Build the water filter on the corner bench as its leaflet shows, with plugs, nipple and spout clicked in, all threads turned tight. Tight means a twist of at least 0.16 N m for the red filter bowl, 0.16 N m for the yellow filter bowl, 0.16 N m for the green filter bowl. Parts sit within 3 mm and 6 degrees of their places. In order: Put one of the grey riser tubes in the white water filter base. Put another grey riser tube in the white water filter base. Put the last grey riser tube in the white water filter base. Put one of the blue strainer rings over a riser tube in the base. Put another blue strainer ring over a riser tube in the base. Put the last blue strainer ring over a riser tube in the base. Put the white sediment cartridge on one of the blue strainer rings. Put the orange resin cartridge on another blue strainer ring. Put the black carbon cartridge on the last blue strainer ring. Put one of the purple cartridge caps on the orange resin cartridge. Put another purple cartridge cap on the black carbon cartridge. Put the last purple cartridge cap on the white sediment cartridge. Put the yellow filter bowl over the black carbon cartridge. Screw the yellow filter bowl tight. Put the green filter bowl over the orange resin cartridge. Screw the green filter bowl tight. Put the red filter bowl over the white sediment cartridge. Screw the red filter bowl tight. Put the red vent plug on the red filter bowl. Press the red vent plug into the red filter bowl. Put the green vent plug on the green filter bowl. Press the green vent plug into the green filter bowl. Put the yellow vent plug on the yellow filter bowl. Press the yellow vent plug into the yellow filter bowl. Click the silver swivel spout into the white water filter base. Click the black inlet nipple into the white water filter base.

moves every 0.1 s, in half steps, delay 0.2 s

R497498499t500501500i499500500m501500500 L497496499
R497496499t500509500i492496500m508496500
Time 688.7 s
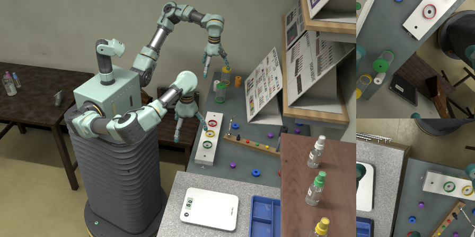C540 R508733511500600500550500586142t500418647i571541647m429541647e457693466 L543724618499600500450500413142t500582647i571459647m429459647e490669665

R497494499t500512500i490494500m510494500
Rt500511500i491494500m509494500
Rt500507499i491495499m509495499
Rt500506500i491495500m509495500
Rt500505500i491495500m509495500
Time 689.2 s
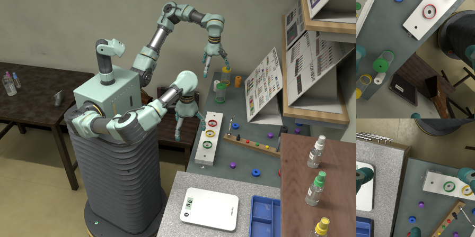C540 R508733511500600500550500586122t500431647i560534647m440534647e457693467 L543724618499600500450500413142t500582647i571459647m429459647e490669665

Rt500506500i490494500m510494500
Rt500507500i490494500m510494500
Rt500508500i490494500m510494500
R495496499t500508500i490494500m510494500
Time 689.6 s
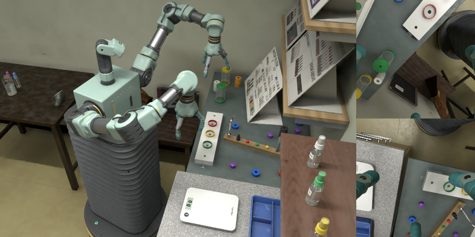C540 R508733511500600500550500586099t500439647i548528647m452528647e457693467 L543724618499600500450500413142t500582647i571459647m429459647e490669665

R493496500t500508500i490494500m510494500
Rt500508500i490494500m510494500
R495496499t500509500i495497500m505497500
Rt500512500i495497500m505497500
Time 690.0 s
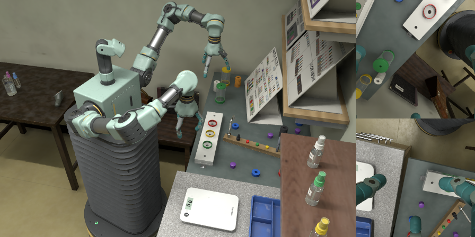C540 R508733511500600500550500586073t500449647i536521647m464521647e457693466 L543724618499600500450500413142t500582647i571459647m429459647e490669665

Rt500512500i496498500m504498500
Rt500503499i494497498m506497498
Rt500515495i478488491m522488491
Rt500505499i495497499m505497499
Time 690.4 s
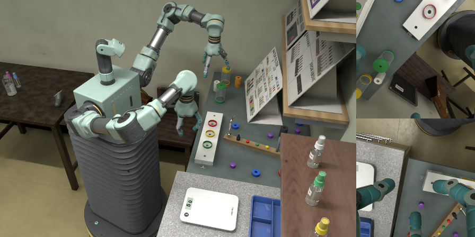C540 R507732511500600500550500586055t500463647i530517647m470517647e457693466 L543724618499600500450500413142t500582647i571459647m429459647e490669665

R496498500t500516496i485491494m515491494 B501499505
Rt500497502i511506504m489506504 B502498513
B504497523
Rt500492503i513507504m487507504 B505495532
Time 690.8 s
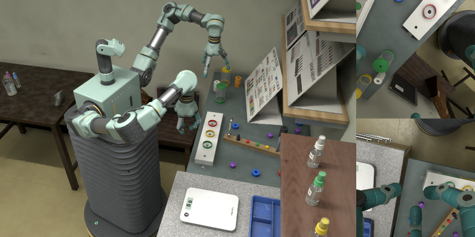C540 R508732512500600500550500587024t500475643i515509642m485509642e459693467 L543724619499600500451500413142t500582647i571459647m429459647e489669666

L497498499 B507494541
B508493549
B509492557
B510490564
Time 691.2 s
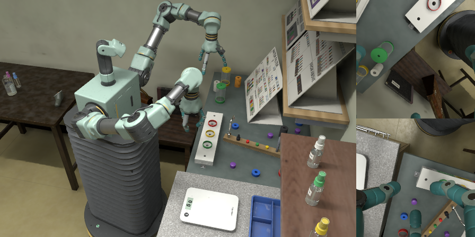C540 R515733519500600500541500591049t500467647i528516646m472516646e471693469 L539724629499600500460500408142t500582647i571459647m429459647e479669671

B512489570
B513489575
B514489579
B514488582
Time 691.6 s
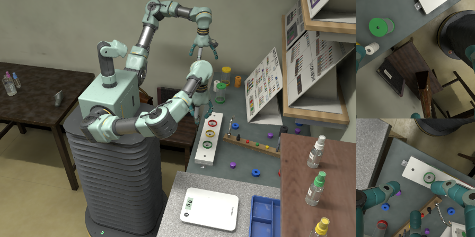C540 R525732534500600500523500597050t500467647i528516646m472516646e493693477 L527724646499600500478500402142t500582647i571459647m429459647e460669676

B514488584
B514488584
B515488584
B514488583
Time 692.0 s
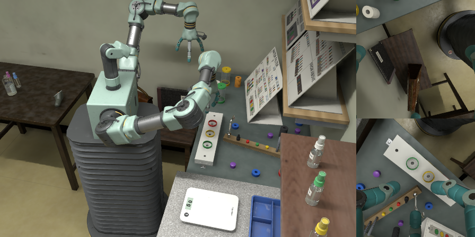C540 R534733554500600500499500600050t500467647i528516646m472516646e516693492 L510724665499600499502499400142t500582647i571459647m429459647e437669678

B514488581
B513489577
B512489572
B511490566
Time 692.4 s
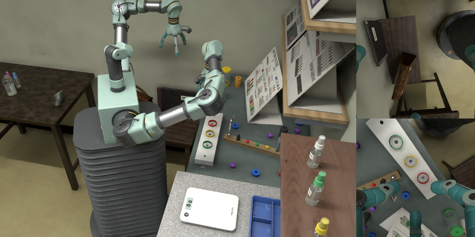C540 R537733577500600500475500597050t500467647i528516646m472516646e535693512 L488724678499600499526499403142t500582647i571459647m429459647e414669673

B510491560
B509493553
B507494544
B506495535
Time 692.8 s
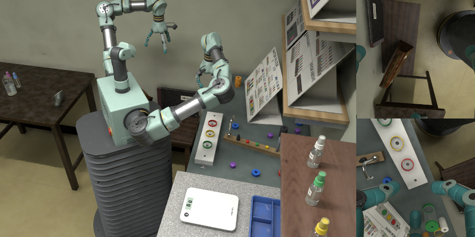C540 R536733594500600500457500590050t500467647i528516646m472516646e546693529 L468724684500600499544499410142t500582647i571459647m429459647e398669667

B504496527
B503497518
hold
hold
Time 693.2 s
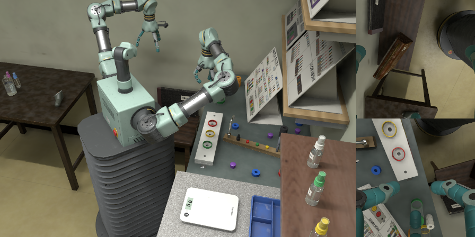C540 R534733604500600500449500586050t500467647i528516646m472516646e550693538 L458724687500600499552499415142t500582647i571459647m429459647e391669663

hold
hold
R522488475500502496500t500503500i497499500m503499500
R549480450499506491500t500511500i491495500m509495500
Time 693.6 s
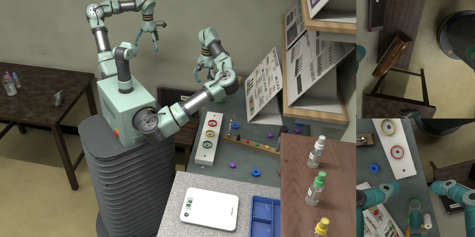C540 R534732604500600500448500586050t500467647i528516646m472516646e550693538 L458724687500600499553500415142t500582647i571459647m429459647e391669662

R583490425498510485500t500509497i489494496m511494496
R602512414497512483500t500502500i499499500m501499500
R614534409498512480500t500502500i498499500m502499500
R615546408498512480500t500516494i482490491m518490491
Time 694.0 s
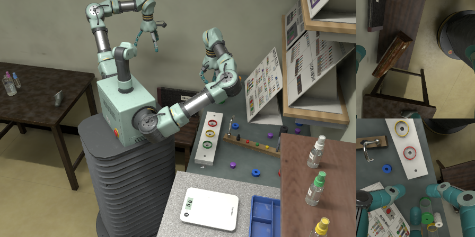C540 R546732594507600499452504588031t500476645i520512645m480512644e552691527 L458724686500600499553500415142t500582647i571459647m429459647e391669662

R614550406498512480500t500501501i499500501m501500501
R610548404496512481500t500504499i494496498m506496498
R608546401497512483500t500514494i484490491m516490491
R606544397499512482500t500497502i505502503m495502503
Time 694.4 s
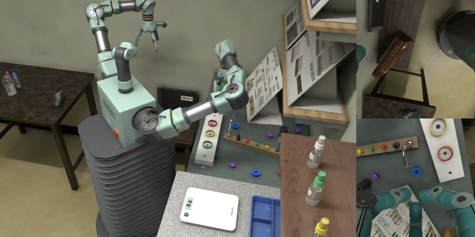C540 R567740579518598497460510591019t500481645i514509644m486509644e557695511 L458724687500600499553500415142t500582647i571459647m429459647e391669663

R607544394500512484500
R604544394500510484500i512508506m488508506
R604548396499510487500t500496501
R603554399497508488500
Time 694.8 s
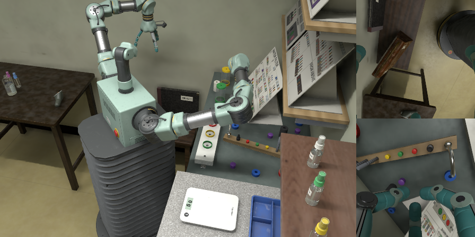C540 R586748561526596495467514593024t500479647i517509646m483509646e558701496 L458724686500600499553500415142t500582647i571459647m429459647e391669663

R598562411498508489500
R591568422499506491500
R578566440
R562560456
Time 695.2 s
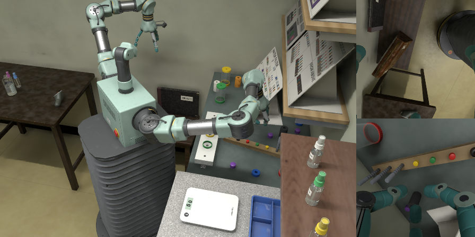C540 R604758546532594492472517595028t500478647i519511647m481511647e558710485 L458724686500600499553500415142t500582647i571459647m429459647e391669663

R537538476
R516518488
hold
hold
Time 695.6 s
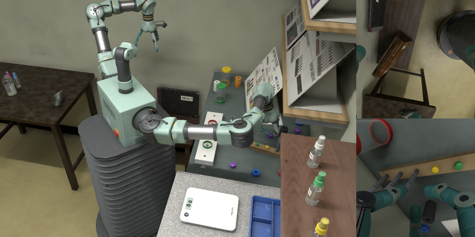C540 R612767540533594492473517595028t500478647i519511647m481511647e559715483 L458724686500600499553500415142t500582647i571459647m429459647e391669663

hold
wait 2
R498498501
R498496504
hold
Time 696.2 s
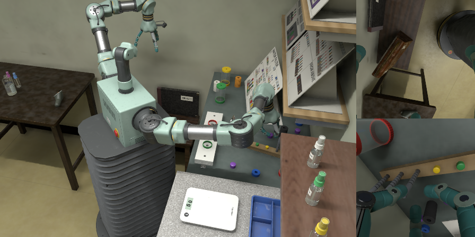C540 R612767540533594492473517595028t500478647i519511647m481511647e559715482 L458724686500600499553500415142t500582647i571459647m429459647e391669663

hold
hold
hold
R511524496
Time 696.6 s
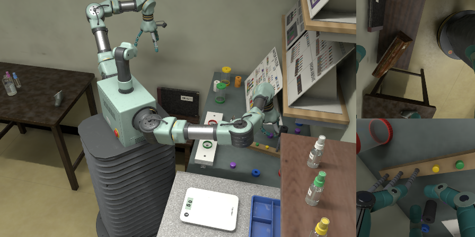C540 R612767540533594492473517595028t500478647i519511647m481511647e559715483 L458724686500600499553500415142t500582647i571459647m429459647e391669663

R525548492
R538570489
R539570488
R532558491
R521540492
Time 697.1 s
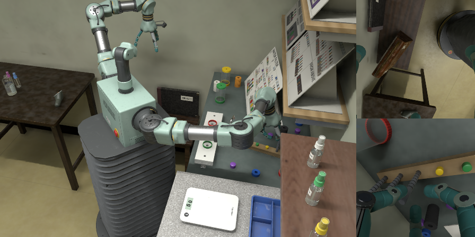C540 R617775540533594492473517595028t500478646i519511647m481511647e560721484 L458724686500600499553500415142t500582647i571459647m429459647e391669663

R510520497
hold
R499500498
Rt500504500i497498500m503498500
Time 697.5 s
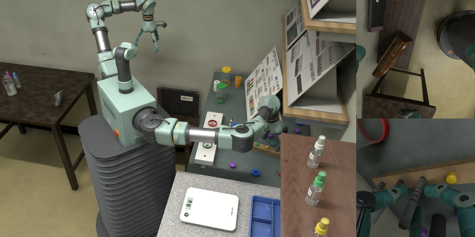C540 R621782538533594492473517595028t500478646i519511647m481511647e561724485 L458724686500600499553500415142t500582647i571459647m429459647e391669662

Rt500506500i495497500m505497500
Rt500510496i488493494m512493494
Rt500502500i498499500m502499500
Rt500503501i498499501m502499501
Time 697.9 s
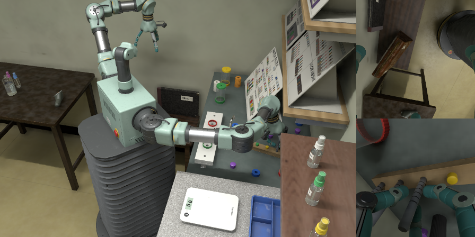C540 R621782538533594492473517595019t500483646i515509646m485509646e561724485 L458724686500600499553500415142t500582647i571459647m429459647e391669663

Rt500505498i494496497m506496497
Rt500521488i474485481m526485481
Rt500531477i463479464m537479464
R499496498t500531477m536479464
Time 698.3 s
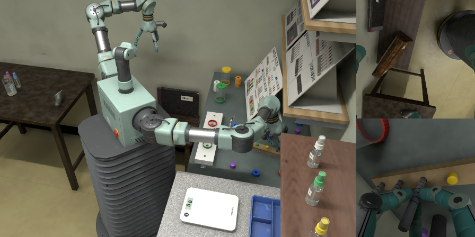C540 R621782538533594492473517595008t500488645i511506645m489506645e561724485 L458724686500600499553500415142t500582647i571459647m429459647e391669662

R499486498i464479464m536479464
R500476500m535479465
R500462500i464479465
R499456498
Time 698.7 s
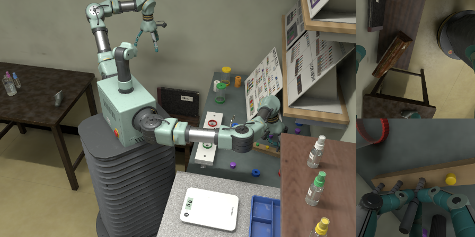C540 R621782538533594492473517595005t500489644i509505644m491506644e561724485 L458724686500600499553500415142t500582647i571459647m429459647e391669662

R499464498499502498500
Rt500529478i465480466m534479466
hold
Rt500529479i466480467m534480467
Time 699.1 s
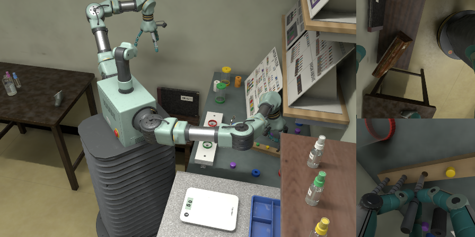C540 R621776538533594492474517595005t500489644i509505644m491505644e561721485 L458724686500600499553500415142t500582647i571459647m429459647e391669662

hold
R495494503
R478480525
R455464553499498498500
R434450584496490498500
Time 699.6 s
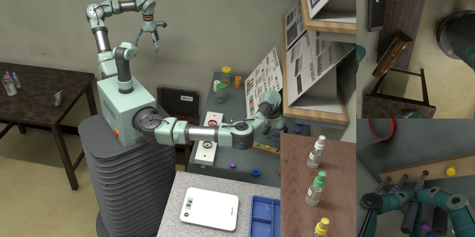C540 R621775539533594492474518595005t500489644i509505644m491505644e561720486 L458724686499600499553500415142t500582647i571459647m429459647e391669662

R422446604491480496500t500528479i467480468m533480468
R416448617486468497500
R415454623482458497500
R409462621481448500500
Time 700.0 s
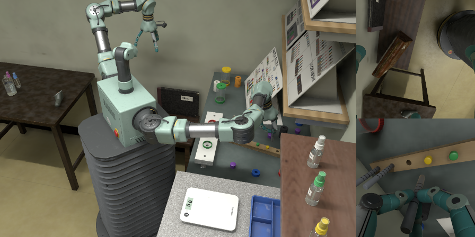C540 R610767553536593491468521592005t500489644i509505644m491505644e561714495 L458724686500600499553500415142t500582647i571459647m429459647e391669662

R407468618481440504500t500529479i466480467
R401474608485434509500
R396478595490432515500
R388484578497430518500
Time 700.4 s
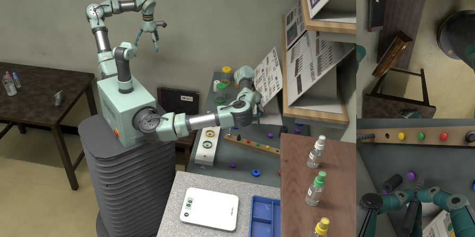C540 R595761574538592493441530575005t500489644i509505644m491505644e561707511 L458724687499600499553500415142t500582647i571459647m429459647e391669662

R381488562502430522500
R370498543508434525500
R362508526513442525500
R365526508510460517500
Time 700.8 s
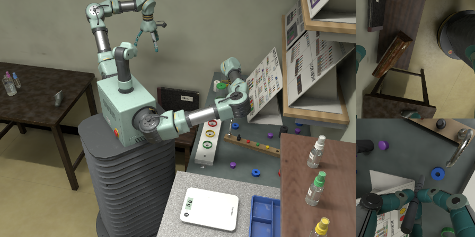C540 R575759589529596504413524543005t500489644i509505644m491505644e560706515 L458724687500600499553500415142t500582647i571459647m429459647e391669662

R375542493
R400556485
R428560480
R459554485
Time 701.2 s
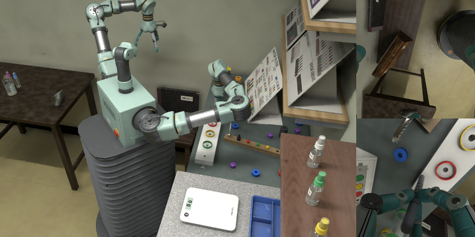C540 R552764591518597514404515523005t500489644i509505644m491505644e561711515 L458724686500600499553500415142t500582647i571459647m429459647e391669662

R482540490501500502500
R495526496
R500516496
hold
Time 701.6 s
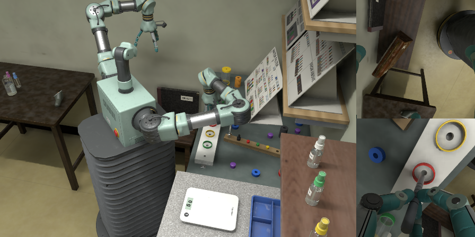C540 R545773589518597514404514523005t500489644i509505644m491505644e563717516 L458724687500600499553500415142t500582647i571459647m429459647e391669663

hold
R499498498
hold
hold
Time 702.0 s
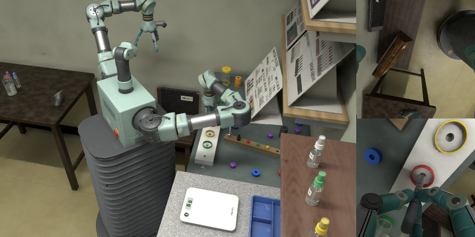C540 R545775589517597514404514523005t500489644i509505644m491505644e563717516 L458724687500600499553500415142t500582647i571459647m429459647e391669662

hold
R500500496
R500502496
R500506496
R498510497
R498512497
R499512498
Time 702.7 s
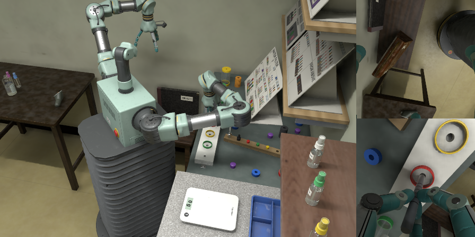C540 R545776588517597514404514523005t500489644i509505644m491505644e563718516 L458724687500600499553500415142t500582647i571459647m429459647e391669663

R499512498i467479467m533479468
R499512498
R498512497
R498510497
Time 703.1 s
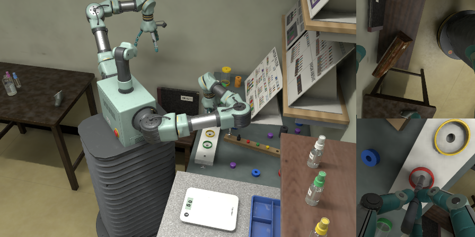C540 R545778589517597514404514524005t500489644i509505644m491505644e563720516 L458724687500600499553500415142t500582647i571459647m429459647e391669663

R501510497
R501508497
hold
hold
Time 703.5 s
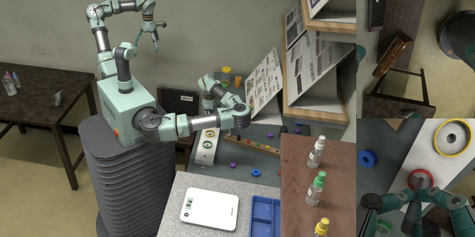C540 R545780589517597514404514523005t500489644i509505644m491505644e563721516 L458724687500600499553500415142t500582647i571459647m429459647e391669663

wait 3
R500498496
hold
hold
Rt500516491i481488486m519488487
R498498497t500499500i499500500m501500500
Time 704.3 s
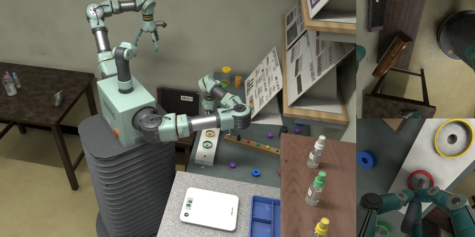C540 R545781588517597514404514523006t500489644i509505644m491505644e563722516 L458724687500600499553500415142t500582647i571459647m429459647e391669663

Rt500499500i501501500m499501500
Rt500498500i502501500m498501500
Rt500498499i502501499m498501499
hold
hold
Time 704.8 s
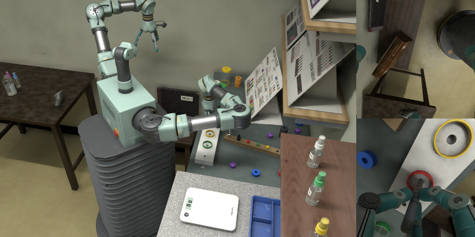C540 R545781588517597514404514523012t500486645i512507644m488507644e563722516 L458724687500600499553500415142t500582647i571459647m429459647e391669663

Rt500498501i502501501m498501501
Rt500497502i503502502m497502502
Rt500496502i504502502m496502502
hold
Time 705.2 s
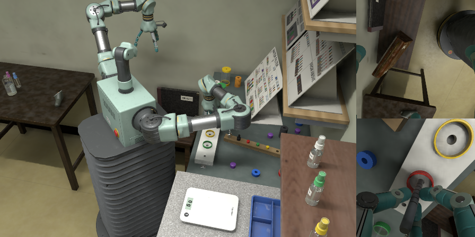C540 R545781588517597514404514523016t500483645i514508645m486508645e563722516 L458724687500600499553500415142t500582647i571459647m429459647e391669663

Ri502502501m498501501
hold
Ri501501501
Rt500499500
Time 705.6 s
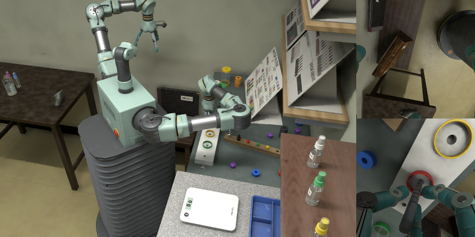C540 R545781588517597514404514523022t500481646i516510646m483509646e563722516 L458724687500600499553500415142t500582647i571459647m429459647e391669662

Ri501500500
R500476496e497480499
R498438497
R506402487502502499500t500498500i502501500m498502500
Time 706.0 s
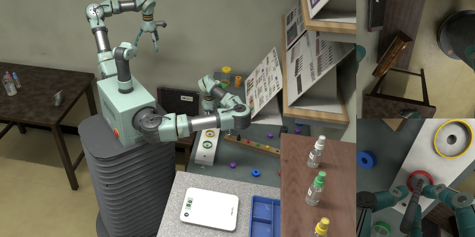C540 R545781588517597514404514523024t500480646i517510647m483509646e563721516 L458724687500600499553500415142t500582647i571459647m429459647e391669663

R521382469502506499500
R546390440502512496500m498501500
R572414413505518492500
R594442395506524490500
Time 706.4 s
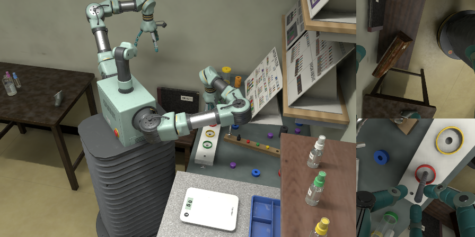C540 R548763584519597515405514526027t500478646i519511647m482511646e561709510 L457724687500600499553499415142t500582647i571459647m429459647e391669663

R608464389507528489500
R616480389506528487500
R619492392508528486500
R622502397508526486500
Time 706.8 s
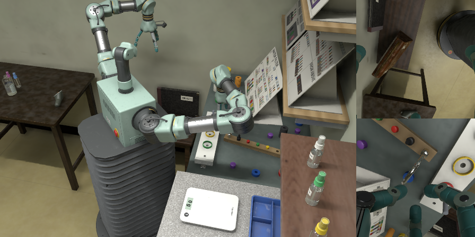C540 R566755566527595515411519541028t500478646i519511647m481511646e559708488 L458724686500600499553500415142t500582647i571459647m429459647e391669663

R623510399510528485500
R623520401511526487500
R624526403511526487500
R622534409509524488500e481536448
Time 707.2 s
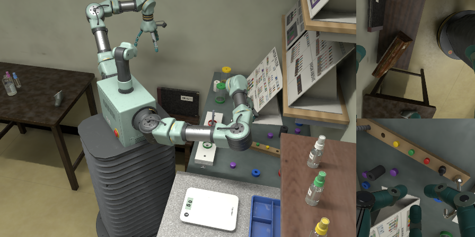C540 R588757549537592515420522556028t500478646i519511647m481511646e555714472 L458724686500600499553500415142t500582647i571459647m429459647e391669663

R620536412508522486500
R606538420507518489500
R588534433506514490500
R562526452505508492500
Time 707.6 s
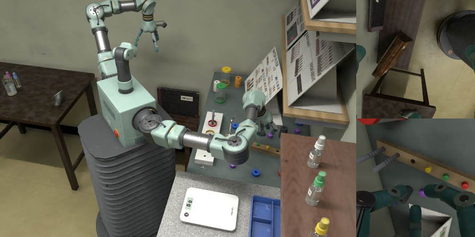C540 R609763534545588515430524567028t500478646i519511647m481511646e551720463 L458724686500600499553500415142t500582647i571459647m429459647e391669663

R533514473
hold
hold
R497496499
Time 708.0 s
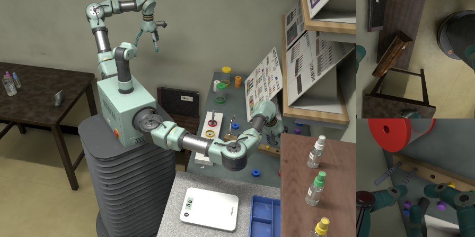C540 R618767528547587515433525570028t500478646i519511647m481511646e550723461 L458724686500600499553500415142t500582647i571459647m429459647e391669663

hold
hold
hold
R497496502
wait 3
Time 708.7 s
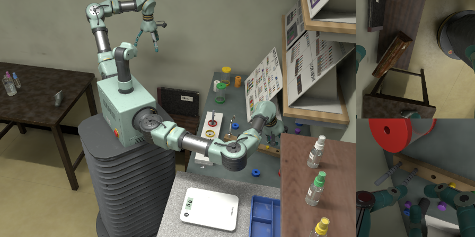C540 R618767528548587515433525570028t500478646i519511647m481511646e550723461 L458724686500600499553500415142t500582647i571459647m429459647e391669663

hold
R517514506
R537532511500502500500
R548548514
R548552514
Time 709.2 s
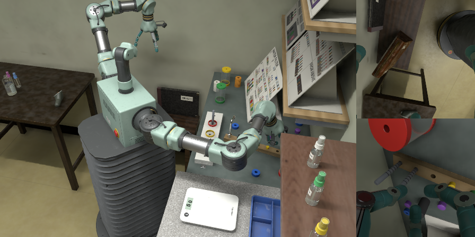C540 R619768529548586515433525570028t500478646i519511647m481511646e552724463 L458724686500600499553500415142t500582647i571459647m429459647e391669663

R545550513
R542546512
R536538509
R527530507
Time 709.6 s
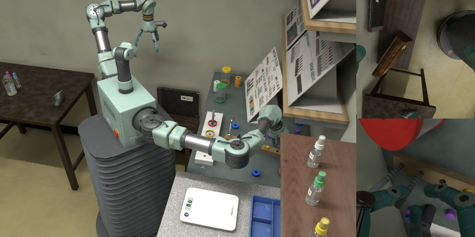C540 R628777531547587515433525571028t500478646i519511647m481511646e555728469 L458724686499600499553500415142t500582647i571459647m429459647e391669663

R515516505
hold
hold
Rt500504500i496498500m503498500
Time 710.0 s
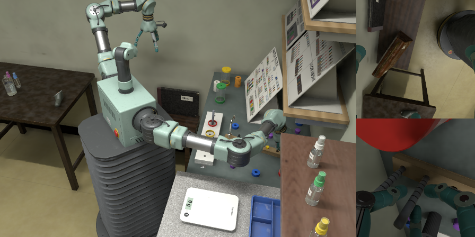C540 R632782533548587515434525571028t500478646i519511647m481511646e557730472 L458724686499600499553500415142t500582647i571459647m429459647e391669662

Rt500509500m504498500
Rt500504500i496497500m504498500
Rt500505500i495497500m504498500
Ri495497500m504498500
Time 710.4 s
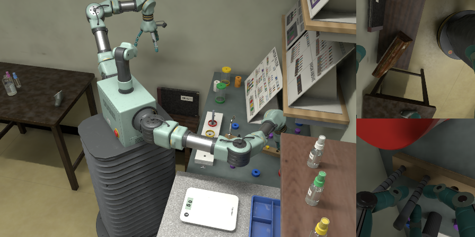C540 R632782533548587515434525571020t500484646i516509647m484509647e557730472 L458724686500600499553500415142t500582647i571459647m429459647e391669662

Rt500501500i498499500m502499500
Rt500508496i489494494m511494494
Rt500517491i479488486m521488486
R499496498t500520488i475486481m525485482
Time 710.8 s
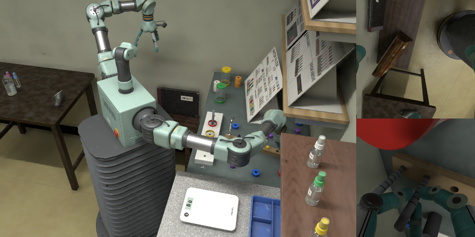C540 R632782533548587515434525571012t500486646i512507647m487508647e557730472 L458724686500600499553500415142t500582647i571459647m429459647e391669663

R499488498i476486482m523486483
R500476500t500517490i478487484m522487484
R500462500i480488485m521487485
R500454500t500516491
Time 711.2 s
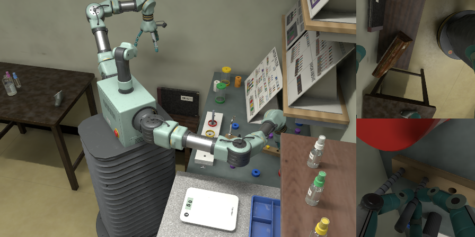C540 R632782533548587515434525571007t500489645i509506645m489506645e557729472 L458724686500600499553500415142t500582647i571459647m429459647e391669663

R497464499i480488486m521487486
R497480499i482489487
hold
hold
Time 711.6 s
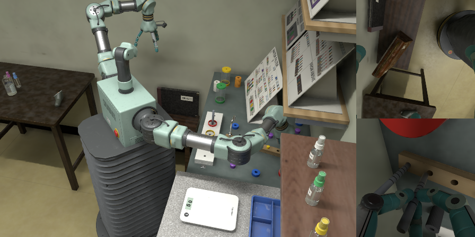C540 R633776533548587515434525571006t500489645i509505645m489507645e557727472 L458724686500600499553500415142t500582647i571459647m429459647e391669663

hold
Rt500515491i482490488m519487486
R480490498497494499500i483490488
R451480496493484497500m519488487
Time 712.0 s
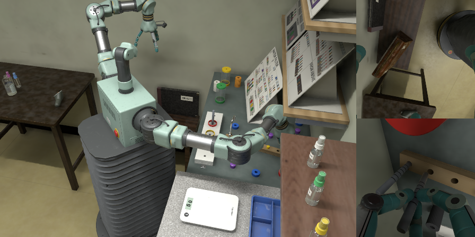C540 R633775533548587515434525571007t500489645i509505645m489506645e557727472 L458724686499600499553500415142t500582647i571459647m429459647e391669663

R415470497491470496500m520488486
R386468500486460497500t500516491i482490488m520487486e467480441
R365470508485450498500e466480443
R357476518484446500500
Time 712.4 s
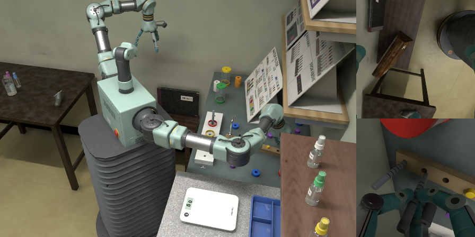C540 R624772533548586517427528562007t500489645i509505645m489506645e553725464 L458724686499600499553500415142t500582647i571459647m429459647e391669662

R358480527483444503500
R359484533484442505500
R361486541485440506500i483490489m519487487
R361486548486438508500
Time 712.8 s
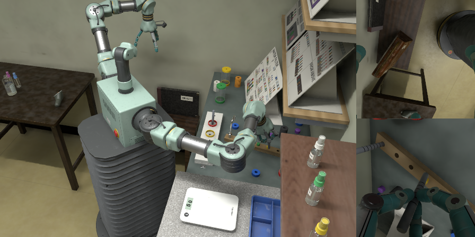C540 R600769536542588522412534533007t500489645i509505645m489506645e548722457 L458724686500600499553500415142t500582647i571459647m429459647e391669663

R365488555489436509500
R366488561491436512500e517478532
R370492568493436516500t500515492i484491490m518487487e524478540
R375494575496434516500e530480554
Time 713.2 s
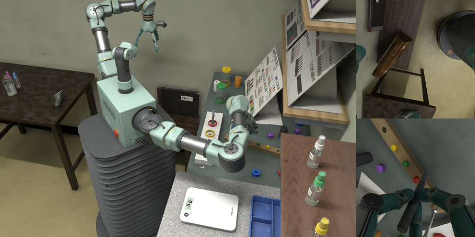C540 R576767544530591528405532497007t500489645i509505645m489506645e549720459 L458724686500600499553500415142t500582647i571459647m429459647e391669663

R383500577500436519500e533490564
R390508577504440519500t500514492i485491490m517488488e533496567
R405516571505452516500i486492491e532506569
R419524560504466511500m516489489e529512564
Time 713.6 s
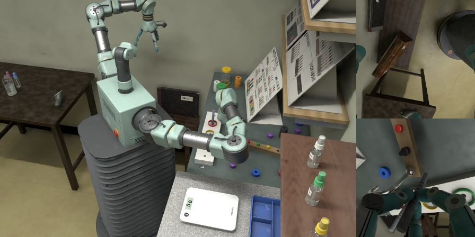C540 R554767557509594533411522461007t500489645i509505645m489506645e554717469 L458724686500600499553500415142t500582647i571459647m429459647e391669663

R441528542502480508500i487492492
R467528522
R488524507
R497520499
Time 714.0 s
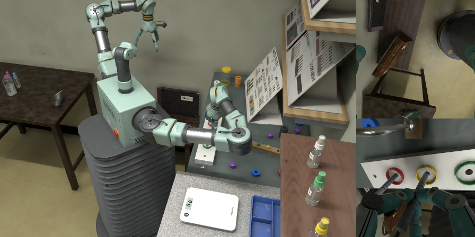C540 R541771567496593535419518444007t500489645i509505645m489506645e558719478 L458724687500600499553500415142t500582647i571459647m429459647e391669663

hold
R499504498
R499500498
hold
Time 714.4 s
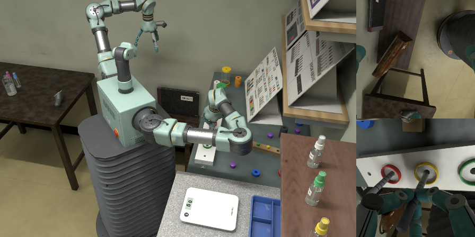C540 R540774567495593536419517444007t500489645i509505645m489506645e558721478 L458724686500600499553500415142t500582647i571459647m429459647e391669663

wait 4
R500498496t499513492i488493492
hold
hold
Rt499515492i486492491m517488488
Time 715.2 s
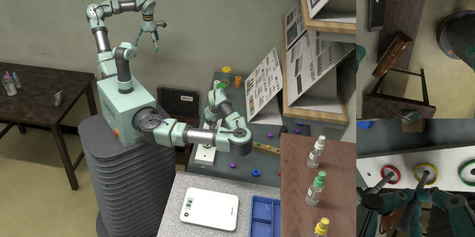C540 R540775567495593536419517444007t500489645i509505645m489506645e558721477 L458724686500600499553500415142t500582647i571459647m429459647e391669663

Rt499517491i484491489m519487486
Rt499517490i483490489m520486485
Rt499517490
R497500499t499516491i484491490m519487486
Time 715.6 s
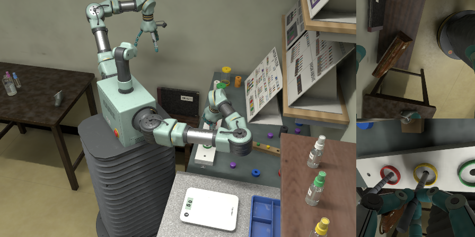C540 R541775567495593536419517444007t500489645i509505645m489506645e558721477 L458724686500600499553500415142t500582647i571459647m429459647e391669663

R497502499
R497506499t499515491i486491490m518487487
R499510498
R499512498t499515492i486492492m517488488
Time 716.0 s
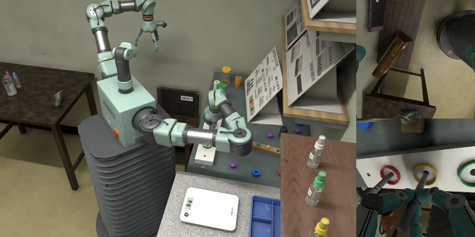C540 R540775567495593536419517444007t500489645i509505645m489506645e558721478 L458724686500600499553500415142t500582647i571459647m429459647e391669663

R499512498t499515492
R499510498t499515491i486492491
R499510498t499514492
R499510498t499514492i487492492m516488489
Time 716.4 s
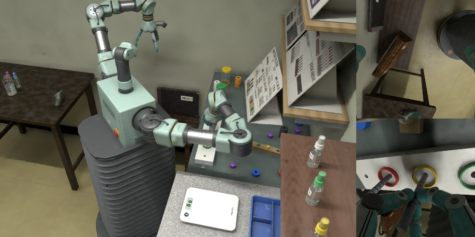C540 R540777567495593535419517444007t500489645i509505645m489506645e558723478 L458724686500600499553500415142t500582647i571459647m429459647e391669663

R497512499
R497512499
R499508498t499514492i488493492
R499504498
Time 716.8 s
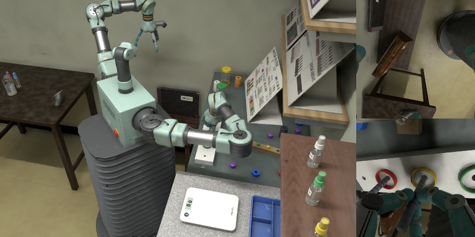C540 R540780567495593536419517444007t500489645i509505645m489506645e559724478 L458724686500600499553500415142t500582647i571459647m429459647e391669663

Rt499514492i488493493
Rt499514492
Rt499514492
Rt499514492
Rt499507496i494496496m508494495
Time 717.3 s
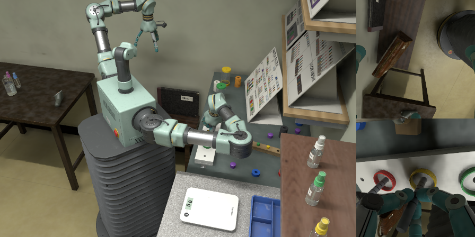C540 R540781567495593536419517444007t500489645i509505645m489506645e559724478 L458724686500600499553500415142t500582647i571459647m429459647e391669663

Rt500499500i499500500m501500500
Rt500499500i501501500m499501500
Rt500498500i502501500m498501500
Rt500497500i503502500m497501500
Rt500495500i506503500m496502500
Ri506503500
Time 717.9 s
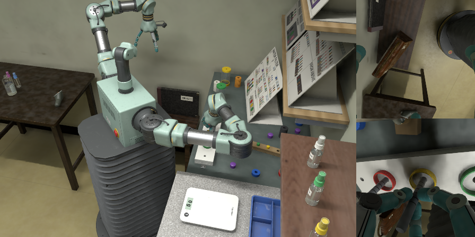C540 R540781567495593536419517444012t500486646i511506645m487507646e559724478 L458724686500600499553500415142t500582647i571459647m429459647e391669663

Rt500497501i504503501
Rm499501501
Ri501501501
hold
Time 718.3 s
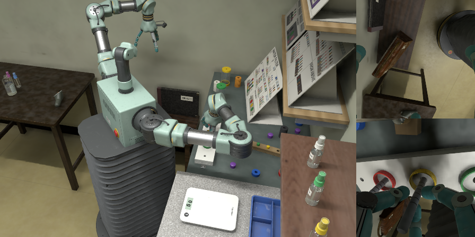C540 R540781567495593536419517444022t500481646i516509646m483509646e559725478 L458724686500600499553500415142t500582647i571459647m429459647e391669663

hold
hold
R499460498
R501424495t500496500i503502500m497502500
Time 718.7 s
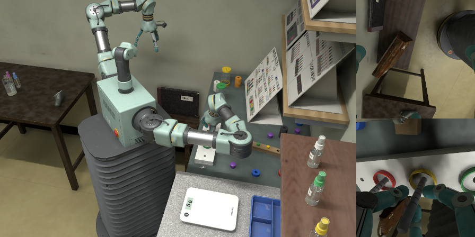C540 R540781567495593536419517444023t500481647i517510646m483510647e559725478 L458724686500600499553500415142t500582647i571459647m429459647e391669663

R517396481t500494500i505503500m495503500
R535402461
R568432439
R598468423e464494428
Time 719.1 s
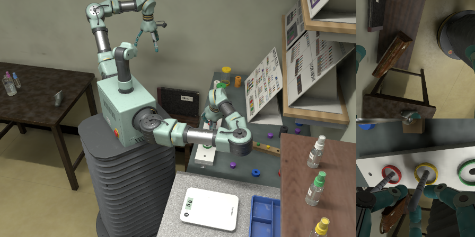C540 R542769566495593536419518444031t500476647i520512646m480511647e557718474 L458724687500600499553500415142t500582647i571459647m429459647e391669663

R623504422497504499500e470508438
R635526429491510496500
R636542443485518495500
R636550454482524492500
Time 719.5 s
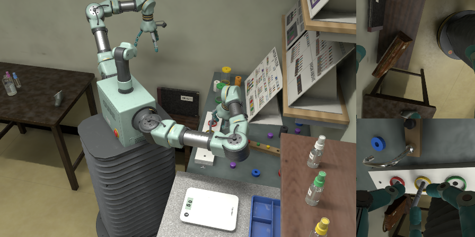C540 R559764554496593535419517445035t500475647i522513647m478512647e551718464 L458724686500600499553500415142t500582647i571459647m429459647e391669663

R637552465481530488500
R640552473481534483500
R643548475482538481500
R644540477484540477500
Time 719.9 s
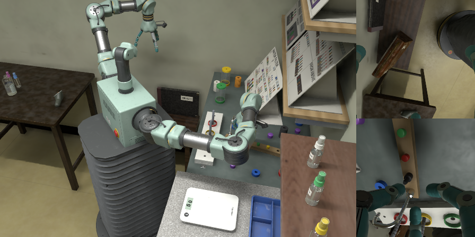C540 R583773546504597526412515455035t500475647i522513647m478512647e553720467 L458724686500600499553500415142t500582647i571459647m429459647e391669663

R647530478488540477500
R647518478493538476500
R643510475497532479500
R636502475499526479500
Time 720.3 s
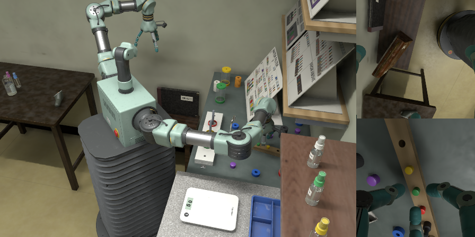C540 R609779541519597515406523474035t500475647i522513647m478512647e558721476 L458724686500600499553500415142t500582647i571459647m429459647e391669663

R618500476500518484500
R595498480500512488500
R560500488
hold
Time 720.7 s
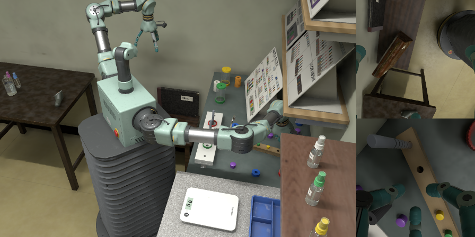C540 R633780537530595511406532488035t500475647i522513647m478512647e561723486 L458724686500600499553500415142t500582647i571459647m429459647e391669663

hold
R498496501
hold
R499498498
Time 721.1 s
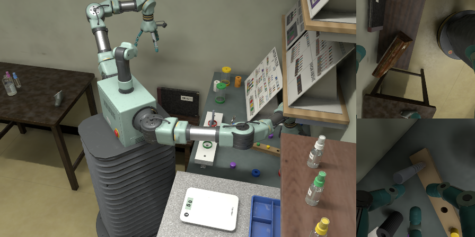C540 R638781536532594510406533490035t500475647i522513647m478512647e562724489 L458724686500600499553500415142t500582647i571459647m429459647e391669662

R511506491
R523514484
R529520474
R527522468
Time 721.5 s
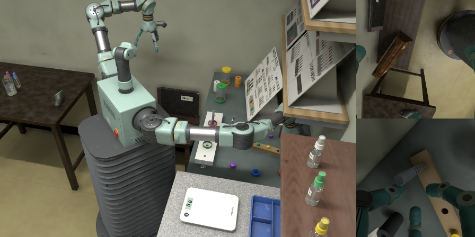C540 R640782535533594510406533490035t500475647i522513647m478512647e562725490 L458724686500600499553500415142t500582647i571459647m429459647e391669663

R522520466
R517516469
R509508480
hold
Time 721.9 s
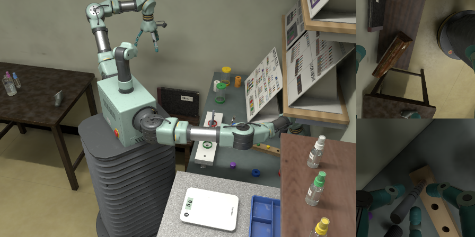C540 R645786530532594510406533490035t500475647i522513647m478512647e563728492 L458724686500600499553500415142t500582647i571459647m429459647e391669663

hold
Rt500505500i497498500m504498500
Rt500512500i490494500m511494500
Rt500512500i490494500m511494500
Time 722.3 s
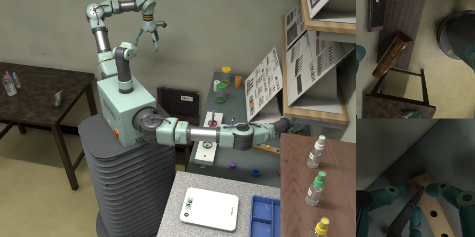C540 R646786529533594510406534490033t500476647i521512647m478512647e563728492 L458724686500600499553500415142t500582647i571459647m429459647e391669662

Rt500504498i495497498m506497497
Rt500516492i480488488m521488487
Rt500504499i495497498m505497498
Rt500515493i482490489m518490489
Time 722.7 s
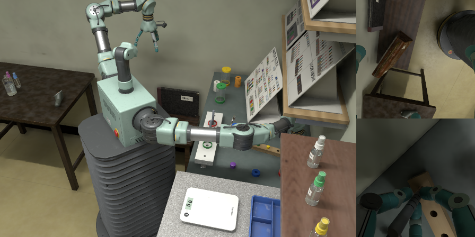C540 R646786529533594510406534490008t500488645i511506645m490506644e563728492 L458724686500600499553500415142t500582647i571459647m429459647e391669663

Rt500526482i469482473m531482473
R497496499t500530478i465480467m535480466
R497488499t500526482i468482472m531482472
R498478501t500524484i470483475m529484475
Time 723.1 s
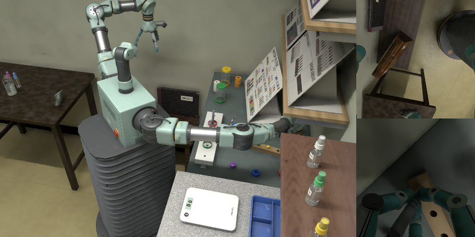C540 R645786529532594510406533490005t500490645i510506644m491505644e563728492 L458724686500600499553500415142t500582647i571459647m429459647e391669663

R497462499t500523485i472484477m528484477
R497454499t500522486i472484478m528485478
R497462499i473484479m527485478
Rt500521487m527486479
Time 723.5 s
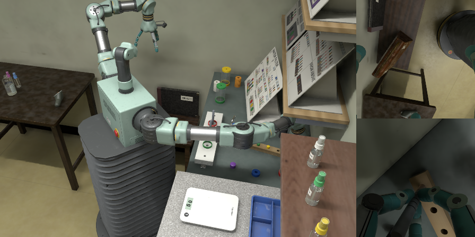C540 R646782529533594510406534490006t500490645i510506645m491505644e562726492 L458724686499600499553500415142t500582647i571459647m429459647e391669663

Ri473485479
Ri474485480m526486480
Rt500520487
hold
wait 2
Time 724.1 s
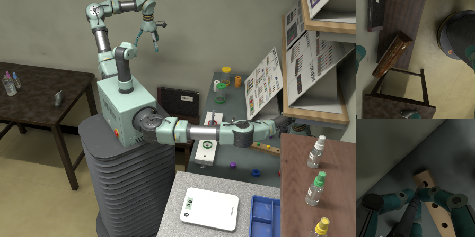C540 R645779529533594510406534490006t500490645i510506645m491505645e562724492 L458724686500600499553500415142t500582647i571459647m429459647e391669663

R496496500
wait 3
R464490503
R430482507
R394476514500502500500
R375474521502504499500
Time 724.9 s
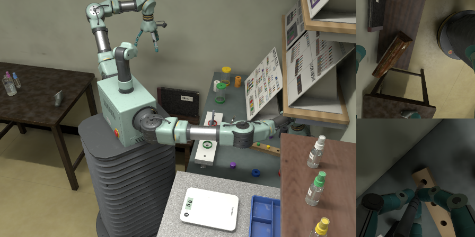C540 R641779530533594510406534490006t500490645i510506645m491505645e561723486 L458724686499600499553500415142t500582647i571459647m429459647e391669663

R364476530505518497500m527487480
R358476536511534491500
R356472539515552491500e478486455
R354466540520564490500e487480478
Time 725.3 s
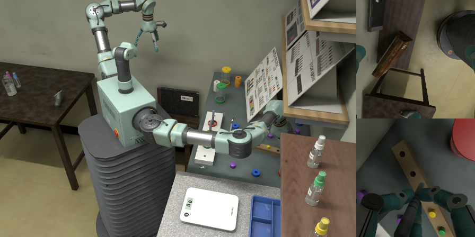C540 R619775534536593509407536499006t500490645i510506645m491505645e556721472 L458724686500600499553500415142t500582647i571459647m429459647e391669663

R356458539520570495500
R358452538521572499500
R360450534518574508500
R360450530514574512500
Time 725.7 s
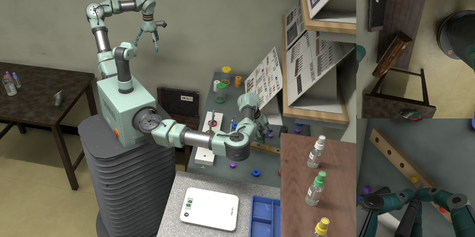C540 R595768540543590504416538538006t500490645i510506645m491505645e554717469 L458724686499600499553500415142t500582647i571459647m429459647e391669663

R359454526510574520500
R357462522504572523500
R354478521499570526500
R352498518494568529500
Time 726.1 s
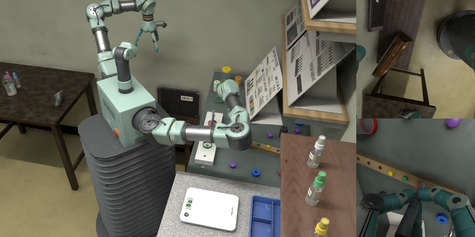C540 R571761544535594494438528573006t500490645i510506645m491505645e556710478 L458724686499600499553500415142t500582647i571459647m429459647e391669663

R359526514491560528500
R373552510490550527500
R396568506492536518500e523562563
R422572502495522512500
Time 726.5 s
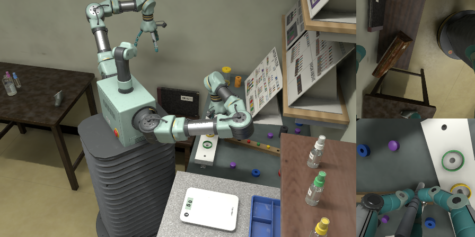C540 R546764547516597481464524590006t500490645i510506645m491505645e561712492 L458724687500600499553500415142t500582647i571459647m429459647e391669663

R452560501
R474546499
R490530499499500503500
R496520498
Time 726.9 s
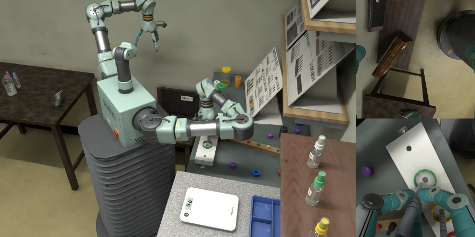C540 R536775547509597478472524593006t500490645i510506645m491505645e563722499 L458724687500600499553500415142t500582647i571459647m429459647e391669662

R499510498501500502500
Ri473486480
hold
hold
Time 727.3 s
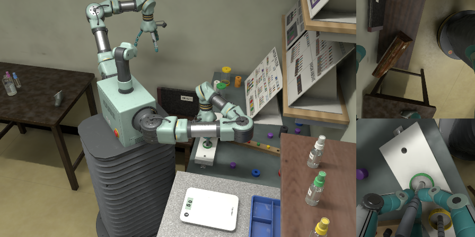C540 R535778547508597478471524593006t500490645i510506645m491505645e563724499 L458724686500600499553500415142t500582647i571459647m429459647e391669662

hold
Rm527488479
R501498497
R502500496
hold
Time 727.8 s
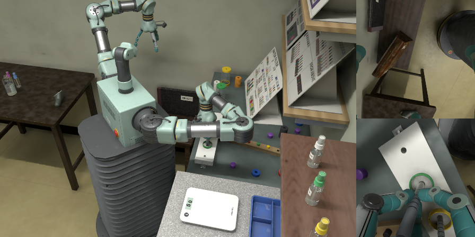C540 R535778547508597478471524593006t500490645i510506645m491506645e563724498 L458724686500600499553500415142t500582647i571459647m429459647e391669662

hold
R498498497
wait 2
R499498498503500501500
R499502498505500501500
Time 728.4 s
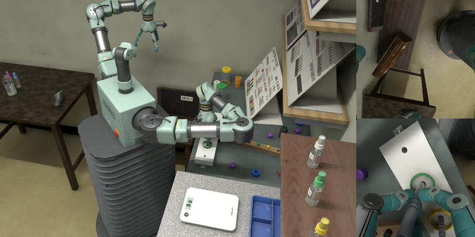C540 R536778547508597478471524593006t500490645i510506645m491506645e563724498 L458724686500600499553500415142t500582647i571459647m429459647e391669662

R499506498
R498510497
R499510498i473485479m528487479
R499512498
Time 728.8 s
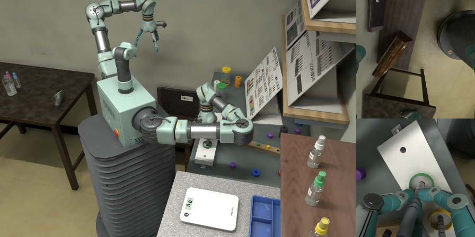C540 R536779547507598480471521593006t500490645i510506645m491506645e563725497 L458724686500600499553500415142t500582647i571459647m429459647e391669662

R499512498
R499512498
R498510497
R498510497
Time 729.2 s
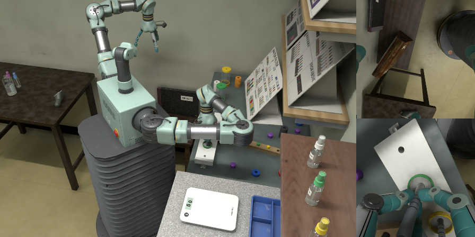C540 R536782547507598480471521593006t500490645i510506645m491506645e563727497 L458724687500600499553500415142t500582647i571459647m429459647e391669662

R498510497
R499512498
hold
R499504498
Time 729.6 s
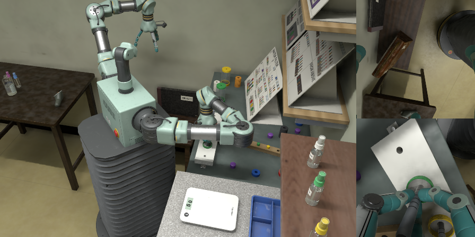C540 R536784547507598480471521593006t500490645i510506645m491506645e563729496 L458724686500600499553500415142t500582647i571459647m429459647e391669662

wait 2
Rt500518489i475487481m525488481
Rt500508496i488494493m513495493
Rt500499500i500500501m500500501
Rt500498500i501501500m499501500
Rt500497500i502501500m498501500
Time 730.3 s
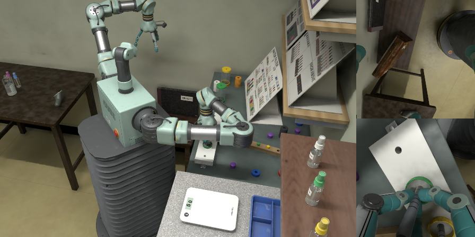C540 R536785547507598480471521593007t500489645i511507645m491506645e563729496 L458724686500600499553500415142t500582647i571459647m429459647e391669662

Rt500497499i503502499m497502499
hold
Rt500498500m497502500
Rt500497501i502501501m497502501
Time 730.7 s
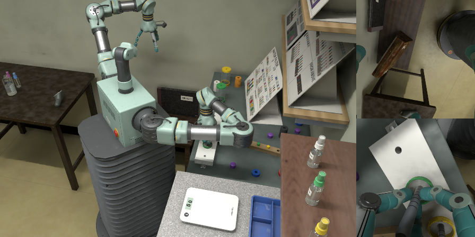C540 R536785547507598480471521593014t500485645i514508645m488507645e563729496 L458724686500600499553500415142t500582647i571459647m429459647e391669662

Rt500497501i502501501m497502501
Rt500497501m497501501
Rt500498501
Rt500498501i501500501
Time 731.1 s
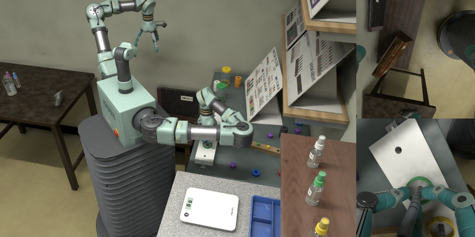C540 R536785547507598480471521593020t500482645i516510646m485509646e563729496 L458724686500600499553500415142t500582647i571459647m429459647e391669662

hold
hold
R499472498
R499436498
R504398502500498500500
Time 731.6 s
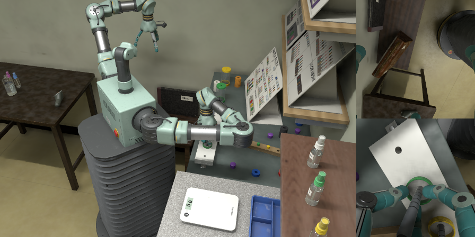C540 R536784547507598480471521593023t500480646i517510647m483509646e563729497 L458724686500600499553500415142t500582647i571459647m429459647e391669662

R511376507498496501500t500498500i502501500m498501500
R520378534496482505500t500490500i509505500m491506500
R530392570493466509500t500486500i513507500m487508500
R537418606493450511500
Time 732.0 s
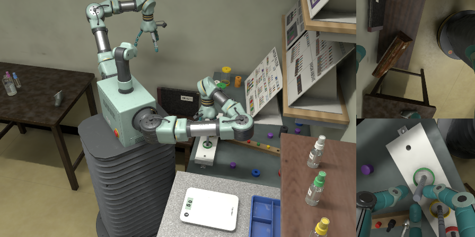C540 R538765549507598480468522592029t500477646i519511647m481511646e562715498 L458724686500600499553500415142t500582647i571459647m429459647e391669662

R542442626495442515500
R551472633500440516500
R562496631506442518500
R576526616512446516500
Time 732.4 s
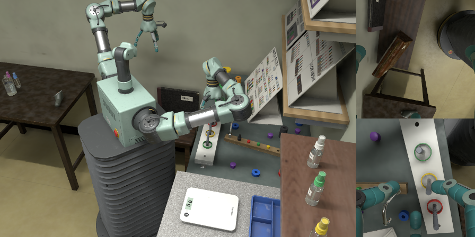C540 R545754569505597478439520577053t500466646i530517647m470517646e559703514 L458724687500600499553500415142t500582647i571459647m429459647e391669662

R587550599516450516500
R594576576517456513500
R596596555518462510500
R589608528517470509500
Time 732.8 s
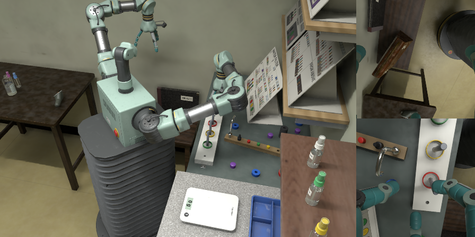C540 R558761588500599486417508556053t500466646i530517647m470518646e559707526 L458724687500600499553500415142t500582647i571459647m429459647e391669662

R580612506513476506500
R566604489512482505500
R550590482508488502500
R532562483
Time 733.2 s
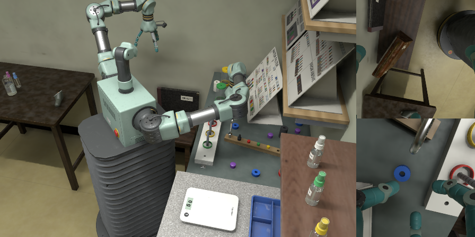C540 R572779592497600493409500542053t500466646i530517647m470518646e561720527 L458724687500600499553500415142t500582647i571459647m429459647e391669662

hold
hold
hold
R498498497
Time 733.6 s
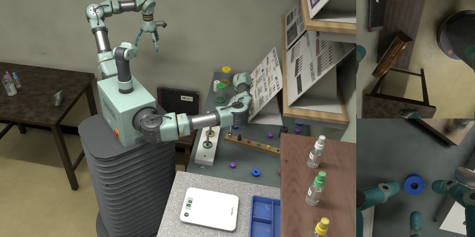C540 R577787591496600495408499539053t500466646i530517647m470518646e562725525 L458724686500600499553500415142t500582647i571459647m429459647e391669662

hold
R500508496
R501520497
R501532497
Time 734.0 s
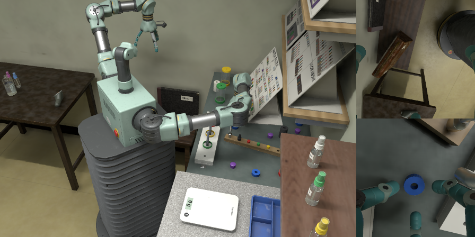C540 R577788591497600496408499540053t500466646i530517647m470518646e562725525 L458724687500600499553500415142t500582647i571459647m429459647e391669662

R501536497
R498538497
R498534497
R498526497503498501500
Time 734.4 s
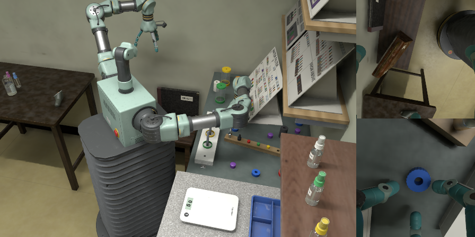C540 R577794591497600495408499540053t500466646i530517647m470518646e563729525 L458724687500600499553500415142t500582647i571459647m429459647e391669662

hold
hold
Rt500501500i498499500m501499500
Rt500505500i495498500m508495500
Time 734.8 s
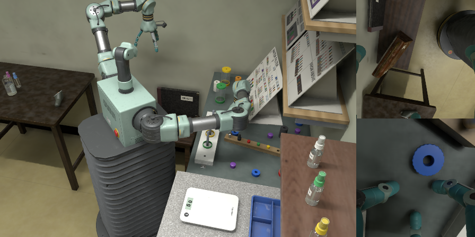C540 R577797591496600496408498539053t500466646i530517647m470518646e563732524 L458724687500600499553500415142t500582647i571459647m429459647e391669662

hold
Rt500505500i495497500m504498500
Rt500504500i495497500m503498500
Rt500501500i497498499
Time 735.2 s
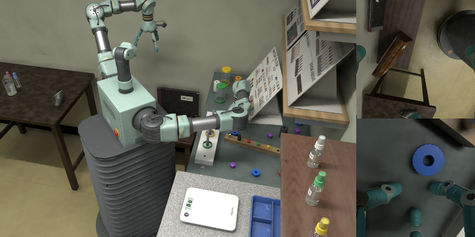C540 R577797591496600496408498539041t500471646i525515647m477514646e563732524 L458724687500600499553500415142t500582647i571459647m429459647e391669662

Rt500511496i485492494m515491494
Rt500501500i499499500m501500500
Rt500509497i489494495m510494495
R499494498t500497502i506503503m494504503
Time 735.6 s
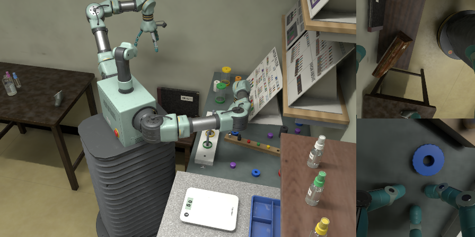C540 R577797591496600496408498539023t500478645i516509644m485509644e563732524 L458724687500600499553500415142t500582647i571459647m429459647e391669662

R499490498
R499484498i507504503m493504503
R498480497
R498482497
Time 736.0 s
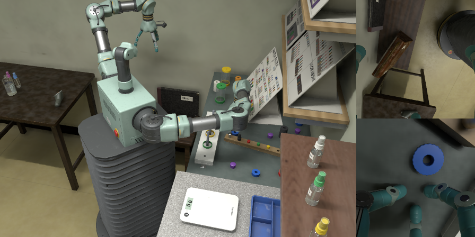C540 R577796591496600496408498539032t500476646i520512647m480512646e563731524 L458724687500600499553500415142t500582647i571459647m429459647e391669662

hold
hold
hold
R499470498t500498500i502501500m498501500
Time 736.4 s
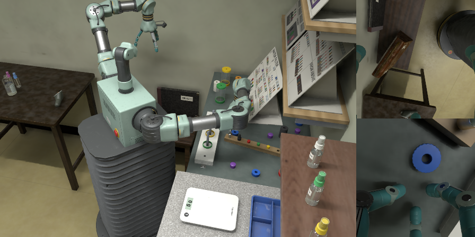C540 R577794591496600496408498539033t500475646i521512647m479512646e563730524 L458724687500600499553500415142t500582647i571459647m429459647e391669662

R499448498t500490500i508505500m491505500
R499448498i508505500
R498470497
hold
hold
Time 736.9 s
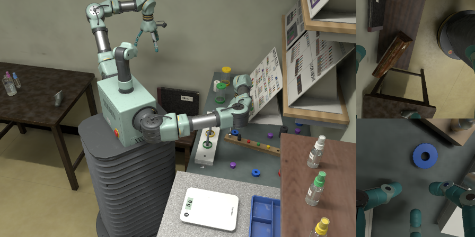C540 R577788591496600497408498539050t500467647i528516647m471517647e563725524 L458724687500600499553500415142t500582647i571459647m429459647e391669662

hold
R497480511497488502500t500504500i496498500m504498500
R498464524491474505500t500512500i490494500m510494500
R497462530485452509500t500512500i490494500m510494500
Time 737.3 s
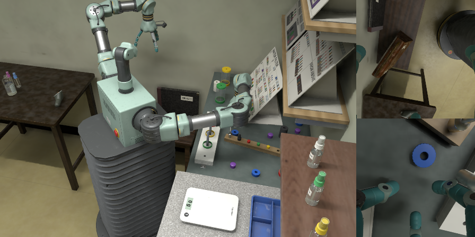C540 R577787591496600496408498539053t500466646i530517647m470517647e562725525 L458724687500600499553500415142t500582647i571459647m429459647e391669662

R498474527480438514500t500512500i489494500m510494500
R498490515478428518500t500512500i489494500m511494500
R498498504477426520500t500511500i490494500m511494500
R497506490478426522500t500505498i493496497m507496497
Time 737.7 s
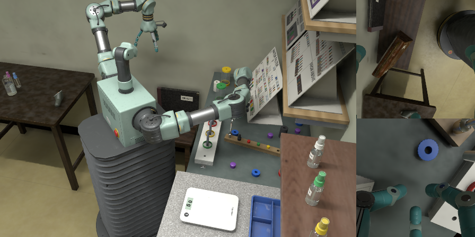C540 R576782595493599485401494512026t500480647i518511647m481511647e558718539 L458724687500600499553500415142t500582647i571459647m429459647e391669662

R496508481477426523500t500516491i479487486m521488486
R495510473478426525500t500504498i494496497m506496497
R493512465476426526500t500513494i484491490m515491491
R492512456475428529500t500508497i490495495m510495495
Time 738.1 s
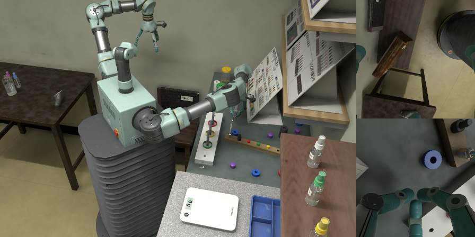C540 R576783594490594468407480470000t500492643i506503643m494503642e553717550 L458724687500600499553500415142t500582647i571459647m429459647e391669662

R491512450473430530500t500501500i498499499m502499499
R491510442473434530500t500496502i503502502m496502502
R490508441473440530500t500499501i501500501m499501501
R491502442477450528500t500499500i502501501m498502501
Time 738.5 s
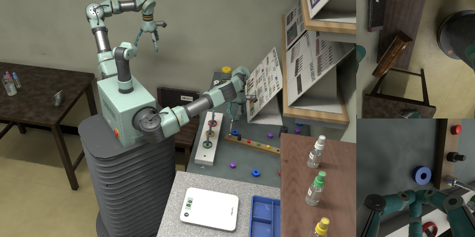C540 R575786586492586450432459440000t500492645i506503644m493503644e551716553 L458724687500600499553500415142t500582647i571459647m429459647e391669662

R491496450481460523500t500508496i491495495m509495495
R494494466488476514500t500515492i482490488m518490488
R496494481t500515491i481489486m519489487
Rt500509495i488493492m511494493
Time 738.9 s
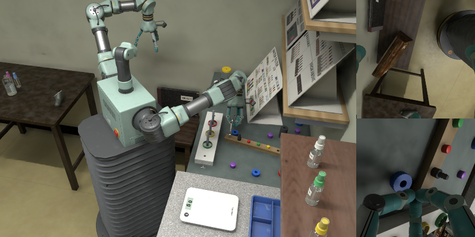C540 R574786577496578437459442430000t500492645i506503644m494504644e551714553 L458724687500600499553500415142t500582647i571459647m429459647e391669662

Rt500496502i504502502m496502503
R498498497500500500500t500495502i504503503m495502503
R498500497
R498502497t500499501i502501501m498501501
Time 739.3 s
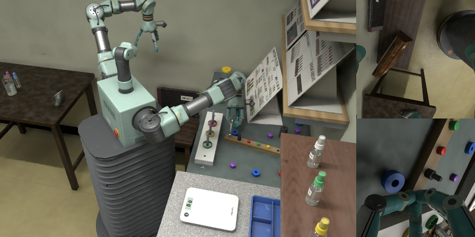C540 R574786576496577436462440430001t500491646i507504645m493504645e550714553 L458724687500600499553500415142t500582647i571459647m429459647e391669662

R498506497
R499510498
R499510498i499500500m501500500
R499510498
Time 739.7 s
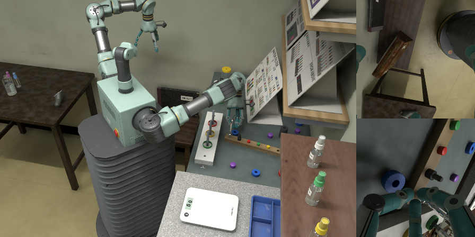C540 R574786576496576436462439430006t500489647i510505647m490505647e550715553 L458724687500600499553500415142t500582647i571459647m429459647e391669662

R498510497
R498510497
R498510497
R498510497
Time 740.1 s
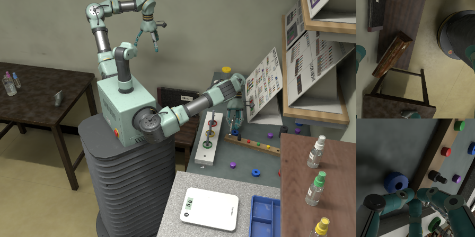C540 R574789576496576436462440430005t500489647i509505647m491505647e551716554 L458724687500600499553500415142t500582647i571459647m429459647e391669662

R498510497
R498510497
R498510497
R499510498
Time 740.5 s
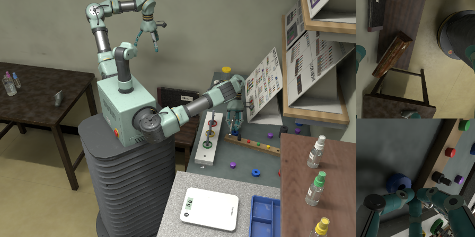C540 R574791576496576436462439430005t500489647i509505647m491505647e551718554 L458724687500600499553500415142t500582647i571459647m429459647e391669662

R499510498
R498510497
R500510496
R500510496
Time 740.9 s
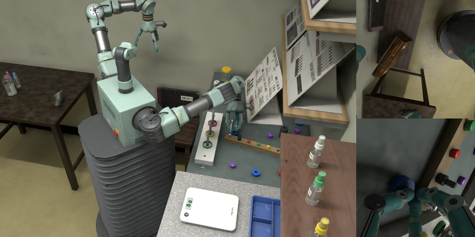C540 R574793576496576436462440430005t500489647i509505647m491505647e551720554 L458724687500600499553500415142t500582647i571459647m429459647e391669662

R500510496
R498498497
hold
Rt500496502
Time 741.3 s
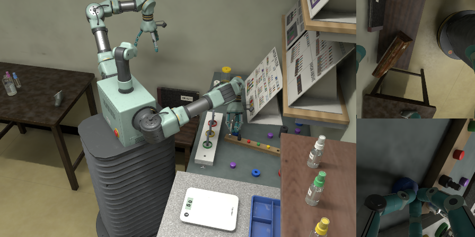C540 R574795576497577436461440430003t500493645i509505647m491505647e551721554 L457724687500600499553500415142t500582647i571459647m429459647e391669662

Rt500497501
Rt500497501
Rt500497501
Rt500497501
hold
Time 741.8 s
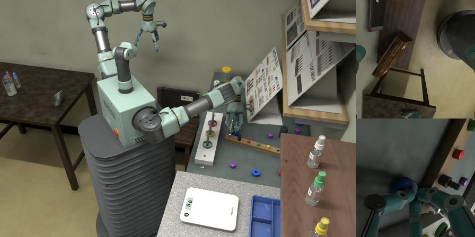C540 R574794576496577436462440430005t500490647i509505647m491505647e551720554 L458724687500600499553500415142t500582647i571459647m429459647e391669662

Rt500497502
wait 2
R501498502504500500500
R504500511509500499500
R507502519516500500500
R508506521518500499500t500497501
R508508521521500499500t500496501
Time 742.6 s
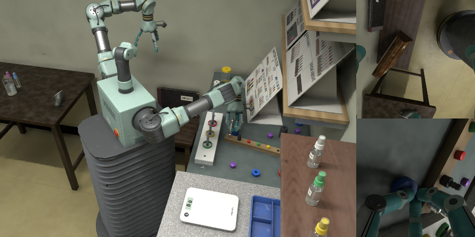C540 R575794578497579439461443428004t500490647i509505647m491505647e551720554 L458724686500600499553500415142t500582647i571459647m429459647e391669662

R509510523521498499500
R508510525519498500500t500494502
R508510525518500499500t500493503
R506510522516500500500t500492504m498498501
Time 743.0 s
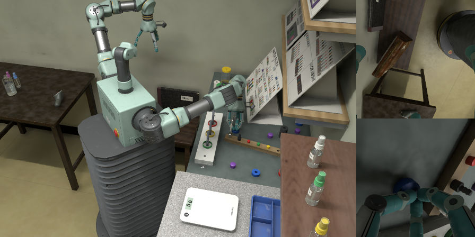C540 R576795583497586449461452421003t500493645i509505647m493507646e552721552 L457724686500600499553500415142t500582647i571459647m429459647e391669662

Rt500491504m497497501
Rt500490504m496497501
Rt500490504m495496502
Rt500489505m494496502
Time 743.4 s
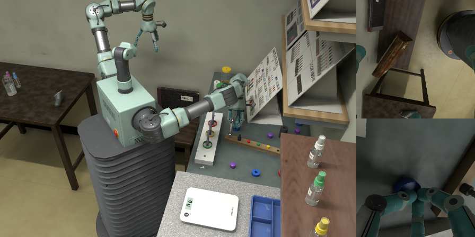C540 R577795586497589455461457418002t500492645i509505647m494507645e553721551 L457724686500600499553500415142t500582647i571459647m429459647e391669662

hold
R501488497505498501500t500489505m493496503
R501470497513494502500m492496503
R502460496525488504500t500481503i507504500m485501502
R501462495541482506500t500476499i514508500m485510500
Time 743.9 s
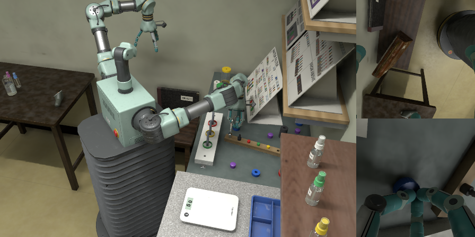C540 R577794586497590456462458417006t500487648i509505647m491504647e554720549 L457724687500600499553500415142t500582647i571459647m429459647e391669662

R501470495548480506500t500481497i520511500m484514499
R501474497548480506500t500493497m489511499
R501480502537484504500t500501498m494506499
R501488502522490501500
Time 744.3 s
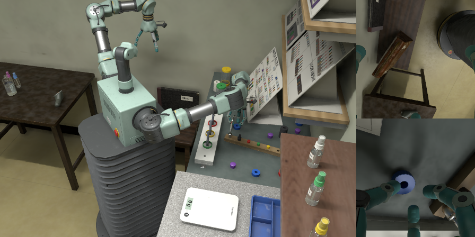C540 R578789587498597477472477407047t500462648i524514647m474513647e560716532 L458724686500600499553500415142t500582647i571459647m429459647e391669662

Rt500502500
hold
hold
hold
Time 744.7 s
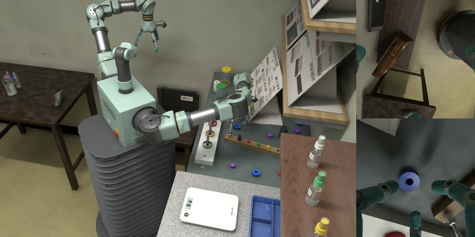C540 R578787588498599489478489403053t500465646i530517647m470517647e561716527 L458724687500600499553500415142t500582647i571459647m429459647e391669662

hold
hold
R500498496
hold
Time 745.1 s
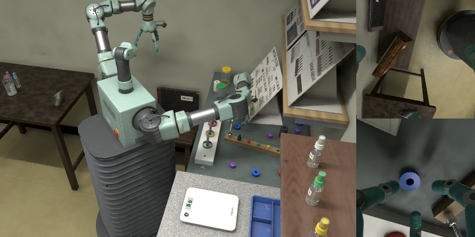C540 R578787588498599489478489403053t500466647i530517647m470517647e561716527 L458724686500600499553500415142t500582647i571459647m429459647e391669662

hold
R502510503
R506524510
R504536511
R502540508
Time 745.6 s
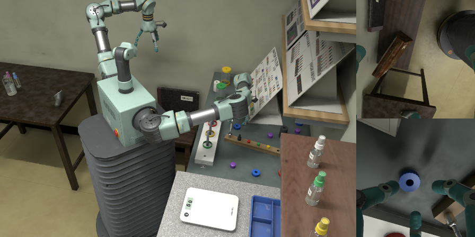C540 R579789588498599489477489403053t500466647i530517647m470517647e561717528 L458724686500600499553500415142t500582647i571459647m429459647e391669662

R500538500
R498532497
R498520497
hold
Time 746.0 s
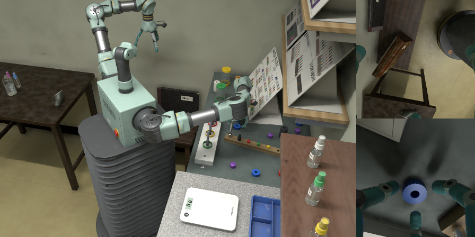C540 R579796590498599489478489403053t500466647i530517647m470517647e561722529 L458724687500600499553500415142t500582647i571459647m429459647e391669662

hold
Rt500504500i496498500m504498500
Rt500505500i495498500
Rt500505500i495497500m504498500
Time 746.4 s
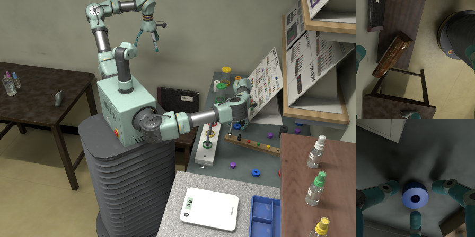C540 R579797590498599489477489403051t500467647i529517647m471517647e561723530 L458724687500600499553500415142t500582647i571459647m429459647e391669662

R500498496t500505500i495497500m504498500
Rt500504500m504498500
Rt500504499i494497498m506497498
Rt500514495i483490492m517490492
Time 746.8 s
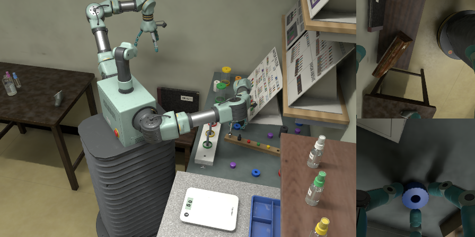C540 R579797590498599489478489403038t500473647i523513647m476514647e561723529 L458724687500600499553500415142t500582647i571459647m429459647e391669662

Rt500516493i480488489m520488490
Ri481490491
R498494497t500514494i483491492m516490492
R498488497t500513495m515491493
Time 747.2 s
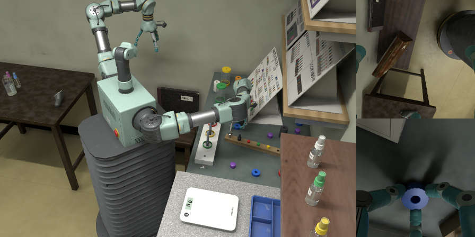C540 R579797590498599489478489403033t500476646i521512645m479512645e561723529 L458724687500600499553500415142t500582647i571459647m429459647e391669662

R499482498t500512495i484491493
R499480498
R499484498
hold
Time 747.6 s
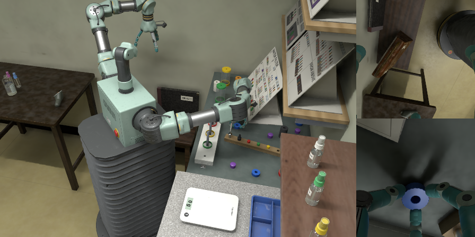C540 R579795590498599489478489403033t500476646i521512646m479513645e561721529 L458724687500600499553500415142t500582647i571459647m429459647e391669662

Ri485492493m514491494
hold
Rt500511495
R497490499t500511496m513491494
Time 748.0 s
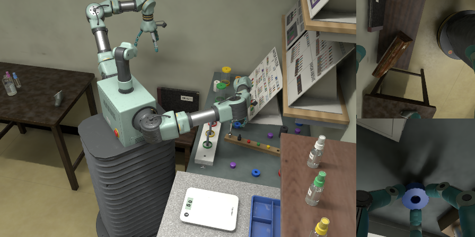C540 R579794590498599489478489403033t500476646i521512646m479513646e561721529 L458724687500600499553500415142t500582647i571459647m429459647e391669662

R490460503i486492494
R480422510502498499500
R461388516505494497500
R441368519510486497500
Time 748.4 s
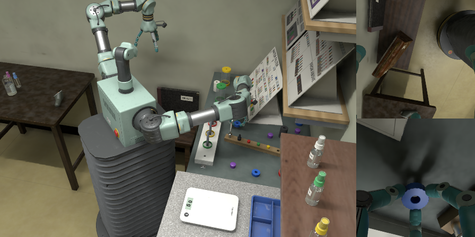C540 R578789590498599489478489403033t500475646i521512646m478512646e560717529 L458724687500600499553500415142t500582647i571459647m429459647e391669662

R416370511510476497500t500511496i487493495m512493495
R394382498510468497500t500510496
R379406481503464498500i488494495
R376430467497464499500m511493496
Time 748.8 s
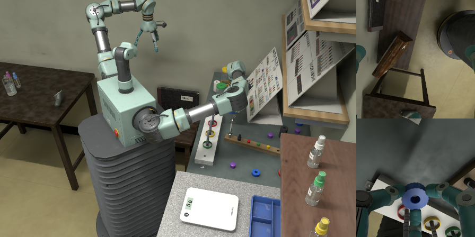C540 R565768593501600495489495401033t500475646i521512646m478512646e558704526 L457724687500600499553500415142t500582647i571459647m429459647e391669662

R389468462492468502500t500509497i489494495
R410498465490476503500m510494496
R445510477490486503500t500508497i490494496
R474508488495494503500i491495496m509494496
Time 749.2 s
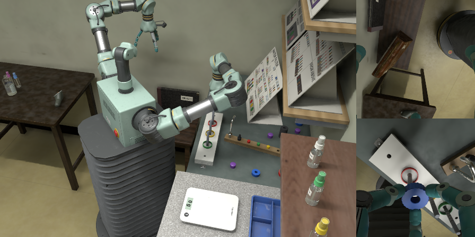C540 R546760588503600493509493401033t500475646i521512646m478512646e556696523 L457724686500600499553500415142t500582647i571459647m429459647e391669662

Rt500507497m509495496
Ri492496497m508495497
R498498497
Rt500508497i491495496m509494496
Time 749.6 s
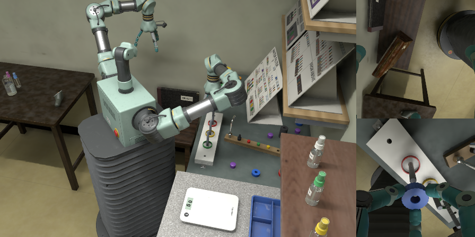C540 R543761587502600491512490401034t500475646i521512646m478512646e556697523 L458724687500600499553500415142t500582647i571459647m429459647e391669662

Rt500509497i490494496m510494496
hold
R499498498
Rt500508497
R499498498i491495496m509494496
Rt500507497
hold
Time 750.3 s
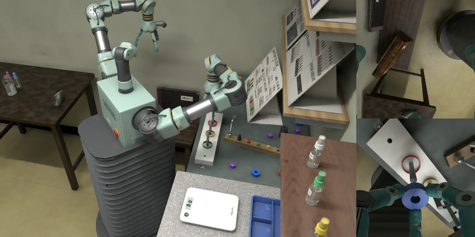C540 R543761587502600491512490401034t500475646i521512646m478512646e556697523 L458724687500600499553500415142t500582647i571459647m429459647e391669662

hold
R499500498t500509497i490494496m510494496
R502502499t500510496i489494495m512493495
R504506502i488493495
R507508503
R507508503
R507508503
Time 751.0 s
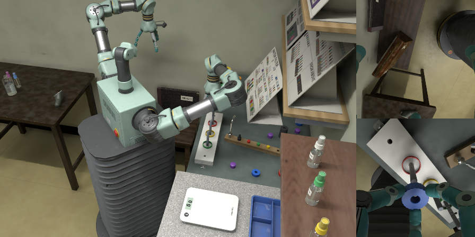C540 R543762587502600491512490401033t500475646i521512646m478512646e556697524 L458724687500600499553500415142t500582647i571459647m429459647e391669662

R505508501
R505508501
R505510501
R503510501
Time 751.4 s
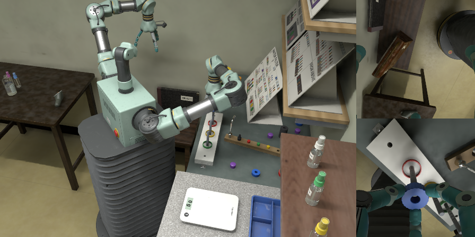C540 R545764588502600491512490401033t500475646i521512646m478512646e556698525 L458724687500600499553500415142t500582647i571459647m429459647e391669662

R502512499
R501512497
R500510496
R498506497
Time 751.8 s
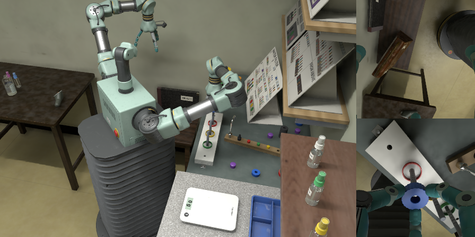C540 R545766589502600491512490401033t500475646i521512646m478512646e557700525 L458724687500600499553500415142t500582647i571459647m429459647e391669662

R498502497
hold
hold
R498520497
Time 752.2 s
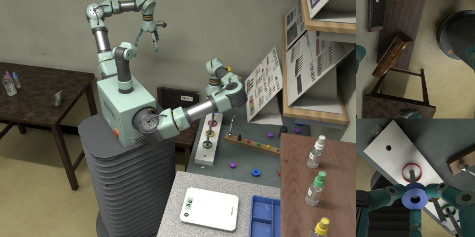C540 R545767589502600491512490401033t500475646i521512646m478512646e557701525 L458724687500600499553500415142t500582647i571459647m429459647e391669662

R498542497
R498560497
R500564496
R498564497
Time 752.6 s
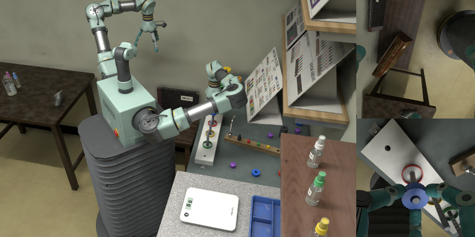C540 R545773589502600491512490401033t500475646i521512646m478512646e558704526 L458724687500600499553500415142t500582647i571459647m429459647e391669662

R498562497
R498550497
R498538497t500507497i491495496m508494496
R499520498t500502499i497498499m503498499
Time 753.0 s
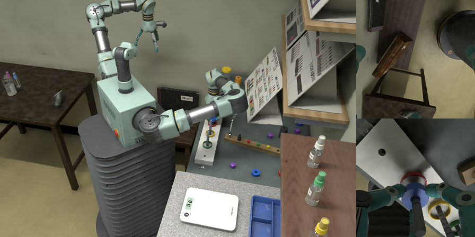C540 R545784588502600490512490401033t500475646i521512646m478512646e560711527 L458724687500600499553500415142t500582647i571459647m429459647e391669662

Rt500499500i501500500m499500500
Rt500498500i502501500m498501500
Rt500497500i503502500m497502500
Rt500496500i503502500m497502500
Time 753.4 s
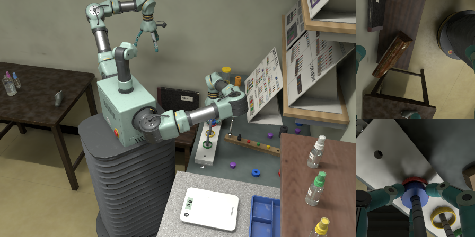C540 R545787589502600491512490401037t500473646i523512646m477513646e560713527 L458724687500600499553500415142t500582647i571459647m429459647e391669662

Rt500495500i505504500m496503500
hold
Ri503502500m497502500
Rt500499500
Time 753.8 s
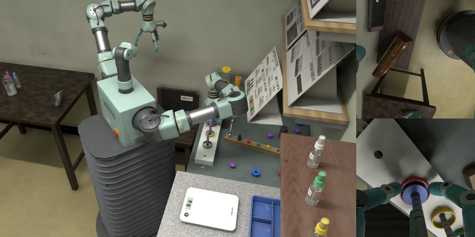C540 R545787589502600491512490401047t500468646i527516646m473516646e560713527 L458724687500600499553500415142t500582647i571459647m429459647e391669662

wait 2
R498460497
R498420497
R500378496
R501364486t500498500i502501500
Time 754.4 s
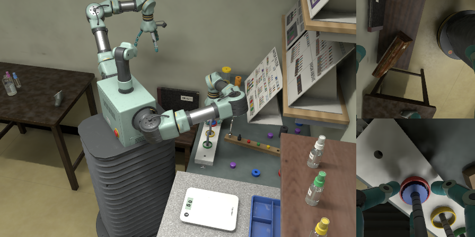C540 R545784589502600491512490401050t500467646i528516646m471517646e560710527 L458724687500600499553500415142t500582647i571459647m429459647e391669662

R512384446502502499500
R527416400503504498500
R543458365505506497500
R551486351508508498500
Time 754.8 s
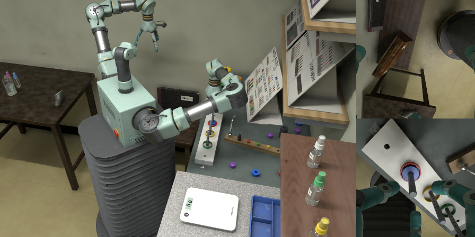C540 R546763584503600491511491401053t500465646i530517646m471517646e557697517 L457724687500600499553499415142t500582647i571459647m429459647e391669662

R555506351508508498500
R557518354506508499500
R561528359504508500500
R563536363503508501500
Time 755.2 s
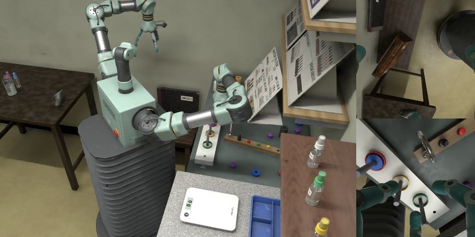C540 R555761560504600496506496400053t500465646i530517646m471517646e556700488 L458724686500600499553500415142t500582647i571459647m429459647e391669662

R567542367503508501500
R570548368503508501500
R573554373503508501500
R576560378501508502500
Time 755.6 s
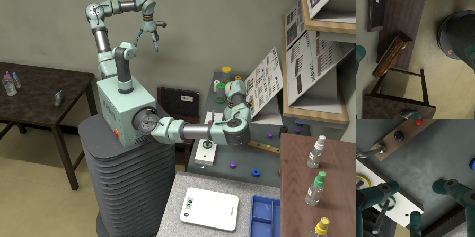C540 R567768536503600499502499400053t500465646i530517646m471517646e550709466 L458724686500600499553500415142t500582647i571459647m429459647e391669663

R576564389501508502500
R576564401499506503500
R570562421499506503500
R559554442
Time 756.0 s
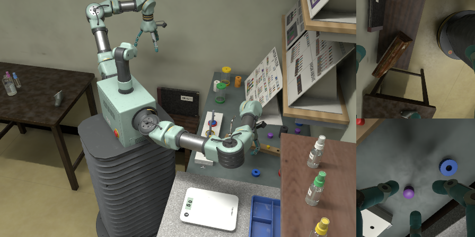C540 R580778516501600500497500400053t500465646i530517646m471517646e545718454 L458724686500600499553500415142t500582647i571459647m429459647e391669663

R536536467
R516514484
hold
R497496499
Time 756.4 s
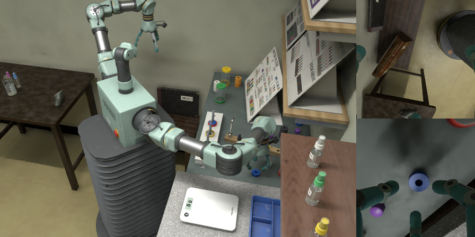C540 R590787507500600500495500400053t500465646i530517646m471517646e545721453 L458724686499600499553500415142t500582647i571459647m429459647e391669663

hold
hold
hold
R498498501
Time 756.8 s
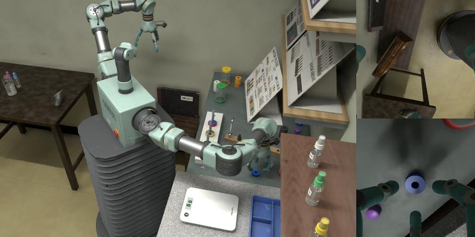C540 R590787506500600500495500400053t500465646i530517646m471517646e545721453 L458724686500600499553500415142t500582647i571459647m429459647e391669663

R498496504
hold
hold
hold
hold
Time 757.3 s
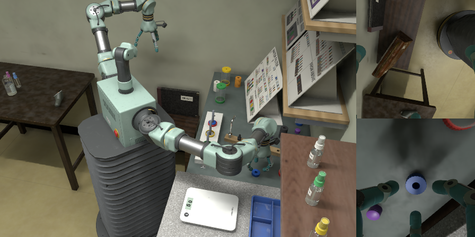C540 R590787507500600500495500400053t500465646i530517646m471517646e545721453 L458724686500600499553500415142t500582647i571459647m429459647e391669662

R499512498
R499524498
R499536498501500502500
R499536498
R499536498
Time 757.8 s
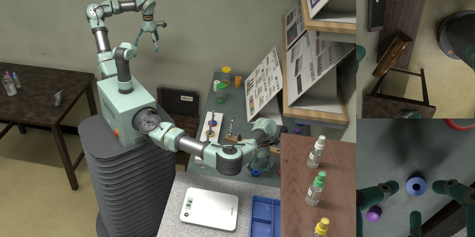C540 R590790507500600500495500400053t500465646i530517646m471517646e545722453 L458724686500600499553500415142t500582647i571459647m429459647e391669662

R499532498
R497520499
R497508499
hold
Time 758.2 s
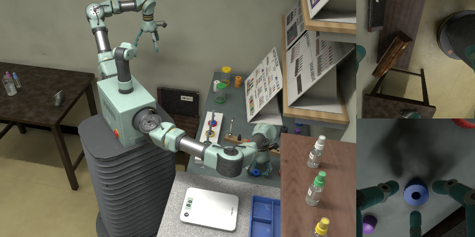C540 R590796507499600500495500400053t500465646i530517646m471517646e546724454 L458724686500600499553500415142t500582647i571459647m429459647e391669662

Rt500503500i497498500m503498500
Rt500510500i491495500m504498500
Ri496498500
Rt500504500i496498500m504498500
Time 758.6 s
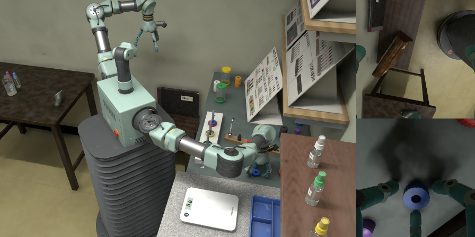C540 R590797507499600500495500400050t500467646i529517646m472516646e546724454 L458724686500600499553500415142t500582647i571459647m429459647e391669663

Rt500502500i497498500m504498500
Rt500499500i499500500m501499500
Rt500507498i491495497m508495497
Rt500516494i481489490m518489491
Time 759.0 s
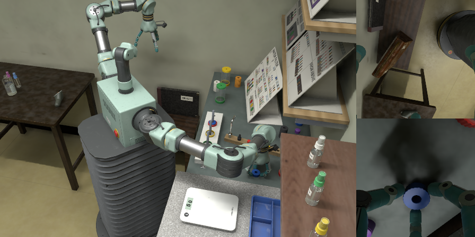C540 R590797507499600500495500400038t500474646i523514647m476514646e546724454 L458724686500600499553500415142t500582647i571459647m429459647e391669663

Rt500522490i473484484m527485485
Rt500519491i477486486m524487487
Rt500517492i480487489m521489489
R497494499t500515494i482489491m519490491
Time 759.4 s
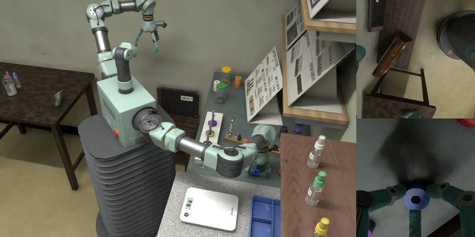C540 R590797507499600500495500400032t500477646i521512645m478512645e546724454 L458724686500600499553500415142t500582647i571459647m429459647e391669662

R497488499t500514494i483489491m518491491
R497482499t500513494i484490492m517492492
R500478500t500513495i485490493m516492493
Rt500512495
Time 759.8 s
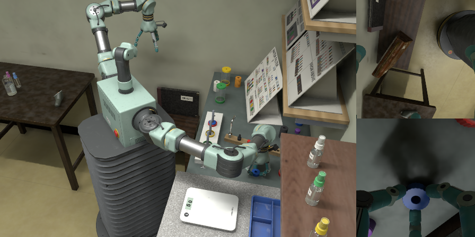C540 R590796507500600500495500400033t500477646i521513645m478512645e545724453 L458724686499600499553500415142t500582647i571459647m429459647e391669662

hold
R497496499i486491493m515493493
R497496499t500511495
Ri486492494m514493494
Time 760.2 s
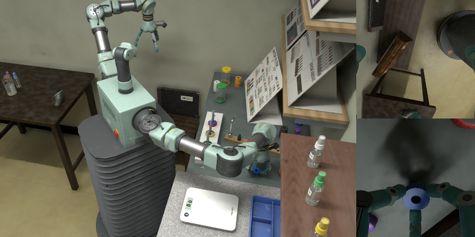C540 R590794507499600500495500400033t500477646i521512646m478512645e545724453 L458724686500600499553500415142t500582647i571459647m429459647e391669662

hold
hold
Rt500512495i485491493m515492493
hold
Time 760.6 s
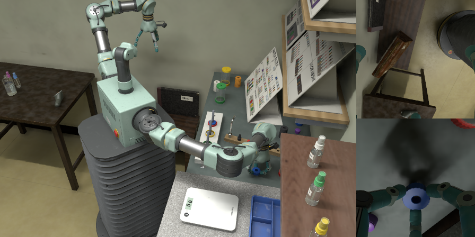C540 R590794507499600500495500400033t500477646i521513646m478512645e545723453 L458724686500600499553500415142t500582647i571459647m429459647e391669662

hold
R484472516
R468446536
R448422561503500501500
R434414577504500502500e512462523
R425414589505500504500e516454535
R420420592505500504500
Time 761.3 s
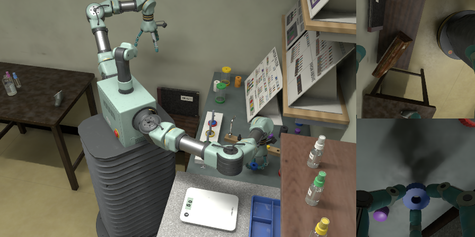C540 R585786513499600501495501400033t500477646i521513646m478512645e546720455 L458724686499600499553500415142t500582647i571459647m429459647e391669663

R415428595505500504500
R410432595505500504500
R408438596
R406444596
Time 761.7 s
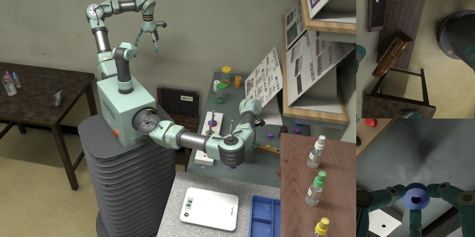C540 R571772529498600504495503400033t500477646i521513646m478512645e549712462 L458724686499600499553500415142t500582647i571459647m429459647e391669662

R402452598
R401458599498500501500
R405468598497500499500
R412480594496500498500
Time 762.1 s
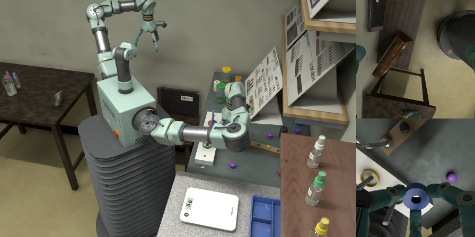C540 R555763546497600504495504400033t500477646i521513646m478512645e554705476 L458724686499600499553500415142t500582647i571459647m429459647e391669662

R427492585496500498500e518472613
R445502572e512480598
R467504545
R484504521500500500500
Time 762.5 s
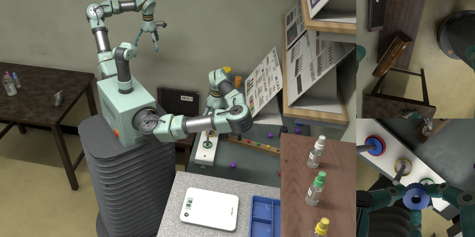C540 R540760563499600501495501400033t500477646i521513646m478512645e557700495 L458724687499600499553500415142t500582647i571459647m429459647e391669662

hold
hold
hold
hold
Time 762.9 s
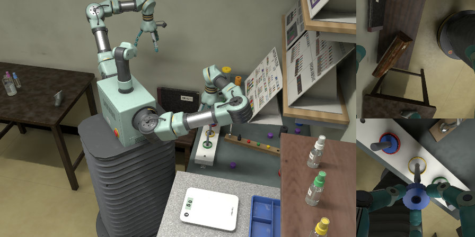C540 R537761567499600501495501400033t500477646i521513646m478512645e558699499 L458724687500600499553500415142t500582647i571459647m429459647e391669663

hold
hold
R500498496
hold
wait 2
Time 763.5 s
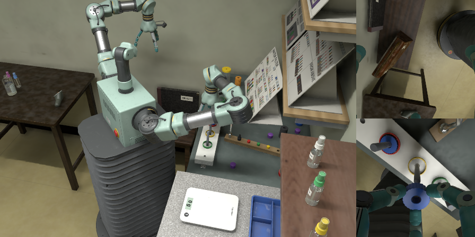C540 R538761567499600501495501400033t500477646i521513646m478512645e558699499 L458724687500600499553500415142t500582647i571459647m429459647e391669663

hold
R502500499
R504502500
R505506501498500501500
R505508501i486491493m515493494
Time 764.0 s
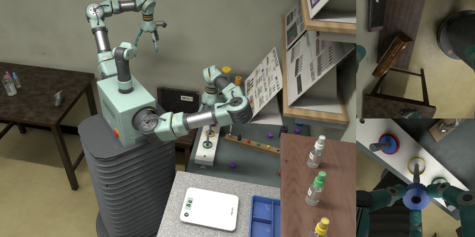C540 R538761567499600501495501400033t500477646i521513646m478512645e558699499 L458724687500600499553500415142t500582647i571459647m429459647e391669663

R505510501
R507510500
R507510500
R507508500
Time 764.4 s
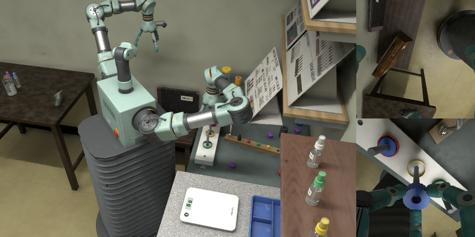C540 R539763568498600500495500400033t500477645i521513646m478513646e558700500 L458724687500600499553500415142t500582647i571459647m429459647e391669662

R504508500
R502510499500500500500
R499512498
R499512498
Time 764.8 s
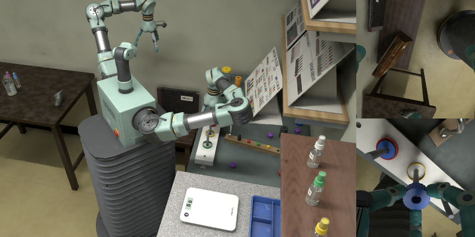C540 R540765568498600500495500400033t500477645i521513646m478513646e559702500 L458724686500600499553500415142t500582647i571459647m429459647e391669663

R499510498
hold
R498504497
hold
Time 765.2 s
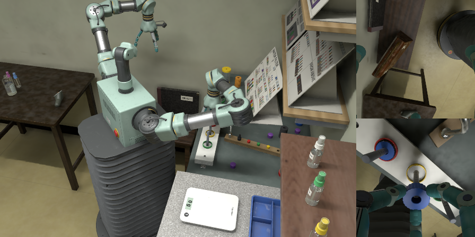C540 R540767568498600500495500400033t500477645i521513646m478513646e559703500 L458724687500600499553500415142t500582647i571459647m429459647e391669663

hold
R501498497
hold
hold
R499520498
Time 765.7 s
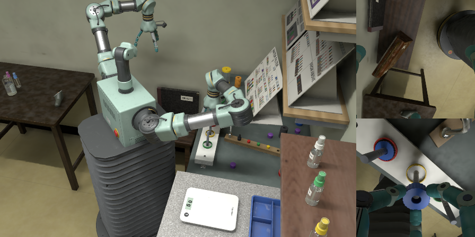C540 R540768568498600500495500400033t500477645i521513646m478513646e559703500 L458724686500600499553500415142t500582647i571459647m429459647e391669663

R499542498
R498560497
R499564498500500500500
R498564497
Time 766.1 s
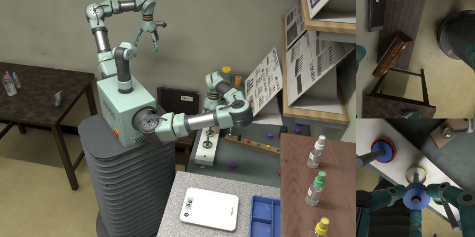C540 R540773568498600500495500400033t500477645i521513646m478513646e560707501 L458724687500600499553500415142t500582647i571459647m429459647e391669663

R498564497
R498552497
R499538498t500508497i489494496m511494496
R499520498t500503499i496498499m504498499
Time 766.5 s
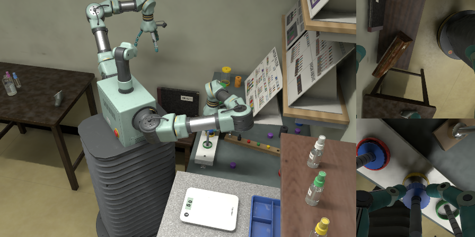C540 R540785568498600499495499400033t500477645i521513646m478513646e562713502 L458724687500600499553500415142t500582647i571459647m429459647e391669663

Rt500499500i501500500m499500500
Rt500498500i502501500m499501500
Rt500497500i503501500m498502500
Rt500496500i503502500m497502500
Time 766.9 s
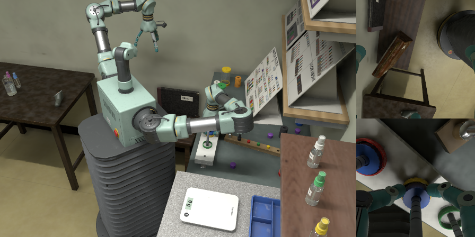C540 R540787568498600500495499400037t500475646i523514646m477514646e562715503 L458724686500600499553500415142t500582647i571459647m429459647e391669662

Rt500494500i504502500m495502500
Rt500495500i504502500m496502500
Rt500496500
hold
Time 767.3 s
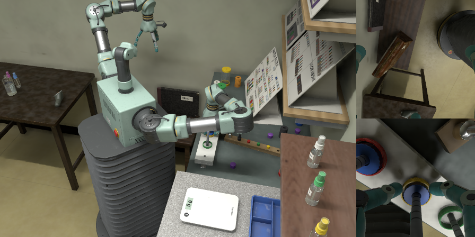C540 R540787568498600500495499400047t500469646i527516646m472516646e562715503 L458724686500600499553500415142t500582647i571459647m429459647e391669662

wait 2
R499462498
R499424498
R499384498
R498370497500494500500
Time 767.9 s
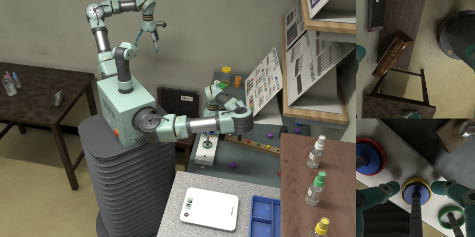C540 R540785568498600500495500400050t500467646i529517646m471517646e562712502 L458724687500600499553500415142t500582647i571459647m429459647e391669663

R498386497500474500500
R499412498500450500500
R499432498500432500500
R499436498501426502500
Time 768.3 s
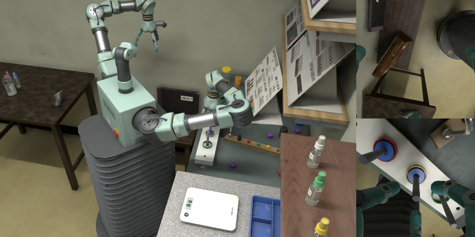C540 R540765568499600500503500400050t500467646i529516646m471517646e558700500 L457724686500600499553500415142t500582647i571459647m429459647e391669662

R499438498503428501500
R498442497503432501500
R499452498502440499500
R498464497500452500500
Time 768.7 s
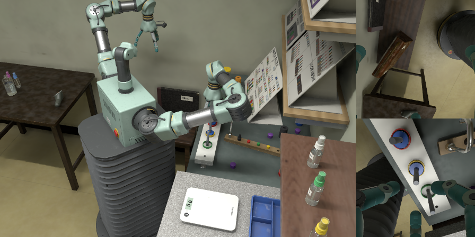C540 R540754568498600500544501410050t500467646i529516646m471517646e555694499 L458724687500600499553500415142t500582647i571459647m429459647e391669662

R499478498500468500500
hold
hold
hold
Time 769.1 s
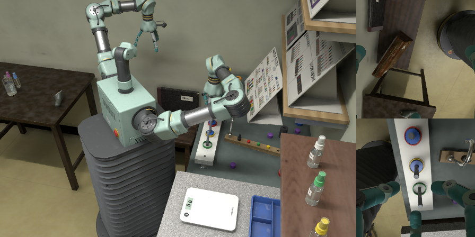C540 R540748568498600500567501425050t500467646i529516646m471517646e554691499 L458724686500600499553500415142t500582647i571459647m429459647e391669663

hold
B502503505
B509511519
B517522537
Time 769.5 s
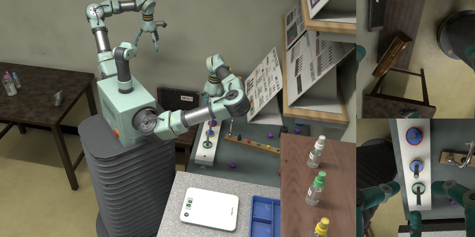C540 R540748569498600500568501426050t500467646i529516646m471517646e554691500 L457724687500600499553500415142t500582647i571459647m429459647e391669663

B524531552
B527536558
B526534556
B520527544
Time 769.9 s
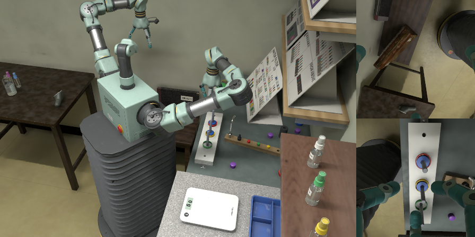C540 R538748597498600500577501436050t500467646i529516646m471517646e561691531 L440724703499600499564500423142t500582647i571459647m429459647e378669671

B512516526
B507505513
B512498514
B523495526
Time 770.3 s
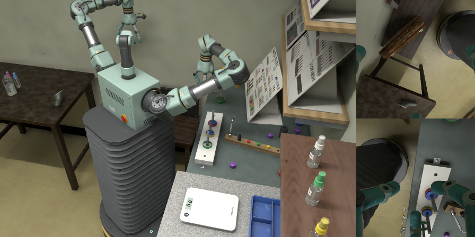C540 R533748617499600499582500443050t500467646i529516646m471517646e564691551 L426724713500600499570499429142t500582647i571459647m429459647e367669674

R509504511 B536495539
B544495547
B546495550
B542495546
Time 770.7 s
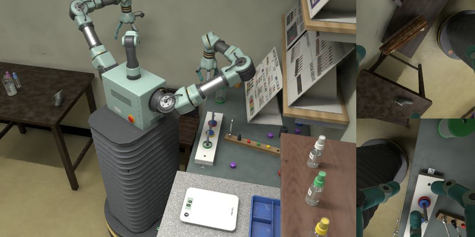C540 R541748633498600500588501452050t500467646i529516646m471517646e576691573 L424723718500600499577500437142t500582647i571459647m429459647e369669675

B534496538
B522497525
hold
hold
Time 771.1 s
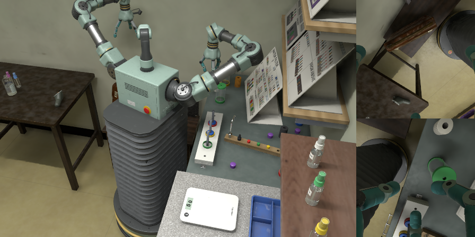C540 R545749655498600499592501462050t500467646i529516646m471517646e586691597 L420724726500600499584500445142t500582647i571459647m429459647e368669675

hold
hold
hold
hold
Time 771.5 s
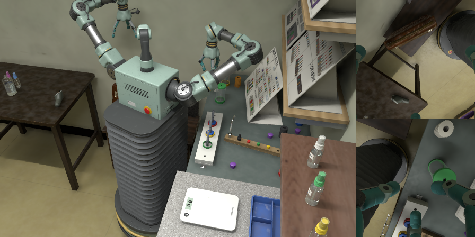C540 R544748653499600499593501462050t500467646i529516646m471517646e587691597 L418723725500600499584500446142t500582647i571459647m429459647e369669675

hold
hold
hold
hold
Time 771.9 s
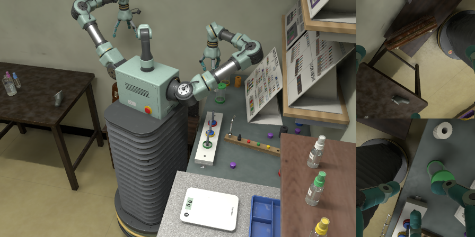C540 R545748654498600499592501462050t500467646i529516646m471517646e587691598 L419724726500600499584500446142t500582647i571459647m429459647e369669675

hold
hold
R501500497 L501500497
R500510496e499512503 L500508496e504512502
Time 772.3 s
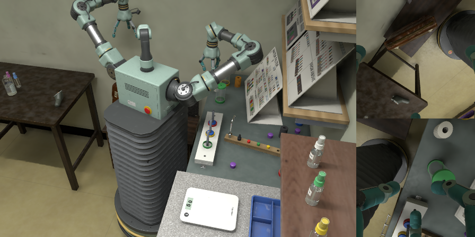C540 R545748654498600499592501462050t500467646i529516646m471517646e587691597 L419724726500600499584500446142t500582647i571459647m429459647e369669675

R500526496e499530503 L500524496e504528502
R500542496e499546503 L500542496e505544504
R501548497e499552503 L501548497e505550504
R502542499e499546503 L501542497e507544503
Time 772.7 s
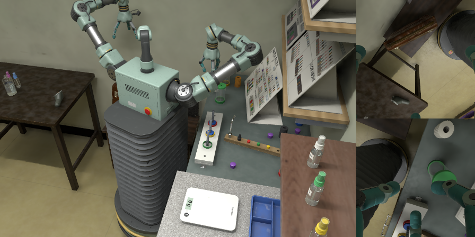C540 R544752654499600499592501462050t500467646i529516646m471517646e587695597 L419728725500600499584500446142t500582647i571459647m429459647e369673675

Re499530503 L501524497e507528503
R499508498
hold
hold
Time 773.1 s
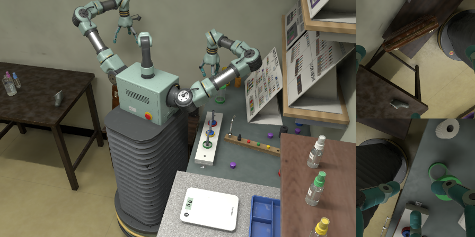C540 R545758654498600499592501462050t500467646i529516646m471517646e587701597 L419734726500600499584500446142t500582647i571459647m429459647e369679675

hold
R501500497
R502498496t500499500i501501500m499501500
R523492477
R550484451
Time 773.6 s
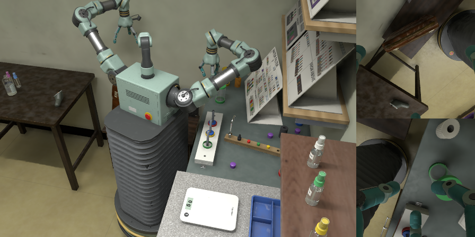C540 R544758654498600499592501462051t500467646i529517646m471517646e587701598 L419734726500600499584500446142t500582647i571459647m429459647e369679675

R573492419t500499501
R584506394
R583522378
R580532376
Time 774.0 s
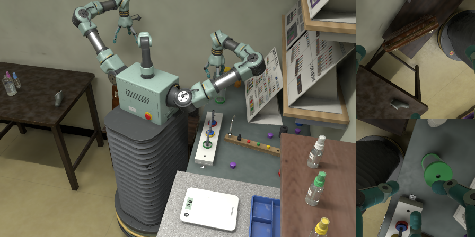C540 R555757643498600499592501462053t500465647i530517646m470517646e591703583 L419734725500600499584499446142t500582647i571459647m429459647e369679675

R573536377505500501500
R571540376511500503500
R574540374519500505500
R577542371526502505500
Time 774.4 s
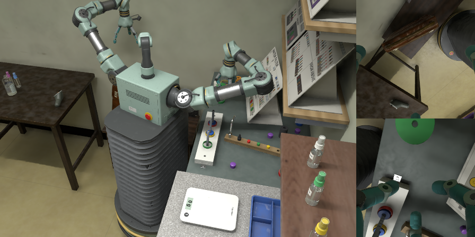C540 R569763622497600503592504462053t500465647i530517646m470518646e595715556 L419734725500600499584500446142t500582647i571459647m429459647e369679675

R583540369533502504500
R587540369535502505500
R594536372534500503500e415660369
R600534375532500502500e413628396
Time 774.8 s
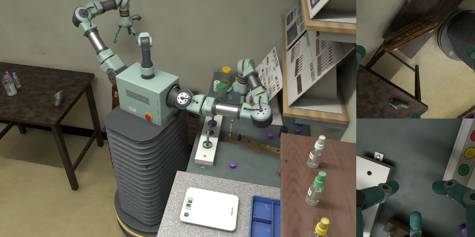C540 R583770601494598521592514463053t500465647i530517646m470518646e588740524 L419733725500600499584500446142t500582647i571459647m429459647e369679675

R607528383526502501500e425590428
R616522389518502499500e443546448
R627512404507502496500e476500475
R639508420495502491500e505468497
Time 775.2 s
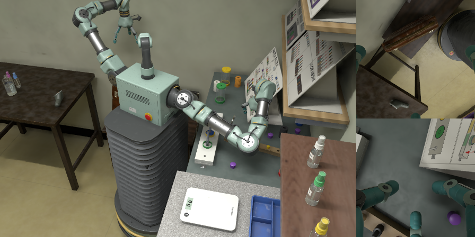C540 R601776581492592538591522466053t500465647i530517646m470518646e574759509 L419733725500600499584500446142t500582647i571459647m429459647e370679676

R646500448483502487500e541440529
R650496474469504483500
R648496507461504481500
R644498535457504482500
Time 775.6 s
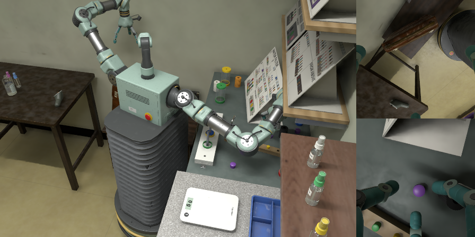C540 R625778570497595532592515464053t500465647i530517646m470518646e578752511 L419733725500600499584500446142t500582647i571459647m429459647e370679676

R634506565459502482500
R625514584465502484500
R608526596476502487500
R594534600
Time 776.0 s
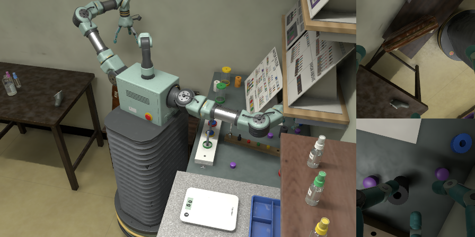C540 R649779577506599509592498461053t500465647i530517646m470518646e591738531 L420733725500600499584500446142t500582647i571459647m429459647e370679676

R574538593495500496500
R558536582
R535524558
R518512534
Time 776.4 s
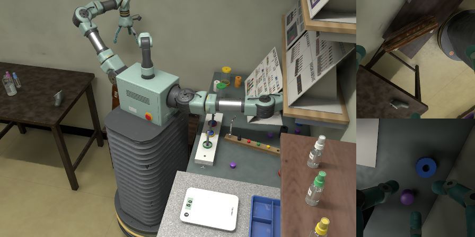C540 R664786592508600503592494461053t500465647i530517646m470518646e599733554 L420734725500600499584500446142t500582647i571459647m429459647e369679675

hold
R498496504501500497500
hold
hold
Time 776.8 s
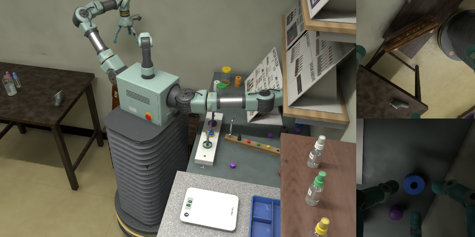C540 R666788596509600503592493461053t500465647i530517646m470518646e600734560 L419733725500600499584500446142t500582647i571459647m429459647e369679675

R499510503
R499522503
R499532503
R498532501
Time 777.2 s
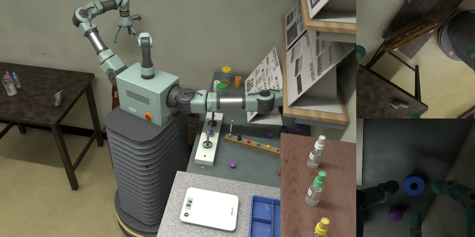C540 R666790597510599503592492461053t500465647i530517646m470518646e600735560 L419734725500600499584500446142t500582647i571459647m429459647e369679675

R497532499
R497530499
R497520499
hold
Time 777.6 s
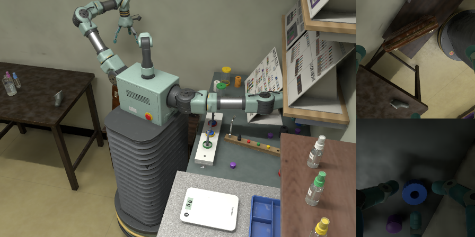C540 R666796597510599503592492461053t500465647i530517646m470518646e600737559 L419733725500600499584500446142t500582647i571459647m429459647e369679675

hold
Rt500505500i497498500m503498500
Rt500506500i496497500m504497500
Rt500506500
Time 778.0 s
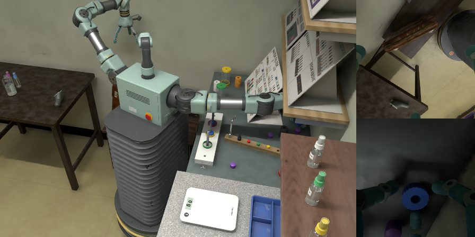C540 R666797597510599503592492461052t500466647i529517646m471517646e600738559 L419733725500600499584500446142t500582647i571459647m429459647e369679675

Rt500506500i496498500m504498500
Ri496498500m504498500
Rt500501500i499499500m501499500
Rt500508497i491495497m509495497
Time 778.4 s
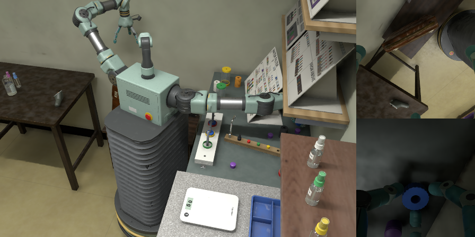C540 R666797597510599503592492461039t500474647i524514646m476514646e600738559 L419733725500600499584500446142t500582647i571459647m429459647e369679675

Rt500515494i483490492m517490492
Rt500518492i479488489m521488489
R497492499t500514494i482490491m518489491
R497488499t500512495i484492493m516491493
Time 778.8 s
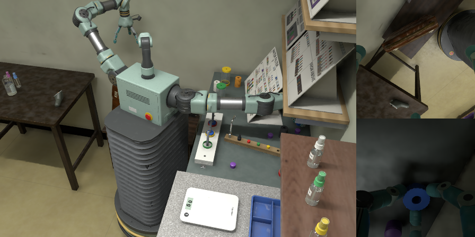C540 R666797597510599503592492461033t500477646i522512646m478513646e600738559 L419733725500600499584500446142t500582647i571459647m429459647e369679675

R497482499t500510496i486493494m514492494
R497480499
R497482499i487493495m513492495
Rt500509497i487494495m513493495
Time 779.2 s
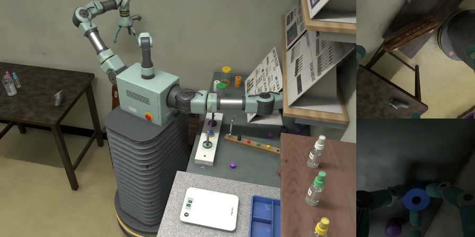C540 R667795597510599503592492461033t500477646i522512645m478513646e600737559 L419733725500600499584500446142t500582647i571459647m429459647e369679675

hold
Rt500508497i488494496m512493495
Ri489495496m511494496
Rt500507497i491496496m510495496
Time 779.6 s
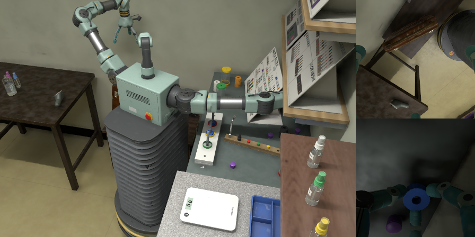C540 R667794597510599503592492461034t500477646i522513646m477513646e600737560 L419733725500600499584500446142t500582647i571459647m429459647e369679675

Rt500506498i492496497m509495497
R496496500t500505498i493497497m508496497
R494496501
hold
Ri492496497
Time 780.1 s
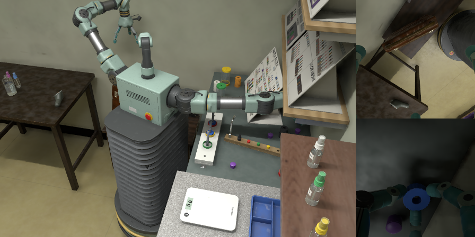C540 R666794597510599503592492461034t500477646i522513646m477513646e600737559 L419733725500600499584500446142t500582647i571459647m429459647e369679675

Rt500506498i491496497m509495496
Rm510495496
hold
R486482488503504498500
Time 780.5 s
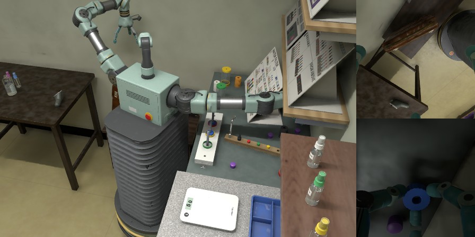C540 R666794597510599503592492461034t500477646i522513646m477513646e600737559 L419733725500600499584500446142t500582647i571459647m429459647e369679675

R469456467509510495500
R445428442515520491500
R424412424525530487500
R408414415532542488500
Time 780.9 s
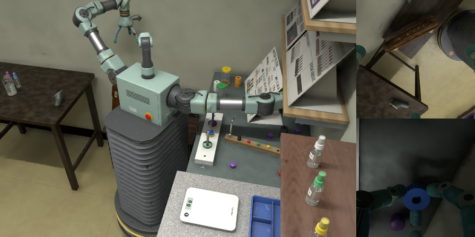C540 R664790595512599506590492457034t500477646i522513646m477513646e597736548 L420734726500600499584500446142t500582647i571459647m429459647e369679675

R402426417538552489500
R399444428541558494500e420556369
R401462440539560500500e421564391
R403476455535562505500
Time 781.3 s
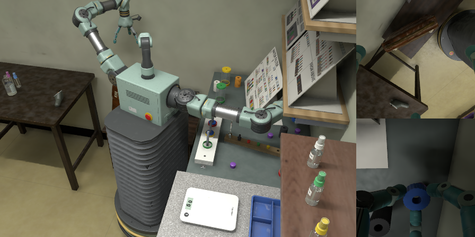C540 R649777581522595520576496435034t500477646i522513646m477513646e585742520 L419733725500600499584500446142t500582647i571459647m429459647e369679675

R406488467532562511500
R407498481526564517500
R407502492520566523500
R406506507512568528500e487518489
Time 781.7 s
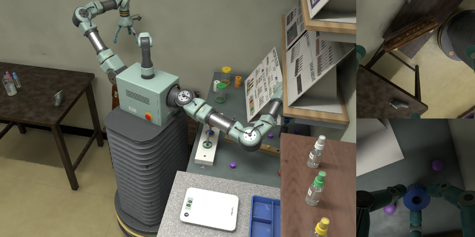C540 R633773573530591530547513413034t500477646i522513646m477513646e574752507 L419733725500600499584500446142t500582647i571459647m429459647e369679676

R406506521505568532500e508504509
R402506539495568535500e531482525
R400504555486566536500e553458550
R397502573481562535500e570442570
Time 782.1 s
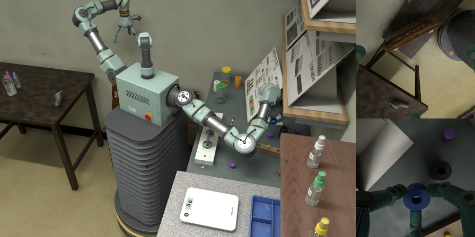C540 R617774575526593525506524403034t500477646i522513646m477513646e574754507 L419733725500600499584500446142t500582647i571459647m429459647e370679676

R396492592479554531500
R397486605481540523500
R400478613489524513500
R404472620
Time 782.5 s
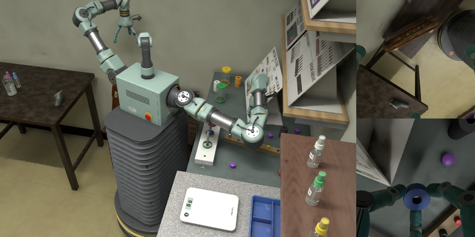C540 R599775587513599507468511406034t500477646i522513646m477513646e586742522 L419734725500600499584500446142t500582647i571459647m429459647e370679676

R409466621e548414635
R414460626501500502500
R420454627
R424450631t500505498i491497497m509496496
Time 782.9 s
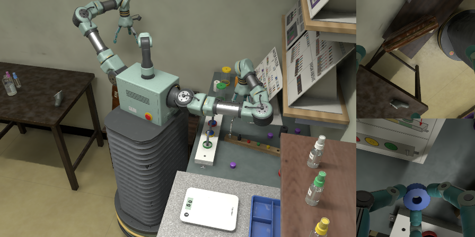C540 R583770608511599503461506408034t500477646i522513646m477513646e595727544 L419734725500600499584500446142t500582647i571459647m429459647e369679675

R427448632
R429444631
R431442630t500506497i490496496m511495496
R433444626t500507497i489496496m512494495
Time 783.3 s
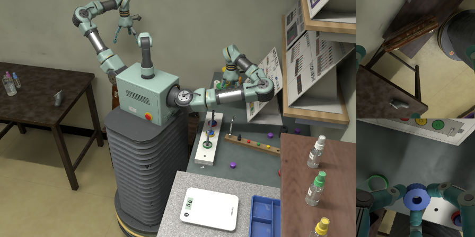C540 R570762630510599502461506408034t500477646i522513646m477513646e597715572 L419734725500600499584500446142t500582647i571459647m429459647e369679675

R436446619t500508497i488495495m513494495
R444454605t500510496i485493494m516492493
R452460591t500511496i484493494m517491493
R466472564t500510496
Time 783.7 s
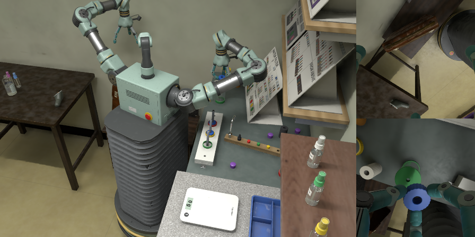C540 R558753652510599502461506408034t500477646i522513646m478514646e590707596 L419734725500600499584500446142t500582647i571459647m429459647e369679675

R481484535m516492493
Rt500508497i486494495m514493494
Rt500507497i487495495m513494495
Ri488495495m512494495
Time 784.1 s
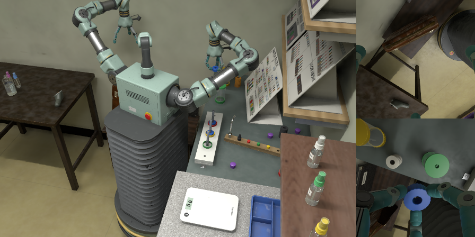C540 R552749663510599502461506408033t500478646i522513646m478514646e585704604 L419734726500600499584500446142t500582647i571459647m429459647e369679675

Rt500506498i489496496
Rm511495496
R501498497
R502498496t500506498i490497496
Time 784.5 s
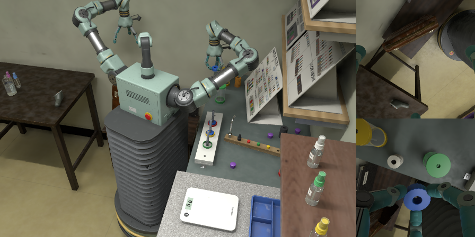C540 R553749663510599503461507408034t500477646i522513646m477514646e585704604 L419734725500600499584500446142t500582647i571459647m429459647e369679675

R504498495t500505498m510496496
hold
Ri491497497
Ri490496497m511495496
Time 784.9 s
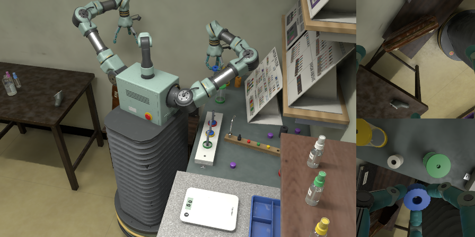C540 R553749663510599503461507408034t500477646i522514646m477514646e585704604 L419734725500600499584500446142t500582647i571459647m429459647e369679675

Ri490496496
hold
B499501494
B498502483
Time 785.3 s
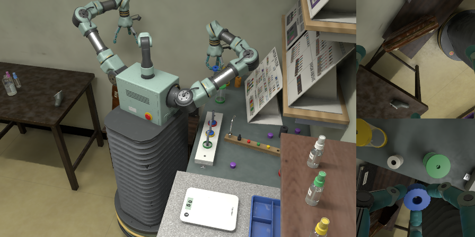C540 R553749663510599503461507408034t500477646i522513646m477514646e586704604 L419734725500600499584500446142t500582647i571459647m429459647e369679675

R500498496 B496504470
Rt500506498m512495495 B494505459
B492506448
Ri489496496 B491508438
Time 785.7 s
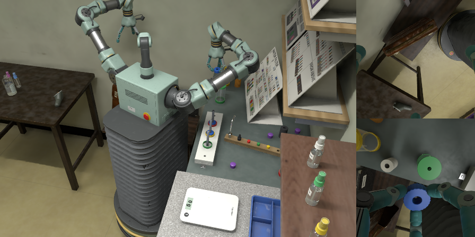C540 R556749655510599502454507411034t500477646i522513646m477514646e584704593 L428734728500600499580500439142t500582647i571459647m429459647e374679681

B490509431
B489509425
B489510421
Rt500505498i490496496m511496496 B489511419
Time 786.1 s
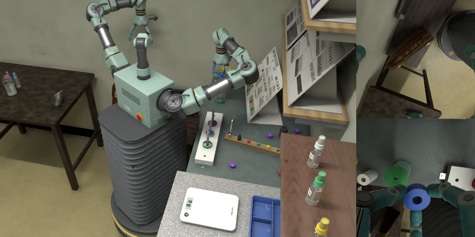C540 R561749634510599500438507422034t500477646i522513646m477514646e577704568 L449734730500600499566500425142t500582647i571459647m429459647e388679695

B489510420
B489510423
B489509428
Ri489496496m512495495 B490508434
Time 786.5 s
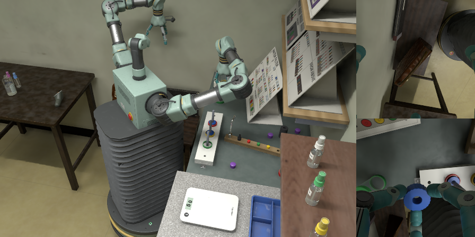C540 R562749607510599498422507438034t500477646i522513646m478514646e562704540 L475734727499600499547500412142t500582647i571459647m429459647e407679707

B492507442
B493506451
B495505462
B496503475
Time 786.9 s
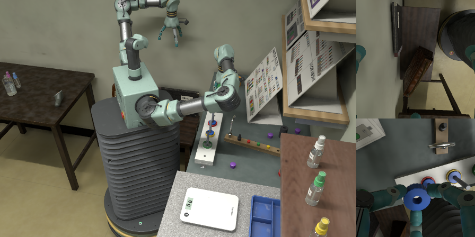C540 R558749588510599496412507453034t500477646i522513646m478514646e546704521 L493734721499600499531500405142t500582647i571459647m429459647e423679713

B498502488
B500500493
B501499487
B501499475
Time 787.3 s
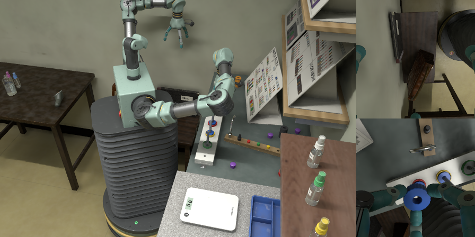C540 R556749583509599496410507457034t500477646i522513646m478514646e541704517 L498734718499600499526500404142t500582647i571459647m429459647e428679714

B502499462
B502498451
B502497442
B503497433
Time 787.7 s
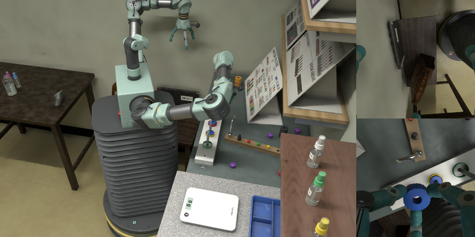C540 R556749570509599495406507467034t500477646i522513646m478514646e534704506 L512734711499600499516499401142t500582647i571459647m429459647e441679714

B503497427
B503497422
B503496420
B504496419
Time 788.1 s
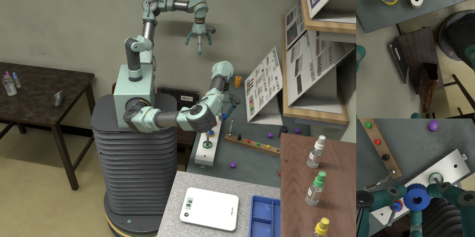C540 R550749546508599493401507487034t500477646i522513646m478514646e515704487 L536734693499600500496500400142t500582647i571459647m429459647e467679710

B503497421
B503497425
B503497431
B503497439
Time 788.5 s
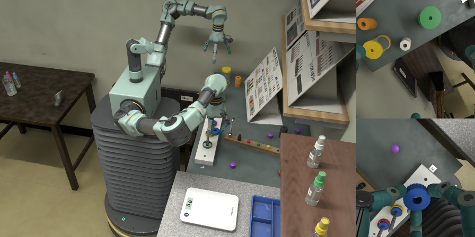C540 R538749520506599492401507510034t500477646i522513646m478514646e491704472 L558734667499600500473500404142t500582647i571459647m429459647e495679699

B502498448
B502498458
B501499470
B501499482
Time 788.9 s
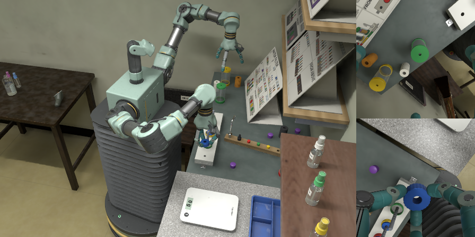C540 R526749505505599491403507525034t500477646i522513646m478514646e472704464 L569734646499600500458500409142t500582647i571459647m429459647e512679689

hold
hold
hold
hold
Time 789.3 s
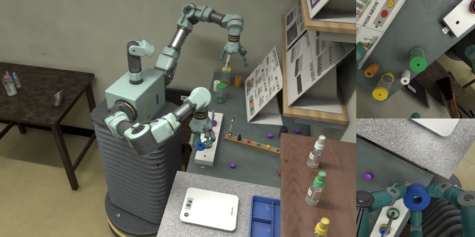C540 R524749502504599491404507528034t500477646i522513646m478514646e468704463 L571734642499600500455500411142t500582647i571459647m429459647e516679686

hold
hold
R507512528500500504500
R519524559498500508500
R527532596498500513500
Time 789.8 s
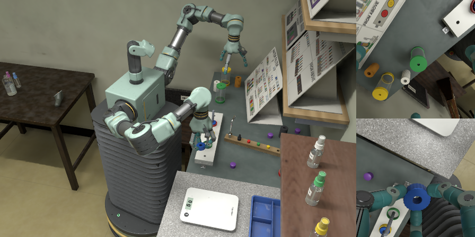C540 R524749503504599491404506528034t500477646i522513646m478514646e469704464 L571734642499600500455500411142t500582647i571459647m429459647e516679686

R531530619501500513500
R530524633504500511500
R528518637507500508500
R525516632508500505500
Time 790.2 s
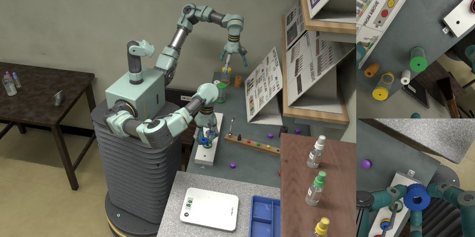C540 R529755521496599491404499528034t500477646i522513646m478514646e485705475 L571734642499600500455500411142t500582647i571459647m429459647e516679686

R523516624508500502500
R518522605507500500500
R514526582507500500500
R508520549
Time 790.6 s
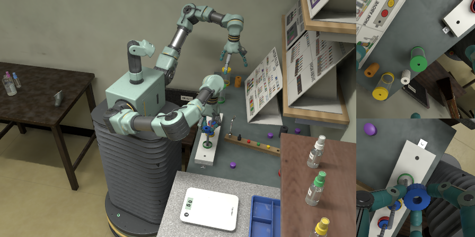C540 R534758543493600494404495528034t500477646i522513646m478514646e499708489 L571734642499600500455500411142t500582647i571459647m429459647e515679686

R502510522
hold
hold
hold
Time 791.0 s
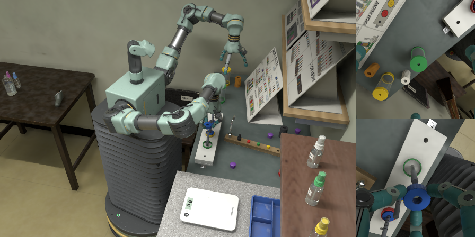C540 R535761550493600496404494528034t500477646i522513646m478514646e502711493 L571734642499600500455500411142t500582647i571459647m429459647e515679686

hold
R498500497
R500504493
R501508490
R500510488
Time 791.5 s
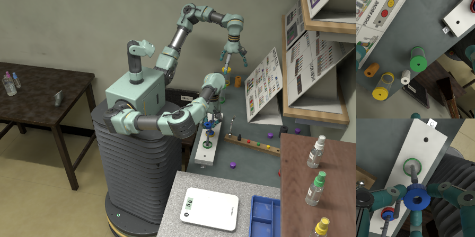C540 R535761550493600496404494528034t500477646i522513646m478514646e502711493 L571734642499600500455500411142t500582647i571459647m429459647e515679686

R498510489i488497496m512494496
R499508491
R499508491
R499508491m511495496
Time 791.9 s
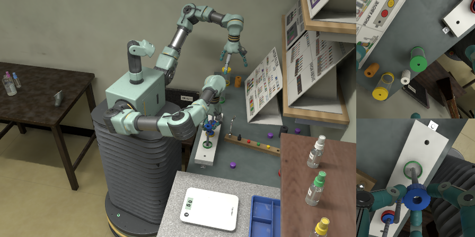C540 R536763548493600496404494528034t500477646i522514646m477514646e502712491 L571734642499600500455500411142t500582647i571459647m429459647e515679686

R499510494
R498510497t500504499i490497497m511496496
R497512499
R497512499i491497497m510496496
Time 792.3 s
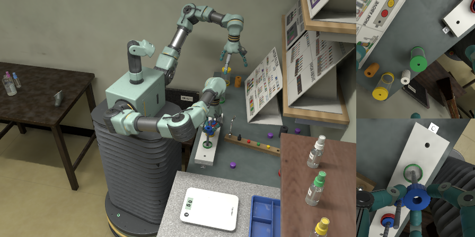C540 R536765547493600496404494528034t500477646i522514646m477513646e502714490 L571734642499600500455500411142t500582647i571459647m429459647e515679686

Rt500503499i492497497m509497497
R497504499t500502499i493498497m508498497
Ri494498498m507498497
Rt500501499
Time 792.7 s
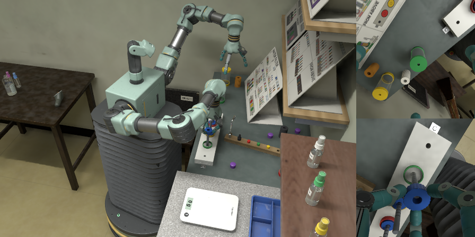C540 R536767547493600496404494528035t500477646i522514646m477514646e502715490 L571734642499600500455500411142t500582647i571459647m429459647e515679686

Rt500504498i492497497m510496496
Rt500507497i488495495m513495495
Rt500511496i483493493m517493493
R497502499t500513495i481492491m520491491
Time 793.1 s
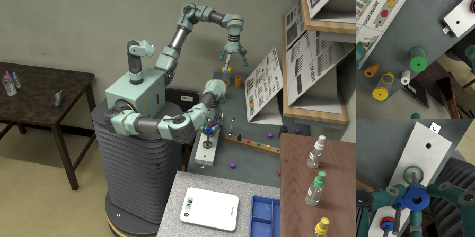C540 R536768547493600496404494528035t500477646i522513646m477514646e502715490 L571734642499600500455500411142t500582647i571459647m429459647e515679686

R496520498i480491491e506522499
R496542498t500510496i482492492m518491492e509538495
R495556499t500509497i483493493m517491493e510548494
R497562499t500508497i484494494m516492493e510550494
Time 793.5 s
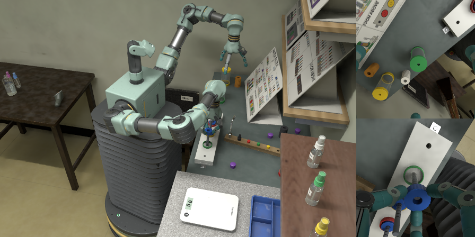C540 R536770547493600496404494528033t500478646i522513646m478514646e503718490 L571734642499600500455500411142t500582647i571459647m429459647e515679686

R497564499t500508497i485495494m515493494
R497562499t500507497i487495495m514494494
R496552500t500506498i488496495m513494495
R496536500t500504499i491497497m510496497
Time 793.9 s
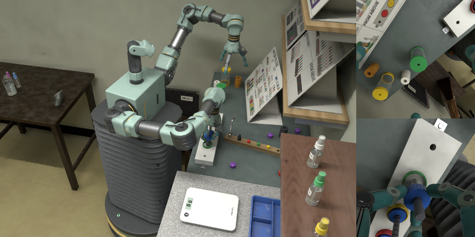C540 R536781547493600496404494528034t500478646i522513646m477514646e504726488 L571734642499600500455500411142t500582647i571459647m429459647e515679686

R497520499t500501499i497499499m503499499
Rt500499500i501500500m499500500
Rt500498500i502501500m498501500
Rt500497500i502502500m498501500
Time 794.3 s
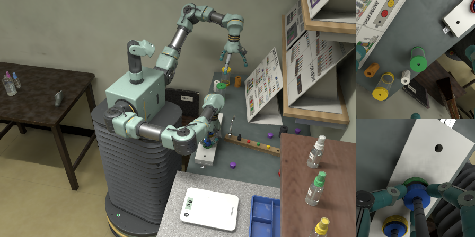C540 R536787547493600496404494528035t500477646i522514646m477514646e505730488 L571734642499600500455500411142t500582647i571459647m429459647e515679686

Rt500496500i503502500m497502500
Rt500492500i504502500m495503500
Rm497501500
Ri503501500
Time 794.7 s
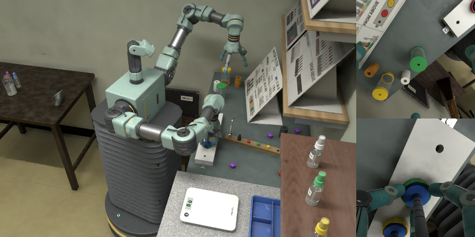C540 R536787547493600496404494528043t500473646i525516646m474516646e505730488 L571734642499600500455500411142t500582647i571459647m429459647e515679686

hold
Rt500499500
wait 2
R497464499 L490518522499500498500t500492500i493504500m507504500
R497428499 L482542548497498499500t500488500i489506500m511506500
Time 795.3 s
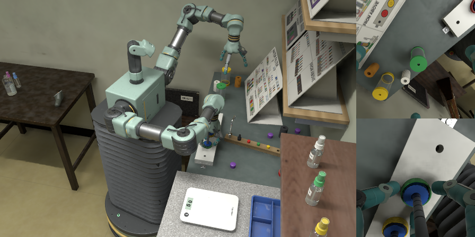C540 R536787547493600496404494528051t500467646i529517646m471517646e505730488 L571734642499600500455500411142t500582647i571459647m429459647e515679686

R498390501 L473568576495496499500t500489500i490506500m510506500
R501376497 L467580589495496499500t500492500i491505500m509505500
R522392471501500497500 L463586594496496498500t500494500i490506500m510506500
R547422437502500496500 L460586593499494498500t500495500i490506500m510506500
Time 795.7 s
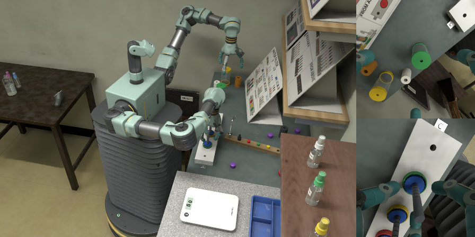C540 R536772547493600496404495528051t500467646i529517646m471517646e503719489 L568744653500600497457498410120t500568647i559466647m441466647e511688698

R568460406503500493500 L459588592503494501500t500494500i491505500m509505500
R576488389505500492500 L461590591505496501500t500493500i490506500m510506500
R573508389505500492500 L468594579508496502500t500492500i490506500m510506500
R568516395503500493500 L475596568t500492500i490506500m510506500
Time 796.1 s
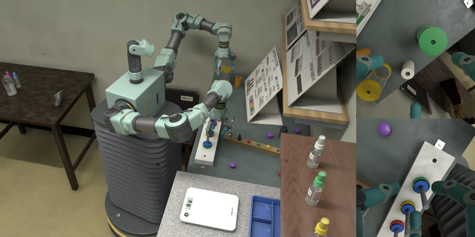C540 R547763534496600498404497528051t500467646i529517646m471517646e499712486 L561759669501600497460497408096t500561647i547473647m453473647e502701710

R556516411500500493500 L486590550t500491500i490506500m510506500
R548512427 L491576536t500491500i489506500m511506500
R529506455 L496548521t500492500i495503500m505503500
R513500478 Lt500488500i496502500m504502500
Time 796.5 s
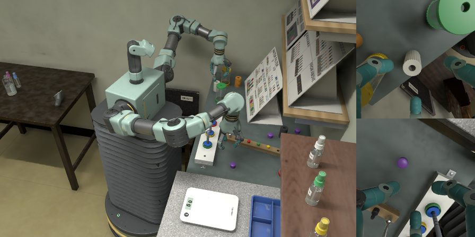C540 R558766518499600500404499528051t500467646i529517646m471517646e497714483 L558775680500600499461499408070t500549647i534480647m466480647e497707714

R500498493 L497502502t500488500
Lt500496499i492505498m508505498
Lt500485495i478513491m522513491
Lt500497500i501500500m499500500
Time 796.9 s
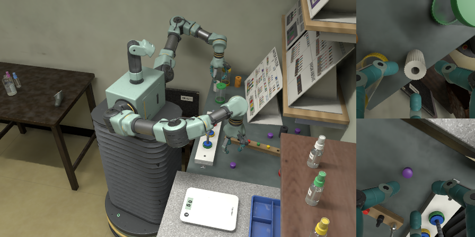C540 R560766515500600500404500528051t500467646i529517646m471517646e497714483 L558779681500600500461500408054t500537647i529483647m471483647e497708715

Lt500500501i507496502m493496502
L497496499
L495494499
hold
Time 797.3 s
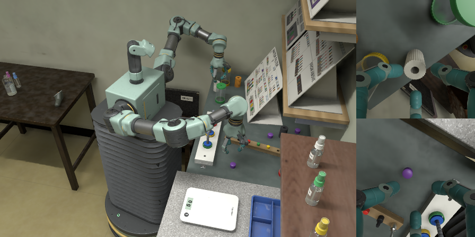C540 R560766515500600500404500528051t500467646i529517646m471517646e497714483 L558778681500600500461500408050t500534646i528484646m472484646e497708715

hold
L497496499
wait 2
L499510498
L500524500
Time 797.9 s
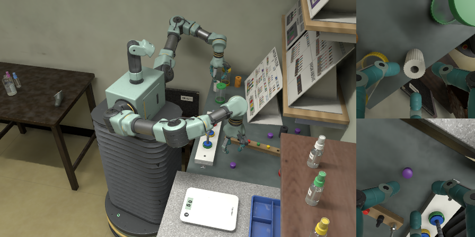C540 R560766515500600500404500528051t500467646i529517646m471517646e497714483 L558778681500600500461500408052t500534647i529483646m471483646e497707715

L500536500
L500538500
L499536498
L498532497
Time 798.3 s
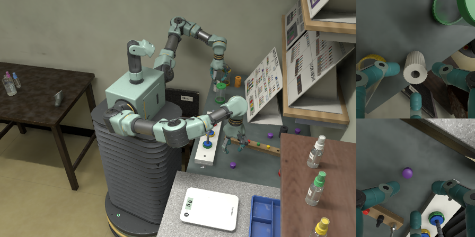C540 R560766515500600500404500528051t500467646i529517646m471517646e497714483 L558783681500600500461500408052t500534647i529483646m471483646e498710715

L496520498
hold
hold
Lt500496500i497502500m503502500
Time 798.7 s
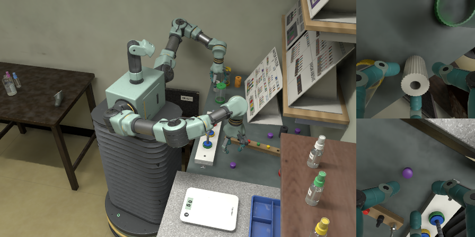C540 R560766515500600500404500528051t500467646i529517646m471517646e497714483 L558788681500600500461500408052t500534647i529483646m471483646e499711715

Lt500492500i494503500m506503500
Lt500490497i488507496m512507496
Lt500498500i498501500m502501500
Lt500497501i498501501m502501501
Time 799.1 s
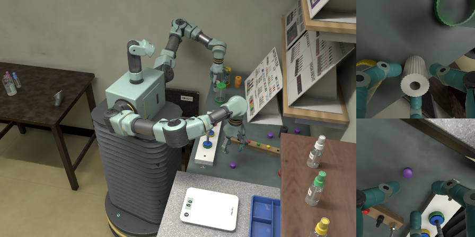C540 R560766515500600500404500528051t500467646i529517646m471517646e497714483 L558788681500600500461500408038t500527646i523487646m477487646e499711715

Lt500491498i488506496m512506496
Lt500475488i470517482m530517482
Lt500468480i461522469m539522469
Lt500473485i467519476m533519476
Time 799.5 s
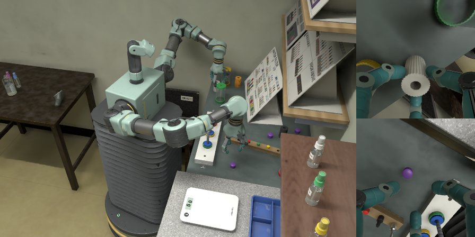C540 R560766515500600500404500528051t500467646i529517646m471517646e497714483 L558788681500600500461500408031t500523646i520488645m480488645e499711715

L497492499t500477488i470517480m530517480e505510501
L497488499t500479489i472516482m528516482
L497482499t500480490i474516483m526516483
L497480499i474515484m526515484
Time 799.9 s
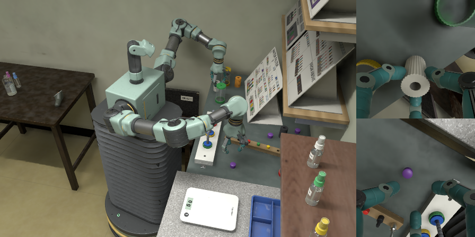C540 R560766515500600500404500528051t500467646i529517646m471517646e497714483 L558787681500600500461500408030t500523645i520488645m480488645e499712716

L497482499t500481491i475515485m525515485
hold
hold
Li476514486m524514486
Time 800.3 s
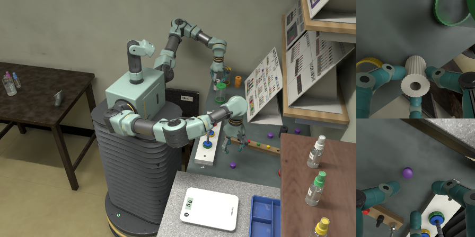C540 R560766515500600500404500528051t500467646i529517646m471517646e497714483 L558785681500600500461500408031t500523645i520488645m480488645e499711716

Lt500482492
L501492497502500499500
L517468490506500499500i477513487m523514487
L535438481512502500500t500482492m523513487
L550416470518502499500e570492472
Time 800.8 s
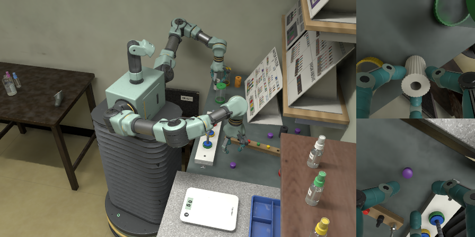C540 R560766515500600499404500528051t500467646i529517646m471517646e497714483 L559784681500600501461501408031t500523645i520489645m480489645e500711715

L555408463522502498500t500483492i478513488m522512488
L553410452526502496500i479512488m521512488
L547414442528504497500
L542418431530506496500
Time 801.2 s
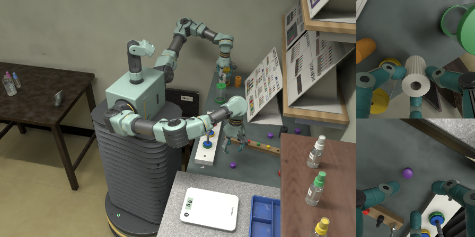C540 R560766515500600499404500528051t500467646i529517646m471517646e497714483 L569769675500599513460512409031t500523645i520489645m480489645e511707709

L530424410530508496500
L518430385530508499500
L495444366522510498500e562424377
L475456357512510500500e552446392
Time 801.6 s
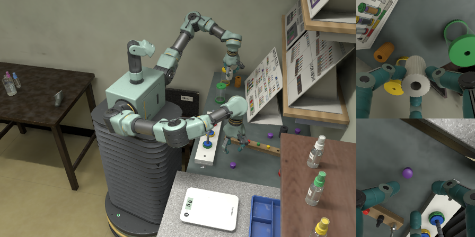C540 R560766515500600499404500528051t500467646i529517646m471517646e497714483 L575756662503595531457529415031t500523645i520489645m480489645e523690692

L454470360498510501500e538468419
L441476365488508503500e529478436
L428484368477506504500
L422488372471506506500
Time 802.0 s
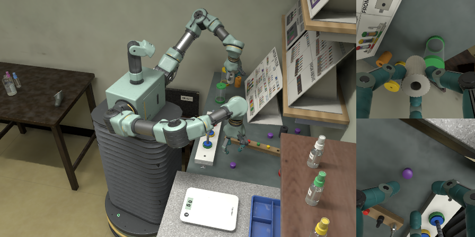C540 R560766515500600500404500528051t500467646i529517646m471517646e497714483 L570750637504594535452532419031t500523645i520489645m480489645e530682676

L415492373464506505500
L413494377461506505500
L413496382461506505500e526516485
L415498388464504505500
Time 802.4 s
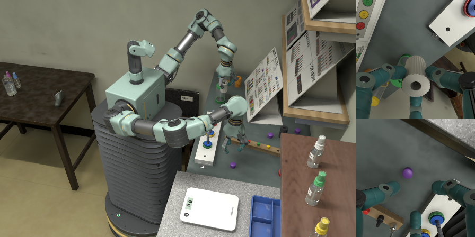C540 R560766515500600499404500528051t500467646i529517646m471517646e497714483 L557750614502598517448516416031t500523645i520489645m480489645e533681671

L429506400473502505500
L446512413
L468512438492500502500
hold
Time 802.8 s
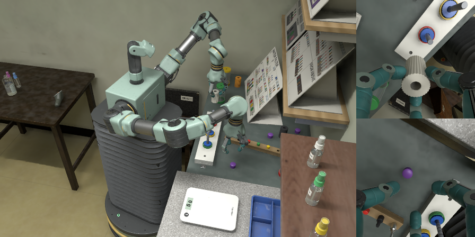C540 R560766515500600499404500528051t500467646i529517646m471517646e497714483 L545751596501600501446501416031t500523645i520489645m480489645e537682665

hold
hold
hold
hold
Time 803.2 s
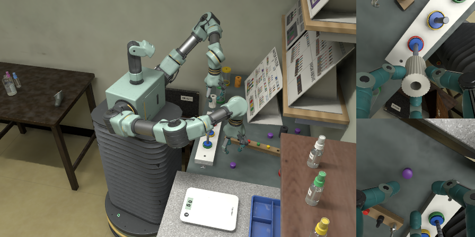C540 R560766515500600500404500528051t500467646i529517646m471517646e497714483 L543752592500600500446500416031t500523645i520489645m480489645e538681661

L498500497
L499502494
L500504493
L500506493
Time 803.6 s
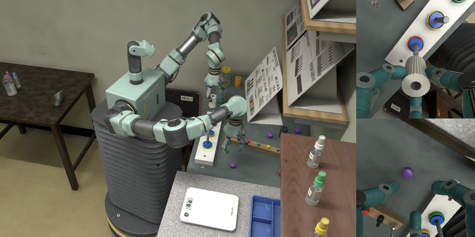C540 R560766515500600500404500528051t500467646i529517646m471517646e497714483 L544752591500600500446499416031t500523645i520489645m480489645e539681661

L500506493
L500506493
L500506493
L500506493
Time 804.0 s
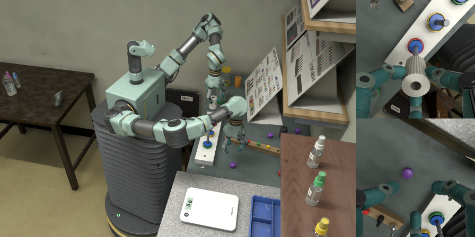C540 R560766515500600500404500528051t500467646i529517646m471517646e497714483 L544754590500600500446500416031t500523645i520489645m480489645e539681660

L500506493
L500506493
L499508494
L498510497
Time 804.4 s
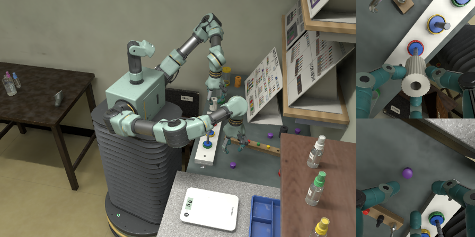C540 R560766515500600500404500528051t500467646i529517646m471517646e497714483 L545755589500600500446499416031t500523645i520489645m480489645e540682659

L497512499
L497510499
L497508499
L497504499
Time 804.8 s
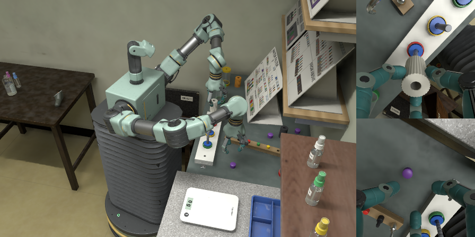C540 R560766515500600500404500528051t500467646i529517646m471517646e497714483 L545757589500600500446500416031t500523645i520489645m480489645e541682658

L497502499
hold
hold
Li479513488m521513488
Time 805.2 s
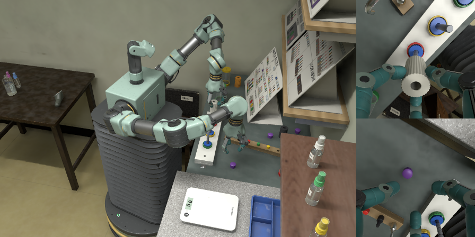C540 R560766515500600500404500528051t500467646i529517646m471517646e497714483 L545758589500600500446500416031t500523646i520489645m480489645e542683658

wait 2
L497518499e516514495
L497548499e527526491
L497574499e537536485
L497584499e537538480
L497572499
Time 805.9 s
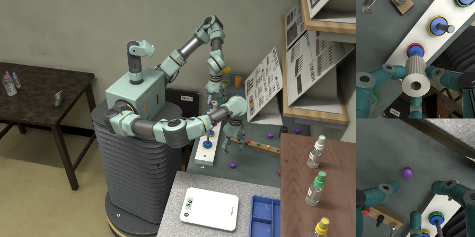C540 R560766515500600500404500528051t500467646i529517646m471517646e497714483 L545763589500600500446500416031t500523646i520489645m480489645e545686657

L496552500t500485494i481511490m519512490
L497528499t500493497i491505496m509506496
Lt500501500i500500501m500499500
Lt500501500i501499500m499499500
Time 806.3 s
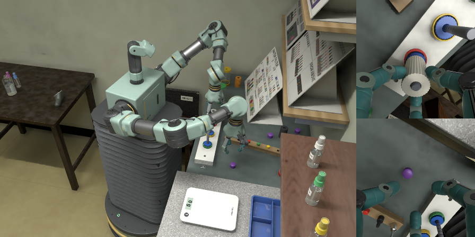C540 R560766515500600500404500528051t500467646i529517646m471517646e497714483 L545775589500600500446500416031t500524646i520489645m480489645e549690654

Lt500502500i502499500m498498500
Lt500503500i503498500m497498500
Lt500506500i505497500m495497500
Li505497500
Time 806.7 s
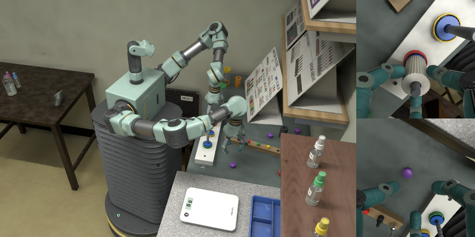C540 R560766515500600500404500528051t500467646i529517646m471517646e497714483 L545776589500600500446500416037t500526646i523487646m477487646e549691654

hold
Lt500502501m498499501
Li501499501
Lt500501500
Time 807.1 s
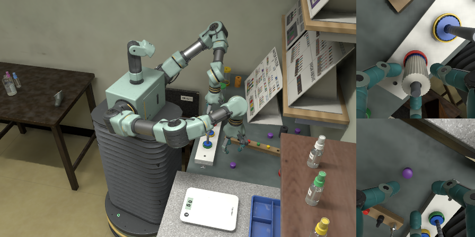C540 R560766515500600500404500528051t500467646i529517646m471517646e497714483 L545776589500600500446500416050t500533647i529484647m472484647e549691654

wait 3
L497462499
L501430506500498500500t500501500i501499500m498499500
L514410536499482503500
L530418573497464507500m499499500e460500593
L546438605496448509500e461526619
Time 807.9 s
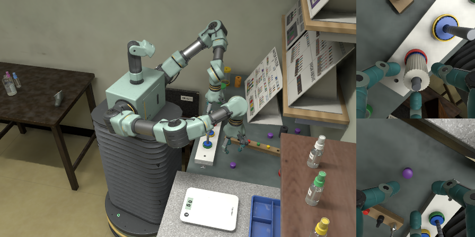C540 R560766515500600500404500528051t500467646i529517646m471517646e497714483 L546770589500600500447500415051t500534646i529483647m471484647e545687658

L556458625496440509500e461542623
L560476632499438510500e461550614
L561486634501438509500e461552602
L561496634504438507500e462552588
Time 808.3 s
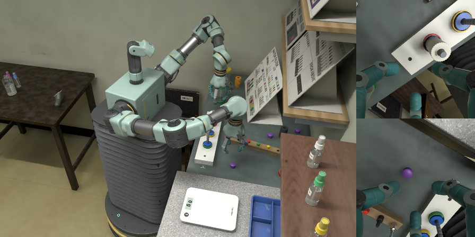C540 R560766515500600500404500528051t500467646i529517646m471517646e497714483 L553759607495600496474495404053t500534646i529483647m470483647e537693680

L563500633506438506500e464552577
L562506635507438503500
L564510634507438503500
L562514635507438500500
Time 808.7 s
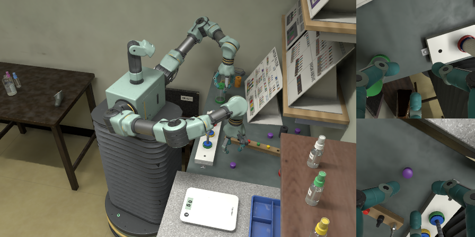C540 R560766515500600500404500528051t500467646i529517646m471517646e497714483 L564759630492600494511495401053t500534646i529483647m470483647e530703695

L561518634509440499500
L561522634511442498500e483540531
L563528633510442497500
L560534632511442496500
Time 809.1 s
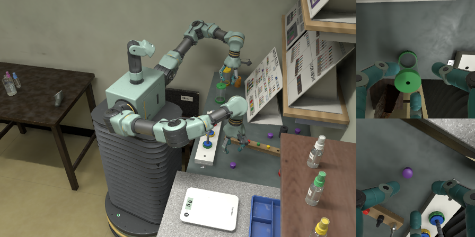C540 R560766515500600500404500528051t500467646i529517646m471517646e497714483 L575762653493600494546498411053t500534646i529483647m470483647e525711703

L559540630510444494500
L553544624510448494500
L547550614509456492500
L537552597508468493500e507542508
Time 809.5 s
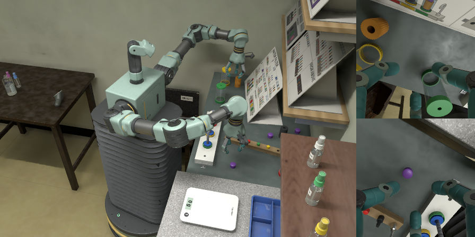C540 R560766515500600500404500528051t500467646i529517646m471517646e497714483 L586768675496600497572500431053t500534646i529483647m470483647e524718707

L526548575506482494500e506538506
L514532547e510526501
L504514523503498498500
hold
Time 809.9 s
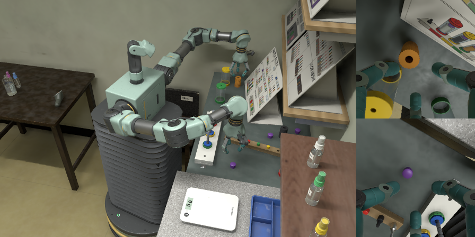C540 R560766515500600500404500528051t500467646i529517646m471517646e497714483 L593777691500600499584500445053t500534646i529483647m470483647e524725708

hold
L495496499
hold
L495498499
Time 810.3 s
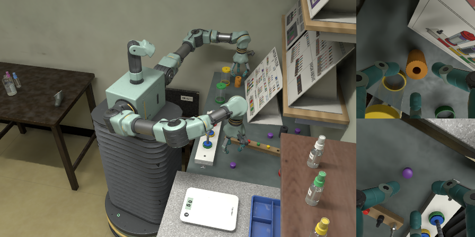C540 R560766515500600500404500528051t500467646i529517646m471517646e497714483 L593778693500600500584500445053t500534646i529483647m470483647e524725708

L495510499
L496524498
L496536498
L497538499
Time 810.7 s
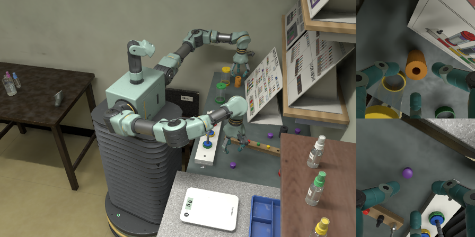C540 R560766515500600500404500528051t500467646i529517646m471517646e497714483 L593780693500600500584500446053t500534646i529483647m470483647e524726709

L495536499
L493532500
L493520500
hold
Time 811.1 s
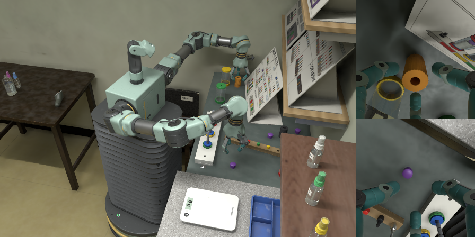C540 R560766515500600500404500528051t500467646i529517646m471517646e497714483 L594787693500600500584500445053t500534646i529483647m470483647e525730709

hold
Lt500496500i496503500m504502500
Lt500490500i495503500m505503500
Lt500496500i495503500
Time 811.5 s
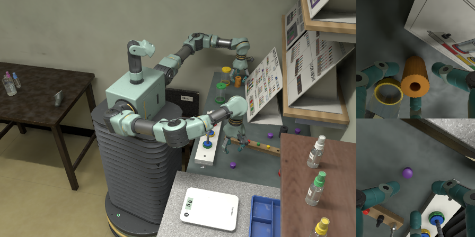C540 R560766515500600500404500528051t500467646i529517646m471517646e497714483 L594789692500600500584500445051t500533646i529483647m471483647e525731709

Lt500495500i495503500m505503500
Lt500497500i496503500m505503500
Lt500490497i488507495m512507495
Lt500481492i476513487m523513487
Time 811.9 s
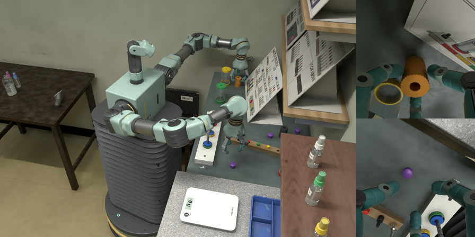C540 R560766515500600500404500528051t500467646i529517646m471517646e497714483 L594789692500600500584500445037t500526646i523487647m477487647e525731709

Lt500481491i476513486m523513486
Lt500484493i480512489m520511490
L493492500t500486494i482511490m519510491
L493488500m518510491
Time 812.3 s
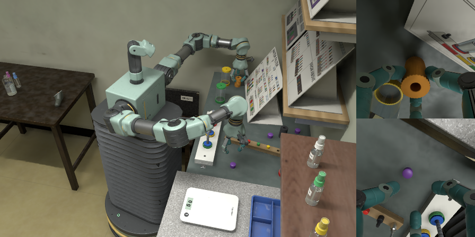C540 R560766515500600500404500528051t500467646i529517646m471517646e497714483 L594789692500600500584500445032t500523646i520488646m479488646e525731709

L494480501i482511491
L494478501
L494482501i483511491m518509491
L493488500
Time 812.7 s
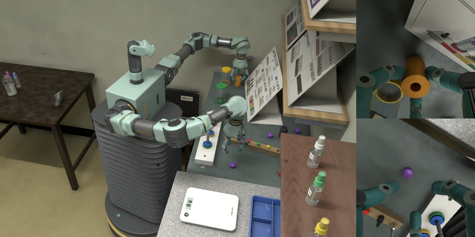C540 R560766515500600500404500528051t500467646i529517646m471517646e497714483 L594786693500600500584500445032t500523646i521488646m479488646e525730709

hold
hold
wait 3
L491496501
hold
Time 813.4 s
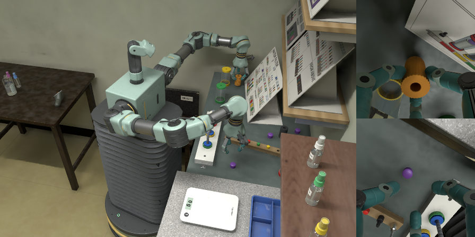C540 R560766515500600500404500528051t500467646i529517646m471517646e497714483 L594785692500600500584500445032t500523646i521488646m479488646e525729709

hold
hold
hold
L486466473
L480432447
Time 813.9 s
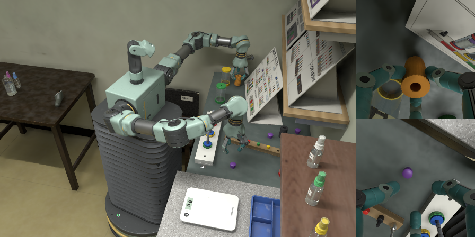C540 R560766515500600500404500528051t500467646i529517646m471517646e497714483 L593785693500600500584500446032t500523646i521488646m479488646e524730709

L470400418e502436485
L458388402e504428479
L448386393e500426477
L437392391498500501500e499426475
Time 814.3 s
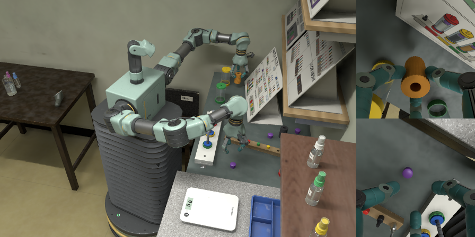C540 R560766515500600499404500528051t500467646i529517646m471517646e497714483 L590772681500600501584500445032t500523646i521488646m479488646e524721707

L426402391e496436477
L413412389497500502500e497444479
L400426390e496454481
L389440392e497460483
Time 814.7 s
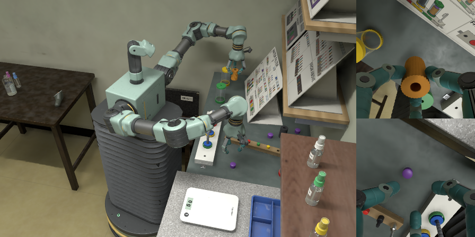C540 R560766515500600500404500528051t500467646i529517646m471517646e497714483 L579755662500600500584500445032t500523646i521488646m479488646e523709704

L385452396e499464479
L388456402e502460476
L405456415e503454470
L424456431500500500500e502452468
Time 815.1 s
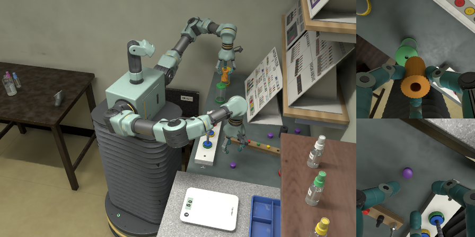C540 R560766515500600500404500528051t500467646i529517646m471517646e497714483 L560746643500600500584500445032t500523646i521488646m479488646e522702701

L454468458
L476482479
hold
hold
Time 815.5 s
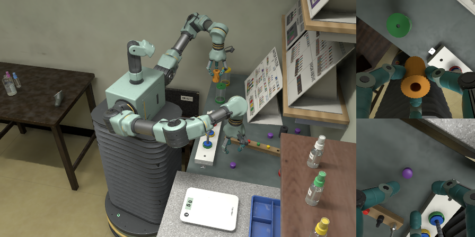C540 R560766515500600500404500528051t500467646i529517646m471517646e497714483 L551740634500600501584500445032t500523646i521488646m479488646e522696697

hold
hold
hold
L498496497
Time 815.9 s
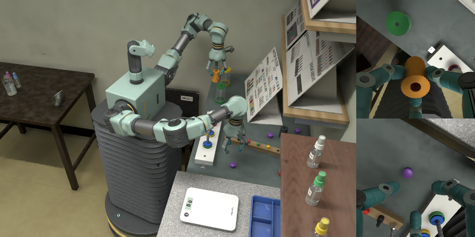C540 R560766515500600499404500528051t500467646i529517646m471517646e497714483 L551741634500600500584500445032t500523646i521488646m479488646e522696697

L501496497
hold
hold
hold
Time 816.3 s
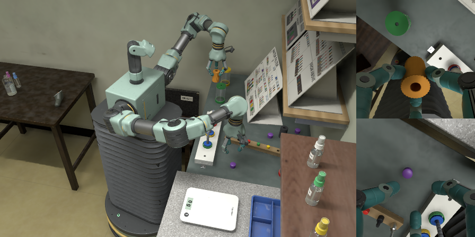C540 R560766515500600500404500528051t500467646i529517646m471517646e497714483 L551740634500600500584500445032t500523646i521488646m479488646e522696697

hold
B499500497
B498500490
B496499479
B493499467
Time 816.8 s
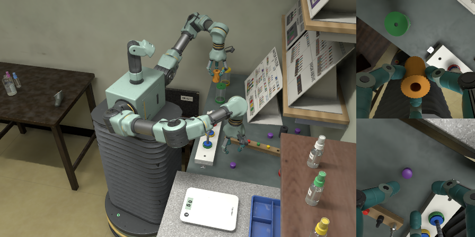C540 R559766514500600499404500529051t500467646i529517646m471517646e496714483 L552740633500600500583500444032t500523646i521488646m479488646e523696696

B491499455
B489499446
Lt500485493i484511492m518508492 B487498438
B485498431
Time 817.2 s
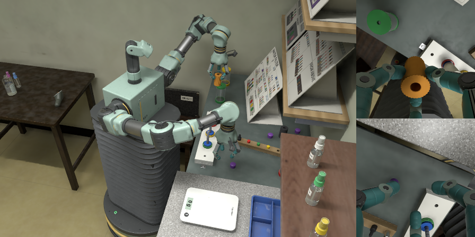C540 R545766502500600499409500540051t500467646i529517646m471517646e479714478 L553740620500600500576500435032t500523646i521488646m479488646e532696687

B484499424
B483499420
Li482511491m517510492 B483498419
B483498419
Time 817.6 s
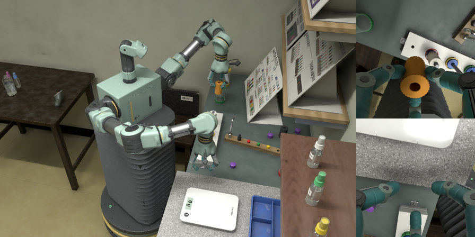C540 R519766484500600500419500559051t500467646i529517646m471517646e449714476 L551740599500600500560500420032t500523645i521488646m479487646e545696668

B483499420
B484499423
B485499428
B486499434
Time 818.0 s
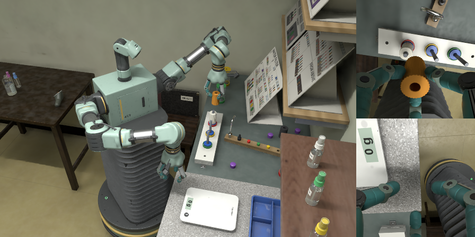C540 R486766473500600500435500576051t500467646i529517646m471517646e416714480 L544740577500600500540500408032t500523645i521488646m479487646e554696645

B488499442
B490498452
B492499462
B494499473
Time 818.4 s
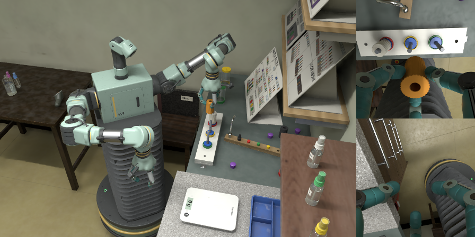C540 R461766469500600500449500586051t500467646i529517646m471517646e393714489 L536740562500600500523500403032t500523645i521488646m479487646e558696627

B497500485
hold
hold
hold
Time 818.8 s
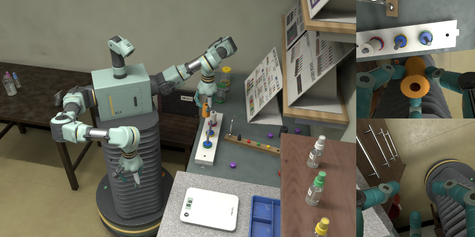C540 R453766469500600500454500589051t500467646i529517646m471517646e387714492 L533740557500600500518500402032t500523645i521488646m479487646e558696622

hold
hold
hold
hold
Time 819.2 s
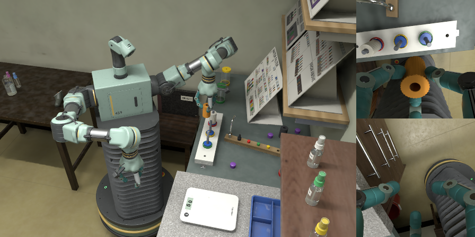C540 R453766469500600500454500589051t500467646i529517646m471517646e387714492 L533740557500600500518500402032t500523645i521488646m479487646e558696622

hold
L495522484
L493546465
L490562452499500498500
L490558452
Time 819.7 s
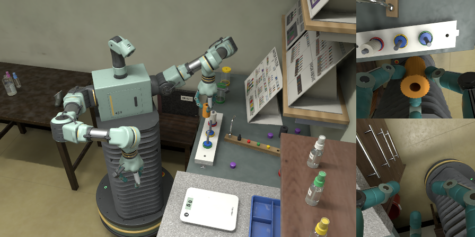C540 R453766469500600500454500589051t500467646i529517646m471517646e387714492 L533742556500600500518500402032t500523645i521488646m479487646e559696619

L492538467
hold
L496502498
hold
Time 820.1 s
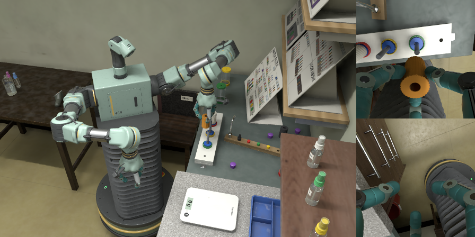C540 R453766469500600500454500589051t500467646i529517646m471517646e387714492 L532752548501600500518500402032t500523645i521488646m479487646e560697613

hold
L498498501
L500500500
L504504500
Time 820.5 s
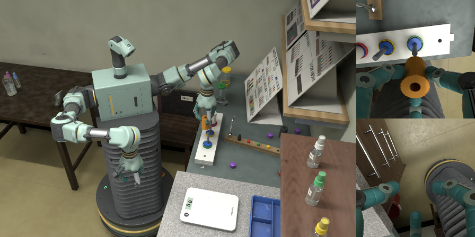C540 R453766469500600500454500589051t500467646i529517646m471517646e387714492 L532752548501600500518499402032t500523645i521488646m479487646e560697613

L505506501
L507506500
L504506500
L506504499
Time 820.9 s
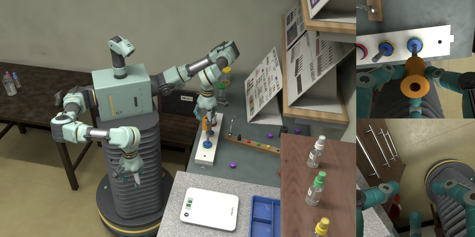C540 R453766469500600500454500589051t500467646i529517646m471517646e387714492 L533753548501600500519500402032t500523645i521488646m479487646e560698613

L504504500
L506504499
L504506500
L506506499
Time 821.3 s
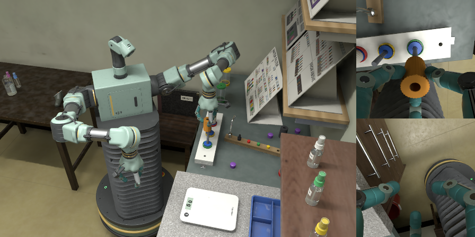C540 R453766469500600500454500589051t500467646i529517646m471517646e387714492 L534755548501600500519500402032t500523645i521488646m479487646e561699613

L503508501
L500510500
L497510502
L497510502
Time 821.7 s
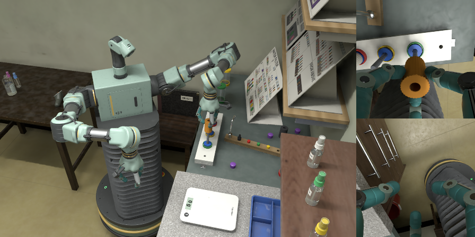C540 R453766469500600500454500589051t500467646i529517646m471517646e387714492 L536756547501600500518500402032t500523645i521488646m479487646e561700613

L497506502
L498504501
hold
hold
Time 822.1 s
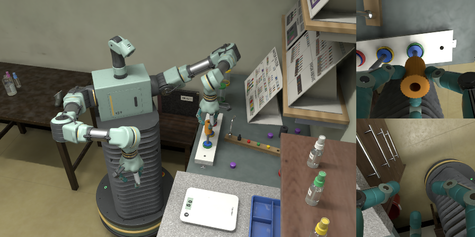C540 R453766469500600500454500589051t500467646i529517646m471517646e387714492 L535759547501600500518499402032t500523645i521488646m479487646e562700613

hold
L497526502e509518492
L497556502e516534488
L497580502
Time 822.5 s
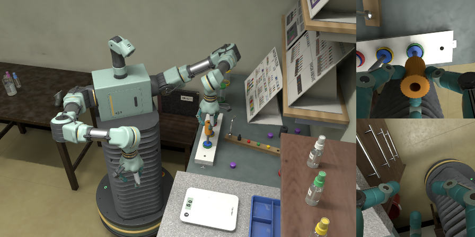C540 R453766469500600500454500589051t500467646i529517646m471517646e387714492 L536760547501600500519499402032t500523645i521488646m479487646e562701613

L498582501
L497566502
L497544502t500489495i486508493m513508494
L497520502t500496498i495503498m505503498
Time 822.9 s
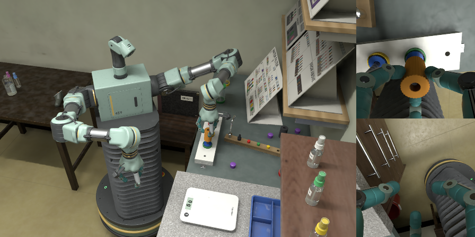C540 R453766469500600500454500589051t500467646i529517646m471517646e387714492 L536774547501600500519500402032t500523645i521488646m479487646e565708611

L497506502t500501500i501500500m500499500
L497500502t500502500i502499500m499499500
Lt500503500i503499500m498498500
Lt500504500i503498500m497498500
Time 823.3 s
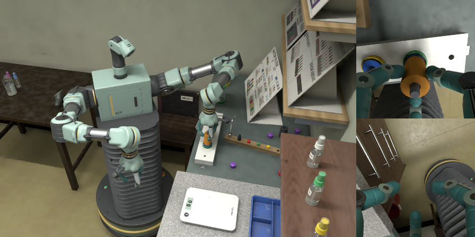C540 R453766469500600500454500589051t500467646i529517646m471517646e387714492 L535777547501600500518500402036t500525646i523487646m477486646e565709611

Lt500506500i505497500m495497500
Lt500505501
hold
hold
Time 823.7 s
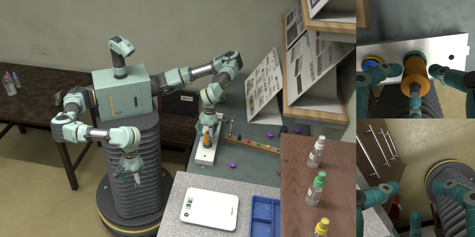C540 R453766469500600500454500589051t500467646i529517646m471517646e387714492 L535777547501600500518500402047t500531646i527484646m473484646e565709611

Lt500501500m499500500
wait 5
L499498503
hold
hold
L498496501
hold
L498490501
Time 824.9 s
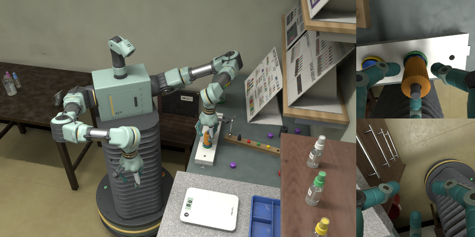C540 R453766469500600500454500589051t500467646i529517646m471517646e387714492 L536777547501600500519500402050t500533646i528484646m472483646e566709611

L497462502
L504432502t500502500i501499500m498499500
L538418501501504502500
L576428499505510504500i501499500e495488519
L614460495508518505500
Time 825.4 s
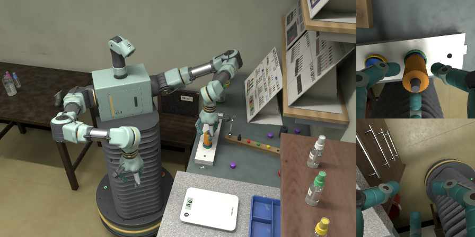C540 R453766469500600500454500589051t500467646i529517646m471517646e387714492 L536770547501600500518499402051t500534646i529483646m471483646e564706613

L634490495509522504500
L646512499511524498500
L646520506509524492500
L643524517508524486500e503508493
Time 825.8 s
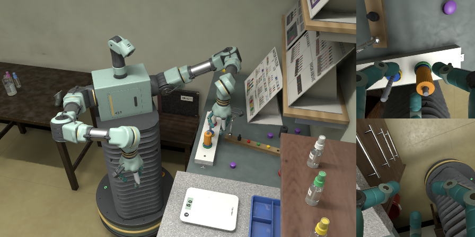C540 R453766469500600500454500589051t500467646i529517646m471517646e387714492 L556764546497600503508504400053t500535646i529483647m470482646e564706615

L641526526506524483500
L642526534505522481500
L641526542505522476500
L638524548504520475500
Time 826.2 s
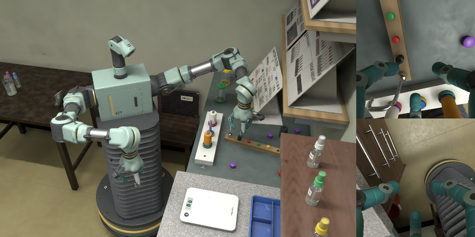C540 R453766469500600500454500589051t500467646i529517646m471517646e387714492 L581769549504600508495508400053t500535646i530483647m470482646e565708615

L637522554505518474500e510530513
L634520557505516474500e510532513
L634520560504514475500
L627520562502512480500
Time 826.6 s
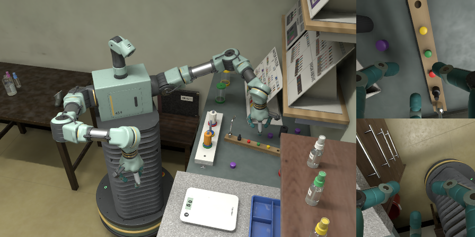C540 R453766469500600500454500589051t500467646i529517646m471517646e387714492 L606773557518598509485512402053t500535646i530483647m470482646e566712618

L617518560502508487500
L601518552
L583516541
L552508525
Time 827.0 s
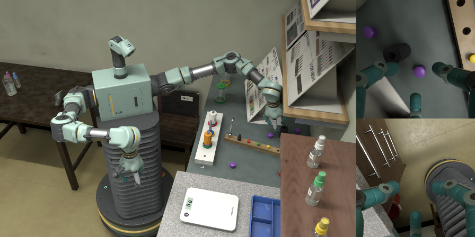C540 R453766469500600500454500589051t500467646i529517646m471517646e387714492 L628777568528596509480515403053t500535646i530483647m470482646e568717618

hold
L503496505
hold
hold
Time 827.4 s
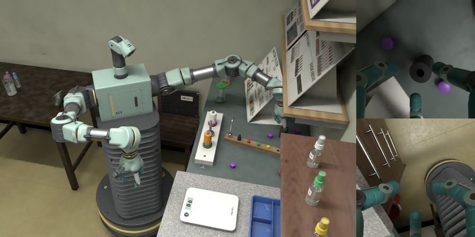C540 R453766469500600500454500589051t500467646i529517646m471517646e387714492 L637779572528595509480515403053t500535646i530483647m470482646e568718615

hold
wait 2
L495496503
hold
hold
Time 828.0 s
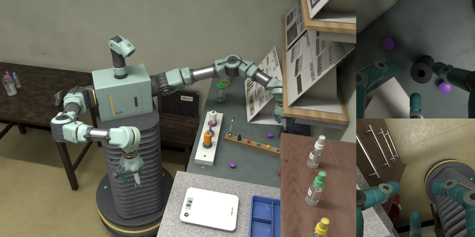C540 R453766469500600500454500589051t500467646i529517646m471517646e387714492 L637779572529595509480515403053t500535646i530483647m470482646e568718616

L495496503
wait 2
L496508500
L495520499
L495532499
L495534499499498498500
L496532500
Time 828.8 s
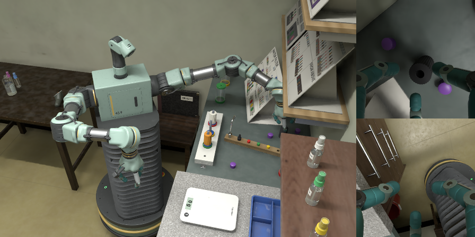C540 R453766469500600500454500589051t500467646i529517646m471517646e387714492 L637781572529595509480515403053t500535646i530483647m470482646e569719616

L495528503
L496518505
L496508505500500500500
hold
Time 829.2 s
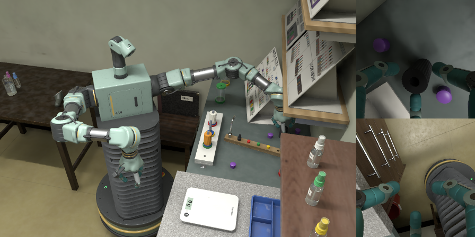C540 R453766469500600500454500589051t500467646i529517646m471517646e387714492 L637788571529595509481515403053t500535646i530483647m470482646e569722616

Lt500496500i497502500m503502500
Lt500490500i496503500m509505500
Lt500495500
Lt500495500i496502500m504502500
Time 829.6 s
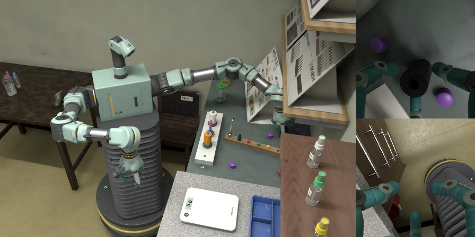C540 R453766469500600500454500589051t500467646i529517646m471517646e387714492 L637789571529595509481515403050t500532646i528483647m471483646e569722616

Li496502500m502502500
Lt500499500i498501500m500501500
Lt500490496i488507495m513508494
Lt500483492i479512489m522513488
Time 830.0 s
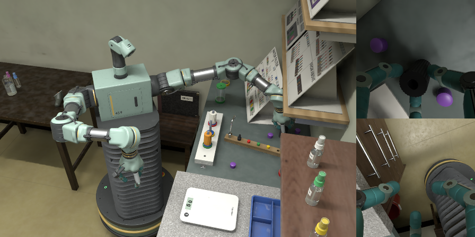C540 R453766469500600500454500589051t500467646i529517646m471517646e387714492 L637788571529595509481515403038t500526647i524486647m477487647e569722616

Lt500483493
L495492503t500485494i483510492m520511491
L495486503m520510490
L495480503e501500495
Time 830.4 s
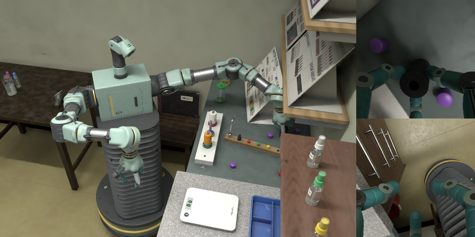C540 R453766469500600500454500589051t500467646i529517646m471517646e387714492 L637788571529595509481515403032t500524646i521488645m479489645e569722616

L497478502t500486494i484510492m519510490
L497482502
Li485509493m518510491
hold
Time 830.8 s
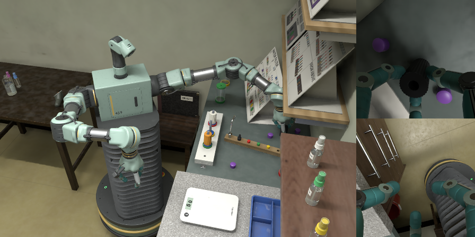C540 R453766469500600500454500589051t500467646i529517646m471517646e387714492 L637786571529595509481515403032t500524646i521488645m480488646e569722616

Lt500487495m517510492
hold
hold
Li486509494
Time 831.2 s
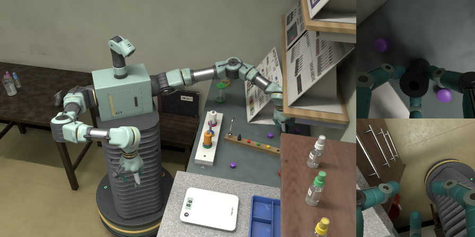C540 R453766469500600500454500589051t500467646i529517646m471517646e387714492 L637786571529595509480515403032t500524646i521488645m479488646e569722616

L495494503
hold
hold
hold
L474482480
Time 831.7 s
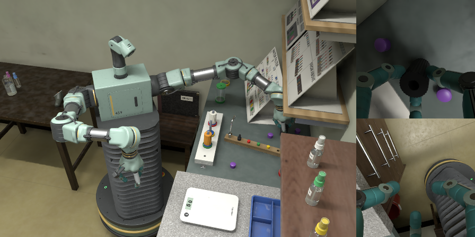C540 R453766469500600500454500589051t500467646i529517646m471517646e387714492 L637785571529595509481515403033t500524646i522488645m480488646e569721616

L448468456
L413450444
L389442450500498500500
L371436467496490500500e488464526
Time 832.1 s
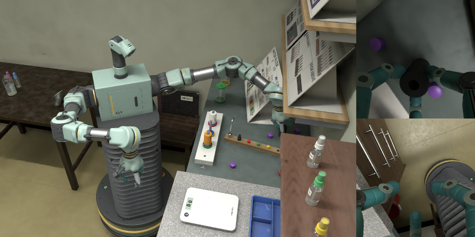C540 R453766469500600500454500589051t500467646i529517646m471517646e387714492 L630782565529595509480515403033t500524646i522488645m480488646e568718615

L365434480494478501500e486464527
L364432490493466504500e486466523
L366430494491456505500
L366428494492446507500
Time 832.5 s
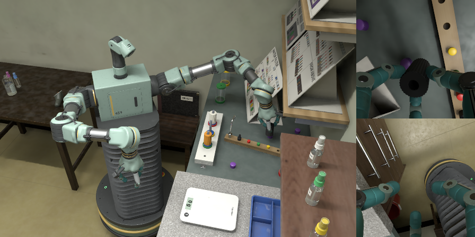C540 R453766469500600500454500589051t500467646i529517646m471517646e387714492 L608771560528595509490513401033t500524646i522488645m480488646e566711621

L367424491492440507500
L366422486493436509500t500487495i486507494m516510492
L367424484495434508500
L365430485498432508500e476448460
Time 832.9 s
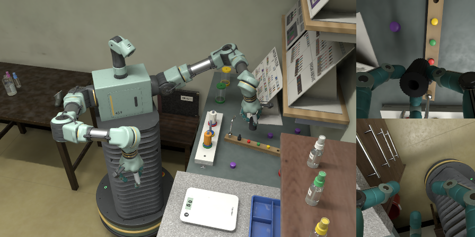C540 R453766469500600500454500589051t500467646i529517646m471517646e387714492 L585759558522597513523508403033t500524646i522488645m480488646e562703621

L363436489500432507500e478456459
L359452502501436506500e485470467
L359470517503442505500e492484479
L367494539503456505500e502504496
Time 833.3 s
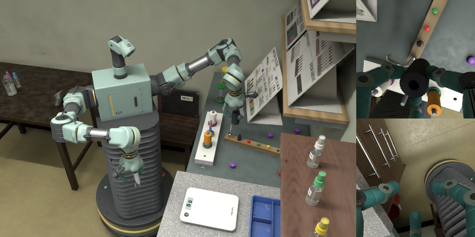C540 R453766469500600500454500589051t500467646i529517646m471517646e387714492 L562748556513597519558508419033t500524646i521488645m480488646e558694616

L384512555503472505500e512522509
L409524561502486503500e517534518
L431526555
L457518537
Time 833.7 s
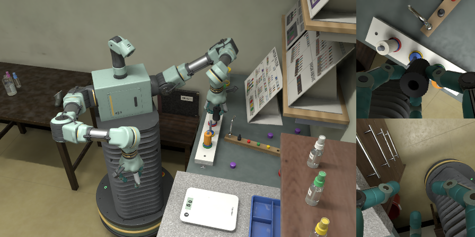C540 R453766469500600500454500589051t500467646i529517646m471517646e387714492 L542749563507597523573510433033t500524646i521488645m480488646e559697617

hold
hold
L497498502
hold
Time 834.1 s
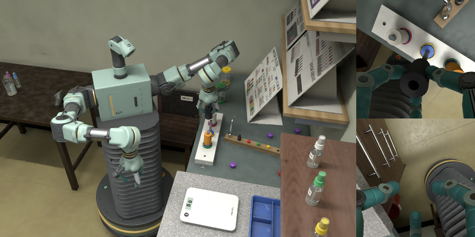C540 R453766469500600500454500589051t500467646i529517646m471517646e387714492 L536752568506597523574511433033t500524646i521488645m480488646e561700619

Lt500488495i487508495m515510492
L499500503
L503502501
L504506500
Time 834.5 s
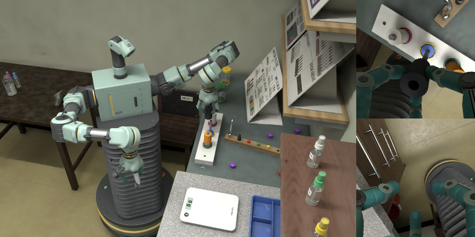C540 R453766469500600500454500589051t500467646i529517646m471517646e387714492 L537752568506597523574511433033t500524646i522488646m479489646e561700619

L504506500i488508494
L505506501i488507495
L505506501t500489495m514509493
L505506501i489507495
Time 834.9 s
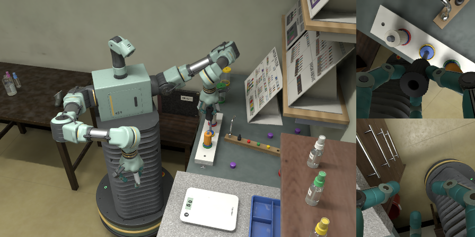C540 R453766469500600500454500589051t500467646i529517646m471517646e387714492 L538754568506597523574511433033t500524646i522488646m479489646e561701619

L505506501
L505506501t500487495i488508494m515510492
L504506500t500486494i486509493m517510491
L501506502i485509493m517511491
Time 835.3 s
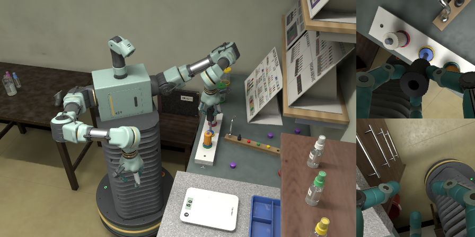C540 R453766469500600500454500589051t500467646i529517646m471517646e387714492 L539755568506597523574511433033t500525646i522488646m479489646e562702620

L498508501
L497510502m518511491
L498512501
hold
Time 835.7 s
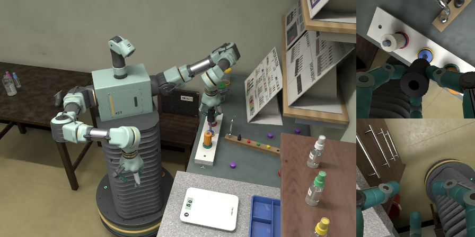C540 R453766469500600500454500589051t500467646i529517646m471517646e387714492 L540757568506597523574511433032t500525646i521488645m479489646e562703620

L499504503
L497500502
hold
hold
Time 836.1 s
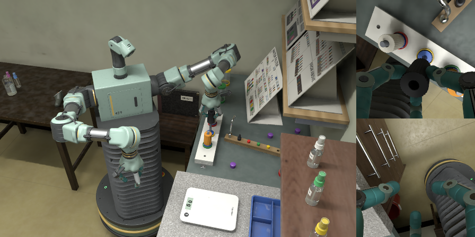C540 R453766469500600500454500589051t500467646i529517646m471517646e387714492 L540759568506597523574511433032t500525646i521488645m479489646e563704620

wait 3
Li486509494
L499498503
hold
hold
L498496501
Li486508494m516510491
hold
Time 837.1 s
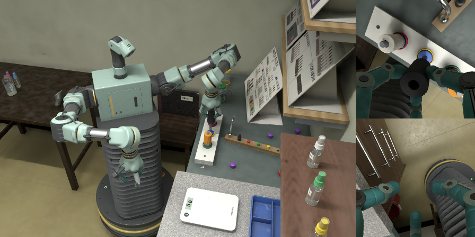C540 R453766469500600500454500589051t500467646i529517646m471517646e387714492 L540759568506597523574511433032t500525646i522488646m480489646e563704620

L497512502
L497540502
L498568501
L499580503
L498572504
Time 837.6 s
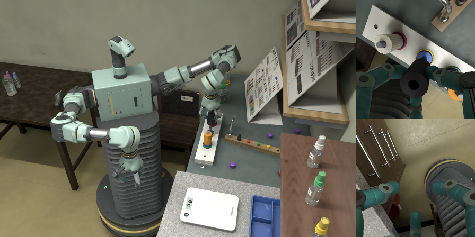C540 R453766469500600500454500589051t500467646i529517646m471517646e387714492 L540765568506597523574511433032t500524646i522488646m480489646e564707619

L498554504
L497532502t500493497i493504497m509506496e509524492
Lt500501500i499500500m501500500
Lt500501500i501499500m499499500
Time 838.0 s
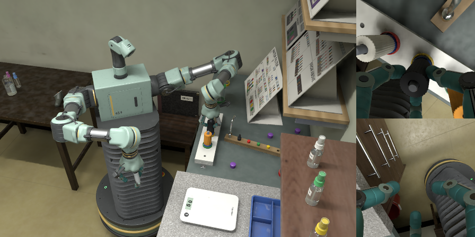C540 R453766469500600500454500589051t500467646i529517646m471517646e387714492 L540776568506597524574512434033t500525646i522488646m479489646e567713618

Lt500502500i502499500m498499500
Lt500503500i503498500m497498500
Lt500505500i505497500m495497500
Lm495497500
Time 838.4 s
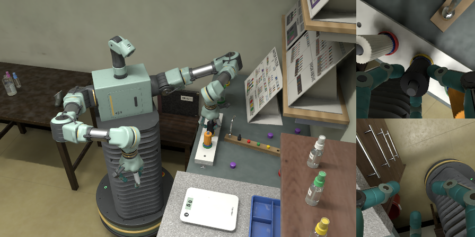C540 R453766469500600500454500589051t500467646i529517646m471517646e387714492 L540777568506597523574511433039t500528646i524487646m477487646e567714618

Lt500503500
Lm498498500
hold
hold
hold
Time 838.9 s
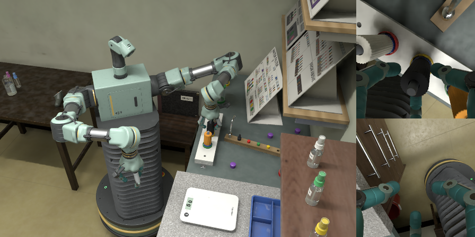C540 R453766469500600500454500589051t500467646i529517646m471517646e387714492 L540776568506597523574511433049t500532646i528484646m472484646e567714618

L497464502
L501432497t500497500i497501500m503502500
L521420473492504502500t500492498i489506497m511506497
L544436446484510505500t500498500i498500500m502501500
L567466421469522511500t500490497i488507496m512507496
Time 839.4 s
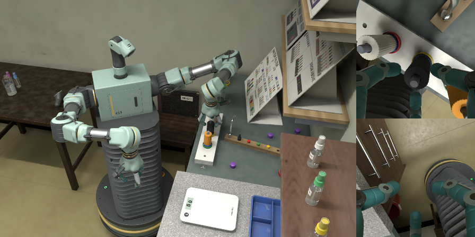C540 R453766469500600500454500589051t500467646i529517646m471517646e387714492 L541768566506597522573511433042t500529646i525486645m475486646e565710618

L579488406460534515500t500502502i503498502m496498502
L582508395459544513500i504498502m496498502e514538489
L575522388466550509500t500506502
L560540383480548502500
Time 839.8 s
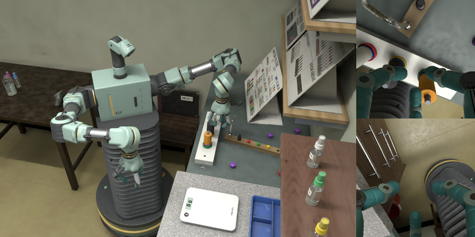C540 R453766469500600500454500589051t500467646i529517646m471517646e387714492 L554765551500600502560502420037t500527646i522487646m477487646e566712619

L544558383495544499500
L529574392504534495500
L518584405508526493500
L511582424507516496500e489516395
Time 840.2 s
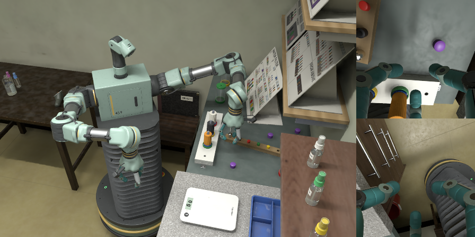C540 R453766469500600500454500589051t500467646i529517646m471517646e387714492 L563774531498600496537497407043t500530647i525486647m475486647e565709604

L506570443505510497500
L501546467
hold
hold
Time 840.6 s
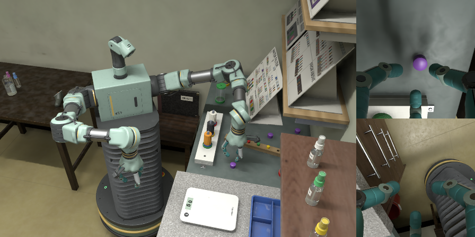C540 R453766469500600500454500589051t500467646i529517646m471517646e387714492 L565787519500600501530501405043t500530647i525486647m475486647e564712589

L494498501
hold
L496500500
L497510502
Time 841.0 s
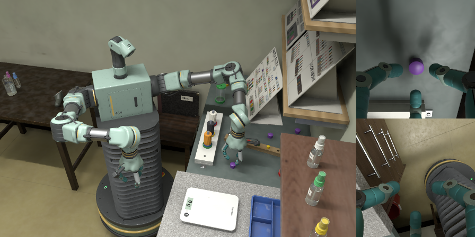C540 R453766469500600500454500589051t500467646i529517646m471517646e387714492 L565788519500600500530500405043t500530647i525486647m475486647e564712588

L497524502
L495534503
L496538500
L496536500
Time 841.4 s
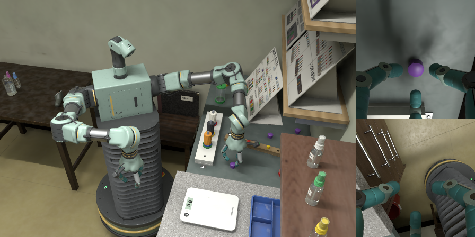C540 R453766469500600500454500589051t500467646i529517646m471517646e387714492 L565791519500600500530500405043t500530647i525486647m475486647e564714588

L496530500
L495520503
L497508502
hold
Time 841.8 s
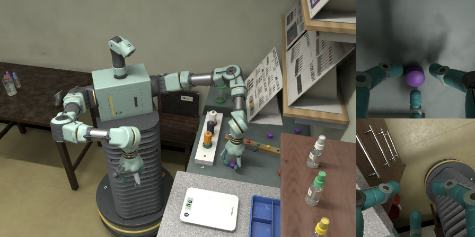C540 R453766469500600500454500589051t500467646i529517646m471517646e387714492 L564797518500600500530500405043t500530647i525486647m475486647e565716586

Lt500495500i496502500m504502500
Lm505503500
Lt500494500i496502500m505503500
Lt500495500i496503500m505503500
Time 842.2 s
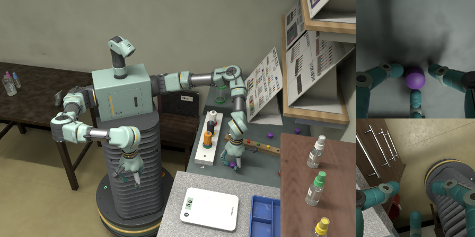C540 R453766469500600500454500589051t500467646i529517646m471517646e387714492 L564798519500600500530500405036t500526647i523487647m478487647e565716586

Lt500495500i496503500
Lt500491496i489507495m512507494
Lt500498500i498501500m501501500
L497492502
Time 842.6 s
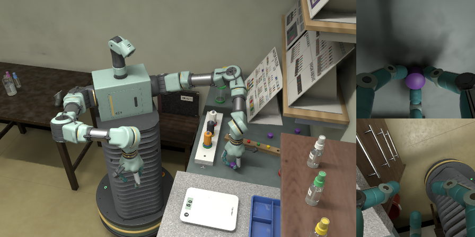C540 R453766469500600500454500589051t500467646i529517646m471517646e387714492 L564798519500600500530500405024t500520646i518490646m483490646e565716586

L497488502t500497499i496502499m504502499
L498482501t500492497i490506495m511506495
L498478501t500492496i489506494m511506494
L498482501t500495497i493504496m508504496
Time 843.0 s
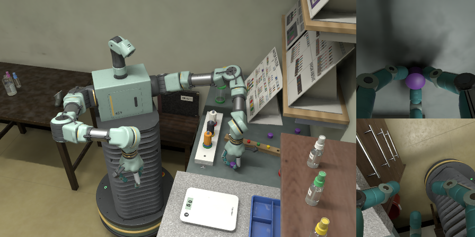C540 R453766469500600500454500589051t500467646i529517646m471517646e387714492 L564797519500600500530500405024t500520646i517490646m483491647e565716587

L497488502t500497498i495503498m506503497
Lt500495498i494504497m507503497
Lt500492497i490506496m511506495
Lt500488495i485508492m516508492
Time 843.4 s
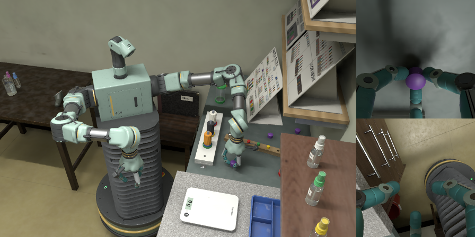C540 R453766469500600500454500589051t500467646i529517646m471517646e387714492 L564795519500600500530500405024t500520646i517490646m483491646e564715587

L495492503
L478466513i486508493m514508493
L455436527t500491496i487507494m513507493
L435404543i488507494
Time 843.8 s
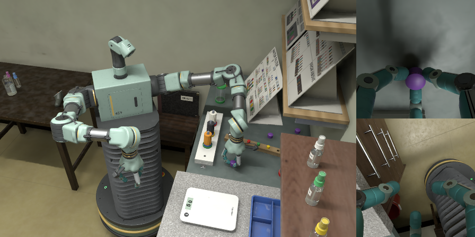C540 R453766469500600500454500589051t500467646i529517646m471517646e387714492 L564794519500600500530500405022t500519646i517490646m484491646e564714587

L425388558503500501500i489507495m512506494
L425382577t500492497
L428388590
L426400595i489506495e496472575
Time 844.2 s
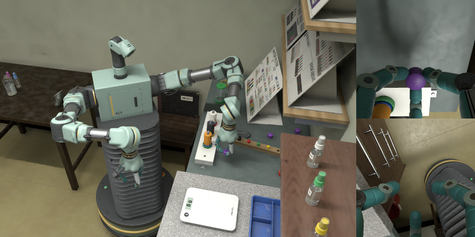C540 R453766469500600500454500589051t500467646i529517646m471517646e387714492 L552776528500600500530500405022t500519646i517490646m484491646e563705597

L422416593500500500500t500492497i490506495m510506495e499486568
L422448579498500501500t500493497i491505495m510505495
L428480564i491505496m509505496
L451498539t500494498i492504497
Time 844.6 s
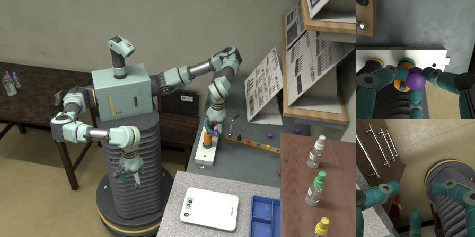C540 R453766469500600500454500589051t500467646i529517646m471517646e387714492 L540762543500600499530499405023t500519646i517491646m484491646e563702610

L475502520i492505496
L491498505
Li492504496m508504496
Lt500495498i493503498m507503497
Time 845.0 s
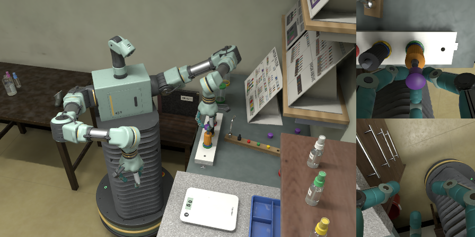C540 R453766469500600500454500589051t500467646i529517646m471517646e387714492 L534762548499600500530500405023t500520646i517491646m484491646e563703613

Li494503498m506503497
L498502501
L501506502t500496498i495503497
L503510501i495503498m505503498
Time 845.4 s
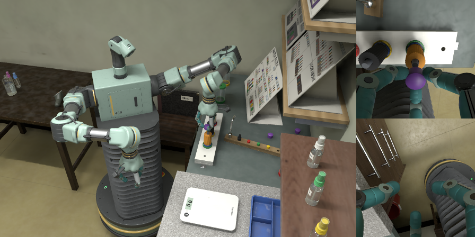C540 R453766469500600500454500589051t500467646i529517646m471517646e387714492 L534762548499600500530500405023t500520646i518490646m483491646e563703612

L504510500
L504510500t500494497i492505496m508504496
L503508501t500492497i490506495m511506495
L501510502
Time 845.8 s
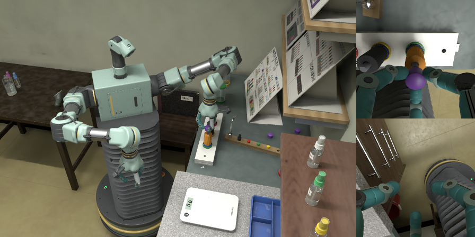C540 R453766469500600500454500589051t500467646i529517646m471517646e387714492 L535764547499600500530500405023t500520646i518490646m483491646e563704612

L499510503t500491496i488507494m513507493
L499512503
L498510501m512506494
L498510501t500492497i489506495
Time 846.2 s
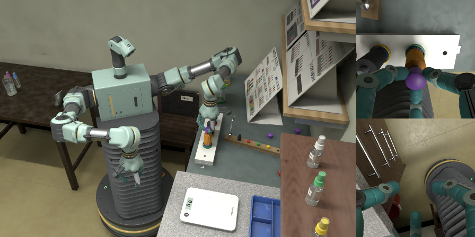C540 R453766469500600500454500589051t500467646i529517646m471517646e387714492 L535766547499600500530500405022t500519646i517491646m484491646e564705612

L497510502
L497510502t500491496i488507494m512507494
L497508502
Lt500492497i489506495m511506495
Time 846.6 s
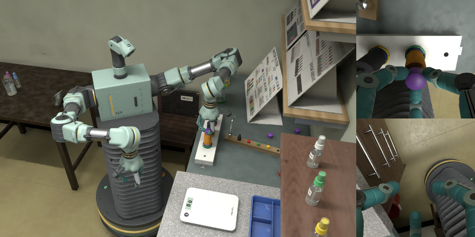C540 R453766469500600500454500589051t500467646i529517646m471517646e387714492 L535769547499600500530500405022t500519646i517491646m484491646e564706612

hold
hold
Lt500494497i492504496m508505496
Lt500498499i497502499m503502499
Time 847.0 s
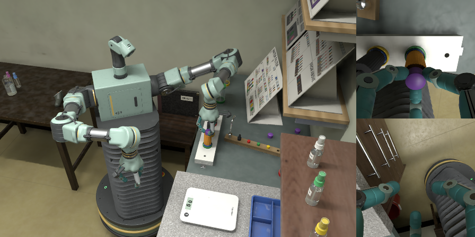C540 R453766469500600500454500589051t500467646i529517646m471517646e387714492 L535770547499600500530500405023t500519646i517491646m484491646e564707612

Lt500501500i501500500m499500500
Lt500502500i502499500m498499500
Lt500503500i503498500m498498500
Lt500504500i504498500m497498500
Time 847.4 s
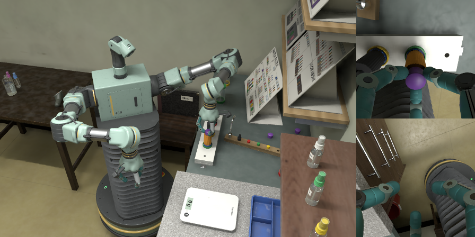C540 R453766469500600500454500589051t500467646i529517646m471517646e387714492 L535770547499600500530500405026t500521646i519490646m482490646e565707612

Lt500505500i504497500m495497500
Lt500504500i503498500
Lm497498500
Lm498499500
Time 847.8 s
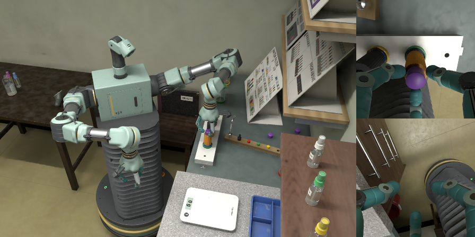C540 R453766469500600500454500589051t500467646i529517646m471517646e387714492 L535770547499600500530500405036t500526646i523487646m478487646e565707612

Lt500501500i501499500
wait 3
L504462500t500502500i501499500m498499500
L514428501501502497500
L547408512500512488500m499499500
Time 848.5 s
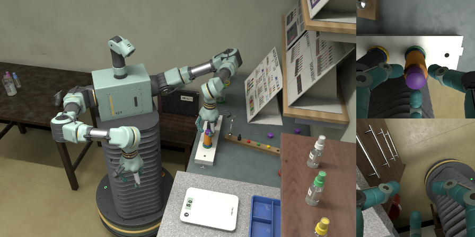C540 R453766469500600500454500589051t500467646i529517646m471517646e387714492 L535769547499600500530500405041t500528646i524486646m476486646e564706612

L580416529501524478500e485472541
L614444546502534473500e494498557
L632474554505536474500
L640504556507536480500
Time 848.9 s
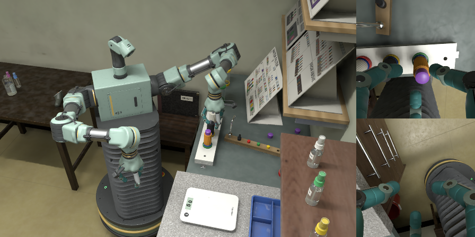C540 R453766469500600500454500589051t500467646i529517646m471517646e387714492 L547755551508600499519498402043t500530646i525485646m475485646e562702619

L642522551508534486500
L640536544507534491500
L639544538507532496500
L637552535507532500500e514548515
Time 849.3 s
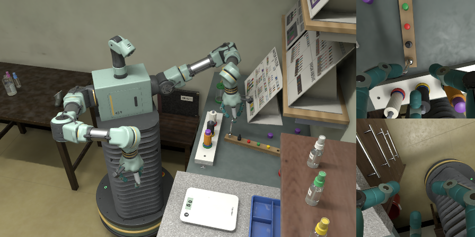C540 R453766469500600500454500589051t500467646i529517646m471517646e387714492 L572757559516599500498500400043t500530646i525485646m475485646e563708630

L638560532508530505500e515546498
L637570530505530509500
L633576528504528511500
L623580527504526514500
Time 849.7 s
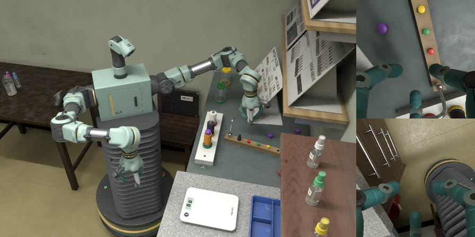C540 R453766469500600500454500589051t500467646i529517646m471517646e387714492 L596767565513599500480503402043t500530646i525485646m475485646e565716632

L610582528504524514500
L587580529501520513500e515516442
L567572530500516512500
L539548523
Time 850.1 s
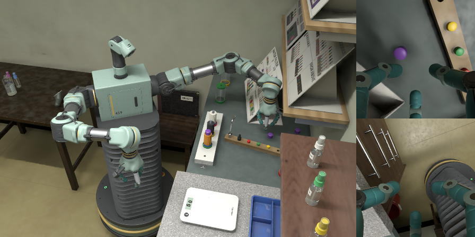C540 R453766469500600500454500589051t500467646i529517646m471517646e387714492 L615781569503600501466502406043t500530646i525485646m475485646e568720624

L517522513
L503504505499502498500
hold
hold
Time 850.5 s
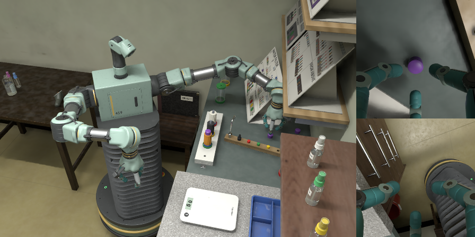C540 R453766469500600500454500589051t500467646i529517646m471517646e387714492 L621788572500600500462500408043t500530646i525485646m475485646e569722620

L496510500500500500500
L497524499
L497534499
L497534502
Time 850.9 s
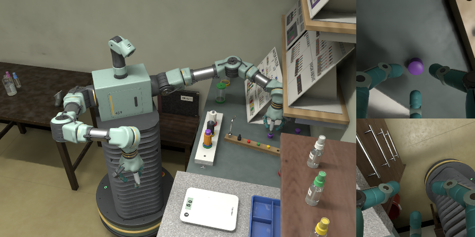C540 R453766469500600500454500589051t500467646i529517646m471517646e387714492 L621789571500600500461500408043t500530646i525485646m475485646e569723620

L495532503
L496530505
L496518505
L496508505
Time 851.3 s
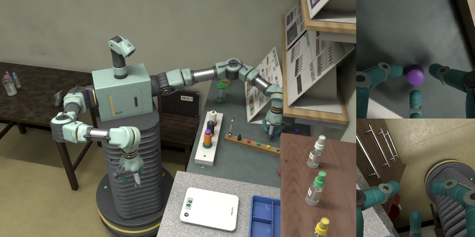C540 R453766469500600500454500589051t500467646i529517646m471517646e387714492 L621796571500600500461500408043t500530646i525485646m475485646e570725619

hold
Lt500497500i497502500m503502500
Lt500490500i492505500m504502500
Li497502500m504502500
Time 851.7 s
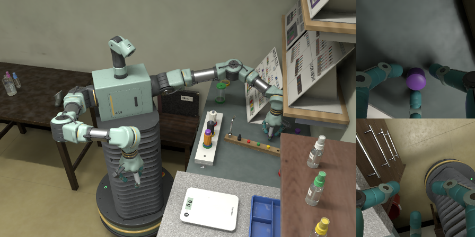C540 R453766469500600500454500589051t500467646i529517646m471517646e387714492 L621798571500600500461500408042t500529646i525486646m475485646e570726619

Lt500496500i496502500m504502500
Lt500498500i497502500m504503500
Lm504503500
Lt500493498i492505497m508505497
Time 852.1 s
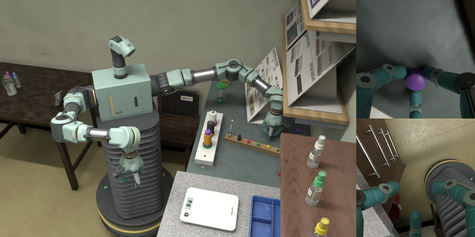C540 R453766469500600500454500589051t500467646i529517646m471517646e387714492 L621798571500600500461500408028t500521646i519489646m480488646e570726619

Lt500486494i484510491m516509491
Lt500485493i483510490m517510490
L495492503t500489495i486507493m513508493
L495486503i488506494m511507494
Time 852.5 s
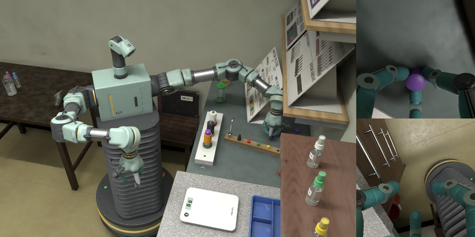C540 R453766469500600500454500589051t500467646i529517646m471517646e387714492 L621798571500600500461500408022t500518646i516491645m483490645e570726619

L495480503t500491496m510506495
L497478502i489506495
L497482502i490506495
hold
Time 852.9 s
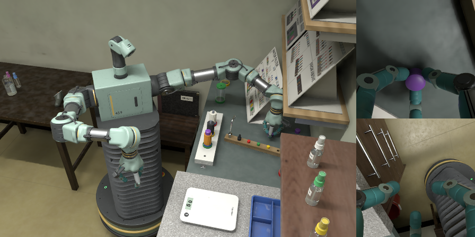C540 R453766469500600500454500589051t500467646i529517646m471517646e387714492 L621796571500600500461500408022t500518646i516490646m483490645e569725620

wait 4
L495494503
L493494504
hold
hold
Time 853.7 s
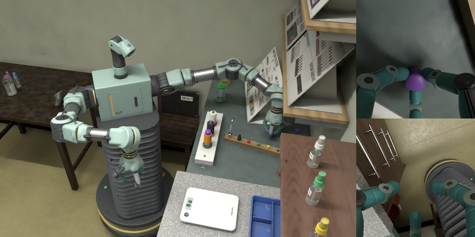C540 R453766469500600500454500589051t500467646i529517646m471517646e387714492 L621794571500600500461500408022t500518646i516491646m483490645e569725619

hold
L473478505e500506519
L452460505e497514541
L427438499e494512552
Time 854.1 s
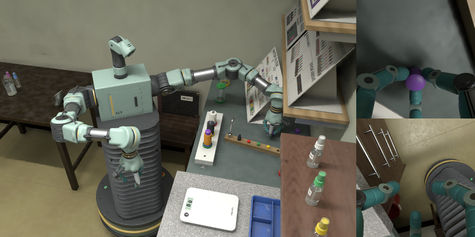C540 R453766469500600500454500589051t500467646i529517646m471517646e387714492 L621794571500600500461500408022t500518646i516491646m483490645e569725621

L406422484e493488535
L390406468
L381396457
L379396453500500500500
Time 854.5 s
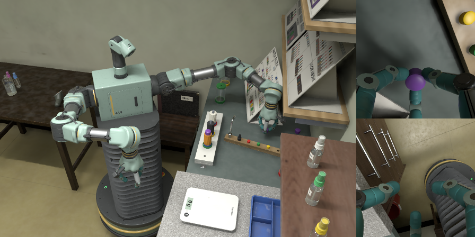C540 R453766469500600500454500589051t500467646i529517646m471517646e387714492 L609784569500600500461500408022t500518646i516491646m483490645e568724629

L376398455499500498500
L370402466496500498500e484444496
L363406481e483454503
L356418500496500500500
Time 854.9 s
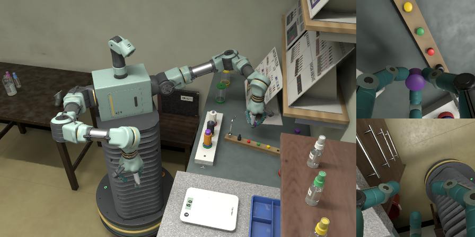C540 R453766469500600500454500589051t500467646i529517646m471517646e387714492 L588767561502600500461501408022t500518646i516491646m483490645e565713629

L350438522498500504500
L350466538499500505500i489505495m509506496
L356498548
L369524550e514548512
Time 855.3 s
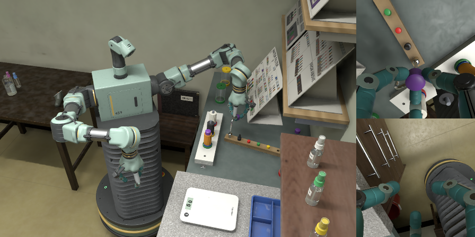C540 R453766469500600500454500589051t500467646i529517646m471517646e387714492 L564754561502600498462499408022t500518646i516491646m483490645e562709632

L392542541
L420542529t500492496i491506495
L454530516
Lm510505495
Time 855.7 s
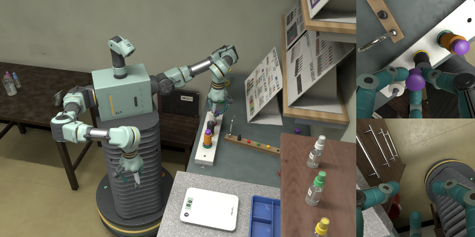C540 R453766469500600500454500589051t500467646i529517646m471517646e387714492 L543759568502600498462499408022t500518646i516490646m482490646e565717634

Lt500491496i489506495m511506495
Lt500489496i488507494m513507494
Lt500489495i487507493m513508493
hold
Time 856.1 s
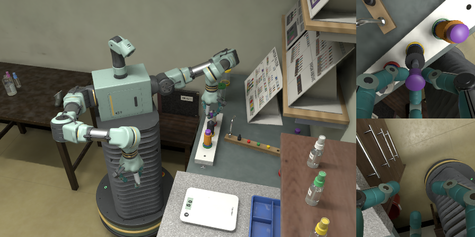C540 R453766469500600500454500589051t500467646i529517646m471517646e387714492 L539762569501600498462498408022t500518645i516490646m483490646e565718634

Lt500491496i489507495m511507495
L498498501i490506495m510506495
Lt500492496
Li491506495m509506495
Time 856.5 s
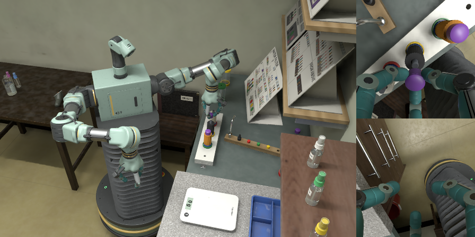C540 R453766469500600500454500589051t500467646i529517646m471517646e387714492 L539762569500600498462498408022t500518646i516490646m483490646e565718634

Lt500493497
L499498503t500492496i490506495m510506495
Lt500490496i488507494m512507495
Lt500489495i487507493m513507494
L498500501
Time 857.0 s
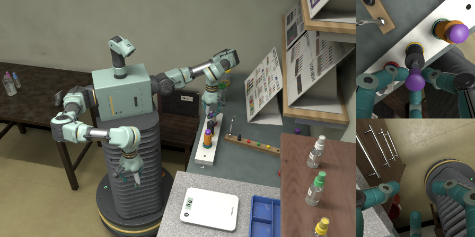C540 R453766469500600500454500589051t500467646i529517646m471517646e387714492 L539762569500600498462498408022t500518646i516490645m483490645e565719634

L499504498t500490496i488507494m512507494
L501506497
L501508497
L501508497t500492496i490506495m510506495
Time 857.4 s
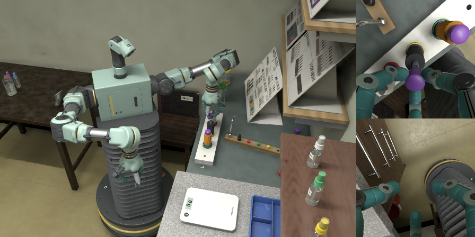C540 R453766469500600500454500589051t500467646i529517646m471517646e387714492 L539762569500600498462498408022t500518646i516490645m483489646e565719633

L499508498i491505496m509506496
L500508500t500493496i492505496m508505496
L502508499t500493497i491505496
L502508499t500492496i489506495m510506495
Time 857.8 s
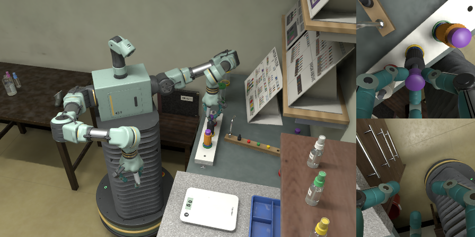C540 R453766469500600500454500589051t500467646i529517646m471517646e387714492 L540764568500600498462498408022t500518646i516490646m483489646e566720633

L500508500t500490496i487507494m512508494
L497510502t500490495i487507493
L497512502m513508493
L497510502i488507494m513507494
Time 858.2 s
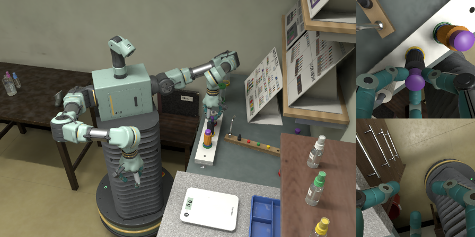C540 R453766469500600500454500589051t500467646i529517646m471517646e387714492 L540766568500600498462498408022t500518645i516490645m483490646e566721633

L498510504
L498510504t500489495i487508493m514508493
L498510504
hold
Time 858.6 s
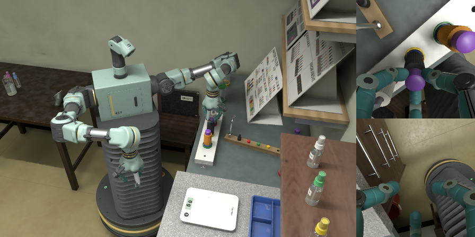C540 R453766469500600500454500589051t500467646i529517646m471517646e387714492 L540769568500600498462498408022t500517645i516490645m483489646e567724633

hold
hold
Lt500491496i489507494m512507494
Lt500496499i495503498m505503498
Lt500501500i501500500m499500500
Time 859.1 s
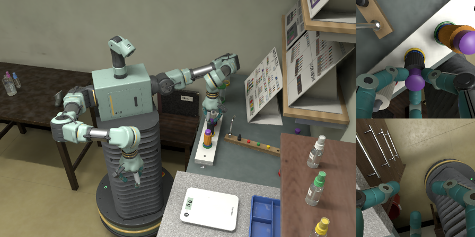C540 R453766469500600500454500589051t500467646i529517646m471517646e387714492 L540770568500600498462498408022t500517645i516490645m483490646e567724632

Lt500502500i501499500m498499500
Lt500503500i502498500m497498500
Lt500503500i503498500m497498500
Lt500506500i505497500m496498500
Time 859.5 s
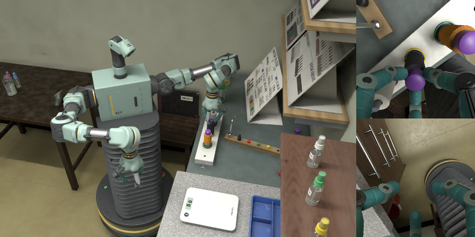C540 R453766469500600500454500589051t500467646i529517646m471517646e387714492 L540770568500600498462498408027t500520646i518489646m480488646e567724632

Lt500506500
Li504499501
Lt500502501m499499501
hold
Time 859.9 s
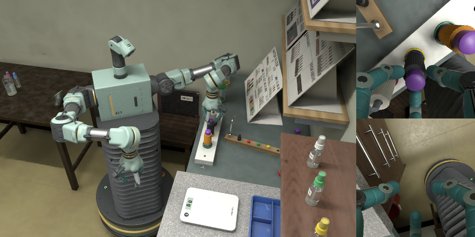C540 R453766469500600500454500589051t500467646i529517646m471517646e387714492 L540770568500600498462498408038t500527646i523486646m477486646e567724632

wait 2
L498470501
L498440501
L499410503
L499400503
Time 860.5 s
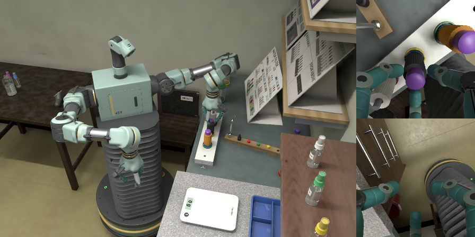C540 R453766469500600500454500589051t500467646i529517646m471517646e387714492 L540766568500600498462498408040t500528647i524486647m476486647e566721633

L498404504e473426502
L497418502e477440500
L497446502
hold
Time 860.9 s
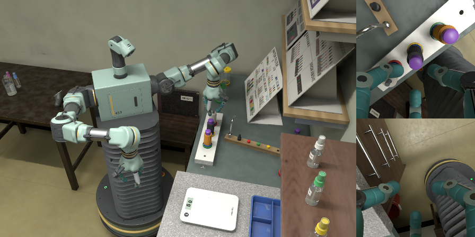C540 R453766469500600500454500589051t500467646i529517646m471517646e387714492 L540750568500600498462498408040t500528647i524486647m476486647e562708634

hold
hold
hold
B503501500
B511502500
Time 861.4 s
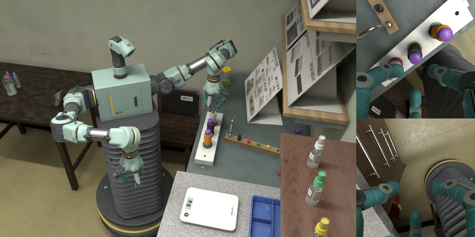C540 R453766469500600500454500589051t500467646i529517646m471517646e387714492 L540747568500600498461498408040t500528647i524486647m476486647e561705634

B522505501
B533507501
B543510501
B549511501
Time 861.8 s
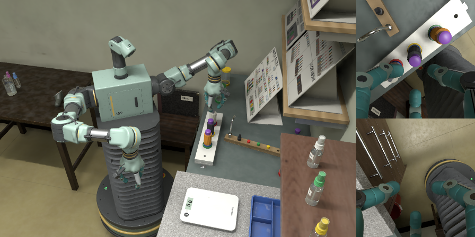C540 R456765464500600499454501589051t500467646i529517646m471517646e392715485 L543747564501600498462498408040t500528647i524486647m476486647e565705627

B551512501
B550511501
B546510501
B539508501
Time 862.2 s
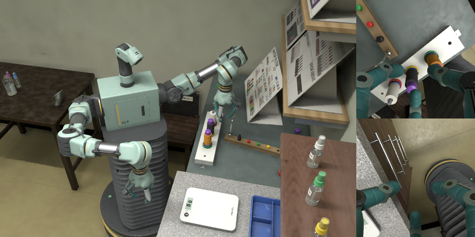C540 R468767445499600500453500588051t500467646i529517646m471517646e402714466 L554747544500600498462499408040t500528647i524486647m476486647e575705609

B530507501
B519504501
L495496508
hold
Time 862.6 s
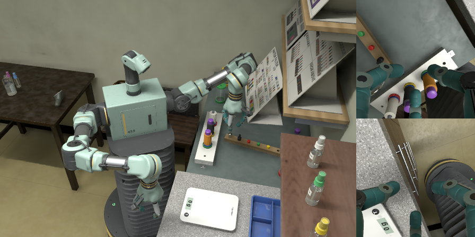C540 R475766432500600500453500588051t500467646i529517646m471517646e409714454 L562747531500600498462499407040t500528647i524486647m476486647e582706598

hold
hold
hold
hold
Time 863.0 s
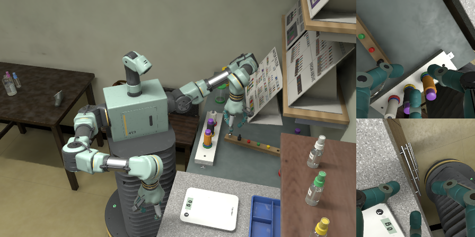C540 R475765432500600499453501588051t500467646i529517646m471517646e409714454 L561747532501600498462498407040t500528647i524486647m476486647e582706598

hold
hold
hold
hold
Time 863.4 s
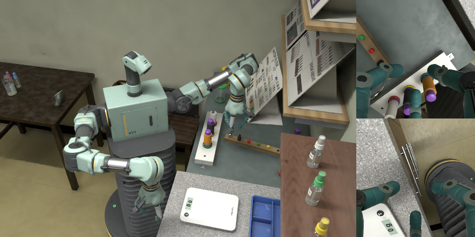C540 R476766431499600500453500588051t500467646i529517646m471517646e409714454 L562747531500600498462498407040t500528647i524486647m476486647e582705598

hold
hold
L515510505505482497500t500501500i501499500m499500500
L530522512510462494500t500502500m498500500
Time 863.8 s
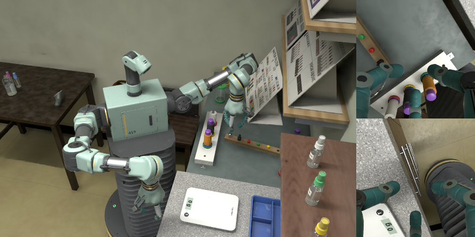C540 R476766431500600500453500588051t500467646i529517646m471517646e409714454 L562747531500600498462498407040t500528647i524486647m476486647e582706598

L548540522513442490500i501499500
L559554532513432487500
L566562540512426486500
L569564545511424484500
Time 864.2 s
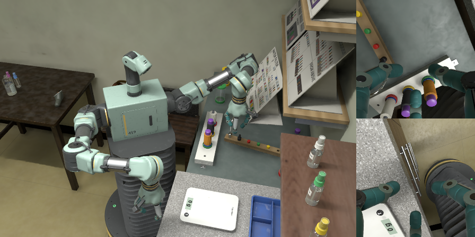C540 R476766431500600500453500588051t500467646i529517646m471517646e409714454 L568752533503600504484505401042t500529647i525485647m475486647e582708599

L574562547510424482500
L579560546508424482500e504538523
L583556546505424481500e501532525
L588552546502424480500e498526524
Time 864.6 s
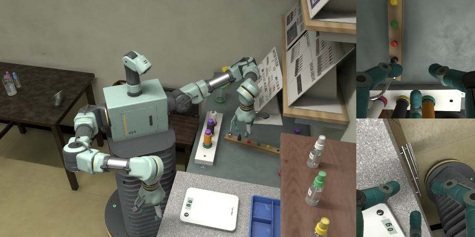C540 R476766432500600500453500588051t500467646i529517646m471517646e409714454 L580763541508599514530511405043t500529647i525485647m474486647e583715603

L595550546501424478500e497520523
L601546545498422478500e499520517
L605540544496422477500
L610536544494424478500
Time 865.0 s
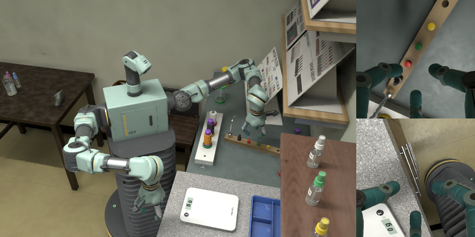C540 R476766431500600500453500588051t500467646i529517646m471517646e409714454 L596773549511597520570507428043t500529647i525485647m474486647e583719608

L614532544491424477500
L619528543489424478500
L623524543488424479500
L624520545486424480500
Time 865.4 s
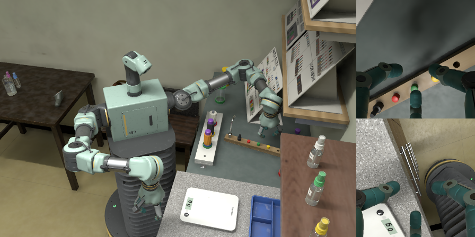C540 R476766431500600500453500588051t500467646i529517646m471517646e409714454 L616780556513597522594494467043t500529647i525485647m474486647e583722609

L626516548483424482500
L628512554481424483500e519544473
L621512563480426486500
L611512569481432488500
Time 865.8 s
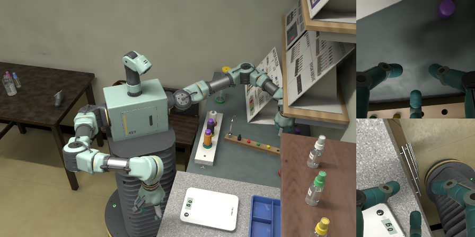C540 R476766431500600500453500588051t500467646i529517646m471517646e409714454 L637784564514597520598483513043t500529647i525485647m474486647e585727607

L586512574485442490500
L561512571487454494500
L531508552492472495500
L512502528
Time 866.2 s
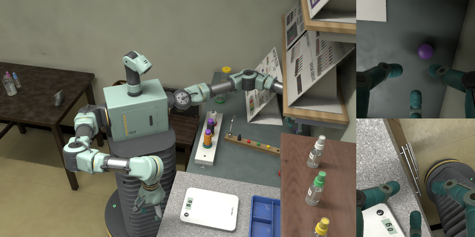C540 R476766431500600500453500588051t500467646i529517646m471517646e409714454 L656787576512598516584481551043t500529647i525485647m474486647e587733602

hold
hold
hold
L498510501
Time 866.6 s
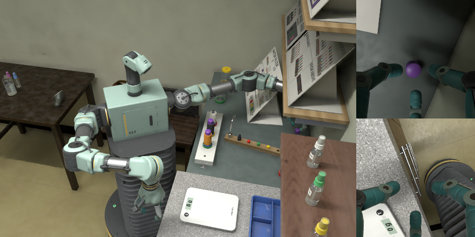C540 R476766431500600500453500588051t500467646i529517646m471517646e409714454 L659788581513598514579481559043t500529647i525485647m474486647e587733602

L499522503
L499534503
L498536501
L498536501
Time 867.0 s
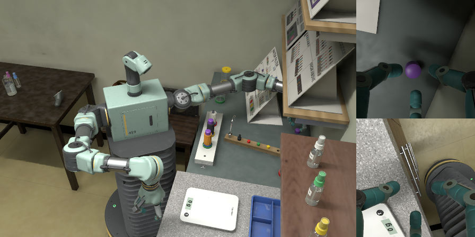C540 R476766431500600500453500588051t500467646i529517646m471517646e409714454 L659790581513598514579481559043t500529647i525485647m474486647e587733602

L496530500
L496520500
hold
L497500502
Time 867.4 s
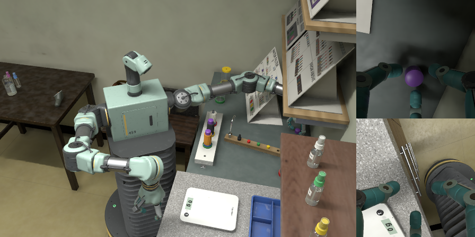C540 R476766431500600500453500588051t500467646i529517646m471517646e409714454 L659797581513598515579481559043t500529647i525485647m474486647e588735602

Lt500495500i496502500m504502500
Lt500494500i495503500m505502500
Lt500494500m505502500
Lt500495500i495503500m505502500
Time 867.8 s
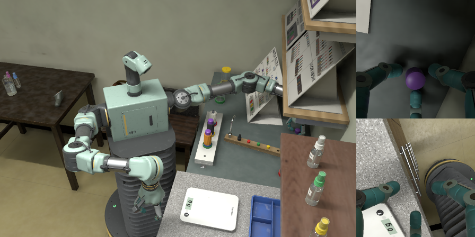C540 R476766431500600500453500588051t500467646i529517646m471517646e409714454 L659797581513598514579481559038t500527647i523486647m476487647e588735602

Lt500495498i494503498m506503498
Lt500485494i482511491m518510491
Lt500483492i479512488m521512488
L497492502t500486494i482511490m518510490
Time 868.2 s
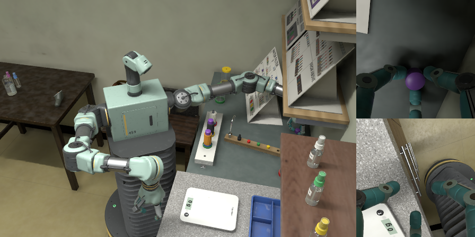C540 R476766431500600500453500588051t500467646i529517646m471517646e409714454 L659797581513598514579481559025t500520646i518489646m482490646e588735602

L497488502t500488494i483510491m516509491
L497482502t500489495i485509492m515509492
L497478502t500490496m514508493
L497482502i486508493
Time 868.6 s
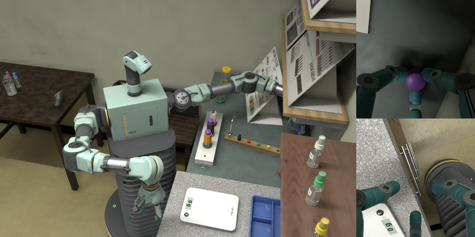C540 R476766431500600500453500588051t500467646i529517646m471517646e409714454 L659797581513598514579481559022t500518645i516490646m483490645e588734602

Lt500490496m513507494
Lt500491496i487507494
Li488507494m512506494
Lt500492497i489506495m511505495
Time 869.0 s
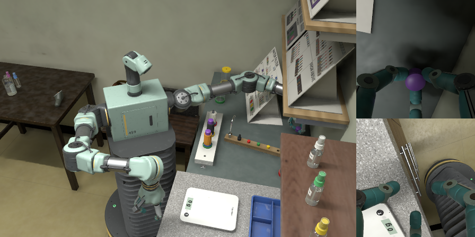C540 R476766431500600500453500588051t500467646i529517646m471517646e409714454 L659794581513598514579481559022t500518646i516490646m483491646e588734602

L493492500t500493497i490506495m510505495
L474474483500504500500t500494497i491505496m509505496
L449452465500510500500m509504496
L414440446503520501500e480468540
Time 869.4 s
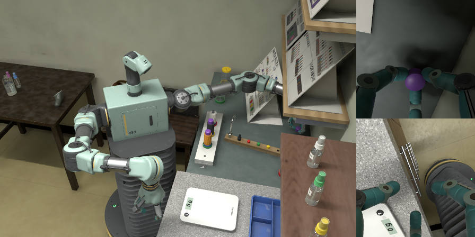C540 R476766431500600500453500588051t500467646i529517646m471517646e409714454 L659794580513598514579481559022t500519646i517490646m483490646e587733603

L386442438504532502500t500493497i490506495m510505495e475466548
L364454436507542503500t500492497i488507494m511506495
L356466442507550503500
L350472447508556505500m512506495
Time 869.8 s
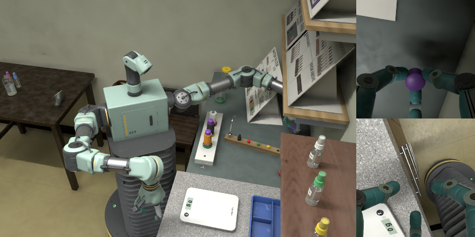C540 R476766431500600500453500588051t500467646i529517646m471517646e409714454 L645785571514598514586480548023t500519646i517490646m483490646e583727611

L348470451509560507500
L351460456510564508500i489506495m511505495e486474515
L354446461511568510500t500493497i490505495m510505495e490474506
L364426467512570512500t500494498i491505496m509504496e492466495
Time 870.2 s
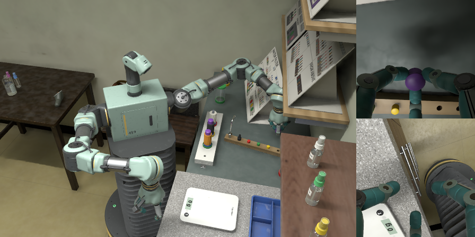C540 R476766431500600500453500588051t500467646i529517646m471517646e409714454 L620780561517597514597481516022t500519646i517490646m483490646e579720617

L371412472512570512500t500495498i492504496m508504496e493458488
L383396476512568512500e492448479
L390384479513566513500t500495498i493504497m507503497
L399376483513562513500
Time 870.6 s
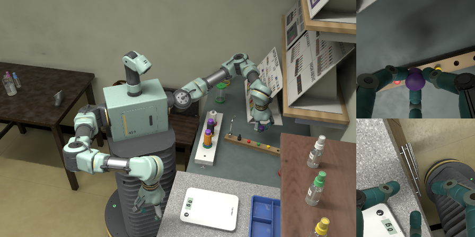C540 R476766431500600500453500588051t500467646i529517646m471517646e409714454 L597768555518597514596486475023t500519646i517490646m483490646e577713616

L403372486511560514500i492504497
L403378490508556514500
L403388493508554514500
L405420496505546513500
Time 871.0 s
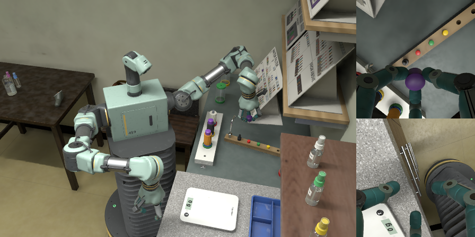C540 R476766431500600500453500588051t500467646i529517646m471517646e409714454 L580747552516598515581496441023t500519646i517490646m483490646e571698613

L416452499504536511500t500496498i493503497m506503497e485466483
L442480500502522508500e501490486
L470490501
L489496502t500495498i491505496m508504496
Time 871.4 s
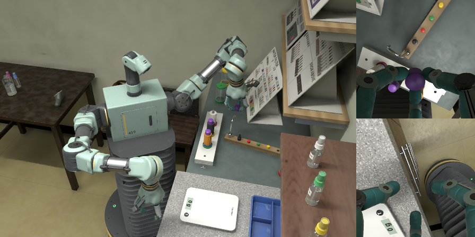C540 R475766431500600500453500588051t500467646i529517646m471517646e409714454 L565735551514598515563503422023t500519646i517490646m483490646e567690611

Lt500493497i489506494m510506495
Lt500492497i488506494m511506495
Li488506494
Li488507494m513506494
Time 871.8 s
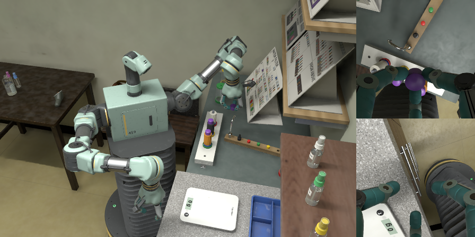C540 R476766431500600500453500588051t500467646i529517646m471517646e409714454 L563734551513598514561504421023t500519646i517490646m483490646e567690611

B498497505
Lm512506495 B491488518
Li489506495m511505495 B483477536
B477466552
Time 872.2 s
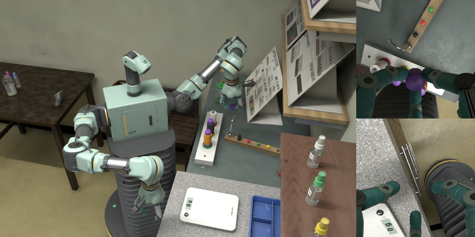C540 R477766432499600500452500588051t500467646i529517646m471517646e409714454 L562735552512598515562504421022t500518646i517490646m483490646e564690614

Lt500494498i490505496m510505496 B473460561
Li491505496m509504496 B472460561
Lt500495498i491504496m508504496 B475465554
Lt500496498i492504497m507503497 B482474540
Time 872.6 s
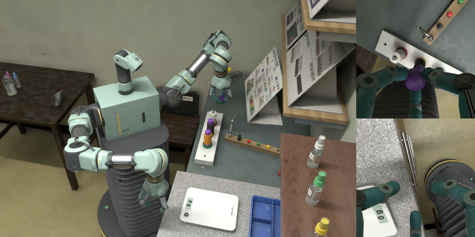C540 R479765443500600499439501579051t500467646i529517646m471517646e409714454 L545734575511598516573503432023t500519646i517490646m483490646e536690638

Lt500497499i494503498m505502498 B491486522
hold
hold
Lt500497499i495502498m505502498
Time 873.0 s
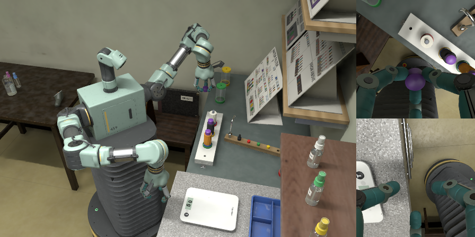C540 R480766450500600500432500573051t500467646i529517646m471517646e411715455 L533734588509598517579503439023t500519646i517490646m483490646e523690646

Lt500498499m504502498
Li496502498m503501499
hold
Li495502498m505502498
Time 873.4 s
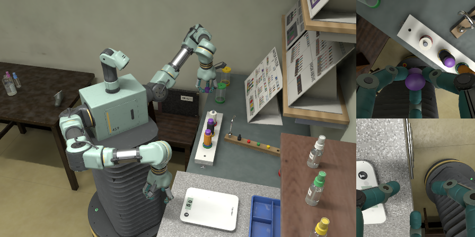C540 R481766450500600500432500573051t500467646i529517646m471517646e411714454 L535735588509598517579504439024t500519646i517490646m483490646e523690647

Lt500496498i494503497m507503497
Li493504497
Lt500495498i492504496m508504496
Lt500494497i490505495m510505495
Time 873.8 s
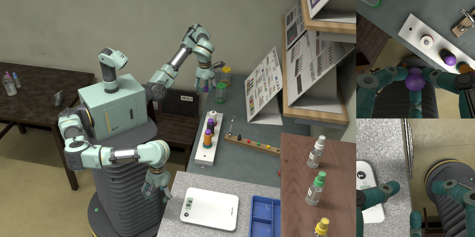C540 R481766450500600500432500573051t500467646i529517646m471517646e411714454 L534734587509598517579504439023t500519646i517490646m483490646e523690646

Lt500492497i488506494m511506495
L501506502498502501500i487507494m512506494
L514536503491508505500t500491496i486508493m514507493
L528570504484516507500i487508493
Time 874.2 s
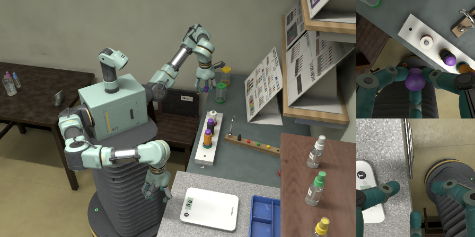C540 R481766450500600500432500573051t500467646i529517646m471517646e411714454 L534734588509598517579504439022t500518645i516490646m483490646e523691647

L536596506478520506500i488507494m513506494
L538604505477522504500t500492497m512506494
L530598503479520501500
L521586499484516500500
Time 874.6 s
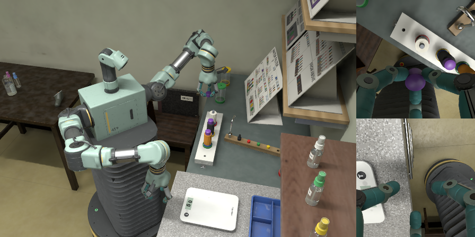C540 R481766450500600500432500573051t500467646i529517646m471517646e411714454 L539747588506600507574500432022t500518645i516490646m483490646e530708653

L509558499490510499500t500493497i489506495m511505495
L502530499i490506495
Lt500494497i490505495m510505495
Lm509505496
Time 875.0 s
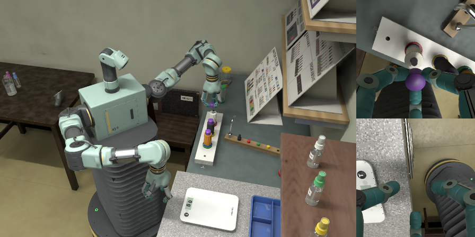C540 R481766450500600500432500573051t500467646i529517646m471517646e410714454 L543761588505600497567494426022t500518646i516490646m483490646e530719657

hold
Lt500492497i489506495m511505495
Lt500491497i488507494m513506494
L497496502t500491496i487507493
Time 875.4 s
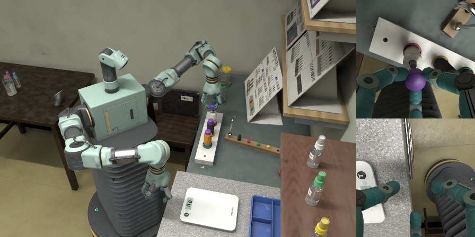C540 R481766450500600500432500573051t500467646i529517646m471517646e411714454 L543762588506600497567494426023t500519646i516490646m483490646e530719657

Li488507494
L498496504t500493497i489506495m511505495
Lt500494497i490506495m510505495
Lt500494498m510505496
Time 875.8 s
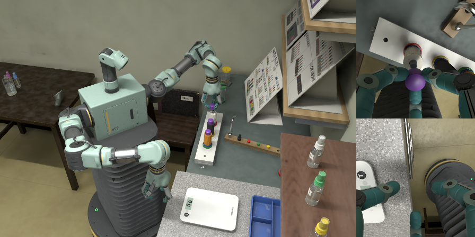C540 R481766450500600500432500573051t500467646i529517646m471517646e411714454 L543762588506600497567494426022t500518646i516490646m483490646e530719658

hold
hold
L498498501i491505496m509504496
L500502500t500495498i492504497m508503497
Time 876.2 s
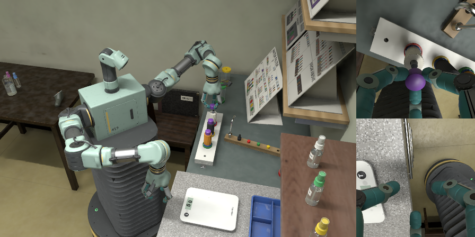C540 R481766450500600500432500573051t500467646i529517646m471517646e411714454 L543761588506600497567494426023t500519646i517490646m483490646e529719658

L501506502t500496498i494503497m506503497
L501508502t500497499m505502498
L501508502502500499500t500498499i495502498
L503506501t500497499i494503498
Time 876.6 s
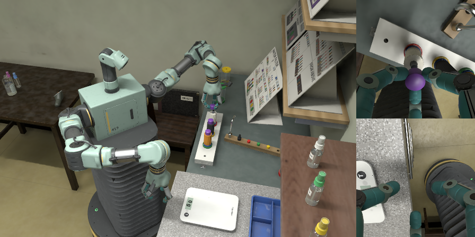C540 R481766450500600500432500573051t500467646i529517646m471517646e411714454 L544762588506600497567494426023t500519646i517490646m483490646e529719658

L503508501i494503497m506503497
L501508502t500496498i493503497
L501508502
L499508503i493504497m507503497
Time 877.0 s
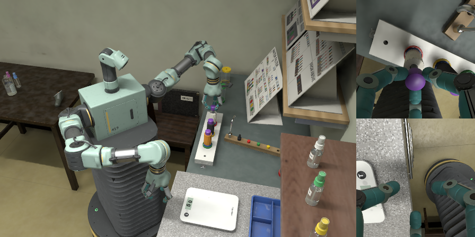C540 R481766450500600500432500573051t500467646i529517646m471517646e411714454 L545764588506600498567495426023t500519646i517490646m483490646e530719658

L498510501t500494498i491505496m509505496
L498512501t500492497i488507495m511506495
L498512501i488507494m512506494
L498510501t500493497i489506495m511505495e508510493
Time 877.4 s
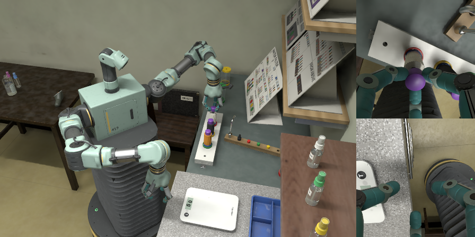C540 R481766450500600500432500573051t500467646i529517646m471517646e411714454 L545766589506600498567494426023t500519646i517490646m483490646e529720658

L498508501t500494497i491505495m509504496
L496508500t500495498i492504496m508504497
L496508500
Lt500494498i491505496m509504496
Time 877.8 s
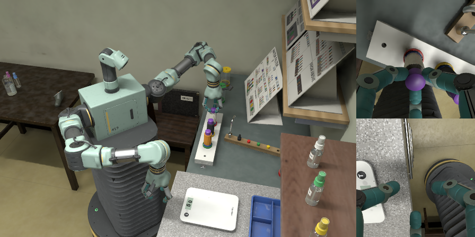C540 R481766450500600500432500573051t500467646i529517646m471517646e411714454 L545769589506600498567495426023t500519646i517490646m483490646e530721658

L497500502501500502500
hold
Lt500495498i492504497m508504497
Lt500496498i493504497m507503497
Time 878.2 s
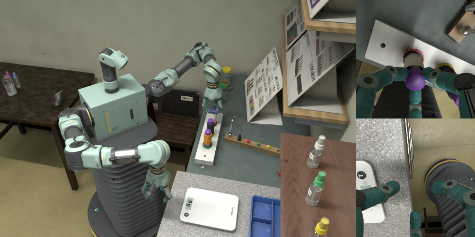C540 R481766450500600500432500573051t500467646i529517646m471517646e411714454 L545770589506600498567495426023t500519646i517490646m483490646e530721658

Lt500498499i496502498m504502498
Lt500499500i499500500m501500500
Lt500501500i501499500m499499500
Lt500502500i502499500m498499500
Lt500504500i503499500m497498500
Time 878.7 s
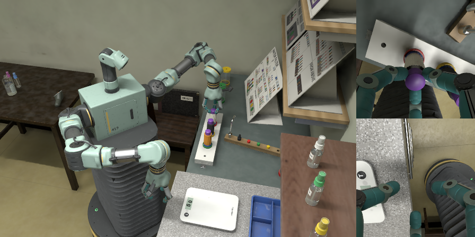C540 R481766450500600500432500573051t500467646i529517646m471517646e411714454 L545770589505600498567495426025t500520646i518489646m482489646e530721658

Lt500507500i505497500m495497500
Li504498500
Lt500504500i503498500
Li502499500
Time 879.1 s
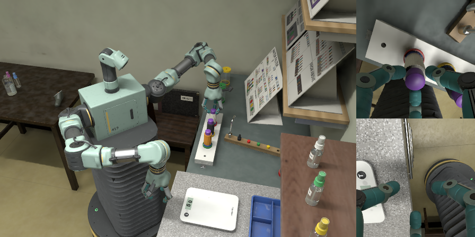C540 R481766450500600500432500573051t500467646i529517646m471517646e411714454 L545770589505600498567495426036t500526646i522487646m478487646e530721658

Lm499500500
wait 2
L500468512501498502500t500508500i507496500m493496500
L505440527502498503500t500516500i514492500m486492500
L521434567503494510500t500515500i514493500m486492500
L540450602504492514500m491495500e429452540
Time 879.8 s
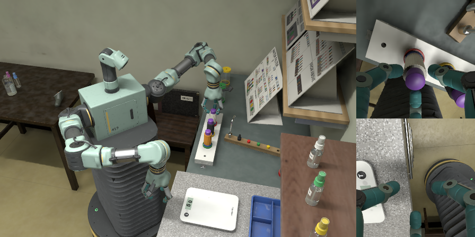C540 R481766450500600500432500573051t500467646i529517646m471517646e411714454 L545767590504600499568496427048t500532646i527484647m473484646e529719659

L553472629503490517500i504498500e418458546
L560486639504490514500e426464537
L562496643504488511500e442466523
L560500644505488509500e454468513
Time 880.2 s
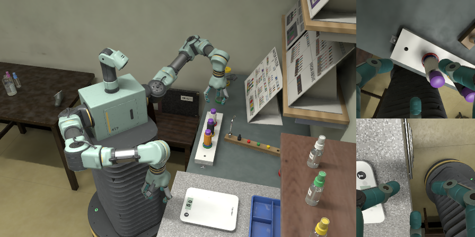C540 R481766450500600500432500573051t500467646i529517646m471517646e411714454 L552760607496600500571503430073t500544646i539478647m462478646e515712666

L557502643505490504500e465472507
L554502645504490502500e474478504
L547502646504490500500e485486502
L544502648503490498500
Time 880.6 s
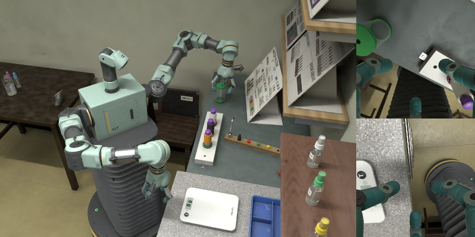C540 R481766450500600500432500573051t500467646i529517646m471517646e411714454 L562760631491600501575508435073t500544646i539478647m462478646e507707668

L540502649502490496500
L534502652501490495500
L527502651501490490500
L521504653502490487500
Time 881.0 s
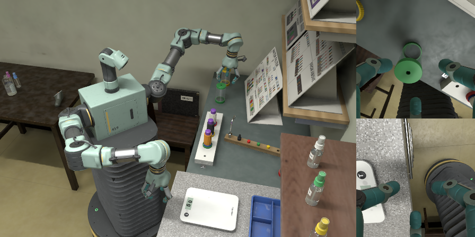C540 R481766450500600500432500573051t500467646i529517646m471517646e411714454 L570760657491600501579507440073t500544646i539478647m462478646e506706669

L511504647500490488500e509524507
L504506640501492490500e516528504
L497508620500494493500
L496508598
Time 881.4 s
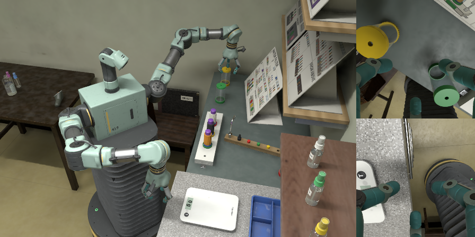C540 R481766450500600500432500573051t500467646i529517646m471517646e411714454 L573761683497600500583502445073t500544646i539478647m462478646e506709670

L495506561
hold
hold
hold
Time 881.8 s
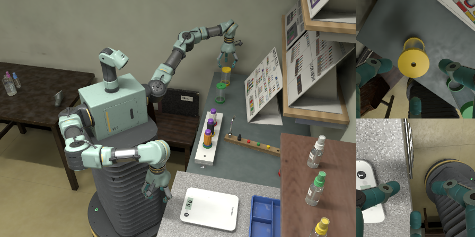C540 R481766450500600500432500573051t500467646i529517646m471517646e411714454 L573763698500600499584500446073t500544646i539478647m462478646e509711669

hold
hold
hold
L499498498
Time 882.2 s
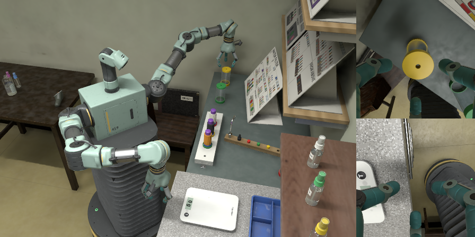C540 R481766450500600500432500573051t500467646i529517646m471517646e411714454 L573763699500600500584500446073t500544646i539478647m462478646e509711669

hold
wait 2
L501510497
L505524497
L505534497
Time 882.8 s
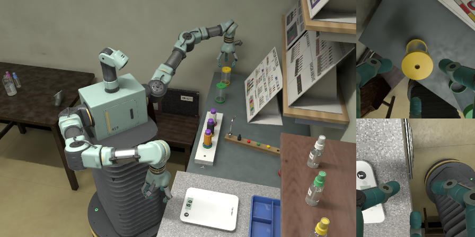C540 R481766450500600500432500573051t500467646i529517646m471517646e411714454 L573763698500600500584500446073t500544646i539478647m462478646e510712669

L502534499
L499534498
L497530499
L497520499
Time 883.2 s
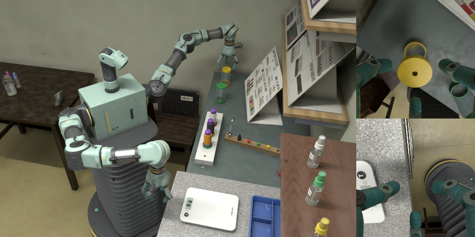C540 R481766450500600500432500573051t500467646i529517646m471517646e411714454 L574769698500600500584500446073t500544646i539478647m462478646e510715671

hold
hold
Lt500496500i496502500m504502500
Lt500488500i490506500m510506500
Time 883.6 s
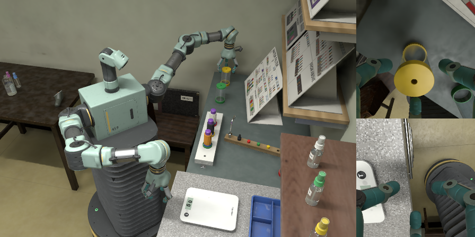C540 R481766450500600500432500573051t500467646i529517646m471517646e411714454 L574773698500600500584500446073t500544646i539478647m462478646e509717671

Lt500491499i488507498m512507498
Lt500498500i498501500m502501500
Lt500498500i497502500m503502500
Lt500483495i479511492m520511492
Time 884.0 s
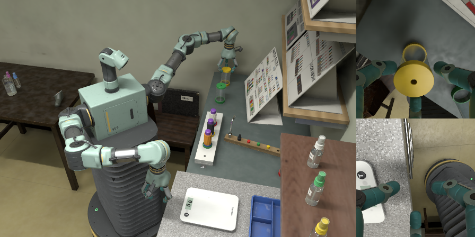C540 R481766450500600500432500573051t500467646i529517646m471517646e411714454 L574773698500600500584500446053t500535646i530483646m470483646e509717671

Lt500469487i463521479m537521479
Lt500466483i460523473m540523473
Lt500472487i466520479m535520479
L496492500t500476490i470518484m530517484
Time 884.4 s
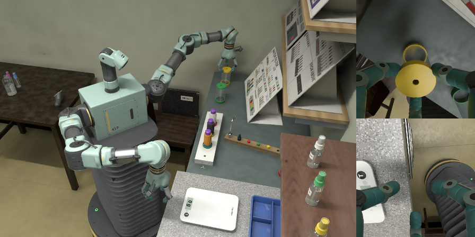C540 R481766450500600500432500573051t500467646i529517646m471517646e411714454 L574773698500600500584500446048t500532645i528484646m472484645e509717671

L497488502t500479492i473516486m527515486
L497482502t500481493i475515488m525514488
L498478501t500482494i476514489m524514489
L497482499t500483494i477513490m523513490
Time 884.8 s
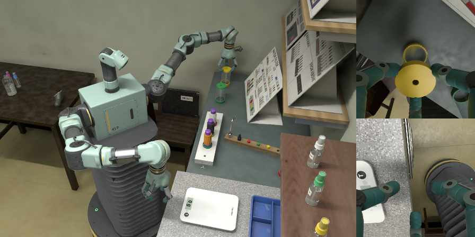C540 R481766450500600500432500573051t500467646i529517646m471517646e411714454 L574772698500600500584500446048t500532645i528484646m472484645e509716671

Li478513490m522512490
Lt500484494i479512491m521511491
hold
Lt500484495
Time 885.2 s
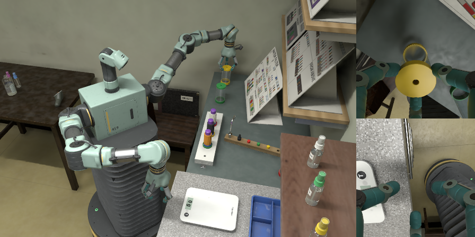C540 R481766450500600500432500573051t500467646i529517646m471517646e411714454 L574770698500600500584500446049t500532646i528484646m472484646e510715671

hold
hold
L496496500i480511492m520511492
Lt500484495
Lt500485495i481511492m519510492
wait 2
L503464482500494500500
L510428462500486500500
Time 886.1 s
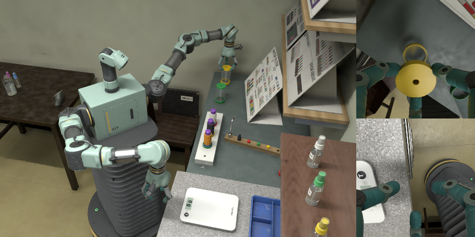C540 R481766450500600500432500573051t500467646i529517646m471517646e411714454 L574769698500600500584500446049t500533646i528484646m472484646e509715671

L516396432501476502500e516442465
L516388409501466502500
L511394389501456502500
L506404378501448502500
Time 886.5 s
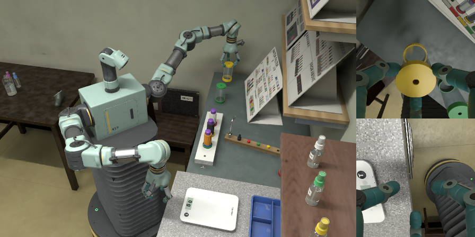C540 R481766450500600500432500573051t500467646i529517646m471517646e411714454 L577755688499600501590501457049t500533646i528484646m472484646e511706666

L498416368501444502500
L492426361501440502500
L486438355501438502500e499464475
L479448352503434501500e504474479
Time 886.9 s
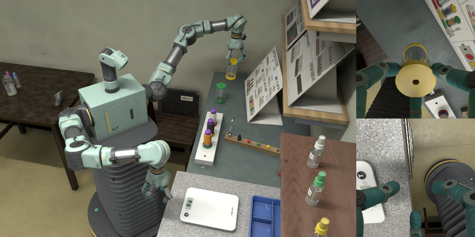C540 R481766450500600500432500573051t500467646i529517646m471517646e411714454 L578740666498600501599502488049t500533646i528484646m472484646e510695660

L472456351502432499500
L465462351502430499500
L459468350500430500500
L454476348500430500500
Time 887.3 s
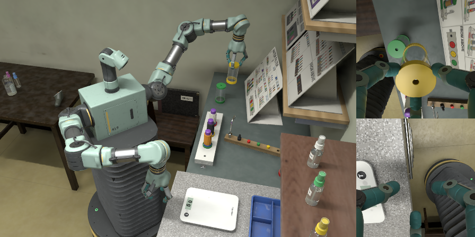C540 R481766450500600500432500573051t500467646i529517646m471517646e411714454 L575733640497600503596502527049t500533646i528484646m472484646e510691657

L448482350499428498500e537510480
L443486353501428497500e547516477
L437490356501426497500
L431496357498426497500
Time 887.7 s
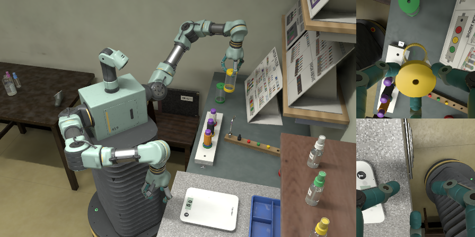C540 R481766450500600500432500573051t500467646i529517646m471517646e411714454 L567729614497600503577501564049t500533646i528484646m472484646e515691654

L425502358498426497500
L419506364498426497500
L417514372498428497500
L417520384495432496500
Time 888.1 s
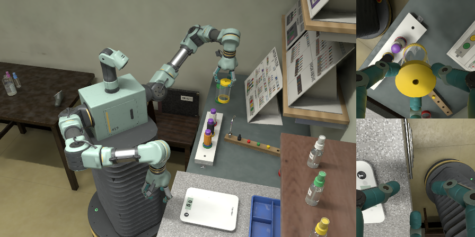C540 R481766450500600500432500573051t500467646i529517646m471517646e411714454 L555730589498600503542498591049t500533646i528484646m472484646e526694647

L424528403495446499500
L435530427495460499500e549520450
L457522456496476500500e533516466
hold
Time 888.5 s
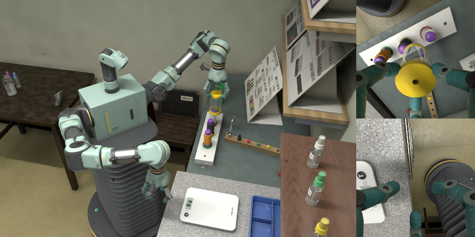C540 R481766450500600500432500573051t500467646i529517646m471517646e411714454 L543734571500600503509497600049t500533646i528484646m472484646e535696637

hold
hold
hold
L497510499498494501500
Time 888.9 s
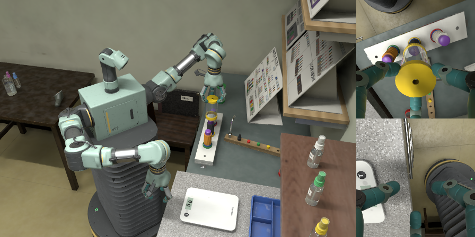C540 R481766450500600500432500573051t500467646i529517646m471517646e411714454 L540736568500600501504499600049t500533646i528484646m472484646e537697635

L497526499500488500500
L497548502500474500500
L497564502500462500500
L497574502498452501500
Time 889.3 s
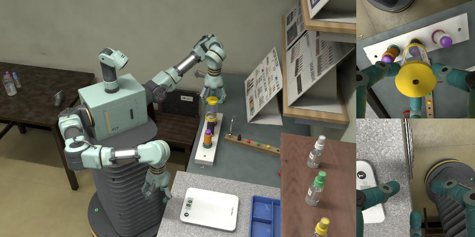C540 R481766450500600500432500573051t500467646i529517646m471517646e411714454 L540740568500600501498499600049t500533646i528484646m472484646e539701635

L498576501498448501500
L497570499500450500500i481510492m518510493
L496562500500456500500e525558495
L496548500500468500500e524558493
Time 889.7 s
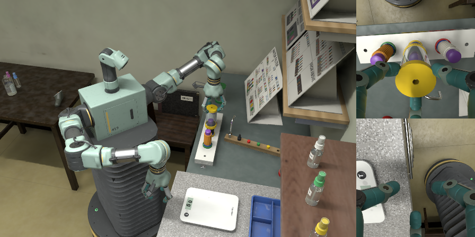C540 R481766450500600500432500573051t500467646i529517646m471517646e411714454 L540753568499600501469499595049t500533646i528484646m472484646e544712636

L497536502500480500500e521554492
L498520501e515536494
Le507514496
hold
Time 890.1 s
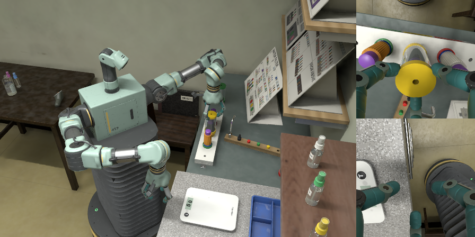C540 R481766450500600500432500573051t500467646i529517646m471517646e411714454 L540761568499600501455498589049t500533646i528484646m472484646e548721635

L497496502
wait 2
L497500502
L497504502500506500500
L497504502499536498500
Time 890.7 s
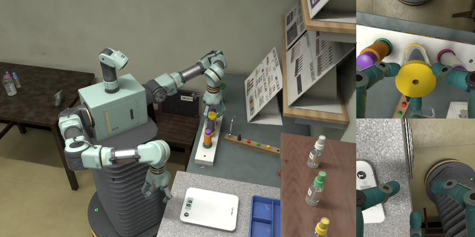C540 R481766450500600500432500573051t500467646i529517646m471517646e411714454 L540761568499600501455498589049t500533646i528484646m472484646e548722635

L497502502499570498500
L497500502500596500500
L497498502500604500500i482511493m519509493
L497498502500606500500
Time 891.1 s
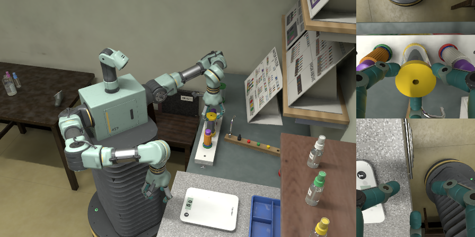C540 R481766450500600500432500573051t500467646i529517646m471517646e411714454 L540762568499600501486499599049t500533646i528484646m472484646e548722635

L497498502500608500500
L497500502500608500500
L497500502500608500500
L497498502500608500500t500487496i483511493m518509493
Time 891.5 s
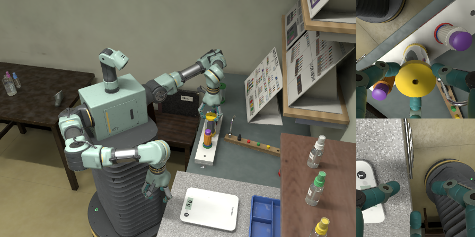C540 R481766450500600500432500573051t500467646i529517646m471517646e411714454 L540763568499600501548500588049t500532646i528484646m471484646e547720636

L497500502500608500500i484511493
L497500502500608500500t500488496
L497500502500608500500i485510494m517508494
L495500503500608500500
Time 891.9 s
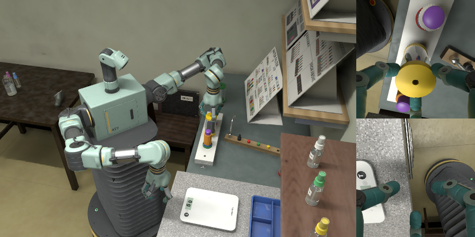C540 R481766450500600500432500573051t500467646i529517646m471517646e410714454 L540763568499600501591500542049t500532646i528484646m471484646e546717637

L495500503498608501500
L497498502501608502500t500486495i483511493m519509493
L497498502501608502500
L497498502500608500500t500485495i482511492m520509492
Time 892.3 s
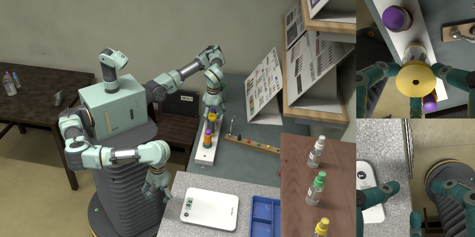C540 R481766450500600500432500573051t500467646i529517646m471517646e411714454 L540763568499600500598501479049t500533646i528484646m472484646e544715638

L495498503498608501500
L495500503500608500500
L495498503500606500500
L495498503500606500500
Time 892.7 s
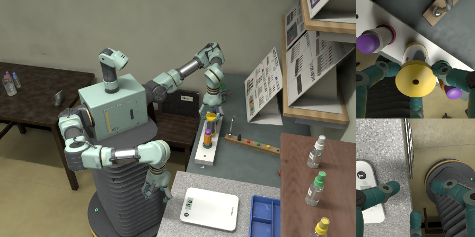C540 R481766450500600500432500573051t500467646i529517646m471517646e411714454 L540763568499600501566501424049t500533646i528484646m472484646e543711638

L495500503500608500500t500484495i480511492m520510492
L497500502500608500500i479511491
L497498502500608500500
L497498502501608502500
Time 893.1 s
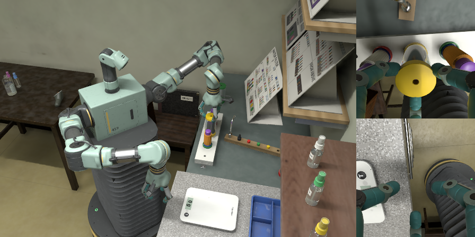C540 R481766450500600500432500573051t500467646i529517646m471517646e411714454 L540763568500600501507501400049t500533646i529484646m472484646e541708638

L495498503500608500500
L495500503500608500500
L495500503500608500500
L495498503500608500500t500485495i481511492m519510493
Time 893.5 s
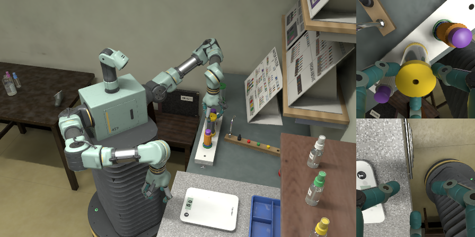C540 R481766450500600500432500573051t500467646i529517646m471517646e411714454 L540763568499600500446500416049t500532646i528484646m472484646e540706639

L497498502500608500500
L497498502500608500500
L497498502500608500500
L497498502500608500500t500487495m517510493
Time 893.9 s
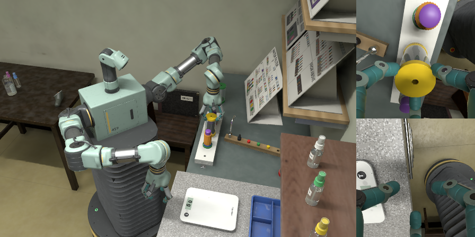C540 R481766450500600500432500573051t500467646i529517646m471517646e411714454 L540763568499600500406499465049t500532646i529484646m472483646e539704639

L497498502500608500500t500487496i482510493
L497498502500608500500i481511493
L497498502500608500500i481511492m518511493
L497500502500586500500
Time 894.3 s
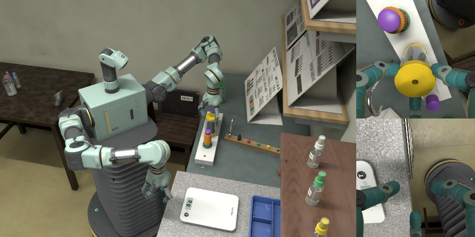C540 R481766450500600500432500573051t500467646i529517646m471517646e411714454 L540764568499600501404499528049t500532646i528483646m472483646e538702639

L495498503500550500500m518510493
L495498503500520500500
hold
hold
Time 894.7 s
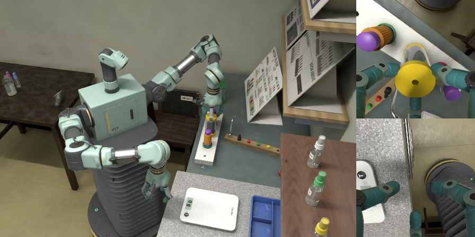C540 R481766450500600500432500573051t500467646i529517646m471517646e411714454 L540764568499600501421499562049t500532646i528483646m472483646e537701638

L497496502500500500500t500488496i483511493m517509494
Lt500494499i492505498m508505498
Lt500501500i500500501m500501500
L497498502t500502500i501499500m499499500
Lt500503500i502499500m498499500
Lt500503500i503499499m497499500
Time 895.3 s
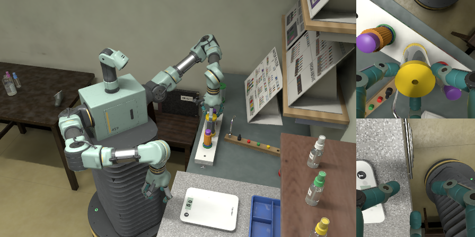C540 R481766450500600500432500573051t500467646i529517646m471517646e411714454 L540763568499600501422499563052t500533646i529482647m470482646e537701638

Lt500503500i503499500m497499500
Lt500503500
Lt500503500i502499500m498499500
hold
hold
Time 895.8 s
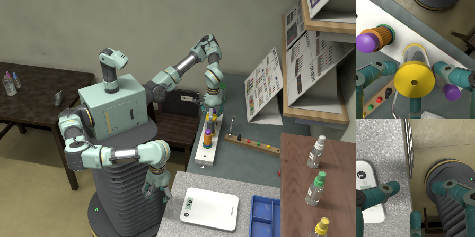C540 R481766450500600500432500573051t500467646i529517646m471517646e411714454 L540764568499600501422499562061t500538646i533480646m467480646e537701638

L498496501500470500500i501500500
L498494501500422500500m499500500
L498494501502382499500
L497494502502362499500
L497496502502358499500t500501500e506506499
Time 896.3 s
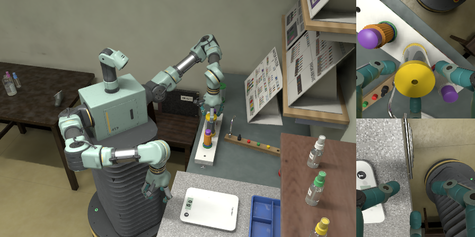C540 R481766450500600500432500573051t500467646i529517646m471517646e411714454 L540763568499600501409498540063t500539646i534480646m466480646e537701638

L497498502499356498500
L498498501499356498500
L498498501500356500500
L498496501500356500500
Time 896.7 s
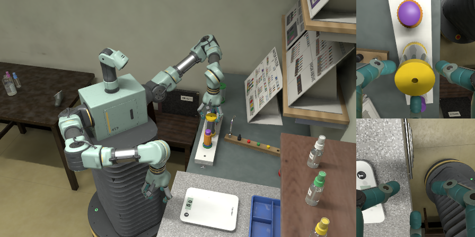C540 R481766450500600500432500573051t500467646i529517646m471517646e411714454 L540763568499600501409500458063t500540646i534480646m466480646e538702639

L497496502502356499500e509510495
L497496502502356499500
L497498502502356499500
L497498502500356500500
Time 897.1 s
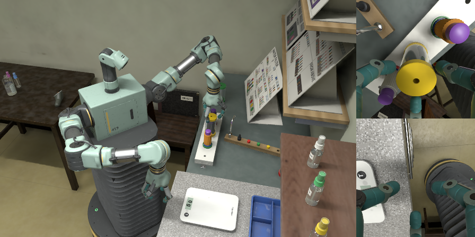C540 R481766450500600500432500573051t500467646i529517646m471517646e411714454 L540763568499600501472501404064t500540646i534480646m466480646e539704639

L496498500500356500500
L496498500500356500500
L498496501502356499500e510512494
L498496501502356499500
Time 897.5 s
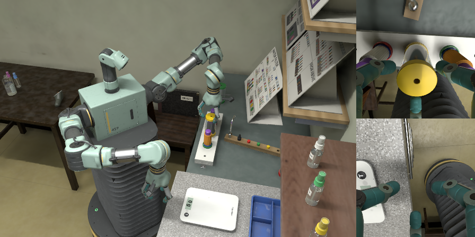C540 R481766450500600500432500573051t500467646i529517646m471517646e411714454 L540763568499600501554501416064t500540646i534480646m466480646e540705639

L498498501502356499500
L497498502500356500500
L497498502500356500500
L497496502500356500500
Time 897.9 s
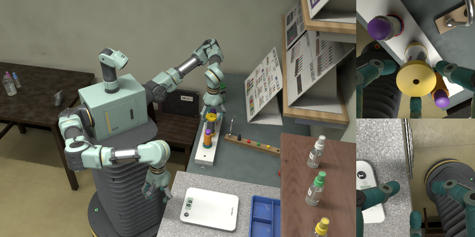C540 R481766450500600500432500573051t500467646i529517646m471517646e411714454 L540763568499600501599501486064t500540646i534480646m466480646e541708638

L498496501502356499500e510514494
L497498502502356499500
L498498501502356499500
L497498502500356500500t500496500i496502500m504502500
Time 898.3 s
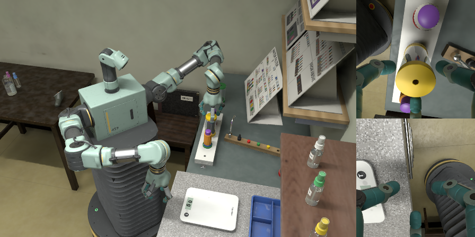C540 R481766450500600500432500573051t500467646i529517646m471517646e411714454 L540763568499600501575500566064t500540646i534480646m466480646e542710638

L496496500500356500500
L497496502500384500500i496502500m504502500
L498498501500430500500t500496500i497502500m504502500
L498498501t500501500i499500500m500501500
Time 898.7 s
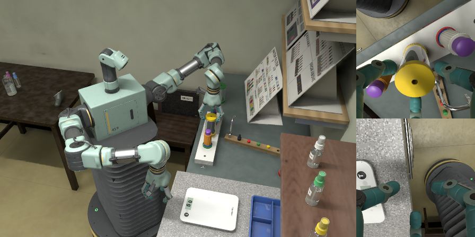C540 R481766450500600500432500573051t500467646i529517646m471517646e411714454 L540763568499600501500499600057t500537646i531482646m468482646e543713638

Lt500491498i487508496m513508496
Lt500479493i472516487m527516487
Lt500471488i463521478m536521478
L497496502500530500500t500478491i469517484m530517484
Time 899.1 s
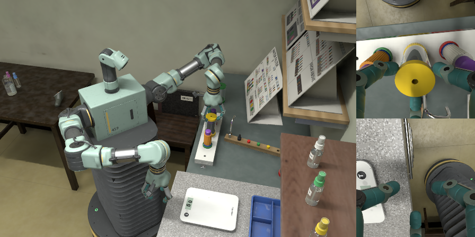C540 R481766450500600500432500573051t500467646i529517646m471517646e411714454 L540763568499600501479499598050t500533646i529484646m471484646e544713638

L497496502500572500500t500481493i473515487m526514488e499492498
L497496502499610498500t500484494i477513489m523512490
L497496502499630498500t500486495i479512491m521511491
L497496502499634498500t500488496i481511492m519510492
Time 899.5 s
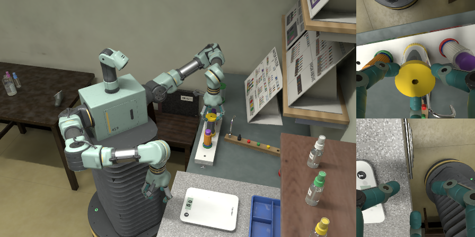C540 R481766450500600500432500573051t500467646i529517646m471517646e411714454 L540763568499600501503499600049t500532645i528484646m472484646e543713638

L497496502500636500500
L497496502500636500500i482511493m519509493e496486498
L497496502500636500500
L497498502500636500500
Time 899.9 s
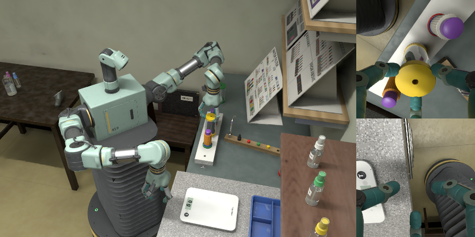C540 R481766450500600500432500573051t500467646i529517646m471517646e411714454 L540763568499600501574500568049t500532645i528484646m471484646e542709638

L497496502500636500500
L497496502500636500500
L497496502498636501500e497492499
L497498502498636501500
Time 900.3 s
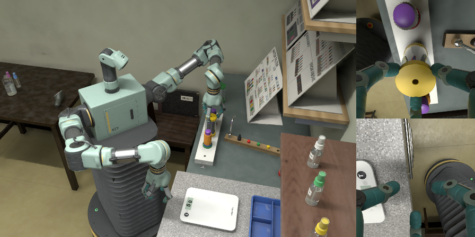C540 R481766450500600500432500573051t500467646i529517646m471517646e411714454 L540764568499600501600501493049t500532645i528484646m471484646e541707638

L498498504498636501500
L496496505500636500500i481511492m520509492
L495496503500636500500
L497498502500636500500e498492497
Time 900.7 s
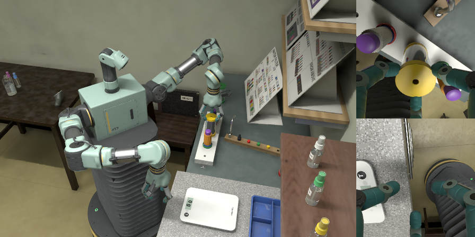C540 R481766450500600500432500573051t500467646i529517646m471517646e411714454 L540764568499600501564501423049t500533646i528484646m471484646e540705638

L497498502500636500500t500486495i480511491m521509491
L497498502498636501500
L497496502500636500500
L497496502500636500500
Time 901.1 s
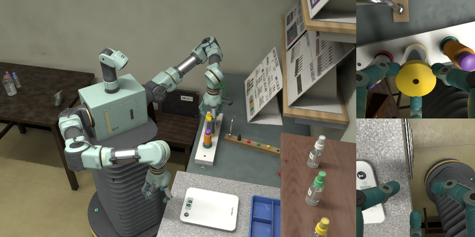C540 R481766450500600500432500573051t500467646i529517646m471517646e411714454 L540764568499600501489501401049t500533646i528485646m472484646e539704638

L498496504500636500500t500484495i477511491m522510491e500494496
L497496502500636500500
L497496502498636501500
L497496502500636500500
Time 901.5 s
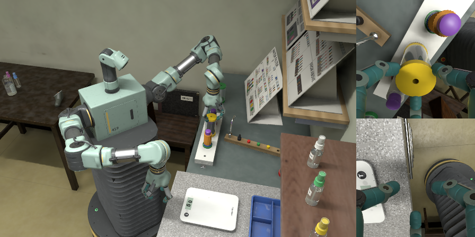C540 R481766450500600500432500573051t500467646i529517646m471517646e411714454 L540764568499600501420500440049t500533646i529484646m472484646e538703639

R497498502 L498498504500636500500t500486495i479510491m520510492
L497498502500634500500t500493498i490505497m510505497
L497496502500634500500t500501500i499500500m500500501e501498495
L497496502500608500500t500502500i501500500m499499500
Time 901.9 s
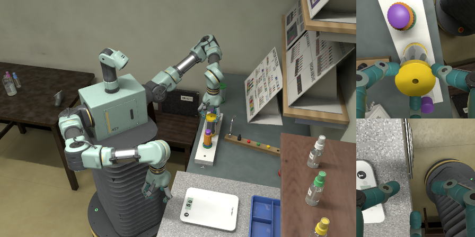C540 R481766450500600500432500573051t500467646i529517646m471517646e411714454 L540764568499600501401499516049t500532645i529484646m472484646e537701639

L497498502500566500500t500503500i502499500m498499500
Lt500504500i503499500m497499499
Lt500503500m497498500
Li502500500m498499500
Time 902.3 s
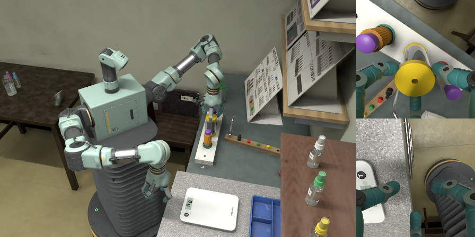C540 R481766450500600500432500573051t500467646i529517646m471517646e411714454 L540764568499600501426499567055t500535646i531482646m470482646e537701639

L498496501t500501500i502499500m498499500
L498498501500468500500t500502501
L498498501500422500500
L498498501500382500500m499499500
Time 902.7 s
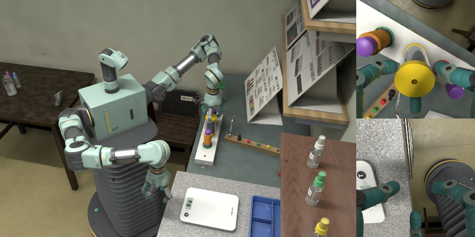C540 R481766450500600500432500573051t500467646i529517646m471517646e411714454 L540764568499600501424499565061t500538646i534481646m467481646e537701638

L498498501502362499500
L498498501502356499500i500499500e509506495
L497498499502354499500
L496498500500354500500
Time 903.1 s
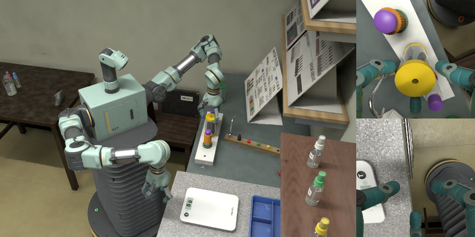C540 R481766450500600500432500573051t500467646i529517646m471517646e411714454 L540764568499600501400499496063t500539647i534481646m466480646e538701638

L497498502500354500500
L497496502499354498500
L498496501502354499500e508510498
L498496501502354499500
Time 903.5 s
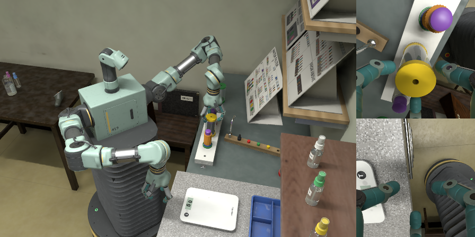C540 R481766450500600500432500573051t500467646i529517646m471517646e411714454 L540764568499600501439500421063t500539647i534480646m466480646e539703638

L498498501502354499500
L497498502500354500500
L496498500500354500500
L497496502500354500500e510516497
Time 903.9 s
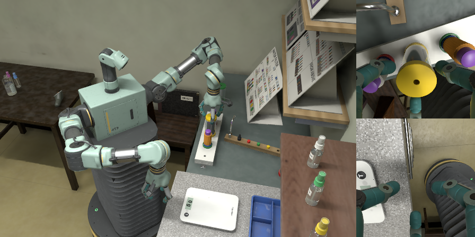C540 R481766450500600500432500573051t500467646i529517646m471517646e411714454 L541764568499600501521501402063t500539647i534480646m466480646e540705638

L497496502502354499500
L498496501502354499500
L497498502502354499500
L497498502502354499500
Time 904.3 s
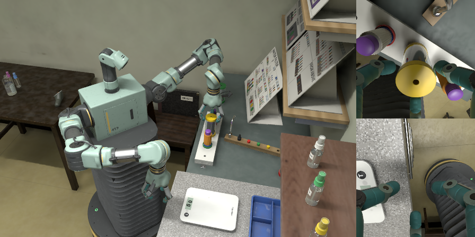C540 R481766450500600500432500573051t500467646i529517646m471517646e411714454 L540764568499600501588501453063t500539647i534480646m466480646e541707638

L497498502500354500500e510518494
L498496501500354500500
L498496501500354500500
L498498501502354499500
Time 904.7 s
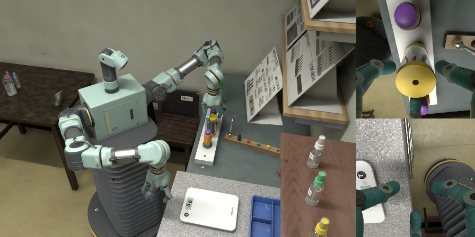C540 R481766450500600500432500573051t500467646i529517646m471517646e411714454 L540764568499600501593501537063t500539647i534480646m466480646e542710638

L496498500502354499500t500499500i500501500e512516493
L496498500500354500500t500495500i496503500m504502500
L497496502500354500500
L499498503500384500500t500495500i496502500m503502500
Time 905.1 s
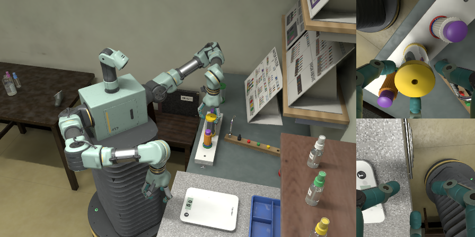C540 R481766450500600500432500573051t500467646i529517646m471517646e411714454 L540764568499600501532499595061t500538647i533481646m467480646e544713638

L497496502500430500500i497502500m503502500
Lt500490497i488507496m511507497
Lt500480493i474514489m524514490
L498498501t500475489i468517483m530518484
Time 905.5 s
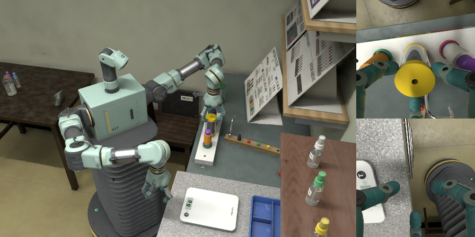C540 R481766450500600500432500573051t500467646i529517646m471517646e411714454 L540764568499600501480499598052t500533647i530484646m470483646e544714638

Lt500479492i474514488m525514489
L498496501500528500500t500484494i479512491m520511492
L498496501500572500500t500486495i481511492m518510493
L498496501500610500500t500487496i483510494m517509494
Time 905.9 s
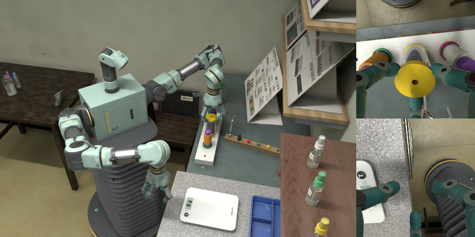C540 R481766450500600500432500573051t500467646i529517646m471517646e411714454 L540764568499600501483499599049t500532646i528484646m471484646e544714638

L498496501499630498500m516508494e495486499
L497498502499634498500t500487496i484509494
L497498502500636500500t500488496m516508495
L497498502500636500500i485509494m515507495
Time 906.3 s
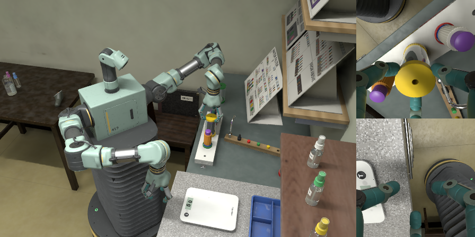C540 R481766450500600500432500573051t500467646i529517646m471517646e411714454 L540764568499600501551500586050t500532646i529484646m471484646e543712638

L497498502500636500500
L497498502500636500500e496488498
L497498502500636500500
L497498502500636500500
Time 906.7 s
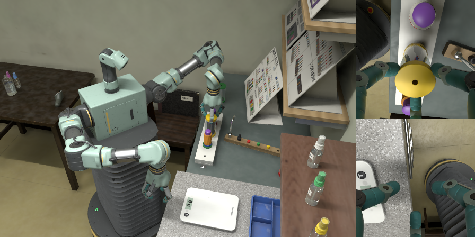C540 R481766450500600500432500573051t500467646i529517646m471517646e411714454 L540764568499600501597500523050t500532646i528483646m471484646e542709638

L497498502498636501500
L497498502498636501500
L497498502500636500500
L497498502500636500500e499490494
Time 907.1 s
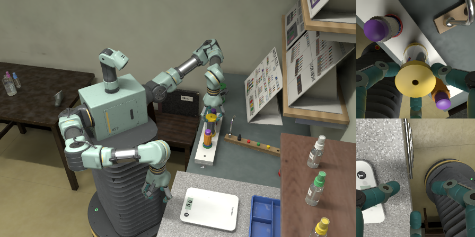C540 R481766450500600500432500573051t500467646i529517646m471517646e411714454 L540764568499600501584501445050t500532646i528484646m471484646e540707638

L497498502500636500500i485510494m517507494
L497498502500636500500
L497498502500636500500
L497498502498636501500
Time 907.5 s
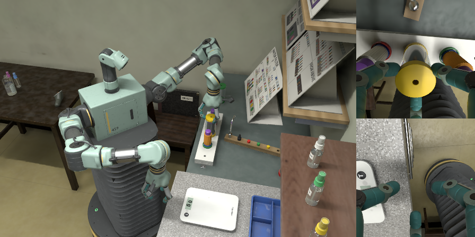C540 R481766450500600500432500573051t500467646i529517646m471517646e411714454 L540765568499600501518501402050t500533646i528484646m471484646e540705638

L497498502498636501500t500487496i484510494m518507494
L498498504498634501500e499496498
L498498504499636498500
L497498502500636500500m517507494
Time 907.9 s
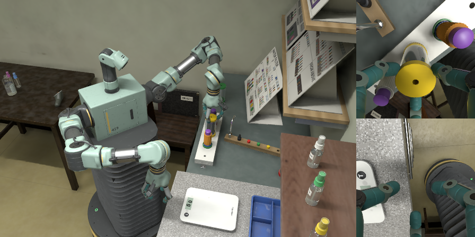C540 R481766450500600500432500573051t500467646i529517646m471517646e411714454 L540765568499600501442500419050t500533646i529484646m471484646e539703638

L498498501500636500500
L498498501500636500500e501496495
L498498501498636501500i485509495m515507495
L497498502498636501500t500494498i493504498m507503498
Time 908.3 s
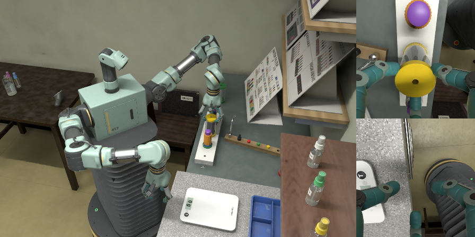C540 R481766450500600500432500573051t500467646i529517646m471517646e411714454 L540765568499600501401499486050t500533646i529484646m472483646e538702638

L498498501500634500500t500501500i500500501m500500501
L498498501500608500500t500502500i501499500m499499500
L497498502500564500500t500503500i502499500m498499500
L497498502500526500500t500503500i503499500m497498500
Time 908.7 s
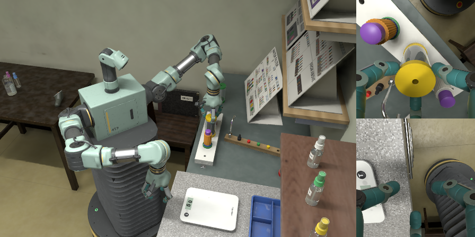C540 R481766450500600500432500573051t500467646i529517646m471517646e411714454 L540765568499600501419499559053t500534646i530483647m470483647e537701638

Lt500503500i503499500m497498500
Lt500503500i503498500
Lm498499500
L498496501500472500500
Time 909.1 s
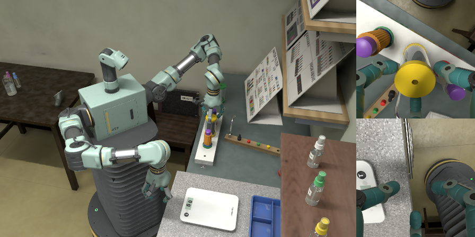C540 R481766450500600500432500573051t500467646i529517646m471517646e411714454 L540765568499600501427499568060t500538646i533482647m467481646e537701638

L498496501500428500500t500501500e506506494
L498496501500390500500i500499500
L498496501502372499500
L497496502502368499500
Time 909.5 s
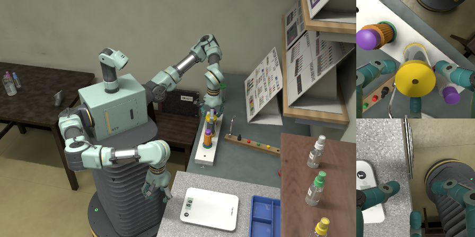C540 R481766450500600500432500573051t500467646i529517646m471517646e411714454 L540765568499600501409499541063t500540646i534481647m466481646e538701638

L497496502502366499500e507508496
L496498500500366500500
L497498499499366498500
L498498501499366498500
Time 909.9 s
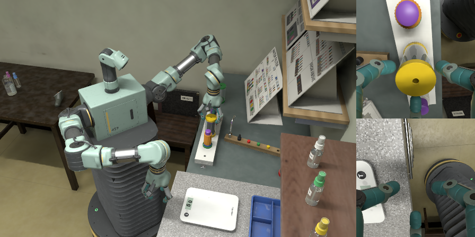C540 R481766450500600500432500573051t500467646i529517646m471517646e411714454 L540765568499600501407499463063t500540646i534480647m466481646e538702638

L497496502502366499500
L497496502500366500500
L497496502500366500500e509510495
L498498501500366500500
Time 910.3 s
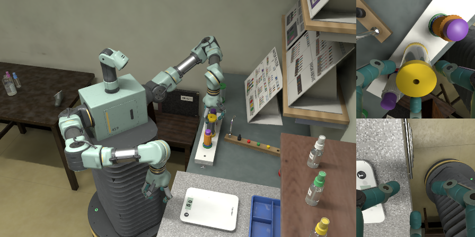C540 R481766450500600500432500573051t500467646i529517646m471517646e411714454 L540765568499600501461500408063t500540646i534480647m466481646e539703638

L497498502502366499500
L497498502502366499500
L497496502502366499500i499500500
L497496499500366500500t500496500i496503500m504502500e510514497
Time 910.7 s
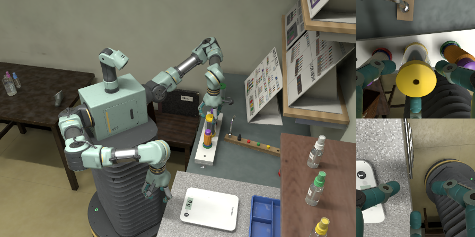C540 R481766450500600500432500573051t500467646i529517646m471517646e411714454 L540765568499600501539501408063t500540646i534480647m466481646e540705638

L498496501500366500500
L498498501500392500500t500496500i496503500m504502500
L497498502502436499500t500499500i499500500m501500500
Lt500491498i487507496m513508496
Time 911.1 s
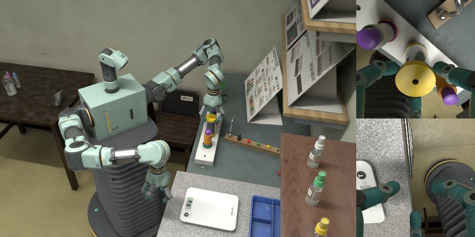C540 R481766450500600500432500573051t500467646i529517646m471517646e411714454 L541765568499600501592501461056t500536646i531483647m469482646e541707638

Lt500479493i473515488m527516488
Lt500473488i466519480m534520480
Lt500477490i470517483m530518483
L498496501t500481492i474514487m526515487
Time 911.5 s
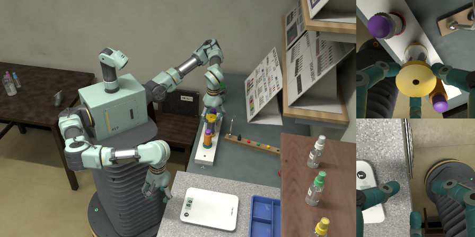C540 R481766450500600500432500573051t500467646i529517646m471517646e411714454 L540765568499600501596501471049t500532645i528484646m472483646e541707638

Lt500483494i477513489m523513489
L498494501t500485495i479512491m522513491
Lm521512491
Lt500486495i480511491
Lm520511492
Lt500487496i481511492m519511492
hold
L498496501499506498500t500483494i477513489m524514489
L498496501499534498500t500477491i470517484m530517484
L498496501498564501500t500476490i470517483m531518483
L498496501500586500500t500477490
L498496501500594500500t500478491i471517484m530517484e498494497
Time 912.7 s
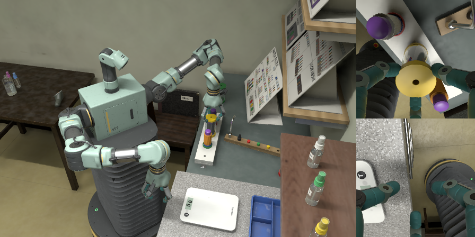C540 R481766450500600500432500573051t500467646i529517646m471517646e411714454 L540765568499600501592501462048t500532646i527484646m472483646e541707638

L498494501500596500500
L498494501500594500500
L498494501498588501500
L497494502497584499500
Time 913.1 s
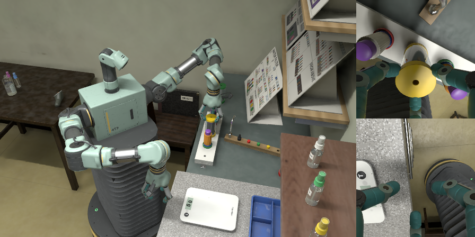C540 R481766450500600500432500573051t500467646i529517646m471517646e411714454 L541765568499600501559502419048t500532645i527484646m472483646e540706638

L497494502497582499500
L497494502499580498500
L498494501500580500500
L498494501500580500500e501496495
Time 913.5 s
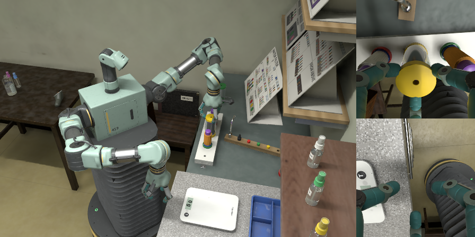C540 R481766450500600500432500573051t500467646i529517646m471517646e411714454 L541765568499600500512501401048t500532645i527484646m472483646e539704638

L498494501500580500500
L497494502500580500500
L498494504500580500500
L498494504500580500500
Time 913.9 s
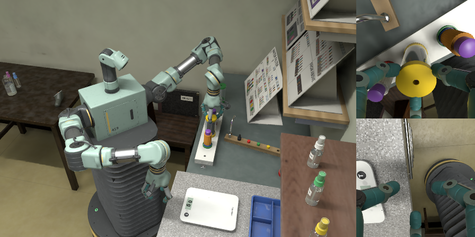C540 R481766450500600500432500573051t500467646i529517646m471517646e411714454 L541765568499600501465501406048t500532645i527484646m472484646e539704638

L498494504498578501500
L497494502498578501500
L497494502500580500500
L497494502500580500500
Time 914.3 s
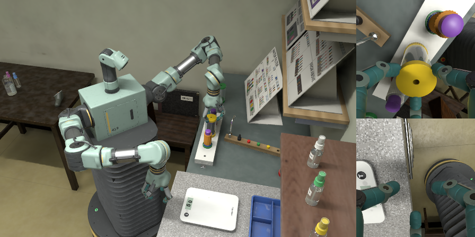C540 R481766450500600500432500573051t500467646i529517646m471517646e411714454 L541765568499600501426500433048t500532646i527485646m472484646e538703638

L497494502500580500500
L498494504500580500500e503500498
L498494504500580500500
L498494504500576500500
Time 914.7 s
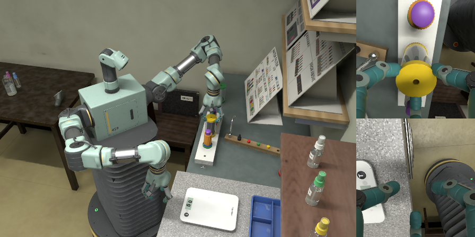C540 R481766450500600500432500573051t500467646i529517646m471517646e411714454 L541765568499600501404499474048t500533646i527484646m472484646e538702638

L497498502500498500500m531515484
hold
hold
L498496501
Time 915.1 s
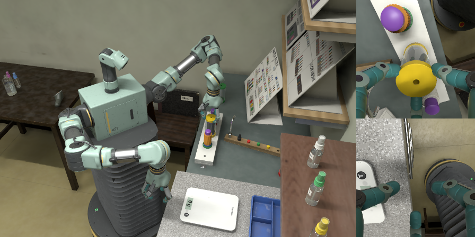C540 R481766450500600500432500573051t500467646i529517646m471517646e411714454 L540765568499600501400499498048t500532646i528485646m473483646e538702638

Li467513484m526519485
hold
L497496499500506500500i467511485m525520486
L498496501500518500500
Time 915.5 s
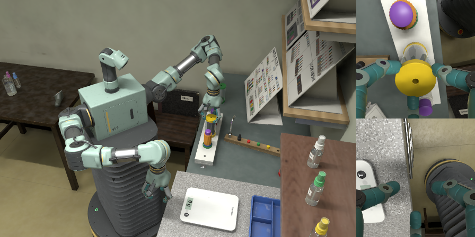C540 R481766450500600500432500573051t500467646i529517646m471517646e411714454 L540765568499600501400499491048t500532646i530487646m475481645e538702638

L498496501500528500500
L498496501500532500500
L497496502500526500500
L497496502500516500500t500478491i472515486m528516485
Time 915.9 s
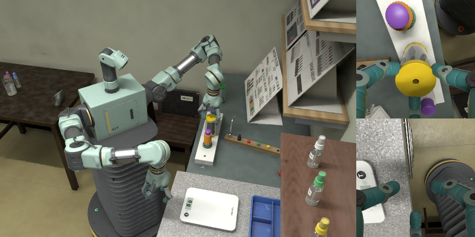C540 R481766450500600500432500573051t500467646i529517646m471517646e411714454 L541765568499600501400499502048t500533646i528484646m472484646e538702638

hold
Lt500479492i476517487m531513485
hold
L497498502500500500500
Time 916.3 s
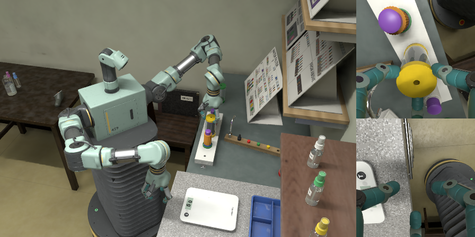C540 R481766450500600500432500573051t500467646i529517646m471517646e411714454 L540765568499600501401499511049t500533646i525483646m470486646e538701638

hold
Li476517487m532512485
hold
hold
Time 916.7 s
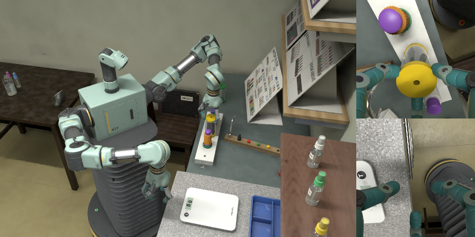C540 R481766450500600500432500573051t500467646i529517646m471517646e411714454 L540765568499600501401499510049t500533646i525483646m470485646e538701638

L497498502500500500500i477518487
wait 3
Lt500487496i485512494m520508493
Lt500498499i497502499m504501499
Lt500501500i501500500m499500500
Lt500502500i502499500m498499500
L498498501t500503500i503499500m498498500
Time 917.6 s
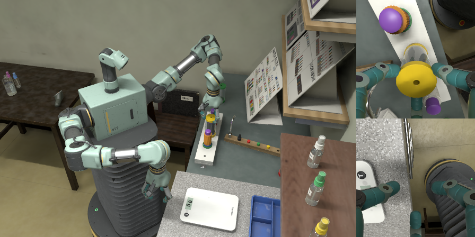C540 R481766450500600500432500573051t500467646i529517646m471517646e411714454 L540765568499600501400499510053t500535646i528482646m468484646e538701638

Lt500506500i506497500m496497500
Li507497500m497497500
Li505498500m498497500
hold
hold
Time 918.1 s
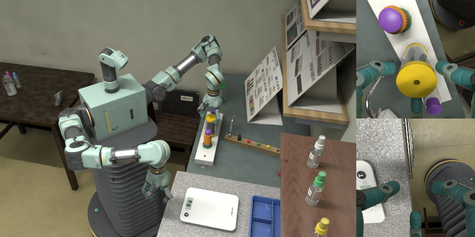C540 R481766450500600500432500573051t500467646i529517646m471517646e411714454 L541765568499600501401499510064t500540646i534479646m465481646e538701638

Lt500500501
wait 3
L499468514500494500500t500504500i504499500m496498500
L506442534502482499500
L516432570503460498500
L526446603505440497500
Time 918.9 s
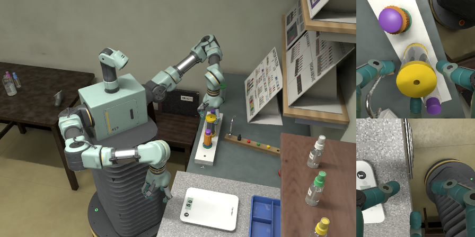C540 R481766450500600500432500573051t500467646i529517646m471517646e411714454 L541763569499600501400499508069t500543647i537479646m463479646e536700640

L535466628505426497500
L539480640507420496500
L542492645505418497500
L542502649504418495500
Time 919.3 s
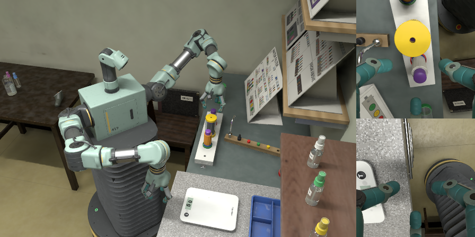C540 R481766450500600500432500573051t500467646i529517646m471517646e411714454 L546754586500600503403500474073t500544647i538478646m461478646e522698653

L543510651502420496500
L543518654501420495500
L541524655500420496500
L539528656500420496500e446524539
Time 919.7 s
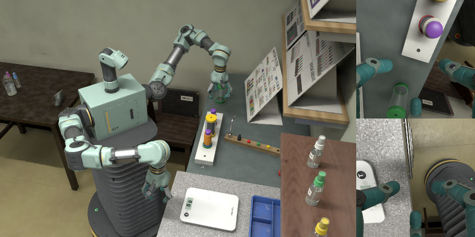C540 R481766450500600500432500573051t500467646i529517646m471517646e411714454 L553755611499600504427502432073t500544647i539478646m461478646e507698665

L533530650498422497500
L528528641499426498500
L517520618497436499500
L507510594497448499500
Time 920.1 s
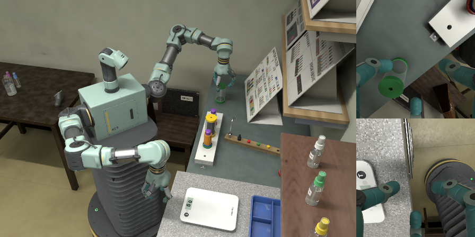C540 R481766450500600500432500573051t500467646i529517646m471517646e411714454 L560760637500600501465501406073t500544647i539478646m461478646e497703671

L499504557499466498500
hold
L496498509
hold
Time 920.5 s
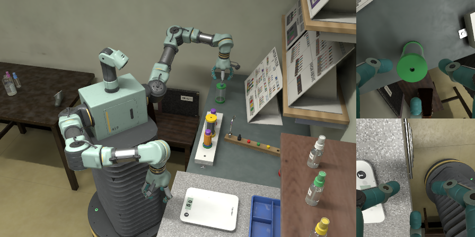C540 R481766450500600500432500573051t500467646i529517646m471517646e411714454 L561763652500600499494499400073t500544647i539478646m461478646e494704673

L498496501
L498498501
L498510501
L498524501
L499534498
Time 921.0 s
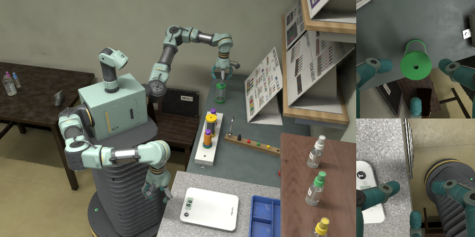C540 R481766450500600500432500573051t500467646i529517646m471517646e411714454 L561763653500600500495500400073t500544647i539478646m461478646e494704673

L499536498e510528508
L499534498e510528508
L497530499
L497520499
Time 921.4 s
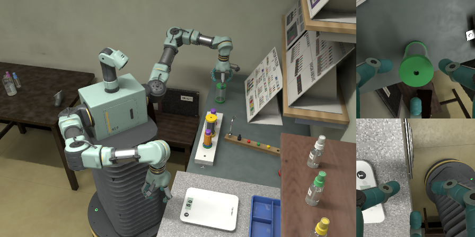C540 R481766450500600500432500573051t500467646i529517646m471517646e411715454 L562769652500600500495500400073t500544647i539478646m461478646e495709674

hold
hold
Lt500496500i497502500m504502500
Lt500488500i490505500m510506500
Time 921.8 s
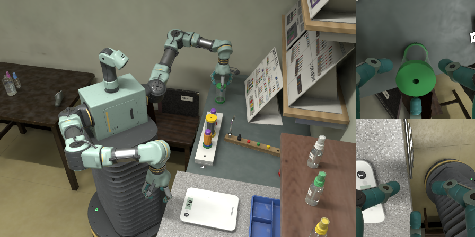C540 R481766450500600500432500573051t500467646i529517646m471517646e411714454 L562773652500600500495500400073t500544647i539478646m461478646e495710675

Lt500490498i488507498m512507498
Lt500498500i498500500m502501500
Lt500499500i499501500m501500500
Lt500484496i482510494m518510494
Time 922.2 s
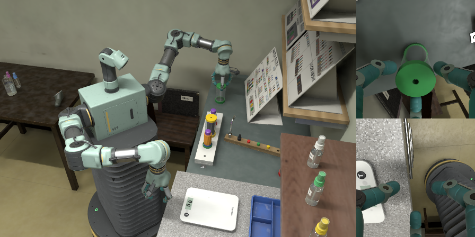C540 R481766450500600500432500573051t500467646i529517646m471517646e411714454 L562773652500600500495500400053t500535646i530483645m470483646e495710675

Lt500470488i465520482m535520481
Lt500464481i459523472m542524471
Lt500470486i465520479m536521478
L496492500t500476489i471517484m530518483
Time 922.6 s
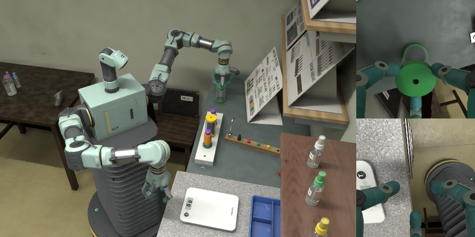C540 R481766450500600500432500573051t500467646i529517646m471517646e411714454 L562773652500600500495500400048t500532646i528484645m472484645e495710675

L497488502t500480492i474516488m527516487
L497482502t500482493i477514489m524514489
L498478501t500483494i479513491m522513490
Lt500484494i480512491m521513491
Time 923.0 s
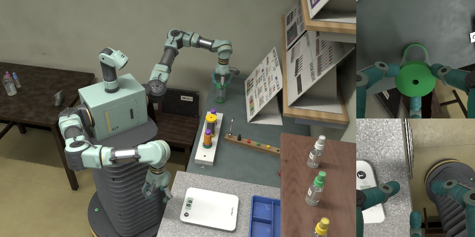C540 R481766450500600500432500573051t500467646i529517646m471517646e411714454 L562772652500600500495500400048t500531645i528484645m472484646e495710675

Lt500484495i480511492m520512492
Lt500485495i481511492
hold
Li482510493m519511492
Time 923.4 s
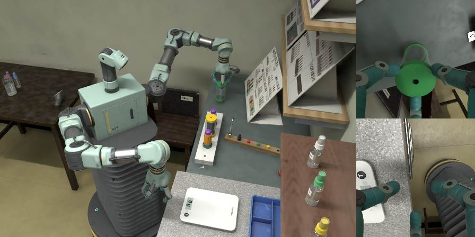C540 R481766450500600500432500573051t500467646i529517646m471517646e411714454 L562770652500600500495500400049t500532646i528484645m472484646e495709674

Lt500485495
hold
L496496500
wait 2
L506472471501486497500t500486495i483510493m518511493
L515446440500470493500
L517420404501452490500e540474474
L510408384502438487500e546470468
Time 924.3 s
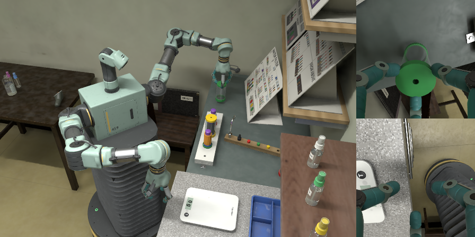C540 R481766450500600500432500573051t500467646i529517646m471517646e411714454 L563766648501600501502501400049t500532646i528484645m472484646e496707673

L500404374500430488500
L492404370499424487500
L487410368495422487500
L482416369493420488500
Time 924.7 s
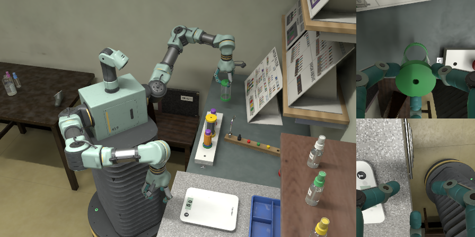C540 R481766450500600500432500573051t500467646i529517646m471517646e411714454 L565751627508600504540500408049t500532646i528484645m472484646e504701667

L479424371491418489500
L475430373490418492500e566464431
L472440375489418493500
L471446377487418494500
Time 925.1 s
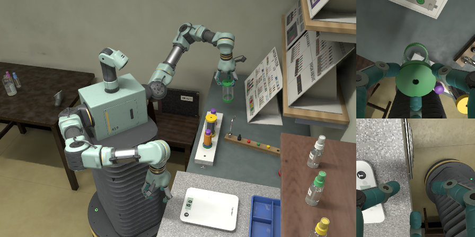C540 R481766450500600500432500573051t500467646i529517646m471517646e411714454 L562737605513599506578494437049t500532646i528484645m472484646e514693657

L469456381488418495500
L468462384486418497500
L466470388486418499500
L465478390484418500500
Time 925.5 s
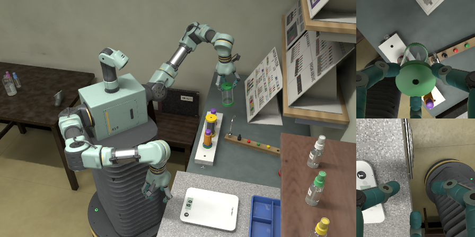C540 R481766450500600500432500573051t500467646i529517646m471517646e411714454 L558729583513599507597488481049t500532646i528484645m472484646e523687643

L464486396485418502500
L461494400486418504500
L456504407487418505500
L453512414486420508500e532498432
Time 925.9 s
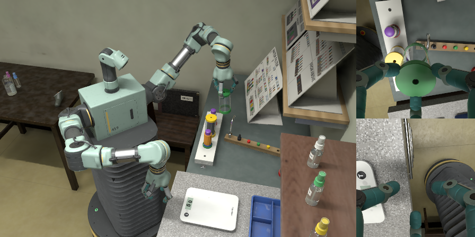C540 R481766450500600500432500573051t500467646i529517646m471517646e411714454 L552727565510599505595489530049t500532646i528484645m472484646e528682629

L446522425487422510500e533508443
L443530439488426512500
L436534459491438512500
L437532477494452510500
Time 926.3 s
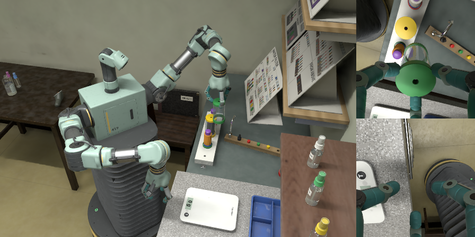C540 R481766450500600500432500573051t500467646i529517646m471517646e411714454 L544731550504600502571496570049t500532646i528484645m472484646e533682619

L454522493497472507500
L476510498
hold
L497498499498500501500
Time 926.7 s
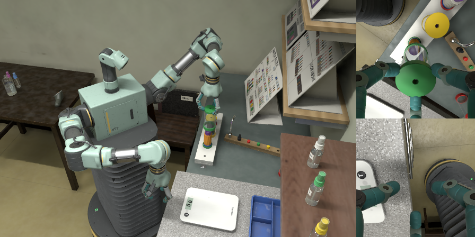C540 R481766450500600500432500573051t500467646i529517646m471517646e411714454 L535736547499600500555500584049t500532646i528484645m472484646e535683618

hold
L497498502498498501500i482510492m519511492
L497510502498490501500
L495524503497478499500
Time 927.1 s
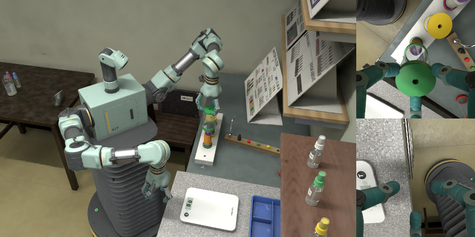C540 R481766450500600500432500573051t500467646i529517646m471517646e411714454 L535736547499600500554501584049t500532646i528484645m472484646e536684618

L497546502499458498500
L497562502499438498500
L496572500500424500500e527534495
L496574500498422501500
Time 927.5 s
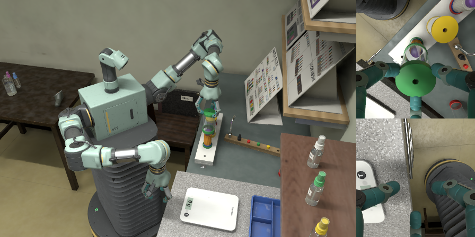C540 R481766450500600500432500573051t500467646i529517646m471517646e411714454 L535743547500600499535501594049t500532646i528484645m472484646e538687619

L496558500498434501500
L497540502500452500500
L496526500500466500500
L493526500501474502500e479464484
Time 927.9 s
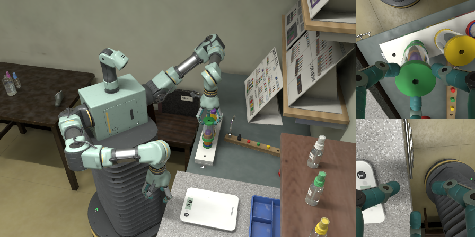C540 R481766450500600500432500573051t500467646i529517646m471517646e411714454 L535754547500600498496502600049t500532646i528484645m472484646e542692619

L495526499501474502500e437408477
L494524501501478502500e405374461
L498518504499480498500e400382453
L499510503t500484495i481511492m520511491e431426462
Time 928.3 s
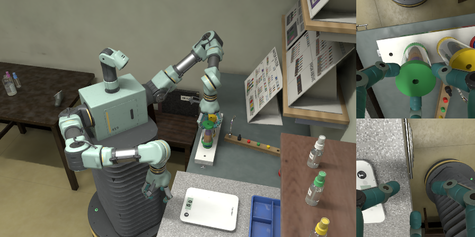C540 R481766450500600500432500573051t500467646i529517646m471517646e411714454 L535759547499600500480500598049t500532646i528484645m472484646e534681616

Le466466478
hold
hold
hold
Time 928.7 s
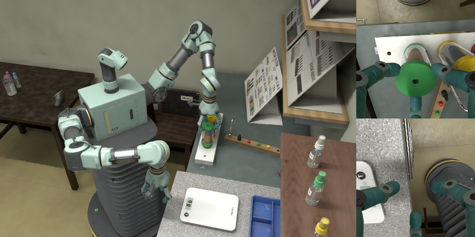C540 R481766450500600500432500573051t500467646i529517646m471517646e411714454 L535761547500600499475501597049t500532646i528484645m472484646e525671612

Lt500485495i482510493m519511492
L497500502
L498502501500508500500
L499504503499538498500
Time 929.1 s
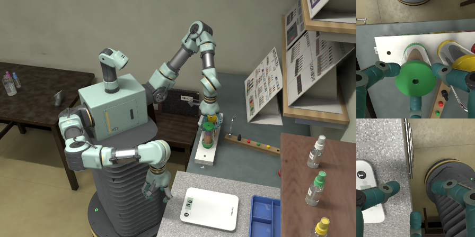C540 R481766450500600500432500573051t500467646i529517646m471517646e411714454 L535761547500600499475501597049t500532646i528484645m472484646e524671612

L498502501499572498500
L498500501499596498500
L498500501501606497500
L498500501501606497500
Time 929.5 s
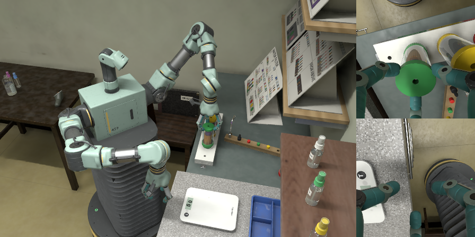C540 R481766450500600500432500573051t500467646i529517646m471517646e411714454 L535762548500600498509502600049t500532646i528484645m472484646e527674613

L496500500501606497500
L496498500501606497500
L496498500501608497500
L497498502501608497500
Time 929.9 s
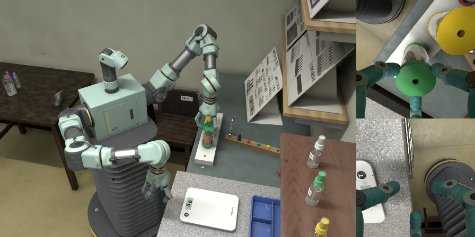C540 R481766450500600500432500573051t500467646i529517646m471517646e411714454 L536763547500600499566501575049t500532646i527483645m471484646e531677614

L497498502499608498500
L497500502499608498500t500487495i484511493m519510492
L497500502499608498500t500487496
L497500502500608496500i485510494
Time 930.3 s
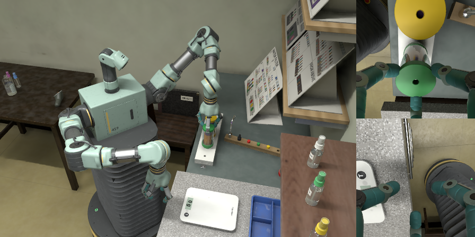C540 R481766450500600500432500573051t500467646i529517646m471517646e411714454 L536763547500600499598501520049t500532646i527484645m471484646e533680616

L497500502500606496500t500485495i483511493m521510491
L497500502501606497500t500484495
L497498502501608497500
L497498502501608497500
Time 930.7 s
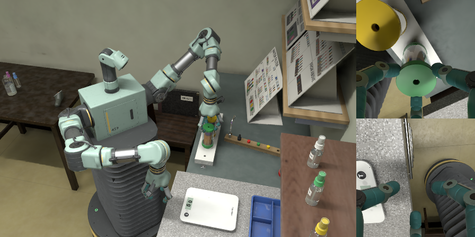C540 R481766450500600500432500573051t500467646i529517646m471517646e411714454 L536763547500600499591499458049t500533646i527484645m471485646e535683616

L497498502499608498500
L497498502499608498500
L497498502501608497500
L497498502501608497500
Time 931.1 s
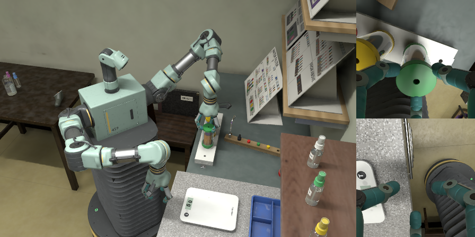C540 R481766450500600500432500573051t500467646i529517646m471517646e411714454 L536763547500600498547498412049t500533646i528485645m472485645e537685617

L497498502501606497500
L497500502501606497500
L497498502501606497500m519510493
L497498502501608497500
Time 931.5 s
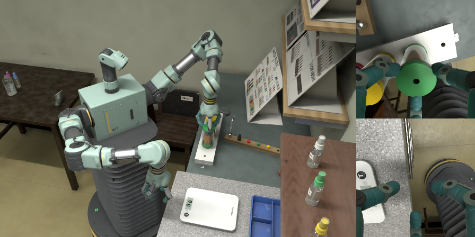C540 R481766450500600500432500573051t500467646i529517646m471517646e411714454 L536763547500600499485499401049t500533646i528485645m472485645e538686617

L497498502501608497500
L497498502501608497500
L497498502501608497500
L497498502501608497500
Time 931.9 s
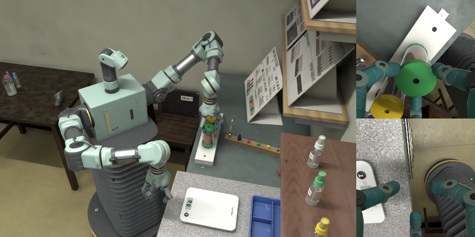C540 R481766450500600500432500573051t500467646i529517646m471517646e411714454 L536763547500600498429499430049t500533646i528485645m472484645e539687617

L497498502501608497500t500485495m517510494
L497498502501608497500
L497498502501606497500t500486495i482509493m516510494
L497498502501606497500
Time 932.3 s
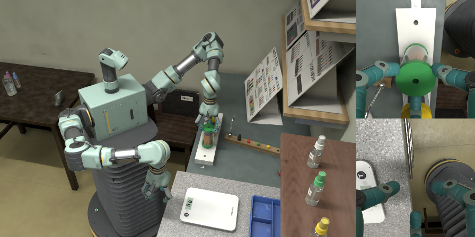C540 R481766450500600500432500573051t500467646i529517646m471517646e411714454 L536763547500600498401500487049t500532646i529484646m472484645e539688618

L497498502501606497500i483510493
L498500504501608497500
L498498504501608497500
L497498502501582497500i482511493m517511493
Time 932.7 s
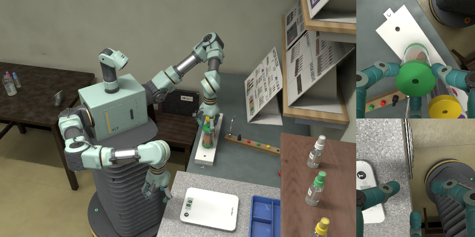C540 R481766450500600500432500573051t500467646i529517646m471517646e411714454 L536763547500600498412501548049t500532646i528484646m472484646e540689618

L497498502500548500500
hold
L497498502500504500500
hold
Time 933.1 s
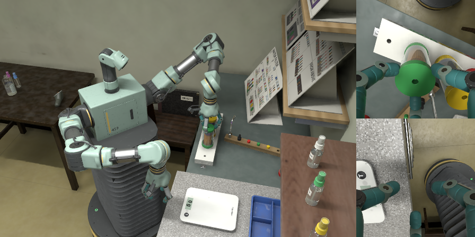C540 R481766450500600500432500573051t500467646i529517646m471517646e411714454 L536763547500600498436501577049t500532646i528484646m472483646e540690618

Lt500488496i483510493
Lt500494499i492505498m508505498
Lt500501500i501500500m500500501
Lt500502500i501499500m499499500
Lt500503500i502499500m498499500
Lt500504500i503499500m497499499
L498498501i503499500m497499500
Lm498499500
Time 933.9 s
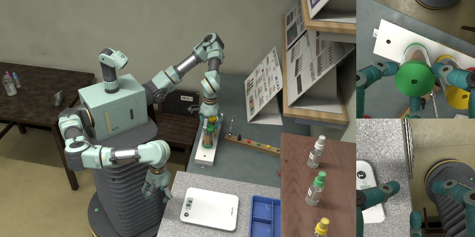C540 R481766450500600500432500573051t500467646i529517646m471517646e411714454 L535764548500600499436501577055t500535646i531482646m470482646e540690618

L498498501500498500500t500502500m498499500
L497496502500466500500i501499500
L495496503498420501500t500502501m498499501
L495496503499380503500
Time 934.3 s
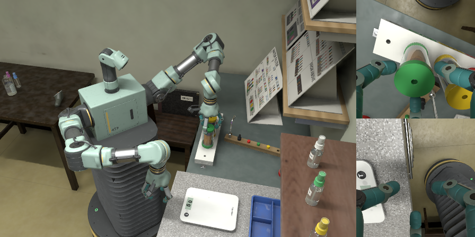C540 R481766450500600500432500573051t500467646i529517646m471517646e411714454 L536764548500600499433501574061t500538646i533481646m467481646e540690618

L495496503499362503500
L497496502499358503500i501500501e499494494
L498496501499356503500
L498498501499356503500
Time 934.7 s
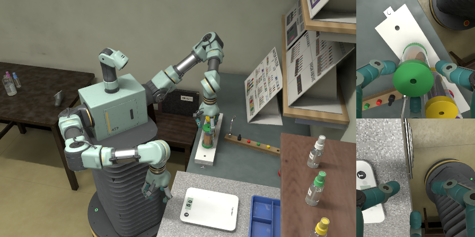C540 R481766450500600500432500573051t500467646i529517646m471517646e411714454 L535763548500600499400500508064t500540647i534480646m465480647e539688618

L498498501499356503500
L497496502499356503500
L497496502499356503500
L497496502499356503500
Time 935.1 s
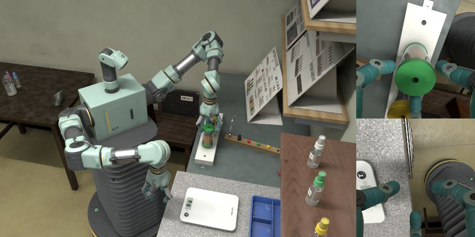C540 R481766450500600500432500573051t500467646i529517646m471517646e411714454 L535764548500600499429499430064t500540647i535480647m465480647e538687617

L498498501499358503500
L496498500499358503500
L496498500499356503500
L497496502499356503500e491486489
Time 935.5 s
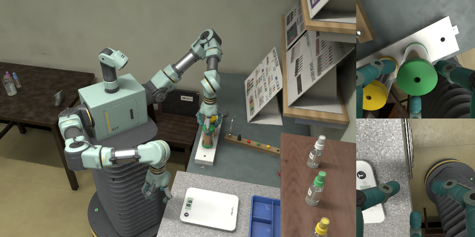C540 R481766450500600500432500573051t500467646i529517646m471517646e411714454 L535764548500600498506498400064t500540647i535480647m465480647e536684617

L497496502499356503500
L498496501499356503500
L498498501499356503500
L497498499499356503500
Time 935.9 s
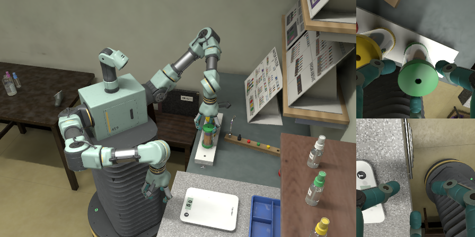C540 R481766450500600500432500573051t500467646i529517646m471517646e411714454 L535763548500600498580499439064t500540647i535480647m465480647e534681616

L496498500499358503500e486482485
L496496500499358503500e497496490
L497496502499356503500
L498496501500356504500e506504494
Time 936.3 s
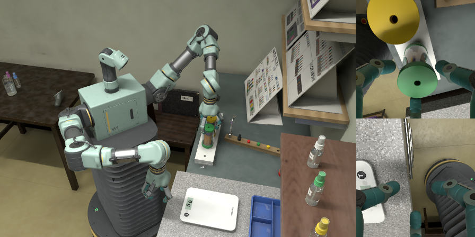C540 R481766450500600500432500573051t500467646i529517646m471517646e411714454 L535764548500600498598500520064t500540647i535480647m465480647e531678615

L498498501499356503500t500498500i498501500m502501500e505502492
L497498502499356503500t500494500i495503500m505503500
L497498502499358503500
L497496502499390503500t500498499i497501499m503502499
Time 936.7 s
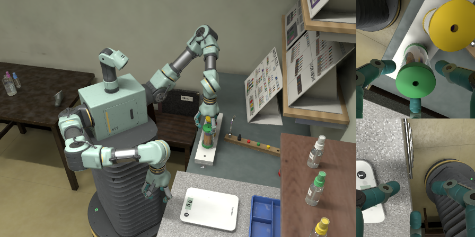C540 R481766450500600500432500573051t500467646i529517646m471517646e411714454 L535764548500600498549501587060t500537647i533481647m467481647e531678615

L496496500499436503500t500491497i488507496m513508496
L497496502500476500500t500482493i477513489m524515489
Lt500478491i471516485m531519484
Lt500481493i475514488m527517487
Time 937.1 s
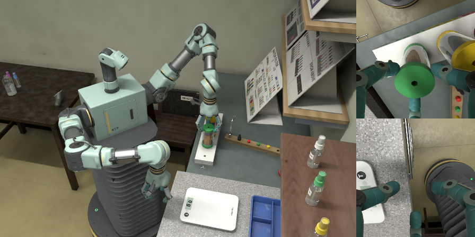C540 R481766450500600500432500573051t500467646i529517646m471517646e411714454 L535764548500600498502502600050t500531645i528484646m470481646e529675614

L497496502500502500500t500483494i476513489m525517488
L497496502500532500500t500484494i477512490m524516489
L497496502499576498500t500485495i478512491m523516490
L497496502501614497500i479512491m523514490
L497496502501632497500t500486495i480512491
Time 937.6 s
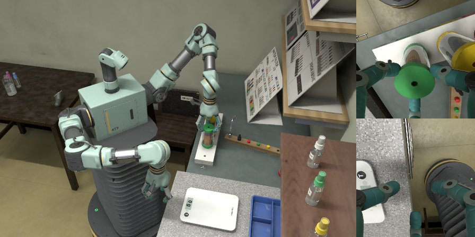C540 R481766450500600500432500573051t500467646i529517646m471517646e411714454 L535764548500600499511501599050t500531645i527484645m470482646e530676614

L497496502501634497500i481512492m524512490
L497496502501636497500
L497496502500636496500
L494496501500636496500e523524503
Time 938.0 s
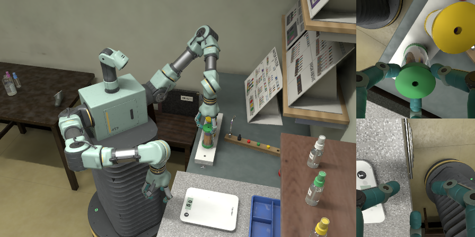C540 R481766450500600500432500573051t500467646i529517646m471517646e411714454 L536764548500600499576501565050t500531645i527484645m469483646e533680616

L495496503501634497500
L494496501501634497500
L495496503501636497500t500483494i482510492m526510490
L494496501501636497500
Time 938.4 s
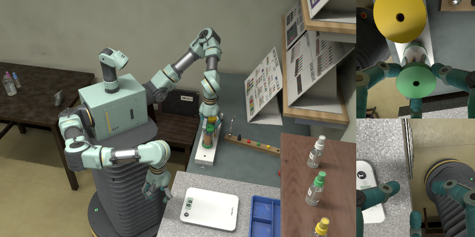C540 R481766450500600500432500573051t500467646i529517646m471517646e410714454 L536764548500600499600500490050t500533646i526485645m469484646e536683617

L493496504501636497500
L493496504501634497500
L493496504501636497500m524509491
L493496504501636497500
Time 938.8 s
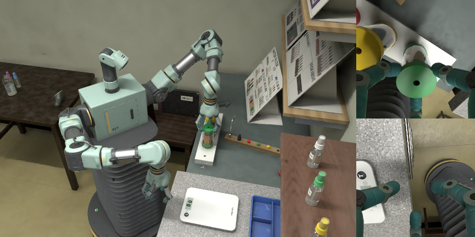C540 R481766450500600500432500573051t500467646i529517646m471517646e410714454 L536764548500600499562499421050t500533646i528486645m470484646e538686617

L493496504501636497500m522508492e513518499
L494496506501634497500
L494496506501634497500
L494496506501636497500t500483494i479507492m520509492
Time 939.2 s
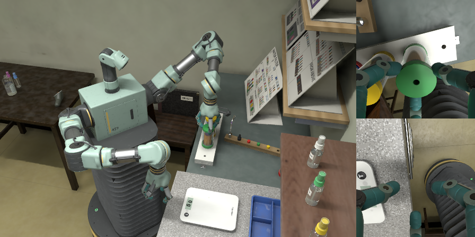C540 R481766450500600500432500573051t500467646i529517646m471517646e410714454 L536764547500600498486499401050t500533646i529487645m472483646e539688618

L494496506501636497500
L494496506501636497500m519510492
L495496508501634497500
L497496507501634497500
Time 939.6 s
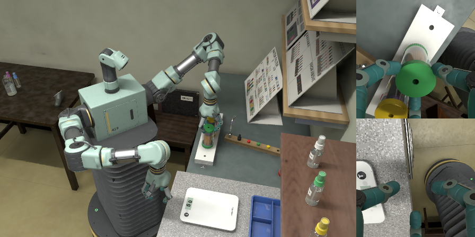C540 R481766450500600500432500573051t500467646i529517646m471517646e410714454 L536764547500600498419499442050t500533646i530487646m472482646e540690618

L497498507501636497500
L496498505501636497500t500486495i480508493m516510494e509510495
L496496505501636497500t500494499i490503498m507505498
L496496505501634497500t500501500i500501500m500501500
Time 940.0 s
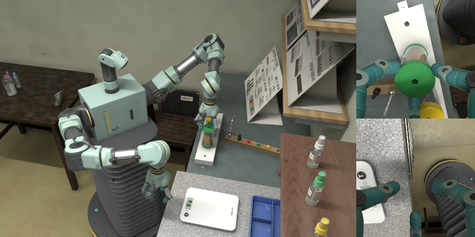C540 R481766450500600500432500573051t500467646i529517646m471517646e410714454 L535764547500600498402500518050t500532646i530486646m473482646e541691618

L498496504501602497500t500503500i501500500m499500500
L498498504501560497500t500504500i502500499m498499499
Lt500505500i503500499m497498499
hold
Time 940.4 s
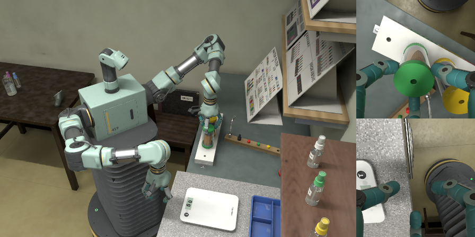C540 R481766450500600500432500573051t500467646i529517646m471517646e411714454 L535764548500600498437501578054t500534646i533483647m471481646e541692618

Lm498499500
L497496499500498500500i501499500
L497496499500464500500t500501501i500498501m498500501
L496496500498418501500i500497501
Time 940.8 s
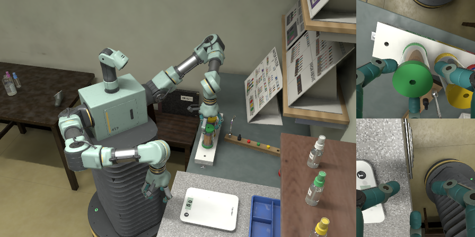C540 R481766450500600500432500573051t500467646i529517646m471517646e411714454 L535764548500600499441501581061t500538646i535483646m468479645e541692618

L497498502499380503500t500501501e501498495
L497498502499362503500t500501500m499501500
L497498502499356503500
L498498501499354503500
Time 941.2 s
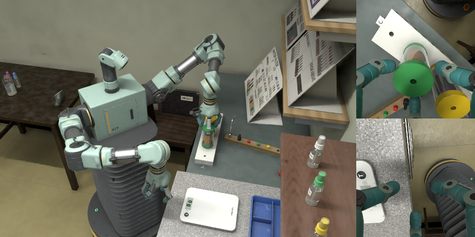C540 R481766450500600500432500573051t500467646i529517646m471517646e411714454 L535764548500600499406500535064t500539647i535481647m466480646e541691618

L497496502499354503500
L497496502499356503500e498496497
L497496502499356503500
L498498501499356503500
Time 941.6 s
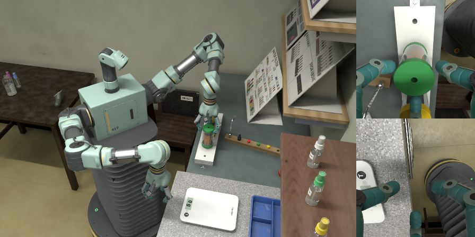C540 R481766450500600500432500573051t500467646i529517646m471517646e411714454 L535764548500600499413499451064t500540646i535480647m466480646e540689618

L497498499499354503500
L497496499499354503500
L496496500499354503500
L497496502499354503500e497492495
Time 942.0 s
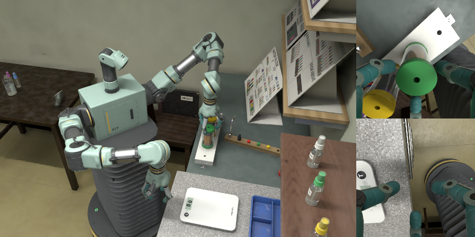C540 R481766450500600500432500573051t500467646i529517646m471517646e411714454 L535764548500600499480499402064t500540646i535480647m466480646e539688618

L497498502499356503500
L497498502499356503500
L498498501499356503500
L498496501499354503500
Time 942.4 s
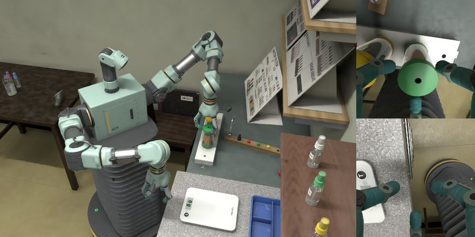C540 R481766450500600500432500573051t500467646i529517646m471517646e411714454 L535764548500600498562499421064t500540646i535480647m466480646e538686617

L496496500499354503500
L496496500499354503500e491486489
L497498502501356502500
L498498501499356503500
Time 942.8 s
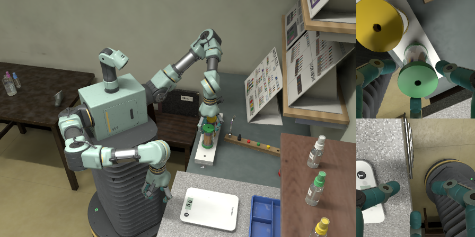C540 R481766450500600500432500573051t500467646i529517646m471517646e411714454 L535764548500600498600500496064t500540646i535480647m466480646e536683617

L498498501499356503500
L497496499499354503500t500499500i498500500m501501500
L496496500499354503500t500495500i495502500m504502500
L497496502499356503500
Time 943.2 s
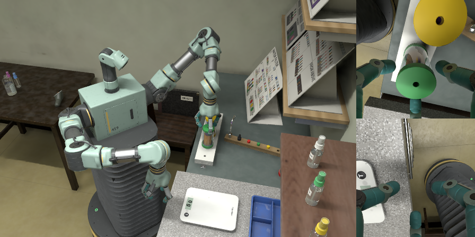C540 R481766450500600500432500573051t500467646i529517646m471517646e411714454 L535764548500600499568501573064t500540646i535480647m466480646e533680615

L497498502499390503500t500495500i495503500m504502500
L497498502499436503500t500496499i493504498m506504499
L497498502t500484494i479512491m522514491
L498496504500494500500t500474488i467519481m534521481
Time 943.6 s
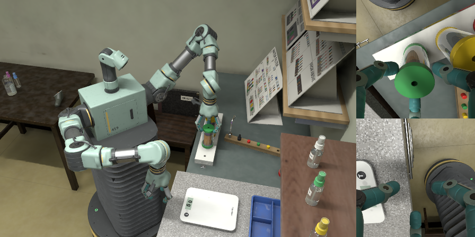C540 R481766450500600500432500573051t500467646i529517646m471517646e411714454 L535764548500600499506501600054t500533646i530483647m469481647e530676614

L498496504t500478491i469517483m532520483
Lt500484494i474513488m526516488
L497496502499534498500t500477490i465518480m535522480
L497496502501578497500t500476489i464518479e518520503
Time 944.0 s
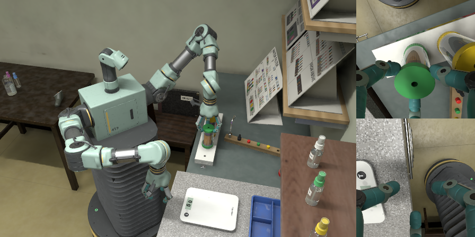C540 R481766450500600500432500573051t500467646i529517646m471517646e411714454 L535764548500600498503502600049t500530645i529485646m470481646e530676614

L498496504501616497500m536522479
L498496501501632497500i466518480
L497496502501638497500m536520480
L497496502500638496500
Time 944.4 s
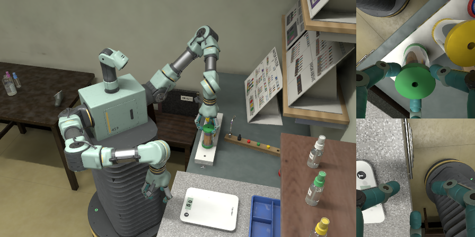C540 R481766450500600500432500573051t500467646i529517646m471517646e411714454 L535765548500600498555501583049t500530645i528485645m469482646e533680615

L496496500500638496500i467517481
L494496501501638497500
L494496501501638497500i466517481m538519479
L494496501501638497500t500474488i465517480m539519478
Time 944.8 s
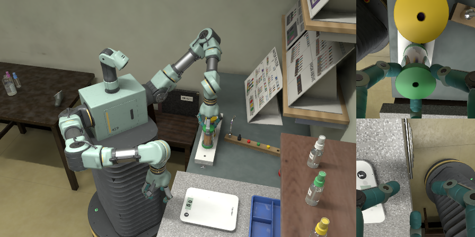C540 R481766450500600500432500573051t500467646i529517646m471517646e411714454 L536765548500600498599500516049t500531645i527486645m469483646e536683616

L492496502500638496500t500473488
L492496502500638496500i465517479
L490496503501638497500e515516498
L491496505501638497500t500472487i465516480m538518479e515516498
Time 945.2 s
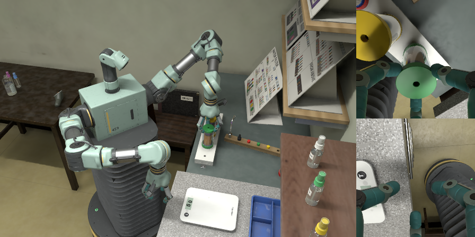C540 R481766450500600500432500573051t500467646i529517646m471517646e410714454 L536765548500600498579499439049t500532645i527486645m470483646e537685617

L491496505501638497500t500473488m536518480e513516499
L491496505501638497500i465515481m535518481e511512498
L491496505501638497500
L492496507501636497500t500474488i465514481m533518481
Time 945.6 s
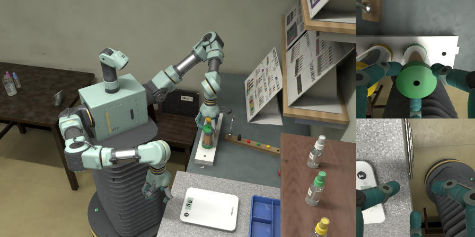C540 R481766450500600500432500573051t500467646i529517646m471517646e410714454 L536765547500600498509498400049t500532645i529487645m472483645e539688617

L492496507501636497500i465513481m532518482
L492496507501638497500
L492496507501638497500
L493496509501638497500
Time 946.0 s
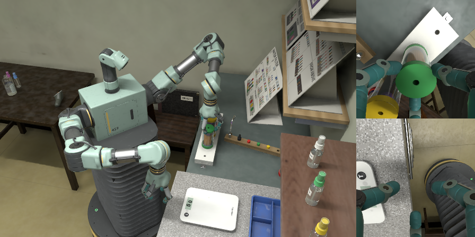C540 R481766450500600500432500573051t500467646i529517646m471517646e410714454 L536765547500600499434499425049t500532645i529487645m472483645e540689617

L495496508501638497500t500474488i463513480m531519482
L495496508501638497500e509512499
L495496508501638497500t500474488i461514479m531521482
L497496507501636497500
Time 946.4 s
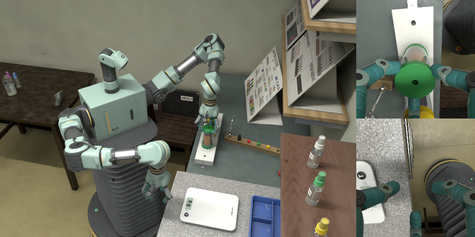C540 R481766450500600500432500573051t500467646i529517646m471517646e410714454 L535765547500600499400500497049t500531645i530487646m473482645e541690618

L497496507501616497500
L497496507501590497500m532522481
L497496507499566498500
L497494507500556500500
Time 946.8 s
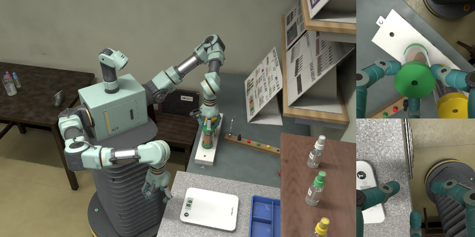C540 R481766450500600500432500573051t500467646i529517646m471517646e411714454 L535765547500600498423501563048t500530644i530486646m472481645e542692618

L499494505500540500500
L499494505502522499500
Lt500476490i462515479m532523481
hold
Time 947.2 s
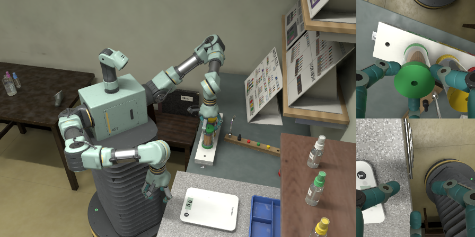C540 R481766450500600500432500573051t500467646i529517646m471517646e411714454 L535765548500600498442501582048t500530644i529485646m472481646e542692618

hold
L497498502500500500500t500477490i463514480m531522482
hold
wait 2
L498498501500500500500
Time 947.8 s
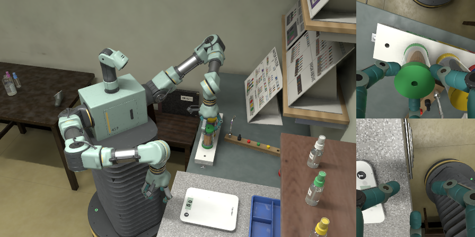C540 R481766450500600500432500573051t500467646i529517646m471517646e411714454 L535765548500600498443502582049t500530645i529485646m471481646e542692618

hold
hold
hold
L498498501500500500500
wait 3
Lt500478491i466516481m531521483
Lt500489496i482507493m516511494
Lt500501500i500500501m500500501
Lt500501500i501499500m499499500
Lt500502500i502498500m498499500
Lt500503500i502498500m497499500
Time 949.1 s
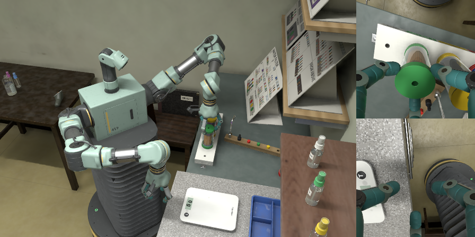C540 R481766450500600500432500573051t500467646i529517646m471517646e411714454 L535765547500600498444502583053t500532645i531484646m469481646e542692618

Lt500503500i502498500m497499500
Lm499499500
Lt500503501i502498500m499500500
L495494503500468500500t500503501
L497492507501422502500t500503501m499500500
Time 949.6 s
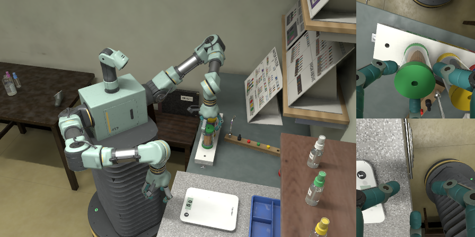C540 R481766450500600500432500573051t500467646i529517646m471517646e411714454 L535765547500600498444501583059t500536645i533482646m467480646e542692618

L498492508499384503500i501499500
L500494507499366503500t500502500
L499496503499362503500
L498498501499360503500t500501500e499496494
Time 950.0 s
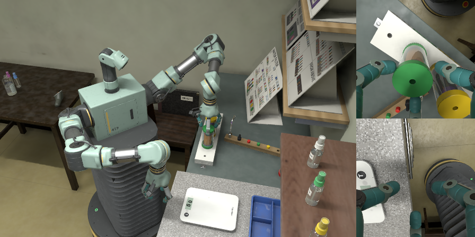C540 R481766450500600500432500573051t500467646i529517646m471517646e411714454 L535765548500600498409501540063t500539646i535480646m466480646e541691618

L498498501499360503500
L497498502499360503500
L497496502499360503500
L497496502499360503500m499501500
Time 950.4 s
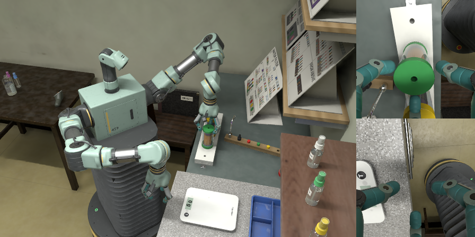C540 R481766450500600500432500573051t500467646i529517646m471517646e411714454 L536765548500600499409499460063t500540646i535480646m467480646e540690618

L496496500499360503500t500496500i496502500m503503500e498492492
L497496499499360503500
L497498499498390501500t500501500i496502500m504502500
L498498501500434500500i496502500m503502500
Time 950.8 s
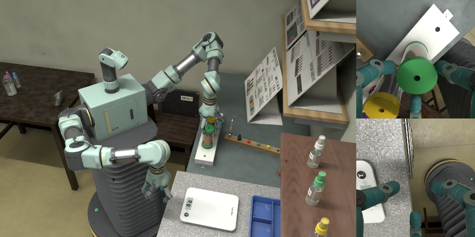C540 R481766450500600500432500573051t500467646i529517646m471517646e411714454 L535765548500600498469498405059t500538646i532481646m468482646e539688618

Lt500494499i494504498m506503498
Lt500480495i479512492m521512492
Lt500467487i466520480m534520480
Lt500461481i460523471m539523472
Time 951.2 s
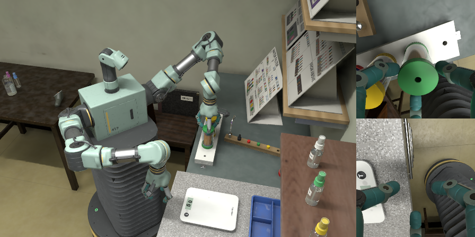C540 R481766450500600500432500573051t500467646i529517646m471517646e411714454 L535765548500600499497499400051t500538646i527484645m474484645e539687618

L497496502500516500500i461524471
L497496502500540500500
L495496503501564497500i462524472m538525472
L495496503501576497500
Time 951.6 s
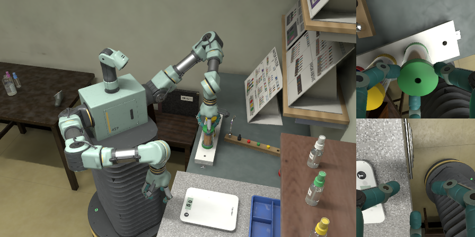C540 R481766450500600500432500573051t500467646i529517646m471517646e411714454 L536765548500600498489498401048t500536646i525484645m475484645e539688618

L495496503501580497500
L495494503502580499500
L495494503502578499500t500463482m536525473
L493494504501578497500
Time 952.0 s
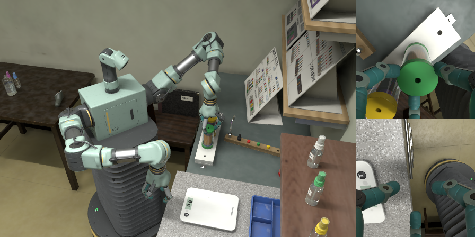C540 R481766450500600500432500573051t500467646i529517646m471517646e410714454 L536765548500600499447499415048t500536646i526484645m476484645e539688618

L493494504499580498500
L491494505499580498500e508510498
L491494505502580499500e508510498
L491494505501580497500e506508494
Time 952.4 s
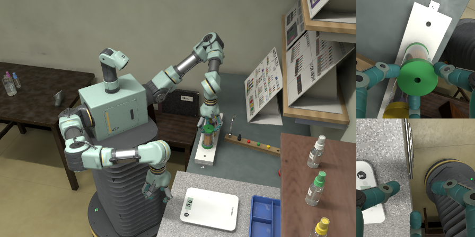C540 R481766450500600500432500573051t500467646i529517646m471517646e410714454 L536765548500600498415499448048t500536645i526483645m476484645e540689618

L491494505501580497500
L491494505501580497500t500465483i462527471
L491494505502578499500
L491494505502578499500
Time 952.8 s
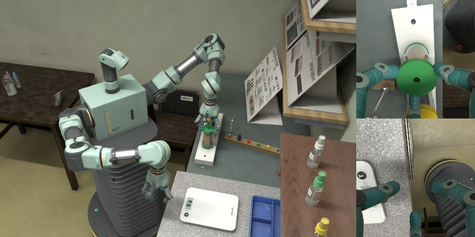C540 R481766450500600500432500573051t500467646i529517646m471517646e410714454 L536765548501600498400500492048t500535645i526482646m476484645e541691618

L491494508502580499500
L491494508501580497500
L491494508501580497500t500466484i463528471m535525473
L491494508502580499500
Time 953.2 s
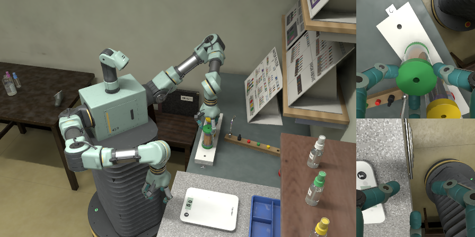C540 R481766450500600500432500573051t500467646i529517646m471517646e410714454 L536765548500600498407501537048t500534645i526481646m476483645e541691618

L491494508502580499500t500466484i462529470m536526473
L491494508502578499500
L492494510502562499500
L492494510502538499500
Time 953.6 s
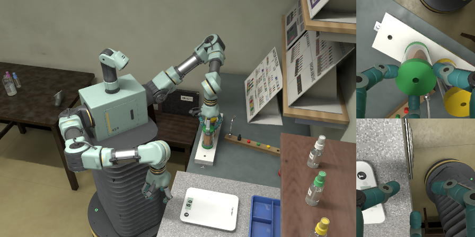C540 R481766449500600500432500573051t500467646i529517646m471517646e410714454 L536765547500600498434502575048t500534645i526481646m475483645e541691618

Li463530471
Li464530472m536526473
Lt500468485i465530473m535525474
L497496502500500500500
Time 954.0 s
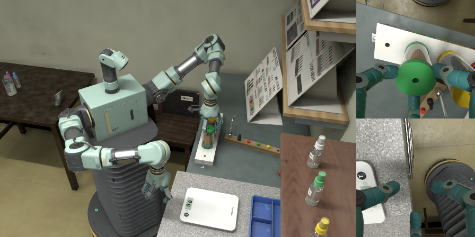C540 R481766450500600500432500573051t500467646i529517646m471517646e410714454 L536765547500600498447502585048t500533645i526480646m475483645e541691618

hold
hold
L496496505
hold
L498498501500500500500m535524475
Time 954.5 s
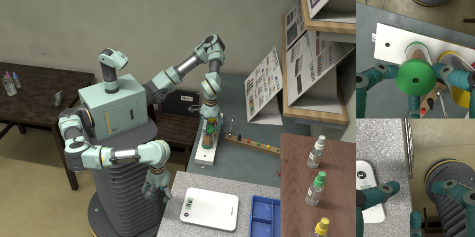C540 R481766450500600500432500573051t500467646i529517646m471517646e411714454 L536765547500600498446502584048t500534645i526481646m475483645e541691618

hold
hold
hold
L498498501500500500500
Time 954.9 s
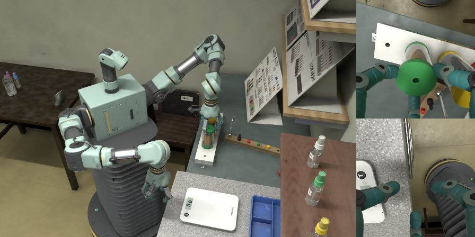C540 R481766450500600500432500573051t500467646i529517646m471517646e411714454 L536765547500600498446501584048t500534645i526481646m475483645e541691617

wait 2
Lt500467486i465530473m534523476
Lt500475491i470521482m527518484
Lt500491497i489509496m510507496
Lt500501500i500499500m500499500
Lt500502500i502499500m499499500
L497498502t500502500i502499500m498499500
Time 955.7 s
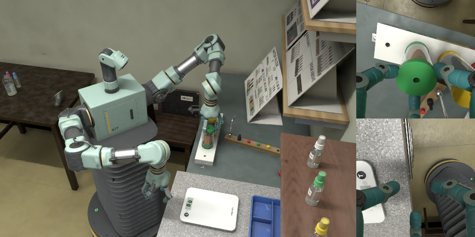C540 R481766450500600500432500573051t500467646i529517646m471517646e411714454 L536765547500600499446501584052t500537645i527480646m474483645e542691617

Lt500502500i502499500m498499500
hold
Lt500499500i501500500
L497496502500494500500i503500500m496498500
L492496507500464500500t500500501i504500501m495498501
L488496514500426500500t500501501m495499501
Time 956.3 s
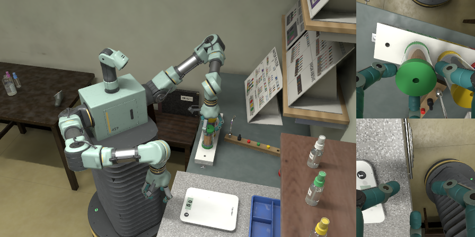C540 R481766450500600500432500573051t500467646i529517646m471517646e411714454 L536765547500600498445501584057t500538645i530479646m471481645e541691617

L488496514500398500500t500502501i503500500
L492496510499388503500t500497501i497503500m503503501
L496498505499384503500t500496500i500501500m504503500
L498498501499390503500t500495500i499500500m504503500
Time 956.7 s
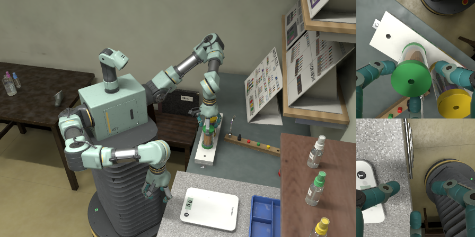C540 R481766450500600500432500573051t500467646i529517646m471517646e411714454 L535765549500600499412501547062t500538647i535480647m467481647e540690619

L499498503501420502500t500496499i492502498m505503498
Lt500485495i477512492m519511492
L497496502500486500500t500474489i462520482m532519482
Lt500474488i459520478m532518480
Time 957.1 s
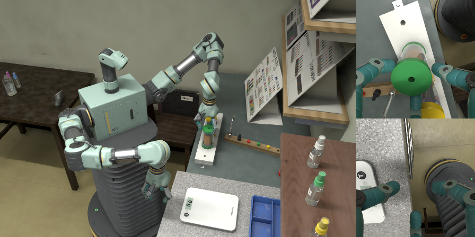C540 R481766450500600500432500573051t500467646i529517646m471517646e411714454 L535765549500600499400500498050t500531645i536483646m475485645e540689618

Lt500481492i466515485m524514487
L497496502500504500500i465515484m524513487
L497496502499524498500t500479491i462516482m527515485
L497496502499546498500t500478490i461517481m528515484
L498496504501564497500m529515483
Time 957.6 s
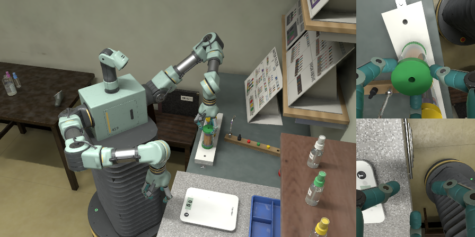C540 R481766450500600500432500573051t500467646i529517646m471517646e411714454 L535765549500600499400500498048t500529645i535484646m476487644e540689618

L496496505502572499500i463520481m530513483e507508496
L496496505502574499500i464521481m531512483
L497496502500498500500
Lt500480491i466523481m533511483
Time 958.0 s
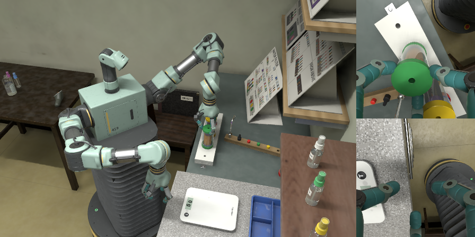C540 R481766450500600500432500573051t500467646i529517646m471517646e411714454 L535766549500600499405501532048t500528644i532481646m473489644e540691619

hold
hold
Li462517482m529515484
Lt500479491i461517481m529516483
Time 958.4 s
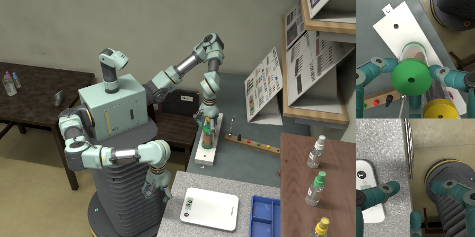C540 R481766450500600500432500573051t500467646i529517646m471517646e411714454 L535766549500600498403501526048t500528644i536485646m477485644e540690619

L496496500500506500500
L496496500499516498500
L496496500499526498500
L496496500500530500500
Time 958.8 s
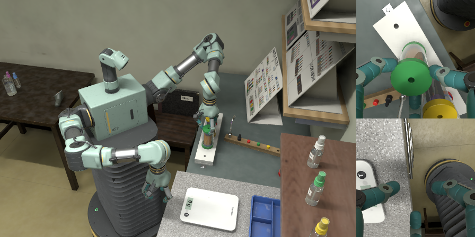C540 R481766450500600500432500573051t500467646i529517646m471517646e411714454 L535766549500600499404501528048t500528644i535484646m476485644e540690619

L496496500500524500500
Lt500480491i464521481m532511483
Lt500481492i467523482m533509484
hold
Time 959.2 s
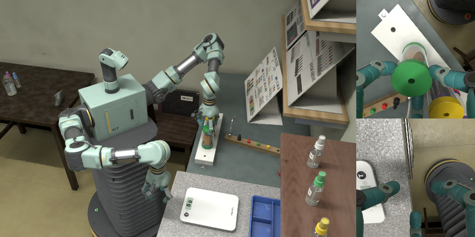C540 R481766450500600500432500573051t500467646i529517646m471517646e410714454 L535766549500600498409501541048t500528644i532480646m473489645e540690618

Li469524483m534507484
Lt500483493i470520485m531511485
Lt500492497i486510495m514505495
Lt500501500i500499500m500501500
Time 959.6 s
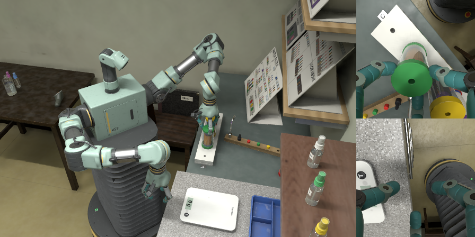C540 R481766450500600500432500573051t500467646i529517646m471517646e411714454 L535766549500600498409501542048t500528644i532481646m473488645e540690619

Lt500502500i501499500m499500500
L497498502500502500500t500503500i502499500m498499500
Lt500503500i502499500m497499500
Lt500507501i504498500m494495501
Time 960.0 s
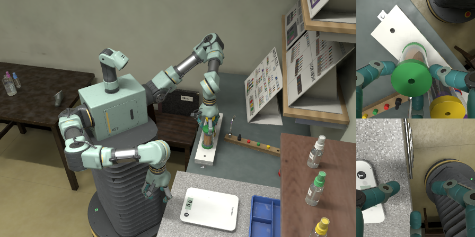C540 R481766450500600500432500573051t500467646i529517646m471517646e411714454 L535765549500600498410501543053t500530645i534479646m471487645e540690619

Lt500507501i504499500m495494501
L498496501t500506501i502500500
Lt500504501i498502500
Lm499498500
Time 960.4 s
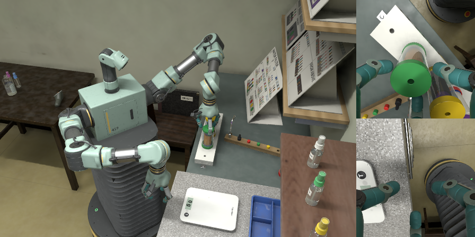C540 R481766450500600500432500573051t500467646i529517646m471517646e411714454 L535766549500600498410501543064t500538645i538477646m466482646e540690619

hold
hold
L505470492498500501500t500507500i505498500m494496500
L518446483496498500500t500511500i508495500m491495500
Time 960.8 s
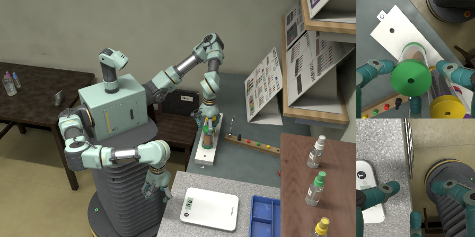C540 R481766450500600500432500573051t500467646i529517646m471517646e411714454 L535765549500600498410501543066t500540646i536479646m465480646e540690619

L549434461491494501500
L579446446487492501500
L606466435483488499500i502499500
L619484434483486491500
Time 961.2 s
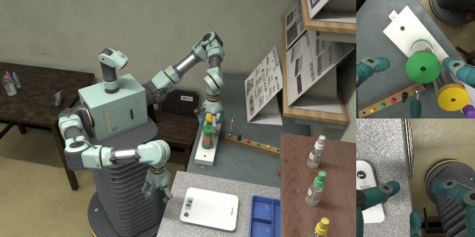C540 R481766450500600500432500573051t500467646i529517646m471517646e411714454 L542757543500600494409502541085t500551646i543475646m457475646e539688617

L624498435485484483500
L624506435489484474500
L623514436494484466500
L621520437496484463500
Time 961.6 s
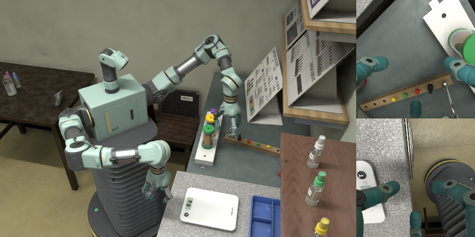C540 R481766450500600500432500573051t500467646i529517646m471517646e411714454 L564756532507599486406512532086t500551646i544474647m456475646e542689609

L620528436498486462500
L618534437501488462500
L612538438501490467500
L602540444501492471500
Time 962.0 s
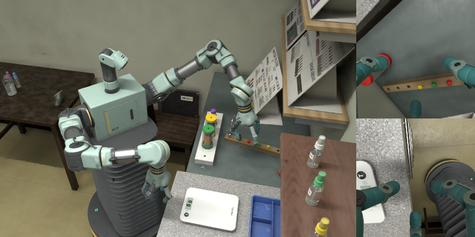C540 R481766450500600500432500573051t500467646i529517646m471517646e410714454 L586760521529595487408531524086t500551646i544474647m456475646e544689594

L586536453501494478500e518544417
L568530462501496483500e517544431
L542520477e513534455
L519508489
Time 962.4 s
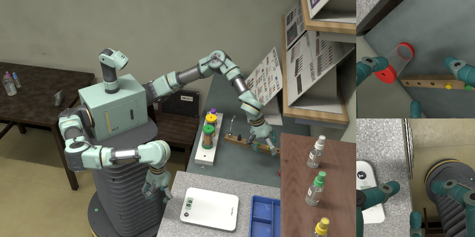C540 R481766450500600500432500573051t500467646i529517646m471517646e411714454 L603767512542590490412543521086t500551646i544474647m456475646e547695580

hold
hold
hold
L518504494
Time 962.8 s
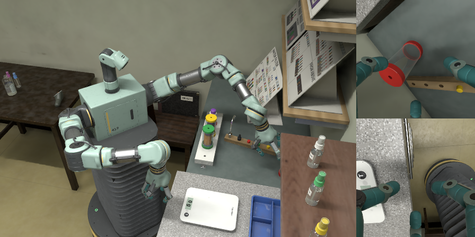C540 R481766450500600500432500573051t500467646i529517646m471517646e410714454 L606769510544589490413545521086t500551646i544474647m456475646e547697577

L538512489
L552520485
L553522487
L550520486
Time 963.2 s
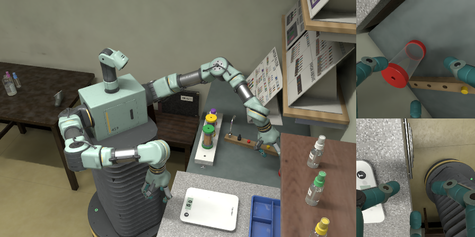C540 R481766450500600500432500573051t500467646i529517646m471517646e410714454 L611771509544589490413545521086t500551646i544474647m456475646e549700574

L547518489
L539514491499500498500
L531510493
L517506497
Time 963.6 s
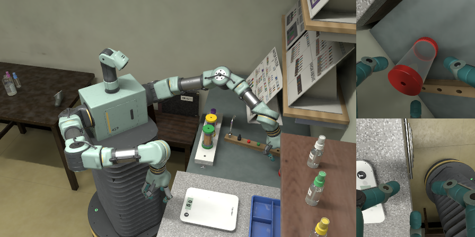C540 R481766450500600500432500573051t500467646i529517646m471517646e410714454 L620775506544589490413545521086t500551646i544474647m456475646e550708567

L507500500
hold
Lt500495500i496502500m504502500
Lt500488500i490506500m511506500
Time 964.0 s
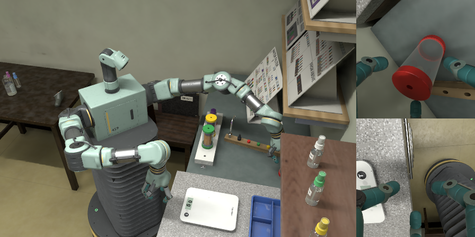C540 R481766450500600500432500573051t500467646i529517646m471517646e410714454 L623776506544589490413545520086t500551646i544474647m456475646e551710565

Lt500488500i490506500
Lt500489500i490506500m510506500
Lt500491498i488507497m512507497
Lt500498500i498501500m502501500
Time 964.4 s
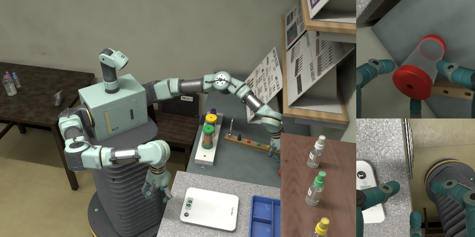C540 R481766450500600500432500573051t500467646i529517646m471517646e410714454 L623776506544589490413545520062t500538646i534480647m467481646e551710565

Lt500493499i492505498m507504499
Lt500482495i479512492m520511493
Lt500473489i466519482m533519483
Lt500475490i469518485m530517485
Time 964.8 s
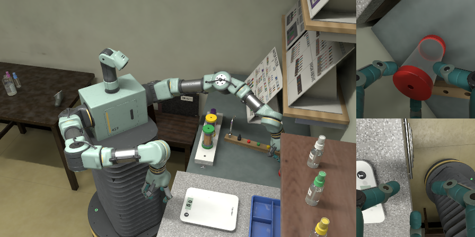C540 R481766450500600500432500573051t500467646i529517646m471517646e410714454 L623776506544589490413545520054t500535646i530482646m470483646e551710565

Lt500480493i475515489m525514489
L496494500t500484495i479512492m521511492
L494488501t500486496i482510494m518510494
L495482503t500488496i484509494m516509494
L495476503t500489497i485508495m515508495
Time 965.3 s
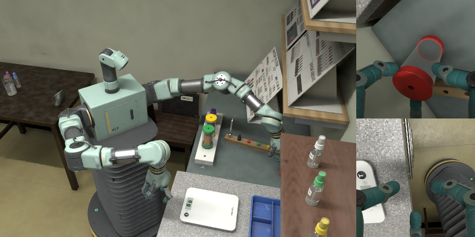C540 R481766450500600500432500573051t500467646i529517646m471517646e410714454 L623776506544589490413545520052t500534646i530483646m471483646e551710565

Lt500490497i486507496m513507496
L496488500
Li487507496
Lt500490497m512506496
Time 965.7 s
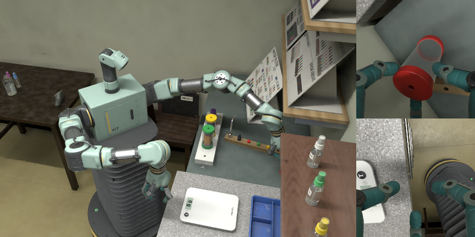C540 R481766450500600500432500573051t500467646i529517646m471517646e410714454 L623773506544589490413545520053t500535646i530483646m470483646e550709566

hold
L490494503498498501500i487506496
L461482509491488505500
L428468515480476510500
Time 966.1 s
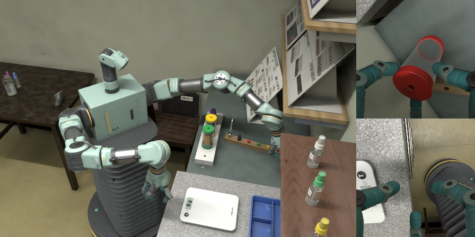C540 R481766450500600500432500573051t500467646i529517646m471517646e410714454 L623773506544589490413545520053t500534646i530483646m470483646e550709565

L395456523470460516500i487507496
L378454530463448524500
L381458534462440530500e492458588
L390462535461436532500
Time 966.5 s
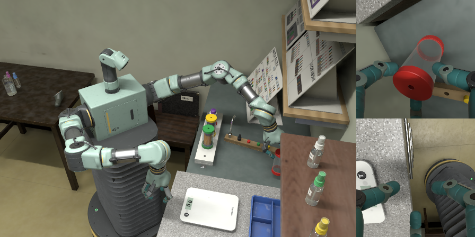C540 R481766450500600500432500573051t500467646i529517646m471517646e410714454 L608767509540590484408539496053t500534646i530483646m470483646e548698578

L404466538465434535500
L413468538469432537500
L421470540472432540500
L427470541477432539500
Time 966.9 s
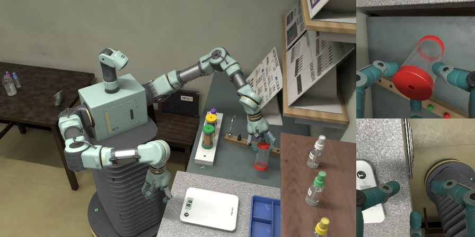C540 R481766450500600500432500573051t500467646i529517646m471517646e411714454 L591762515529593477413516454053t500534646i530483646m470483646e547694593

L432468543480430540500
L438468544484430540500
L442468544489430539500
L446468546491430540500
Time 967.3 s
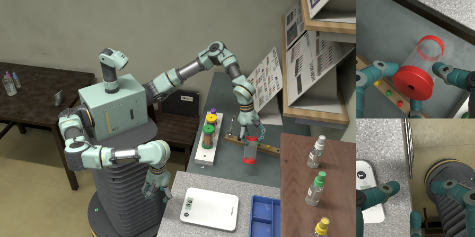C540 R481766450500600500432500573051t500467646i529517646m471517646e410714454 L579757521517595474439490422053t500534646i530483646m470483646e545692604

L449466547496430540500
L452464549498430540500e492498533
L456462552505430539500e490494527
L457460553507430540500
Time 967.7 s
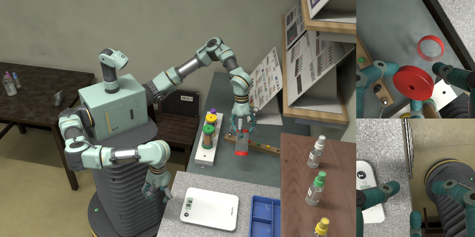C540 R481766450500600500432500573051t500467646i529517646m471517646e410714454 L570752529505597475480477405053t500534646i530483646m470483646e543691611

L460458554513430537500
L460460554515430537500
L464458556520432534500
L466456560523432535500
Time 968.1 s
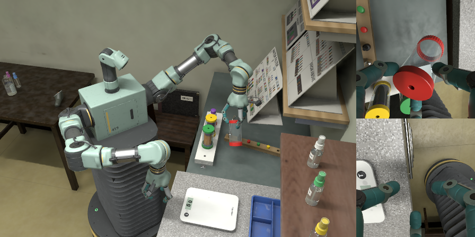C540 R481766450500600500432500573051t500467646i529517646m471517646e411714454 L563745539493598480526483405053t500534646i530483646m470483646e540689617

L469454561528432532500
L468452563533432532500
L470452567536432530500
L470452571540434528500
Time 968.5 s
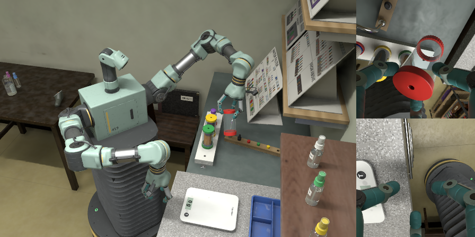C540 R481766450500600500432500573051t500467646i529517646m471517646e410714454 L557738549479597489564505423053t500534646i530483646m470483646e536684618

L473452579542436524500e468466493
L474452585544438523500e475478501
L473456602541448518500e473484521
L471468615533460513500
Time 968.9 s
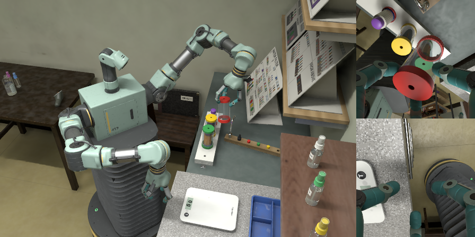C540 R481766450500600500432500573051t500467646i529517646m471517646e411714454 L552730562466594501585531457053t500534646i530483646m470483646e530678619

L470500618521478508500
L469538609
L475566583
L483572554502502499500
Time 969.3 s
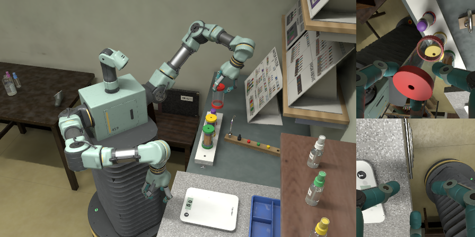C540 R481766450500600500432500573051t500467646i529517646m471517646e411714454 L548728582459591507589542479053t500534646i530483646m470483646e524679630

L489552525
hold
hold
Li488506497m513506496
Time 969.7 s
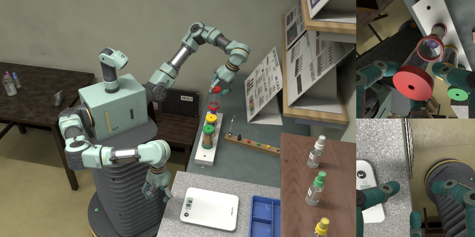C540 R481766450500600500432500573051t500467646i529517646m471517646e411714454 L546739589459591508589542479053t500534646i530483646m470483646e525685639

hold
L497500502
L499510503
L500526500
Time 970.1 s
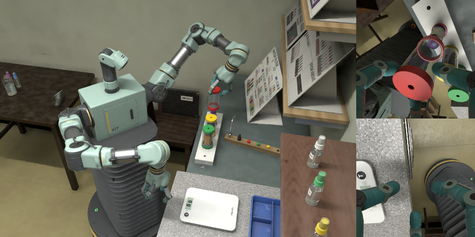C540 R481766450500600500432500573051t500467646i529517646m471517646e411714454 L545739589459591508589541479053t500534646i530483646m470483646e525685639

L500544500
L497558499
L497568499
L497572499e533554513
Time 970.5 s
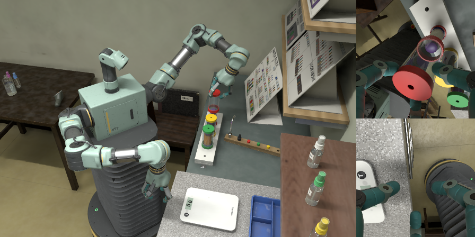C540 R481766450500600500432500573051t500467646i529517646m471517646e411714454 L546746589459591508588542479053t500534646i530483646m471483646e527690641

L497570499e532554511
L496564500
L496550500
L496536500
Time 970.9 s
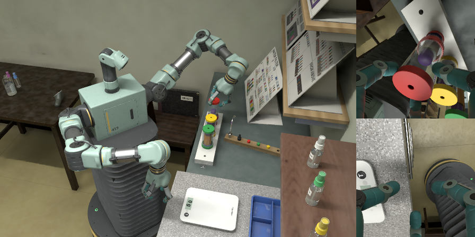C540 R481766450500600500432500573051t500467646i529517646m471517646e411714454 L546758589459591508588542479053t500534646i530483646m471483646e532698643

L498518501
hold
hold
hold
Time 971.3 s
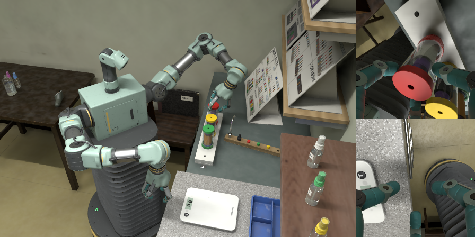C540 R481766450500600500432500573051t500467646i529517646m471517646e411714454 L546763589459591508588542479053t500534646i530483646m471483646e534702644

hold
L497498502
L497500502
L498504501
L497506499
L497506499t500491498i487505497m512507496
L496504500
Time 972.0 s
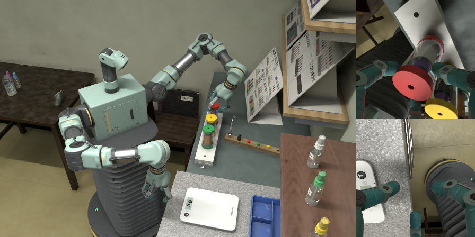C540 R481766450500600500432500573051t500467646i529517646m471517646e411714454 L546764589459591508589541479053t500534646i530483646m471483646e534702644

L497502502
L497496502
Lt500493498i489505497m511506496
hold
hold
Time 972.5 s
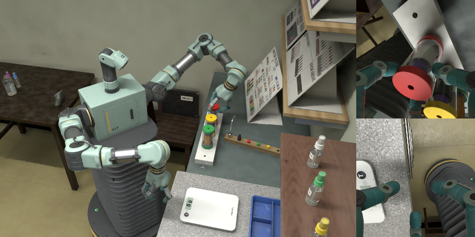C540 R481766450500600500432500573051t500467646i529517646m471517646e411714454 L546765589459591509589541479053t500534646i530482646m470483646e534702644

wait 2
Lt500495498i492503498m508504497
Lt500499500i498501500m502501500
Lt500501500i501500500m499500500
Lt500502500i502499500m498499500
Lt500503500i503498500m497498500
Lt500504500i504498500m497498500
Lt500507500i505497500m495497500
Lm496497500
Li503498500
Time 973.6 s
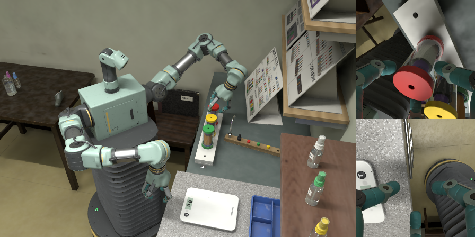C540 R481766450500600500432500573051t500467646i529517646m471517646e411714454 L546765589459591508589542479065t500540646i535480646m465480646e534702644

Li502499500
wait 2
L497460502
L497426502501496497500
L496424500505480485500
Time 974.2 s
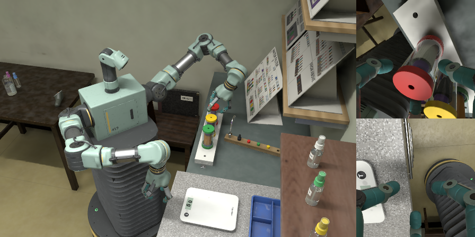C540 R481766450500600500432500573051t500467646i529517646m471517646e411714454 L546765589459591508588542479071t500543646i538478646m463478646e534702644

L491454501509462472500
L489484502510446462500
L490500503508438458500
L492506502505436457500
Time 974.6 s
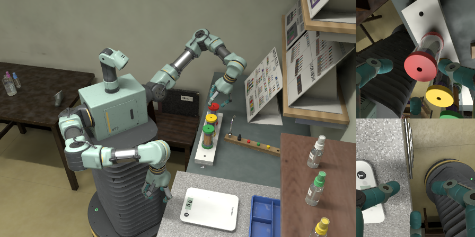C540 R481766450500600500432500573051t500467646i529517646m471517646e410714454 L546755588468594507594533493071t500544646i538478646m463478646e528696646

L492506502502436460500
L491506501498444466500t500495500i493504499m507504499e481516530
L491506501496454474500t500498500i498501500m501501500
L494516501497470483500t500492499i491506498m509505498
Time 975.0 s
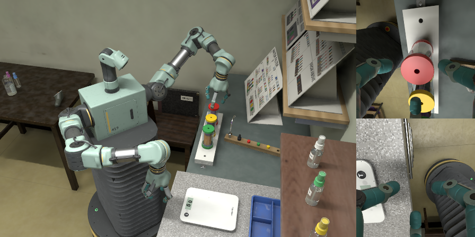C540 R481766450500600500432500573051t500467646i529517646m471517646e411714454 L546756589491600502595508530071t500543646i538478646m463478646e522697653

L496526500t500501501i502499501m498499501
L496530500
L497524499t500497501i498501501m502501501
L498512501m504502500
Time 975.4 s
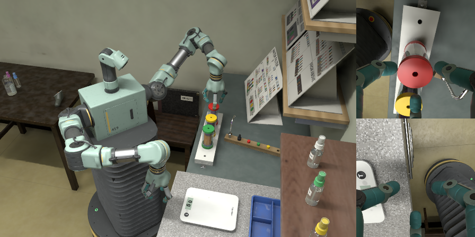C540 R481766450500600500432500573051t500467646i529517646m471517646e411714454 L545760589500600500589500546061t500539646i533481646m467481646e522700655

Lt500494500
Lt500495499i495503499m504503499
Lt500486495i483510494m517510494
Lt500481493i476514490m523513491
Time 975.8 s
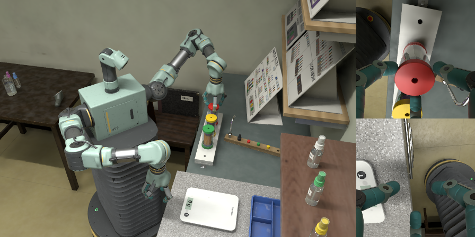C540 R481766450500600500432500573051t500467646i529517646m471517646e411714454 L545762589500600500589500546055t500535647i531482647m469482646e522701656

Lt500484494i479512491m520511492
Lt500486495i481511492m518510493
Lt500487496i482510493m516509494
Lt500488497i483509494m515509495
Li484509494m514509495
Lt500489496i485509494m514508495
L496496500500506500500t500491497i487507496m512507496
L496498500500536500500t500492497i489507496m510506496
L497498502500572500500m510506497
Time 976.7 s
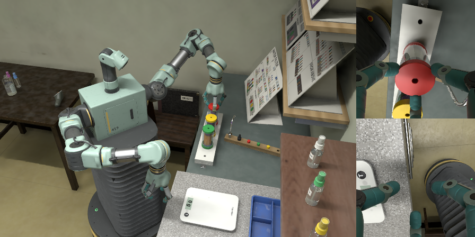C540 R481766450500600500432500573051t500467646i529517646m471517646e411714454 L545762589500600500589500545049t500532646i529483646m472484646e522701656

L498500501502598499500t500491497i488507496m511506496
L498500501502606499500t500489497i486509495m514507495
L498500501502608499500t500488496i485509494m515507494
L498500501500610500500i485510494
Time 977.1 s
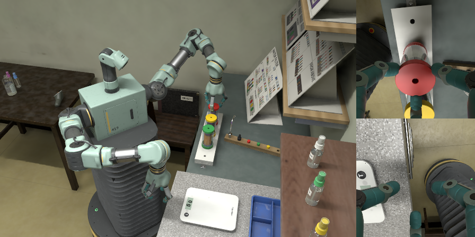C540 R481766450500600500432500573051t500467646i529517646m471517646e411714454 L545762589500600500600500506050t500532646i529483646m471484646e522700655

L498500501500610500500m515508495
L498500501500610500500i484510494m516508495
L498500501499610498500t500487496i483511493m517509494
L498498501499610498500
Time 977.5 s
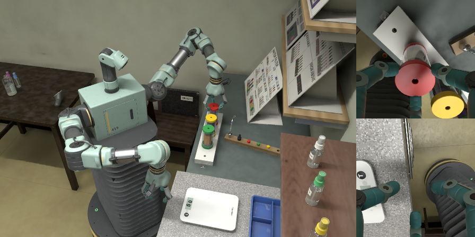C540 R481766450500600500432500573051t500467646i529517646m471517646e411714454 L545763589500600500583500444049t500532646i529483646m472484645e521699655

L498498501499610498500
L498498501502610499500
L498500501502610499500
L498500501502610499500
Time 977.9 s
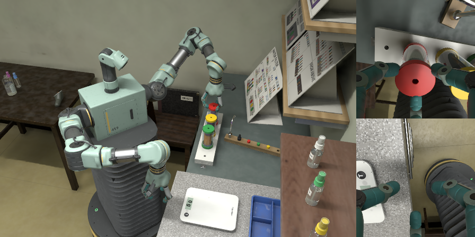C540 R481766450500600500432500573051t500467646i529517646m471517646e411714454 L545763589500600500532500405049t500532646i528483646m471484645e521698655

L498498501499610498500
L498498501499610498500
L498498501499610498500
L498498501502610499500
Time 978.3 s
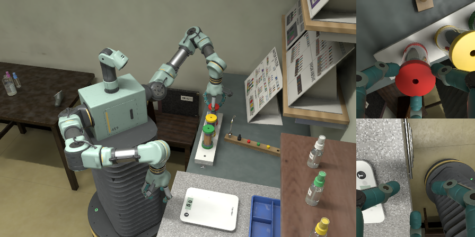C540 R481766450500600500432500573051t500467646i529517646m471517646e411714454 L545763589500600500468500405049t500532646i528483646m471484645e520698655

L498498501502610499500
L498500501500610500500i485512494m518507494
L498500501499610498500
L498500501499610498500
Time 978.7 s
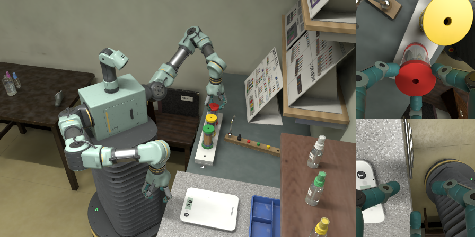C540 R481766450500600500432500573051t500467646i529517646m471517646e411714454 L545763589500600501417500445049t500532646i528483646m471484646e520697654

L497500499499610498500
L499498498500610500500
L499498498500604500500t500488496i484510493m516508494
L497498499500574500500
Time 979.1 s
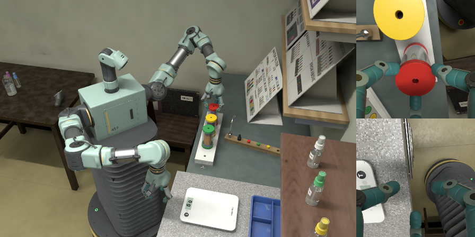C540 R481766450500600500432500573051t500467646i529517646m471517646e411714454 L545763589500600500400500507049t500532646i529484646m472484645e520697655

L497498499500540500500
hold
Lt500486496i482511493m518508494
Lt500485495m518509493
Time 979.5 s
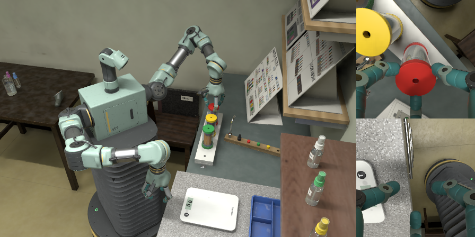C540 R481766450500600500432500573051t500467646i529517646m471517646e411714454 L545763589500600500411500546049t500533646i529484646m472484645e520696654

Lt500489497i486508495m514507495
Lt500496499i495503499m505502499
Lt500501500i501500500m499500500
Lt500502500i502499500m498499500
Lt500503500i503499500m498498500
Lt500504500i503498500m497498500
hold
Li502498500m498498500
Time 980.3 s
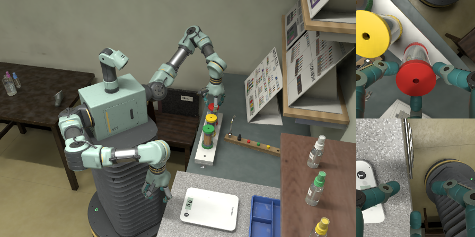C540 R481766450500600500432500573051t500467646i529517646m471517646e411714454 L545763589499600500411499547056t500536646i531483646m469483646e520697654

L497498502499492498500t500501500m498498500
L496498500499452498500t500501500i501499500
L496498500500404500500i501499500m499499500
L496498500500370500500m499500501
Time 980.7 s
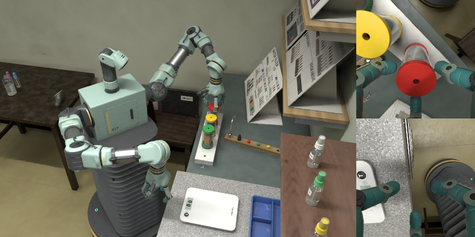C540 R481766450500600500432500573051t500467646i529517646m471517646e411714454 L545763589500600500410500544062t500539646i534481646m467481646e520697655

L496498500500356500500
L496496500500354500500e506504499
L497496502498354501500
L498496501498354501500
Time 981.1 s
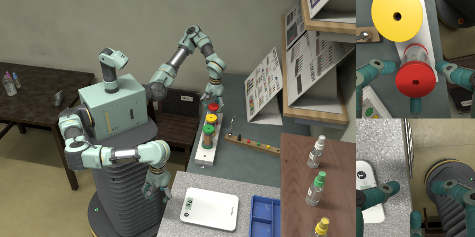C540 R481766450500600500432500573051t500467646i529517646m471517646e411714454 L545763589500600500404500472063t500539646i534480646m465480647e520696654

L498498501498352501500
L496498500500352500500
L496498500500352500500
L497498502500354500500
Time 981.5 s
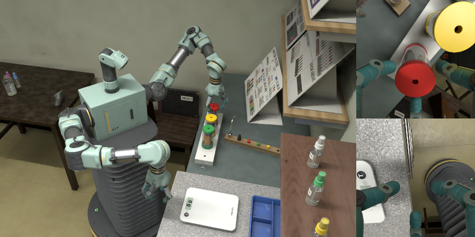C540 R481766450500600500432500573051t500467646i529517646m471517646e411714454 L545763589500600500460500408063t500539646i534480646m465480647e520697654

L498496501500354500500
L498496501500354500500e506504499
L498496501500354500500
L497498499500352500500
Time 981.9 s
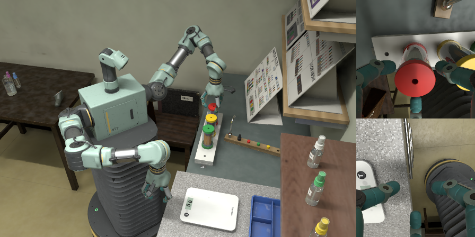C540 R481766450500600500432500573051t500467646i529517646m471517646e411714454 L545763589500600500545500411063t500539646i534480646m465480647e520696654

L496498500500352500500
L496498500500352500500
L497496502499354498500
L497496502500354500500
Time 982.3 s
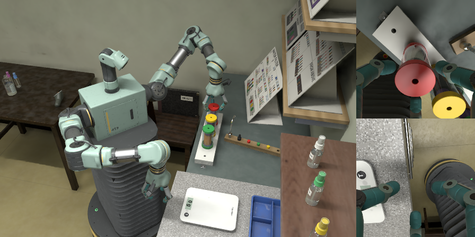C540 R481766450500600500432500573051t500467646i529517646m471517646e411714454 L545763589500600500597500477063t500539646i534480646m465480647e520696654

L497496502498354501500e506504499
L498498501498352501500
L498498501499352498500
L498498501500354500500
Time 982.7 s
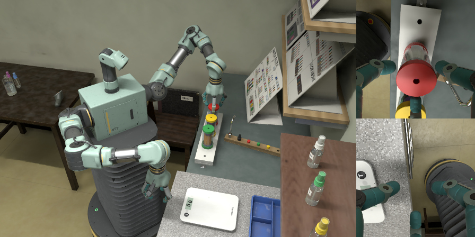C540 R481766450500600500432500573051t500467646i529517646m471517646e411714454 L545763589500600500580500560063t500539646i534480646m465480647e520696654

L496496500500354500500t500497500i497502500m504502500
L496496500498354501500t500496500i496502500m505502500
L496498500498360501500t500496500m505502500
L498498501500402500500t500496500i496502500m504502500
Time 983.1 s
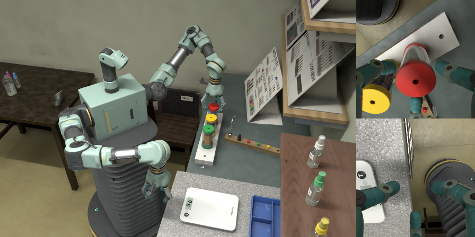C540 R481766450500600500432500573051t500467646i529517646m471517646e411714454 L545763589500600500505500600060t500538646i533481646m467481647e520696654

L498498501500448500500t500493499i491505498m510506497
Lt500479493i474515488m527517487
Lt500468485i462522476m539524474
Lt500473488i468518481m533520480
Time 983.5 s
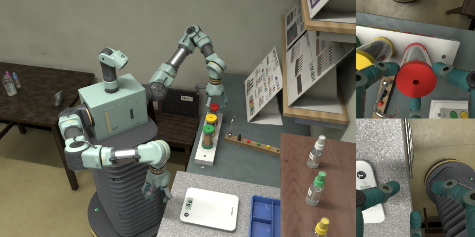C540 R481766450500600500432500573051t500467646i529517646m471517646e411714454 L545763589500600500453500588051t500534646i528484646m472483646e520696654

L496494500500508500500t500479492i475514488m526516487
L496494500500546500500t500484494i480512491m521514490
L496496500500588500500t500486495i482511492m519512491e506508499
L497496502499622498500t500487495i484510493m518511492
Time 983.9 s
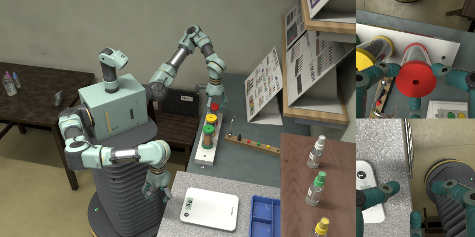C540 R481766450500600500432500573051t500467646i529517646m471517646e411714454 L545763589500600500455500589048t500532646i527484645m472483646e520696654

L497496502499634498500m518511493
L497496502501636497500t500485495i483510493m519511492
L498496501502636499500t500484495i481511492m521512491
L498496501502636499500t500483494i481512491m522513490
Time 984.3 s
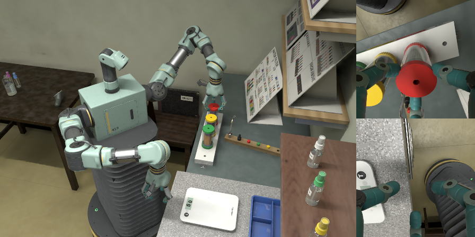C540 R481766450500600500432500573051t500467646i529517646m471517646e411714454 L545763589500600500522500598049t500533646i527484645m472484646e519697655

L497496499502638499500
L497496499499638498500m521513491
L497496499499638498500
L498496501500636500500
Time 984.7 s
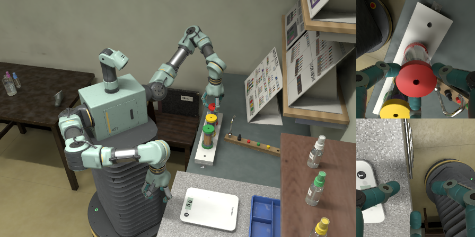C540 R481766450500600500432500573051t500467646i529517646m471517646e411714454 L545764589500600500586500551049t500533646i527485645m472484646e520696654

L497496499502636499500e508504498
L497496499502636499500
L497496499499638498500
L497496499499638498500
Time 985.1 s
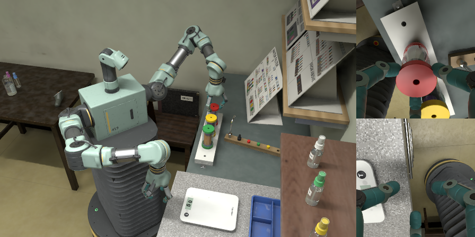C540 R481766450500600500432500573051t500467646i529517646m471517646e411715454 L545764589500600500596501473049t500533646i528485645m473483646e520697654

L497496499499638498500
L497496499500638500500
L496496498500638500500
L496496498500636500500
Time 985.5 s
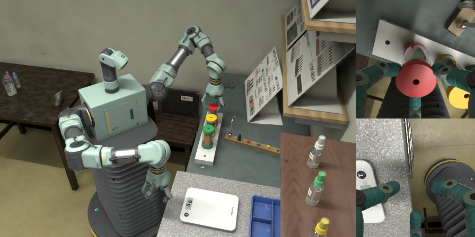C540 R481766450500600500432500573051t500467646i529517646m471517646e411715454 L545764589500600500546500411049t500533646i528484645m473483646e520697654

L495496499499636498500
L495496499499638498500t500485495i481512492m519514491
L495496499499638498500
L495496499500638500500e509506499
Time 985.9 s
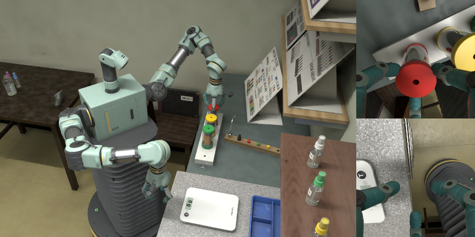C540 R481766450500600500432500573051t500467646i529517646m471517646e411715454 L545764589500600500467500406049t500533646i528484646m473483646e520696654

L495496499500636500500
L495496499500636500500
L496496500500638500500t500489497i486509495m515510495
L496496500500638500500t500496499i495503499m505503499
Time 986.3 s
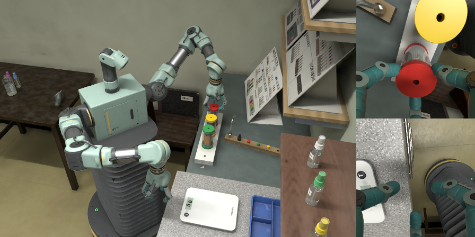C540 R481766450500600500432500573051t500467646i529517646m471517646e411714454 L545764589500600500409500459049t500533646i527484646m472483646e520697654

L496496500502630499500t500501500i501500500m500499500
L496496500500592500500t500502500i502499500m499499500
L496496500500548500500t500503500i503499500m498499500
Lt500503500i503499500m498498500
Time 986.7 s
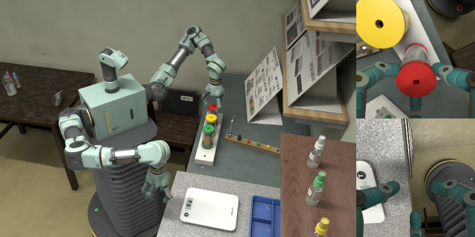C540 R481766450500600500432500573051t500467646i529517646m471517646e410714454 L545764589500600500407500537052t500535646i528483646m470483647e520696654

L497498502
hold
Lt500501500i502499500m498499500
L497498502500492500500t500501500i503498500
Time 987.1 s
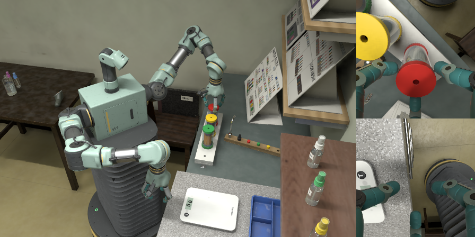C540 R481766450500600500432500573051t500467646i529517646m471517646e411714454 L545764589500600500412500548059t500538646i531482646m468481647e520696654

L496498500500452500500t500502501m498500500
L496498500500404500500e506506499
L496496500500370500500m499500500
L497496502500358500500
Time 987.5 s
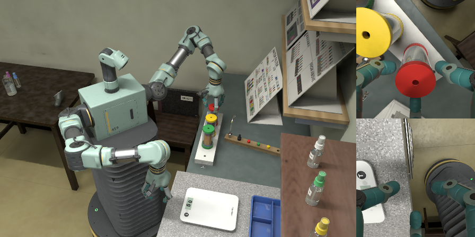C540 R481766450500600500432500573051t500467646i529517646m471517646e411714454 L545764589500600500403500526063t500540647i534480646m466480647e520696654

L498496501500354500500
L498498501500352500500
L497498499499352498500
L496498500499354498500
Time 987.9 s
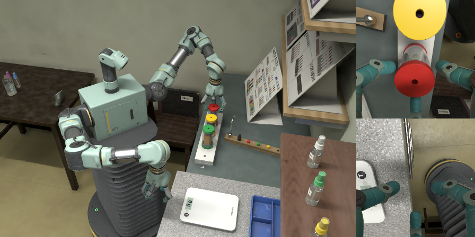C540 R481766450500600500432500573051t500467646i529517646m471517646e411714454 L545764589500600501417500444064t500540647i534480646m466480647e520697654

L496496500497354499500e505506501
L497496502498354501500
L498496501498352501500
L498498501500352500500
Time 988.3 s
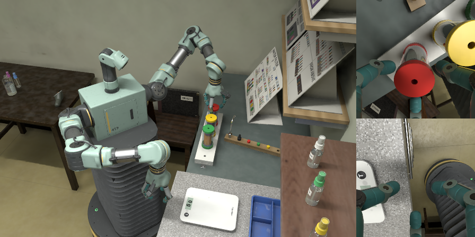C540 R481766450500600500432500573051t500467646i529517646m471517646e411714454 L545764589500600500490500401064t500540647i534480646m466480647e520697655

L497498499500354500500
L496498500500354500500
L497496502500354500500
L497496502500352500500e504506500
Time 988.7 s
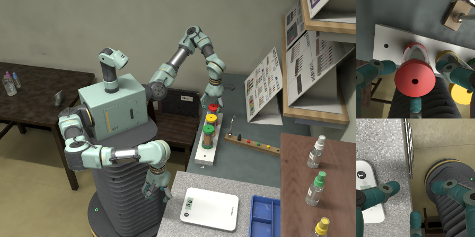C540 R481766450500600500432500573051t500467646i529517646m471517646e411714454 L545764589500600500570500428064t500540647i534480646m466480647e520697654

L497496502498352501500
L497498499498352501500
L498498501500354500500
L498498501500354500500
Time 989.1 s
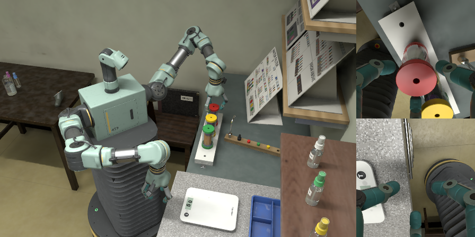C540 R481766450500600500432500573051t500467646i529517646m471517646e411715454 L545764589500600500600500508064t500540647i534480646m466480647e520697655

L497496502500354500500
L496496500500354500500
L496498500498354501500
L497498499498352501500t500495500i497502501m504502500e508506498
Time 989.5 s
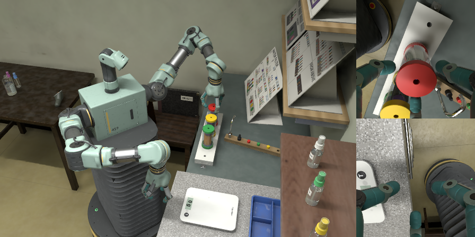C540 R481766450500600500432500573051t500467646i529517646m471517646e411714454 L545764589500600500558500581064t500540647i534480646m466480647e520697654

L498498501498352501500t500494500
L498496501500360500500t500494500i496502500m504503500
L497496502500402500500t500499500i499501500m501501500
L497496502500448500500t500491498i489506497m510506497
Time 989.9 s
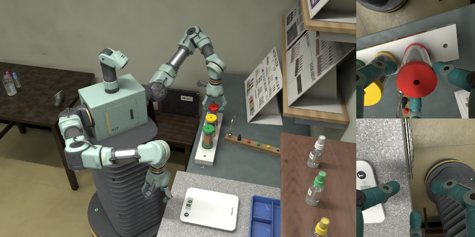C540 R481766450500600500432500573051t500467646i529517646m471517646e411714454 L545764589500600500475500597055t500535647i532482647m469482647e520697655

L496498500t500482494i479512492m521512492
Lt500478491i475515488m527516487
Lt500482493i480512491m522513490
L496496500500508500500t500488496i487508495m516510494
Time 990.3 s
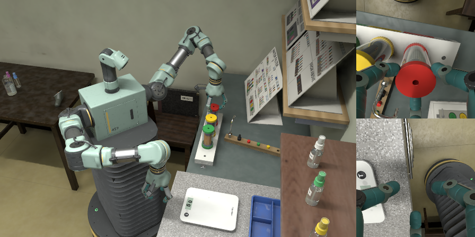C540 R481766450500600500432500573051t500467646i529517646m471517646e411715454 L545764589500600500454500589050t500532646i528484646m471483646e520697655

L497496499500546500500t500489497i488507496m514509495
L496496500500590500500t500490497i489507497m513508496
L496496500502622499500i490507497
L496498500501632497500m514507496
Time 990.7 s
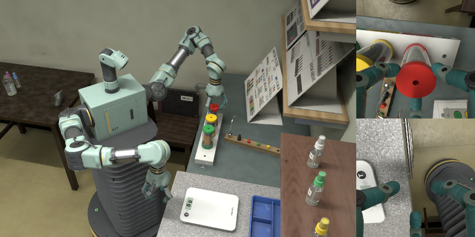C540 R481766450500600500432500573051t500467646i529517646m471517646e411715454 L545764589500600500475500597050t500533647i527483646m470484646e520697654

L497498499501636497500t500490497i491506497m513506496
L497498499500636500500i492506497e509506499
L497498499500636500500t500490497
L497498499500636500500
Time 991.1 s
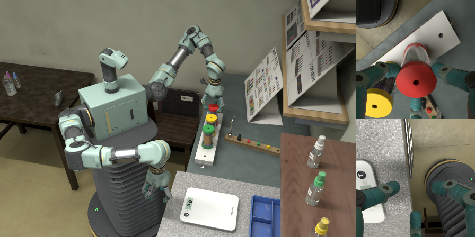C540 R481766450500600500432500573051t500467646i529517646m471517646e411714454 L545764589500600500552500586050t500534647i528484646m470484646e520697654

L497498499502638499500t500489497i490506497m513506496
L496496500502638499500t500488496i488506496m514507495
L496498500502638499500
L496498500499636498500
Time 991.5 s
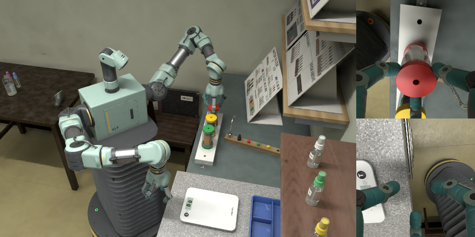C540 R481766450500600500432500573051t500467646i529517646m471517646e411714454 L545764589500600500598500521050t500534647i528484646m471484646e520697654

L496498500499636498500m513508495
L496496500500636500500t500487496i487507495m514508495e506508499
L495496499500636500500
L495498499500638500500i486507495m514509495
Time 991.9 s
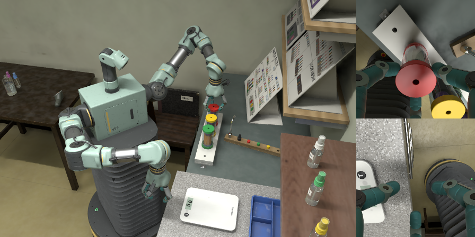C540 R481766450500600500432500573051t500467646i529517646m471517646e411714454 L545764589500600500583500444050t500533646i529484646m471484646e520697654

L495496499500638500500i485507495
L496496500500638500500t500487496
L496496500500636500500
L496498500499636498500
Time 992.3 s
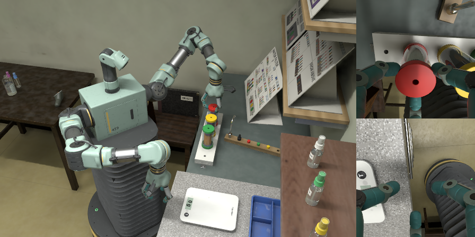C540 R481766450500600500432500573051t500467646i529517646m471517646e411714454 L545764589500600500516500401050t500533646i529484646m472483646e520697654

L494498501499636498500
L494496501499636498500t500489496i487508495m513510495
L494496501502636499500t500490497i488508496
L496498500502636499500i488507496m512509496
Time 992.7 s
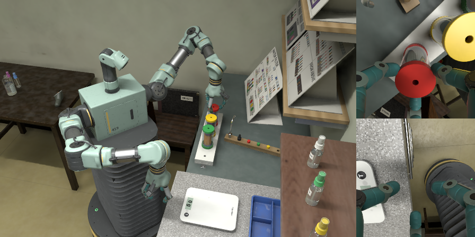C540 R481766450500600500432500573051t500467646i529517646m471517646e410714454 L545765589500600500439500421050t500532646i528483646m471483646e520697654

L496498500502638499500
L496496500500638500500t500492498i491506497m510507497e509506499
L496498500500636500500t500498499i497502499m504502499
L497498502500628500500t500501500i501500500m500499500
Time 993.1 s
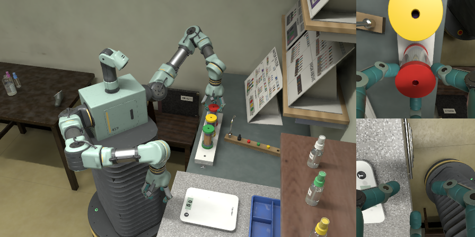C540 R481766450500600500432500573051t500467646i529517646m471517646e411714454 L545765589500600500401500490051t500532646i528483646m470483646e520697654

L497498502500592500500t500502500i502499500m499499500
Lt500503500i503499500m498499500
Lt500504500i504498500m497498500
Lt500505500i504499500m497498500
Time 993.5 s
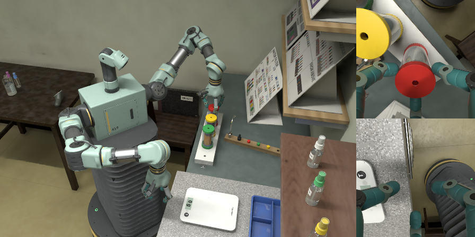C540 R481766450500600500432500573051t500467646i529517646m471517646e411714454 L545765589500600500412500547055t500535646i530482646m468482647e520697655

Li503499500
L498496501500492500500
L496496500500452500500
L496494500500406500500
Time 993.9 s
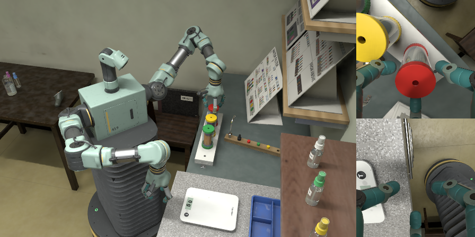C540 R481766450500600500432500573051t500467646i529517646m471517646e411714454 L545765589500600500412500548063t500540646i534480646m466480647e520697655

L496496500500370500500
L497496499500356500500
L498496501500354500500e508506498
L498496501500354500500
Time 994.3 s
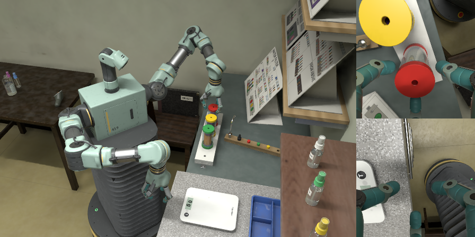C540 R481766450500600500432500573051t500467646i529517646m471517646e411714454 L545764589500600500401500485064t500540646i534480646m466480647e520696654

L497498502498354501500
L497498502497354499500
L496498500500352500500
L497496499500352500500
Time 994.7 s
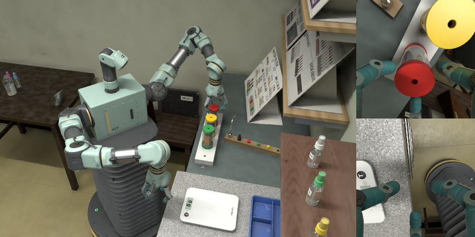C540 R481766450500600500432500573051t500467646i529517646m471517646e411714454 L545765589500600500448500415064t500540646i534480646m466480647e520697655

L497496499500352500500
L498496501500354500500
L497498502500354500500
L497498502500354500500
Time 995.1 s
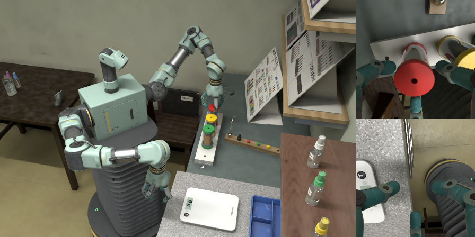C540 R481766450500600500432500573051t500467646i529517646m471517646e411714454 L545764589500600500532500405064t500540646i534480646m466480647e520697654

L496498500500354500500e506506499
L496496500500354500500
L497496499497354499500
L498496501499352498500
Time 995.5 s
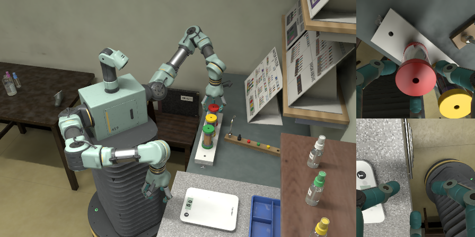C540 R481766450500600500432500573051t500467646i529517646m471517646e411715454 L545764589500600500593500464064t500540646i534480646m466480647e520697654

L498498501500352500500
L497498502500352500500
L498498501498354501500
L498496501498354501500e507506500
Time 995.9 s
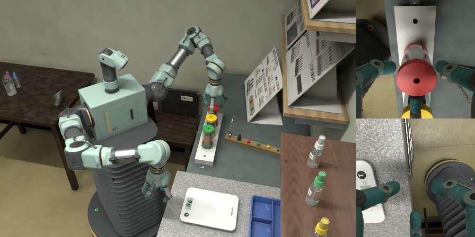C540 R481766450500600500432500573051t500467646i529517646m471517646e411714454 L545764589500600500587500549064t500540646i534480646m466480647e520697654

L498496501498354501500
L496498500500354500500t500496500i497502500m504502500
L496498500500354500500t500495500m504503500
L496498500500360500500i497502500m504503500
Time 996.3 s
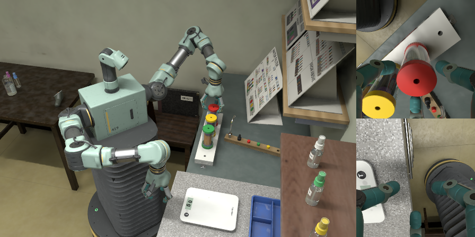C540 R481766450500600500432500573051t500467646i529517646m471517646e411714454 L545764589500600500519500598062t500539646i534481646m466480647e520697655

L498496501500400500500t500496500i496502500m504502500
Lt500493498i492505498m509505497
Lt500479492i475514489m527516487
Lt500468485i464521477m539524475
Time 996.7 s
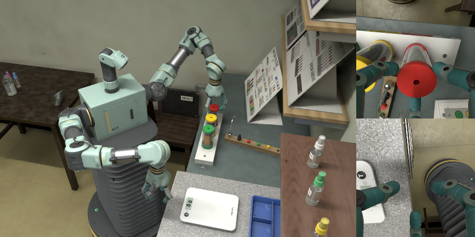C540 R481766450500600500432500573051t500467646i529517646m471517646e411714454 L545764589500600501456499590052t500534646i529484646m470482647e520697654

Lt500472487i467519481m534522479
Lt500475490i471517485m531520483
Lt500478491i474515487m528518485
L496494500t500480492i476514488m526517487
Lt500481493i477513489m525516488
Li478513490m524516488
hold
Lt500482494m524516489
Li479512490m523515489
Li479512491
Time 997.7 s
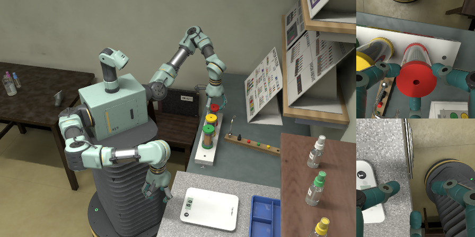C540 R481766450500600500432500573051t500467646i529517646m471517646e411714454 L545765589500600501456499590049t500533646i527485645m472483646e520697654

L494494501500522500500t500474489i471517484m532520482
L494494501500562500500t500472488i469518482m534521480
L496494500499600498500
L496494500499622498500t500473488
L496494500500628500500i470518483m533520481e506506499
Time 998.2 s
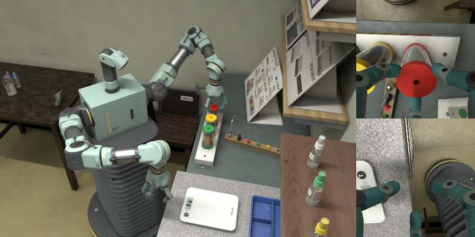C540 R481766450500600500432500573051t500467646i529517646m471517646e411714454 L545765589500600501482499598048t500532646i526484645m471483646e520697654

L496494500500630500500
L497494499500630500500t500474489i471517484
L497494499499630498500
L497494499499630498500
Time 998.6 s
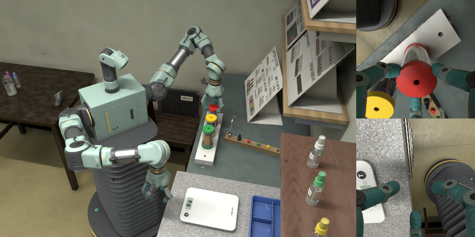C540 R481766450500600500432500573051t500467646i529517646m471517646e411714454 L545765589500600500555500583048t500533646i526485645m472484646e520698655

L495494499501630497500m532520482
L496494498502630499500
L496494498502628499500
L496494498500628500500
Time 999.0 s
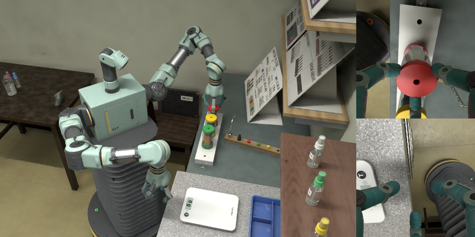C540 R481766450500600500432500573051t500467646i529517646m471517646e411714454 L545765589500600500598500522048t500533646i527485645m472484646e520697654

L495494499500630500500t500474489m530520483
L495494499500630500500
L495494499500630500500e507506500
L495494499500630500500i471516484m529520483
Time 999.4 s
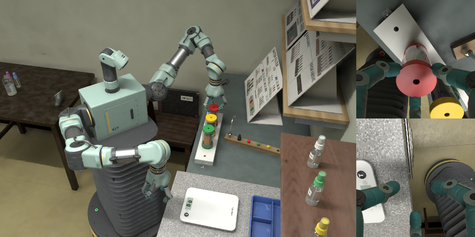C540 R481766450500600500432500573051t500467646i529517646m471517646e411714454 L545765589500600501586500449048t500533646i528485645m473483646e520696654

L493494497500630500500
L493494497500630500500t500475490i471515484m528520484
L493494497500630500500
L495494499500630500500
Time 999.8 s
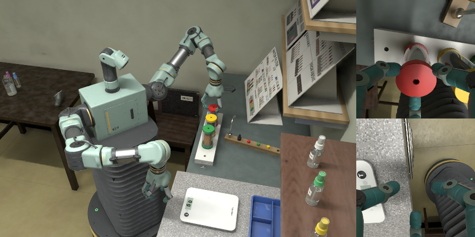C540 R481766450500600500432500573051t500467646i529517646m471517646e410714454 L545765589500600501527501404048t500532646i528485645m473483646e520697654

L493494500500630500500
L493494500500612500500
L496496500500466500500t500477490i475520485m531517484
Li479526486m534511484
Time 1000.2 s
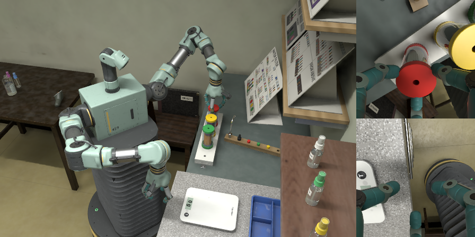C540 R481766450500600500432500573051t500467646i529517646m471517646e410714454 L545765589500600501455500411049t500532646i523478645m468488646e520697654

Li480529485m534509484
L500496500i474524484m529514485
Li470519484m525517486
L502496499500502500500t500475489i465520480m526520484
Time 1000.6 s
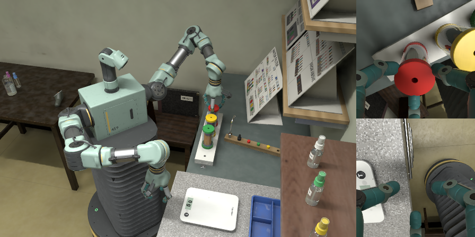C540 R480766450500600500432500573051t500467646i529517646m471517646e411714454 L544765589500600501484501401049t500532645i531485646m476482645e520696654

L502496499500512500500
L502496499499522498500
L502496499499528498500
L500496500500526500500
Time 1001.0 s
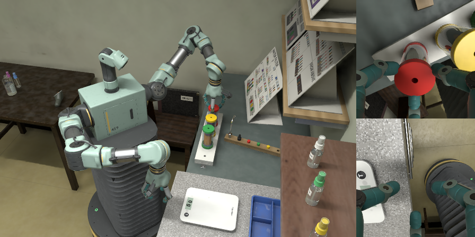C540 R481766450500600500432500573051t500467646i529517646m471517646e411714454 L545765589500600501479501402049t500532645i529483645m474484646e520696654

Lt500474489i469523481m531517483
L497496499500508500500t500473488i470525481m533516482
Lm535515481
hold
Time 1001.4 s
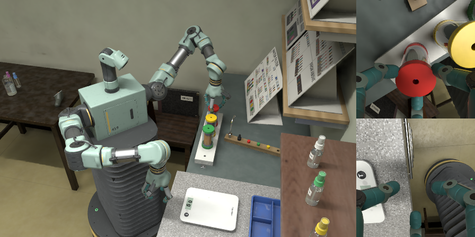C540 R481766450500600500432500573051t500467646i529517646m471517646e411714454 L545765589500600501468500405049t500533645i526482645m471486646e520696654

Li471526481
Lt500484495i482514492m520509492
Lt500499500i498502500m502501500
Lt500501500i501500500m499500500
Lt500503500i502499500m499499500
Lt500503500i503499500m498499500
Lt500505500i505499500m495497500
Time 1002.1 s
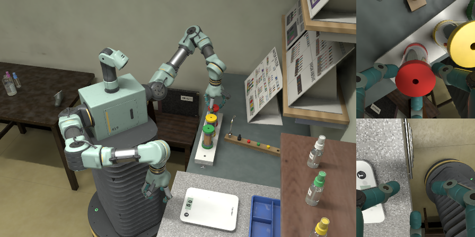C540 R481766450500600500432500573051t500467646i529517646m471517646e411714454 L545765589500600500468500405053t500535646i528480646m469484646e520696654

Li505500500m495496500
Li504500501m497496500
Lt500502501i503500501
Lm500499500
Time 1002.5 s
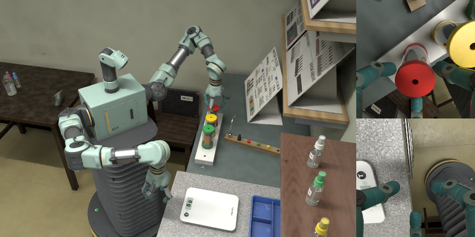C540 R481766450500600500432500573051t500467646i529517646m471517646e411714454 L545765589500600500467500405063t500539646i533479646m465481646e520696654

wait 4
L498498501
hold
hold
L507470496500502500500t500492500i493504500m506504500
L523442488499504503500t500488500i490507500m510506500
L559434470500508504500t500487500i489507500m510506500
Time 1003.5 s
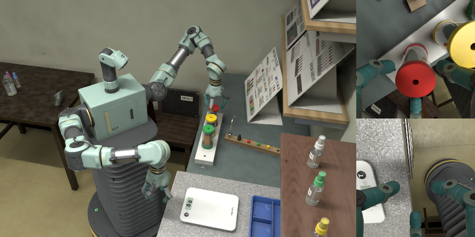C540 R481766450500600500432500573051t500467646i529517646m471517646e411714454 L546764589500600500467500406063t500539647i534480647m466480647e520696654

L592446455500512507500t500491500m501500500
L618468439500516507500t500489497i487507495m513507496
L626484434499518505500t500497500i497502500m503502500
L625504428498518501500t500499501i499501501m503502501
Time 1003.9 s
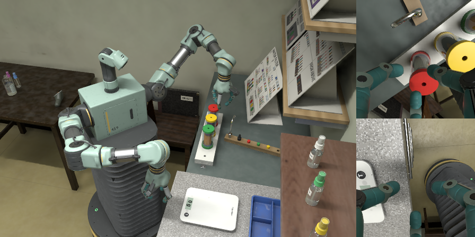C540 R481766450500600500432500573051t500467646i529517646m471517646e411714454 L559755582496600500461499408036t500524646i521488646m475485646e527691643

L616520424498518497500t500499500i500500501m501500500
L597548421499516494500t500484493i481511490m519511491
L578574421498516492500t500501500i500500501m502501500
L554596431498512492500t500505502i505497502
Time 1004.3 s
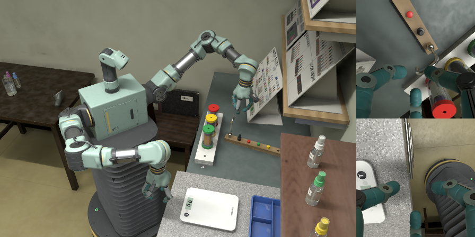C540 R481766450500600499432500573051t500467646i529517646m471517646e411714454 L580758569495600501452498412021t500518645i515491644m483490644e539692625

L535604442498510492500
L517598455
L507582468
L500552481
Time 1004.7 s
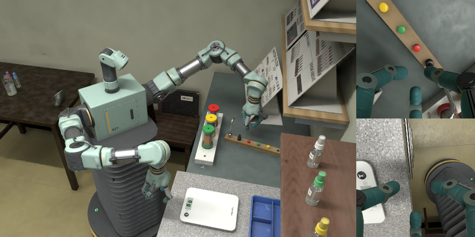C540 R481766450500600500432500573051t500467646i529517646m471517646e410714454 L589775558499600501446500416029t500523646i520489646m481489646e548700614

hold
hold
hold
L496496500
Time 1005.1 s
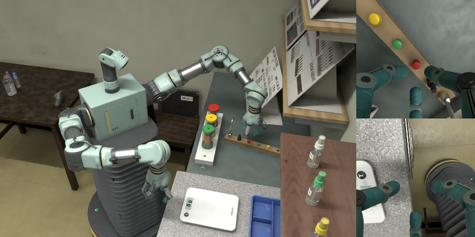C540 R481766450500600500432500573051t500467646i529517646m471517646e410714454 L589782555499600500446500416030t500523647i520489646m480489646e550703611

L496500500
L497510499
L497524499
L497534499
L496536500
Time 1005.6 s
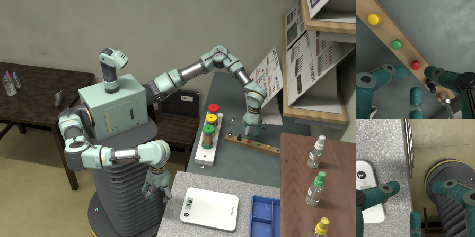C540 R481766450500600500432500573051t500467646i529517646m471517646e410714454 L589783555500600500446500416030t500523647i520489646m480489646e551704611

L496534500
L496530500
L496520500
hold
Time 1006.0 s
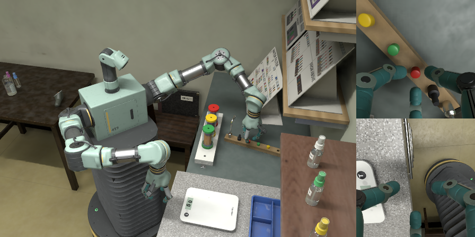C540 R481766450500600500432500573051t500467646i529517646m471517646e410714454 L589790555500600500446500416030t500523647i520489646m480489646e552707611

hold
Lt500496500i497502500m503502500
Lt500495500i496502500
Lt500495500m504502500
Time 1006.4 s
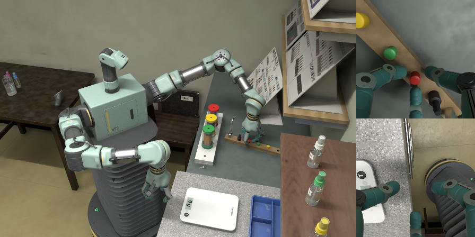C540 R481766450500600500432500573051t500467646i529517646m471517646e410714454 L589792555500600500446500416030t500523647i520489646m480489646e552708610

Lt500495500i496502500m504502500
Lt500496500i496502500m504502500
Li496502500m504502500
Lt500492496i491505495m509505495
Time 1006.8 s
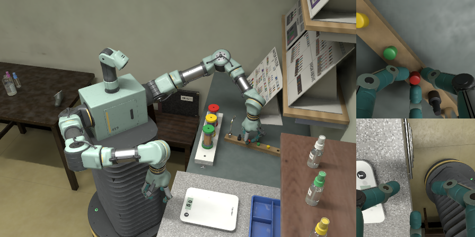C540 R481766450500600500432500573051t500467646i529517646m471517646e410714454 L589792555500600500446500416019t500516647i515491646m485491646e552708610

Lt500499500i498501500m502501500
Lt500495498i494504497m506504497
Lt500490495i487508493m513507493
Lt500486493i482510489m517510489
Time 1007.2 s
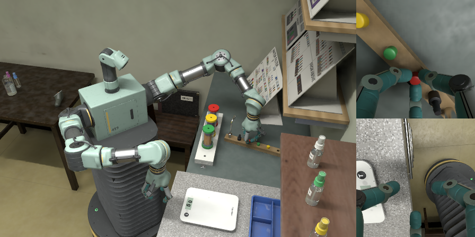C540 R481766450500600500432500573051t500467646i529517646m471517646e410714454 L589792555500600500446500416013t500514646i513492646m487493646e552708610

L497490502t500489494i485508491m514508491
L497484502t500490495i487507492m512507493e502502499
L497474502t500491496i488506493m511506494
L496470500t500492496i489506494
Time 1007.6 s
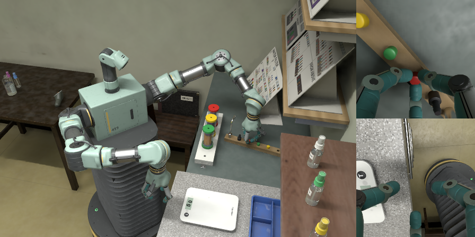C540 R481766450500600500432500573051t500467646i529517646m471517646e410714454 L589792555500600500446500416010t500512646i512493646m488493645e552707611

L496474500m510506494
Lt500492496
Li490506494m510505495
L498496501
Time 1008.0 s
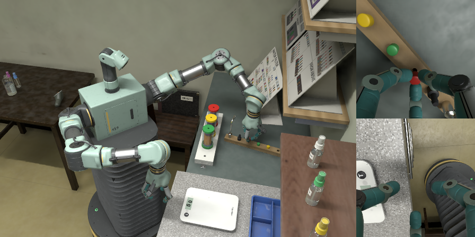C540 R481766450500600500432500573051t500467646i529517646m471517646e410714454 L589788555500600500446500416011t500513646i512493646m488493646e552706611

hold
L497492502
L491462505
L483428510
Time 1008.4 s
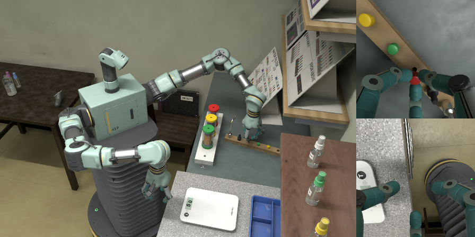C540 R481766450500600500432500573051t500467646i529517646m471517646e410714454 L589788555499600500446500416011t500512646i512493646m488493646e552706611

L472392519
L461374528
L448370538
L435378548503500501500
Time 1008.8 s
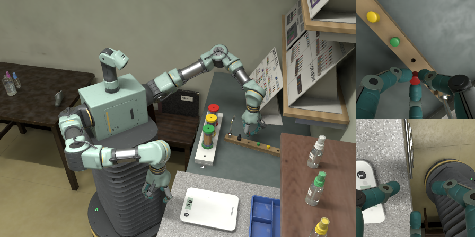C540 R481766450500600500432500573051t500467646i529517646m471517646e410714454 L586776557500600500446500416011t500512646i512493646m488493646e547699616

L418396562
L405418575504500502500
L394446584
L388472590e439502597
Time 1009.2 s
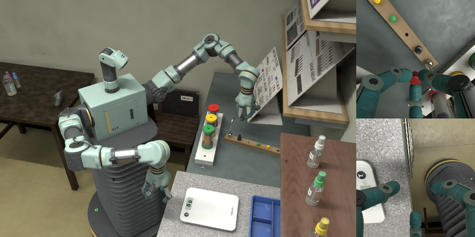C540 R481766450500600500432500573051t500467646i529517646m471517646e410714454 L575756565500600500446500416011t500512646i512493646m488493646e536690628

L389494587
L395510581i489505495
L408522569502500503500
L425528554
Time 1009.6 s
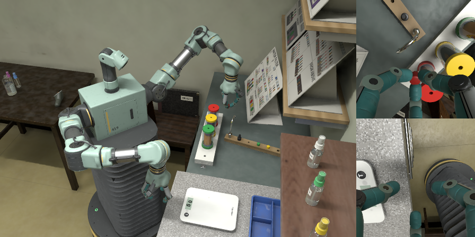C540 R481766450500600500432500573051t500467646i529517646m471517646e411714454 L557751580500600500446500416011t500512646i512493646m488493646e525691645

L452526533
L477522516t500493497i490505495m509505495
L491512505t500494497i491505495
Lm508505496
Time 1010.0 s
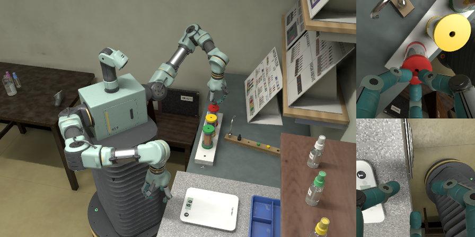C540 R481766450500600500432500573051t500467646i529517646m471517646e411714454 L545756588498600501446500416011t500512646i512493646m488493646e519694653

Li491504495
Lm508504496
hold
hold
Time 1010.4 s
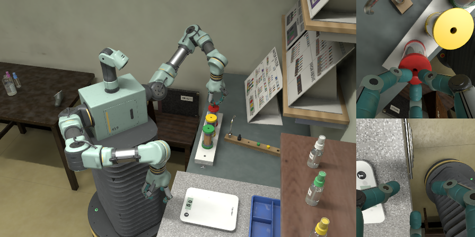C540 R481766450500600500432500573051t500467646i529517646m471517646e411714454 L545757588498600501446500416011t500513646i512493646m488493646e520695653

L498500501i491505495m509505495
L497502502t500493497
L497506502i490505495
L497508502
L498510501
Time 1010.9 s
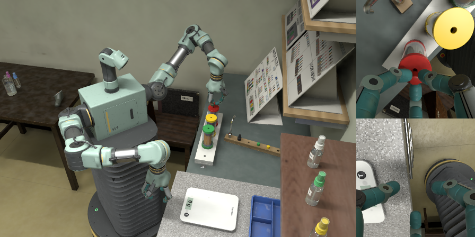C540 R481766450500600500432500573051t500467646i529517646m471517646e411714454 L545758589498600501446500416011t500513646i512493646m488493646e520695654

L497510499
L497508499t500494497i491505496m508504496
L496506500i492504496
L497502502
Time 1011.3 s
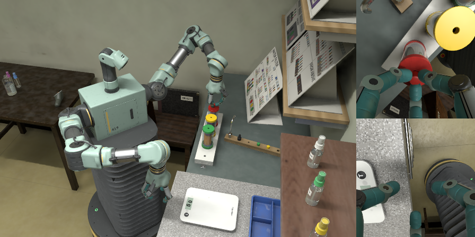C540 R481766450500600500432500573051t500467646i529517646m471517646e411714454 L545760589498600501446500416011t500512646i512493646m488493646e521696654

L497500502t500495497
Li492504496
Lm507504497
Lt500493497i490505494m509505495
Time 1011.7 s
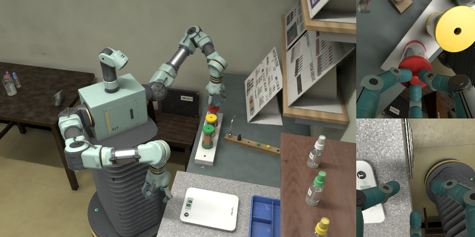C540 R481766450500600500432500573051t500467646i529517646m471517646e411714454 L545761589498600501446500416011t500513646i512493646m488493646e521696654

Lt500494497i491505495m508504495
Lt500498499i497502499m503501499
Lt500501500i501499500m499499500
Lt500502500i502499500m498499500
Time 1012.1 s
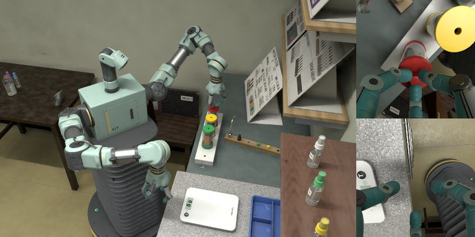C540 R481766450500600500432500573051t500467646i529517646m471517646e411714454 L545761589498600501446500416011t500513646i512493646m488493646e521696654

Lt500503500i503498500m497498500
Lt500504500i503498500m497498500
hold
Lt500503500i502499500m498499500
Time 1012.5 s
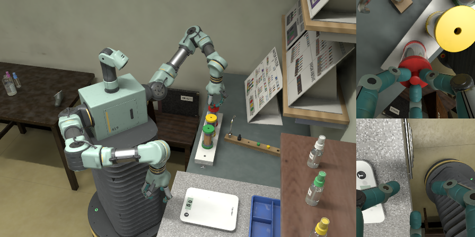C540 R481766450500600500432500573051t500467646i529517646m471517646e411714454 L545761589498600501446500416017t500516646i515491646m485491646e521696654

L497494502
L498484501t500502501
L498474501t500497501i497502501m502502501
L498476501m503502501
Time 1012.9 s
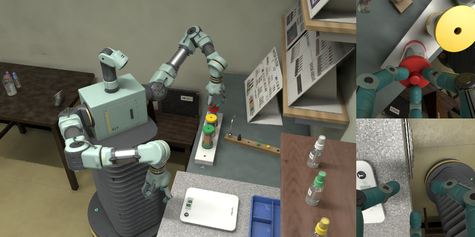C540 R481766450500600500432500573051t500467646i529517646m471517646e411714454 L545760589498600501446500416023t500520646i517490646m483490646e520696654

Lt500495500i496502500m504502500
Lt500494500i495503500m505503500
Lt500495500i495503500m505503500
Lt500495500i495503500m505503500
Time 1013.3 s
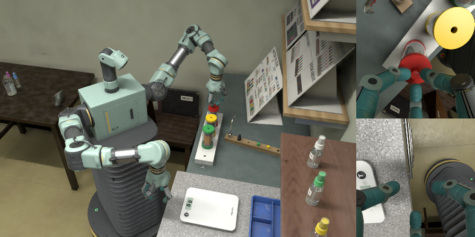C540 R481766450500600500432500573051t500467646i529517646m471517646e411714454 L545757589498600501446500416014t500514647i513492647m487492647e519695653

Lt500494500i495503500m505503500
Lt500495500i495503500m505503500
Lt500495500i495503500m505503500
L497500502t500494497i492505496m507504496
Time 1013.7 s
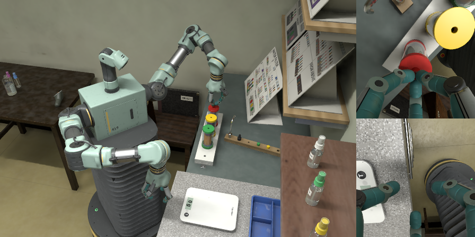C540 R481766450500600500432500573051t500467646i529517646m471517646e411714454 L545758589498600501446500416001t500508647i508495648m492496647e519695653

L497504502t500494497i493504496m507504496
hold
Lt500494498
hold
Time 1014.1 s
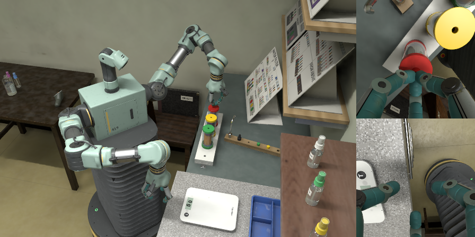C540 R481766450500600500432500573051t500467646i529517646m471517646e411714454 L545758589498600501446500416000t500507647i507496648m494496647e519695654

hold
Li493504496
Lt500495497m506503497
Lt500481488i476514482m523514483
L496508500t500468475i462522462m537522463
L496514500t500464469i458525451m541524452
L496516500
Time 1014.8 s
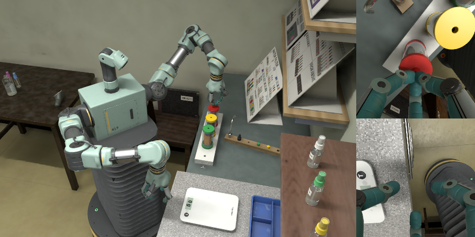C540 R481766450500600500432500573051t500467646i529517646m471517646e411714454 L545758589498600501446500416000t500505646i505496647m495496647e519695654

L496518500
L497520499t500466471
hold
L496518500
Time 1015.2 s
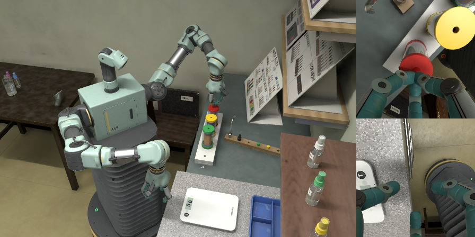C540 R481766450500600500432500573051t500467646i529517646m471517646e411714454 L545758589499600501446500416000t500504646i505496647m495496646e520695654

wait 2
L506476478500500500500t500470475i463523459m537522460
L517458455498496497500t500487489i480513481m520513482
L550452428491490489500t500510499i505498497m495498497
L580464415485482483500t500518501i515492500m485492500
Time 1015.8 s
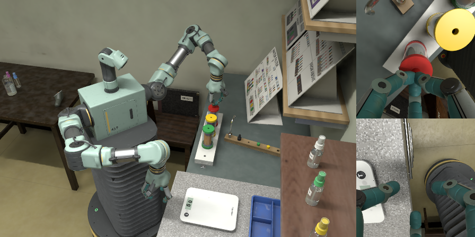C540 R481766450500600500432500573051t500467646i529517646m471517646e411714454 L547756586499600501447501415000t500505646i505497646m495496646e521694651

L608486412484476481500
L627502415486472485500
L630522418491472493500
L630538421497472502500
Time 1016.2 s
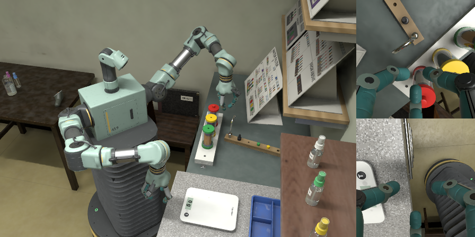C540 R481766450500600500432500573051t500467646i529517646m471517646e411714454 L564752571509599495457499410027t500522647i519490646m482489646e531693640

L620560424502476508500
L609576428504480511500
L594592439507484512500
L584600453506488510500
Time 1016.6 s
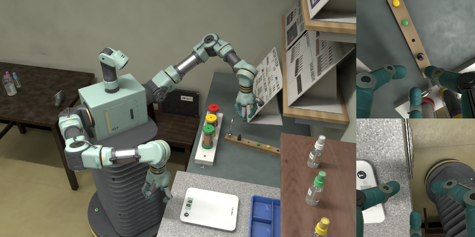C540 R481766450500600499432500573051t500467646i529517646m471517646e411714454 L585761558505600497472498404030t500523647i520489646m480489646e543695619

L568598466504492507500
L552584478
L531554489500498500500
L513524495
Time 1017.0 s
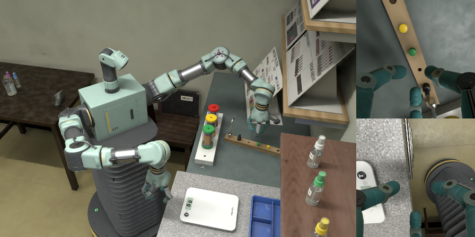C540 R481766450500600500432500573051t500467646i529517646m471517646e410714454 L598779551499600500477500403030t500523647i520489646m480489646e552703602

L502504499
hold
hold
L496512500
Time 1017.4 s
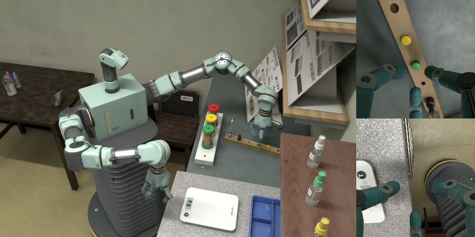C540 R481766450500600500432500573051t500467646i529517646m471517646e410714454 L601782550500600500478500403030t500523647i520489646m480489646e553705600

L497526499
L496536500
L496536500
L496534500
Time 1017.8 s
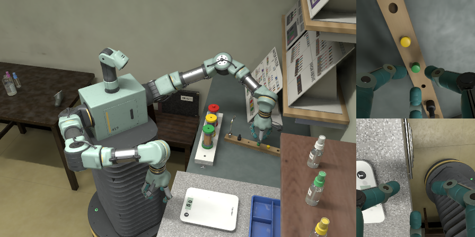C540 R481766450500600500432500573051t500467646i529517646m471517646e410714454 L601786550500600500478500402030t500523647i520489646m480489646e554707600

L496530500
L496520500
hold
L497500502
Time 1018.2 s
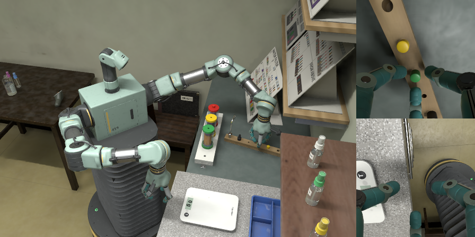C540 R481766450500600500432500573051t500467646i529517646m471517646e410714454 L600792549500600500478500403030t500523647i520489646m480489646e555709599

Lt500495500i497502500m503502500
Li496502500m504502500
Lt500495500i496502500
Lt500495500i496502500m504502500
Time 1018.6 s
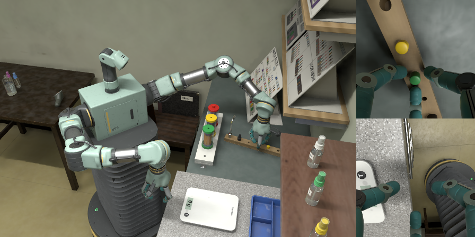C540 R481766450500600500432500573051t500467646i529517646m471517646e410714454 L600792550500600500478500403025t500519647i518490647m482490646e555710599

Li496502500m504502500
Li496502500m504502500
Lt500493497i491505496m508505496
Lt500499500i498501500m501501500
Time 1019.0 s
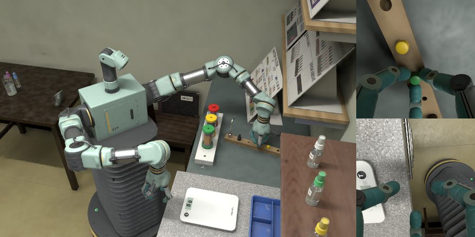C540 R481766450500600500432500573051t500467646i529517646m471517646e410714454 L600792550500600500478500403015t500515647i514492647m486492646e555710599

Lt500496498i495503497m505503497
Lt500492496i490506494m510506495
Lt500490495i488507493m511506493
L497490502t500492496i490506495m510506495
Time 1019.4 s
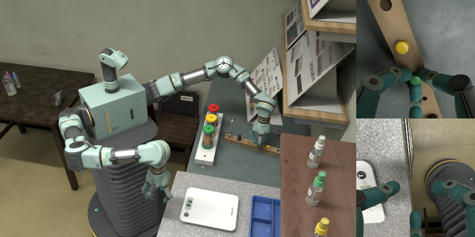C540 R481766450500600500432500573051t500467646i529517646m471517646e410714454 L600792550500600500478500403012t500513646i512493646m488493646e555710599

L498482501t500491496i489506494m511506494
L498474501i488507493
L496470500
L496476500i489506494
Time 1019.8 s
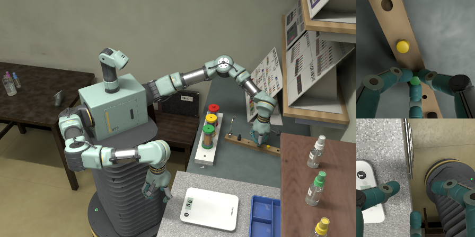C540 R481766450500600500432500573051t500467646i529517646m471517646e410714454 L601790550500600500478500403011t500513646i512493646m488493645e554709599

L496484500
hold
Lt500492496i490506495m510505495
hold
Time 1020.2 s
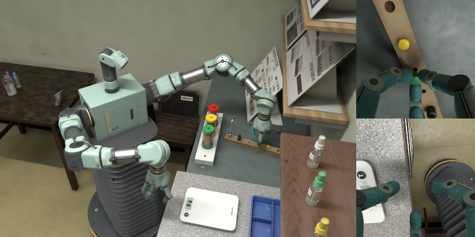C540 R481766450500600500432500573051t500467646i529517646m471517646e410714454 L600788550500600500478500403011t500513646i512493646m488493645e554707600

L494492501t500493496i490505495m509505495
L479468496497504502500
L458440492492510507500
L430416495487520513500t500492496i489507493m511506494e484476547
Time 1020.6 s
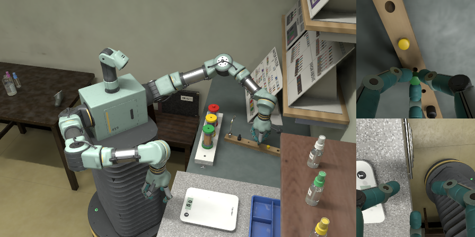C540 R481766450500600500432500573051t500467646i529517646m471517646e410714454 L600787549500600500477500403011t500513646i512493646m488493646e554707600

L406408502481530516500t500490495i487508492m512507493
L388412511479540515500i486508492m513508493
L378418514481546511500t500489495m514508492
L371426514487548505500
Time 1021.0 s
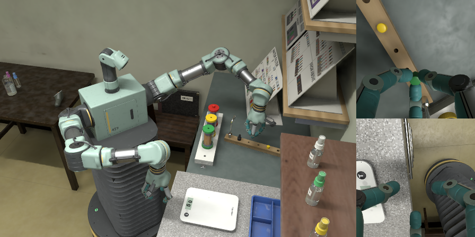C540 R481766450500600500432500573051t500467646i529517646m471517646e410714454 L586772549492599490463488408011t500513646i512493646m488493645e550703612

L366430510495548499500
L361434506502546492500t500490495m513507493
L361438501509544488500t500491495i488507493m512506493
L362448496514540485500t500491496i488506494m511506494
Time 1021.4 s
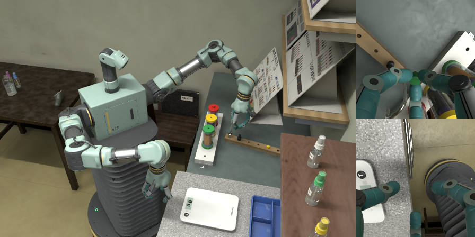C540 R481766450500600500432500573051t500467646i529517646m471517646e410714454 L564760550488599488439483423011t500512646i512493646m488493645e544699623

L370462489518536483500t500492496i489506494m510506494
L389486485515526486500
L411506483511516491500m510505495
L444520489i490505494e505492469
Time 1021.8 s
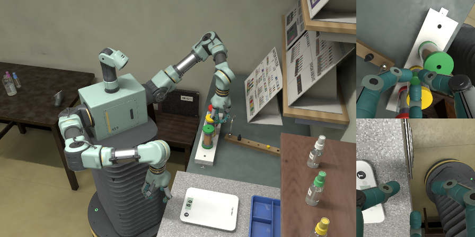C540 R481766450500600500432500573051t500467646i529517646m471517646e411714454 L542754548497600499422497437011t500513646i512493646m488493645e538687620

L472520496t500493496m509505495
Li490505495
L497504502
Lt500490496i487507493m513507493
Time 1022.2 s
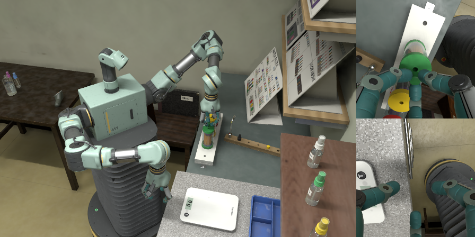C540 R481766450500600500432500573051t500467646i529517646m471517646e411714454 L535757547498600501421499439011t500513646i512493646m488493646e538686617

Lt500489494i485509491m514508491
hold
Lt500490495i487507492m513507493
L498500501i486507492
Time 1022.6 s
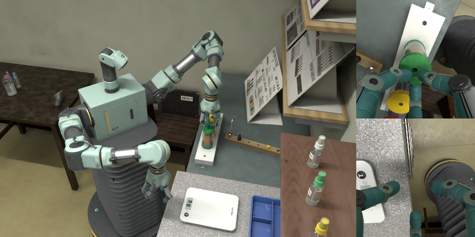C540 R481766450500600500432500573051t500467646i529517646m471517646e411714454 L535757547498600501421499439010t500512645i512493646m489493645e538686616

L497504499t500489495i485508491m514508492
L496506500
L496510500
L497510502t500491495i487507493m512507493
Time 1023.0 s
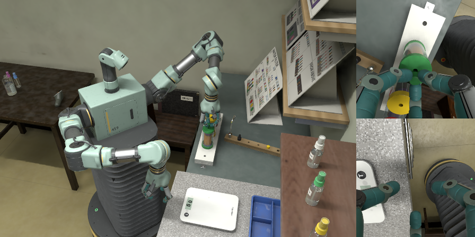C540 R481766450500600500432500573051t500467646i529517646m471517646e411714454 L535758547498600501421499439010t500512646i512493646m489493645e539687616

L498512501t500491496i488507494m511507494
L498508501500502500500t500492496i489506494m511506494
L496506500m510506494
L496502500t500493496i490505494m509505495
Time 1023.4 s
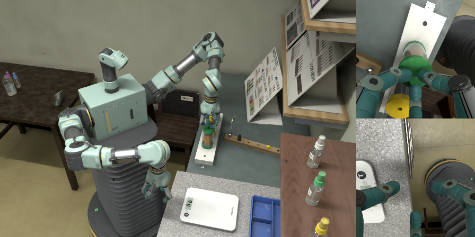C540 R481766450500600500432500573051t500467646i529517646m471517646e411714454 L535761547498600501420499439011t500512646i512493646m488493646e539687616

Lt500493497i490505495
hold
Lt500492496i489506494m511506494
hold
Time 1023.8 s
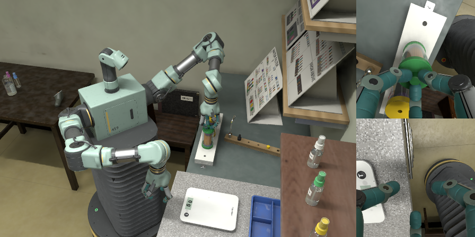C540 R481766450500600500432500573051t500467646i529517646m471517646e411714454 L535761547498600501420499440011t500512646i512493646m488493646e540688616

Lt500495497i492504496m507504496
Lt500498499i497502499m502502499
Lt500501500i501500500m499500500
Lt500502500i502499500m498499500
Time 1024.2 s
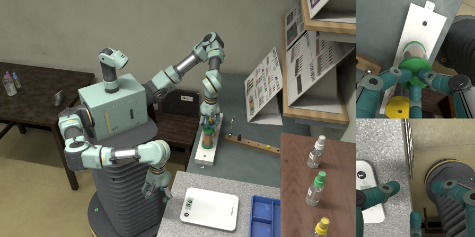C540 R481766450500600500432500573051t500467646i529517646m471517646e411714454 L535761547498600501420499440012t500513646i512493646m488493646e540688616

Lt500503500i503498500m498498500
Lt500504500i503498500m497498500
hold
Lt500504500i502499500
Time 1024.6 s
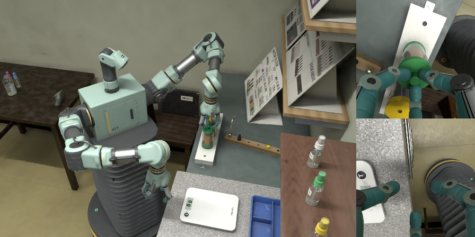C540 R481766450500600500432500573051t500467646i529517646m471517646e411714454 L535761547498600501420499440018t500516646i515491646m485491646e540688616

L497494502m499500500
L499484503m499500500
L499474503t500497501i497502501m502502501
L499474503m503502501
Lt500496500i496503500m504502500
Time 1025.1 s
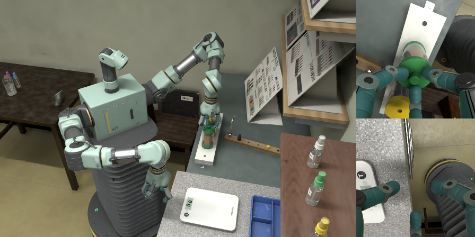C540 R481766450500600500432500573051t500467646i529517646m471517646e411714454 L535760547498600501420499440023t500520646i517490646m483490646e539687616

Lt500494500i495503500m505503500
Li495503500m505503500
Lt500495500i495503500m505503500
Lt500495500i495503500m505503500
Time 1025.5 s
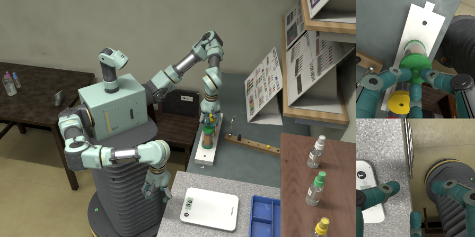C540 R481766450500600500432500573051t500467646i529517646m471517646e411714454 L536758547498600501420499440012t500514647i512493647m488493647e538686616

Lt500495500i495503500m505503500
Lt500495500i495503500m505503500
L496500500t500495497i493504496m507504496
L496504500t500490495i487508492m513507492
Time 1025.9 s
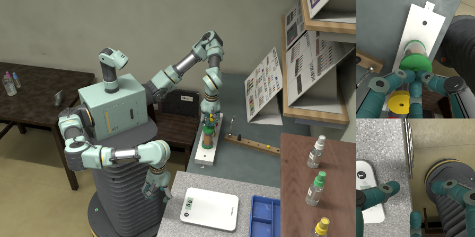C540 R481766450500600500432500573051t500467646i529517646m471517646e411714454 L536758547498600501420499440001t500508647i507496648m493496648e538686616

Lt500494498i493504496m507504496
Lt500495498
hold
hold
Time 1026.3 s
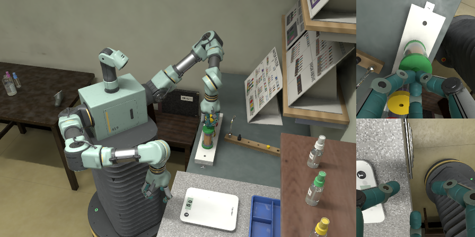C540 R481766450500600500432500573051t500467646i529517646m471517646e411714454 L536758547498600501420499440000t500507647i506496648m494496647e538686616

L497506502
L497512502
L497516502
L497518502
L498520501m506504497
L498520501t500496498
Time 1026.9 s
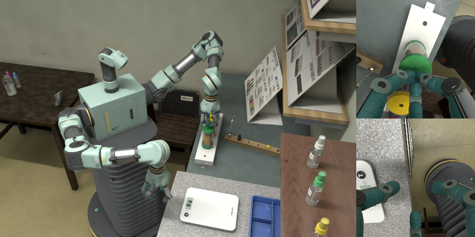C540 R481766450500600500432500573051t500467646i529517646m471517646e411714454 L535758547499600501420499440000t500507647i506496647m494496647e539686616

L497520502
Lm506503497
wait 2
L522482506495492503500t500498498i496502498m504502498
L550472510490482506500t500506499i503498499m497498499
L592484501483466510500t500514500i511493500m489493500
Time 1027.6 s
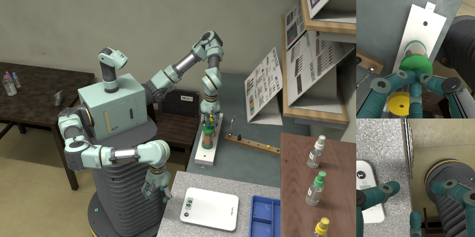C540 R481766450500600500432500573051t500467646i529517646m471517646e411714454 L536758547499600501420500440000t500507647i506496647m493496647e539687617

L620514494480454514500t500515500i514492500m487492500
L636544482483446515500
L642560476488442514500i506497500
L641568479495440512500t500501500i502499500m498499500
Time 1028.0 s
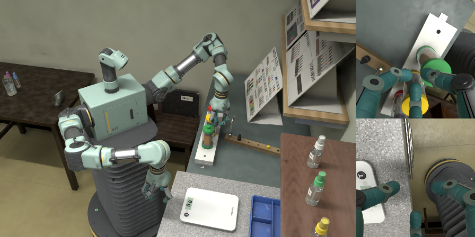C540 R481766450500600500432500573051t500467646i529517646m471517646e411714454 L552758546493599490435488425024t500521647i517490647m483490647e543695621

L642568485501436509500
L642562497509432504500
L643556506516430500500
L642548511522434494500
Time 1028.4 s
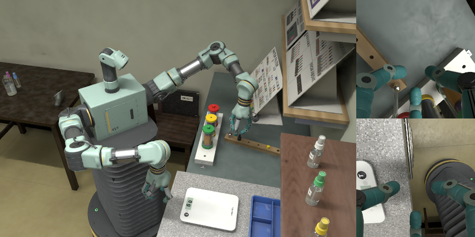C540 R481766450500600500432500573051t500467646i529517646m471517646e410714454 L577770543489598485467482407031t500524647i520488647m480488647e549702612

L636542510524444490500
L618534502521458488500
L595528495514472489500
L557518494509484492500
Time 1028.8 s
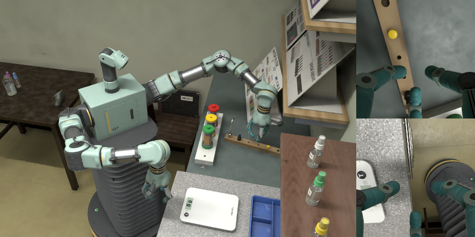C540 R481766450500600499432500573051t500467646i529517646m471517646e410714454 L602779546495600495503495400031t500524647i520488647m480488647e553706594

hold
L503498498
hold
hold
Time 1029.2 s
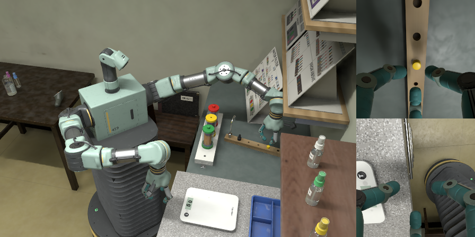C540 R481766450500600500432500573051t500467646i529517646m471517646e410714454 L612782545499600500512500401031t500524647i520488647m480488647e555710586

L495512499
L496526498
L495536499
L495536499
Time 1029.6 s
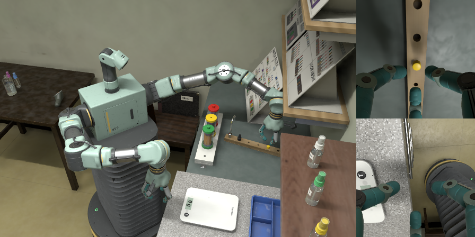C540 R481766450500600500432500573051t500467646i529517646m471517646e410714454 L612783545500600500512500401031t500524647i520488647m480488647e555710585

L496534500
L494530501
L496518500
L496508500
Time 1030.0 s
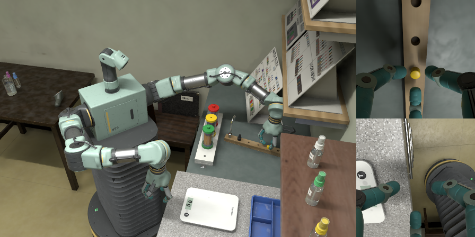C540 R481766450500600500432500573051t500467646i529517646m471517646e410714454 L612790544500600500512500401031t500524647i520488647m480488647e556713585

hold
Lt500496500i496503500m503502500
Lt500495500i495503500m504503500
Lt500495500i495503500m504503500
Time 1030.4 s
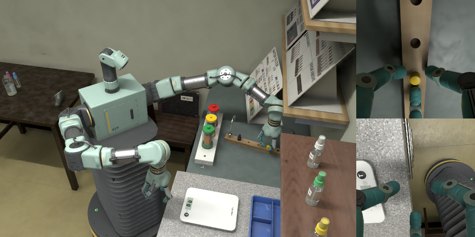C540 R481766450500600500432500573051t500467646i529517646m471517646e410714454 L612792544500600500512500401031t500523647i520488647m480488647e556714585

Lt500495500i495503500m504503500
Lt500495500m505502500
Lt500491496i488507493m512506494
Lt500481490i475514483m524514484
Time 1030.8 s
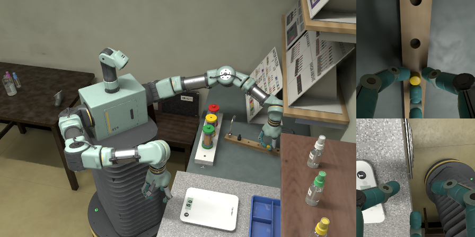C540 R481766450500600500432500573051t500467646i529517646m471517646e410714454 L612792544500600500512500401018t500517647i514492647m485492647e556714585

Lt500500501i500499500m500500501
Lt500499500i496502499m504502499
Lt500492496i489506494m512506494
Lt500488493i483509490m517509489
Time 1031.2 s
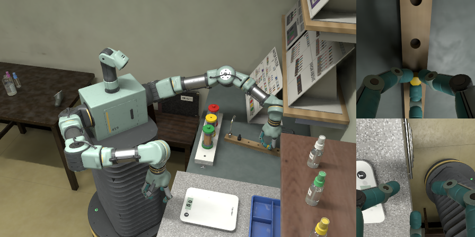C540 R481766450500600500432500573051t500467646i529517646m471517646e410714454 L612792544500600500512500401013t500514646i512493646m487493647e556714585

L496490500t500491495i487507492m513507492
L496484500t500493497i489506494m510506494
L496474500
L494468501t500492496i487506493m512507493e500500500
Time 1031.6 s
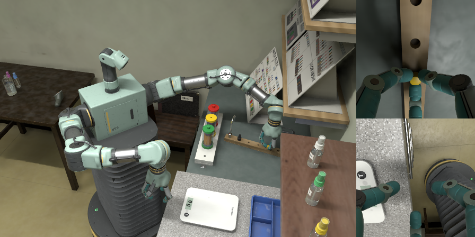C540 R481766450500600500432500573051t500467646i529517646m471517646e410714454 L612792544500600500512500401011t500513645i512494646m489493646e556714585

L495474503i488506494
Lt500492496m511506494
Li489506494
hold
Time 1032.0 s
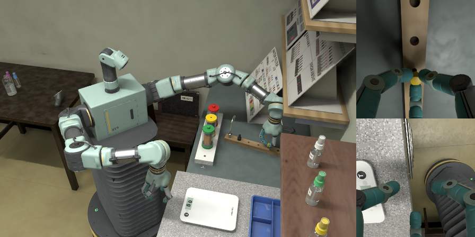C540 R481766450500600500432500573051t500467646i529517646m471517646e410714454 L612788544500600500512500401011t500513646i512494646m488493646e556713586

Lt500493496i489505494m510506494
L490494503
L466478513
L436458526t500491496i487507493m512507493
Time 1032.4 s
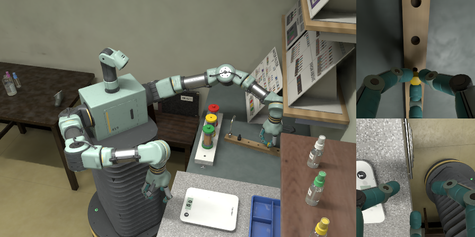C540 R481766450500600500432500573051t500467646i529517646m471517646e410714454 L612788544500600500512500401011t500513645i512494646m488493646e556713586

L401434526t500489495i485508491m515508491
L377418520i484508491
L365410515i485508491
L362408519500500500500t500490495
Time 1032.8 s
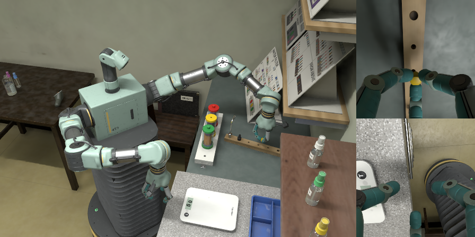C540 R481766450500600500432500573051t500467646i529517646m471517646e410714454 L598779548500600500512500401010t500513645i511494646m488493646e552703600

L366410533496500500500t500491495i486507492m514508492
L367414547492500502500i487507492m513507492
L367422563494500506500t500491496m513507493
L367432570498500508500i486507492m513507492
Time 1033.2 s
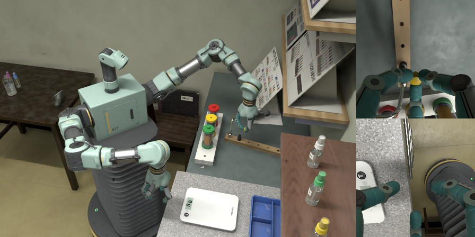C540 R481766450500600500432500573051t500467646i529517646m471517646e410714454 L575764552501600497512497401011t500513645i511494646m488493646e543693617

L367448574t500490495i485507491m514508491
L370466568503500505500
L383488553i486507492m513507492
L401506533
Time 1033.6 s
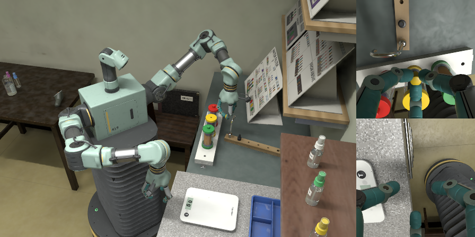C540 R481766450500600500432500573051t500467646i529517646m471517646e411714454 L553755564498600495512496401010t500513646i511494646m488493646e534691634

L436518517
L466518506
L489512502
hold
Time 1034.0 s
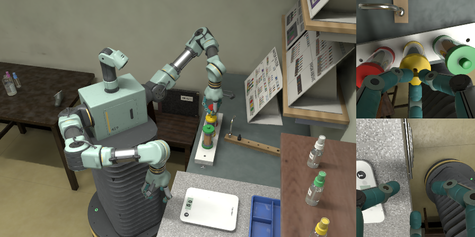C540 R481766450500600500432500573051t500467646i529517646m471517646e411714454 L540757568498600497512497401011t500513646i511494646m488493646e531693640

hold
hold
hold
L497498502
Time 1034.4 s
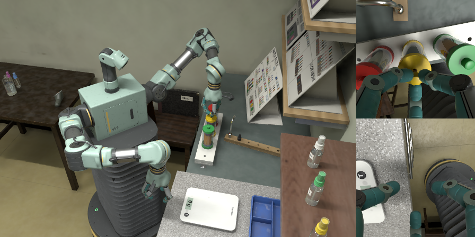C540 R481766450500600500432500573051t500467646i529517646m471517646e411714454 L540758568497600497513497401011t500513646i511494646m488493646e531693640

L499502503
L499506503
L498508501
L497510502
L497510502
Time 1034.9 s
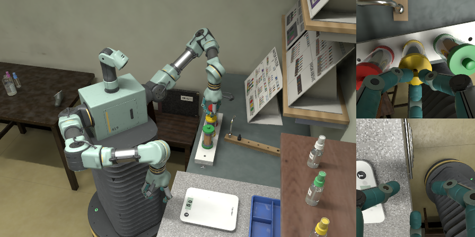C540 R481766450500600500432500573051t500467646i529517646m471517646e411714454 L540759568497600497513497401011t500513646i511494646m488493646e532694640

L497510502
L497506499
hold
hold
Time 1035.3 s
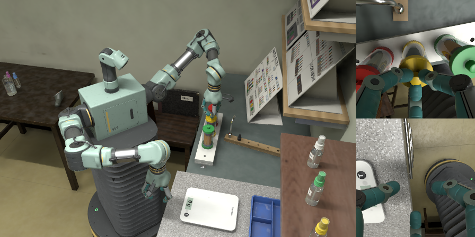C540 R481766450500600500432500573051t500467646i529517646m471517646e411714454 L540761568497600497512497401010t500513646i511494646m488493646e532695640

L497498502
hold
hold
Lt500493496i489505494m510506494
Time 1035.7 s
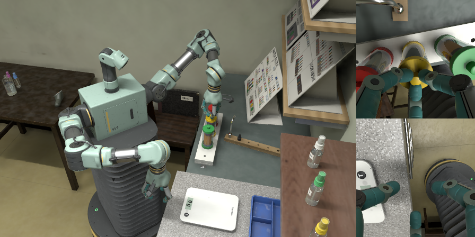C540 R481766450500600500432500573051t500467646i529517646m471517646e411714454 L540761568497600497513497401010t500513646i511494646m488493646e533695640

Lt500497499i496502498m504502498
Lt500501500i501500500m499500500
Lt500502500i502499500m498499500
Lt500503500i503498500m497498500
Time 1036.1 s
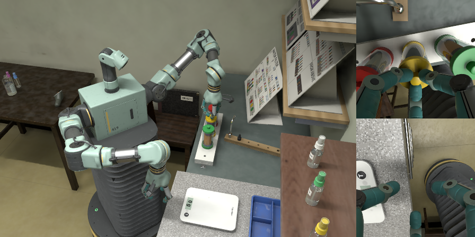C540 R481766450500600500432500573051t500467646i529517646m471517646e411714454 L540761568497600497513497401013t500514646i512494646m487493646e533695640

Lt500503500i503498500m497498500
Li503498500
hold
L497494499i502498500
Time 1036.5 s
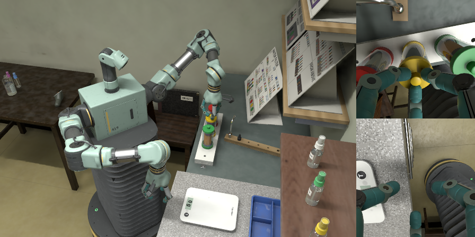C540 R481766450500600500432500573051t500467646i529517646m471517646e411714454 L540761568497600497513497401020t500518646i515492646m484491646e533695640

L497482499i501499500
L498470501t500501500
L497470502m499499500
Lt500502501i501499501
Lm499499501
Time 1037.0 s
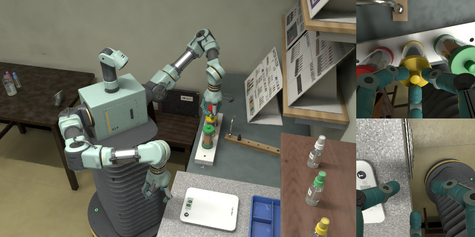C540 R481766450500600500432500573051t500467646i529517646m471517646e411714454 L541759568497600497513497401022t500518646i517491646m484491646e531693640

Lt500497501i498501501m502501501
Lt500495500i496502500m503502500
Lt500494500i495503500m505503500
Lt500494500i495503500m505503500
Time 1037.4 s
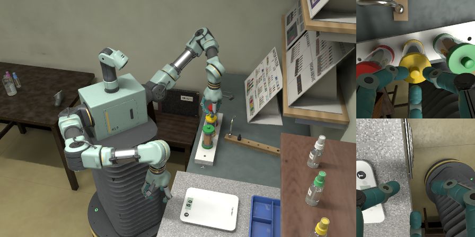C540 R481766450500600500432500573051t500467646i529517646m471517646e411714454 L540757568497600497513497401022t500518647i517491647m483490647e531693640

Lt500495500i495503500
Lt500494500i495503500m505503500
Lt500494500i495503500m505503500
Lt500494500i495503500m505503500
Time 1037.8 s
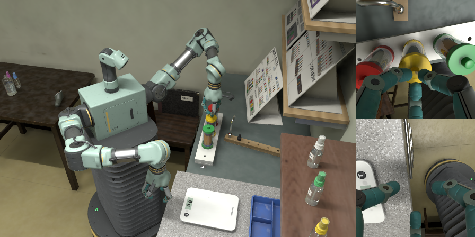C540 R481766450500600500432500573051t500467646i529517646m471517646e411714454 L540757568497600497513497401008t500511647i511494647m489493647e531693640

Li495503499m505503499
L498500501t500496498i495503498m504503498
L498504501t500494497i493504496m506504496
hold
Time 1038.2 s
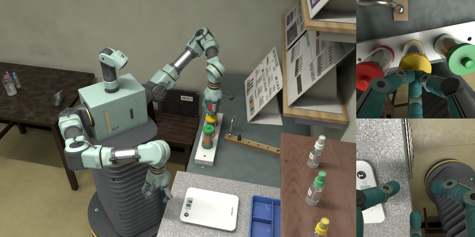C540 R481766450500600500432500573051t500467646i529517646m471517646e411714454 L540757568497600497513497401000t500507648i507496648m493496648e531693640

L496502500m506504497
hold
hold
hold
L496504500
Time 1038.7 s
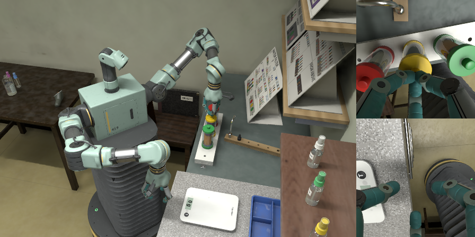C540 R481766450500600500432500573051t500467646i529517646m471517646e411714454 L540758568497600497513497401000t500506647i507496647m493496647e531693640

L496510500m505503497
L496514500
L497518502t500495497
hold
L496518500t500493496i491505495m509505495
L496518500t500491496i489506495m510506495
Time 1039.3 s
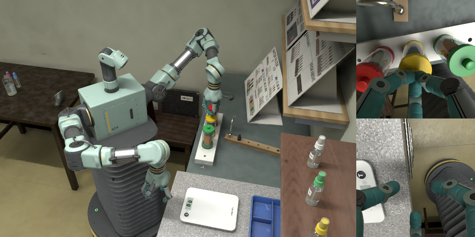C540 R481766450500600500432500573051t500467646i529517646m471517646e411714454 L540758568498600497513497401000t500506647i507496647m493496647e531693640

Lt500490495i488507494m511507494
Lt500490495i487508493m512507493
Lt500489494i486508492m513508492
Lt500488494i485509491m514508492
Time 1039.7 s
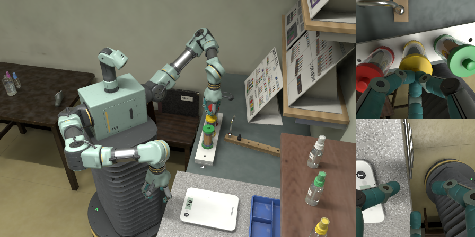C540 R481766450500600500432500573051t500467646i529517646m471517646e411714454 L541758568498600497513497401000t500506647i507496647m493496647e532693640

Lt500487493i484510490m515509491
L512488500500506500500t500490494i486508492m513508492
L536472497502514496500t500501497i497502496m503502496
L570472493503526489500t500513499i509495499m491495499
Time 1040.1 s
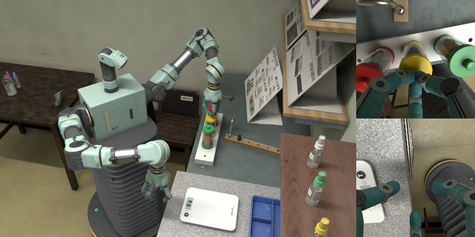C540 R481766450500600500432500573051t500467646i529517646m471517646e411714454 L541758568497600497512497401000t500505647i506496647m493496647e531693639

L599494490507542484500t500517500i514492500m487492500
L609520488509546480500
L601538486510542482500
L573536487509530488500
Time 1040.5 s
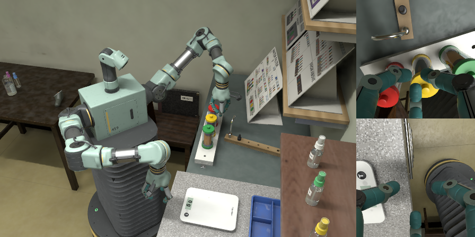C540 R481766450500600500432500573051t500467646i529517646m471517646e411714454 L556757567504600500491500400025t500521646i517490646m483490646e533690634

L540522493505518492500i501500500
hold
hold
hold
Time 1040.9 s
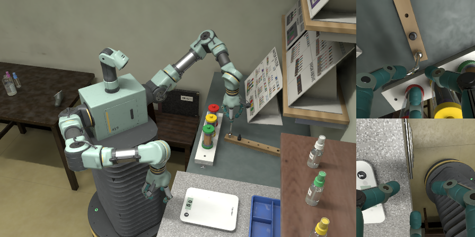C540 R481766450500600500432500573051t500467646i529517646m471517646e411714454 L566762565509600503478505403030t500523646i520489646m481488646e536691629

hold
L497526499
L497552499
L496574500
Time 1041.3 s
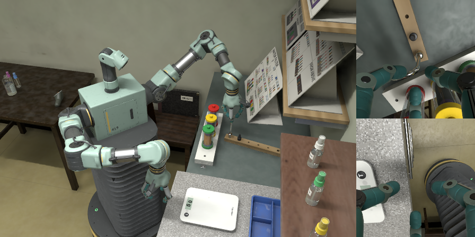C540 R481766450500600500432500573051t500467646i529517646m471517646e411714454 L566763565510599503478505403030t500523646i520489646m481488646e537691629

L497578502
L497578502
L496576500
L496562500
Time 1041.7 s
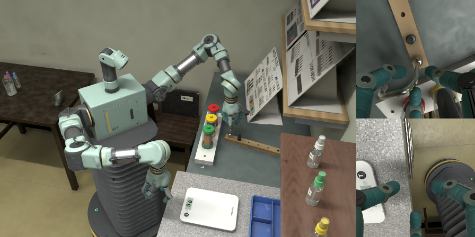C540 R481766450500600500432500573051t500467646i529517646m471517646e411714454 L566776565510599503478505403030t500523646i520489646m481488646e541698629

L496544500
L496524500
L497508502
hold
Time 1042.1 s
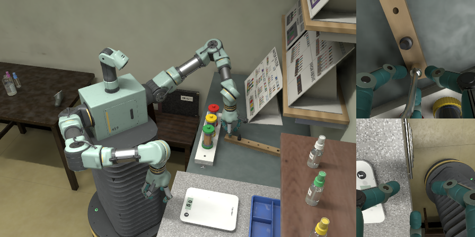C540 R481766450500600500432500573051t500467646i529517646m471517646e410714454 L566786565510599503478505403030t500523646i520489646m481488646e544703628

Lt500496500i497502500m502502500
Lt500495500i496502500m503502500
Lt500495500i496502500
Lt500495500i496502500m503502500
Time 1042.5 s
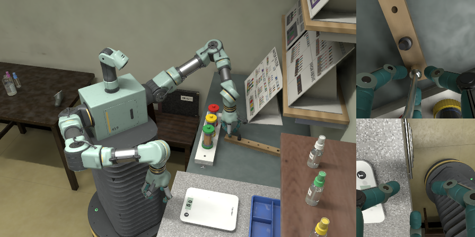C540 R481766450500600500432500573051t500467646i529517646m471517646e410714454 L566786565510599503478505403025t500520647i518490646m482489646e544703628

Lt500495500i496502500m503502500
Lt500495500i496502500m503502500
Lt500495500i496502500m504502500
Lt500495500i496502500m504502500
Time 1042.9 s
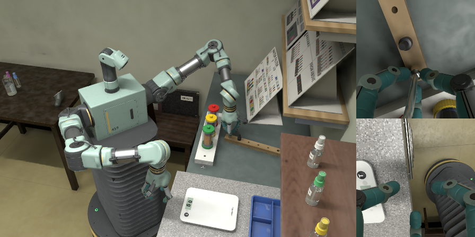C540 R481766450500600500432500573051t500467646i529517646m471517646e410714454 L566786565510599503478505403015t500514647i514492647m485491646e544703628

Lt500495500i496503500m504502500
Lt500495500i496503500m504502500
Lt500500499i499500500m504502500
Lt500494497i491505495m507505496
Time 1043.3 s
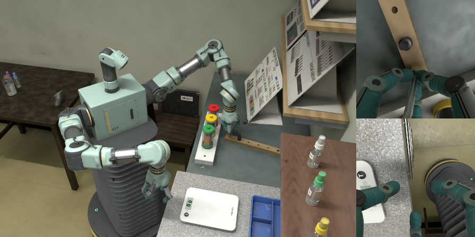C540 R481766450500600500432500573051t500467646i529517646m471517646e410714454 L566786565510599503478505403006t500509647i510494647m489493647e544703628

Lt500480487i474515480m524514482
Lt500473482i467519471m531518473
hold
L497488502t500477484
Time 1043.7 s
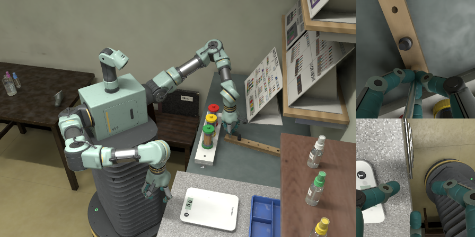C540 R481766450500600500432500573051t500467646i529517646m471517646e411714454 L566786565510599503478505403002t500506645i509496646m491495646e544703628

L497480502t500480485i469514472m528516474
L498468501t500477482i465516467m531518469
L498462501t500504504i498497502m499500502
L497470502t500503504i496498502m501501502
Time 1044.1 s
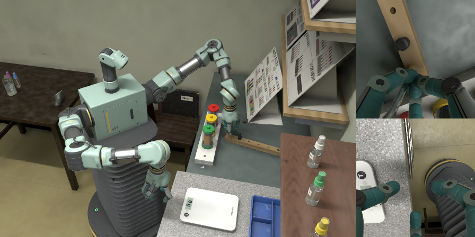C540 R481766450500600500432500573051t500467646i529517646m471517646e410714454 L566784565510599503478505403000t500501643i508499645m494496644e544702628

Li494499500
Lm506503499
L498496501t500489493i479508487m518510488
Lt500496497i487503493m509505494
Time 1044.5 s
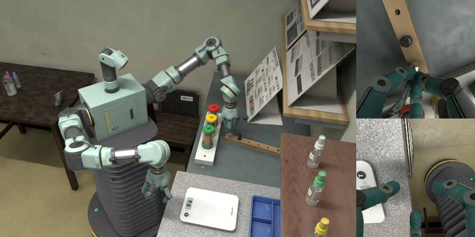C540 R481766450500600500432500573051t500467646i529517646m471517646e410714454 L566780565510599503478505403001t500504647i511498649m491495648e543700629

Lt500497499i490502496m507503496
Lt500498499i491501496m506503497
hold
Li491501496m506503497
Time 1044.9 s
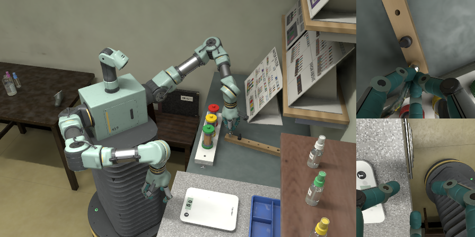C540 R481766450500600500432500573051t500467646i529517646m471517646e411714454 L566780565510599503478505403000t500504646i510498648m492495648e543700629

Lt500498499
hold
Lm506502497
Lt500499499i492501496
Lt500499498i492500496
hold
L497480502t500502499i495498497m503501497
L497456502t500511501i503494499m495496499
L499436503t500519502i511490500m488492500
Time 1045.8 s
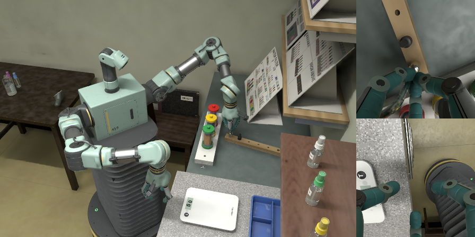C540 R481766450500600500432500573051t500467646i529517646m471517646e410714454 L566780565510599503478505403000t500505645i510497648m492495647e542700629

L498428501t500518501i513491500m488492500
L498426501t500510500i509494500
L498426501t500503500i504498500m496498500
L498442501i501500500m499500500
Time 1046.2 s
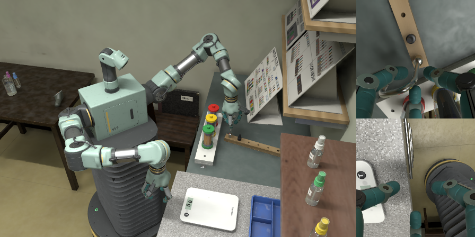C540 R481766450500600500432500573051t500467646i529517646m471517646e410714454 L566769565510599503478505403031t500524646i520488647m480488646e538694629

hold
Lt500499500i499500500
L497496502i499500500
Li499501500m501501500
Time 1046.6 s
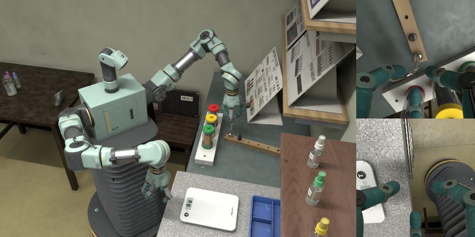C540 R481766450500600500432500573051t500467646i529517646m471517646e411714454 L566762565510599503478505403032t500524646i521488647m479488646e536690629

L497498502
L497516502
L499544503
L499568503
L499576503
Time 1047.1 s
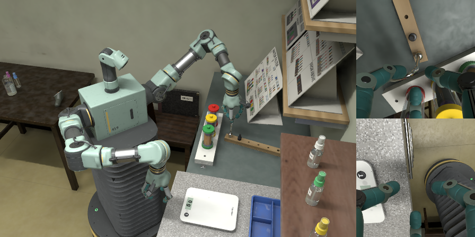C540 R481766450500600500432500573051t500467646i529517646m471517646e411714454 L566765565510599503478505403031t500523646i520489647m480488646e537691629

L497578502
L496576500
L496566500
L496550500
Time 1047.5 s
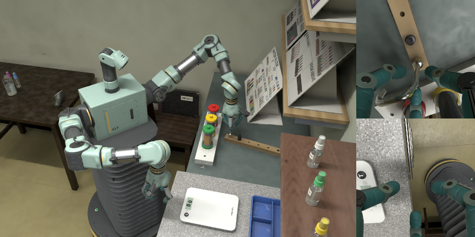C540 R481766450500600500432500573051t500467646i529517646m471517646e411714454 L567779565510599503478505403031t500523646i520489647m480488646e542698629

L497530502
hold
hold
Lt500499500i498501500m501501500
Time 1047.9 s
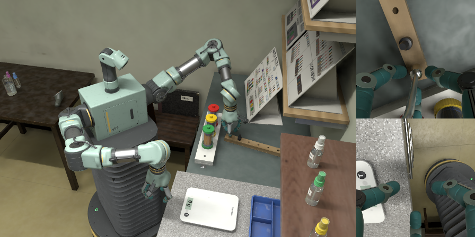C540 R481766450500600500432500573051t500467646i529517646m471517646e410714454 L566786565510599503478505403031t500523646i520489647m480488646e544702628

Lt500496500i495503500m504502500
Lm504502500
Lt500496500i495503499m504502500
Lt500496500i495503499m504503500
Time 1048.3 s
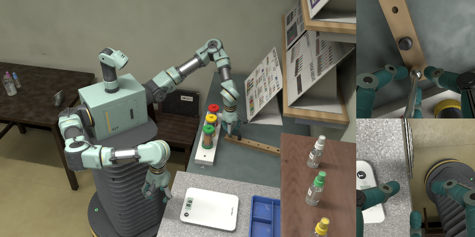C540 R481766450500600500432500573051t500467646i529517646m471517646e410714454 L566786565510599503478505403024t500520646i517491647m483490646e544702628

Lt500496500i495502500m504503500
Lt500496500i496502500m504503500
Lt500496500i496502500m504502500
Lt500496500i496503500m505502500
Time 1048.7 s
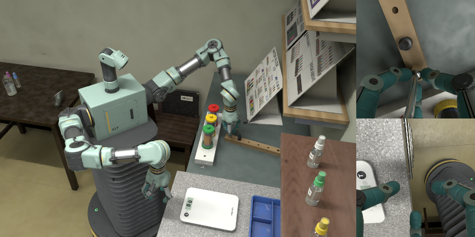C540 R481766450500600500432500573051t500467646i529517646m471517646e410714454 L566786565510599503478505403013t500515646i511493647m487493647e544702628

Lt500496500i496502500m505502500
Lt500496501i500500499m503501500
Lt500496500i500500499m500500499
Lt500491495i485508491m514508491
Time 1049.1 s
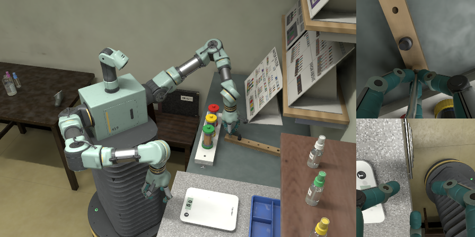C540 R481766450500600500432500573051t500467646i529517646m471517646e410714454 L566786565510599503478505403006t500511647i510495647m491494648e544702628

Lt500479485i469518476m530518475
Lt500469474i460523458m540524457
L498492501t500468473i460522456m540523455
L498482501t500469474i461522457
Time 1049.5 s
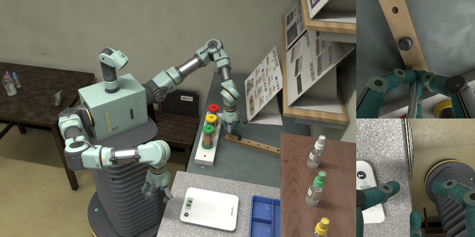C540 R481766450500600500432500573051t500467646i529517646m471517646e411714454 L566786565510599503478505403002t500509645i507496646m492496646e544702628

L498470501t500470475
L496460500t500470476m540523456
L496464500i460521457
hold
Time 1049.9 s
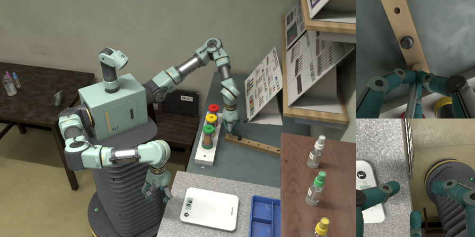C540 R481766450500600500432500573051t500467646i529517646m471517646e411714454 L566783565510599503478505403001t500508644i508497645m492495646e543700628

hold
hold
L497492483498482497500
L495486464493464492500
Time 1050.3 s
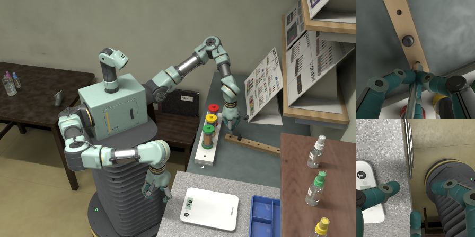C540 R481766450500600500432500573051t500467646i529517646m471517646e410714454 L566780565510599503478505403001t500508644i507496645m492495646e542699629

L496482446488446488500
L496484439487436489500e517496450
L499488440485428490500
L500488442485426495500
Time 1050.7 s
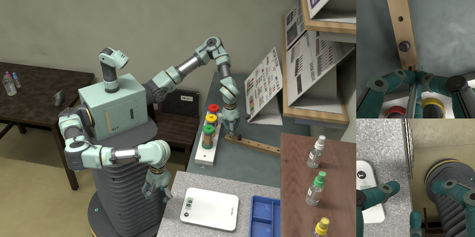C540 R481766450500600500432500573051t500467646i529517646m471517646e410714454 L566778558515599502505501400001t500508644i507496645m492495646e544697623

L498490443485426498500
L497490444485426502500
L494490443486426504500
L491490442488424507500
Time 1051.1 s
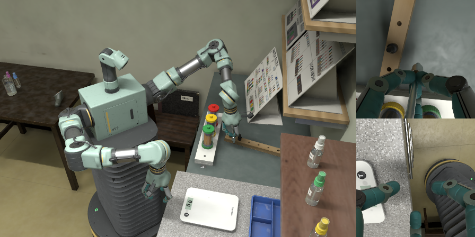C540 R481766450500600500432500573051t500467646i529517646m471517646e411714454 L567777547517599501547493412001t500508644i507496645m492495646e546696613

L488490444492426510500
L483490445494426513500
L477490446496426516500
L472490445498426520500
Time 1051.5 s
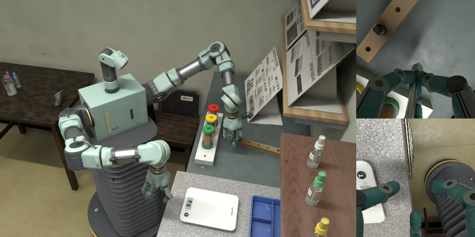C540 R481766450500600500432500573051t500467646i529517646m471517646e411714454 L565776537511599502581492442001t500508644i507496645m492495646e547694603

L462490444502428522500e505504430
L450488444504432523500i460520458m541523455e502504429
L422488444506446518500e495496433
L397490452504464511500
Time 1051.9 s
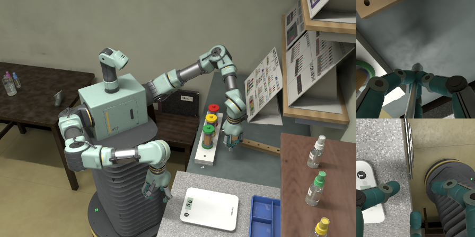C540 R481766450500600500432500573051t500467646i529517646m471517646e410714454 L559775527498600504598503481001t500508644i507496645m492495646e547694592

L377496478501482506500
L378504510
L401512540
L428516555
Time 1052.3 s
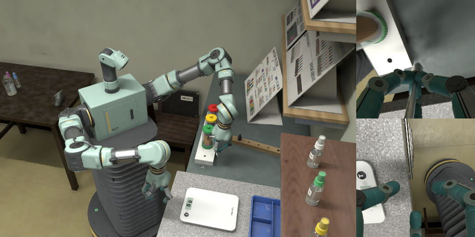C540 R481766450500600500432500573051t500467646i529517646m471517646e410714454 L541775522492600506600508498001t500508644i507496645m492495646e545691586

L460520542
L481520523
L494514506
L497506502501500502500
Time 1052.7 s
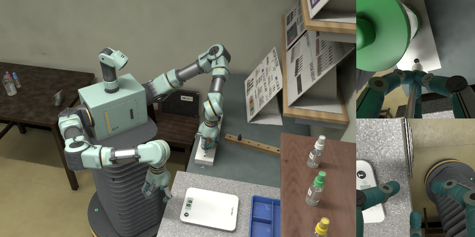C540 R481766450500600499432500573051t500467646i529517646m471517646e411714454 L532778529492600505600508498001t500508644i507496645m492495646e546691591

hold
hold
hold
hold
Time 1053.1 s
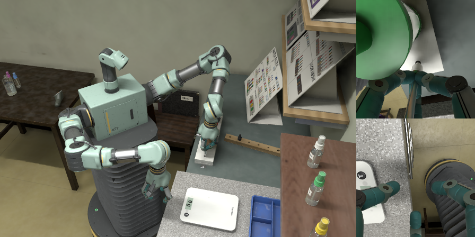C540 R481766450500600500432500573051t500467646i529517646m471517646e411714454 L532779529491599505600509498001t500508644i507496645m492495646e546692590

L497498499
L496500500
L496504500
L497508502
L497512502
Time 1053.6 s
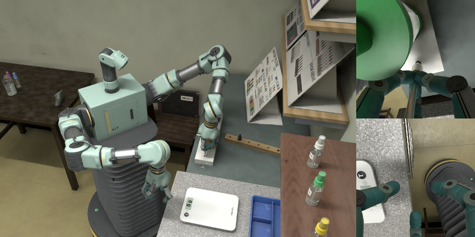C540 R481766450500600500432500573051t500467646i529517646m471517646e411714454 L532779529491599505600509498001t500508644i507496645m492495646e546692590

L497512502e508514490
L497510502
L497510499
L497510499
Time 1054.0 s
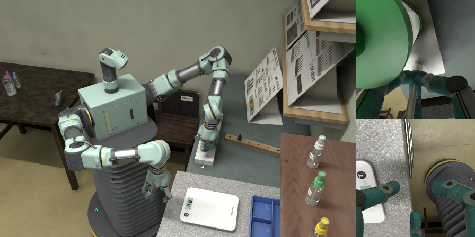C540 R481766450500600500432500573051t500467646i529517646m471517646e411714454 L531782529491599505600509498001t500508644i507496645m492495646e547693590

L497508499
L497504502
Lt500471477m541523454
hold
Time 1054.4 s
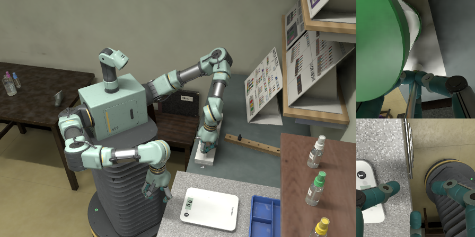C540 R481766450500600500432500573051t500467646i529517646m471517646e411714454 L531784529491599506600509498001t500508644i507496645m492495646e548694589

hold
L497498499
L497502499
L497508499
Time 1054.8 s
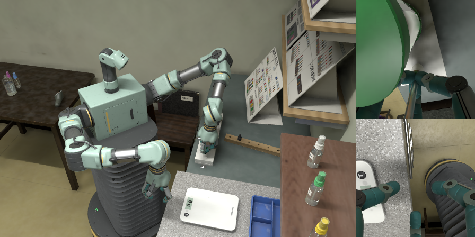C540 R481766450500600500432500573051t500467646i529517646m471517646e411714454 L531784529491599505600509498001t500508644i507496645m492495646e548694589

L497512502
L497516502
hold
L499514503
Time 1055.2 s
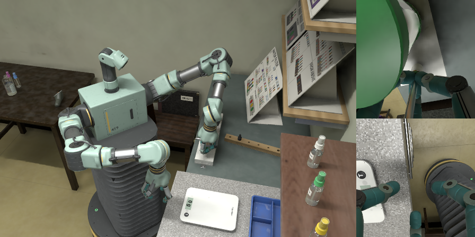C540 R481766450500600500432500573051t500467646i529517646m471517646e411714454 L531785529491599505600509498001t500507644i507495645m492495646e548695589

Lt500470476i461523457m539524457
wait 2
L498494501
L497490502
hold
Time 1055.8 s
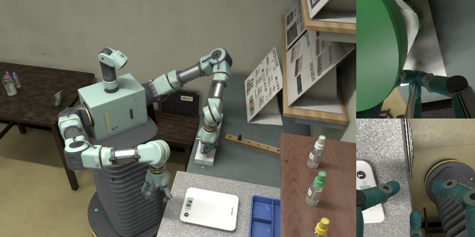C540 R481766450500600500432500573051t500467646i529517646m471517646e411714454 L531785529491599505600509498001t500508644i508497645m492495646e548695589

hold
hold
L496494500
L496498500t500476483i467518470m533519470
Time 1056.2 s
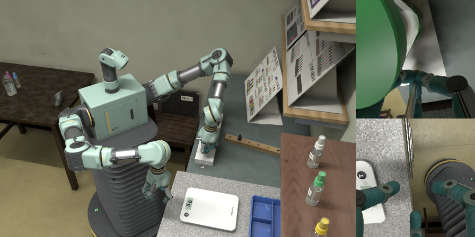C540 R481766450500600500432500573051t500467646i529517646m471517646e410714454 L532785529491599505600509498001t500508644i508497645m492495646e548694589

Lt500491495i487507492m513507492
Lt500501500i501500500m499500500
Lt500501500i501499500m498499500
L498498501t500502500i502498500m498498500
Lt500503499i503498499m497498499
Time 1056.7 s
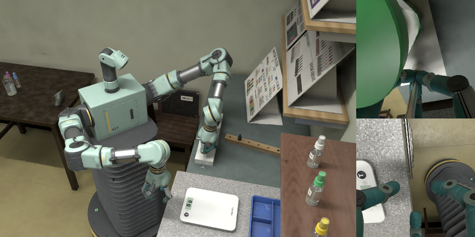C540 R481766450500600500432500573051t500467646i529517646m471517646e410714454 L531784529491599505600509498005t500511645i510496646m491495646e548694589

Lt500507500i506495500m494496500
Lt500506501
Lm497498501
Lt500501501
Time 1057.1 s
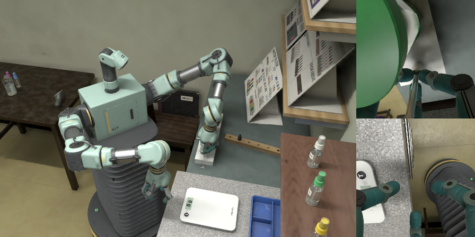C540 R481766450500600500432500573051t500467646i529517646m471517646e411714454 L531785529491599505600509498016t500516645i514493646m486492646e548694589

hold
hold
L498462501
L498426501
L496386500
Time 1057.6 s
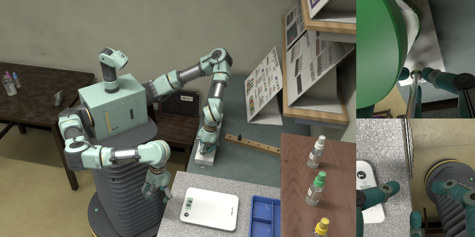C540 R481766450500600500432500573051t500467646i529517646m471517646e411714454 L532784529491599506600509498021t500518646i516491646m484491647e547694589

L499372503t500504500i503498500m497498500
L528380511499500498500e474464534
L563402523496500498500m497499500
L596442543493502497500
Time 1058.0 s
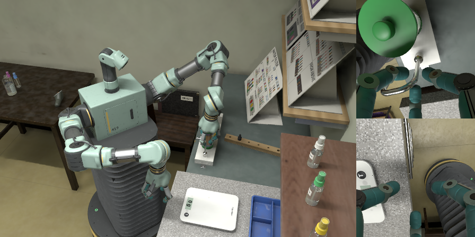C540 R481766450500600500432500573051t500467646i529517646m471517646e411714454 L533764529491600505600509498026t500521646i518490646m483489647e542686595

L611474562493502497500
L610506579492502495500
L603528590494502494500
L591548595495502491500e520564581
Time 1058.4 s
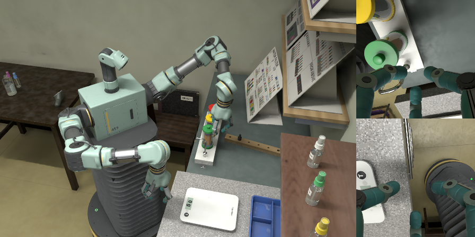C540 R481766450500600500432500573051t500467646i529517646m471517646e411714454 L551757538492600500600508497028t500522646i519489646m481489647e543689608

L585562592499502491500e520568572
L579572578501502490500
L576576562504502491500
L568570543
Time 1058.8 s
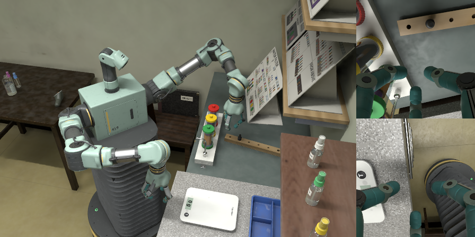C540 R481766450500600500432500573051t500467646i529517646m471517646e410714454 L566767554496600498600504495028t500522646i519489646m481489647e546700622

L557558529503500493500
L535536516
L515516510
hold
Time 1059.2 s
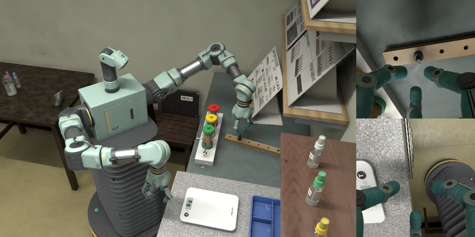C540 R481766450500600500432500573051t500467646i529517646m471517646e410714454 L577778560499600500600501495028t500522646i519489646m481489647e548706624

hold
L496496500500500500500
hold
hold
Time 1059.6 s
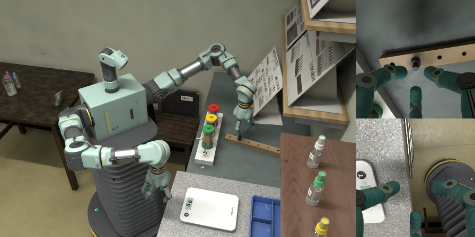C540 R481766450500600500432500573051t500467646i529517646m471517646e410714454 L578779560500600500600500495028t500522646i519489646m481489647e548707624

L498510501
L498524501
L498536501
L498538501
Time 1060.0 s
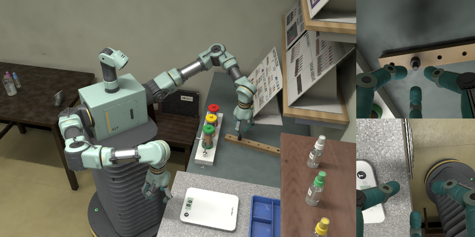C540 R481766450500600500432500573051t500467646i529517646m471517646e410714454 L578780560500600500600500495028t500522646i519489646m481489647e549708624

L498534501
L497530502
L497518502
hold
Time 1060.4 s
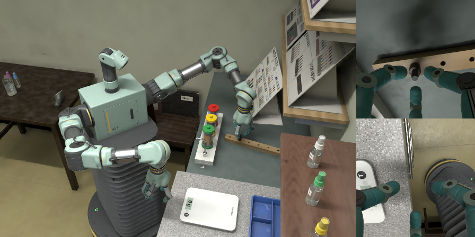C540 R481766450500600500432500573051t500467646i529517646m471517646e410714454 L578787560500600500600500495028t500522646i519489646m481489647e550711623

L497500502
Lt500497500i497502500m504502500
Lt500489500i490506500m510505500
Lt500492497i489506495m511506495
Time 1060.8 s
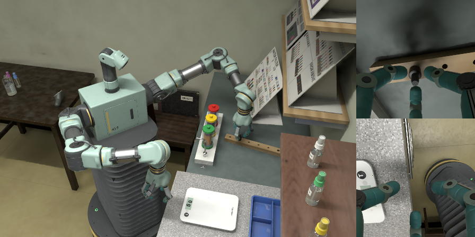C540 R481766450500600500432500573051t500467646i529517646m471517646e410714454 L578789560500600500600500495027t500521646i519489646m482490647e550712623

Lt500499500i498501500m502501500
Lt500498500i498501499m502502499
Lt500485493i482510489m519511488
Lt500472482i467519472m533519471
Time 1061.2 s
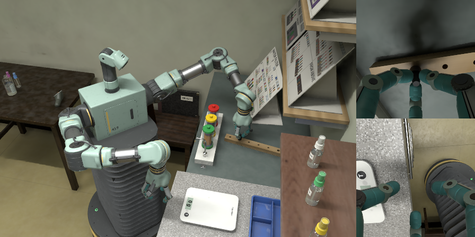C540 R481766450500600500432500573051t500467646i529517646m471517646e410714454 L578789560500600500600500495012t500515646i512493645m489494646e550712623

Lt500469476i463521462m537521461
L496494500i464521463m535520463
L496488500m534519464
L497480502
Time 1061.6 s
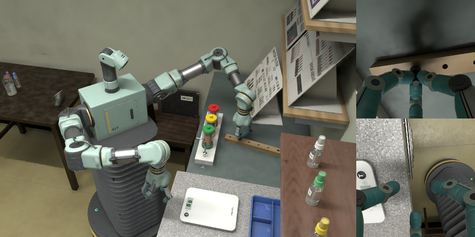C540 R481766450500600500432500573051t500467646i529517646m471517646e410714454 L578789560500600500600500495003t500511644i508494644m493496643e550712623

L497468502i465522463
L497462502t500475483i469520471m530517472
L497468502t500480487i474517478m525514479
hold
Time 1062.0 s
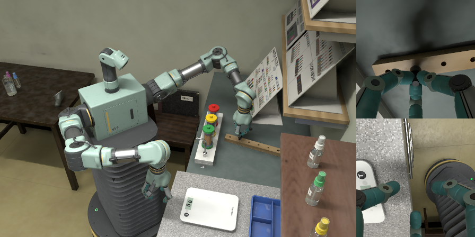C540 R481766450500600500432500573051t500467646i529517646m471517646e410714454 L578785560500600500600500495003t500511644i508494644m493496644e549710624

L498492501t500479487
hold
hold
L494480534499502503500
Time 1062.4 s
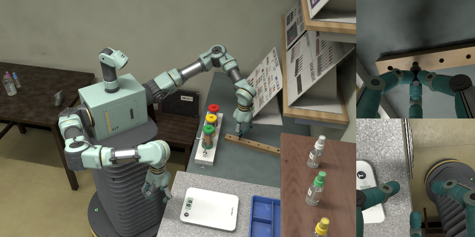C540 R481766450500600500432500573051t500467646i529517646m471517646e410714454 L578783560500600500600500495004t500511644i509495644m493496644e549708623

L492464568497506507500
L488458598494512510500
L484464610492516514500t500475483i471519473m529516475e457502584
L477472618493522516500t500471478i466521465m533518467e447484578
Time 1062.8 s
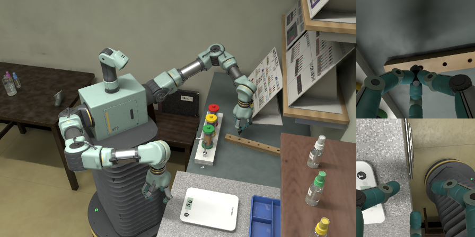C540 R481766450500600500432500573051t500467646i529517646m471517646e410714454 L578778569497600498600503492004t500511644i509495644m493496644e546710632

L468478631491528517500t500470477i465522463m534519465
L456480640491534512500
L439482643493542504500
L418488628498546492500
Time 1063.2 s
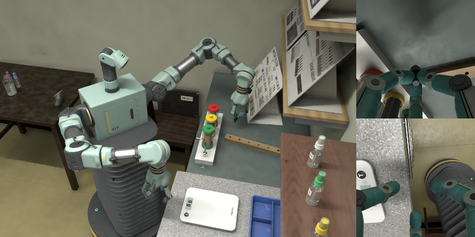C540 R481766450500600500432500573051t500467646i529517646m471517646e410714454 L573774590487599493597511477003t500511644i509495644m493496643e534706647

L397498596506548478500
L389514557510542473500
L401532517509530476500
L428542492507516484500e479510519
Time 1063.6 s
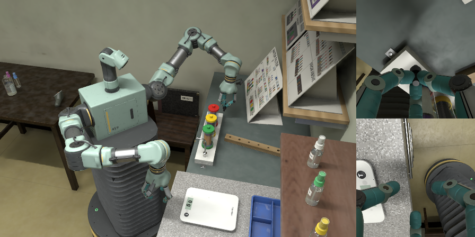C540 R481766450500600500432500573051t500467646i529517646m471517646e410714454 L558774608495600497588502452003t500511644i509495644m493496643e514698661

L460540487
L484528493
L495514499
hold
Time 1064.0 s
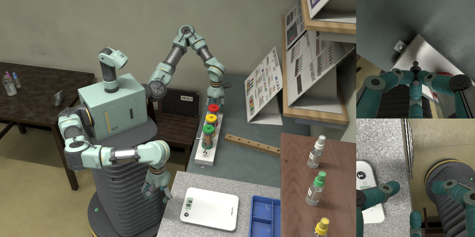C540 R481766450500600500432500573051t500467646i529517646m471517646e411714454 L549781607502600500584498446003t500511644i509495644m493496643e511700663

hold
hold
Li465523462m534519466
hold
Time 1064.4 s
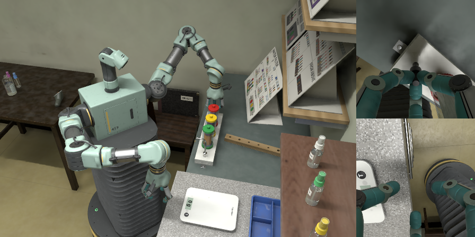C540 R481766450500600500432500573051t500467646i529517646m471517646e411714454 L548782607502600500584498446003t500511644i509495644m493496643e511700663

L501498502
L501500502
L498504501
L498508501
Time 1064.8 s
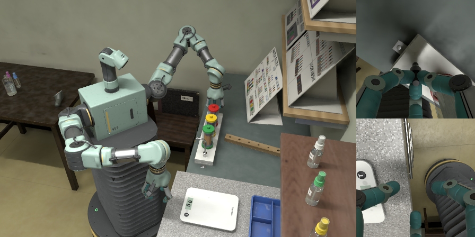C540 R481766450500600500432500573051t500467646i529517646m471517646e411714454 L549782607502600500584498446003t500511644i509495644m493496643e511700663

L497510499
L498510501
L496510500
L497510502
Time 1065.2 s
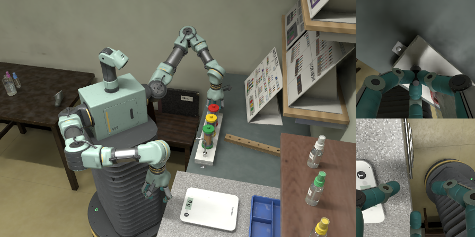C540 R481766450500600500432500573051t500467646i529517646m471517646e411714454 L549784607502600500584498446003t500511644i509495644m493496643e512701663

L496510500
L498508501
hold
hold
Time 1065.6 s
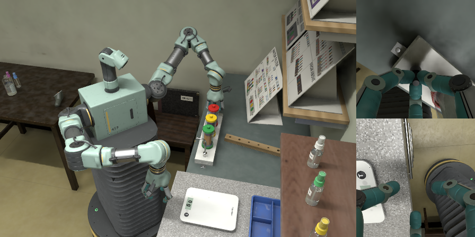C540 R481766450500600500432500573051t500467646i529517646m471517646e411714454 L549786607502600500584498446003t500511644i509495644m493496643e513702663

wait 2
L497502499
L497508499
L497512499t501470477m533519467
L498516501
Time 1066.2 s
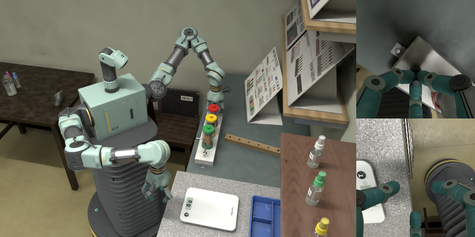C540 R481766450500600500432500573051t500467646i529517646m471517646e411714454 L549787607502600500584498446003t500511644i509495644m493496643e513702663

L498518501
Li464520464m534520464
L498518501
L498518501
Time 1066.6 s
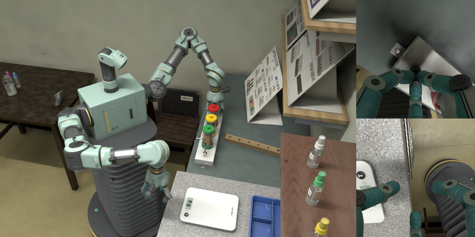C540 R480766450500600500432500573051t500467646i529517646m471517646e411714454 L549787607503600500584498446003t500510644i509495643m493496643e513703663

hold
L498520501
hold
hold
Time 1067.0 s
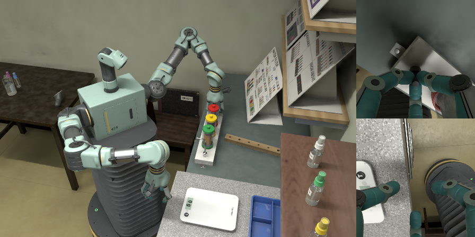C540 R480766450500600500432500573051t500467646i529517646m471517646e411714454 L549787607503600500584498446003t500510643i508494643m493496643e513703663

hold
L499494503
L498492501
L498492501
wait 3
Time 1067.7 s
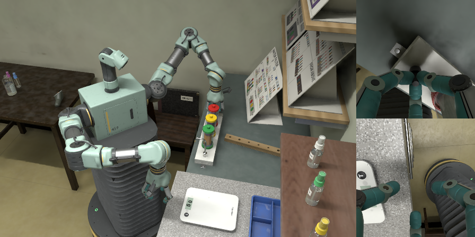C540 R481766450500600500432500573051t500467646i529517646m471517646e411714454 L549787607501600500584499446003t500510643i508494644m493496643e513702663

hold
L498494501
L498496501t500477485i472518475m528516475
Lt500492495i489507493m511506493
Lt500501500i500499500m499500500
Lt500502500i501499500m499499500
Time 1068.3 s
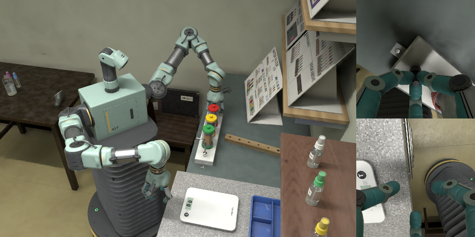C540 R481766450500600500432500573051t500467646i529517646m471517646e411714454 L549787607502600500584498446004t500511644i508494644m493496644e513702663

Lt500502500i502498500m498499500
Lt500502499
Lm499500499
L496498500t500499500
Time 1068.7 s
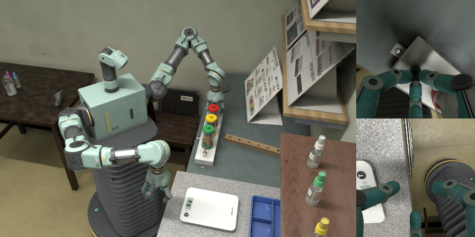C540 R481766450500600500432500573051t500467646i529517646m471517646e411714454 L549787607502600500584498446010t500514644i511492644m490494644e513702663

Lt500499500m500500499
hold
Lt500501500i501500500m497498501
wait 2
Lt500503501i503499501m497498501
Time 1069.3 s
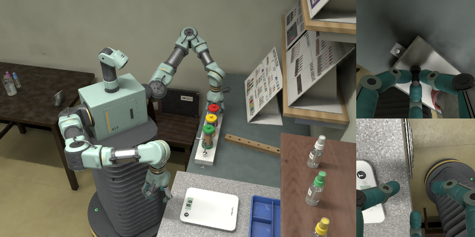C540 R481766450500600500432500573051t500467646i529517646m471517646e411714454 L549787607502600500584498446012t500514644i512492644m488494644e513702663

L498492501t500504502i504499502m497498502
L499460503t500504502i504498502m497498502
L502422503501502502500i503499501m497498501
L509382504498518508500t500502501m498499501
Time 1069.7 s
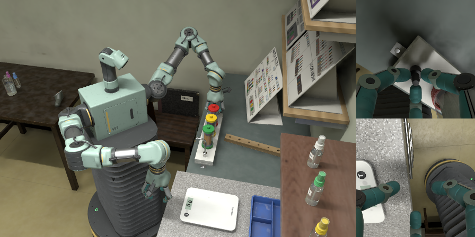C540 R481766450500600500432500573051t500467646i529517646m471517646e411714454 L549786607502600500584498446020t500518646i515491646m485491646e512701663

L515358498495538515500
L519354489491558517500e496452470
L519362477490570515500
L517374469490578511500
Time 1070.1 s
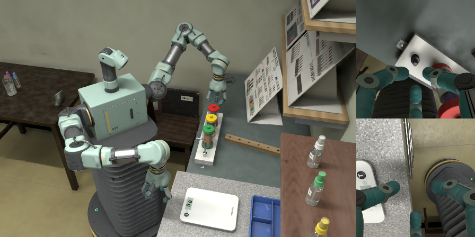C540 R481766450500600500432500573051t500467646i529517646m471517646e411714454 L551764607495600498573502432024t500520646i517490646m483490647e508693660

L514382464490580506500
L510386462493582500500e523470456
L506390459494580494500e522474459
L502394460497576488500e522480463
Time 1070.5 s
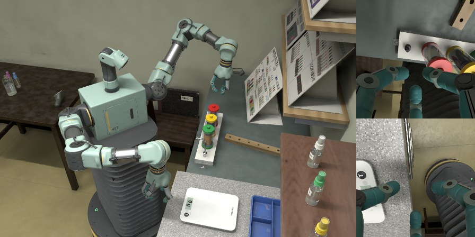C540 R481766450500600500432500573051t500467646i529517646m471517646e411714454 L554743601489599496534500406024t500520646i517490646m483490647e510685653

L498402457500570484500e518478464
L494416455502558485500e518480464
L491436454503544486500e514476461
L492460467e509482472
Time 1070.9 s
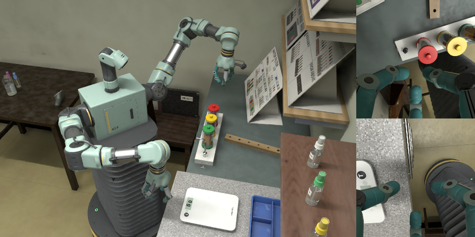C540 R481766450500600500432500573051t500467646i529517646m471517646e411714454 L555726593496600499492498400024t500520646i517490646m483490647e512681647

hold
L496492498499502498500
hold
hold
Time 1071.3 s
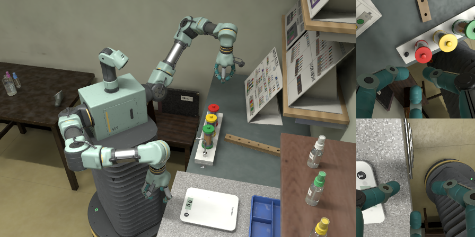C540 R481766450500600500432500573051t500467646i529517646m471517646e411714454 L554721589500600500481500402024t500520646i517490646m483490647e513679644

L492500475500490500500t500504500i504498500m496498500
L483502445500480500500t500508500i507496500m493496500
L477506411500468500500
L472506394500460500500
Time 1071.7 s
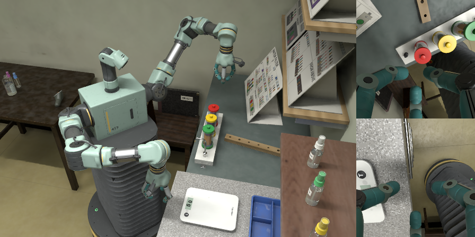C540 R481766450500600499432500573051t500467646i529517646m471517646e411714454 L554721585500600500486500401031t500524646i520489646m480488647e515679642

L471508396500460500500
L476506412497466499500
L483502445497478499500
hold
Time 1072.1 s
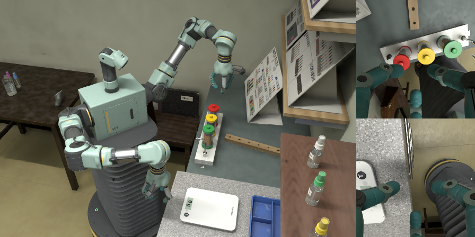C540 R481766450500600500432500573051t500467646i529517646m471517646e411714454 L550723568500600501508501400040t500528646i524486646m476486647e520675631

hold
hold
hold
hold
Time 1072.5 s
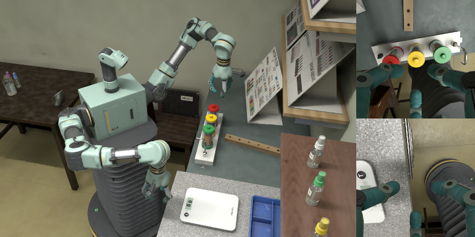C540 R481766450500600500432500573051t500467646i529517646m471517646e411714454 L549723565500600500513500401040t500528646i524486646m476486647e521675629

hold
hold
hold
hold
hold
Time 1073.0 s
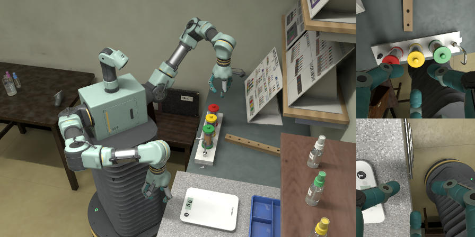C540 R481766450500600500432500573051t500467646i529517646m471517646e411714454 L549723564500600500513500401040t500528646i524486646m476486647e521675629

hold
hold
hold
hold
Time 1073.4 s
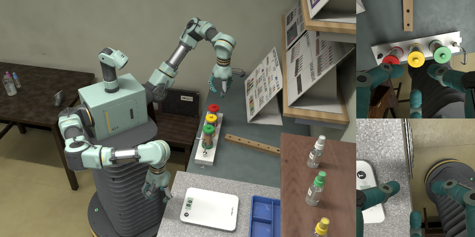C540 R481766450500600500432500573051t500467646i529517646m471517646e411714454 L549723564500600500513500401040t500528646i524486646m476486647e521675629

hold
hold
hold
hold
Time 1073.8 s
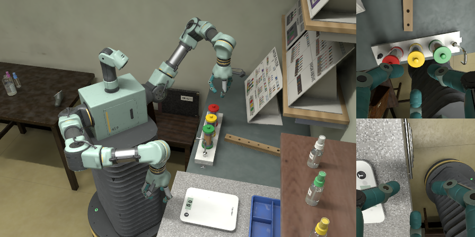C540 R481766450500600500432500573051t500467646i529517646m471517646e411714454 L549723564500600500513500401040t500528646i524486646m476486647e521675629

done
